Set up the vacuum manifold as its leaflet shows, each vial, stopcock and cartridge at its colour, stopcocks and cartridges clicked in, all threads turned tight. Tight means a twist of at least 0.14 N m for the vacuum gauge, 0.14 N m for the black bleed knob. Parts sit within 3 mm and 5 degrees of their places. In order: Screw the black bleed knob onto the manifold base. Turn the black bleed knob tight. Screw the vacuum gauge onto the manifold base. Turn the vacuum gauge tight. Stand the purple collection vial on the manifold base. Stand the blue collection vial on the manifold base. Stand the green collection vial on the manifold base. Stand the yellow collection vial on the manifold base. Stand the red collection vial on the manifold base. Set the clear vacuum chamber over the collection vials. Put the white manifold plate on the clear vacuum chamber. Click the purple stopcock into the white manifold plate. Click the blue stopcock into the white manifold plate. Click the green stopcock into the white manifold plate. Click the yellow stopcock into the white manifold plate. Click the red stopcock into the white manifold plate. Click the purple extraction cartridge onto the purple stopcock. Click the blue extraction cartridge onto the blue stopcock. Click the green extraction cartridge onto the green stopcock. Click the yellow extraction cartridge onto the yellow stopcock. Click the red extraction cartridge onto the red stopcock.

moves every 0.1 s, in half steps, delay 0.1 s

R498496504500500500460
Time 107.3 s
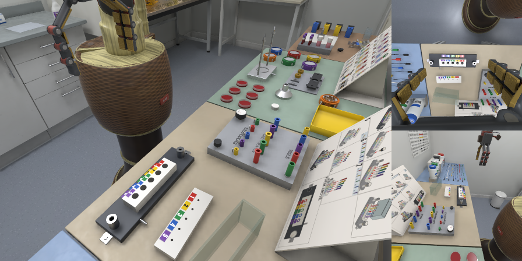C540 R451548363500600501549499587132e432431454

R506496506500496500460
R516498507500488500460
R535512512500476500500
R553532517500464500460
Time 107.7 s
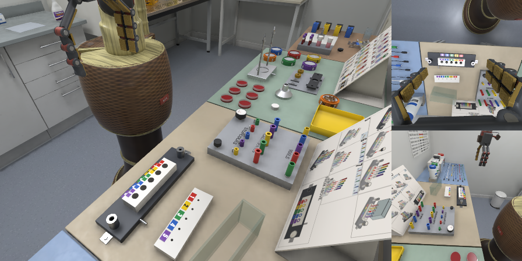C540 R455549364500600501542499591120e433431454

R567552522500454498460
R573564522498448498460
R575568524500446498460
R576568526500446498460
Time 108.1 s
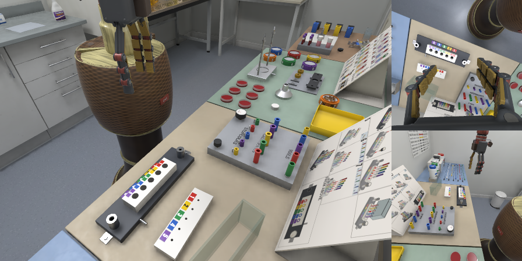C540 R472564369499600501502499600079e439434449

R578568526500446498460
R578570526498446498463
R577568524498446498500
R577568524500446498500
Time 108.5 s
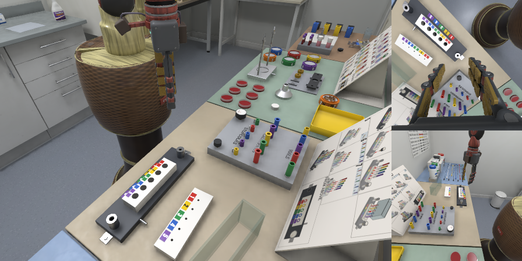C540 R486577373499600500468500595047e448438442

R577568524500446498500
R577570524500446496500
R577568524500446496500
R576568526500448498500
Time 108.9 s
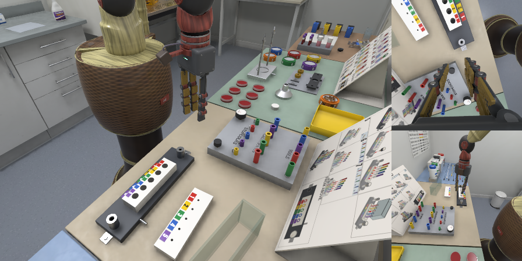C540 R504594378500600501431499572038e460446435

R569564522500452498500
R557558519500460498500
R539546514498472496500
R523534509498482496500
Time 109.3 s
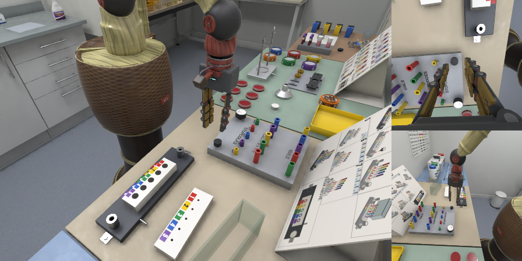C540 R515605381500600501415499553038e471453431

R508518504500492498500
R500506502
hold
hold
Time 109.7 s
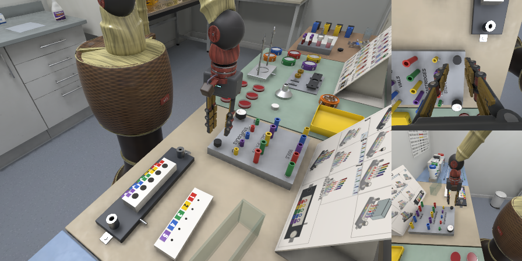C540 R516607382500600501414500550038e472455430

hold
hold
R498496502
R498494502
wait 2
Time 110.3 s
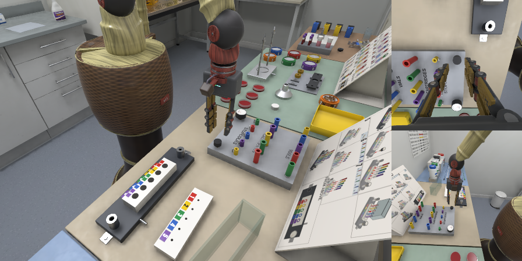C540 R516607382500600501414500550038e472455430

R498496502
hold
R498500502
R496514502
R496532500
R496548498
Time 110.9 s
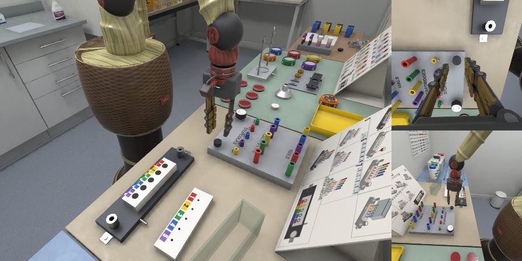C540 R515612382500600501414500550038e473457428

R498554498500498500485
R498544500
R498526502
R498510502
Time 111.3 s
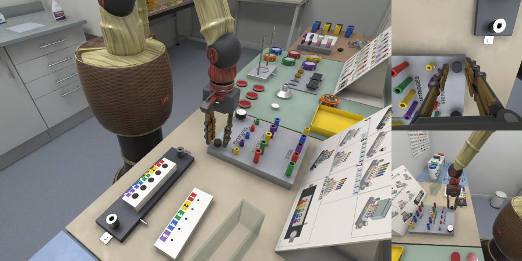C540 R515620381500600501413500550036e477463424

hold
R498496502
hold
hold
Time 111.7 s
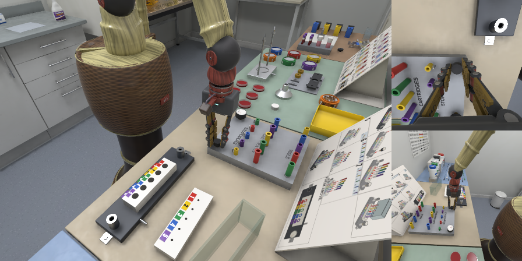C540 R515620381500600501413500550025e477463424

hold
R498496502500500500497
R498492502
R498476502
R490460501500494500500
R462452492498470500500
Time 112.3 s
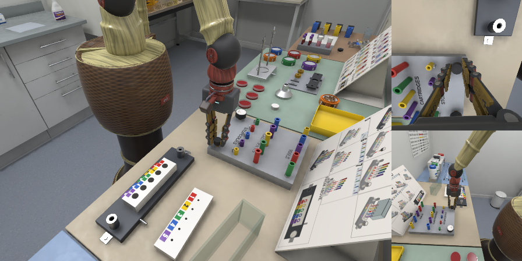C540 R514615381500600501411500546024e475460425

R429454486500446500500
R407462479500426500500
R397474476500418500500
R405486477500422500500
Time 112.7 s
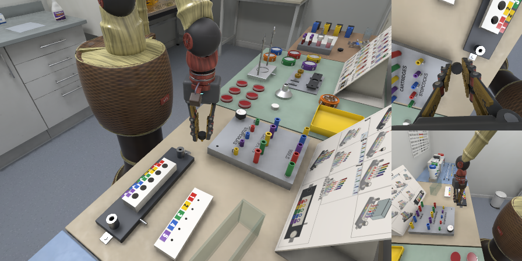C540 R497609377501600501400501502024e463454426

R421496480500436502500
R451508489498458502500
R476514497498478502500
R492510502
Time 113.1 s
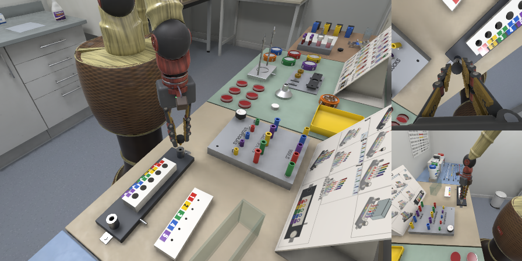C540 R486611374500600501405501469024e458454424

hold
hold
R500498502
R500506502
R502516502
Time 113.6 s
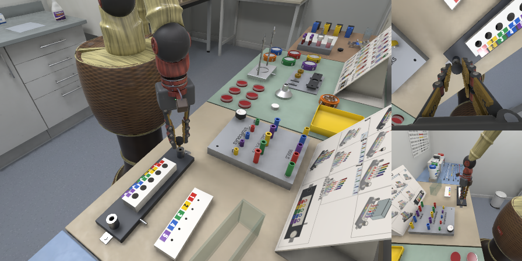C540 R486611374500600500405500469024e458454423

R500520502
R500518502500508500500
R498508502500550500500
R498502502500594500500
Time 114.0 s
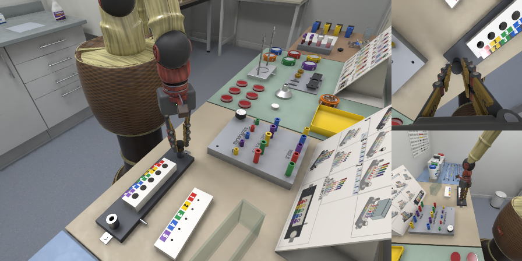C540 R486615374500600501403500474024e459457421

R498500502500618500500
R498500502500624500500
R498500502500626500500
R498500502500626500500
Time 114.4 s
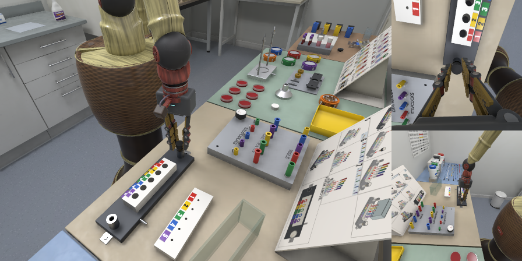C540 R486616374500600501423500563024e459457421

R498500502500626500500
R498500502500624500500
R498500502500624500500
R498500502500626500500
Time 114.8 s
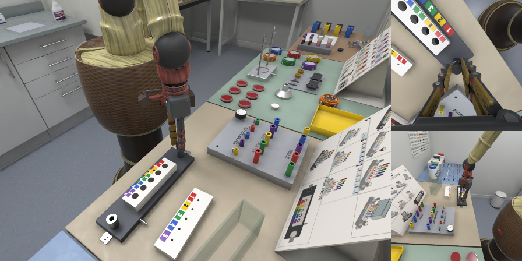C540 R486616374500600500490500599024e459457421

R498500502500626500500
R498500502500624500500
R498500502500624500500
R498500502500626500500
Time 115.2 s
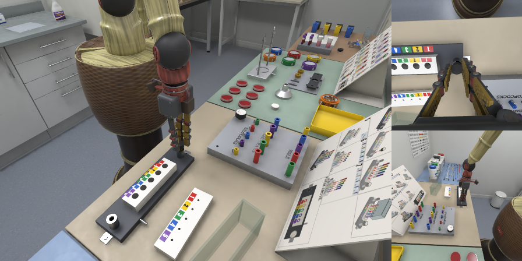C540 R486616374500600500571500570024e459457421

R498500500500626500500
R498500500500624500500
R498500500500624500500
R498500500500626500500
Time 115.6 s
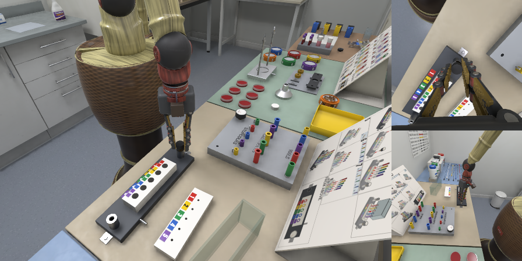C540 R486616374500600500599500489024e459457421

R498500500500626500500
R498500500500626500500
R498500500500624500500
R498500500500624500500
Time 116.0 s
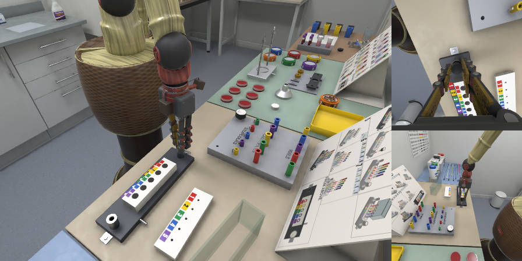C540 R486616374500600501553501415024e459457421

R498500500500626500500
R498500500500626500500
R498500500500624500500
R498500500500618500510
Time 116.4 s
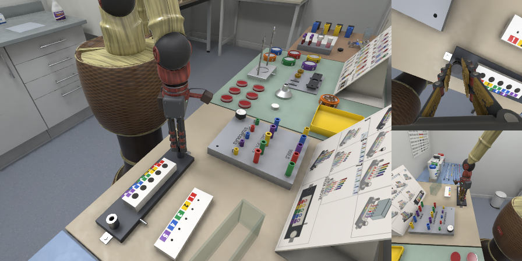C540 R486616374500600501468501405024e459457421

R498500502500588500500
R498500502500546500500
R498500502500478500500
R498500502500418500500
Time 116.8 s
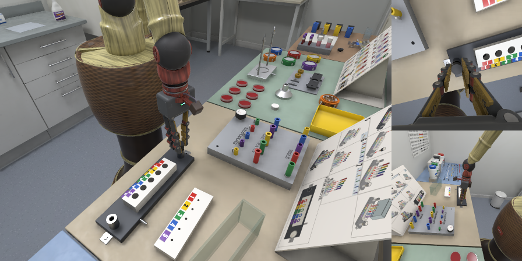C540 R486616374500600501431501427029e459457421

R498496502500388500500
R498496504500384500500
R498496504500384500500
R498496502500384500500
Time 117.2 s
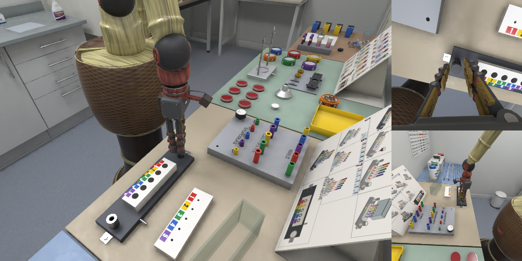C540 R486616374500600501495501400034e459457421

R500496502500382500500
R500496502500382500500
R498496502500384500500
R498496502500384498500
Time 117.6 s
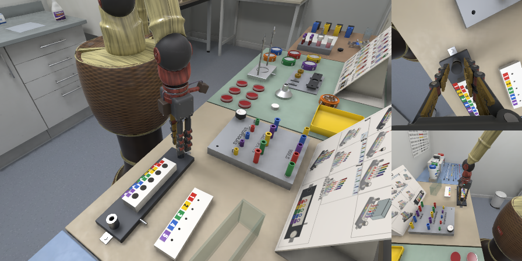C540 R486616374499600501572501431034e459457421

R498498502500384498500
R498496502500384500500
R500496502498384500500
R500496502498384500500
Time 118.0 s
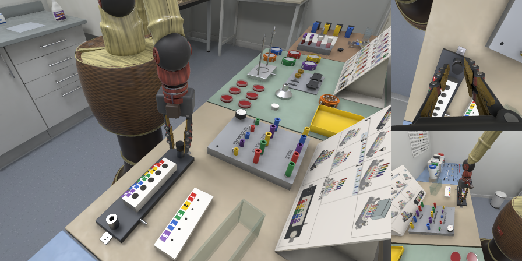C540 R486616374500600501600500507034e459457422

R500498502500384500500
R500496502500384500500
R498496502500382500500
R498496502500382500500
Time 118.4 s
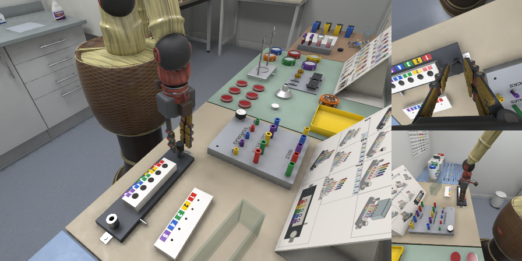C540 R486616374500600500561500579034e459457422

R500496502500384500500
R500496502500384500500
R500498502500384500500
R500498502500384500500
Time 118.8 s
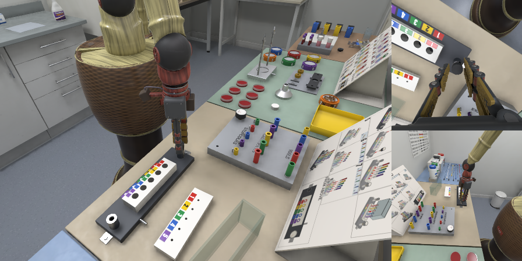C540 R486616374500600501471499596034e459458421

R500496504500384500500
R498496504500384498500
R498496504500384498500
R498498502498382500500
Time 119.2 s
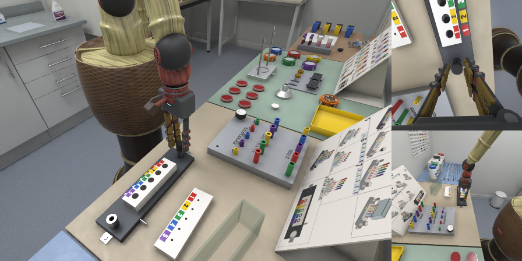C540 R486616374500600501410500543034e459458421

R500496502498382500500
R500496504500392500500
R500496504500432500500
R498498502500472500500
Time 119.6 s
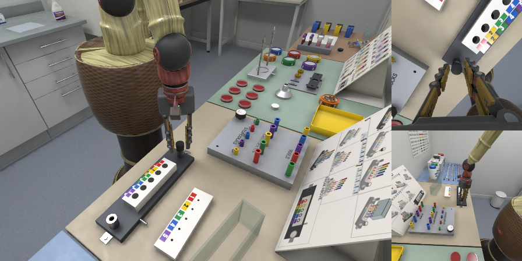C540 R486616374500600501404500473034e459458422

hold
hold
R500496504500514500488
R500496504500532500500
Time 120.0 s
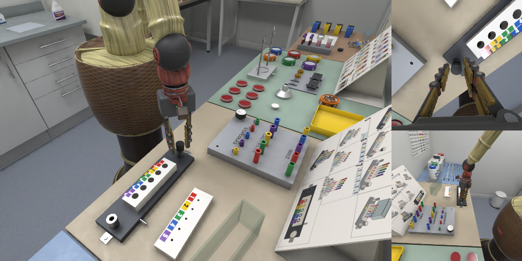C540 R486616374500600501404500474034e459458422

R500496502500568500500
R500496502500600500500
R498496502498616500500
R498498502498620500500
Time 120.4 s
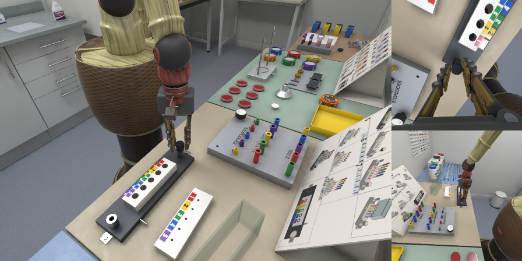C540 R486616374500600500407500536025e459458422

R500498502500622500500
R500498502500622500497
R500496502500620500500
R500496502500620500500
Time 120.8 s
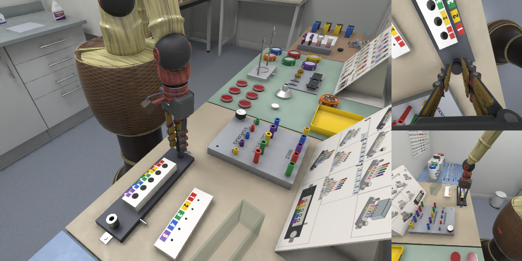C540 R486616374500600500458500591024e459458422

R500496502500622500500
R500496502500622500500
R500496502500620500500
R500496500500620500500
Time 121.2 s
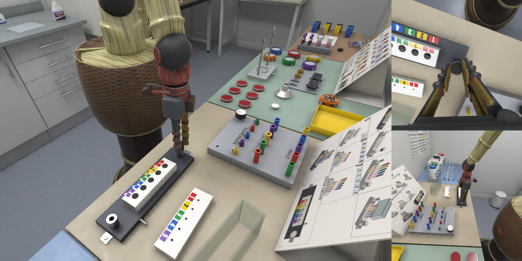C540 R486616374499600501542500591024e459458422

R500496500498620500500
R498496500498622500500
R498496500498622498500
R498496500500622500500
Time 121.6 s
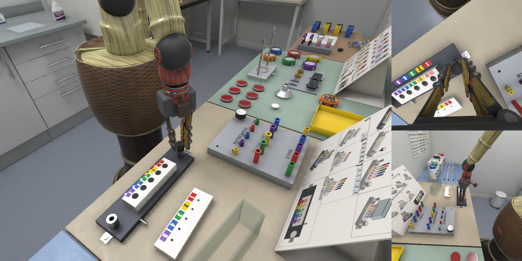C540 R486616374499600501597500526024e459458422

R498496500500620500500
R498496500498620500500
R498496500498622500500
R498496500498622500500
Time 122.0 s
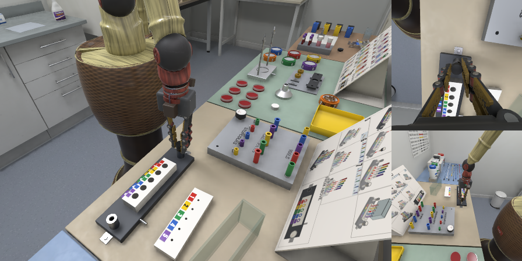C540 R486616374500600501582501443024e459458422

R498496500500620500500
R498496500500620500500
R498496502500622500500
R498496502498622502500
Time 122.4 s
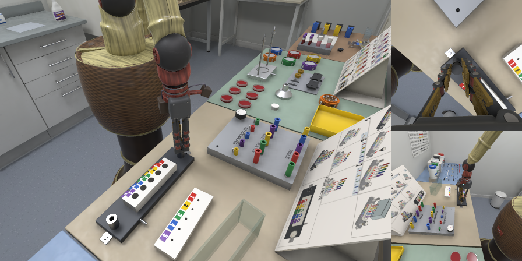C540 R486616374500600501509501400024e459458422

R498496502500620502500
R498496502500614500510
R498496502500586500500
R498496502500542500500
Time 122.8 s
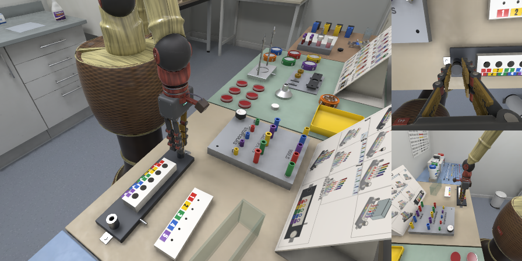C540 R486616374501600501432501426024e459458422

R498496502500476500500
R498496502498418500500
R500498504498388500500
R500498504500382500500
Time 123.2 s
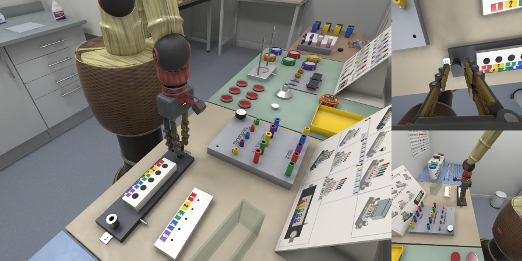C540 R486616374500600500455501411034e459458422

R498496502500384500500
R498496502500384500500
R498496502500384500500
R498496502500384500500
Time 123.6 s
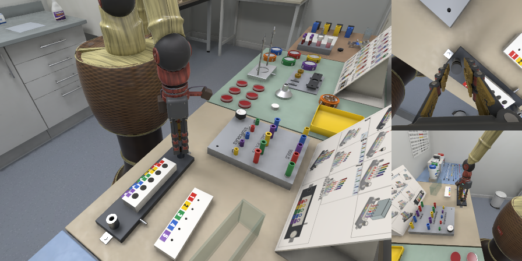C540 R486616374500600501537501407034e459458422

R498496502500384500500
R498498502500382500500
R500498502500382500500
R500496502500384500500
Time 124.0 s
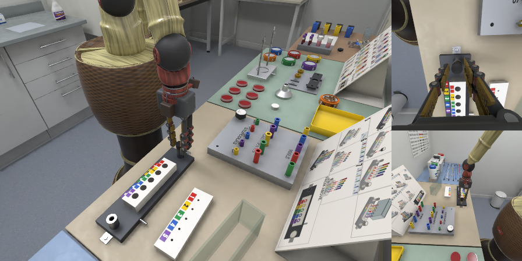C540 R486616374500600501597501476034e459458422

R500496502500384500500
R498496504500384500500
R498498504500384498500
R500496502500384498500
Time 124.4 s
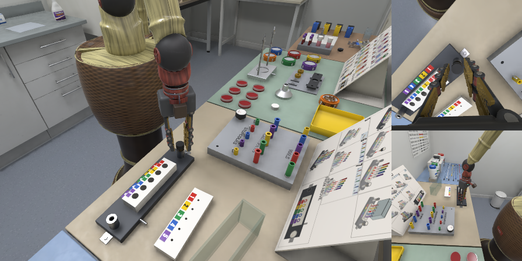C540 R486616374499600501588500547034e459458422

R500496502500384500500
R500496502498384500500
R500498502498384500500
R498498502500382500500
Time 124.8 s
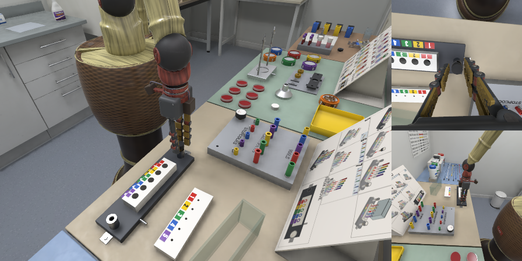C540 R486616374500600500524500597034e459458422

R500496502500382500500
R500496502500384500500
R500496504500384500500
R498498504500384500500
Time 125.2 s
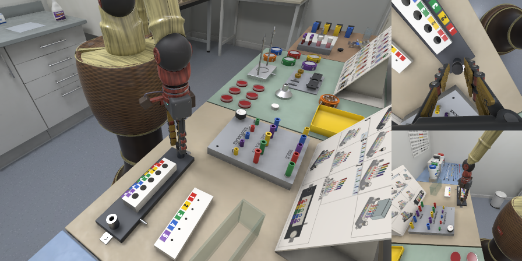C540 R486616374500600501435499576034e459458422

R498496504500384500500
R500496502500384498500
R500496502500384498500
R498498502498390500500
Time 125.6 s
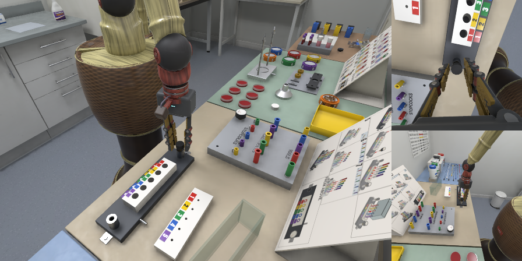C540 R486616374500600501401500513034e459458422

R498496504498430500500
R500496504500472500500
hold
hold
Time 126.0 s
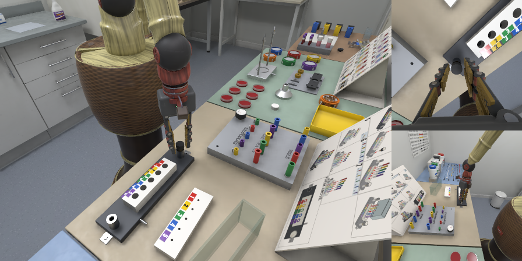C540 R486616374500600501404500470034e459458422

R498498502500514500488
R498496502500532500500
R498496502500568500500
R500496502500600500500
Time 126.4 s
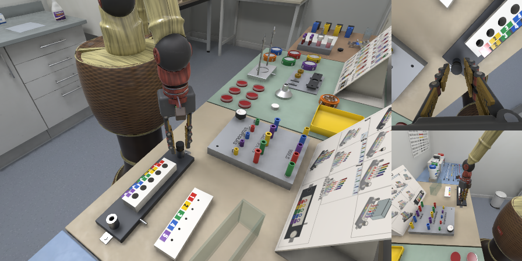C540 R486616374500600501401500486034e459458422

R500498502500616500500
R500498502500620500500
R498498502498622500500
R500498502500622500500
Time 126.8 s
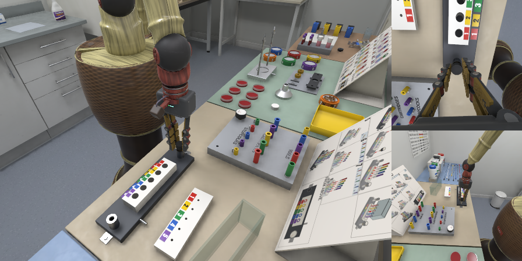C540 R486616374500600500431500572024e459458422

R500496502500620500500
R500496502500620500500
R500496502500620500500
R500496502500622500500
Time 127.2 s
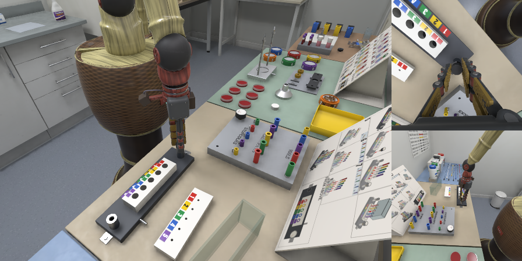C540 R486616374500600500500500600024e459458422

R500496500500622500500
R500496500500622500500
R500496500500620500500
R500496500498620500500
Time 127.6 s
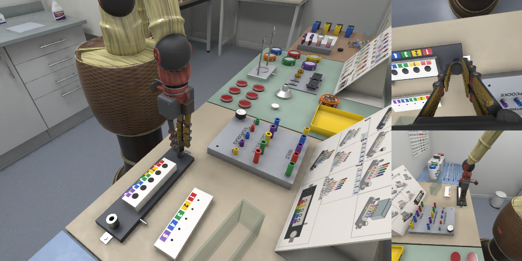C540 R486616374499600501583500556024e459458422

R498496500498622500500
R498496500498622500500
R498496500500622500500
R498496500500620500500
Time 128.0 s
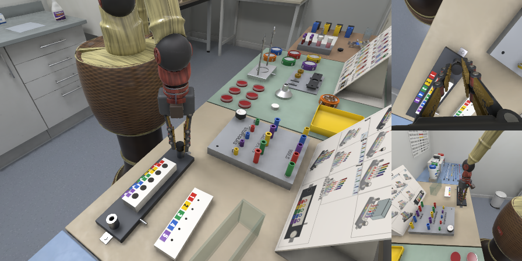C540 R486617374500600501596501472024e459458422

R498496500498620500500
R498496500498622500500
R498496500498622500500
R498496500500620500500
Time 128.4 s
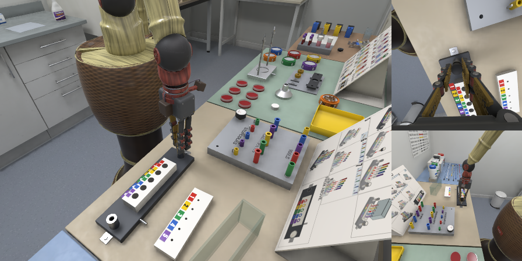C540 R486617374500600501550501413024e459458422

R498496500500620500500
R498496502500622500500
R498496502498622502500
R498496502500614502510
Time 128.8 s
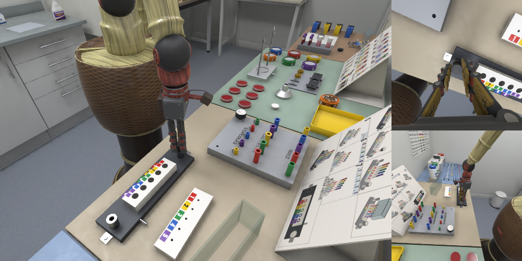C540 R486617374500600501456501410024e459458422

R498496502500584500500
R498496502500544500500
R498496502500476500500
R498496502500418500500
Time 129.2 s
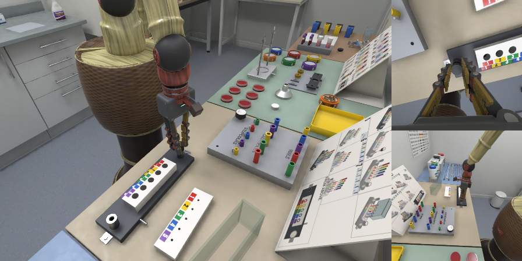C540 R486617374500600501426501433024e459458422

R498496502498388500500
R498496502498382500500
R496496502500382500500
R498496502500382500500
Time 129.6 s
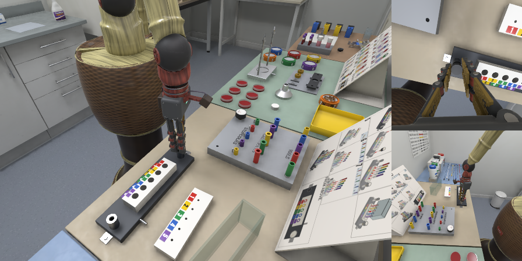C540 R486617374500600500495500400030e459458422

R498498502500382500500
R500498502500384500500
R500496502500384500500
R498496504500384500500
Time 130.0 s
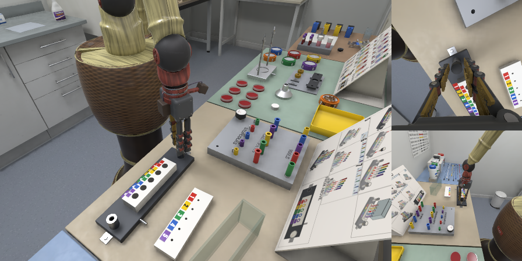C540 R486617374500600501571501430034e459459422

R498496504500384500500
R498496502500384500500
R500496502500384500500
R500498502500384500500
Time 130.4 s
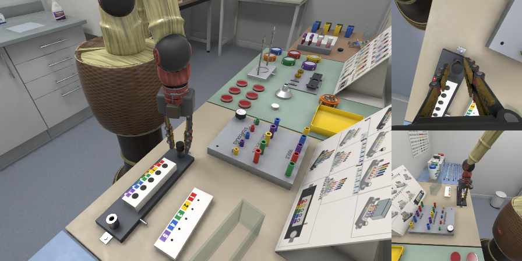C540 R486617374500600501600500506034e459459422

R500498502500384500500
R498496502500392500500
R498496502500430500500
R498496502500472500500
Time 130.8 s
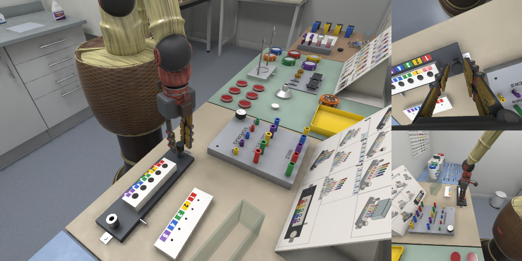C540 R486617374499600501566500575034e459459422

hold
hold
R500496504500504498486
R500496504498514498500
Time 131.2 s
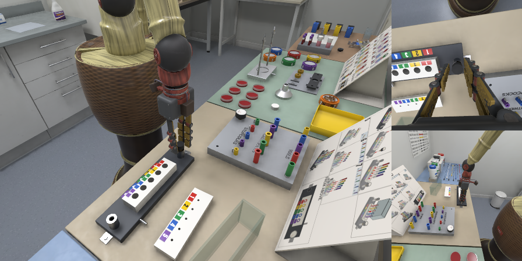C540 R486617374500600501564499577034e459459422

R498498502498550500500
R498498502500586500500
R500496502500606500500
R500496502500608500500
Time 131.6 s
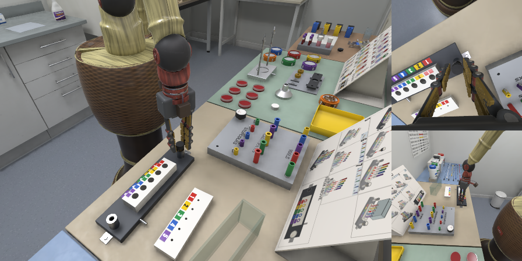C540 R486617374500600501593500536025e459459422

R498496502500608500500
R498496502500604500500
R498496502500572500495
R498496502500538500500
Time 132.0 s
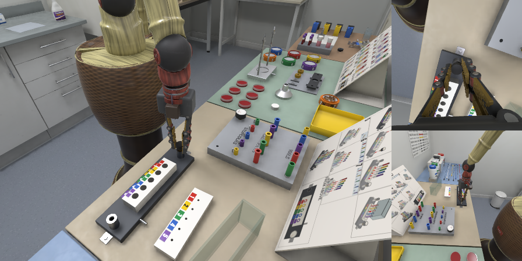C540 R486617374500600501595500469024e459459422

R498496502500518500500
R498496502500514500500
R498496502500514500500
R498496502500518500500
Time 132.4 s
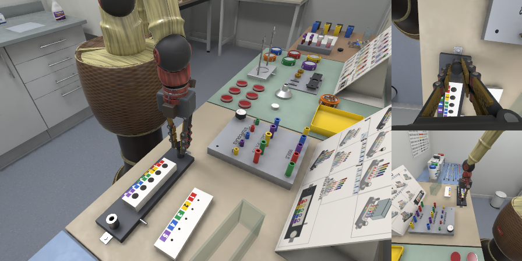C540 R486617374500600501590500456024e459459422

R498496502500528500500
R498496502500538500500
R498496502500544500500
R498496502500546500500
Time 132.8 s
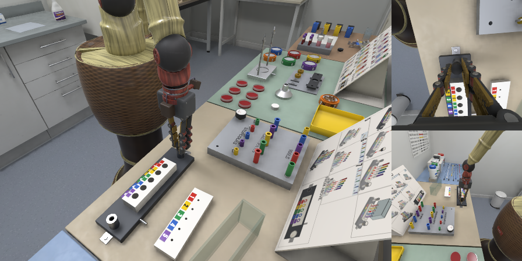C540 R486617374500600501577501436024e459459422

R498496502500546500500
R498496502500544500500
R498496502500544500500
R498496502500546500500
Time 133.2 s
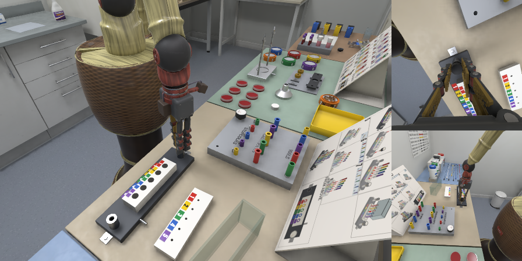C540 R486617374500600501549500413024e459459422

R498496502500546500500
R498496502500544500500
R498496502500544500500
R498496502500546500500
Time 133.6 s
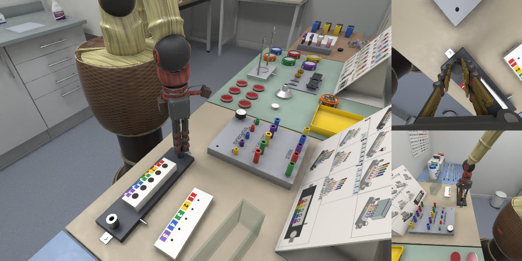C540 R486617374500600500518500402024e459459422

R498496502500546502500
R498496502500546502500
R498496502500544500500
R498496502500544500500
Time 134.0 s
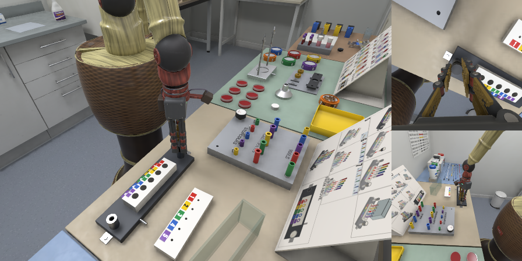C540 R486617374500600500485500401024e459459422

R498496502500546500500
R498496502500546500500
R498496502500544500500
R498496502500542500500
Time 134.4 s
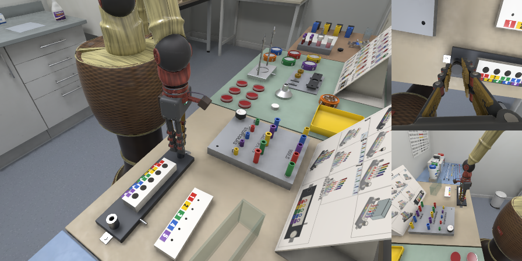C540 R486617374500600500454500411024e459459422

R498496502500534500500
R498496502500522500500
R498496502500516500500
R498496502500516500500
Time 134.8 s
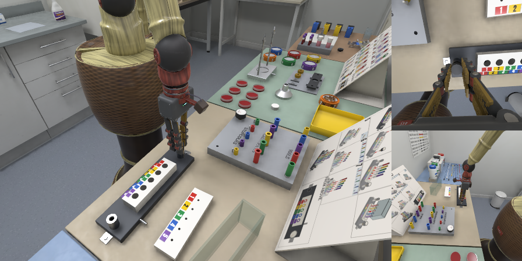C540 R486617374500600500441500419024e459459422

R498496502500500500500
hold
hold
hold
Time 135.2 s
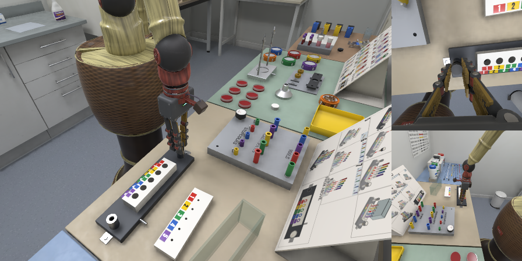C540 R486617374500600500440500420024e459459422

hold
R498496502500504500500
R498496502500512500500
hold
R498496502500504500500
hold
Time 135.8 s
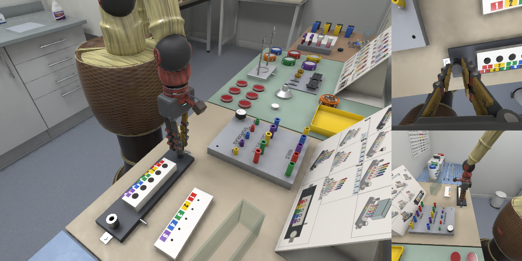C540 R486617374500600500436500423024e459459423

hold
R498496502500500500510
hold
hold
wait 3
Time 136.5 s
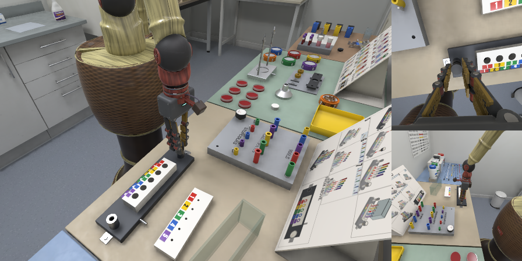C540 R486617374500600500436500423031e459458422

hold
hold
R500488504
R500472504
R506456508500492500518
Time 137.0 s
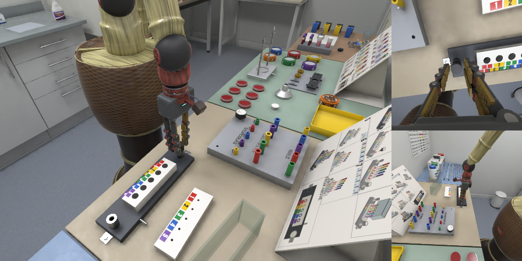C540 R486615374500600500436500423034e458457424

R519446519500478500500
R542452536500458500500
R563464555500438500500
R578478566500422500500
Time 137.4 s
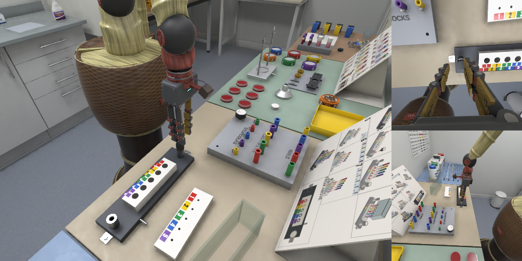C540 R492606379500600500454500411040e459452432

R582486570502416500500
R582494570502416500500
R580496570502416498500
R580496570502416498500
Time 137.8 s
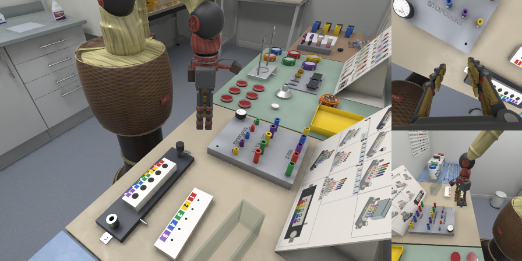C540 R509604393499600500511500401052e467451439

R580496570502416498500
R582496568502416498500
R582496568502416498500
R576500564502422498500
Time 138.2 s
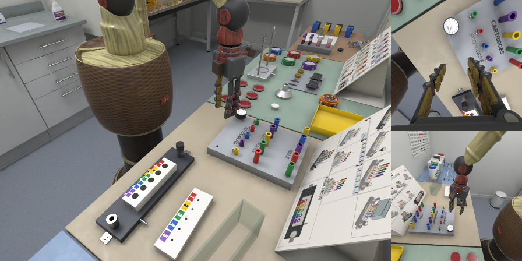C540 R526604407500600500566500425052e475452446

R563504557502432498500
R546508542502448498500
R527512525502468498500
R515512511502484498500
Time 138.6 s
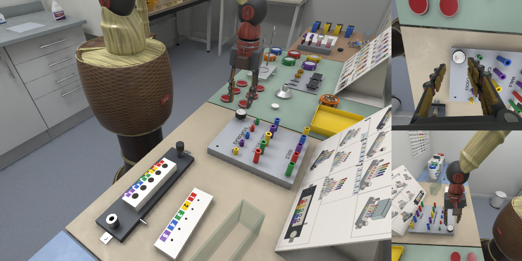C540 R539606418500600500593500463052e481454450

hold
hold
hold
hold
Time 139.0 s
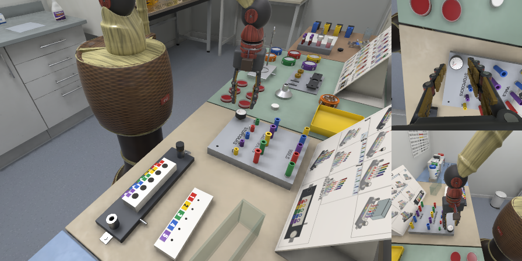C540 R539607419500600501594500465052e482455449

hold
hold
R496498496
hold
hold
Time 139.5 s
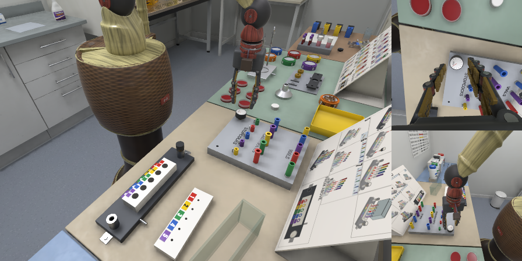C540 R539607418500600501594500465052e482455449

hold
R496510500
R496526500498500500500
R496542498
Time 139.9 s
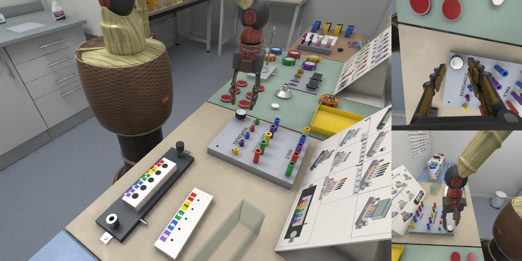C540 R539611419500600500594500465052e484457448

R498544498498500500485
R496536498
R498524500
R496510500
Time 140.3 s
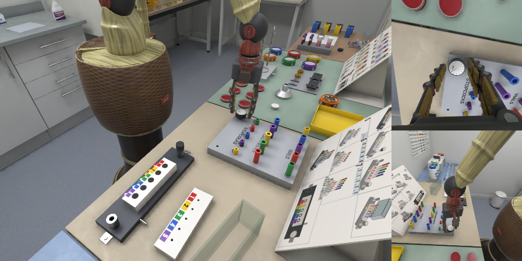C540 R539619418499600500594501465052e488461446

hold
hold
hold
hold
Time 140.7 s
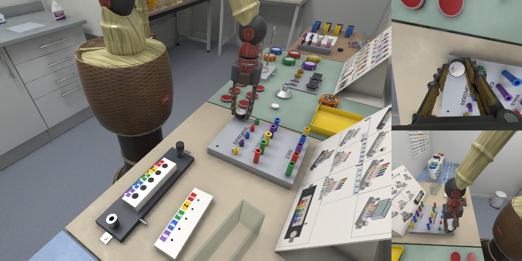C540 R539619418500600500594500465039e488462446

R498498500
hold
R498494500
R498480498
R494462494500494500500
R475450475500476500500
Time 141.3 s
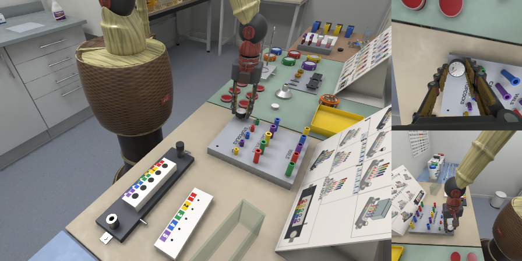C540 R539615418500600500594500466039e486459447

R453450454500456500500
R438462431502436500500
R428478420502424500500
R423490414500418500500
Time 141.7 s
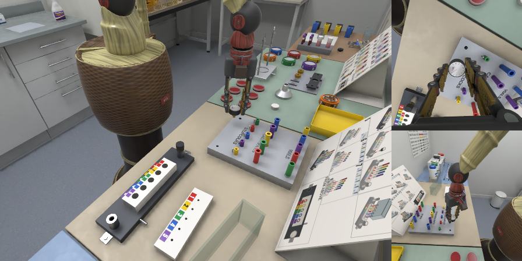C540 R527608406500600501600500507039e477455442

R423494416498418500500
R421494418498418502500
R421494418498416502500
R423494416498416502500
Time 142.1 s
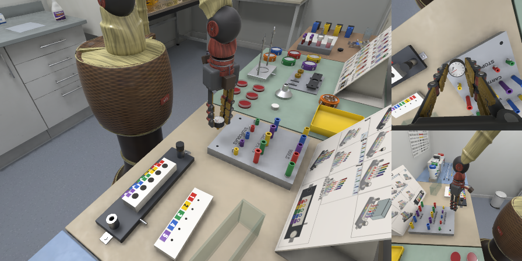C540 R512607388500600501578499562039e469454434

R423496414498416500500
R423496416498416500500
R421498418498418502500
R421496418498418502500
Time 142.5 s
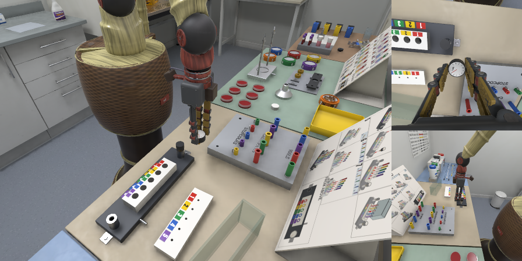C540 R494607368500600501522498597039e461456425

R423494416498416502500
R423496418498416502500
R423496418496418500500
R423496418498418500500
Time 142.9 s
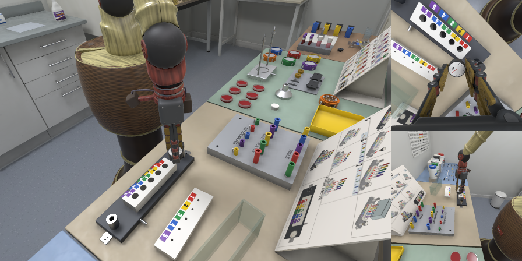C540 R480607352500600501470499596039e453459416

R423494418498416500500
R425494418498416502500
R425496418498416502500
R425496418498418502500
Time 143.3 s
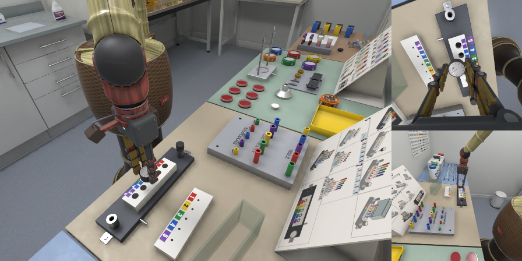C540 R465606334500600502421499562039e446464407

R426496420498420500500
R432500432498428500500
R445506443498440500500
R466514466498460500500
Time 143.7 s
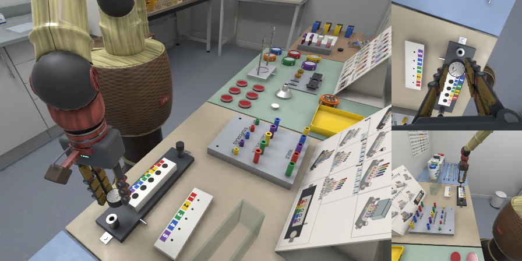C540 R450608318500600502401500511039e439470398

R485516483498480500500
R496510496496492500500
hold
hold
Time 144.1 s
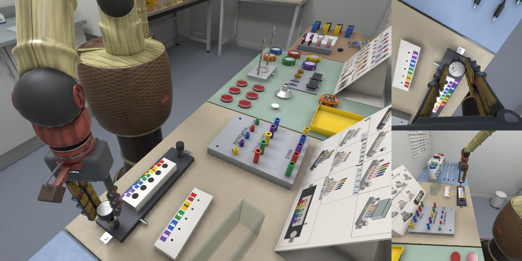C540 R449610316500600500400500505039e438472396

hold
hold
hold
R502496504
R502494506
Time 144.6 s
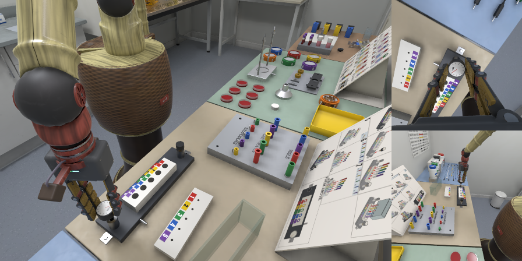C540 R449610316500600500400500505039e438472396

hold
hold
hold
R500504502502500500500
R502510504
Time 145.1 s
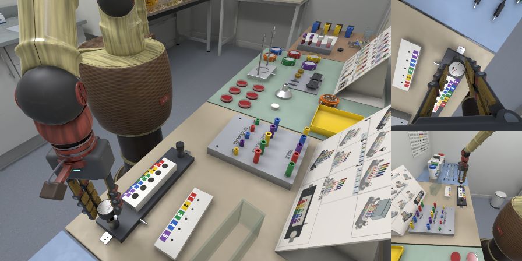C540 R449610317500600501400500505039e438473396

R502516504
R500516504500508500500
R498508504500550500500
R500500504500594500497
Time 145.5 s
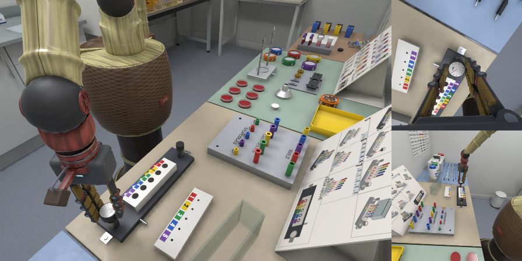C540 R449614317500600501401500511039e439475395

R500500504500618500500
R500500504500622500500
R500500504500624500500
R500500504500624500500
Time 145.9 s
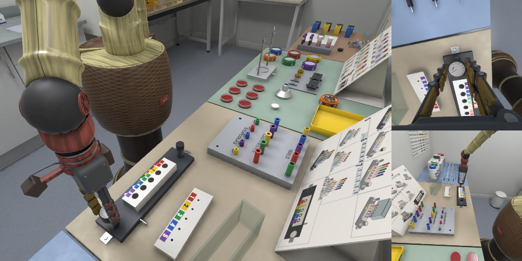C540 R449614317500600501451500587039e438475395

R500500504500624500500
R500500504502624500500
R500500504502624500500
R500500504500624500500
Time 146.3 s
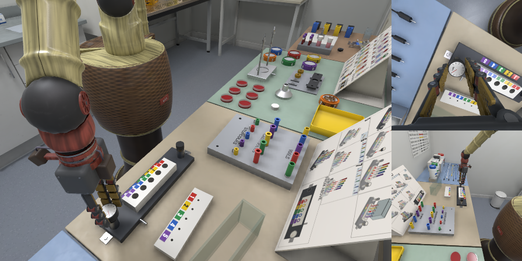C540 R449614317500600501537499593039e438475395

R500500504500622500500
R500500504500622500500
R500500504500624500500
R500500504500624500500
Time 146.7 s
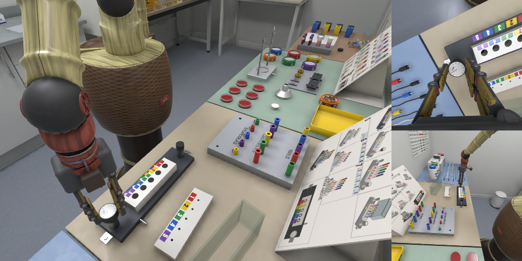C540 R449614317500600501592500540039e439475395

R500500504500624500500
R500500504500624500500
R500500504500624500500
R500500504500622500500
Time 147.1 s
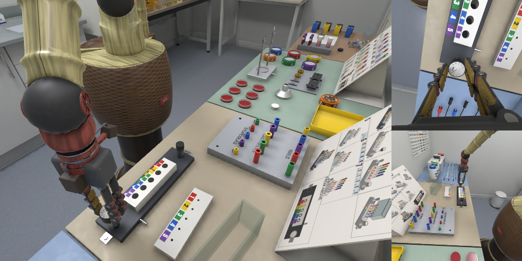C540 R449614317500600501589500454039e439475395

R500500504500622500500
R500500504500624500500
R500500504500624500500
R500500504500624500500
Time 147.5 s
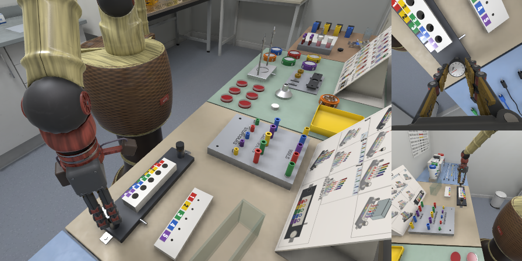C540 R449614317500600500509500400039e439475395

R500500504500624500500
R500500504502624500500
R500500504502622500500
R500500504500616500509
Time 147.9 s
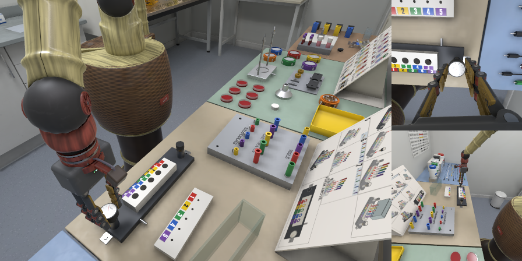C540 R449614317500600501436501423039e439475395

R500500504500586500500
R500500504500544500500
R500500504500476500500
R500498504500418500500
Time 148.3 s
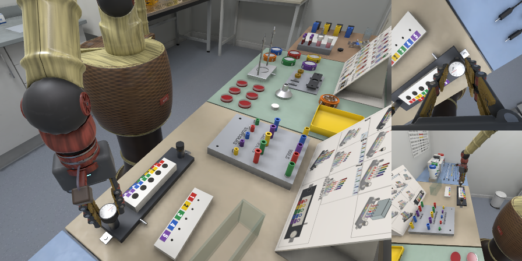C540 R449614317500600501408500462042e439475394

R500494504500390500500
R498494504500384498500
R498496504500382498500
R498496504500382500500
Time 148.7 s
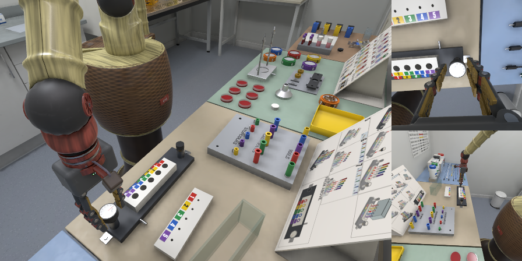C540 R449614317500600501471501404048e439475395

R500496504500384500500
R500496502500384500500
R498496502500384498500
R498496502500384498500
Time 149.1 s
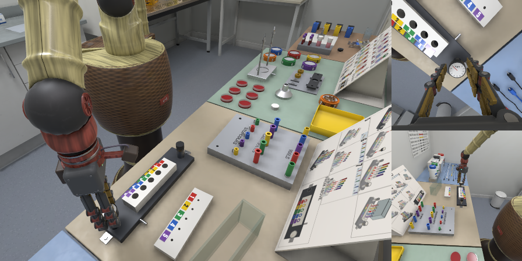C540 R450614317500600501552501415048e439475395

R498496504498384498500
R498496504498384500500
R498496504500384500500
R500496502500384500500
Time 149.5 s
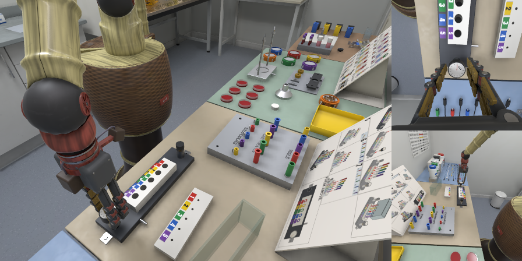C540 R449614317500600501598500482048e438475395

R498498500500384500500
R498496502498382500500
R498496502500382500500
R500496504500384498500
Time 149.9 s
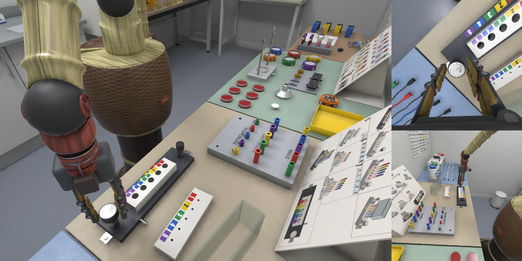C540 R449614317500600501585499553048e438475395

R500496502500384498500
R500496502498384500500
R498496502498384500500
R500496504500384500500
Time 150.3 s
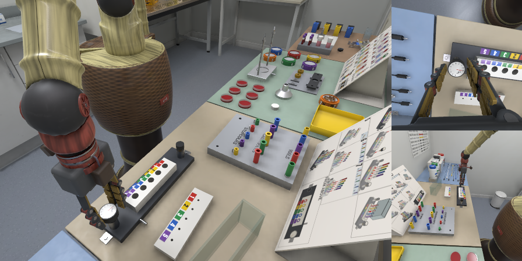C540 R449614317500600501506499600048e439475395

R500496502500384500500
R500496502500384500500
R500496502500384498500
R500496502498384498500
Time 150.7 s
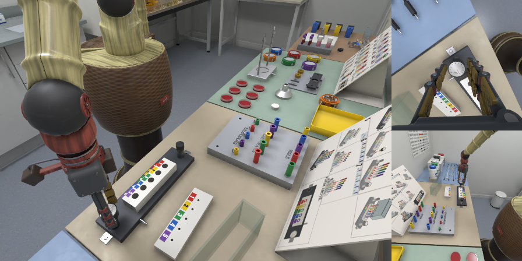C540 R449614317500600502438499578048e439475394

R498496504498384498500
R498496504500390500500
R500496504500430500500
R500496502500474500500
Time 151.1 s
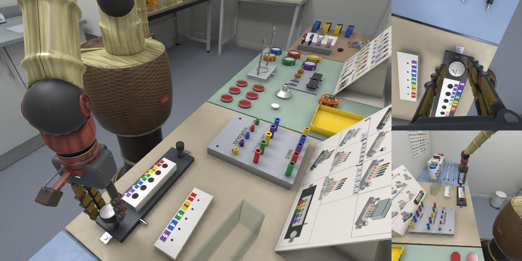C540 R449614317500600501400500508048e439475395

hold
hold
hold
hold
R500496504
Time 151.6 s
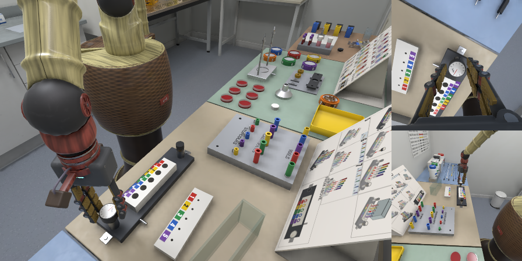C540 R449614317500600501400500506048e439475395

hold
hold
R498496504
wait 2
R500496502500512500489
R500496502498530500500
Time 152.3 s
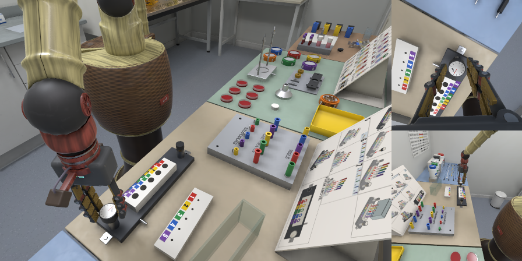C540 R449614317500600501401500512048e439475395

R500496502498566500500
R498496504500600500500
R498496502500616500500
R498496502500620500500
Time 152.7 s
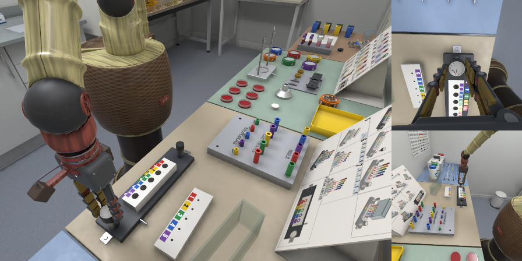C540 R450614317500600501432500574039e439475395

R498496502500620500500
R498496504502620500500
R496496504502622500500
R496496504502622500500
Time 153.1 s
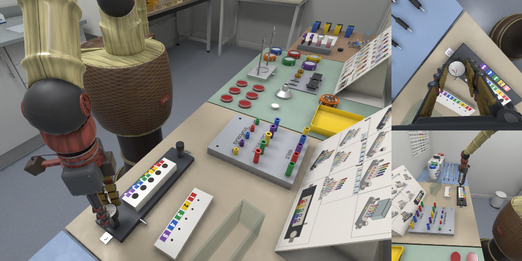C540 R450614317501600501502499600039e438475395

R496496504502620502500
R496498506502620502500
R496498506502620502500
R498496506502622500500
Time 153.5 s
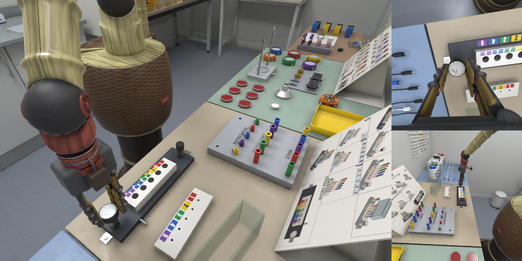C540 R449614317500600501578499563039e438475395

R498496508500622500500
R498496508500620500500
R498498508502620500500
R498498508502620500500
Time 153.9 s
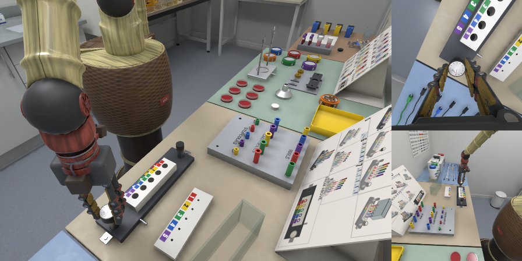C540 R449614317500600500598500480039e438475395

R500498508502620500500
R500496508502622500500
R500498508502622500500
R502498508502620500500
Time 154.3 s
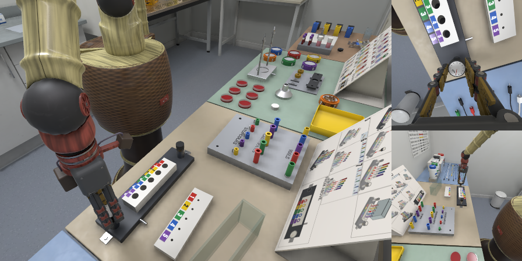C540 R449614317500600500548500412039e438475395

R502498506502620500500
R502498506502620500500
R502498506500622500500
R502498504500622500500
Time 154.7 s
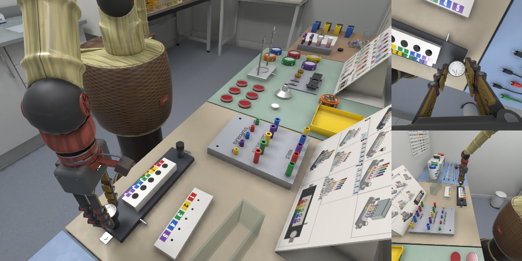C540 R449614317500600500464500407039e439475395

R502498504502620500500
R502496504502614500509
R502496504500584500500
R500496504500542498500
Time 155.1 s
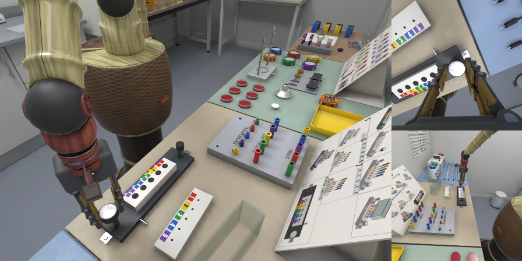C540 R449614317500600501409500459039e439475395

R500496504500476498500
R500496504500418500500
R500496504500388500500
R500496504500382498500
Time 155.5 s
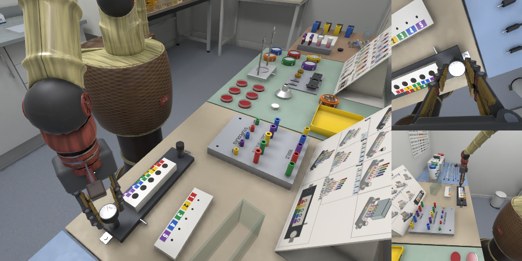C540 R449614317500600501443501418043e439475395

R500496504500382498500
R500496502500384500500
R498498502500384500500
R498498502500384500500
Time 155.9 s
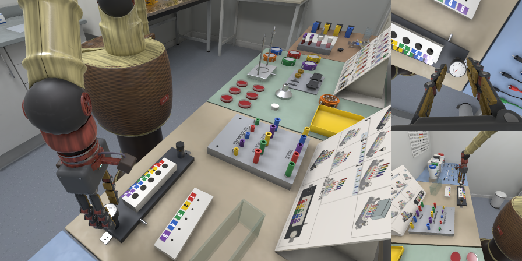C540 R449615317500600501523501403048e439475395

R498496502500384498500
R500494502500384498500
R498494502498382500500
R498496502498382500500
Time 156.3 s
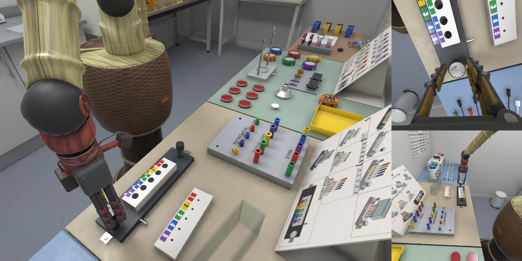C540 R449614317500600501583500444048e438475395

R498496504500384500500
R500496502500384500500
R500496502500384500500
R500496502500384500500
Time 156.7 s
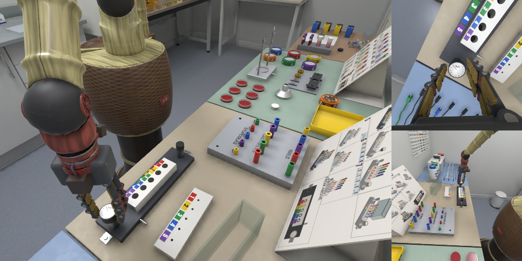C540 R449614317500600501594500534048e439475395

R498496502500384498500
R500496502500384498500
R498496502498384500500
R500496502498384500500
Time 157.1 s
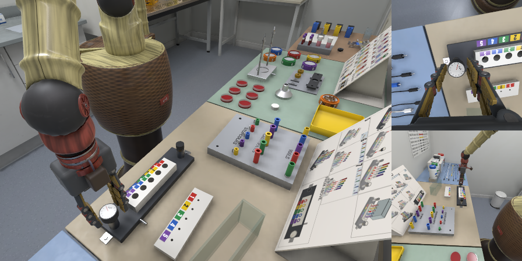C540 R449614317500600501547499588048e438475395

R500496504500384500500
R500496504500384500500
R500496502500382500500
R500496502500382498500
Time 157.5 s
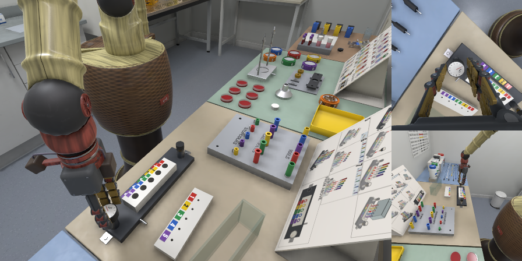C540 R449614317500600501455499589048e439475395

R500496504500384498500
R498496504498384498500
R498496504498384500500
R498496502498392500500
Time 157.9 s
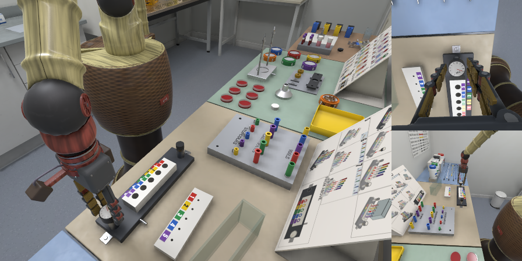C540 R449614317500600501404500527048e439475395

R500496502500430500500
hold
R500496504500496500500
hold
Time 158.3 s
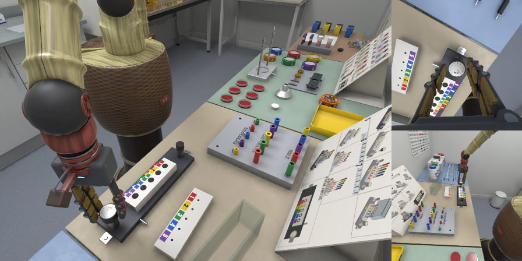C540 R449614317500600501400500506048e439475395

R500496504500502500489
R500496502500514500500
R498496502500530500500
R498496502500566500500
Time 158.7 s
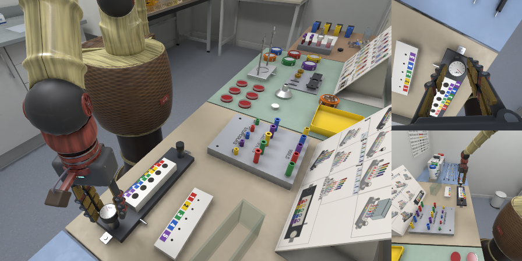C540 R449614317500600501402500521047e439475395

R498496502500600500500
R500496502500616500500
R498496502500620500500
R498496504500622500500
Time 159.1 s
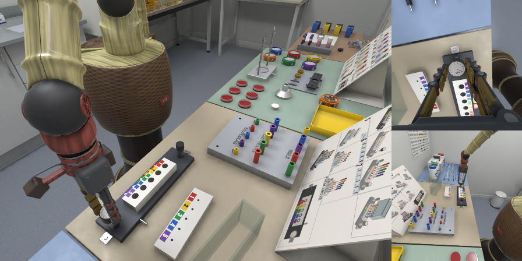C540 R450615317501600501450499587039e438475395

R498496504500622502500
R498496504500620502500
R496496504500620500500
R496496504500620500500
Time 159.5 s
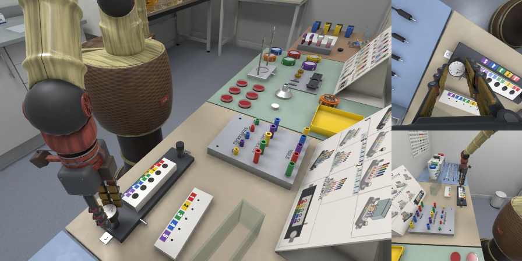C540 R449615317501600501534499594039e438475395

R496496506502620500500
R496496506502620500500
R498496506502622500500
R498496508502622502500
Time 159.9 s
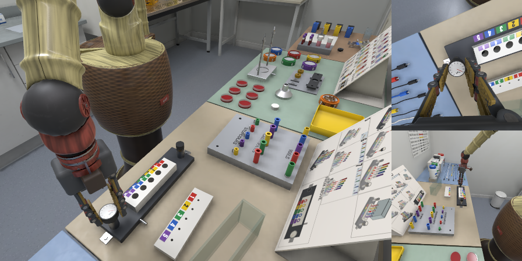C540 R449615317501600500594499534039e438475395

R498496508502620502500
R498496508502620500500
R498496508500622500500
R500496508502622500500
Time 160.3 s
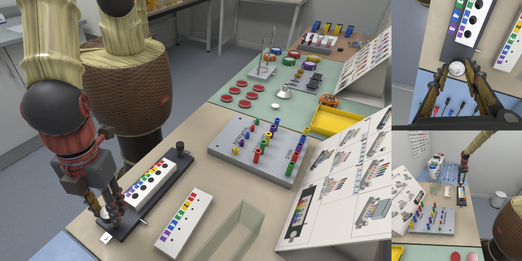C540 R449615317500600500591500459039e438475395

R500496508502620500500
R500496508502620500500
R500496506502620500500
R502496506502620500500
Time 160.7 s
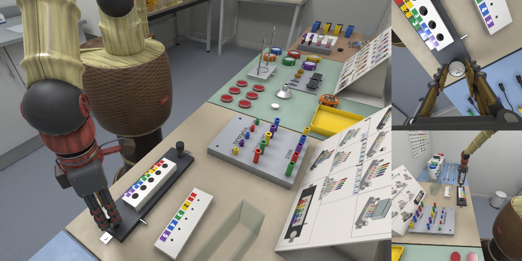C540 R449615317501600501517500402039e438475395

R502496506502622500500
R502496506500622500500
R502496504500620500500
R502496504502620500500
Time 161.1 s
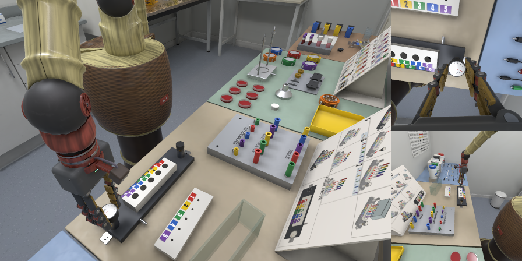C540 R449615317500600500436500423039e438475395

R502496504502614500509
R502496504500586500500
R500496504500544500500
R500496504500476498500
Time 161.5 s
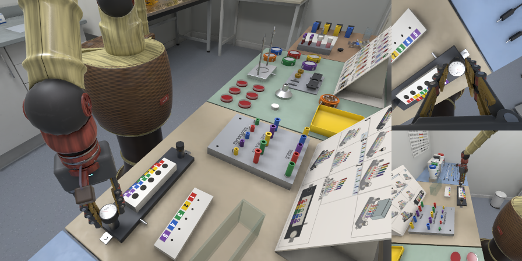C540 R449615317500600501407500464040e439475395

R500496504500416498500
R500496502500388500500
R498498502500382500500
R498498502500382500500
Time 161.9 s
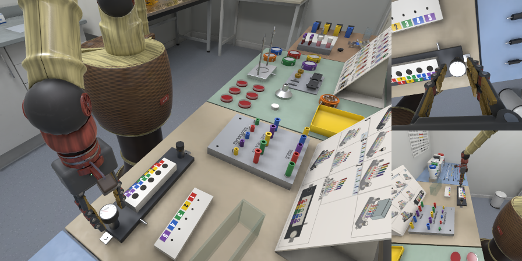C540 R449615317500600501452501412048e439475395

R498496504500384500500
R500494504500384500500
R500494502500384498500
R498496502500382498500
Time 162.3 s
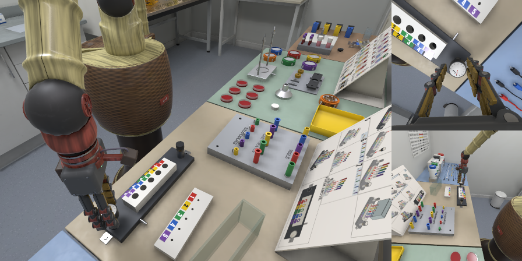C540 R449615317501600501543501410048e439475395

R498498502500382498500
R498496502498384500500
R498496502498384500500
R498496504500384500500
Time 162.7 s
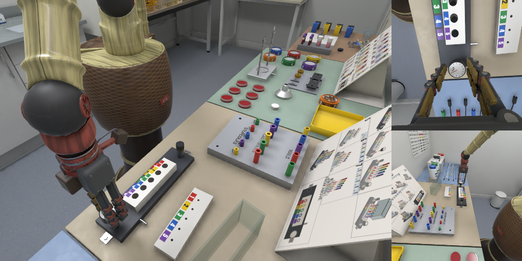C540 R449615317500600501596500473048e438475395

R500496504500384500500
R500496500500382500500
R500496502500390500500
R498496502500430498500
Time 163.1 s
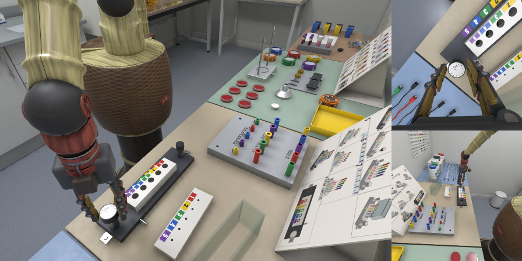C540 R449615317500600501587499549048e439476394

hold
R498496502498496500500
hold
R500496504
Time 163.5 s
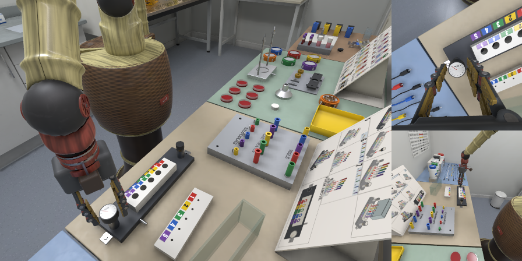C540 R449615317500600501584499554048e438475395

R500496504500502500487
R500496502500504500500
R500496502500514500500
R500496502500550500500
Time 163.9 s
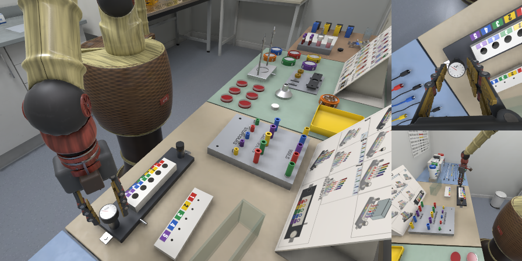C540 R449615317500600501589499546046e439475395

R498496504500588500500
R498496504500606500500
R500496504500610500500
R500496504500610500500
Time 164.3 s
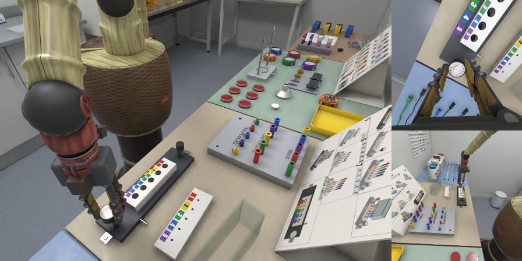C540 R449615317500600501596500473038e439475395

R500496504500606500495
R500496504500584500500
R500496504500560500500
R500496504500548500500
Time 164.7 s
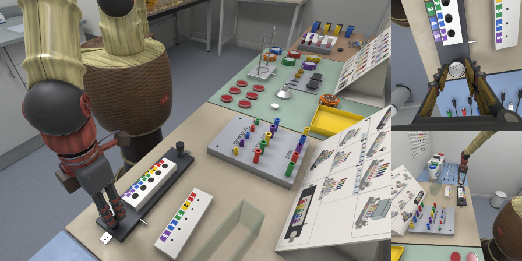C540 R449615317500600501567500426038e439475395

R500496504500546500500
R498496504500546500500
R498496504500546500500
R500496504502546500500
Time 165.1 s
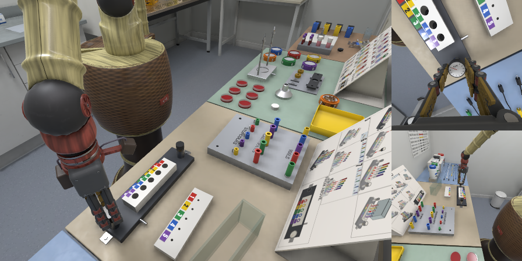C540 R449615317500600500543500409038e438475395

R500496506502544500500
R500496506500544500500
R500496506500544500500
R500496506502546500500
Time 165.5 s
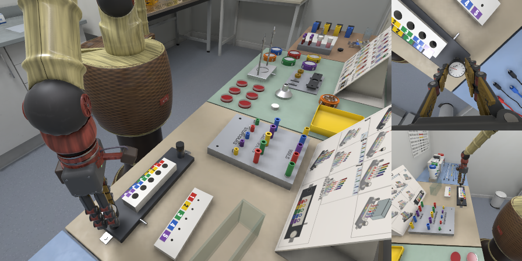C540 R449615317500600500507500400038e439475395

R500496506502546500500
R500496506500546500500
R500496506502544500500
R500496504502544500500
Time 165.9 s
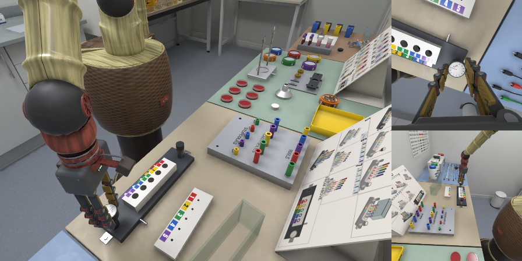C540 R449615317500600500478500402038e439475395

R500496506500546500500
R500496506502546500500
R500496504502544500500
R500496504500488500500
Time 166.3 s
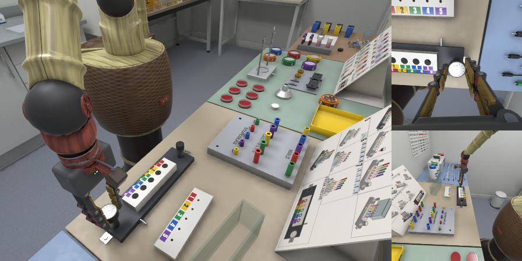C540 R449615317500600500448500415038e439475395

hold
hold
R500496504500496500500
hold
R500496504500498500510
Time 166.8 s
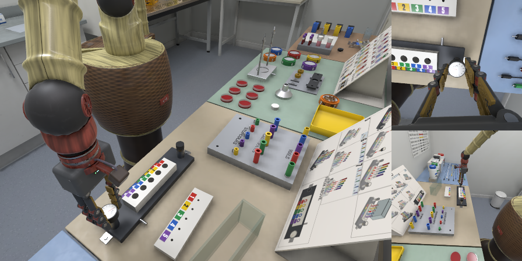C540 R449615317500600500459500409038e439475395

hold
hold
hold
hold
hold
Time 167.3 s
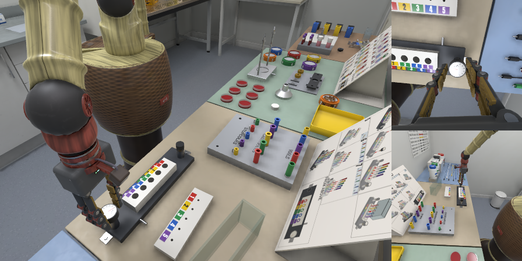C540 R450615317500600500460500409048e439475395

R498490500
R498472500
R506456506498492500479
R525452515500474500500
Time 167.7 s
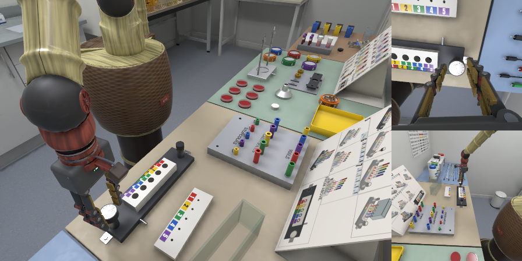C540 R450609317500600500464500407048e439472397

R549460525500450500500
R578472532500424500500
R596484541500406500500
R605494546500396500500
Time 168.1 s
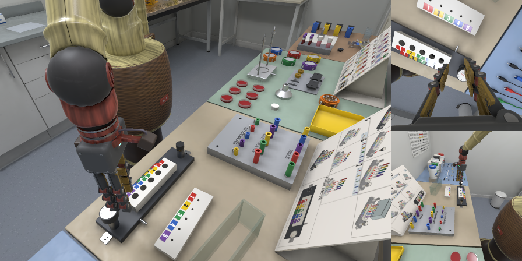C540 R464605323500600500511500401029e446468402

R605494544500394498500
R603494544502394498500
R603496546502396498500
R605496546500396498500
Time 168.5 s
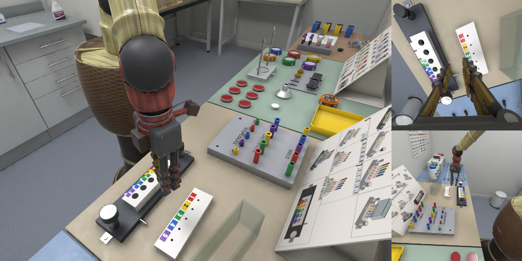C540 R489605334501600501582500443027e456467407

R605496546500394498500
R605496544500394498500
R605496544500394498500
R605496544500396500500
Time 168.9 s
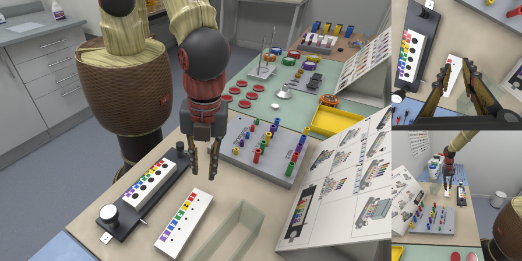C540 R508605342501600501600499507027e467467411

R605496544500396500500
R605496546500394498500
R603496546500394498500
R603494544500394498500
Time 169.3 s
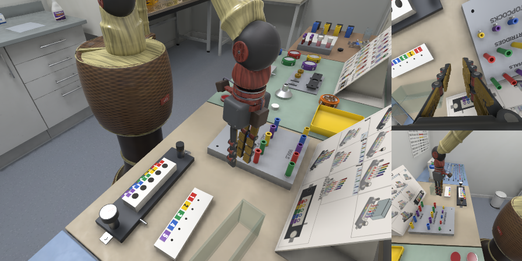C540 R533604352500600501560500580027e479470415

R603494544502396498500
R605496546502396498500
R605496546500394498500
R605496544498394498500
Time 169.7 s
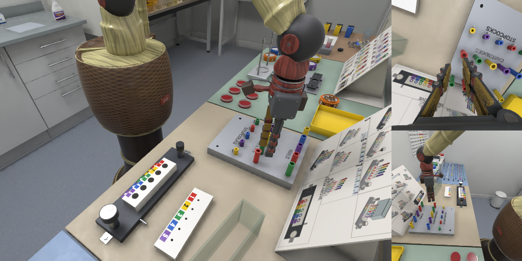C540 R553604360499600502497498600027e490475419

R598496543500400498500
R586502539500410498500
R570506530500428498500
R543512522500452498500
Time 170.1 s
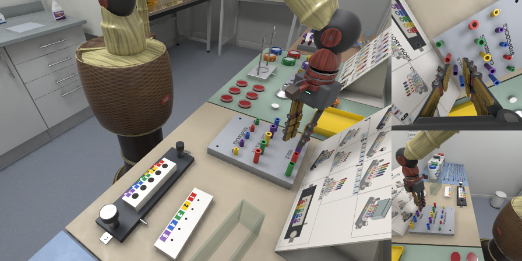C540 R573606368499600501434498575027e500481423

R523510511500474498500
R506504504500490498500
hold
hold
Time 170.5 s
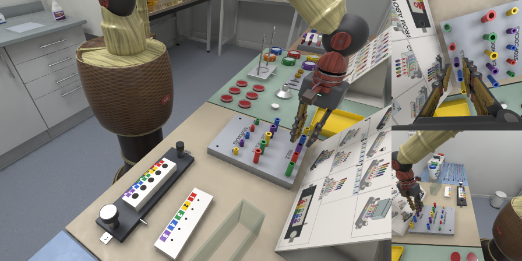C540 R574607369499600501428499570027e502483423

R498496502500500500500
R498498502
R498508500
R496520500500502498500
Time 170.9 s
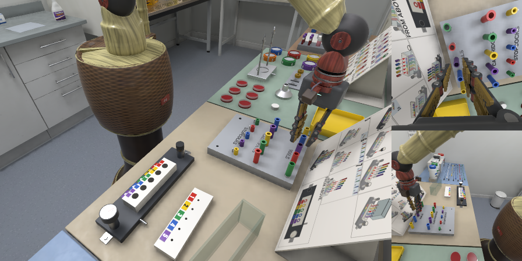C540 R575608369499600501428499570027e502484423

R496532500
R496538500500502498484
R498534500500500500500
R498524500
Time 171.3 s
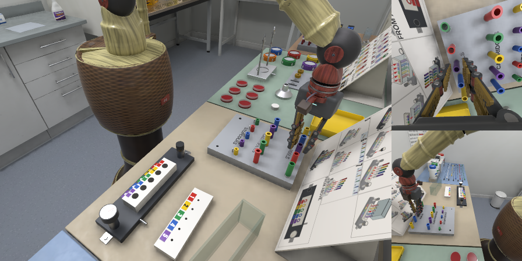C540 R574616369499600501429499570027e504488422

R498510502
R496502502
hold
hold
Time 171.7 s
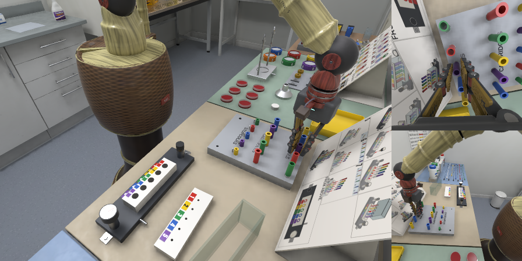C540 R574617369500600501429499570014e504489421

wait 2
R498496502500500500496
hold
R498482502
R498462500
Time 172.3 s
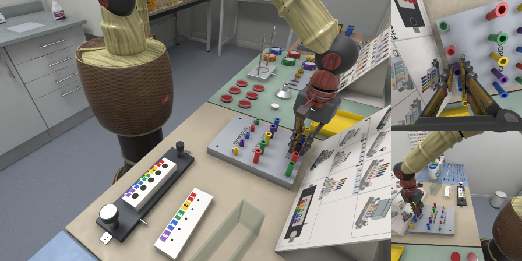C540 R574616369500600501429499570014e504489422

R494434498
R486412499
R466406492
R443414483
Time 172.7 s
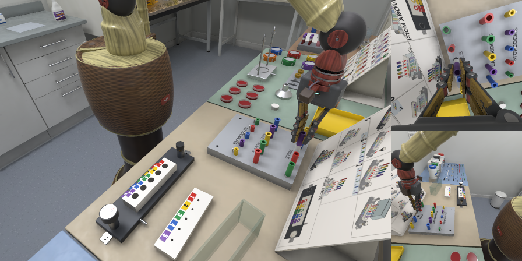C540 R572601368500600500429500570014e499478424

R419440476
R404464471
R396488468
R394500468
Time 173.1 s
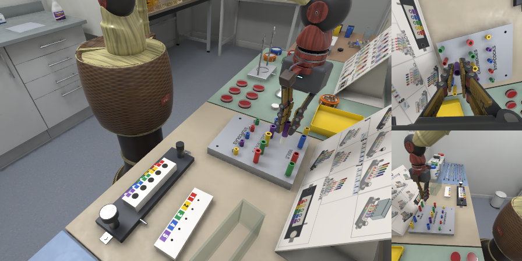C540 R553593362500600501429499570014e487468423

R394506468
R394508470
R396506470
R394506472
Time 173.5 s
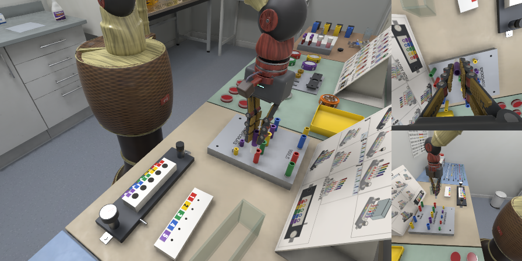C540 R529595354500600501429499570014e476464420

R394506472
R396506472
R396508472
R396508472
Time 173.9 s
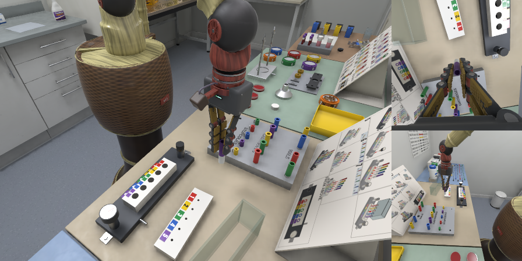C540 R509597349500600501429499570014e466461417

R396508470
R394506472
R394508472
R396506470
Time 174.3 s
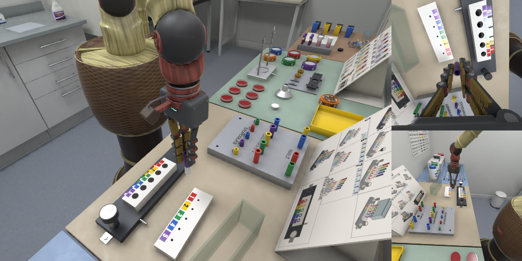C540 R485600341500600501429499570014e456461413

R396506472
R398508471
R409512475
R423514480
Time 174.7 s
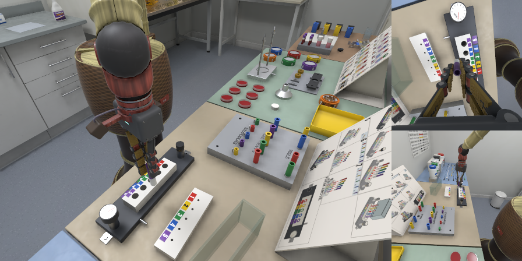C540 R467602335501600501429499570014e446462409

R447518487
R474520493
R492512500
hold
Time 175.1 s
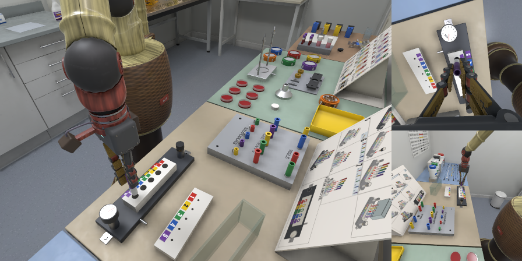C540 R460606333500600501429499570014e443464406

R500496504
hold
R498498502
R498502502
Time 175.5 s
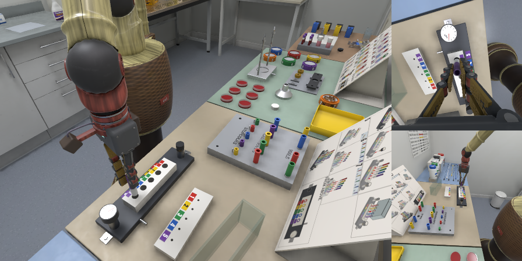C540 R460606333500600501429499570014e443464406

R498506502
R500514504
R500522502
R500528502
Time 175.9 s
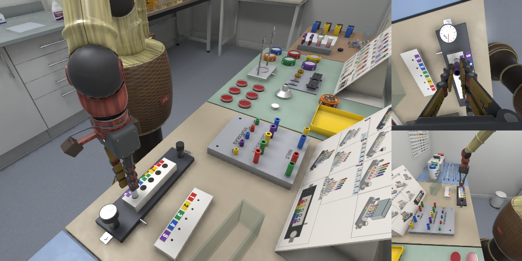C540 R460610333500600501429499570014e444466405

R498530502500500500510
R498520504500500500509
hold
R500498504498500500500
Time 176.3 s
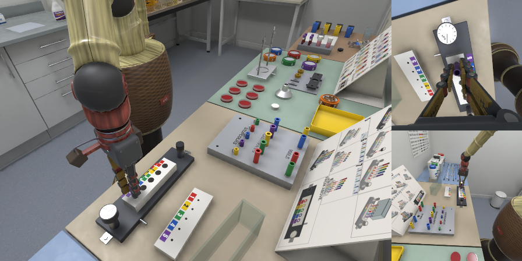C540 R460615333500600502429499570022e444469402

R500496502
hold
hold
hold
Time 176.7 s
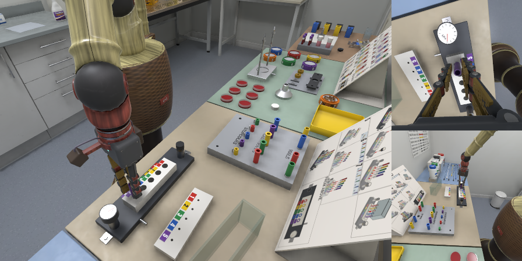C540 R460615333500600501429499570023e444469403

hold
hold
hold
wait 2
R498478504
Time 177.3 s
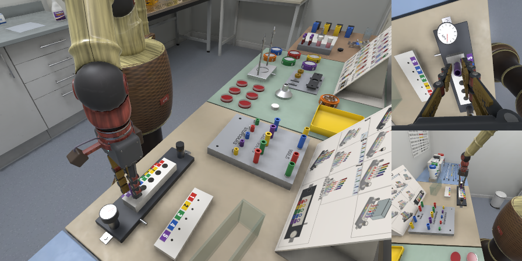C540 R460615333499600501429499570023e444469403

R500458504500500500504
R502446504
R510450507
R537462516
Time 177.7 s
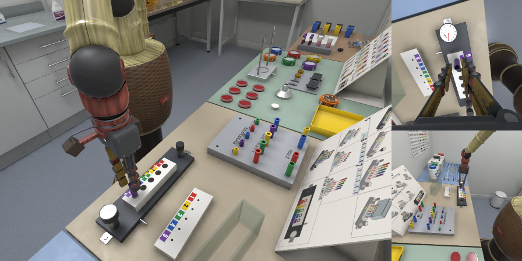C540 R461605333500600501429499570027e444464407

R568476526
R592490537
R602496540
R606498542
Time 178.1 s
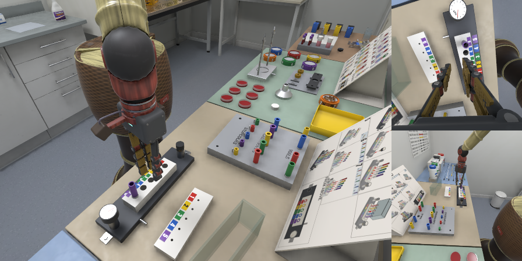C540 R478604340499600501429499570027e452462411

R606496542
R604496542500500498500
R604498542
R606498542
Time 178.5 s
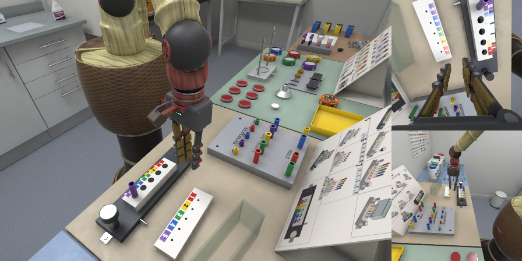C540 R503604349499600501429498570027e463463415

R606498542
R606496540
R606496542
R606496542
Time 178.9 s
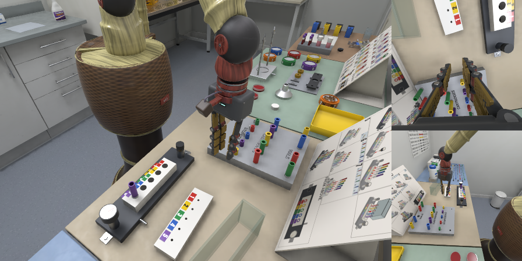C540 R525604358499600501429499570027e474465419

R606498542
R606498542
R606496540
R606496540
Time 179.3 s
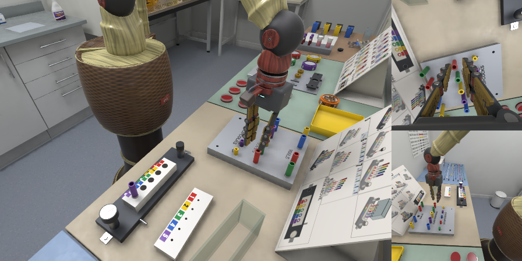C540 R548604366499600501429498570027e486470423

R604498542
R604498542500500496500
R602498540
R592500537
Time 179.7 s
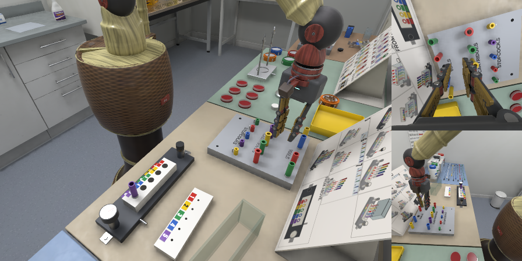C540 R567604373499600501429499570027e497476426

R578504530
R551512521
R529514512
R508508504
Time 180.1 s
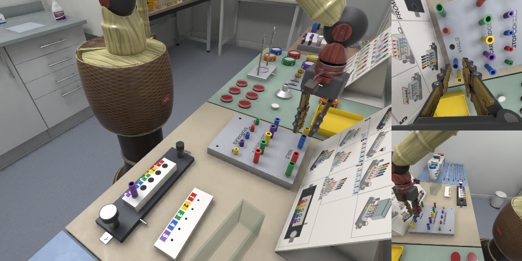C540 R580607378499600501429499570027e505482428

hold
hold
R498496500
hold
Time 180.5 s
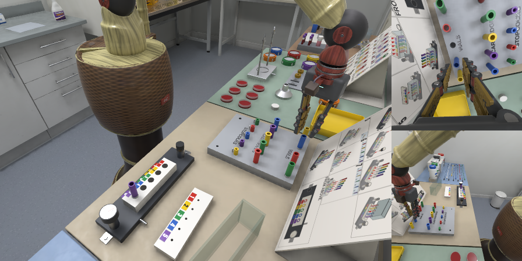C540 R580607378500600501429500570027e505483428

hold
hold
R496498498
hold
hold
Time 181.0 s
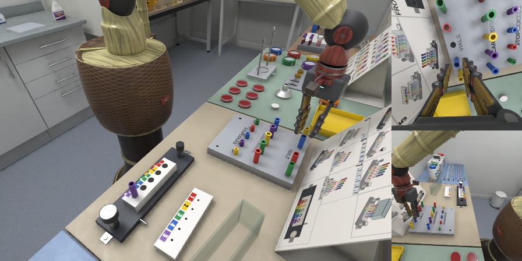C540 R580607378500600501429500570027e505483428

hold
R498508500
R498522500
R498536500
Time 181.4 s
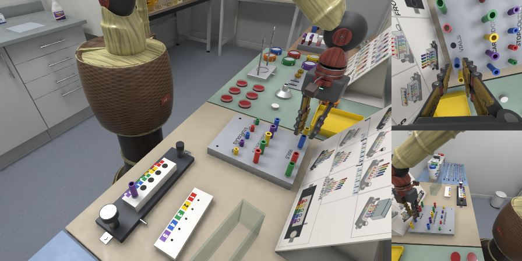C540 R580610378500600501429500570027e505484427

R498538500500500500484
R496534500
R496522500
hold
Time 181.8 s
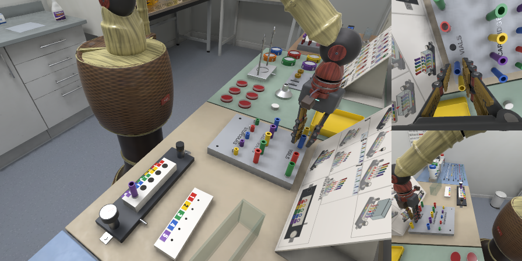C540 R581617378500600501429499570027e507489426

R496500502
hold
hold
hold
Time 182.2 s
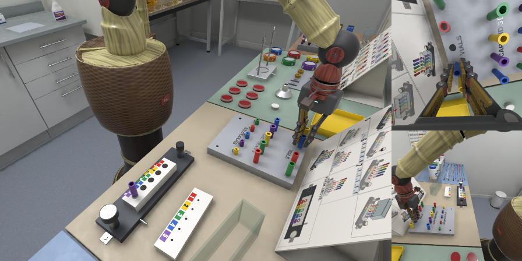C540 R580618378500600501429500570014e507489426

hold
R498498500500500500496
R498494500
R498478500
R496456500
R492426498
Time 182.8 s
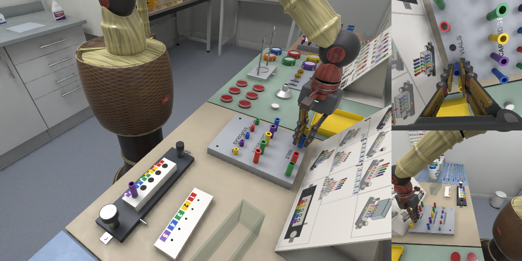C540 R580614378500600501429500570014e506486427

R482408497
R459406488
R435420480
R412446471
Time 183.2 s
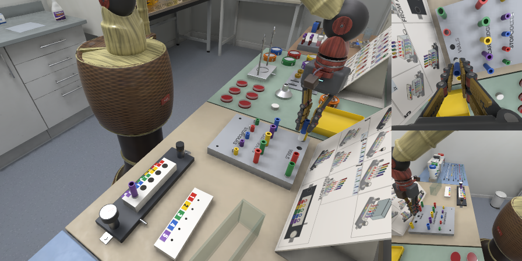C540 R573596376501600500429500570014e498474429

R400470467
R392492466
R394500464
R392508466
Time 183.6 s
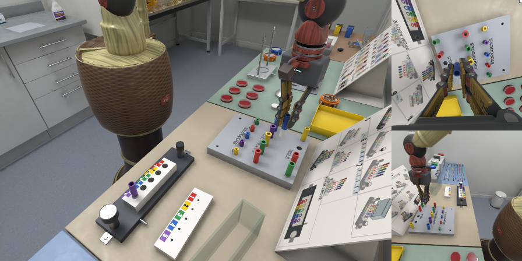C540 R552593368501600501429500570014e486465427

R394508466
R392508468
R392506468
R392506468
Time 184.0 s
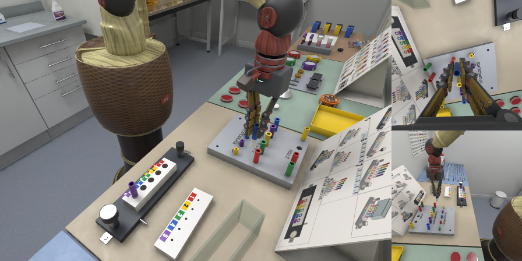C540 R532595362501600501429500570014e475461423

R394506468
R396506468
R394508470
R394506468
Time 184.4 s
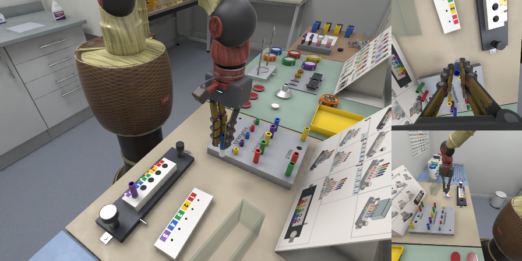C540 R508598353501600501429500570014e465459420

R394506468
R394508470
R394508470
R396506470
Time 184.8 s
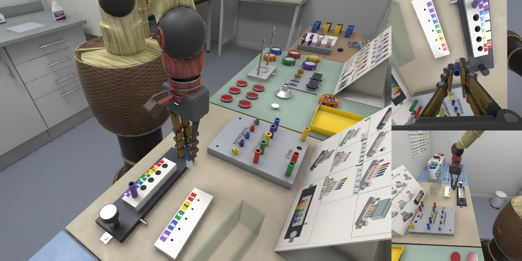C540 R486600346501600501429500570014e454459416

R398506469
R408510473
R423516478
R451518485
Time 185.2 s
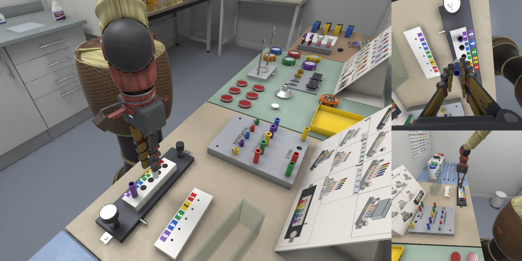C540 R466603340501600501429500570014e446460412

R478518493
R494512500
hold
hold
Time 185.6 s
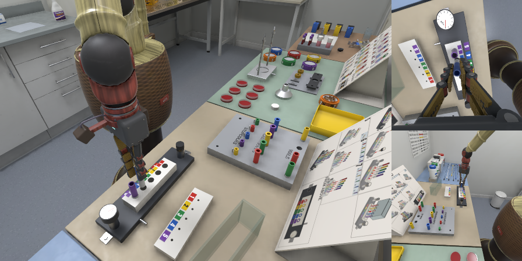C540 R463606339500600501429499570014e445462410

hold
hold
hold
R500496504
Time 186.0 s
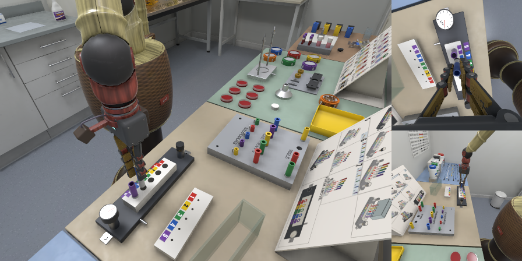C540 R463606339500600501429499570014e445462410

hold
hold
hold
R500504502
R498512502
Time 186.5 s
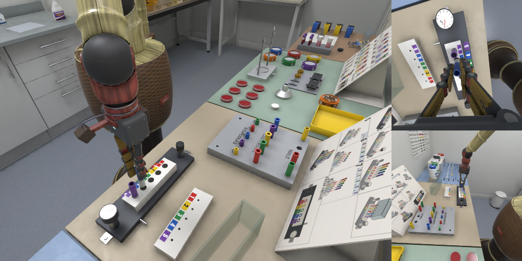C540 R464607339500600501429500570014e445462410

R498520502
R498524502
R500528504
R500528504498500500510
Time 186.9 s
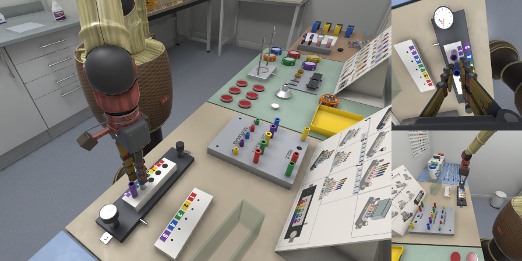C540 R463612339500600501429499570014e446465407

R500516502498500500509
hold
R498498502
hold
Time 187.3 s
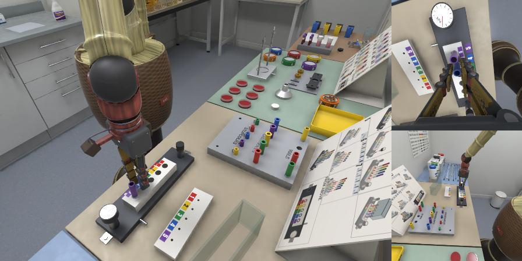C540 R463615339500600501429500570023e446467406

hold
hold
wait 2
R500478504
R500458504500500500504
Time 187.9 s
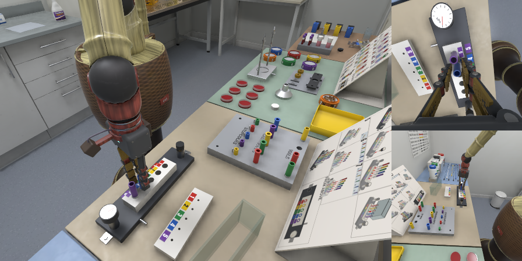C540 R463614339500600501429500570023e446466406

R504440504
R512436505
R542446508
R573462510
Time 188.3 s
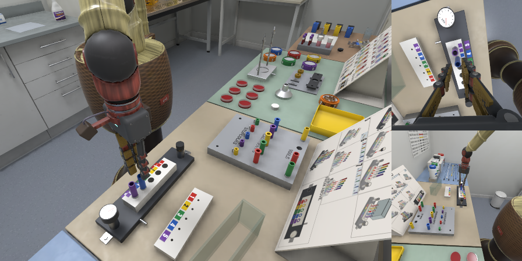C540 R467602339500600500429500570025e446460412

R597478511
R605488512
R607498516
R605502516
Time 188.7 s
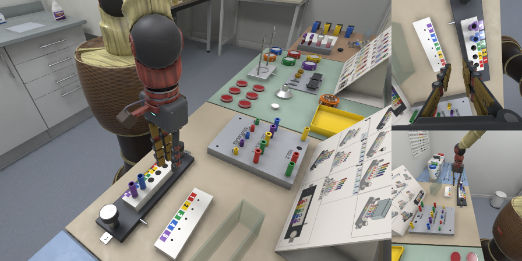C540 R491600342499600501429499570027e457461413

R605502514
R605502514
R607502514
R605504516
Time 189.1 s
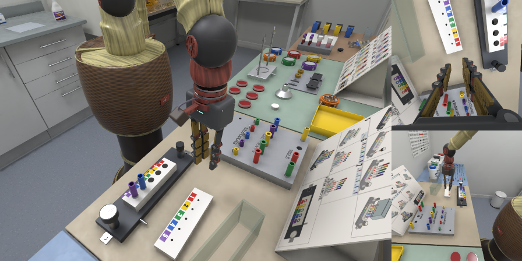C540 R511601344499600501429499570027e468466414

R607502514
R607502514
R605502514
R605502514
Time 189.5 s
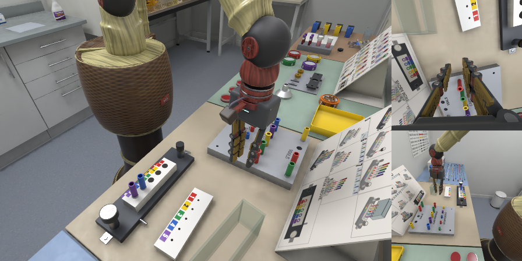C540 R536603347499600501429499570027e480472414

R605502514
R603502514
R591506513500502498500
R575508512
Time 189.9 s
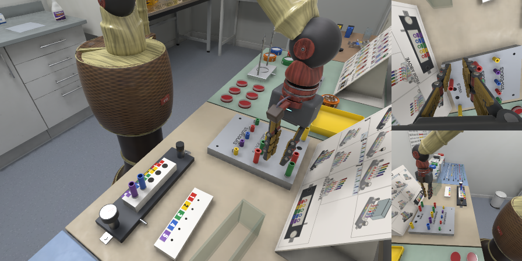C540 R557605350499600501429499571027e492481414

R549512509
R528512504
R510508503
hold
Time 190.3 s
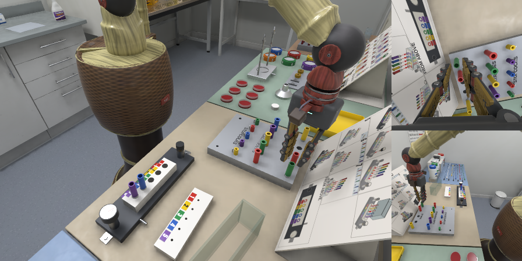C540 R563607351499600501430499571027e496486414

hold
hold
hold
hold
R498510502
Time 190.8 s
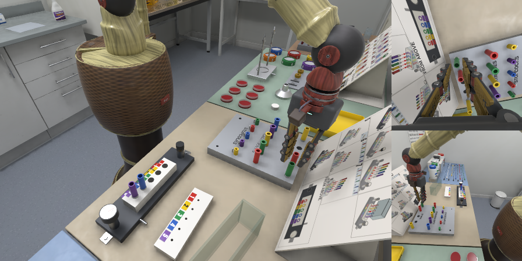C540 R562607350500600501430499571027e496486414

R498522502
R498536504
R500538502500500498484
R498532504
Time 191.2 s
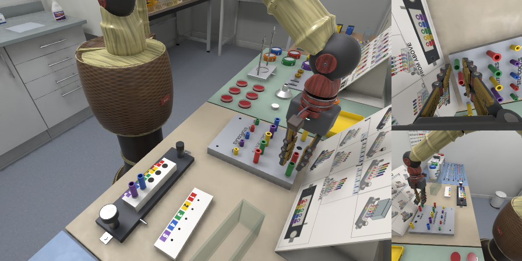C540 R563614351500600501430499571027e497490412

R498518502
R498508502
hold
hold
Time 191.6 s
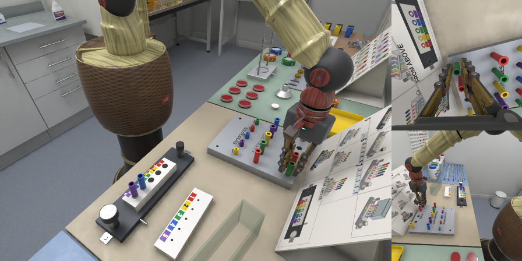C540 R562618351501600501430500571014e498491412

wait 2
R498496502500500500496
hold
R498492502
R498478502
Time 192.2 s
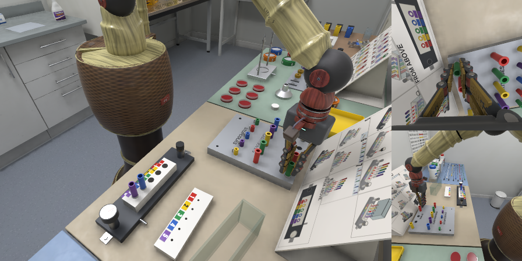C540 R562617351501600501430500571014e498491412

R498458502
R494430502
R486410503
R462406500
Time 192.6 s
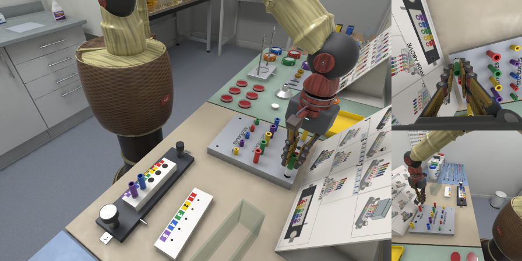C540 R561603351501600501430500571014e494483414

R436418499500498502500
R414444499
R400468495
R394492496
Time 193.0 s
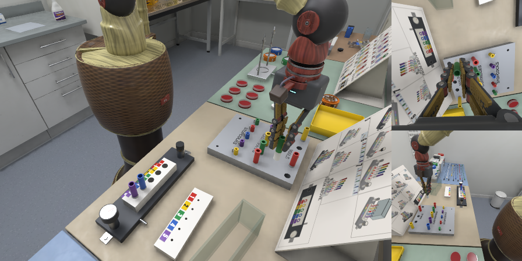C540 R545593350501600500429500570014e483470417

R392502496
R392506498
R392506498
R392506498
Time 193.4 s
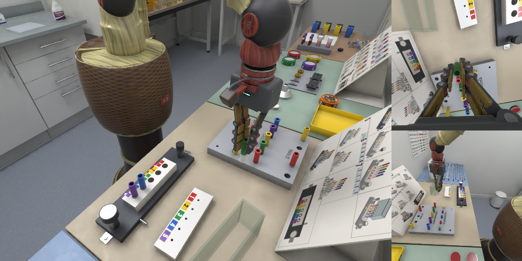C540 R523595348501600501429500570014e472463417

R392506498
R392508498
R392508498
R392508496
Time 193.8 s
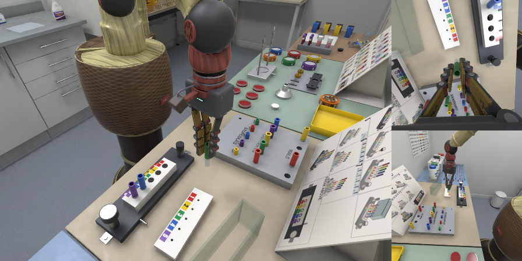C540 R500597347501600501429500570014e461459417

R394508496
R394508498
R396512500
R410518499
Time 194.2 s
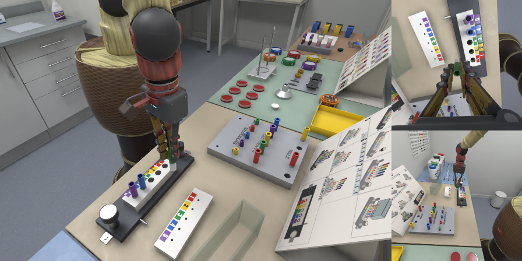C540 R475600346501600501429500570014e451457416

R430524500
R458526500
R480526503
R496512502
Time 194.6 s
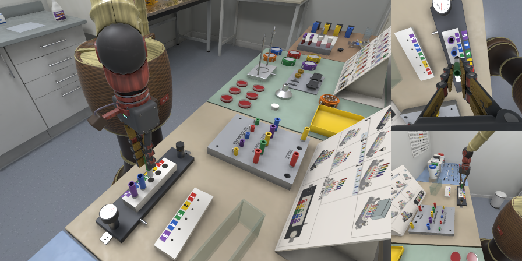C540 R468606345501600501429500570014e447460414

hold
hold
R498496504
R498498502
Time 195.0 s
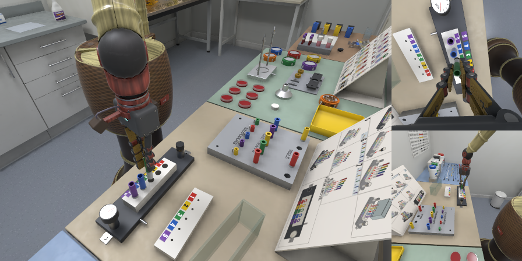C540 R468606345500600501429500570014e447460414

hold
hold
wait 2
R500504502
R500512502
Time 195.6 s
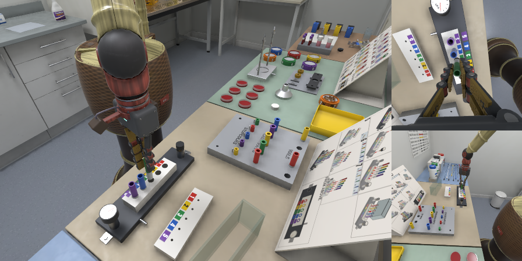C540 R468607345500600501429500570014e447460413

R500522502502502500500
R500524502
R498528502500500498500
R498528502498500498510
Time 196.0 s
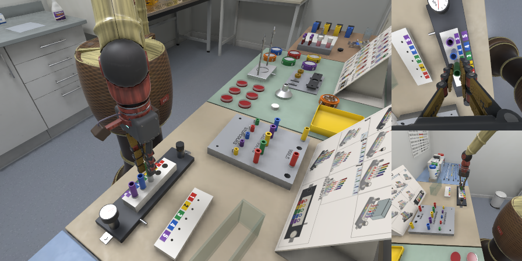C540 R468612345501600502429499571014e448464410

R498518504498500500509
hold
R500500502
hold
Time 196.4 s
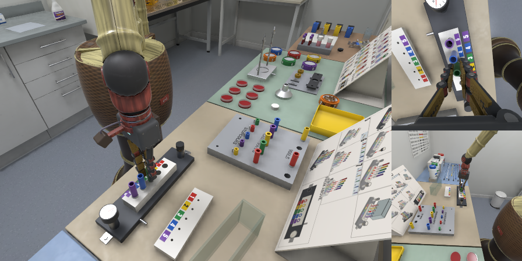C540 R468615345500600501429499571019e448465409

hold
hold
hold
hold
hold
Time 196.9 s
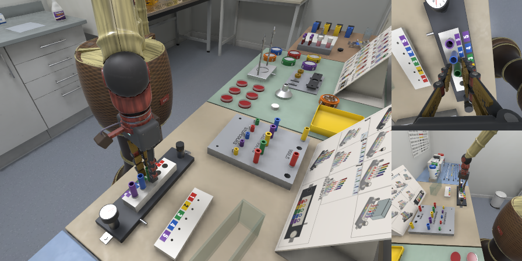C540 R468615345501600501429500571023e448465409

hold
R498494504
hold
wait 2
R500478502
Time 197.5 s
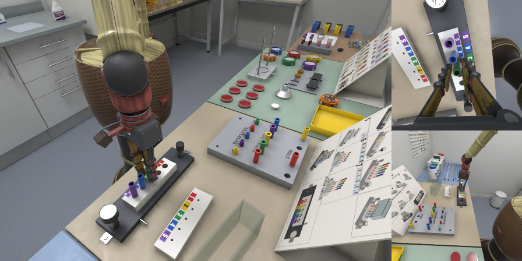C540 R468615345501600501429500571023e448465409

R500458502500500500504
R506438504
R515436511
R543444518
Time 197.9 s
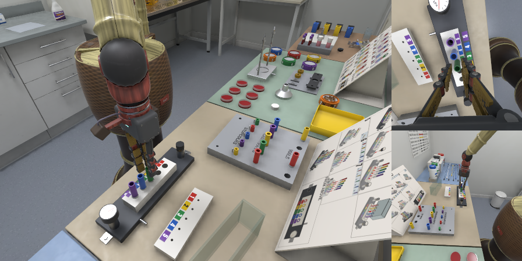C540 R468606345501600501429500571023e447459414

R574462528
R596480535
R602490538
R604498538
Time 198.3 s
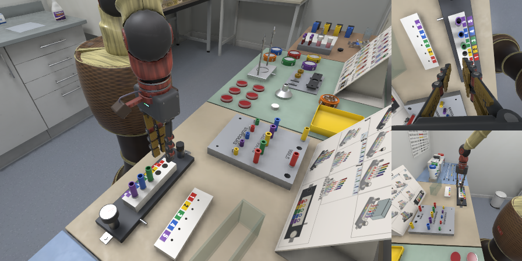C540 R487600352500600501429499571027e455457419

R602500538
R602502540
R604500538
R604502538
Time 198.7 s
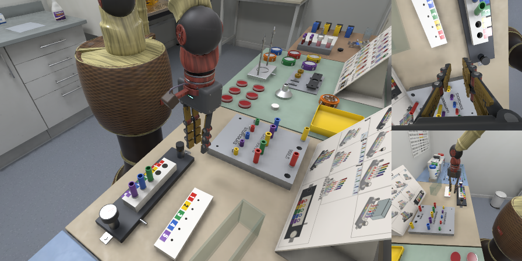C540 R506600359500600501429499571027e466459422

R604502538
R604502538
R604502538
R602502540
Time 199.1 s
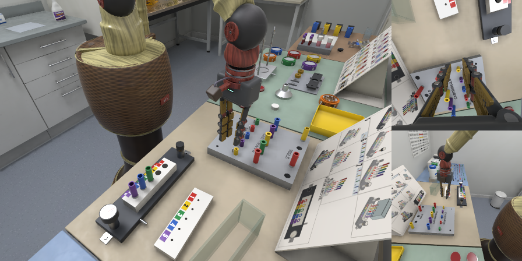C540 R528602366499600501429499571027e477463425

R602500538
R602500538
R602502538
R604502538
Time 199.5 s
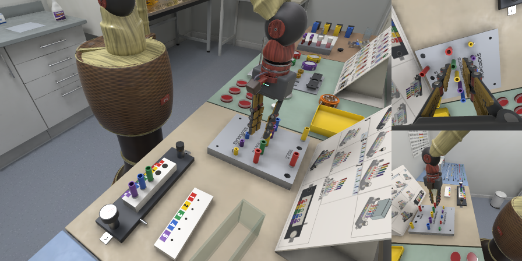C540 R550602375499600501429499571027e489468428

R602502537
R602502537
R598502537
R588504533
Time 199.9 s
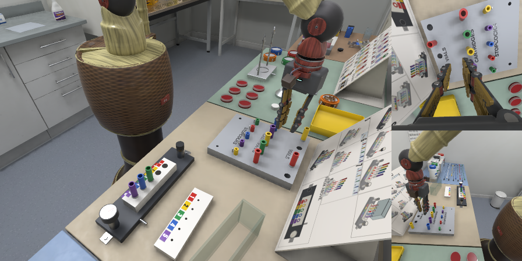C540 R574604383499600501429499571027e501476431

R574508528
R549512517
R527512511
R506508502
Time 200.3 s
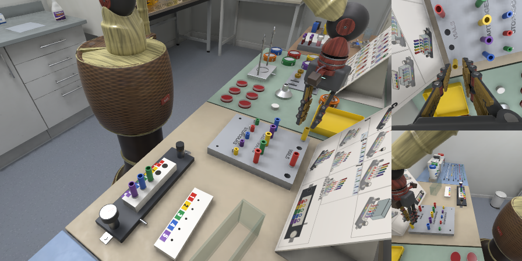C540 R586607388499600501429499571027e508483433

R498500500
hold
hold
hold
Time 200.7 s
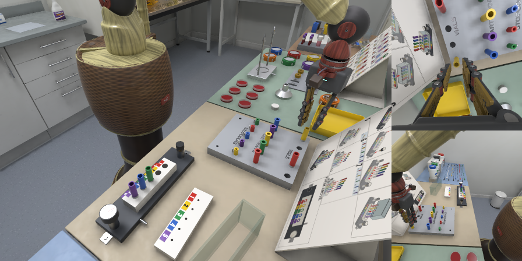C540 R586607388500600501429499571027e508483433

hold
R498498496
hold
R496496496
hold
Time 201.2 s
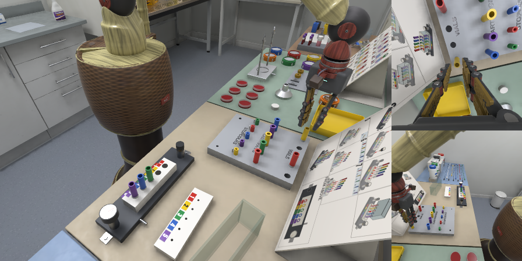C540 R587607387500600501429499571027e508483432

hold
hold
R496510500
R496522500
R496536500
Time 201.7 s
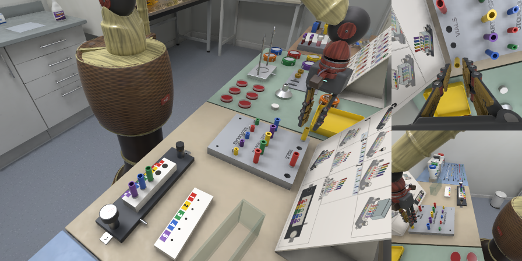C540 R586610387500600501429499571027e508485432

R498536498498500500484
R496534500
R498520500
R496508500
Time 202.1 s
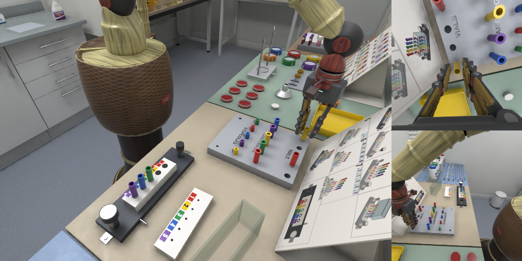C540 R586617387500600500429499571027e510489431

R496500500
hold
hold
hold
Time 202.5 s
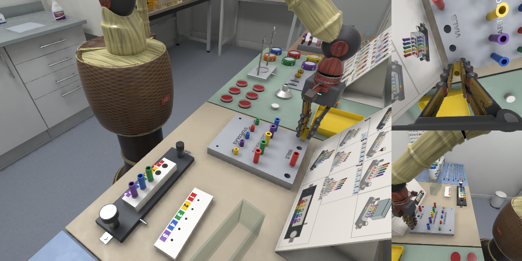C540 R586618387500600500429500571014e510489431

R498496500500500500496
R498496500500500500505
R496492500
R496478500
R496458500
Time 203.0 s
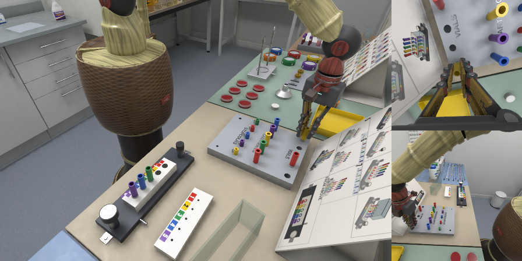C540 R586615387500600500429500571014e510488431

R492430498
R484410497
R461406488
R437418481
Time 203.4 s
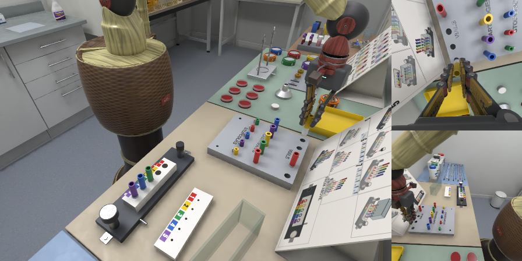C540 R583600386500600500429500571014e504477433

R414444473
R400468469
R394492468
R394502468
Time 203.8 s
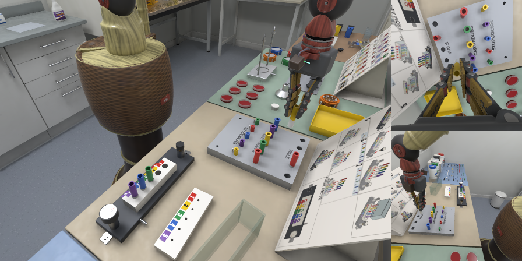C540 R561593379501600500429500571014e492466432

R394508468
R394506470
R394506470
R394506470
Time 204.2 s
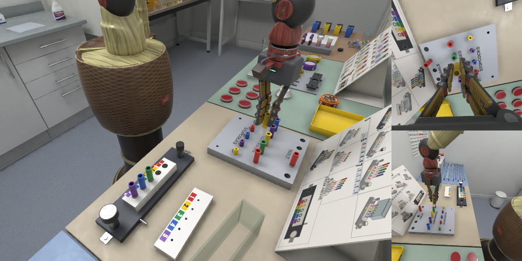C540 R539595372500600501429500571014e481461430

R394508470
R396508470
R396508470
R396506470
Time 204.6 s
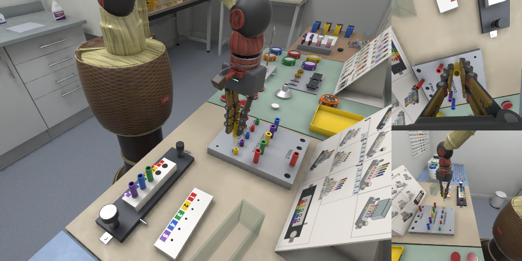C540 R520597366501600501429500571014e470458427

R394508472
R394508472
R394508470
R396508472
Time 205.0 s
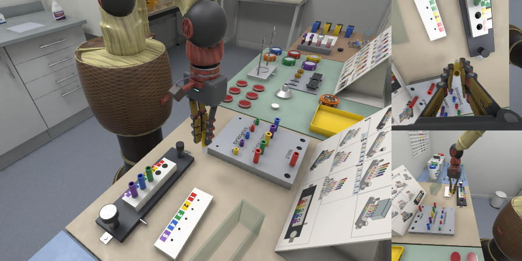C540 R498600360501600501429500571014e460456423

R396506472
R398508471
R410510475
R427514480
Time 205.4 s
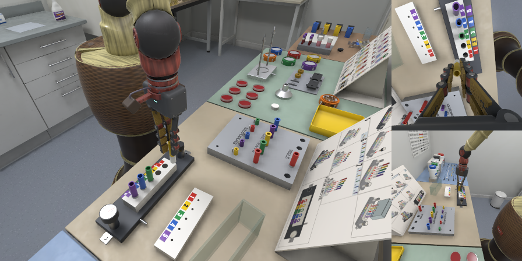C540 R476602352501600501429500571014e451456420

R453520489
R478520497
R494512500
hold
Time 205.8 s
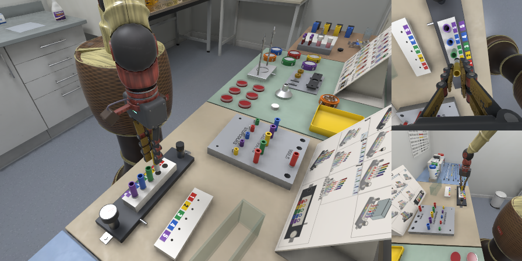C540 R471606351500600501429500571014e449458417

hold
hold
hold
hold
R502496506
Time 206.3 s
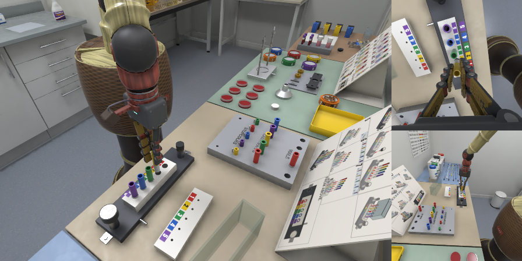C540 R471606351500600500429500571014e449458417

hold
hold
hold
hold
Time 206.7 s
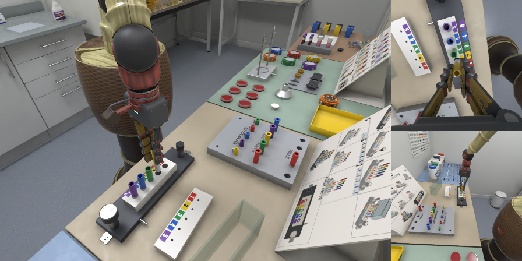C540 R472606352500600500429500571014e449458417

R498504502
R498512502
R498520502
R498524502
R498528504
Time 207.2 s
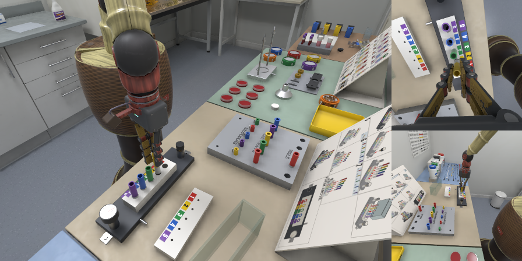C540 R471611351500600501429499571014e450461415

R500528504500500498510
R500518502500500498509
hold
hold
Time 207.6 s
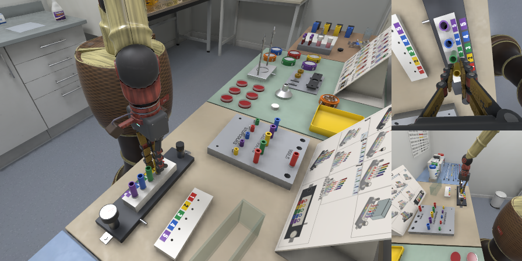C540 R472615351501600501429500571014e450463412

hold
hold
hold
hold
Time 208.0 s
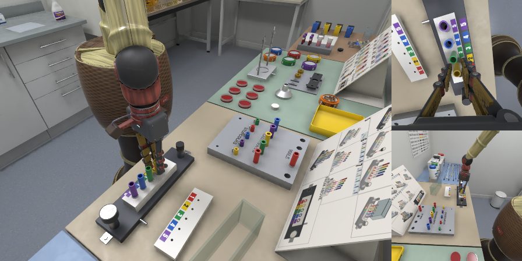C540 R472615351501600501429500571023e450463412

hold
hold
hold
R500480504
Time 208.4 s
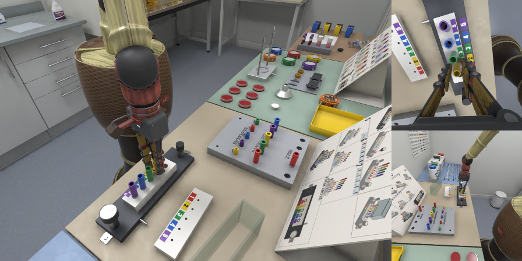C540 R471615351501600501429500571023e450463412

R500460504500500500504
R502444504
R508442504
R536452504
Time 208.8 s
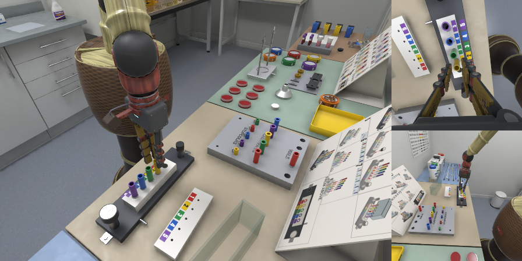C540 R473604352501600500430500571027e449458417

R566466506
R593482509
R603490510
R607496510
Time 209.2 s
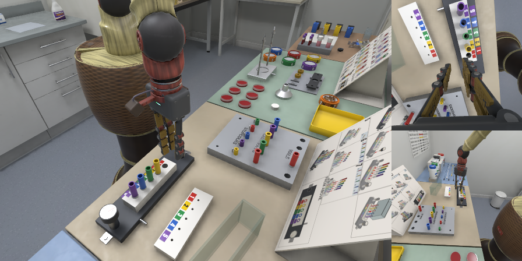C540 R493601353500600501429499571027e457458419

R605498512
R605496512
R605496512
R607498512
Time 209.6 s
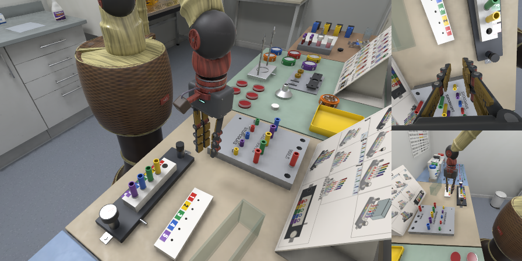C540 R512601355500600501429499571027e468462419

R607498510
R607498510
R605498512
R605498512
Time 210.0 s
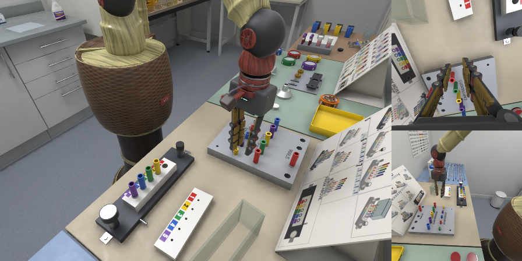C540 R537602357500600501429499571027e480468419

R605496512
R605498510
R603502510
R591508509
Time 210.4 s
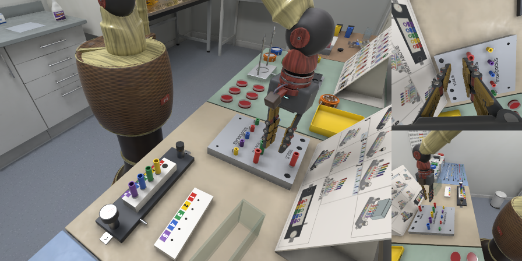C540 R559603359500600501429499571027e492476419

R573514510
R544518506
R520518505
R506510502
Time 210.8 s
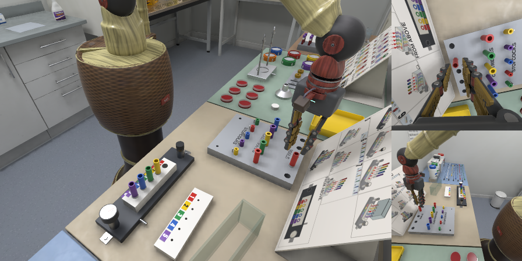C540 R568607360500600501429499571027e498483419

hold
hold
hold
hold
R500508500
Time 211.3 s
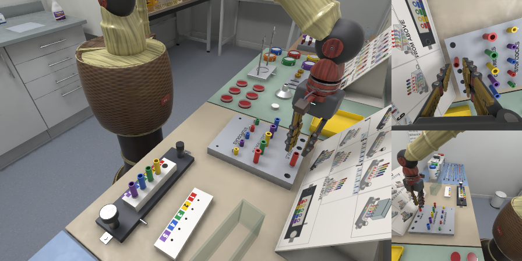C540 R568607360500600501429500571027e499484419

R500522500
R498536502
R498538502498500500484
R498530502
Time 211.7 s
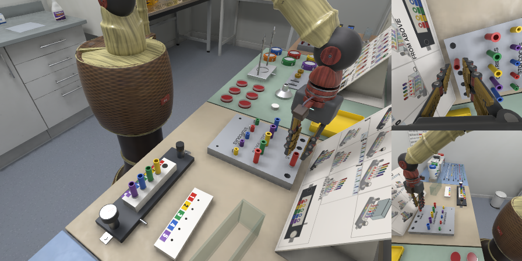C540 R569613360500600501429500571027e500488417

R498520502500500500500
R498510502
hold
hold
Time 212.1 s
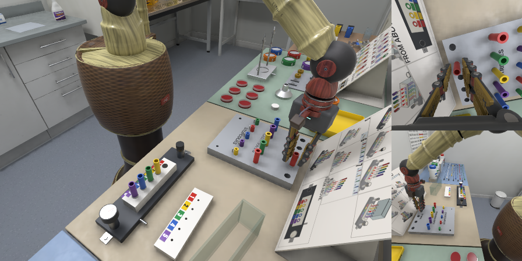C540 R569618360500600501429500571017e501490417

hold
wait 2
R498496502500500500496
R498494502500500500505
R498478502
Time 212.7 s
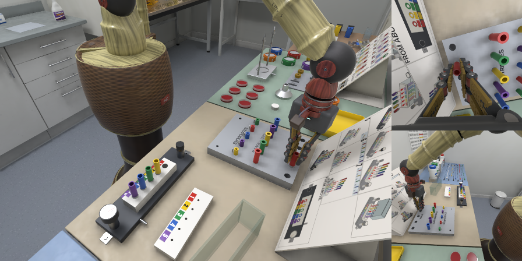C540 R569617360500600501429500571014e501490417

R498458502
R494428500
R488408503
R472398502
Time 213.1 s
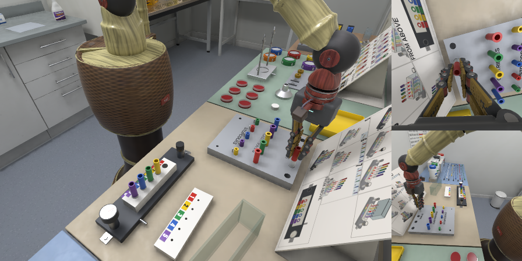C540 R568608360500600500429500571014e498482419

R452406501
R428428498
R406452499
R394482500
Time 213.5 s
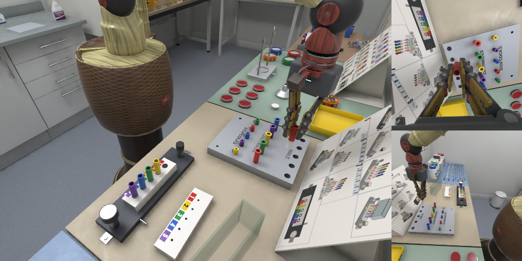C540 R557591360501600500429500571014e487468423

R392500498
R392514500
R392516500
R392516502
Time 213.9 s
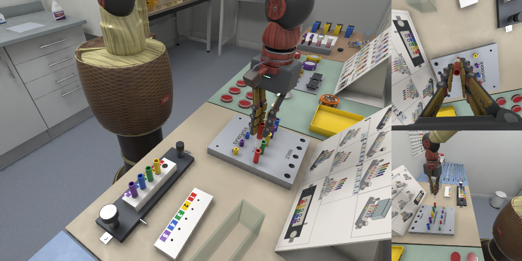C540 R534592359501600501429500571014e475461424

R392516500
R392516500
R392516500
R392516502
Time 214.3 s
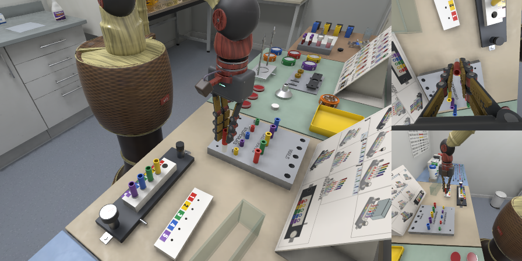C540 R512596359501600501429500571014e465457424

R392516502
R394516502
R396516502
R408520503
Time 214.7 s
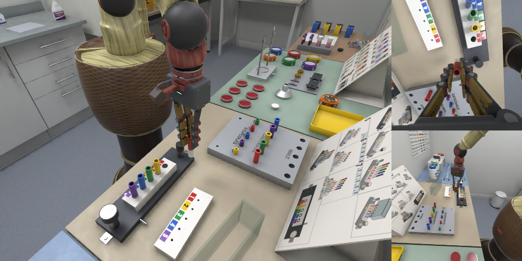C540 R487600358501600501429500571014e455455423

R426520500
R452522503
R478520503
R494512502
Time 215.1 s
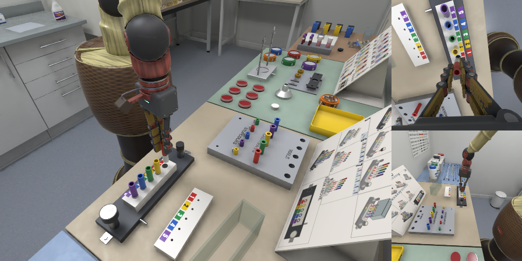C540 R476605358501600501429500571014e450456421

hold
R498496502
hold
hold
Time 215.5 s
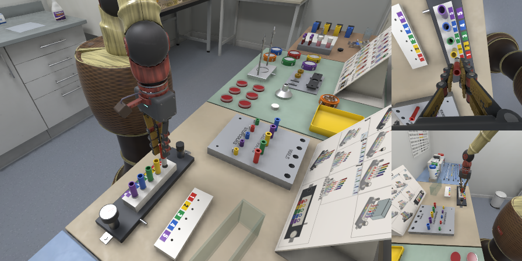C540 R476606358500600501429500571014e451456420

hold
R500504504
R500510504
R500518504
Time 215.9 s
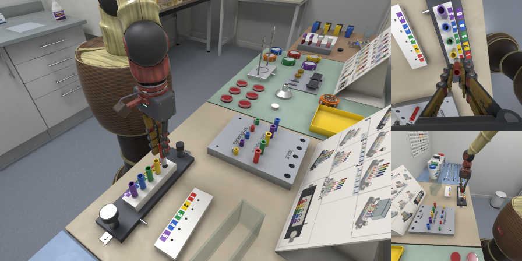C540 R476607358500600501429500571014e451457420

R500524502
R498528502
R498528502500500500510
R500516502500500500509
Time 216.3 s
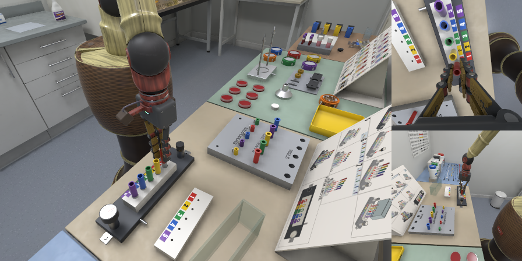C540 R476613358500600501429499571014e452461416

R500506504
hold
hold
hold
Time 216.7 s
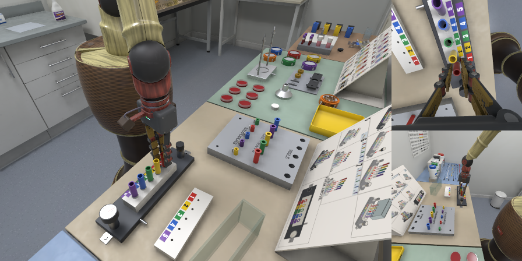C540 R476615358500600501429499571024e452461416

hold
hold
hold
hold
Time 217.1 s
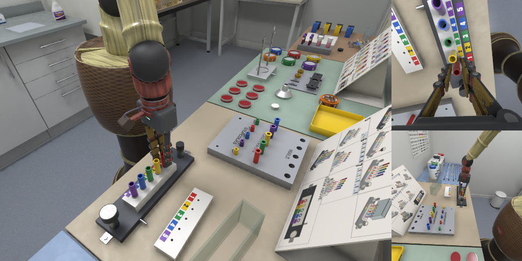C540 R476615358500600501429499571023e452461416

R498496502
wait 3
R500476502
R500452502498500500540
R504422496498500498540
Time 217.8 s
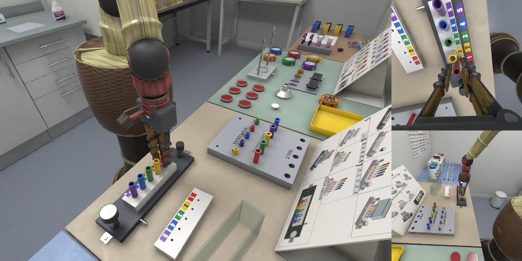C540 R476609358500600500429500571023e451459418

R509408487500500500540
R528414460502498500540
R545436435502498500540
R557464415500498500540
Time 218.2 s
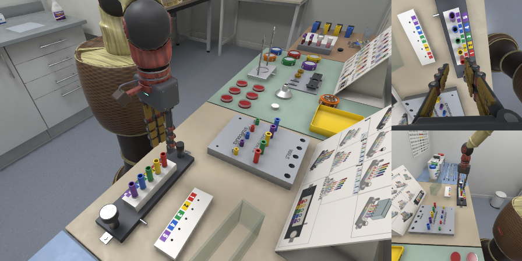C540 R483593348501600501429500570050e451454421

R563484406500498500533
R565496406500498500500
R563500408
R561502411498498500500
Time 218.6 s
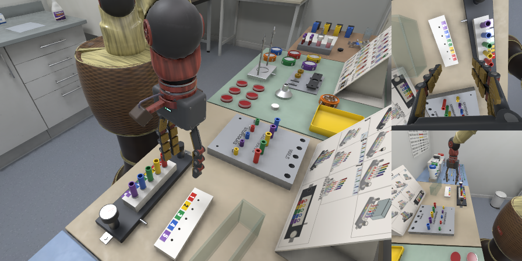C540 R496593327500600502428498569078e459465408

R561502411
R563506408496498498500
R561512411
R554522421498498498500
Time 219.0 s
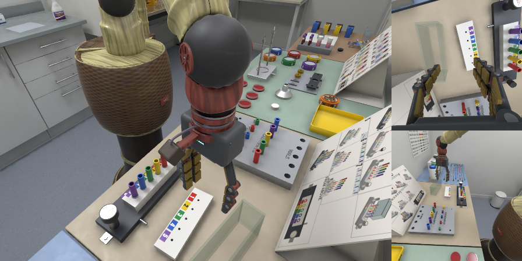C540 R508595310500600501427499568078e467481396

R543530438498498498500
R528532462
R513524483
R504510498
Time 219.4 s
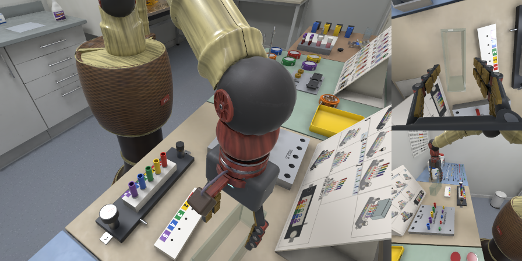C540 R515602301500600502427499568078e471494389

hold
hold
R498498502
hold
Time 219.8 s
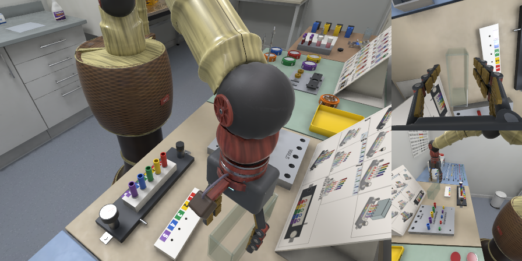C540 R515603300500600501427500568078e471495389

hold
hold
R509486516
R519478527
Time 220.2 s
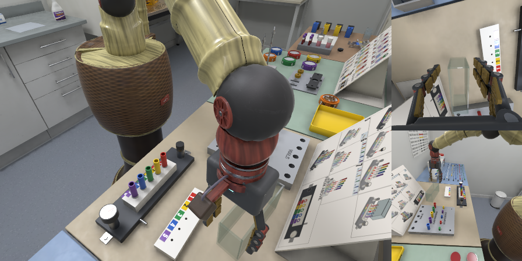C540 R516602302500600501427500568078e472494389

R539478548
R550488565
R554496569
R547502560
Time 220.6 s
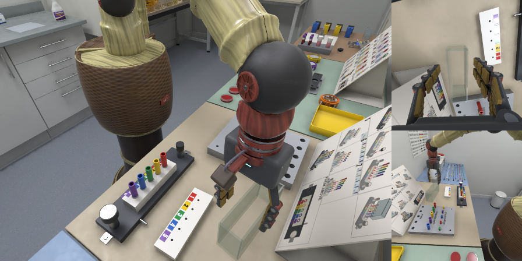C540 R525600312500600500427500568078e476487396

R532510540
R517514523
R507508512
R500500506
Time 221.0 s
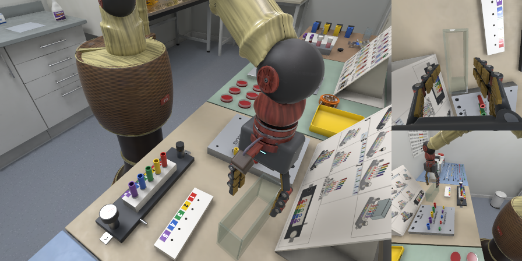C540 R530603318500600501427500568078e479487398

hold
hold
hold
hold
R500512506
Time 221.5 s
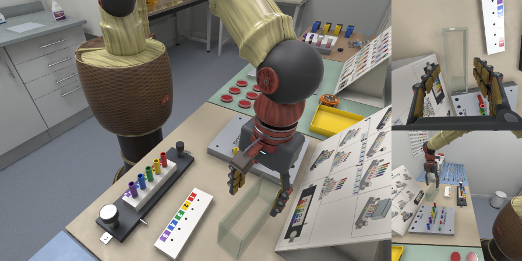C540 R530603318500600501427500568078e479487398

R502526508
R502542508
R502544504500500500474
R498538504
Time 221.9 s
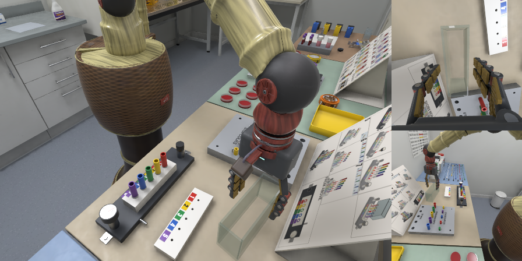C540 R530610319500600501427499568078e480491397

R498524502
R498510504
hold
hold
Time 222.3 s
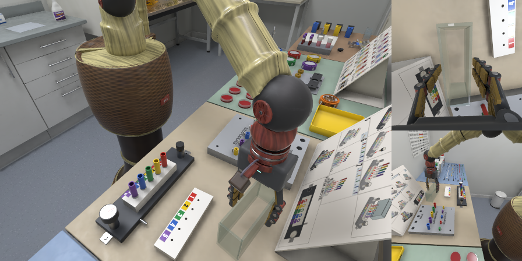C540 R530615319500600501427499568066e480493396

hold
hold
hold
R500496502500500500492
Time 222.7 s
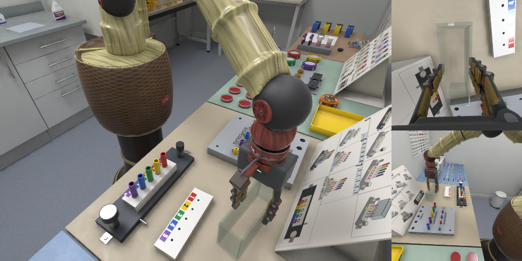C540 R530615319500600501427500568057e480493396

R498494502
R494480504
R484462509500498500500
R461446518500496500500
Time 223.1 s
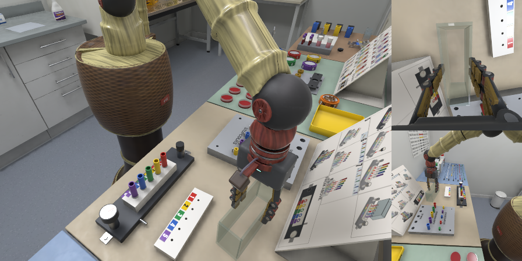C540 R529611319500600501426500567057e479491397

R434442532500494500500
R414446541500494500500
R408450543500494500500
R406458543502494502500
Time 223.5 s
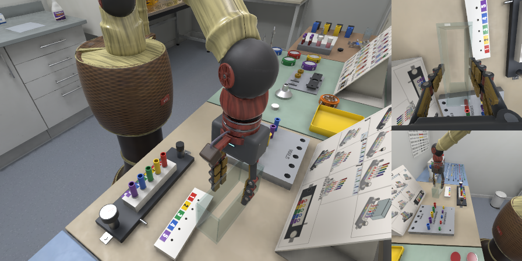C540 R511601327501600500423501564057e469475404

R408460541502492502500
R406460541502492502500
R406460543500492502500
R404460543500492502500
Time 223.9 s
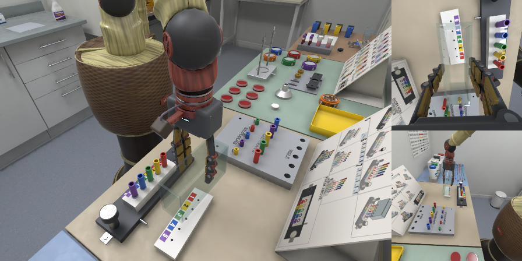C540 R494594334501600500420500560057e458462411

R404462543500492502500
R406466541502494502500
R412478541502494502500
R430498532
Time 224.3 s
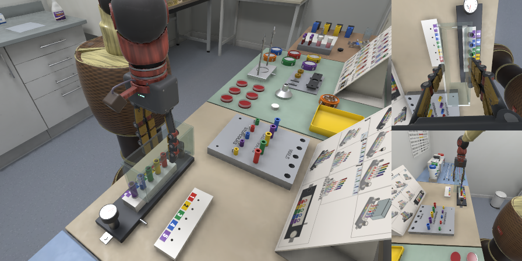C540 R474589343501600501417500556057e447453420

R449520523500496500500
R473542514
R492556506
R500548502
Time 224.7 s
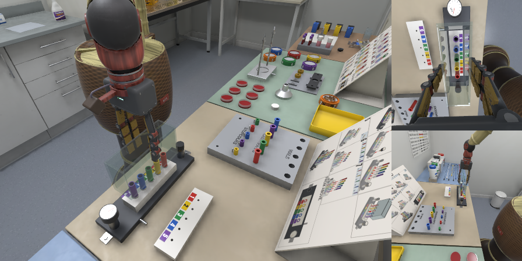C540 R467597345501600501416500554057e445455418

R500532502
R498510504
hold
hold
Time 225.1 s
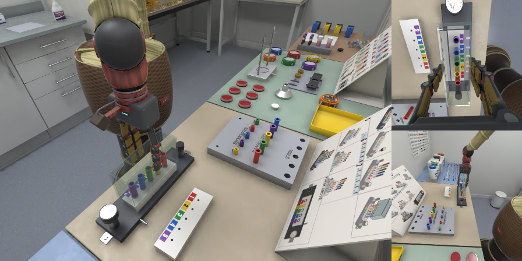C540 R467602346501600501416500555057e446457416

hold
R500496500
R500500502
R498504504
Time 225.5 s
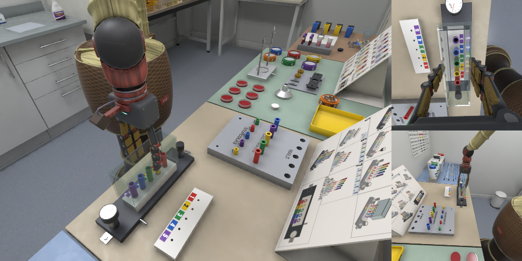C540 R468602345501600501416500555057e446458416

R498506506
R500506504
R500506504
R500506504
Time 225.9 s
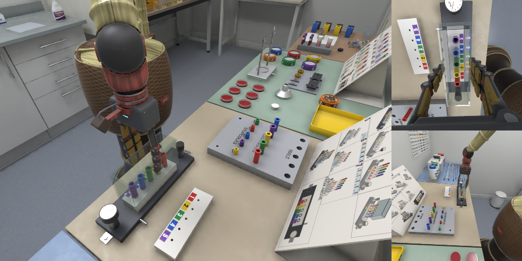C540 R468605346501600501416500555057e446459415

R498504504
R498504502
R498506502
R500506502
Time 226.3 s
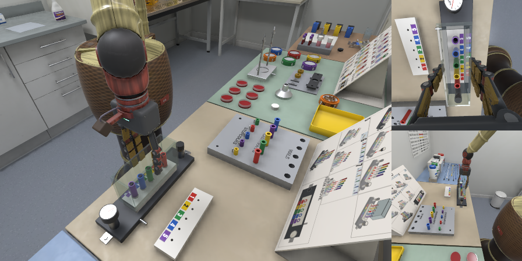C540 R467607346501600501416500555057e447460414

R500506502498500502500
R500504504
R500506504
R498506504
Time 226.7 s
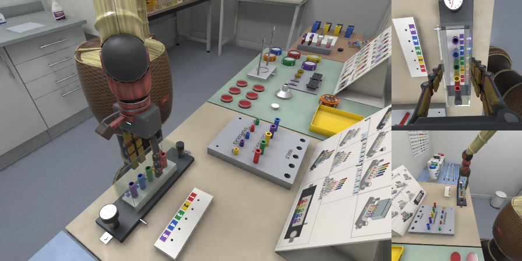C540 R468609346500600500416500554057e447461413

R498506502
R498504502
hold
hold
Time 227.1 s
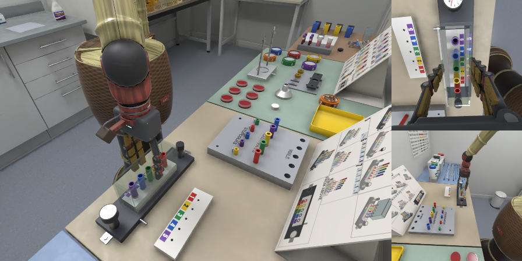C540 R467611346500600500416500555057e447462412

hold
R500498504500500500515
hold
hold
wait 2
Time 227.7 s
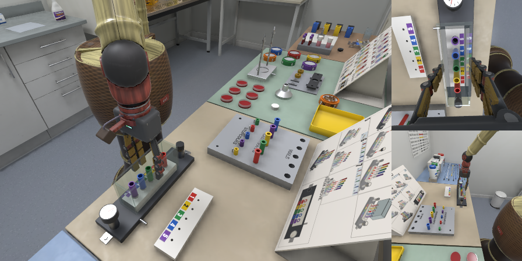C540 R468611346500600501416500555067e448462412

hold
hold
hold
R498486502
R498470502
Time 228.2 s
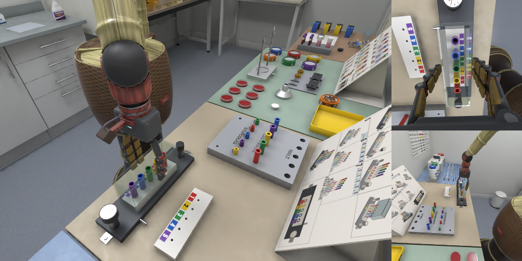C540 R468610346500600501416500555072e447462412

R500446500
R502428502
R513426489
R531442472500498500500
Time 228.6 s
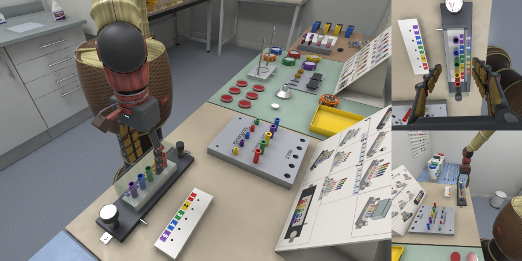C540 R468599345500600500416500555072e446456417

R549470451500496500500
R563500435
R566526430500496500500
R565540434
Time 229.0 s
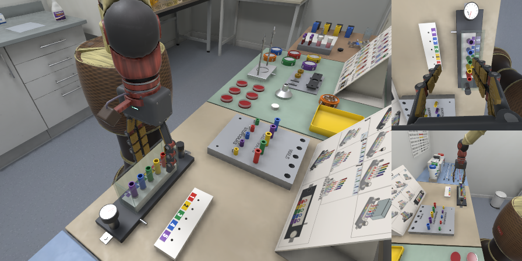C540 R479596334500600501415499553072e453463409

R555554445500498498500
R546570455498498498500
R532580470498498498500
R519576483
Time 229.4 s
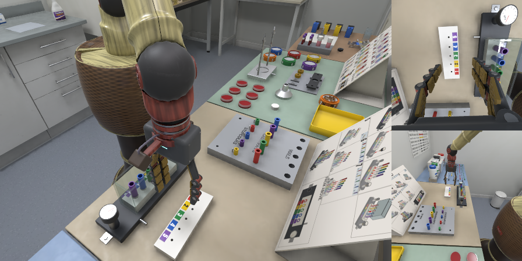C540 R490609322499600502414499551072e460477398

R508560494
R500542500
R498522504498500498503
R498506504
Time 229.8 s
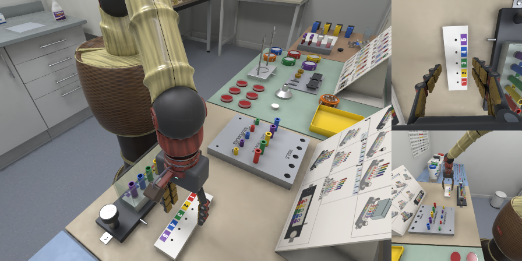C540 R492621320500600501414499551072e461484395

hold
hold
hold
hold
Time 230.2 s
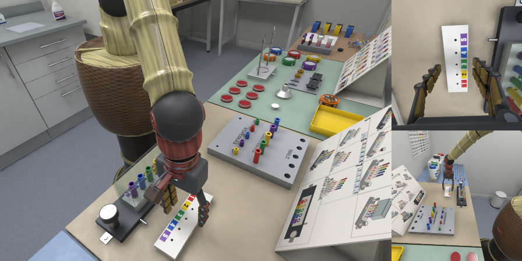C540 R492622321501600501414500551075e461484395

hold
R500510502
R500522502500500500477
R498528502
R498520500
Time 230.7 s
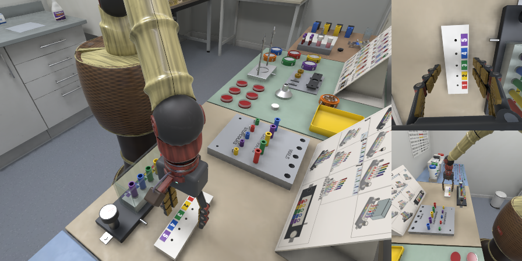C540 R492625321500600501414500551075e462487393

R498508502
hold
hold
R500496504
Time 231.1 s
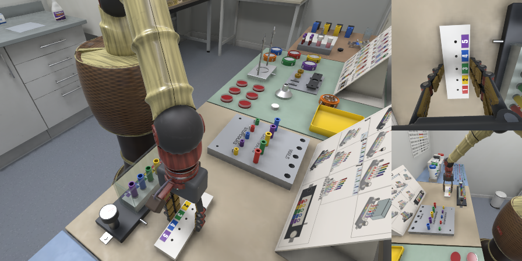C540 R492628320500600501414500551058e462488393

hold
R500496502498500500492
hold
R498494502
R498478502
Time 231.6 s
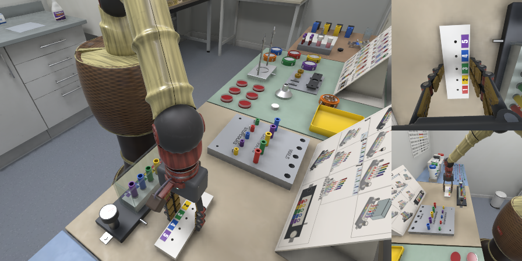C540 R492628320500600501414500551057e462488393

R498458504
R496426506500500500500
R489406515
R479396523
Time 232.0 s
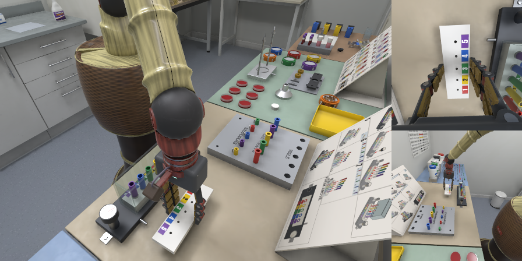C540 R491615321500600500414500551057e460479397

R468402536502502500500
R453416549
R441432561502504500500
R434452570
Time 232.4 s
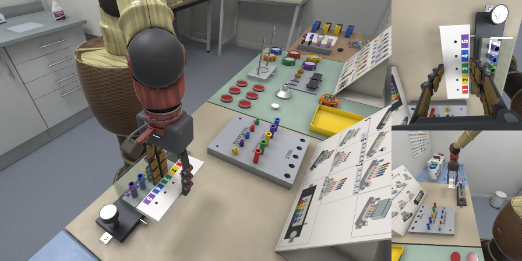C540 R481597332501600500415501553057e453464408

R430468572500504502500
R436486568
R449496555
R468510536
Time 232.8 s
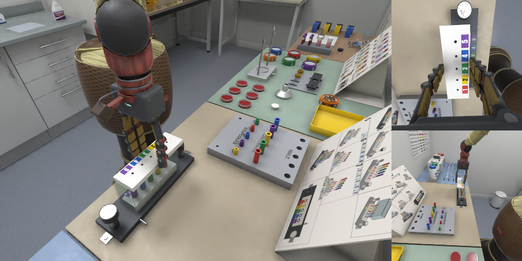C540 R469595344501600500416501554057e446455418

R487516517
R496514506
R498504502500502500500
hold
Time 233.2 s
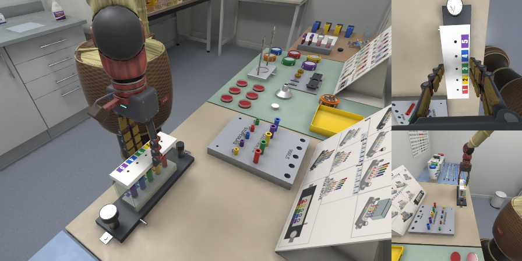C540 R468598345500600501416500554057e446456418

R498492506500500500500
hold
hold
R500498502
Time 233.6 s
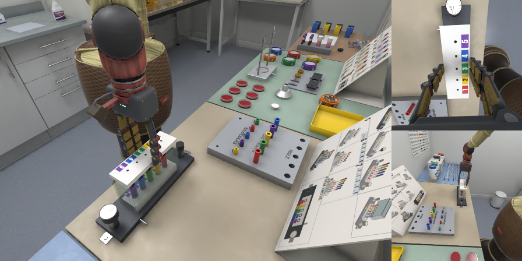C540 R467598346500600501416500554057e446456418

R498500502
R498504502
R498506502500500498500
R500506502
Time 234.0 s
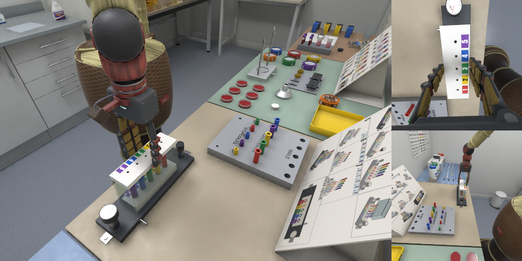C540 R467599345500600501416500554057e446456417

R500504502
R498504504
R498504504
R498504504
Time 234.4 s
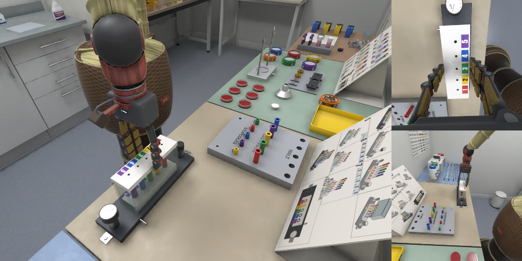C540 R467601346501600501416500554057e446457416

hold
R500498502
hold
hold
R498500502500500500511
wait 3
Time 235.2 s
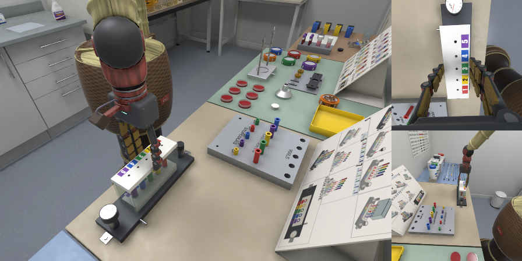C540 R467601345501600501416500554057e446458416

hold
hold
hold
hold
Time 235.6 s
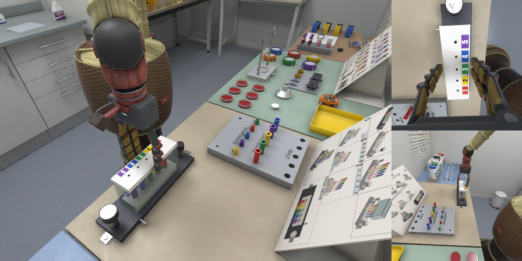C540 R467602345501600501416500554068e446458415

R500486504500500500460
R500468504
R515456511
R537456524
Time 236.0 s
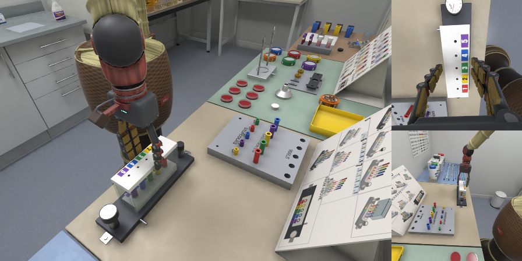C540 R468598345501600501416500554068e446455418

R566468538
R589486547
R599502553500500500500
R599512557
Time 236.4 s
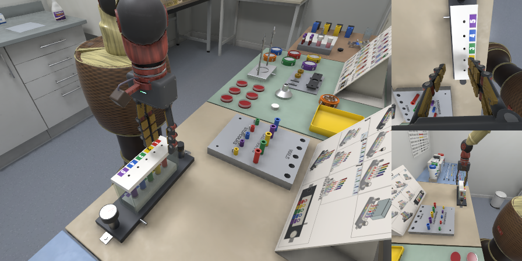C540 R485594355500600501416499554040e453453424

R599514557
R597514557
R599514555
R599514555
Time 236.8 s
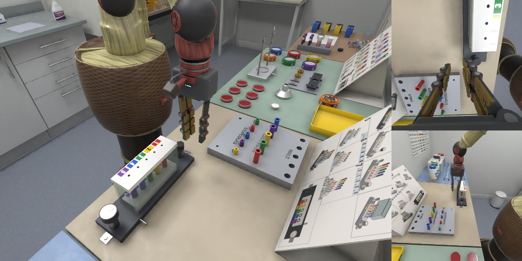C540 R506597366499600501416499554028e463455428

R601516557500500498500
R599516555
R593520551
R581524546
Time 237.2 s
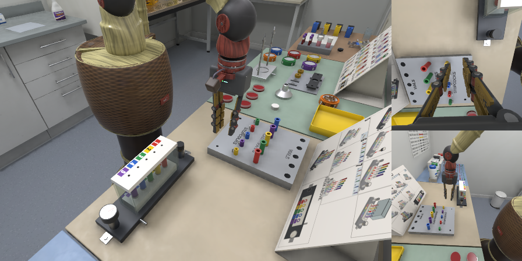C540 R524601376499600500416499554028e474458431

R558528533
R533526520
R512518507
R502508502
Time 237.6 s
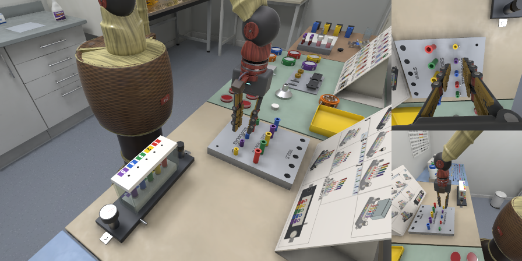C540 R535607382499600501416499554028e481462431

hold
hold
hold
hold
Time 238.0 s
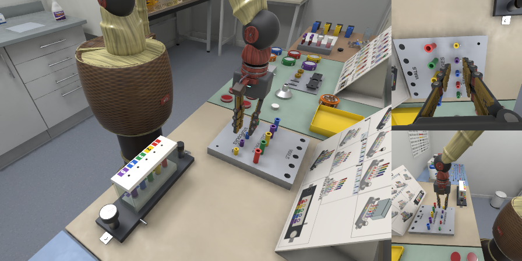C540 R535608382500600501416500554028e481463431

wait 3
R496514500
R498534500
R498552502
R500556500500500500472
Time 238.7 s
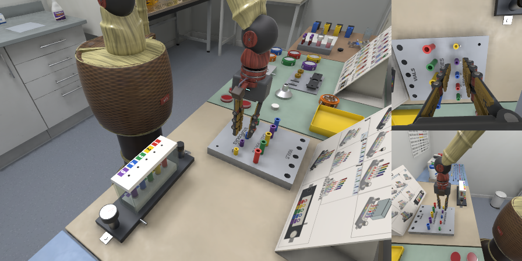C540 R535614382500600501416499554028e483467428

R498548502
R496532502
R498512502
hold
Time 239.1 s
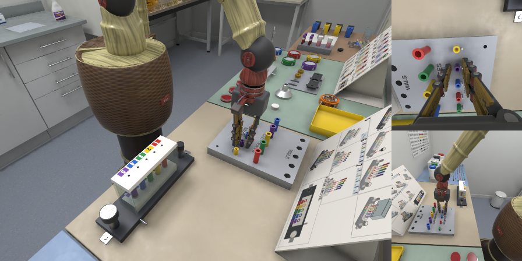C540 R535622382500600501416499554015e486471426

hold
hold
hold
hold
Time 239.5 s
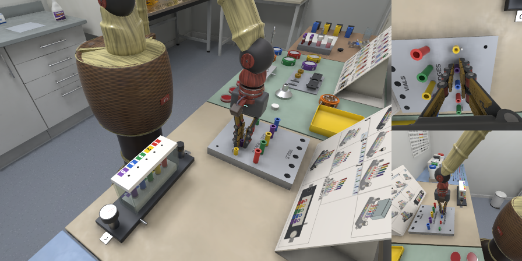C540 R535622382500600501416499554011e486471426

hold
R498494500
R496480500
R494464498
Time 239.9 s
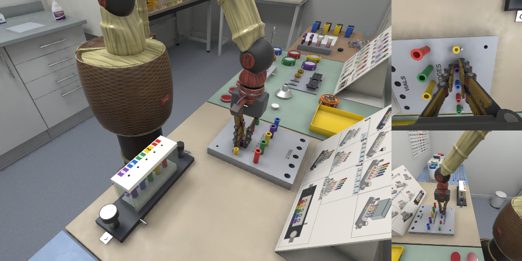C540 R535622382500600501416499554011e485471426

R475450487
R455444474
R432448460
R417456450
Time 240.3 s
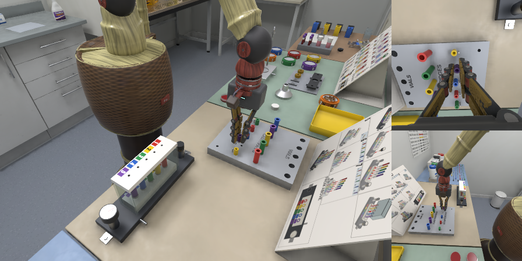C540 R527611377500600501416500554011e477463427

R413464445
R413466445
R411466445
R411466447
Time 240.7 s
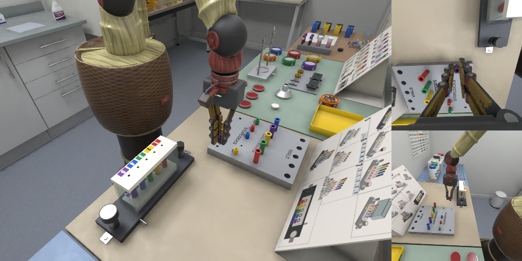C540 R511605366501600501416500554011e466459424

R413464447
R413464447
R411464447
R411466447
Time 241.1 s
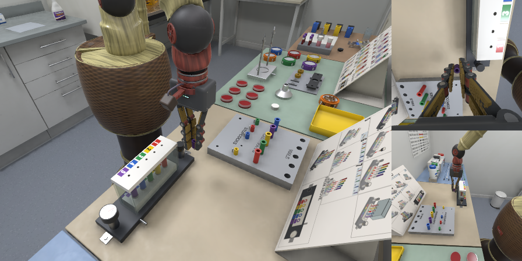C540 R493598354501600501416500554011e456456421

R413466449
R413466447
R413468447
R413476449
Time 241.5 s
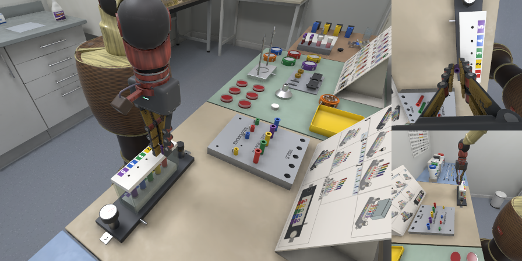C540 R472591341501600501416500554011e447455418

R424492456
R440508465
R465520480
R486522493
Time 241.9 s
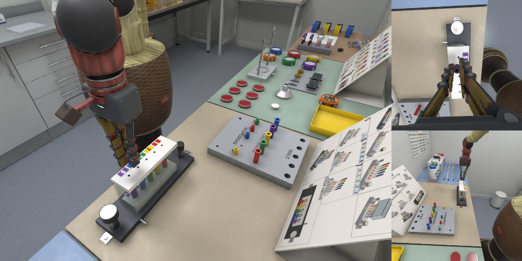C540 R460592333501600502416500554011e442457412

R496514502
hold
hold
hold
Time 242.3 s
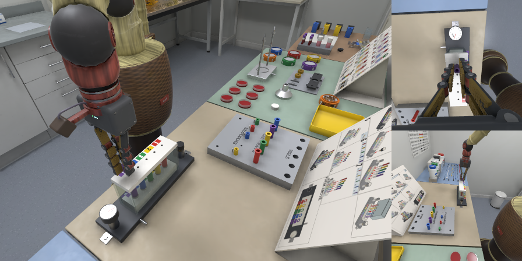C540 R459594333500600501416500554011e442458412

hold
hold
hold
R502496504
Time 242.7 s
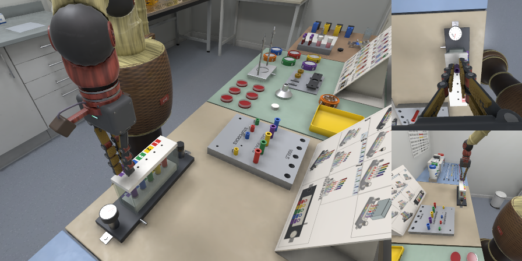C540 R459595333500600501416500554011e442458411

hold
hold
hold
R498498504
R500502504
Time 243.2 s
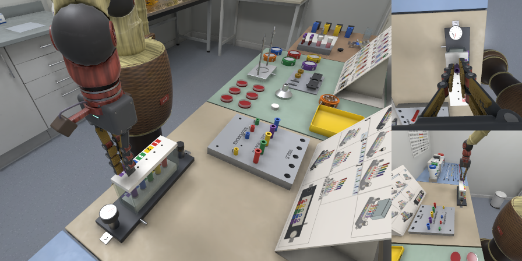C540 R460595333500600501416500554011e442458412

R502506504
R502508502
R500508502
R498508504
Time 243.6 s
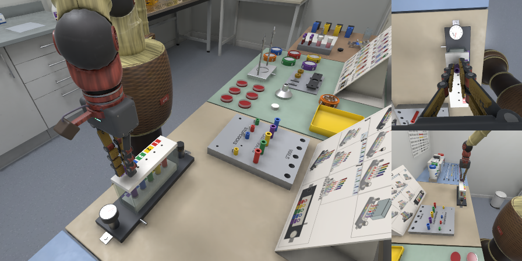C540 R460596333500600501416500554011e442459411

R498508504
R498496504
hold
hold
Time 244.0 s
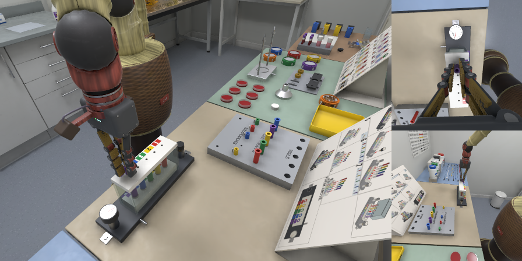C540 R460597333500600501416500554011e442459411

hold
hold
hold
R498492502
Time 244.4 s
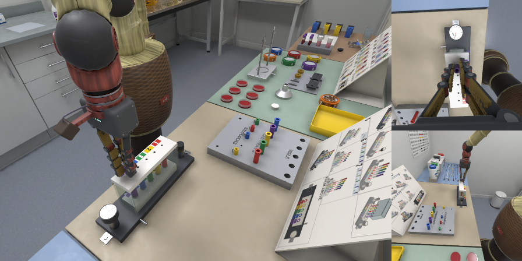C540 R460596333500600501416500554011e442459411

R498488502
R500488502
hold
hold
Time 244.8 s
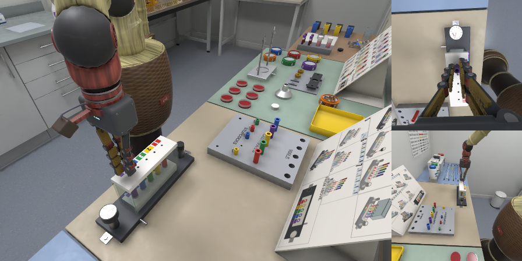C540 R460595333500600501416500554011e442459411

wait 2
R498498502
R498500502
R498504504
R498506504
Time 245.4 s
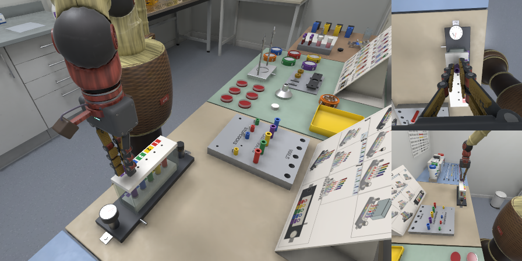C540 R460596333500600501416500554011e442459411

R498508504
R498506502
hold
hold
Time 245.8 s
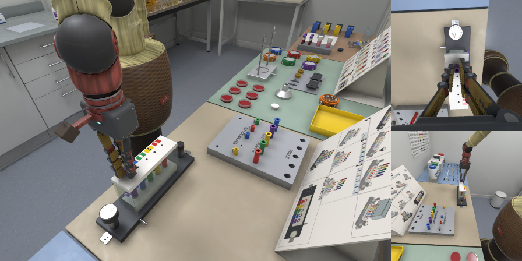C540 R460598333500600501416500554011e442460410

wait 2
R500504504
R500510504498498500500
R500514506
R498516506
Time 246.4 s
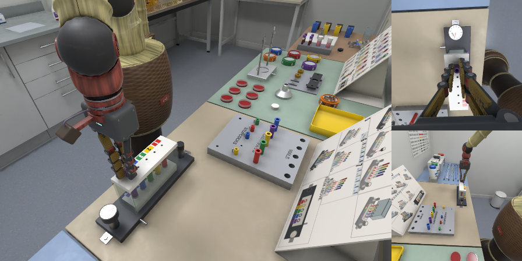C540 R460599333500600500416500554011e443460410

R498522508
R499528510
R499530510
R499528510502500500500
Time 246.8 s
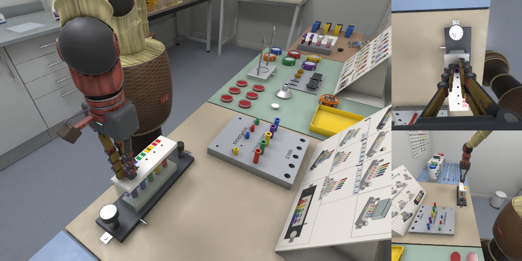C540 R460599333500600500416501554011e443461409

R498518508
R498506506
R498500504
R498494504
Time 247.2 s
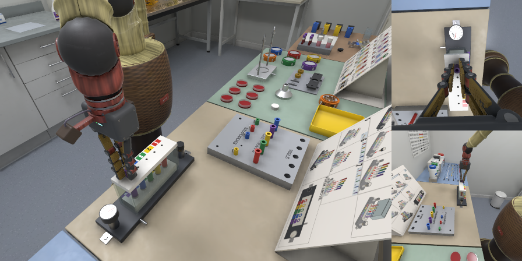C540 R460599333500600501416500554011e443461410

hold
hold
hold
hold
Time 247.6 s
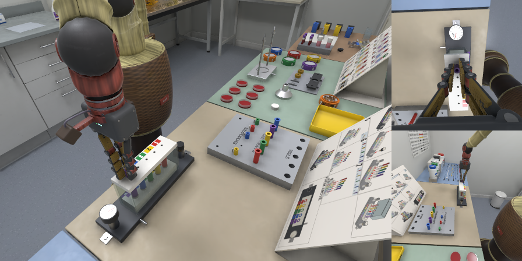C540 R460599333500600501416500554011e442460410

R498492506
hold
hold
hold
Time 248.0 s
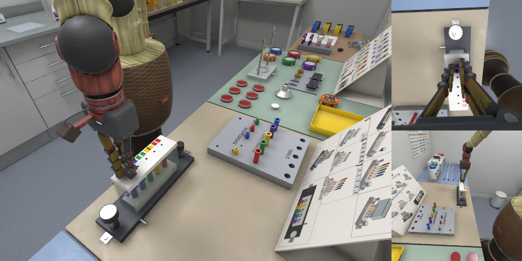C540 R460598333500600500416500554011e442460411

hold
R498496504500500500513
hold
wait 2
R500496502
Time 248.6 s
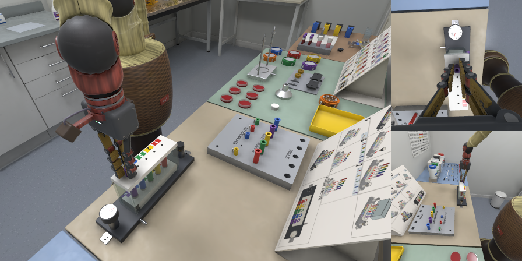C540 R459598333500600500416500554017e442460411

hold
R500488502
R498470502
R504456506500500500504
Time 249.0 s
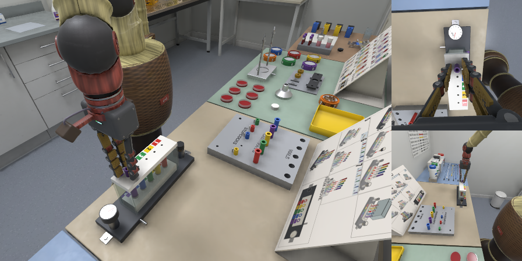C540 R460596333500600500416500554024e442459412

R513452513
R531464526
R556482541
R577498554
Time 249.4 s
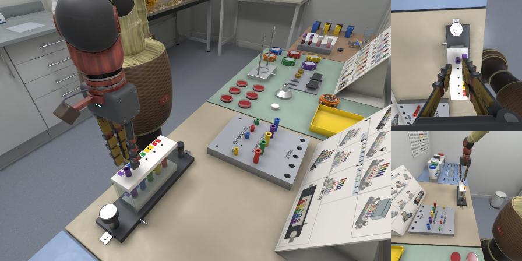C540 R464590337500600500416500554028e444454417

R585508561
R586512563
R584514566
R584514564
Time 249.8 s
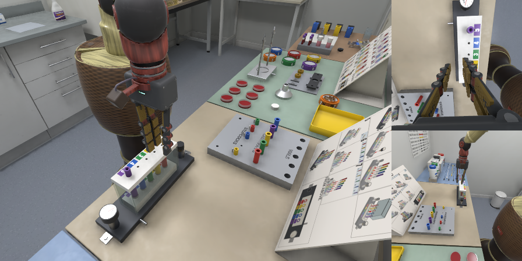C540 R482592349499600500416499554028e452453423

R586514563
R587514561
R586516563
R586516563
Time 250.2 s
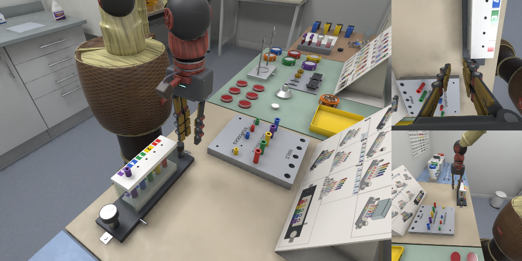C540 R500595362499600500416499554028e461454427

R586516563
R586514563
R586516563
R586516563
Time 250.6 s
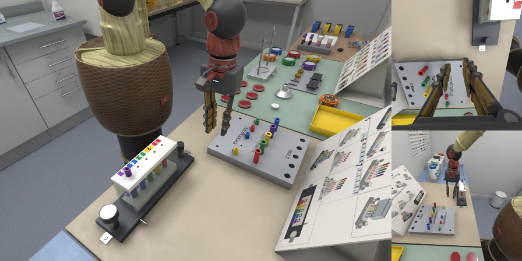C540 R518599375499600500416499554028e471456431

R583516562
R579514558
R567516550
R550518537
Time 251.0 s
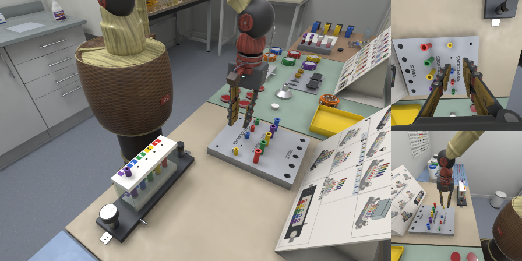C540 R536604388499600500416499554028e480459435

R529518520
R513514509
hold
R498498500
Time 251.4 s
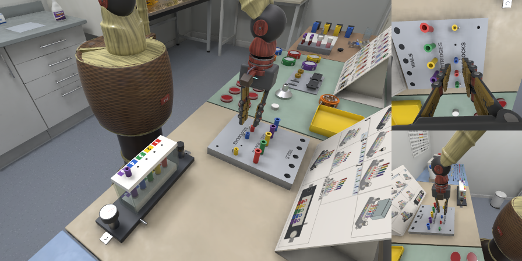C540 R541607391499600500416499554028e484462436

hold
hold
hold
hold
R498498498
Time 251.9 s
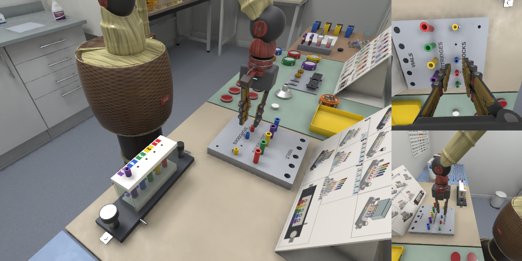C540 R541607391500600500416500554028e484462436

R498498496
hold
hold
hold
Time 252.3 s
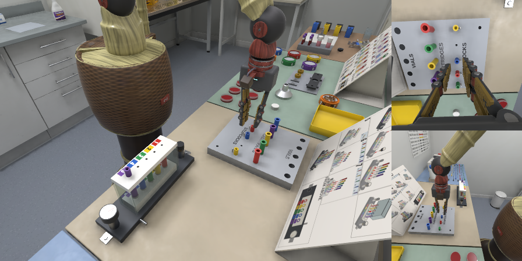C540 R541608391500600501416500554028e484462435

R498516500
R498534500
R498552502
R500554500500502498472
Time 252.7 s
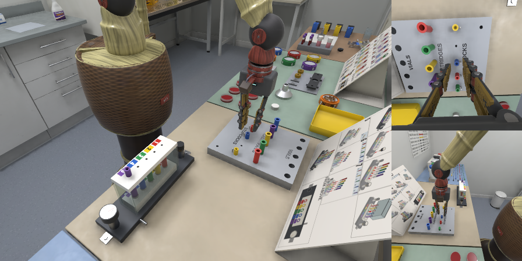C540 R541614390500600500416499554028e486466433

R496548502
R496530500
R498512500
hold
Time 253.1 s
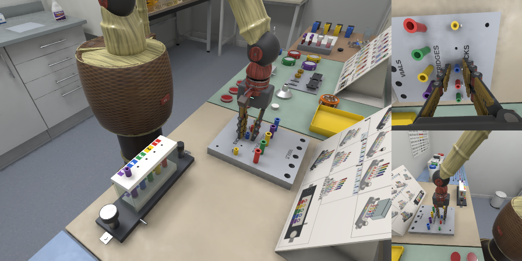C540 R541622391500600501416500555022e489470431

hold
hold
R498498502
hold
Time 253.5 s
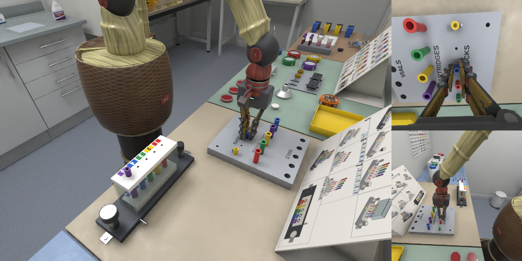C540 R541622391500600501416500555012e489471431

hold
R498494500
R496480500
R494462496
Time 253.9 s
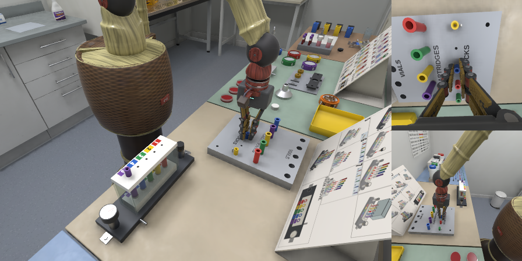C540 R541621391500600501416500555011e488470431

R475448485
R450446471
R429450456
R417458446
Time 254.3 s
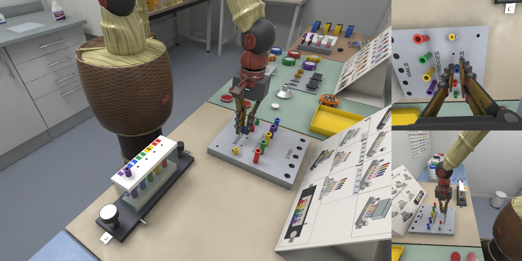C540 R532611385501600500416501555011e480462432

R411464443
R409466441
R409466443
R411466443
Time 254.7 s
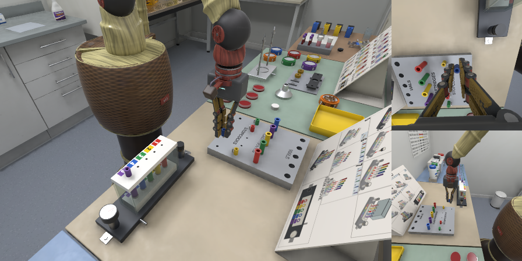C540 R514604373501600501416501555011e468457428

R411466445498498502500
R409466445
R409466445
R411464443
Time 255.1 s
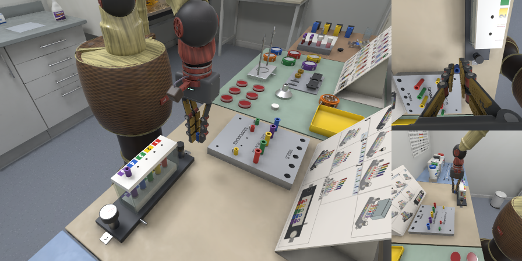C540 R495597360501600501416501554011e458454425

R413464443
R411466443
R411472445
R413478445
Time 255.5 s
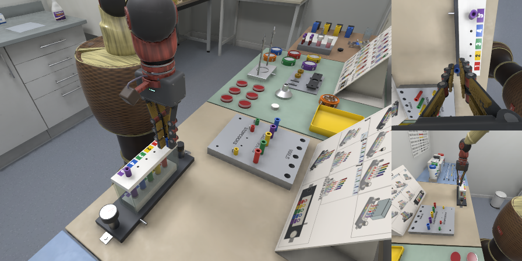C540 R477591348501600501416501554011e449453422

R421490452
R436506461
R463520478
R486522493
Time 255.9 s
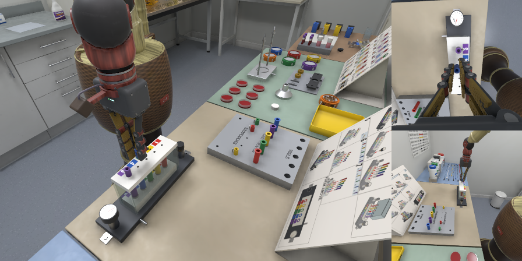C540 R464592339501600501416500554011e443455416

R498514502
hold
hold
R498502504
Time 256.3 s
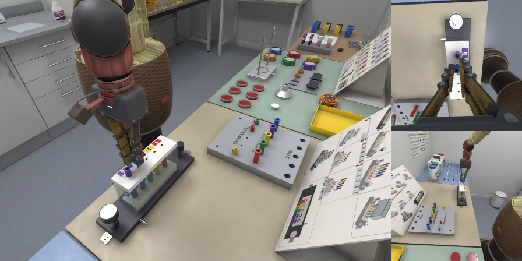C540 R464594339500600500416500554011e444456416

hold
R498506504
R498510506
R498496504500500500500
hold
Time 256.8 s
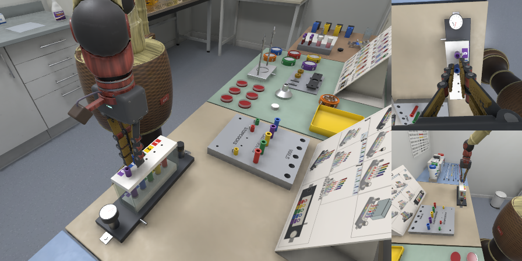C540 R464594339500600500416500554011e444456416

hold
hold
hold
hold
R498502508
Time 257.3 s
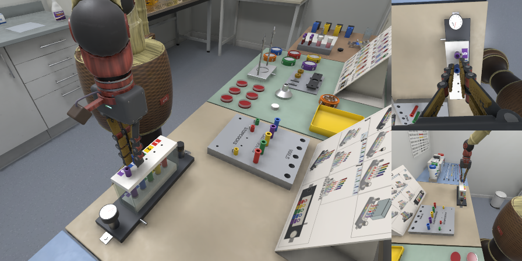C540 R463594339500600500416500554011e443456416

R498506508
R498506506
hold
hold
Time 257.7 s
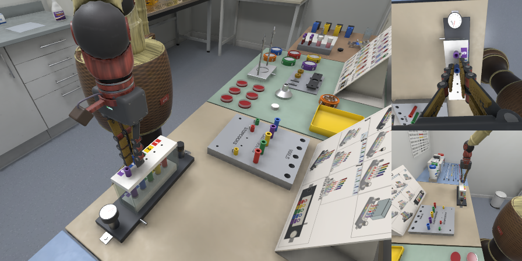C540 R463595339500600500416500554011e444456416

hold
hold
hold
R498496506
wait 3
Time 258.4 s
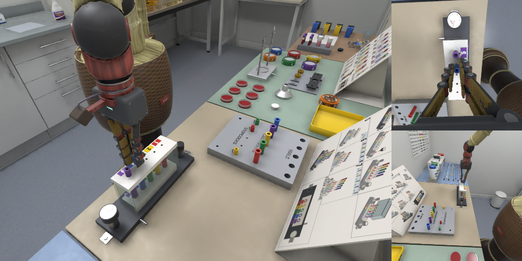C540 R463595340500600500416500554011e443456416

R500496502500502500500
hold
R500498504
R498502504
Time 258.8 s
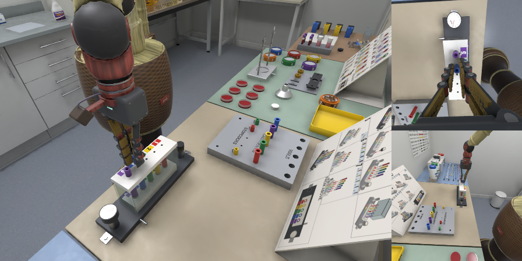C540 R463595340500600500416500555011e444456416

R498506504
R498508502
R500496502
hold
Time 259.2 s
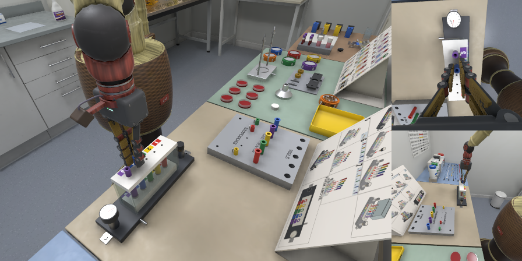C540 R463596340500600500416500555011e444456415

hold
hold
R498496504
hold
hold
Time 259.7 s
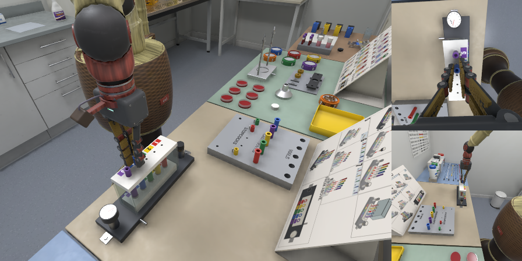C540 R463596340500600500416500555011e444456416

R500494502
R500490502
hold
hold
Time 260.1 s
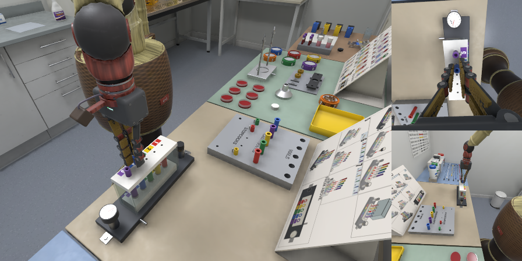C540 R463595340500600500416500555011e444456416

R498496504
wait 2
R500498502
R500502500
R500506500
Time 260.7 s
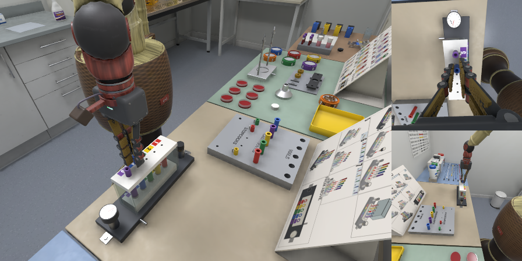C540 R463596340500600500416500555011e444456416

R498508502
R498508504
R498508504
R498506504
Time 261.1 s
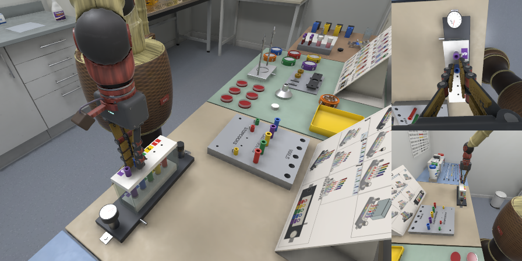C540 R463598340500600500416500555011e444457414

R498500504502500500500
R498496504500500500500
hold
hold
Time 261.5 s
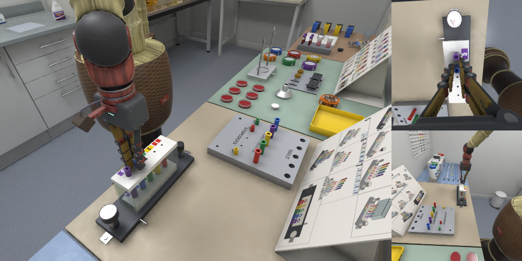C540 R463598340501600500416500555011e444457414

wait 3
R498502504
R498510506
R496516508
R496522508
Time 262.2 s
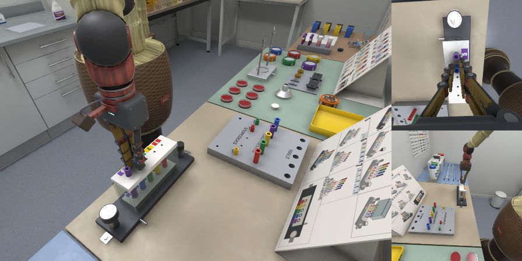C540 R463598340501600499416501555011e444457414

R497528510
R497534510504500502500
R497534512
R497532512
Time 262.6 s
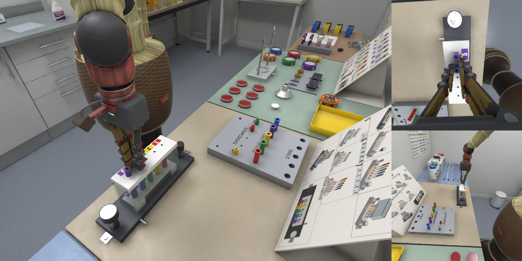C540 R463599340501600500416501555011e444458413

R497520510
R496510506
R498502504
R498498504500500500513
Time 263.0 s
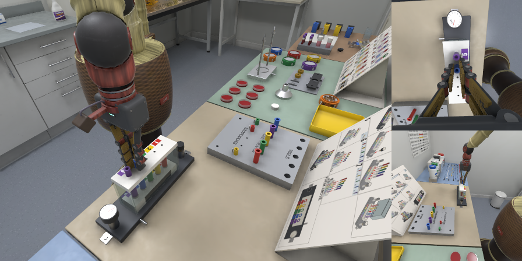C540 R463599339500600501416500555011e444458414

R498496504
hold
hold
hold
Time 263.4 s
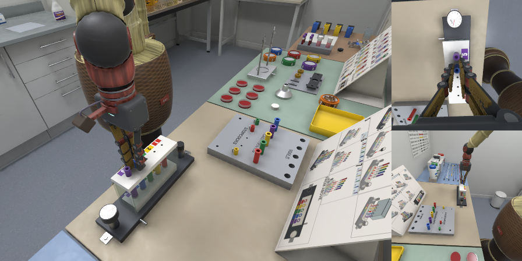C540 R463599340500600501416500555017e444458414

hold
hold
hold
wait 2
R498478502
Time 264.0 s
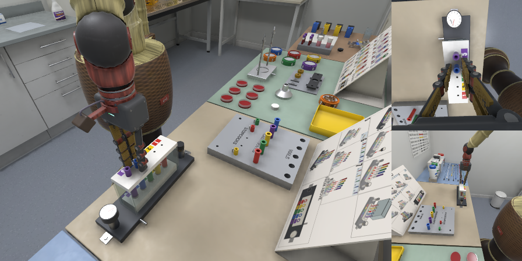C540 R463599340500600501416500555024e444458414

R500462504500500500504
R509452510
R521458521
R544472538
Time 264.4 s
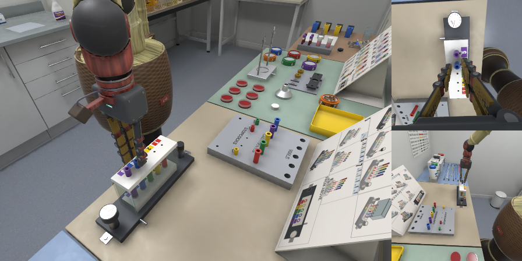C540 R465591341500600500416500555026e444454419

R567490554
R582504566
R586510567
R584512568
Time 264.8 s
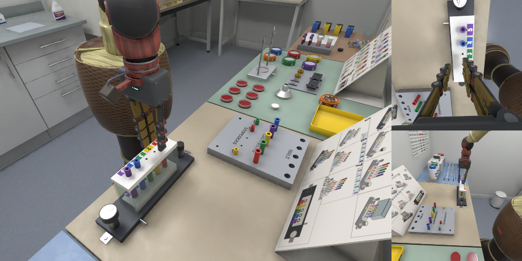C540 R481591353500600500416499555028e450451425

R584512568
R584512568
R584514570
R586514569
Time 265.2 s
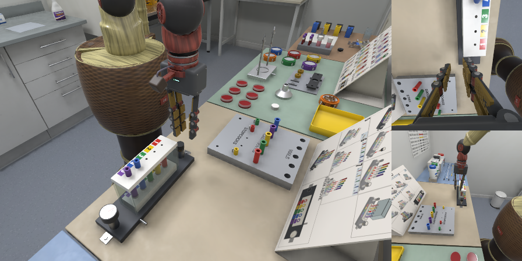C540 R498594367499600500416499555028e459451430

R586512569
R584512570
R584512568
R584514568
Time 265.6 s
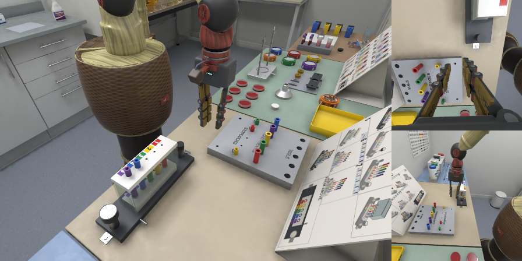C540 R514597380499600500416499555028e468453435

R586514567
R586514567
R586512567
R584514568
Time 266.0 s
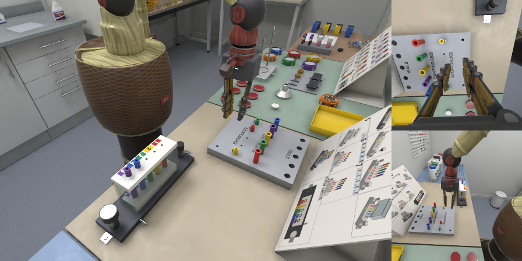C540 R532601394499600500416499555028e478456440

R582514564
R573516556
R561516547
R540518532
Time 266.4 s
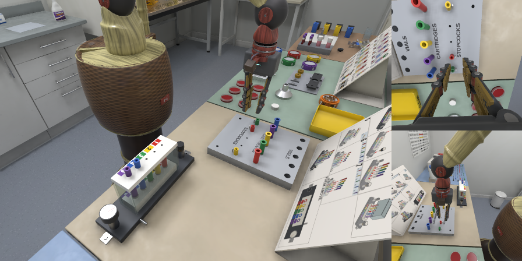C540 R550605408499600500416499555028e487460445

R521516517
R506510506
hold
hold
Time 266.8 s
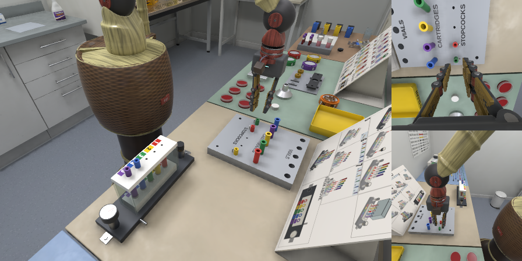C540 R553608410500600500416499555028e490462445

hold
hold
hold
R496496496
R496498494
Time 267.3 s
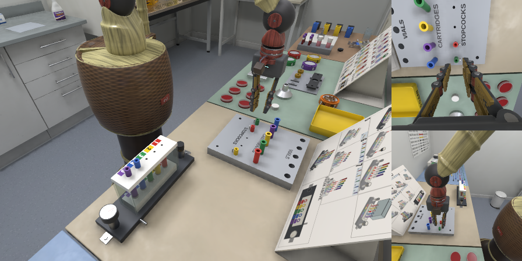C540 R553608410500600500416500555028e489462445

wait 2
R498496500
hold
R498504500
R496520500
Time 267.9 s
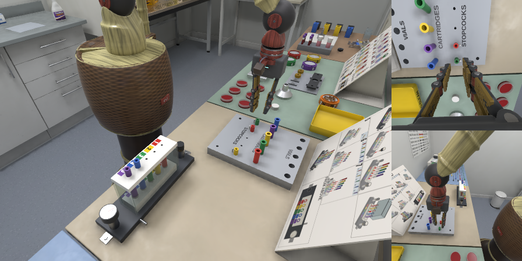C540 R553608409500600500416500555028e490462444

R496540500
R498554498
R498554498500500500472
R496542500
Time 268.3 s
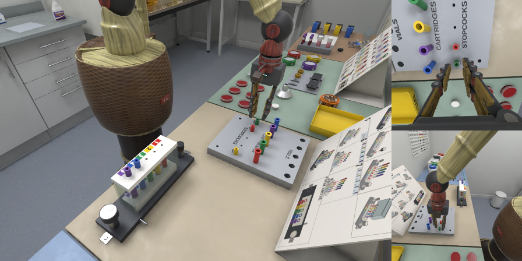C540 R553617409500600501416499555028e494468442

R496522500
R496506500
hold
hold
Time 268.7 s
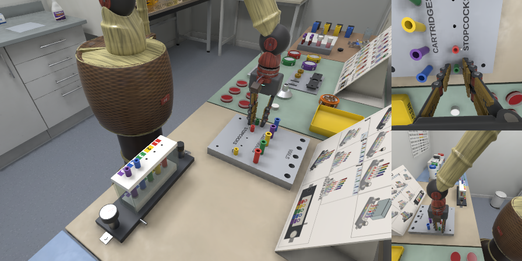C540 R552622409500600500416499555020e495470441

hold
R498498500
hold
hold
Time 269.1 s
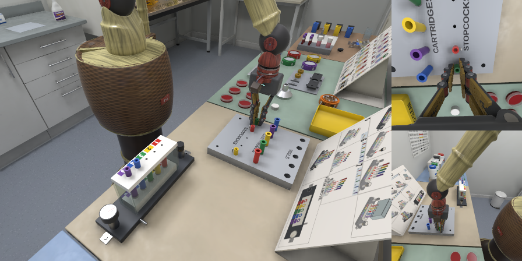C540 R553622409500600500416499555012e495470441

R498488500
R496472498
R485454491
R465442476
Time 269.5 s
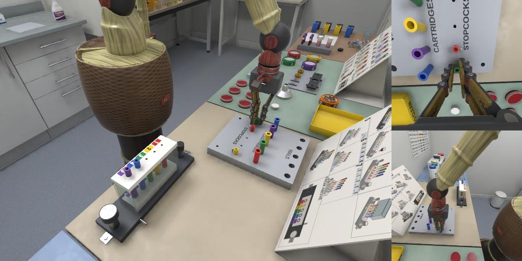C540 R552619409500600500416500555011e493467442

R442440461
R425450446
R415462439
R412470435
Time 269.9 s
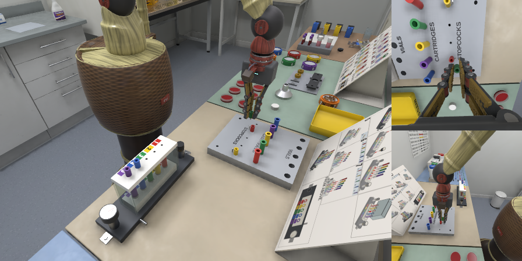C540 R540608400500600501416500555011e481459439

R412472435
R410474437
R408476437
R408476437
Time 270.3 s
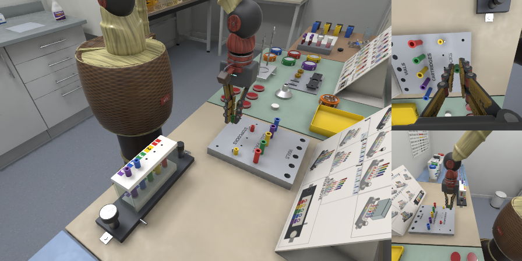C540 R520602385501600501416500555011e470455435

R410474437
R410474437
R410474437
R410476437
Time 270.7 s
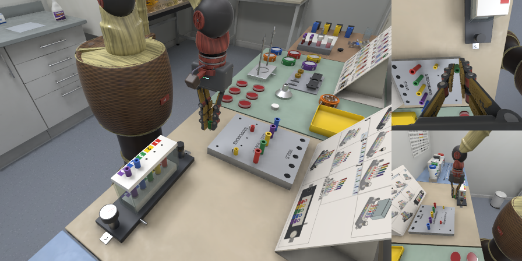C540 R502597371501600501416500555011e460452431

R410474437
R410474437
R413474439
R413478439
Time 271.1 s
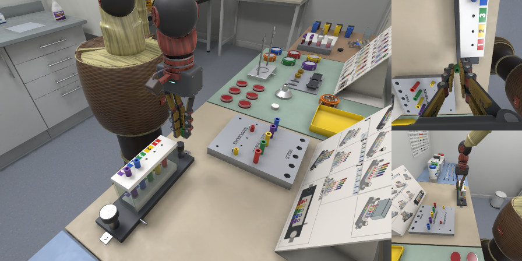C540 R484592358501600501416500555011e451451427

R417484440
R427494448
R446506463
R469516482
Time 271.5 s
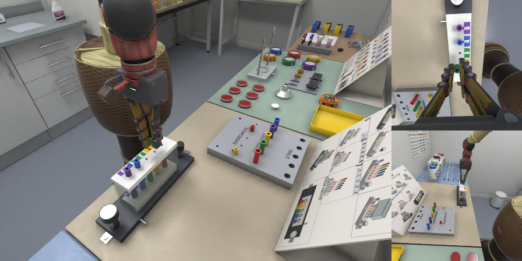C540 R470591347501600501416500555011e445452421

R488518495
R498508500
hold
hold
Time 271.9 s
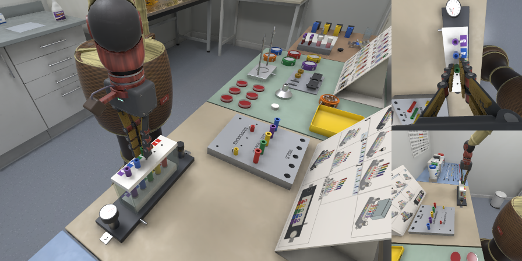C540 R467594345500600501416499555011e445454419

hold
hold
hold
R500496506
hold
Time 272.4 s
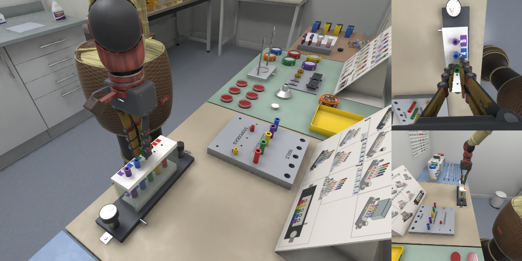C540 R467594346500600501416500555011e445454419

hold
R500496502
hold
hold
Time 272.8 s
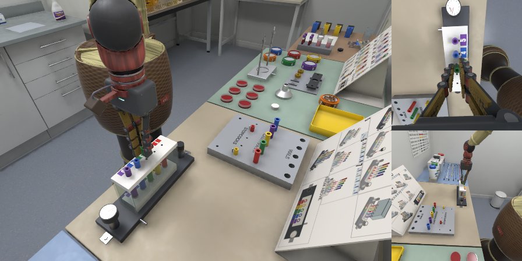C540 R467594346500600501416500555011e445454419

R500500504
R500504506
R500508506
R500508504
R498508502
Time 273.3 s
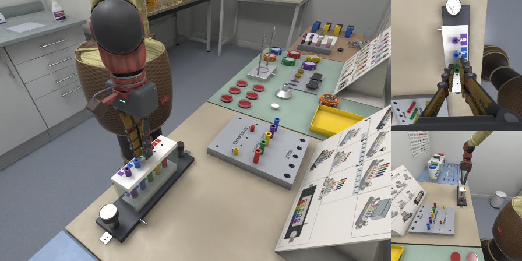C540 R468596346500600501416500555011e446455419

R498508502
hold
hold
hold
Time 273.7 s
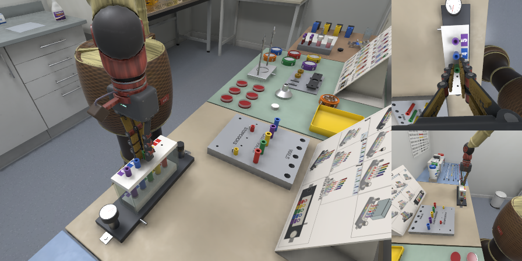C540 R468598346500600501416500555011e446455418

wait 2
R498504504
R498512506
R498516506
R498520508
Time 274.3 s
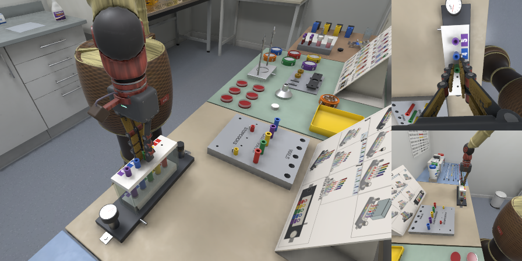C540 R468598346500600500416500555011e446456418

R497528510
R497534510
hold
hold
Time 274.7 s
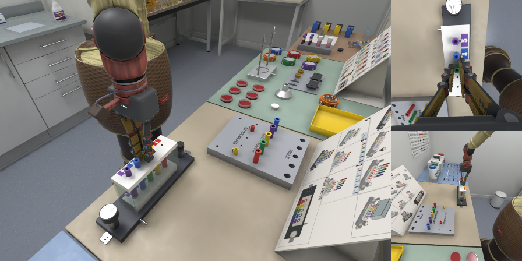C540 R468599346500600499416501555011e446456417

R496520508
R498510506
R498502504
R498498502500498500513
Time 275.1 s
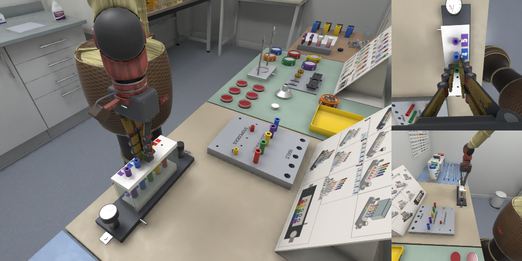C540 R468599346500600501416499555011e446456417

R498496502
hold
hold
hold
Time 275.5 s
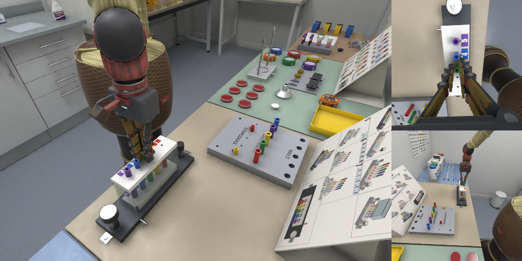C540 R468599346500600501416499554016e446456417

hold
hold
hold
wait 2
R500478504
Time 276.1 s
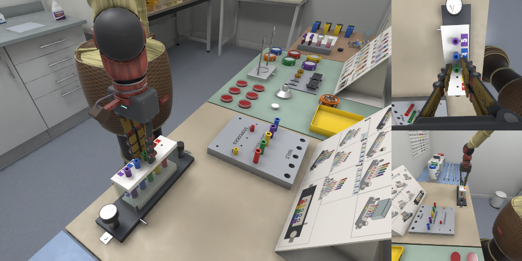C540 R468598346500600501416500554024e446456417

R502460504500500500504
R510448507
R525454515
R553470525
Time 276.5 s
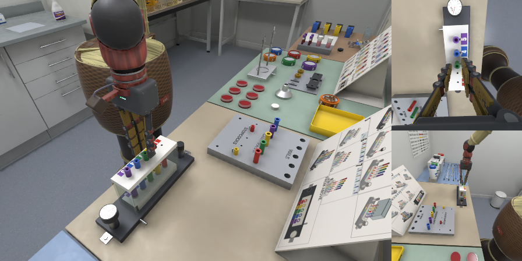C540 R469591346500600500416500554026e446452422

R578494538
R594512543
R596522543
R595526545
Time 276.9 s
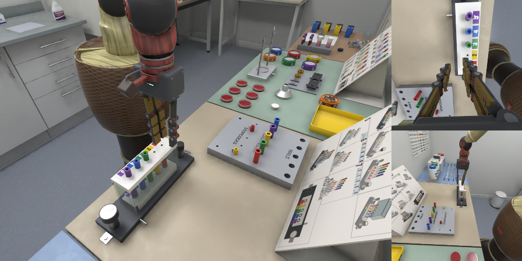C540 R488592355499600500416499554028e454452425

R595528545
R594526543
R594526543
R595528545
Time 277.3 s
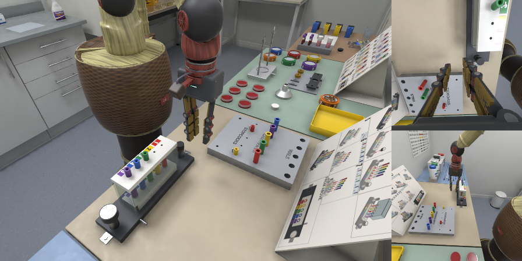C540 R506597362499600500416499554028e465456426

R592528543
R582528538
R568526532500500496500
R543524522
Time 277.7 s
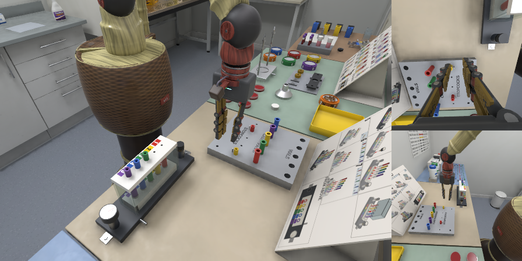C540 R524604371499600501416499554028e475461427

R523520513
R506510506
hold
hold
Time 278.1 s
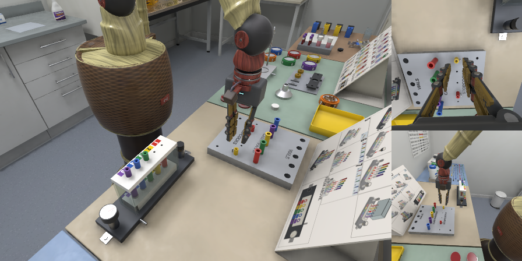C540 R529608373500600500416500554028e478463426

hold
hold
R500514500
R498534500
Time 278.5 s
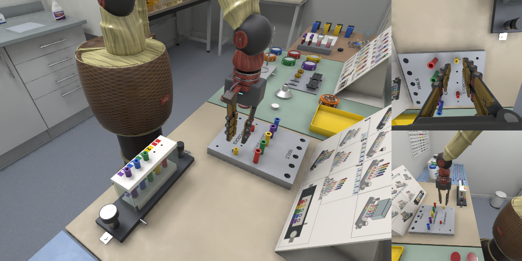C540 R529608373500600500416500554028e478464426

R498552502
R498554502500500500472
R498546502
R498530502
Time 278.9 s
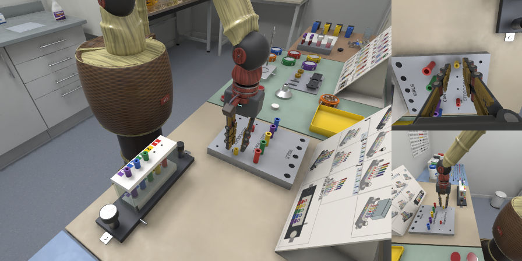C540 R529619373500600501416499554028e482471422

R498514502
hold
hold
hold
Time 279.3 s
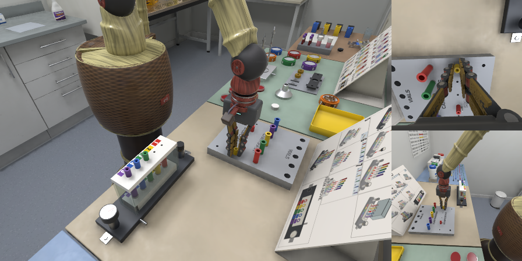C540 R529622373500600501416500554012e482472421

hold
hold
hold
R498492502
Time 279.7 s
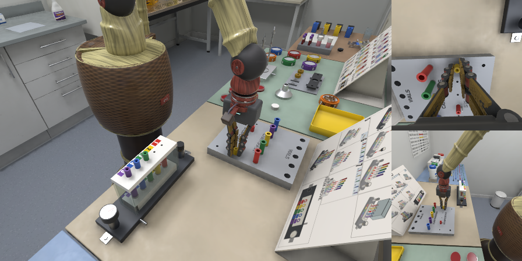C540 R529622373500600501416500554011e482472421

R498476502
R492456500
R470436492
R443428483
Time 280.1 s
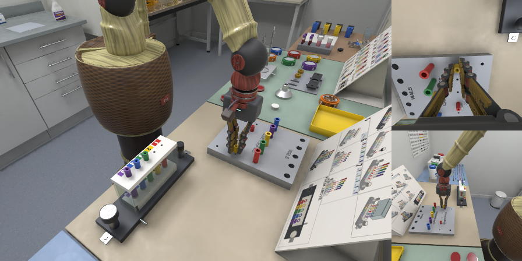C540 R528616372500600500416500554011e478467424

R420430472
R406440469
R400448467
R400452465
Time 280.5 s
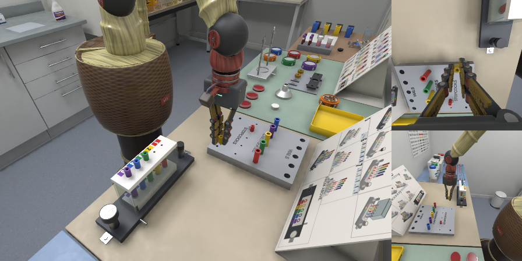C540 R508602366501600501416501554011e465457425

R398454465
R398454467
R398456467
R400462467
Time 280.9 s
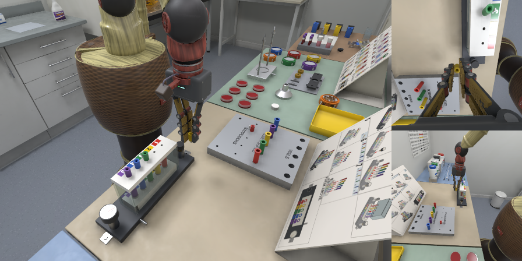C540 R487593358501600501416501554011e453451426

R408480471
R425498478
R455514486
R480520495
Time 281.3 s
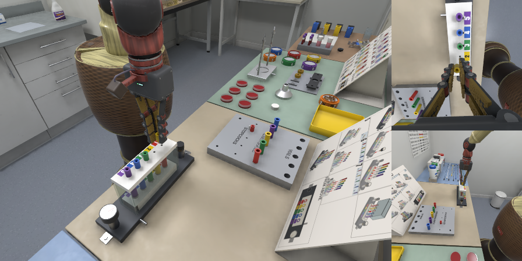C540 R473591353501600501416500554011e446451424

R496516500
hold
hold
hold
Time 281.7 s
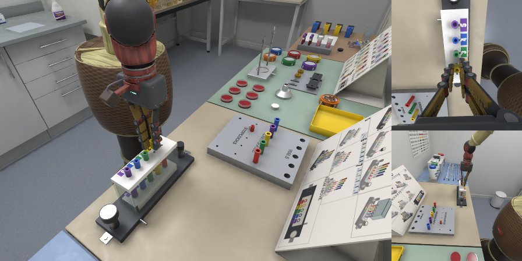C540 R472594352500600501416500554011e447452423

hold
hold
R498500502
R498504502
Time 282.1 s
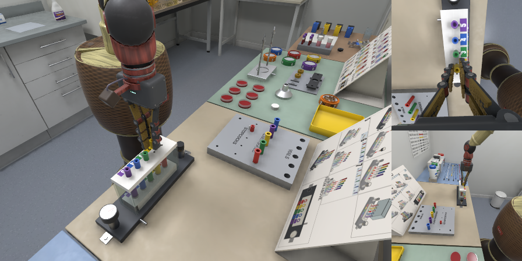C540 R471594352500600501416500554011e447452423

R498506504
R500508504
R500508502
R500508502
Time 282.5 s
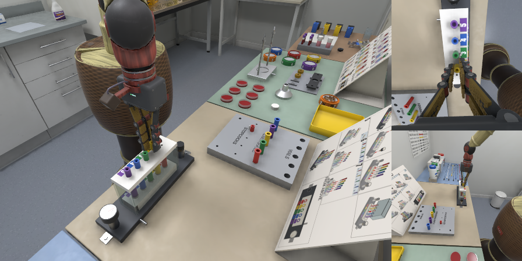C540 R472597352500600501416500554011e447453422

R498506504
hold
hold
hold
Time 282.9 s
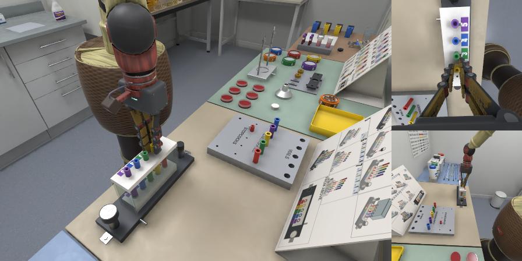C540 R472598352500600501416500554011e447454422

hold
R498504504
R498510504
R498514506
R496520508
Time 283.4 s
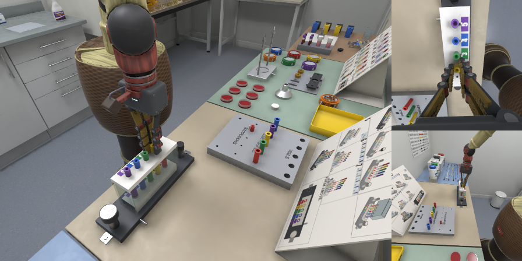C540 R472598352501600500416500554011e447454421

R496528508
R497532510
R495532510
R497530510
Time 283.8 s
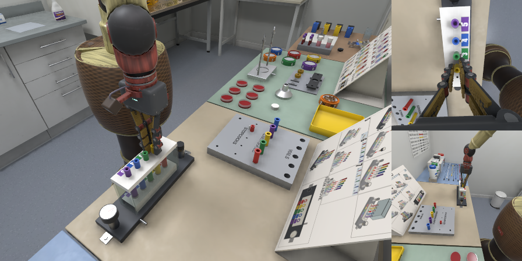C540 R472599352501600499416501554011e448454421

R496520508
R496508504
R498502504
R498498502500500500513
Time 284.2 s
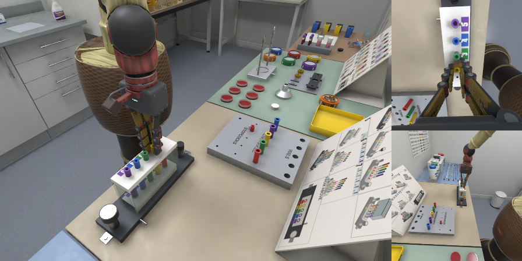C540 R472599352500600501416499554011e448454421

R498496502
hold
hold
hold
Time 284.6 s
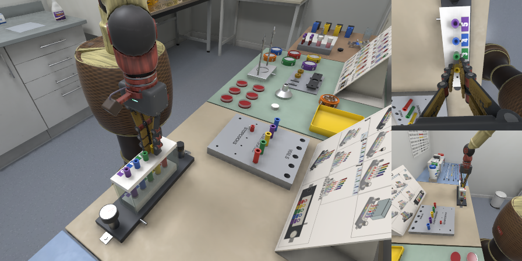C540 R471599352500600501416500554015e447454421

hold
hold
hold
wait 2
R498478502
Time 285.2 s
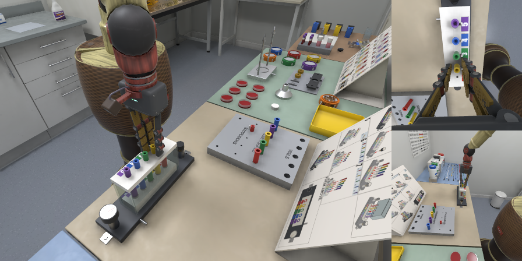C540 R471598352500600501416500554024e447454421

R500460504500500500504
R511448509
R523452521
R550466533
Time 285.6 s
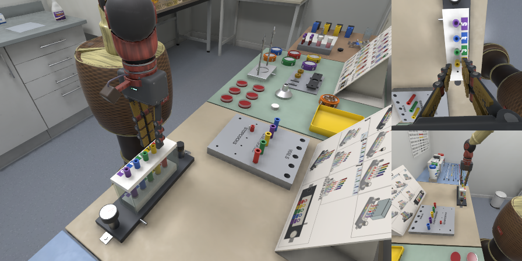C540 R474590354500600500416500554024e447450426

R573486548
R587504557
R589514559
R587516559
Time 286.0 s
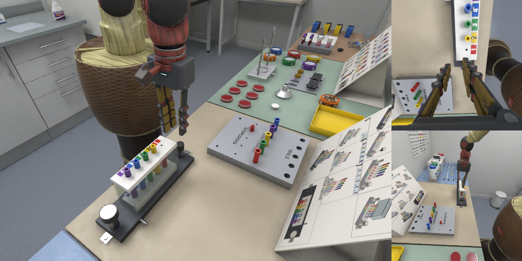C540 R491590364499600500416499554028e454449431

R587518559
R587520559
R589522559
R589522559
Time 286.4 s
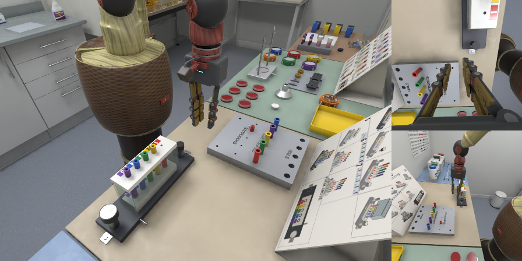C540 R509595376499600500416499554028e463451434

R589520557
R587520557502502498500
R589520557
R589520557
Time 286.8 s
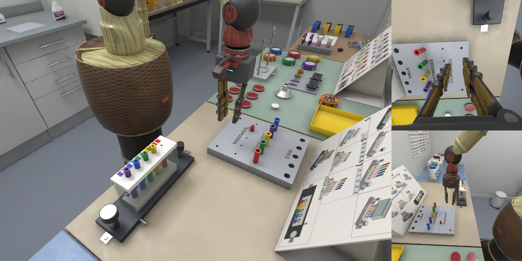C540 R530600390499600501416499555028e474455437

R585520557500500498500
R575522550
R562522541
R539522526
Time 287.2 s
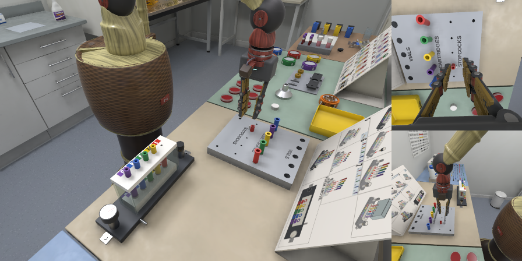C540 R545605399499600500416499555028e484460440

R523518515
hold
R500500500
hold
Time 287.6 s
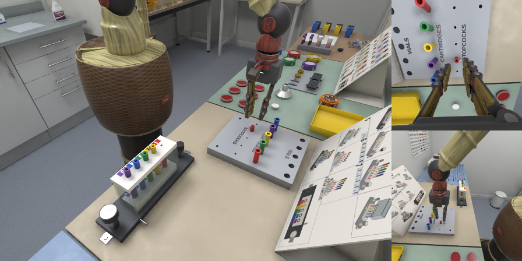C540 R547608401500600501416499555028e487462440

hold
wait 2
R496498498
hold
hold
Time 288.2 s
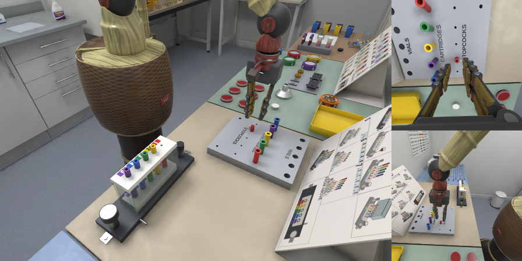C540 R547608400500600501416499555028e487462440

hold
R496514500
R496532500
R496552498
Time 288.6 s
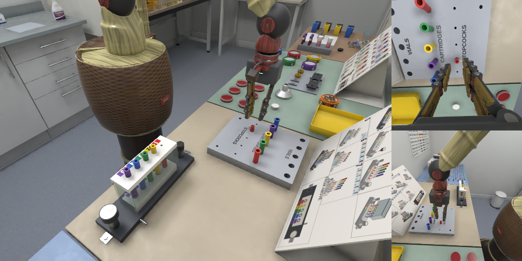C540 R546611400500600501416499555028e488464439

R498556498500500498472
R496548500
R496530500
R498512500
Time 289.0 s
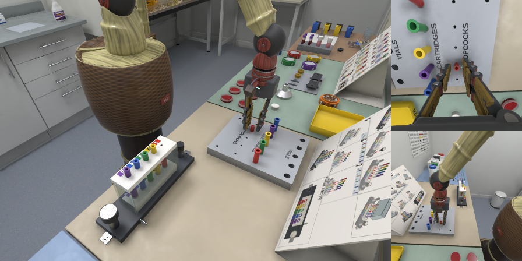C540 R546621400500600501416499555028e492470436

hold
hold
hold
hold
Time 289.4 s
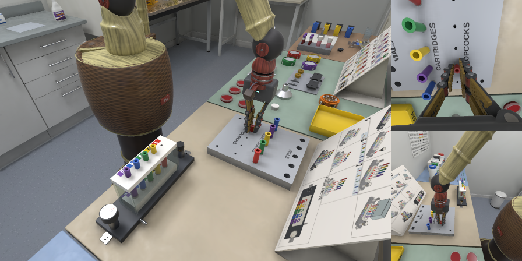C540 R546622400500600501416500555012e492470436

hold
hold
R498494500
R496480500
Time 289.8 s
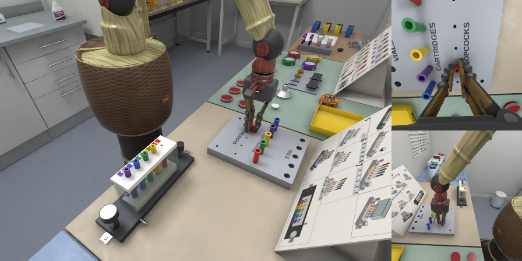C540 R546622400500600501416500555011e492470436

R492462496
R473450485
R448446473
R426450458
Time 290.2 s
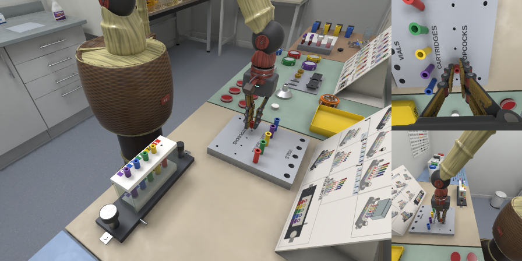C540 R543615398501600501416500555011e486464437

R411458449500500502500
R407466447
R407468447
R407468447
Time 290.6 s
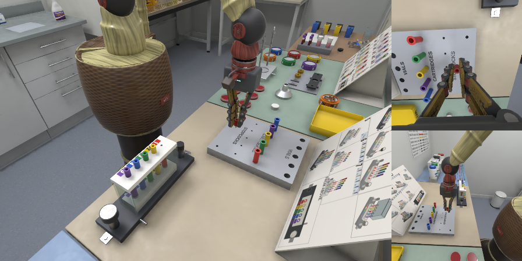C540 R523606386501600501416500555011e473457434

R405468447
R405466445
R405468447
R407466447
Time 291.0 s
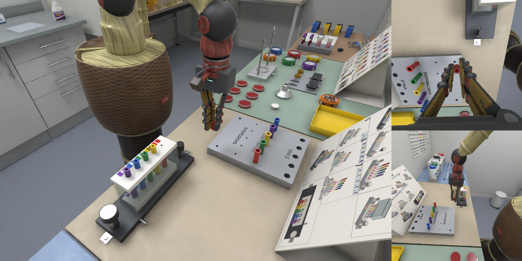C540 R504600375501600501416500554011e462452432

R407468449
R407468449
R409472451
R420478456
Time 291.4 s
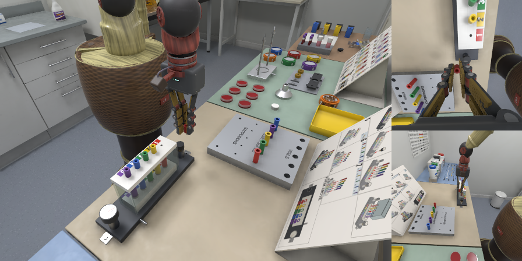C540 R487594365501600501416500555011e452450429

R436486465
R461502480
R481512491
R494510498
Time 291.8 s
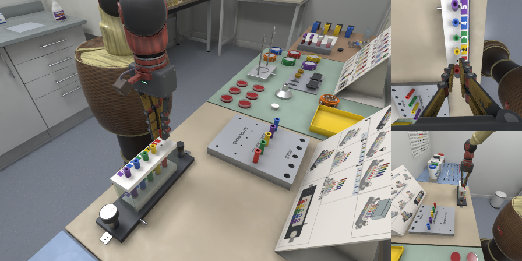C540 R476593358501600501416500555011e448450427

hold
R498496502
hold
hold
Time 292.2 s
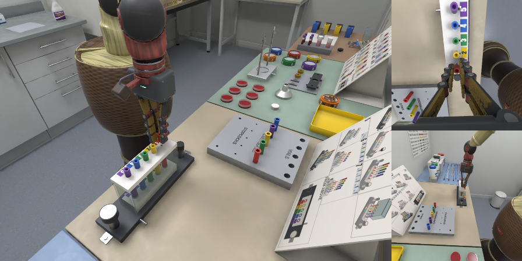C540 R475594358500600501416500554011e448450426

hold
R500496504
R502496506
hold
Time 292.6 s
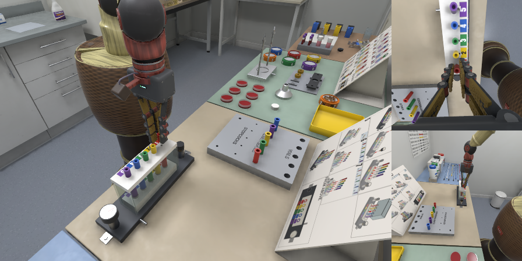C540 R476594358500600501416500555011e448450427

hold
hold
R498498502
R498502502
R498506502
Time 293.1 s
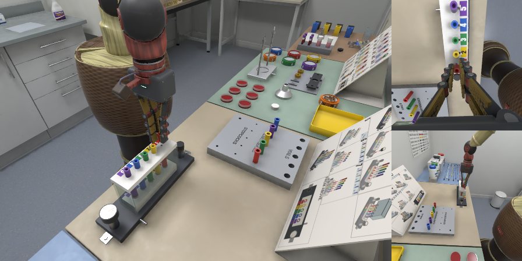C540 R475595358500600501416499555011e448451426

R498508502
R500508502
R500508502
R500506502
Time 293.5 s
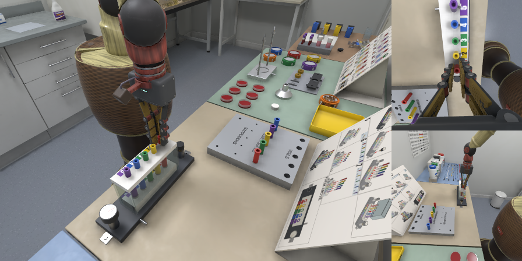C540 R475597358500600501416499555011e449452425

R498504504
hold
hold
hold
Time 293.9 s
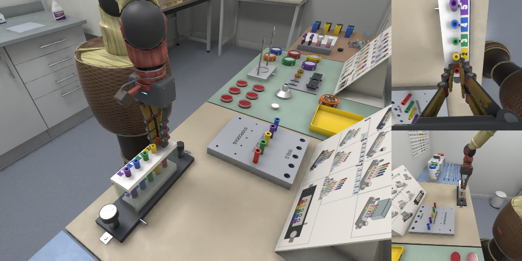C540 R475598358500600501416500555011e449452425

hold
R498504504
R498510504
R498514506
R496520506
R496528508
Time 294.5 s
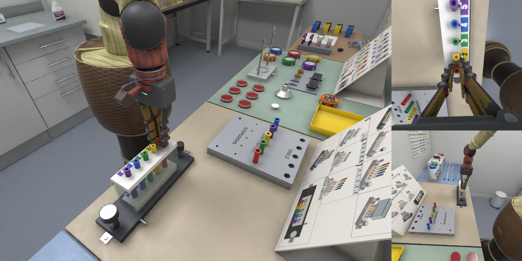C540 R475599358500600500416500555011e449453424

R497532510
hold
hold
R496520508
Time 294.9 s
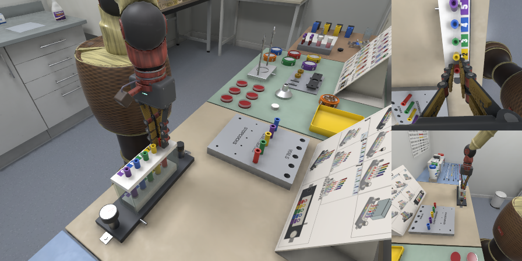C540 R475599358500600500416500555011e449453424

R498510506
R498502504
R498498502500500500513
R500496502
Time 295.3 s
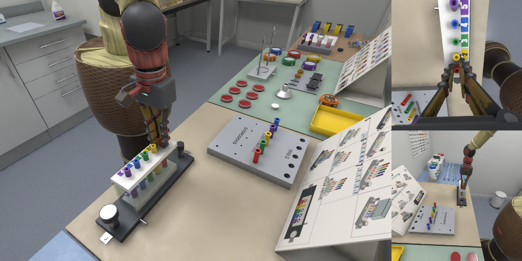C540 R476599358500600501416499555011e449453424

hold
R498496504
hold
R498496504
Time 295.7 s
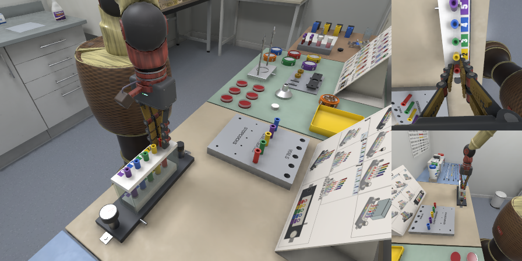C540 R476599358500600501416500555024e449453424

hold
hold
R500478502
R502458504500500500507
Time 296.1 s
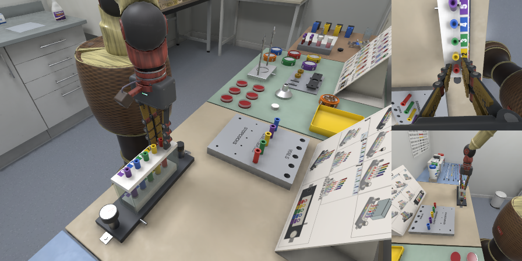C540 R476596358500600501416500555024e449452425

R510440507
R525436513500502500500
R555452523500504500500
R584476535500506500500
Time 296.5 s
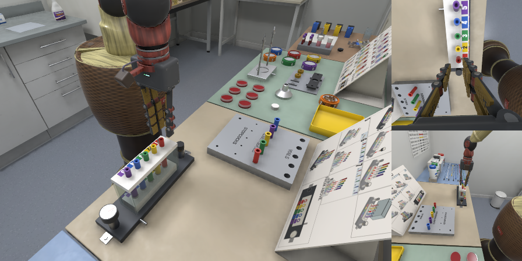C540 R484586361500600500417500556031e449447431

R600500541502506500500
R602512540502506500500
R598522541500508498500
R598524541500508498500
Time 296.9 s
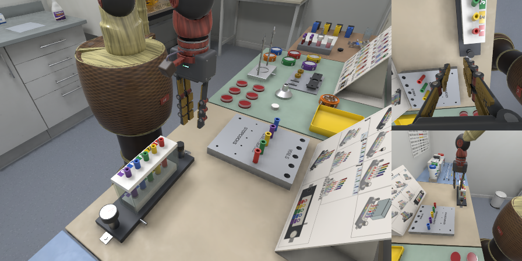C540 R505589369499600501420499560031e459449433

R598524543500508498500
R600524541500506498500
R598526543500506498500
R600526541500508498500
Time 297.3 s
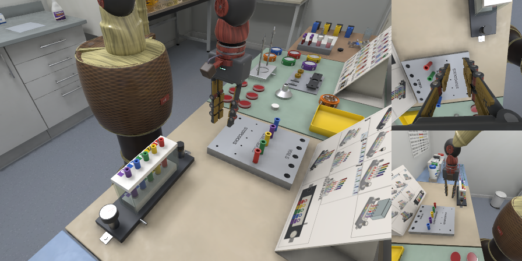C540 R526595378499600501423499564031e471454433

R600524541500508498500
R598524541500506498500
R596526541500506498500
R594526539500508498500
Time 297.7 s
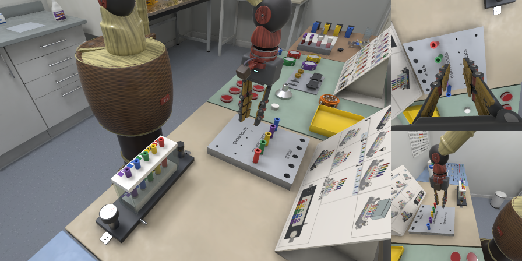C540 R544600385499600500426499568031e483461434

R584526535
R570524528500504496500
R545524518502504496500
R525520509
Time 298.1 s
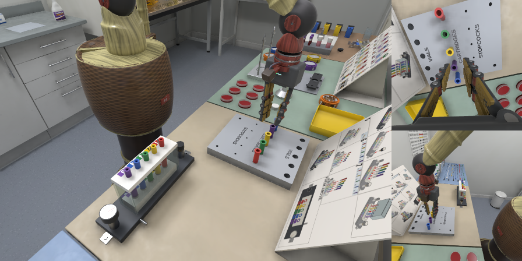C540 R560606391499600501429499571031e493467435

R508512504
hold
hold
hold
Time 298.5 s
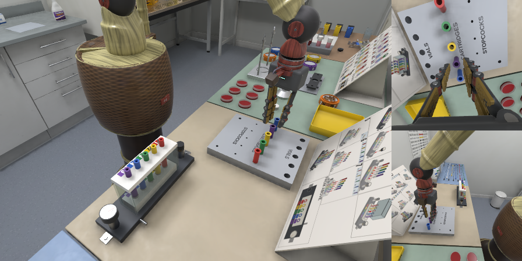C540 R560608392500600501429499571031e494469435

hold
hold
R496498498
R496496496
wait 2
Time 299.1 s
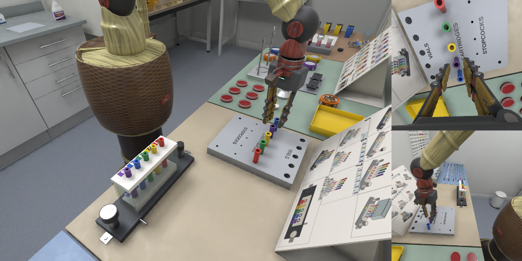C540 R560608391500600501429499571031e494469435

hold
R496510500
R496522500498500500500
R496534500
R500536500500500500469
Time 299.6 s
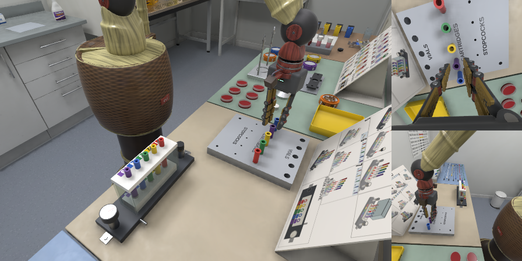C540 R560611391500600500429500571031e495471434

R498532500
R498520500
R498508500
hold
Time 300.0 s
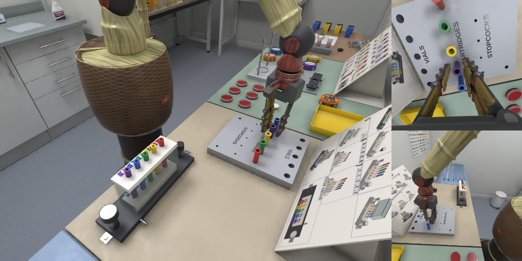C540 R560618391500600501429499571027e497475433

hold
hold
hold
hold
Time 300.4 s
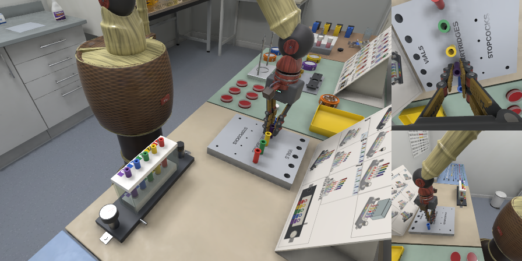C540 R560618391500600501429499571013e497475433

hold
R496492500
R496478500
R496458500
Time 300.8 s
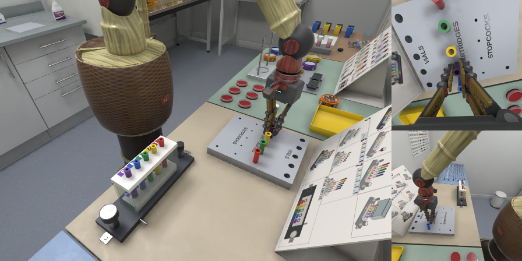C540 R560617391500600501429499571013e497474433

R494430498
R488408495
R469400484
R448408473
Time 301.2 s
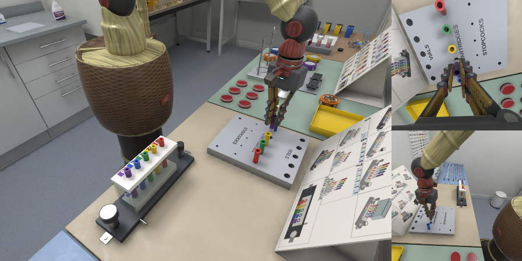C540 R559602390500600500429500570013e490464436

R430426462
R419442454
R409460449
R405472447
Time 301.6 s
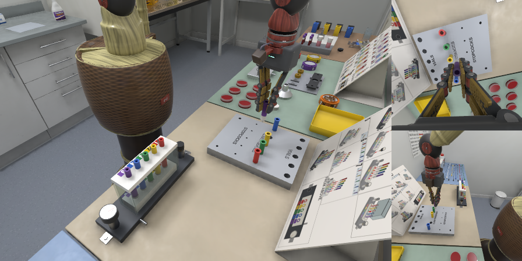C540 R542587381501600501429500571013e477455436

R403478447
R405480447
R405480447
R405480447
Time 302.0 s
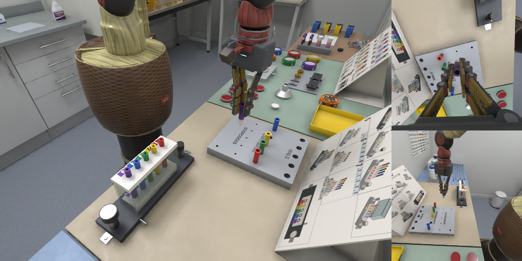C540 R522583369501600501429500571013e467451433

R403480449
R403480449
R403480449
R405480449
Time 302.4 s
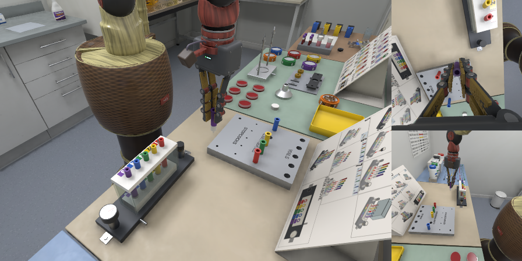C540 R502580358501600501429500571013e457449430

R405480449
R405480449
R405480449
R405480449
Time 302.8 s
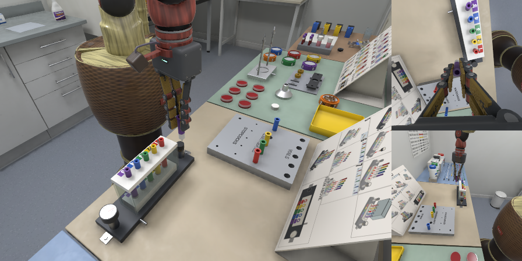C540 R483576346501600501429500571013e449448426

R405484449
R407492453
R420506458
R436516467
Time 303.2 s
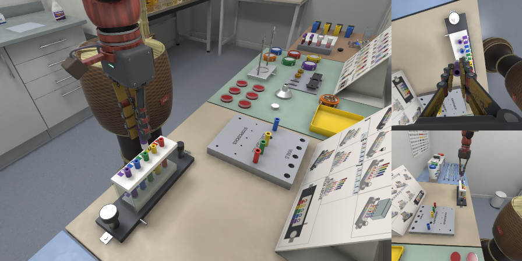C540 R466575337501600502429500571013e442450421

R463524482
R486524495
R496514502
hold
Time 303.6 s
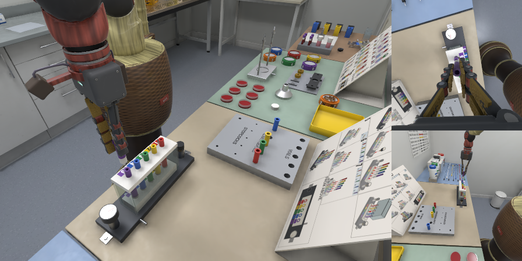C540 R459580333500600501429499571013e440452417

hold
hold
hold
R502498504
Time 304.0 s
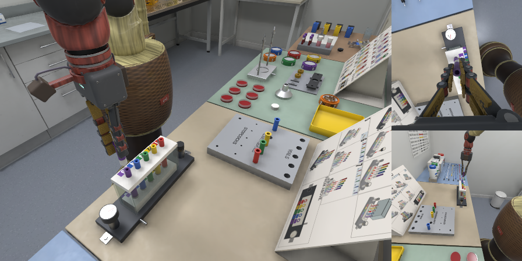C540 R459580333500600501429499571013e440452417

R502496506
hold
hold
hold
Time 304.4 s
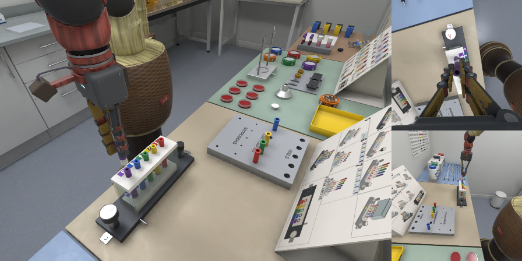C540 R459580333500600501429499571013e441452418

hold
R500502502
R502508502
R502512502
R500512502
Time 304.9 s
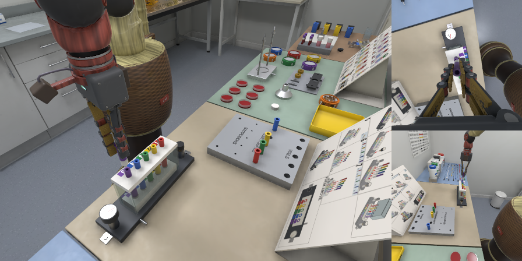C540 R459582333500600501429499571013e441453417

R498510502
R498512504
R498516506
R498520506
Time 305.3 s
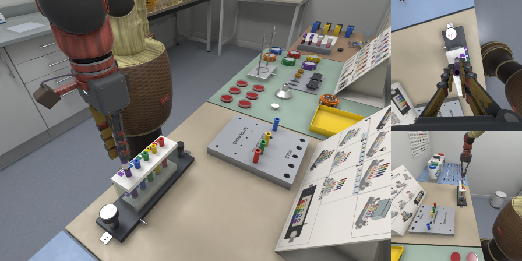C540 R460584333500600501429500571012e441454416

R498524508
R498528508
R497526510
R497532510
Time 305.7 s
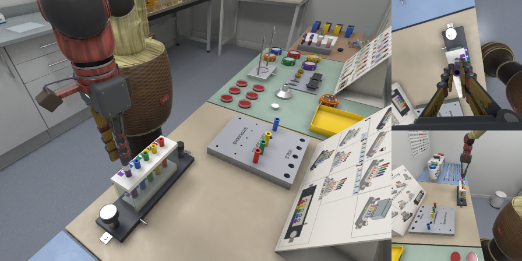C540 R460585333500600500429500570013e441454415

hold
R497530510
R498520508
R498508506
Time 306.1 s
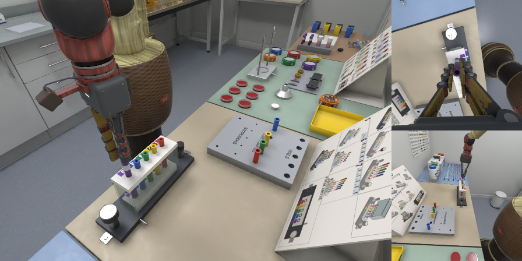C540 R460585333500600500429500570012e441454415

R498502506
R498498504
R498496506
hold
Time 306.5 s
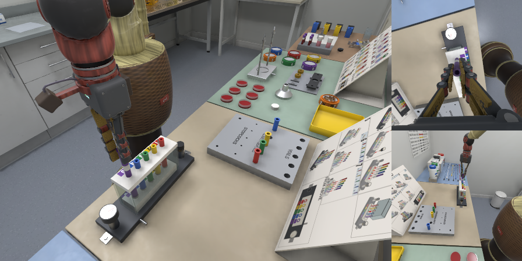C540 R460585333500600501429499570012e441454416

hold
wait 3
R498494504
hold
hold
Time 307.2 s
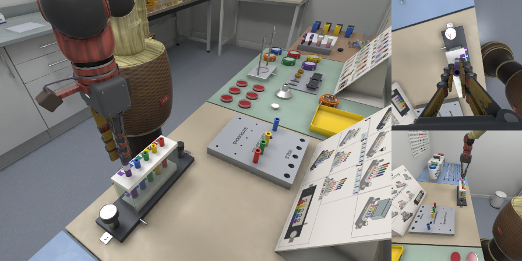C540 R459585333500600501429500571012e441454416

R498496504
R498496504500500500514
hold
hold
hold
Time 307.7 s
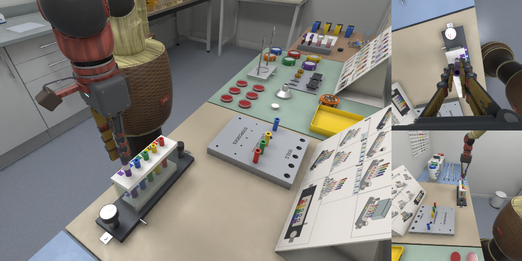C540 R459585333501600500429500571013e441454416

hold
hold
hold
hold
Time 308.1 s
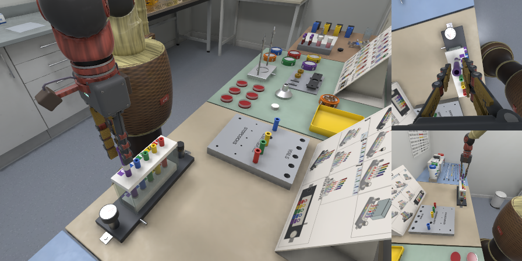C540 R459585333500600501429500571027e441454416

R500486502
R500466504
R502450506500500500504
R507446510
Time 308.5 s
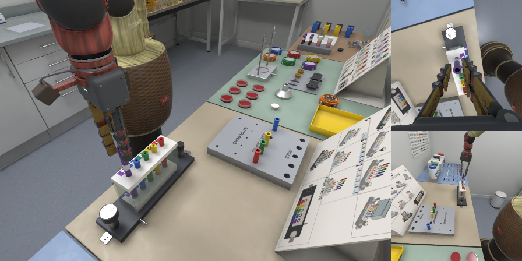C540 R460579333500600501429500571027e441451419

R525458519
R552478533
R577500550
R589514559
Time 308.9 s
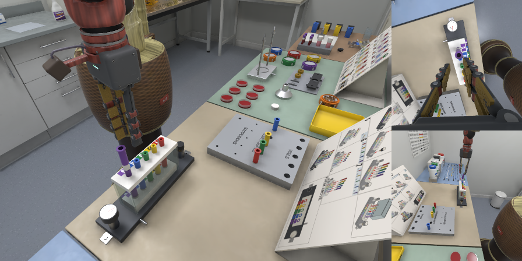C540 R469575339500600501429499571031e444448424

R593522561
R591528561
R591526561
R593524561
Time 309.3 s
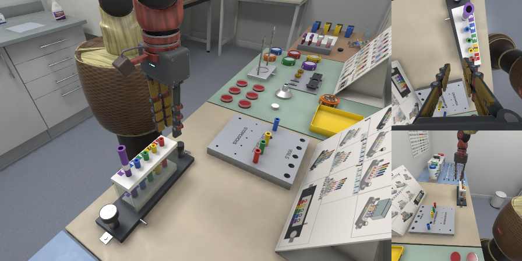C540 R491581353499600501429499571031e452449428

R594524563
R594526563
R593526561
R593526559
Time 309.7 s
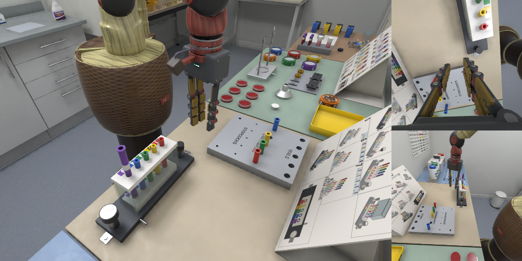C540 R508586364499600501429499571031e462451431

R593526559
R593526561
R594526563
R593526561
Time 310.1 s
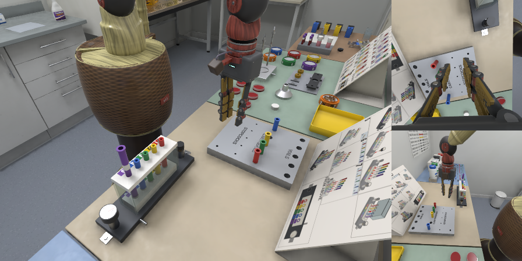C540 R528593377499600501429499571031e473455433

R593526561
R591526561
R593526559
R593526559
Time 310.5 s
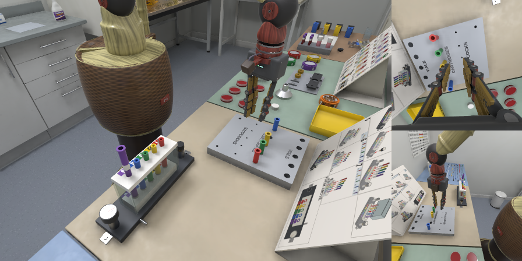C540 R548599390499600501429499571031e485460437

R587526555
R575526548
R556526535
R533524522
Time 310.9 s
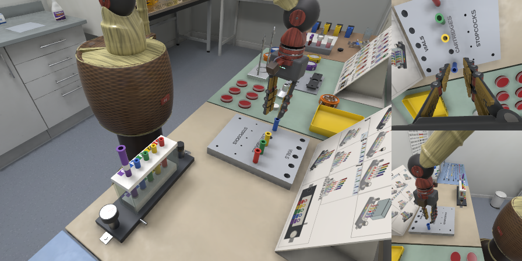C540 R564605400499600501429499571031e495467440

R513516509
hold
R498498498
hold
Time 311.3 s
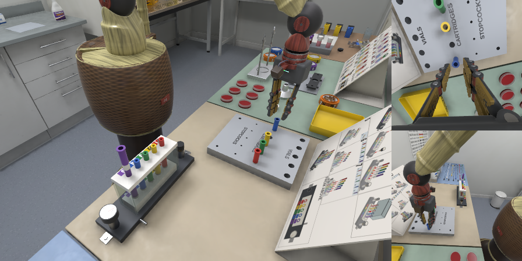C540 R566607401500600501429499571031e497469440

R498496500
R498496500
hold
R496496496
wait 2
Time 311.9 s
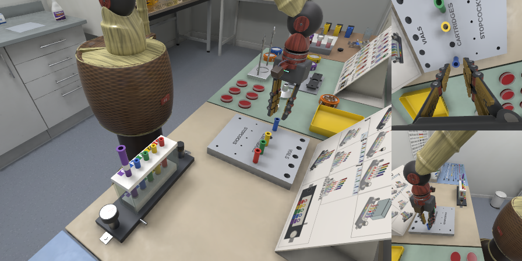C540 R566607401500600501429499571031e497469440

hold
R498510498
R498522496
R496534498
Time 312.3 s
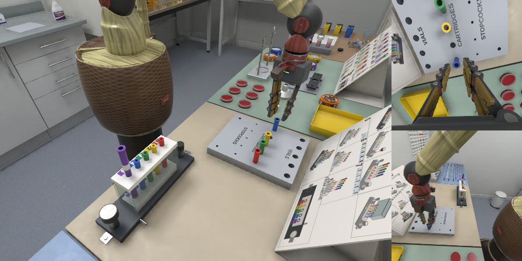C540 R566610400500600501429499571031e498470439

R498536498500500500469
R496532500
R498520500
R496508500
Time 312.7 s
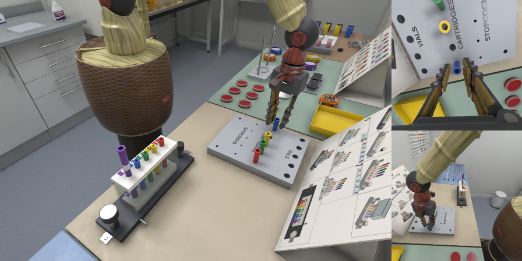C540 R566617400499600501429499571021e500474438

hold
hold
hold
hold
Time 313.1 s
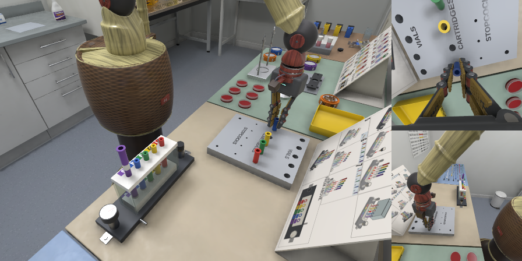C540 R566617400500600501429499571013e500475438

hold
hold
R498494500
R498478500
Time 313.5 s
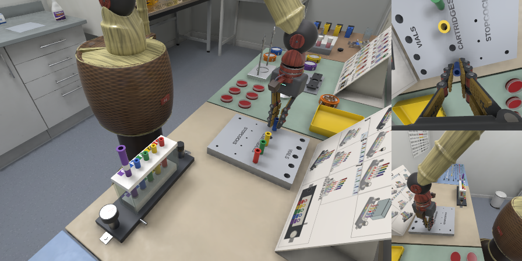C540 R566617400500600501429499571013e500474438

R498458500
R494428496
R484408493
R467400482
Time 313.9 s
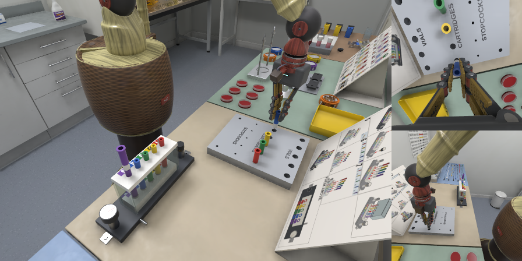C540 R564602399500600500429500570013e495467440

R446410471
R428428458
R417446450
R409464445
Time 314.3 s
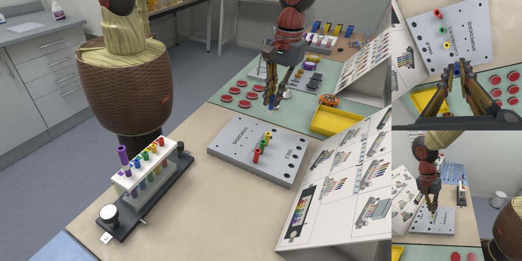C540 R552589392500600501429500571013e483456440

R405476443
R401484445
R401486445
R403486445
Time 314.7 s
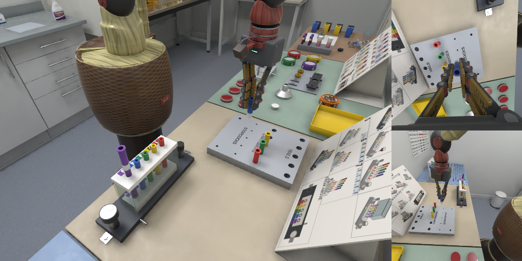C540 R532586380501600501429500571013e472452437

R403484445
R403484445
R403486447
R403484445
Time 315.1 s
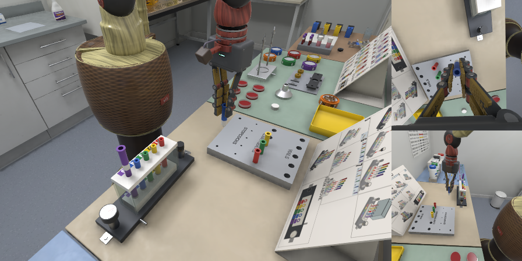C540 R510583367501600501429499570013e462449434

R405484445
R405484447
R405484447
R403484447
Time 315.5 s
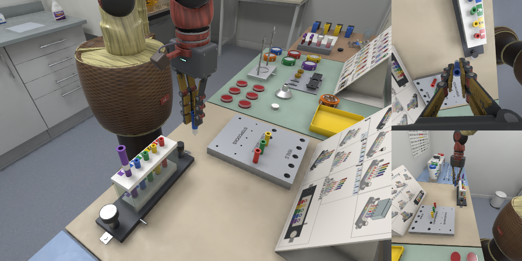C540 R490580355501600502429499570013e453448430

R403484447
R405484447
R409486449
R419492454
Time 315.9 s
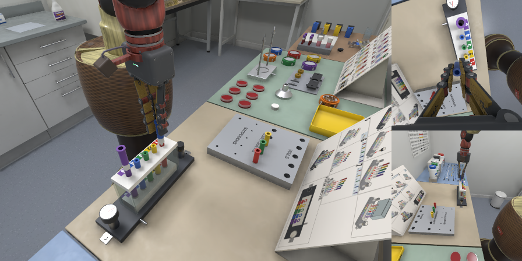C540 R473578345501600502429499571013e445448425

R434498464
R459508478
R480516493
R494510500
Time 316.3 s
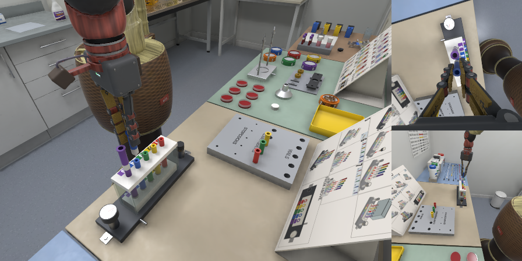C540 R463580339500600502429499570013e442450421

R498500502
hold
hold
hold
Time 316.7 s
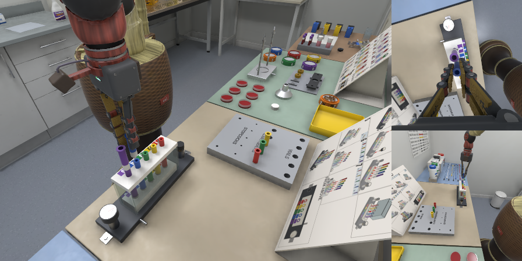C540 R463580339500600501429499570013e442450421

hold
R502496504
R502496506
hold
hold
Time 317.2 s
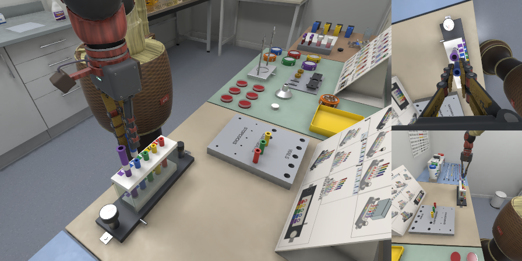C540 R464580339500600501429499571013e442450422

hold
R498502504
R498508506498502498500
R498512506
R500510504
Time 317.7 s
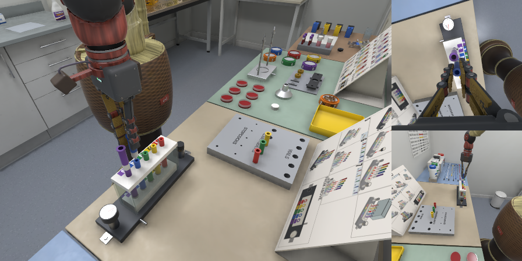C540 R463582339501600500430500571013e442450421

R500510504
R500514504
R498516506
R498520506
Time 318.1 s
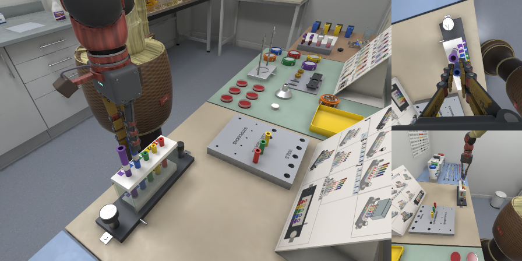C540 R463584339501600500430501571013e442451420

R498524508
R498524508
R499528510
R499532512
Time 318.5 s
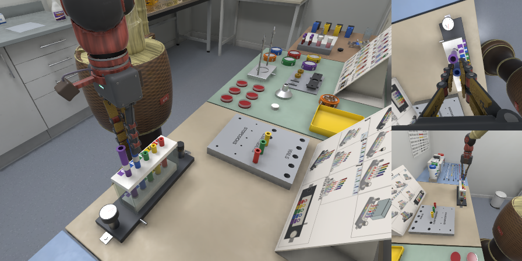C540 R463585340501600500430501571013e442452420

R499534512
R499532510
R498522508
R498510506
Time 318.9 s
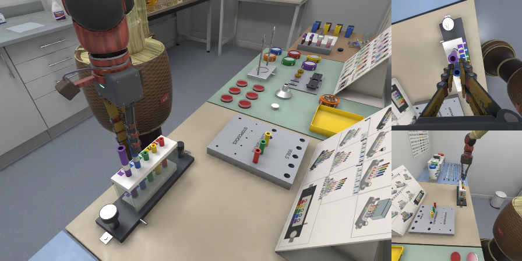C540 R463585340500600499430501571013e443452420

R498504504
R498498504502500500514
R500498504500500500500
hold
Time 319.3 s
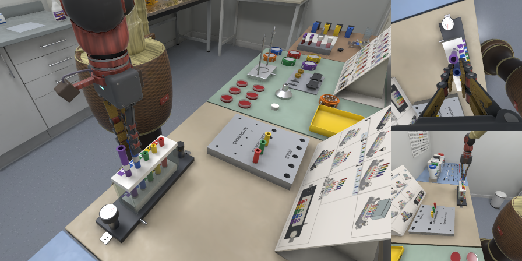C540 R464585339500600501430499571013e443452420

hold
R498498504
hold
hold
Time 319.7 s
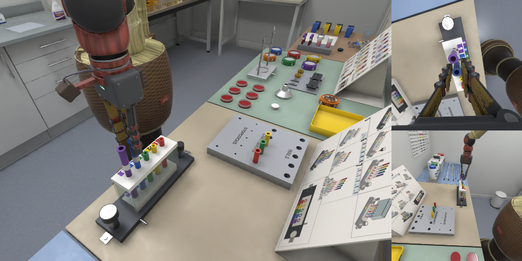C540 R464585339500600501430500571027e443452420

hold
hold
hold
R498478504
R500460504500500500504
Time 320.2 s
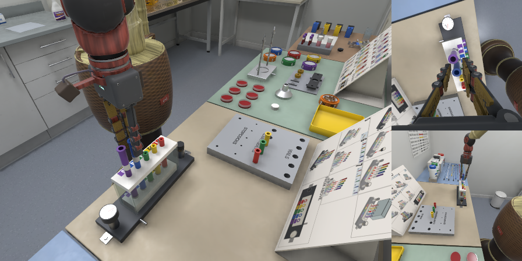C540 R464583339500600501430500571027e442451420

R504444504
R511442509
R535458516
R562482527
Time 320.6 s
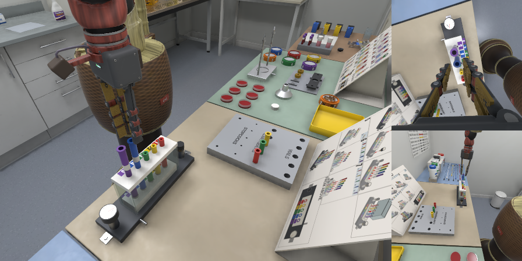C540 R468573342500600501430500571031e442447426

R584508533
R594520537
R596530541
R594532541
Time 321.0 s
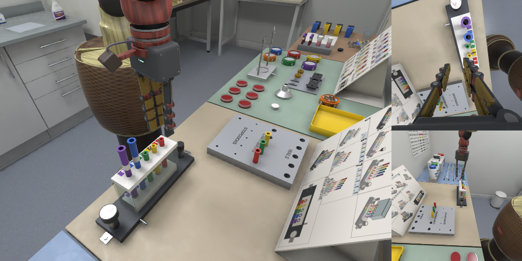C540 R486578348500600501430499571031e451448427

R590534541
R592532539
R592534539
R592534539
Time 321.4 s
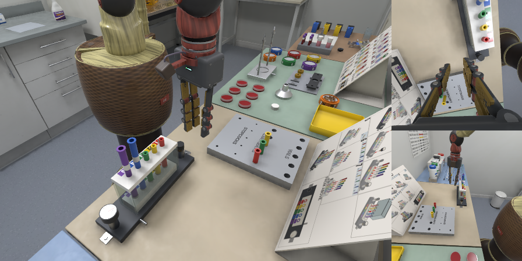C540 R505585356499600501430499571031e461452426

R592534539
R594532539
R592534539
R592534539
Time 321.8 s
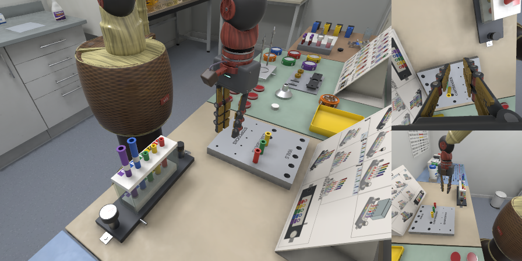C540 R525593364499600501430499571031e472458426

R592536539
R588536537
R576538532500498498500
R559538525
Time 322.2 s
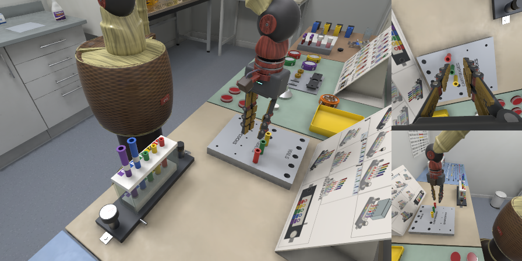C540 R543602371499600501429499571031e484465427

R535532516
R516524507
R502512502
hold
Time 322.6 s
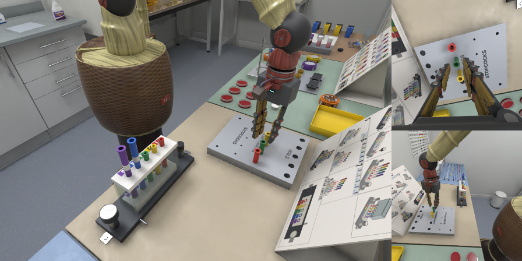C540 R548608373500600501429499571031e488470426

hold
hold
hold
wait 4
R498510500
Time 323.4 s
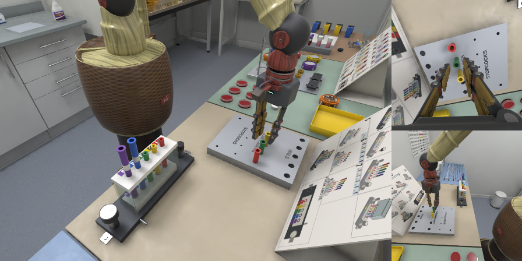C540 R548608373500600501429499571031e488470426

R498522500
R498534502
R500536500500500500469
R498530502
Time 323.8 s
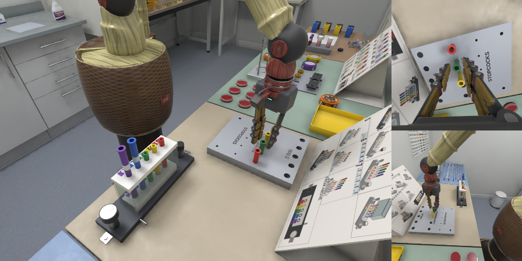C540 R548615373500600501429499571031e490474424

R498520502
R498508502
hold
hold
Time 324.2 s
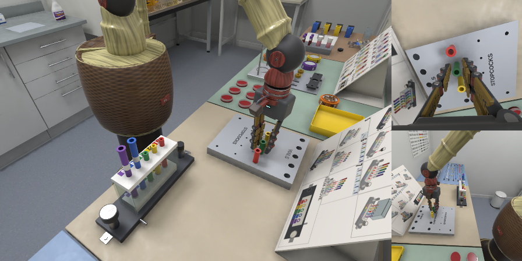C540 R548618373500600501429499571020e491476423

hold
hold
hold
hold
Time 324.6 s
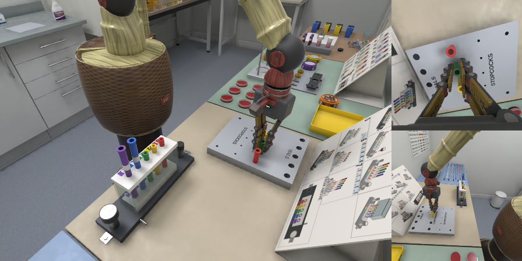C540 R548618373500600501429499571013e491476423

R498492502
R498478502
R496456500
R492426498
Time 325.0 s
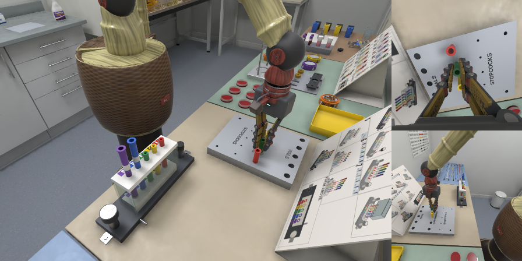C540 R548614373500600501429499571013e490473424

R486406497
R466400492500500500500
R445408485
R425426476
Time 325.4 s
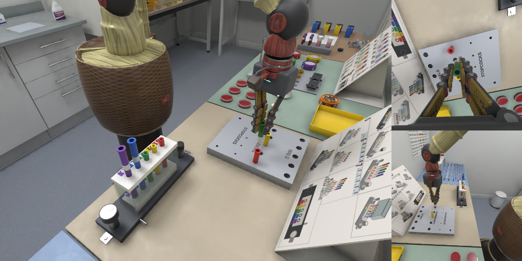C540 R542595371501600500429500571013e480461429

R408442469
R398462467
R396470466
R394478468
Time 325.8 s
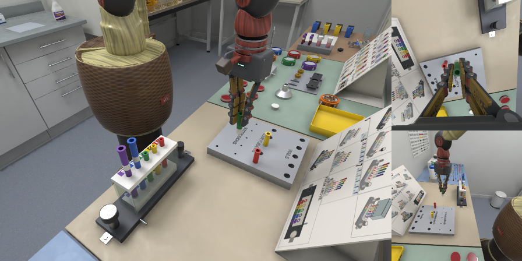C540 R522586364501600501429500571013e468454429

R394478468
R394480468
R394480468
R394480468
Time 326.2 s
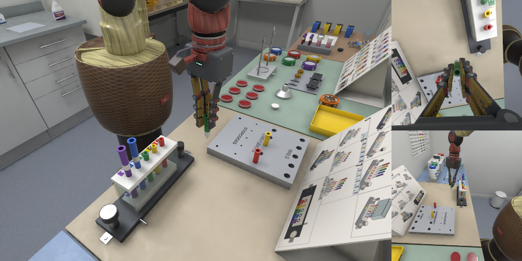C540 R500582357501600501429500571013e457450429

R394480468
R394480468
R398482469
R410486475
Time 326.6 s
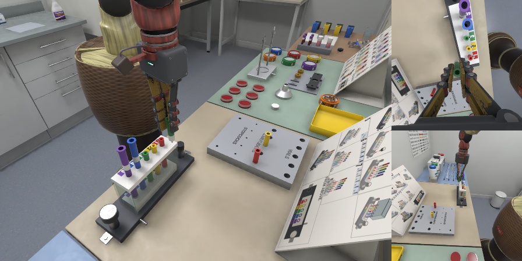C540 R476578349501600501429500571013e447447428

R425494480
R451506487
R478514495
R494510500
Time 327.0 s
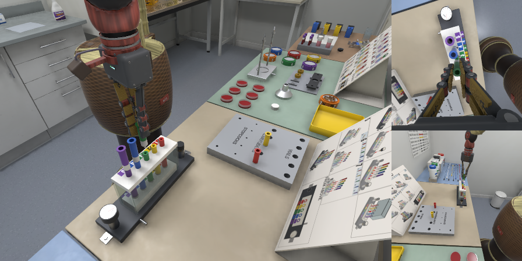C540 R467580346500600501429500571013e443448426

hold
hold
hold
R498498502500502500500
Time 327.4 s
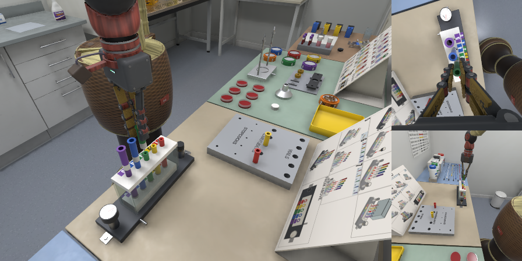C540 R467580346500600501429500571013e443448426

hold
R500500502
R500504504
R500508504
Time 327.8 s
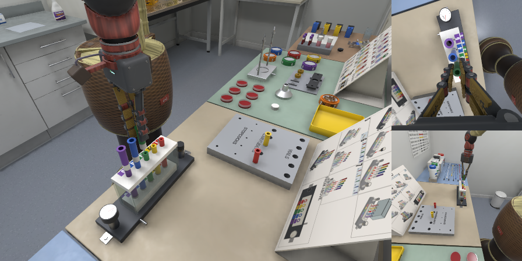C540 R467581346500600501430499571013e443448425

R500510504
R500512502
R498512502
R498514504
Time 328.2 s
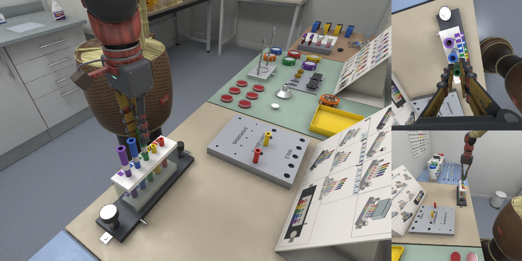C540 R467583346500600501430499571013e444449424

R498518504
R498520506
R496524506
R496522508
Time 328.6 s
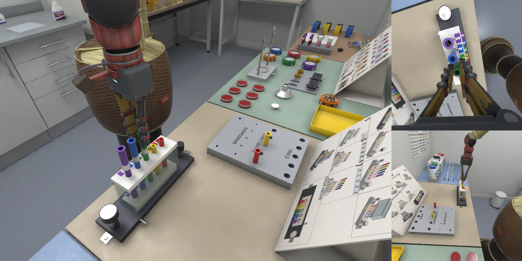C540 R467585346500600501430500571013e444450423

R497528510
R497532510
hold
R496526508
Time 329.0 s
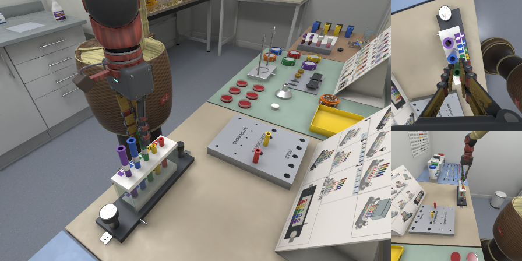C540 R468585346500600500430500571012e444450423

R496514504
R496504502
R496498502
R496496502500500500514
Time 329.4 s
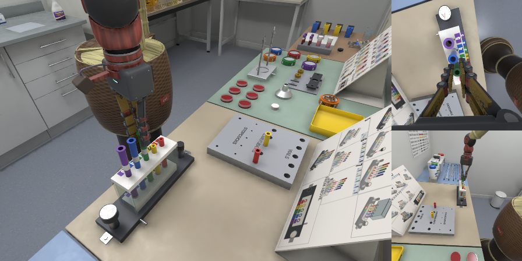C540 R468585345500600501430499571012e444450423

hold
R498496504
hold
hold
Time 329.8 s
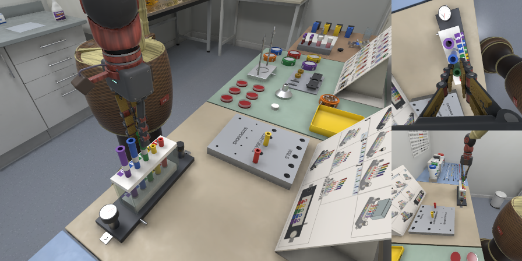C540 R467585345500600501430499571022e444450423

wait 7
R500496504
hold
hold
R498496504
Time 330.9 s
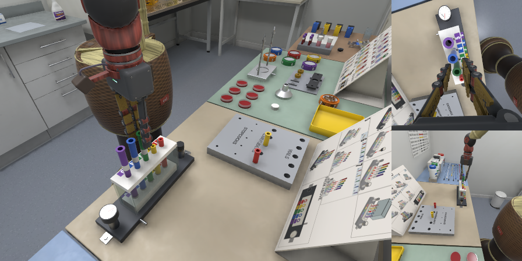C540 R467585346500600501430499571027e444450424

hold
R498492504
R500478502
R500460502500500500504
R504446506
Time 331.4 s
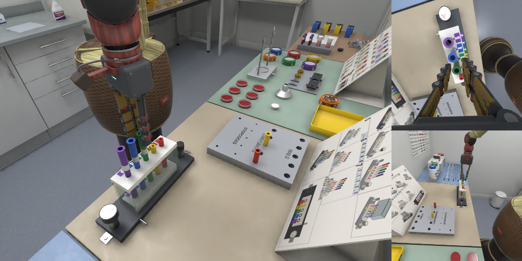C540 R467581345500600501430499571027e443448425

R513444509
R537460520
R564484529
R584510537500500500500
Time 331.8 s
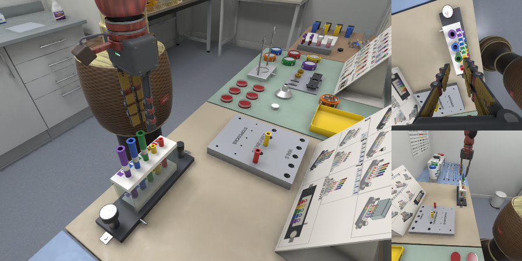C540 R477574350500600501430499571031e445445430

R594524541
R594532543
R592534543
R592536543
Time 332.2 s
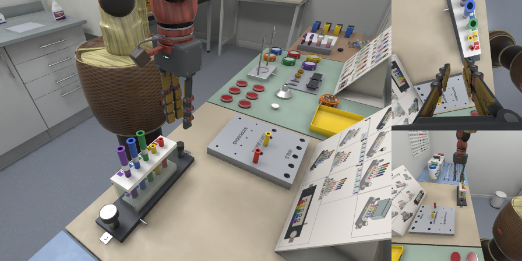C540 R495580357499600501430499571031e454448430

R592536543
R594536541
R594534541
R594536541
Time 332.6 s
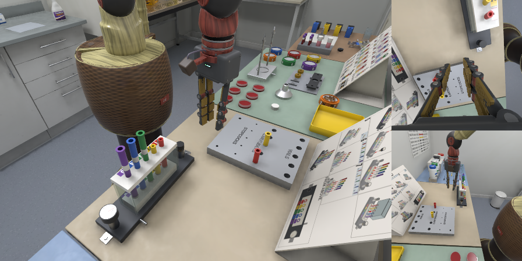C540 R514588365499600501430499571031e465453430

R594534541
R592536541
R592536541
R592536541
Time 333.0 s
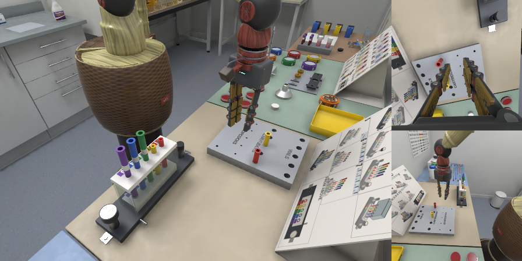C540 R536597375499600501430499571031e477459430

R590534541
R580534536
R564532529
R541528518500498498500
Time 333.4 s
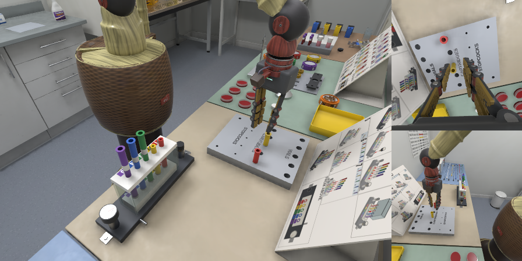C540 R552605382499600501430499571031e488467431

R521520511
R506510504
hold
hold
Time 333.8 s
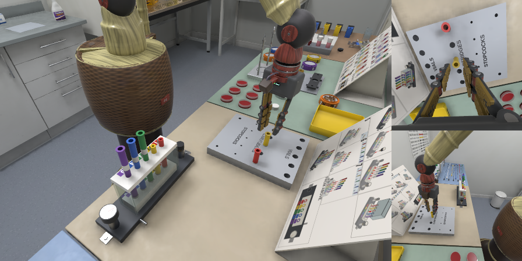C540 R554607383500600501429499571031e491469431

hold
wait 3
R496498498
hold
hold
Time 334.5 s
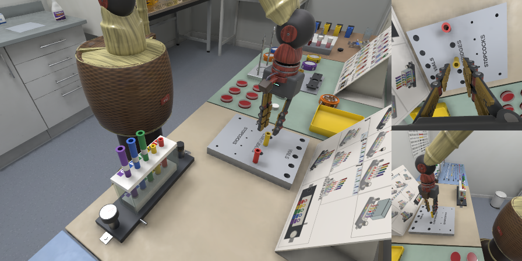C540 R554608382500600501429499571031e491469430

R498496500
hold
R498502500
R498514500
R498528500
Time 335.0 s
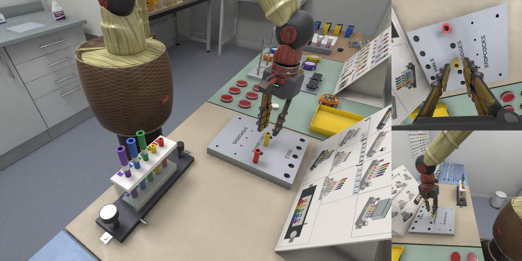C540 R554610382500600501429499571031e491470430

R498536500
R498536502500500498469
R498526500
R498514500
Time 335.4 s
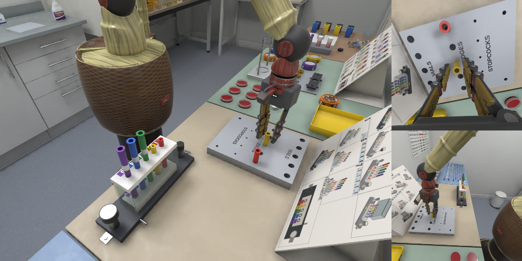C540 R554617382500600501429500571030e493474428

R498504500498500500500
R498498502
hold
hold
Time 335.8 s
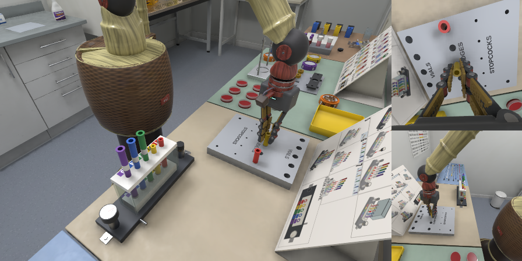C540 R554617382500600500429500571014e494475428

hold
hold
hold
R498486500
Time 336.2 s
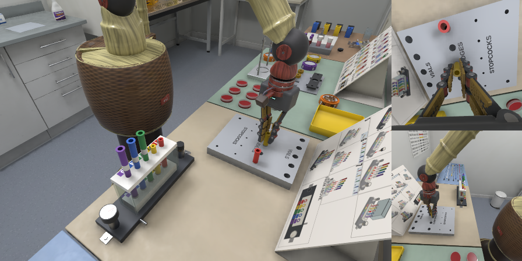C540 R554617382500600500429500571013e494475428

R498468500
R494438500
R488412499
R473398491
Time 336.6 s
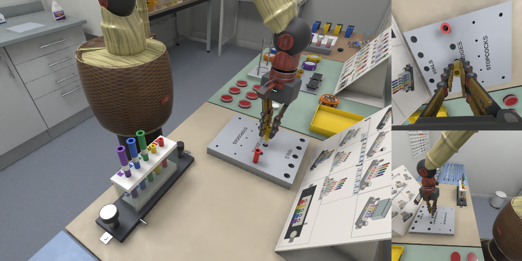C540 R553607382500600500429500571013e490468431

R453402485
R431418476
R412436469
R400454465
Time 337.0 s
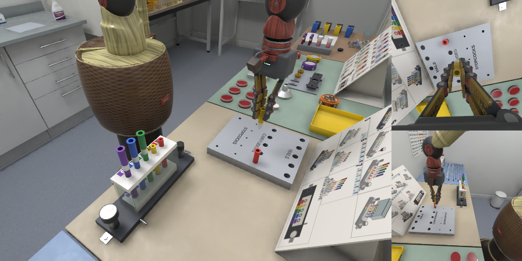C540 R540590377501600500429501571013e478456434

R394468464
R392476464
R392480464
R392480464
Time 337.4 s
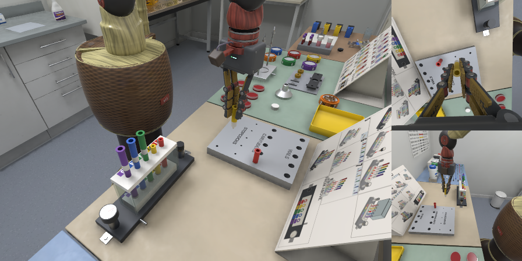C540 R519584369501600500429500571013e465450433

R392480462
R392480464
R392480464
R394480464
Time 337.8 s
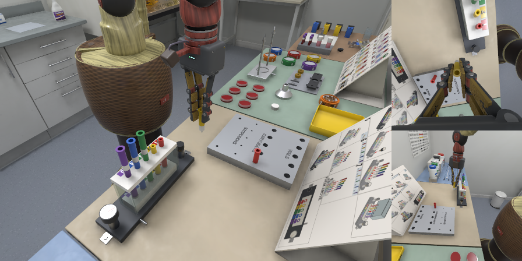C540 R494580360501600501429501571013e454447433

R394480464
R400484467500502502500
R412490473
R437502479
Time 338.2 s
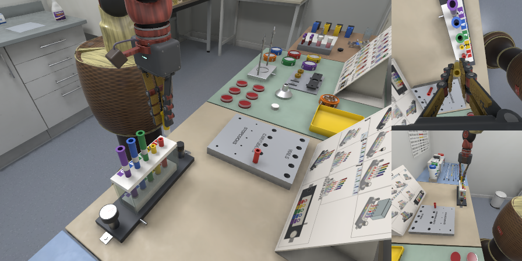C540 R476578354501600501430500571013e445445431

R465512490
R486514497
hold
R498498502
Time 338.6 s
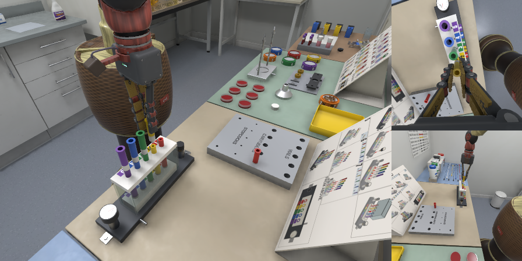C540 R472580352500600501430500571013e444446430

hold
hold
hold
hold
R500496504
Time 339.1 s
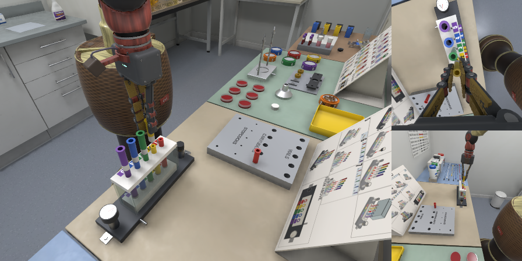C540 R471580352500600501430500571013e444446430

R500496506
hold
R500496504
R500496502
hold
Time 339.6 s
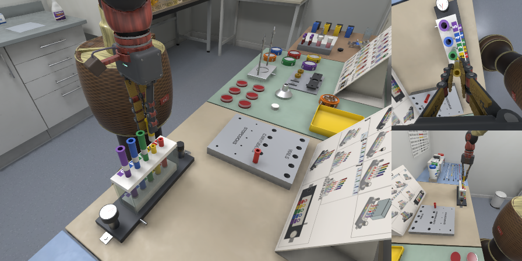C540 R472580352500600501430500571013e444446430

R498502502
R496508502500498500500
R496512502
R498512502
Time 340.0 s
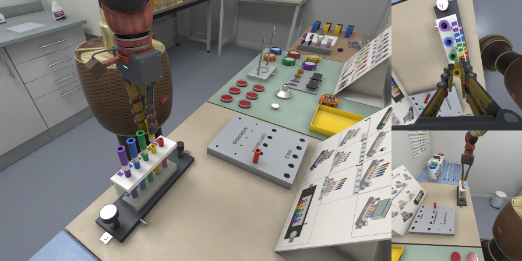C540 R471582352500600501429500571013e444447429

R500512502
R498514504
R498518506
R498522506
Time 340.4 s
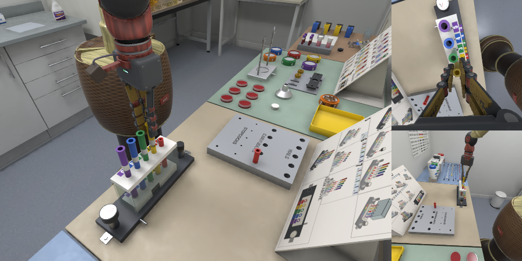C540 R471583352501600501429500571013e445448428

R498526508
R496530508
R497536510
R497540510
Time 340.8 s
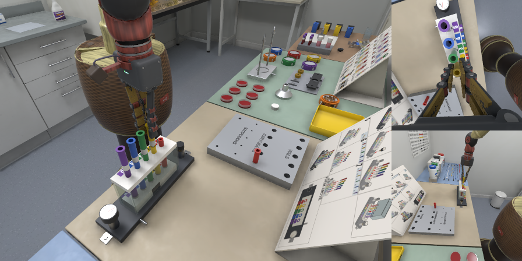C540 R471585352501600500429501571013e445448427

hold
hold
R496518508
R498506506
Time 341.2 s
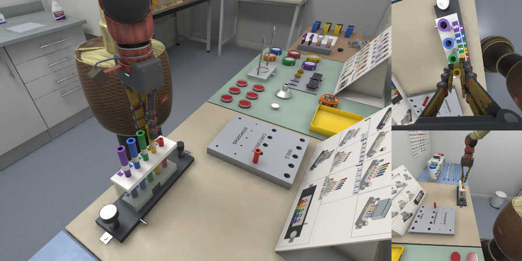C540 R471585352501600500429501570012e445449427

R498500504
R498496504500500500514
R498494504
hold
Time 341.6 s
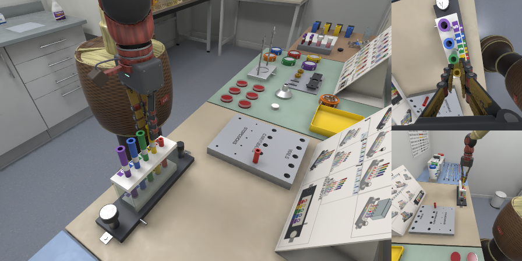C540 R471585351500600501429500570012e445448427

hold
hold
hold
hold
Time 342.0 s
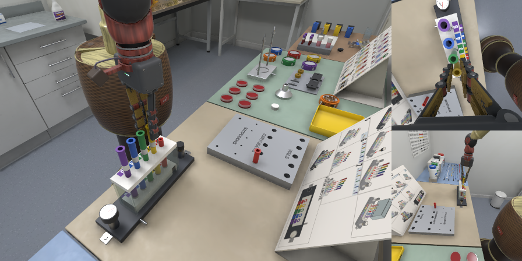C540 R471585352500600500429500570024e445448428

hold
hold
hold
R500478504
R500458504500500500504
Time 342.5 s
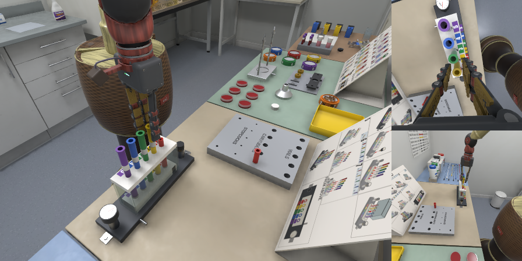C540 R471585352500600501429500570027e445448428

R504442504
R514442505
R545462510
R573492514
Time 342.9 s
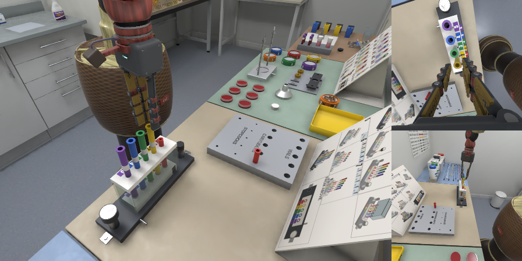C540 R474574352500600500429500570028e445444433

R595520517
R603532518
R603538520
R599540521
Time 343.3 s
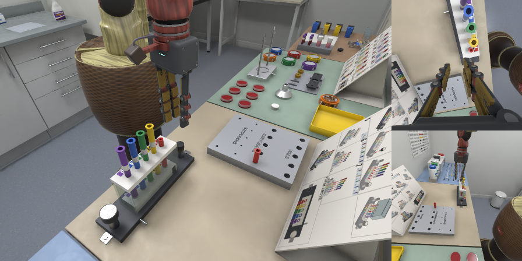C540 R494579355499600501429499570031e455448430

R599540521
R599542521
R601542521
R601544519
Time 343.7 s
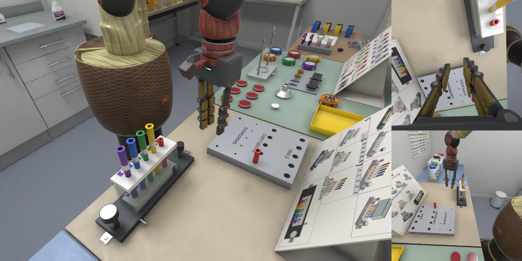C540 R515588359499600501429499570031e468456426

R599546519
R595550517
R579552516
R561552513
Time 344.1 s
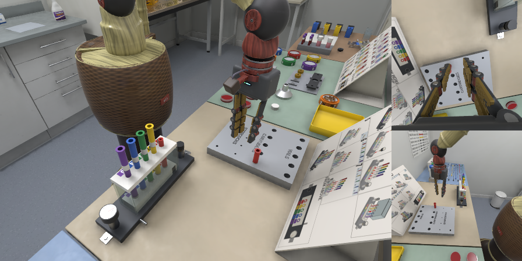C540 R535599362499600501429499570031e481465423

R536544508
R516530505
R502514502
hold
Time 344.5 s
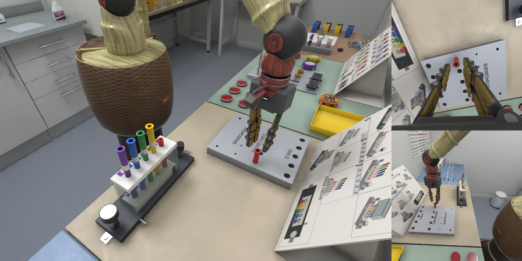C540 R542608364500600501429499570031e485471421

hold
hold
R500510500
R500522500
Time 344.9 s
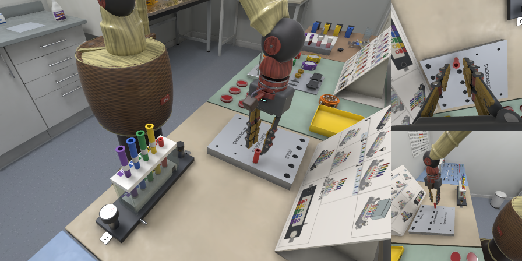C540 R542608364500600500429500570031e485471421

R498534502500502500500
R498536502500502498469
R498532504
R498520502
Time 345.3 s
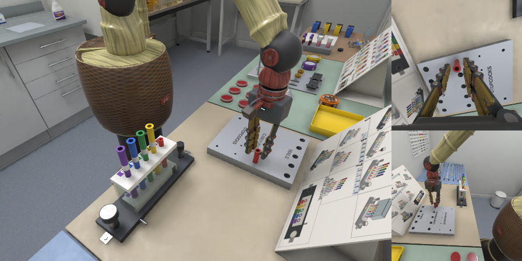C540 R542615364500600501430500571031e487475419

hold
R498500502
hold
hold
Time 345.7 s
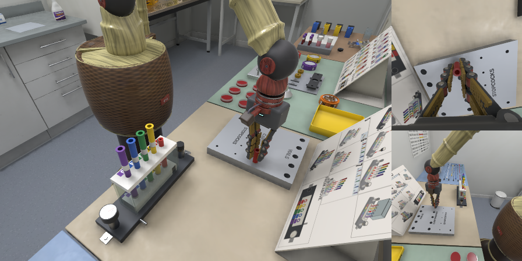C540 R542617364501600501430500571014e487476418

hold
hold
hold
R498494502
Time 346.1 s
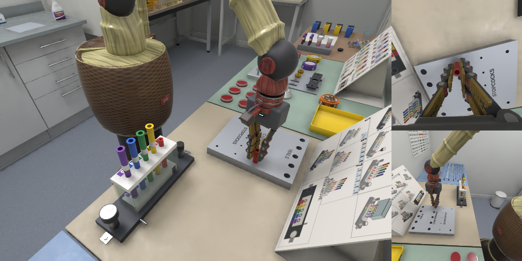C540 R542617364501600501430500571013e487476418

R498478502
R498460502
R492432502
R482414501
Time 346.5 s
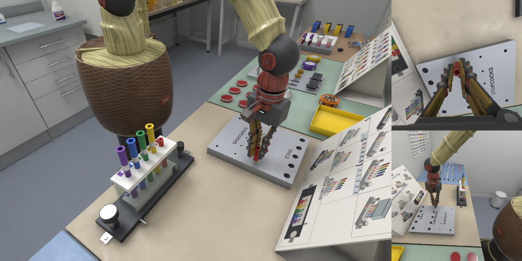C540 R542612364501600500430500571013e485472421

R462408498
R442416497
R424428496
R412438495
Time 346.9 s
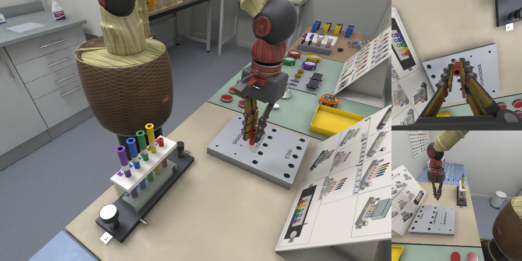C540 R531593363501600500430501571013e475460426

R403450493
R401458493
R400462495
R400464495
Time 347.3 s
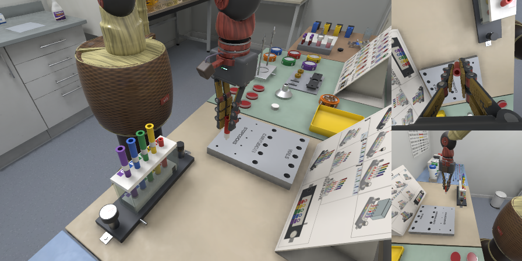C540 R511584361502600500430501571013e462451430

R400464495
R398464496
R398468496
R402476495
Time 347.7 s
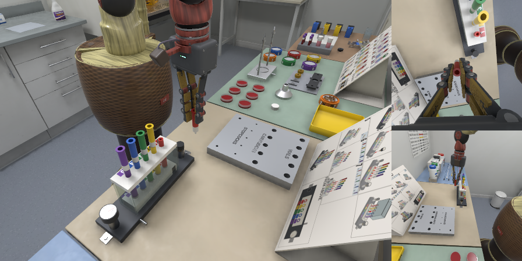C540 R493578360502600501430501571013e450445434

R414492495
R432506496
R460520498
R484522501
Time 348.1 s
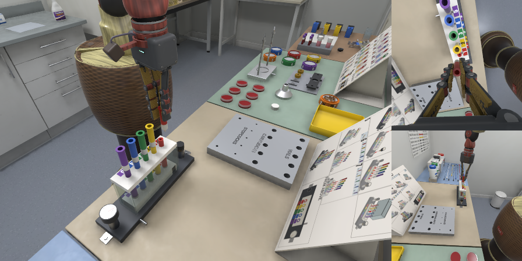C540 R476578358502600501430501571013e445444434

R496514502
hold
R498496504
hold
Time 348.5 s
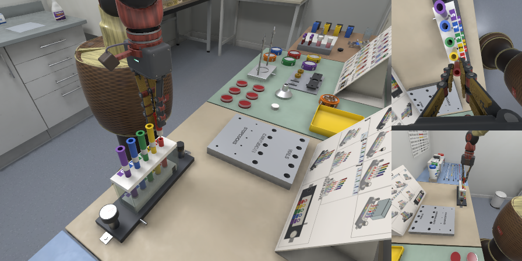C540 R476580358501600501430500571013e445445434

hold
hold
R500502504
R498508504
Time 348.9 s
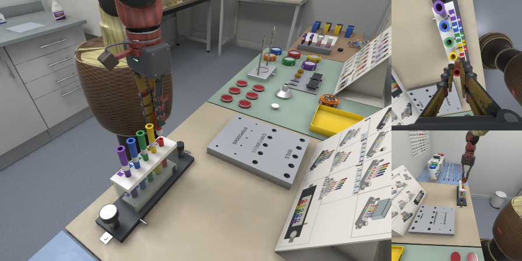C540 R475581358501600501430500571013e445445433

R498510504
R498510504
R500510502
R498514504
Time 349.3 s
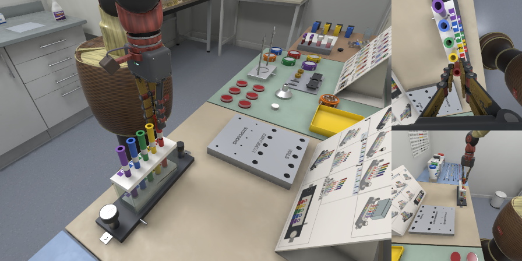C540 R475583358501600501430500571013e446446432

R498516506
R498520506
R496524508
R496526508502498502500
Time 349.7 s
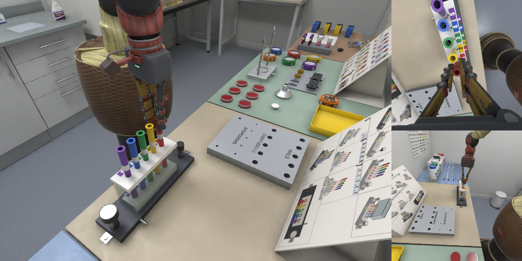C540 R475585358501600500430501571013e446447431

R497526510
R497532510
R495532510
R495530510
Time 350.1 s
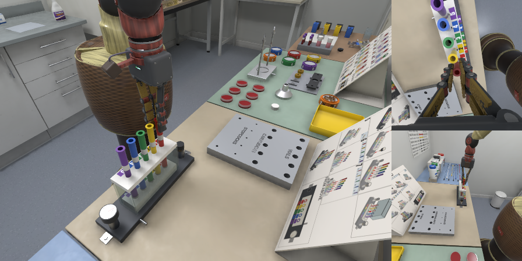C540 R475585358501600500429501570013e446447431

R496520508
R498508506
R498502504
R498498504500500500514
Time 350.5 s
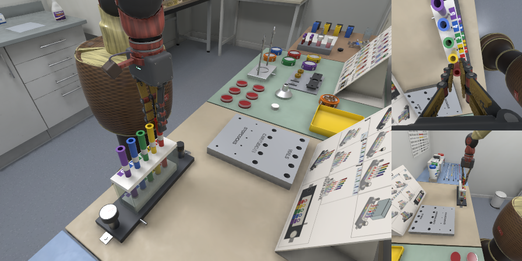C540 R476585358500600501429499570012e446447431

R498496506
hold
hold
hold
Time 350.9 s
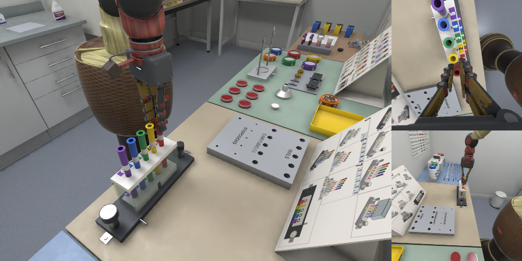C540 R476585358500600501429500570015e446446432

hold
R500496502
hold
hold
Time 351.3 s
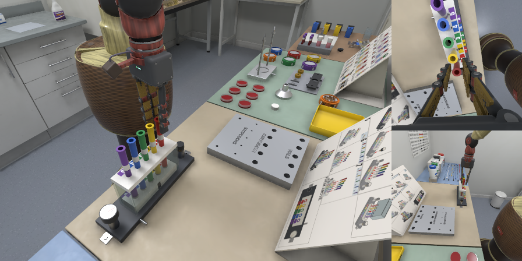C540 R476585358500600501429500570027e446446432

hold
R498478502
R498456504
R494428506
R487414513502500500523
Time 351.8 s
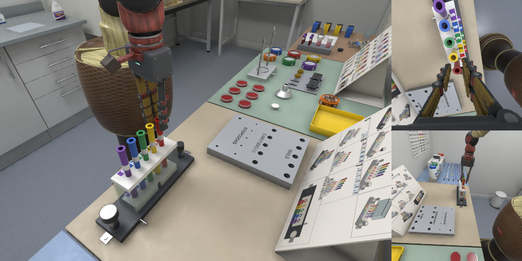C540 R475577359500600500429500570027e444443436

R473418519
R461436528
R463460526500500500500
R473474517
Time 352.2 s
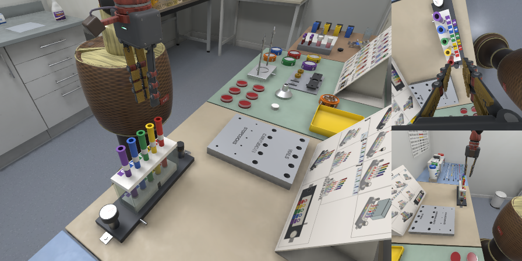C540 R470564362501600501429500570032e439438446

R487488511
hold
hold
hold
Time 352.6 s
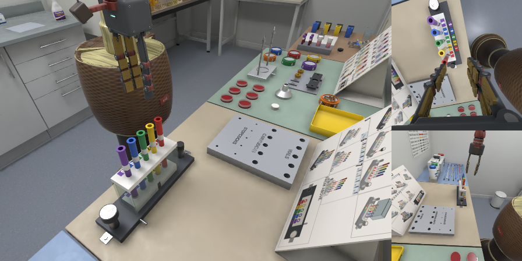C540 R467563364501600501429500571050e438437447

hold
hold
R498496504
R498496504
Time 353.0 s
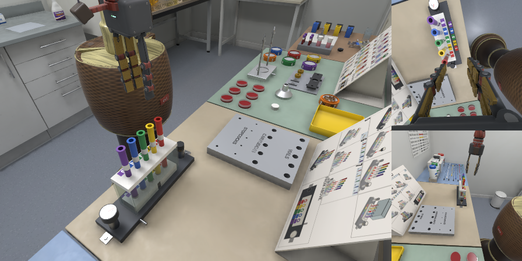C540 R467563364501600501429500570050e438437447

hold
hold
hold
hold
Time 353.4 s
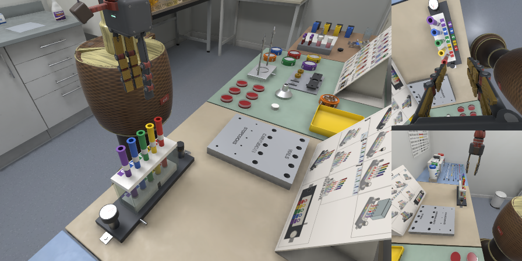C540 R467562364501600501429500570050e438437447

hold
hold
hold
hold
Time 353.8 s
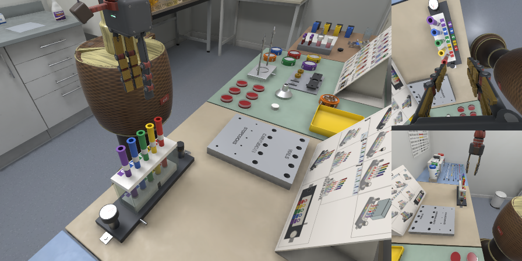C540 R467562364501600501429500570050e438437447

done
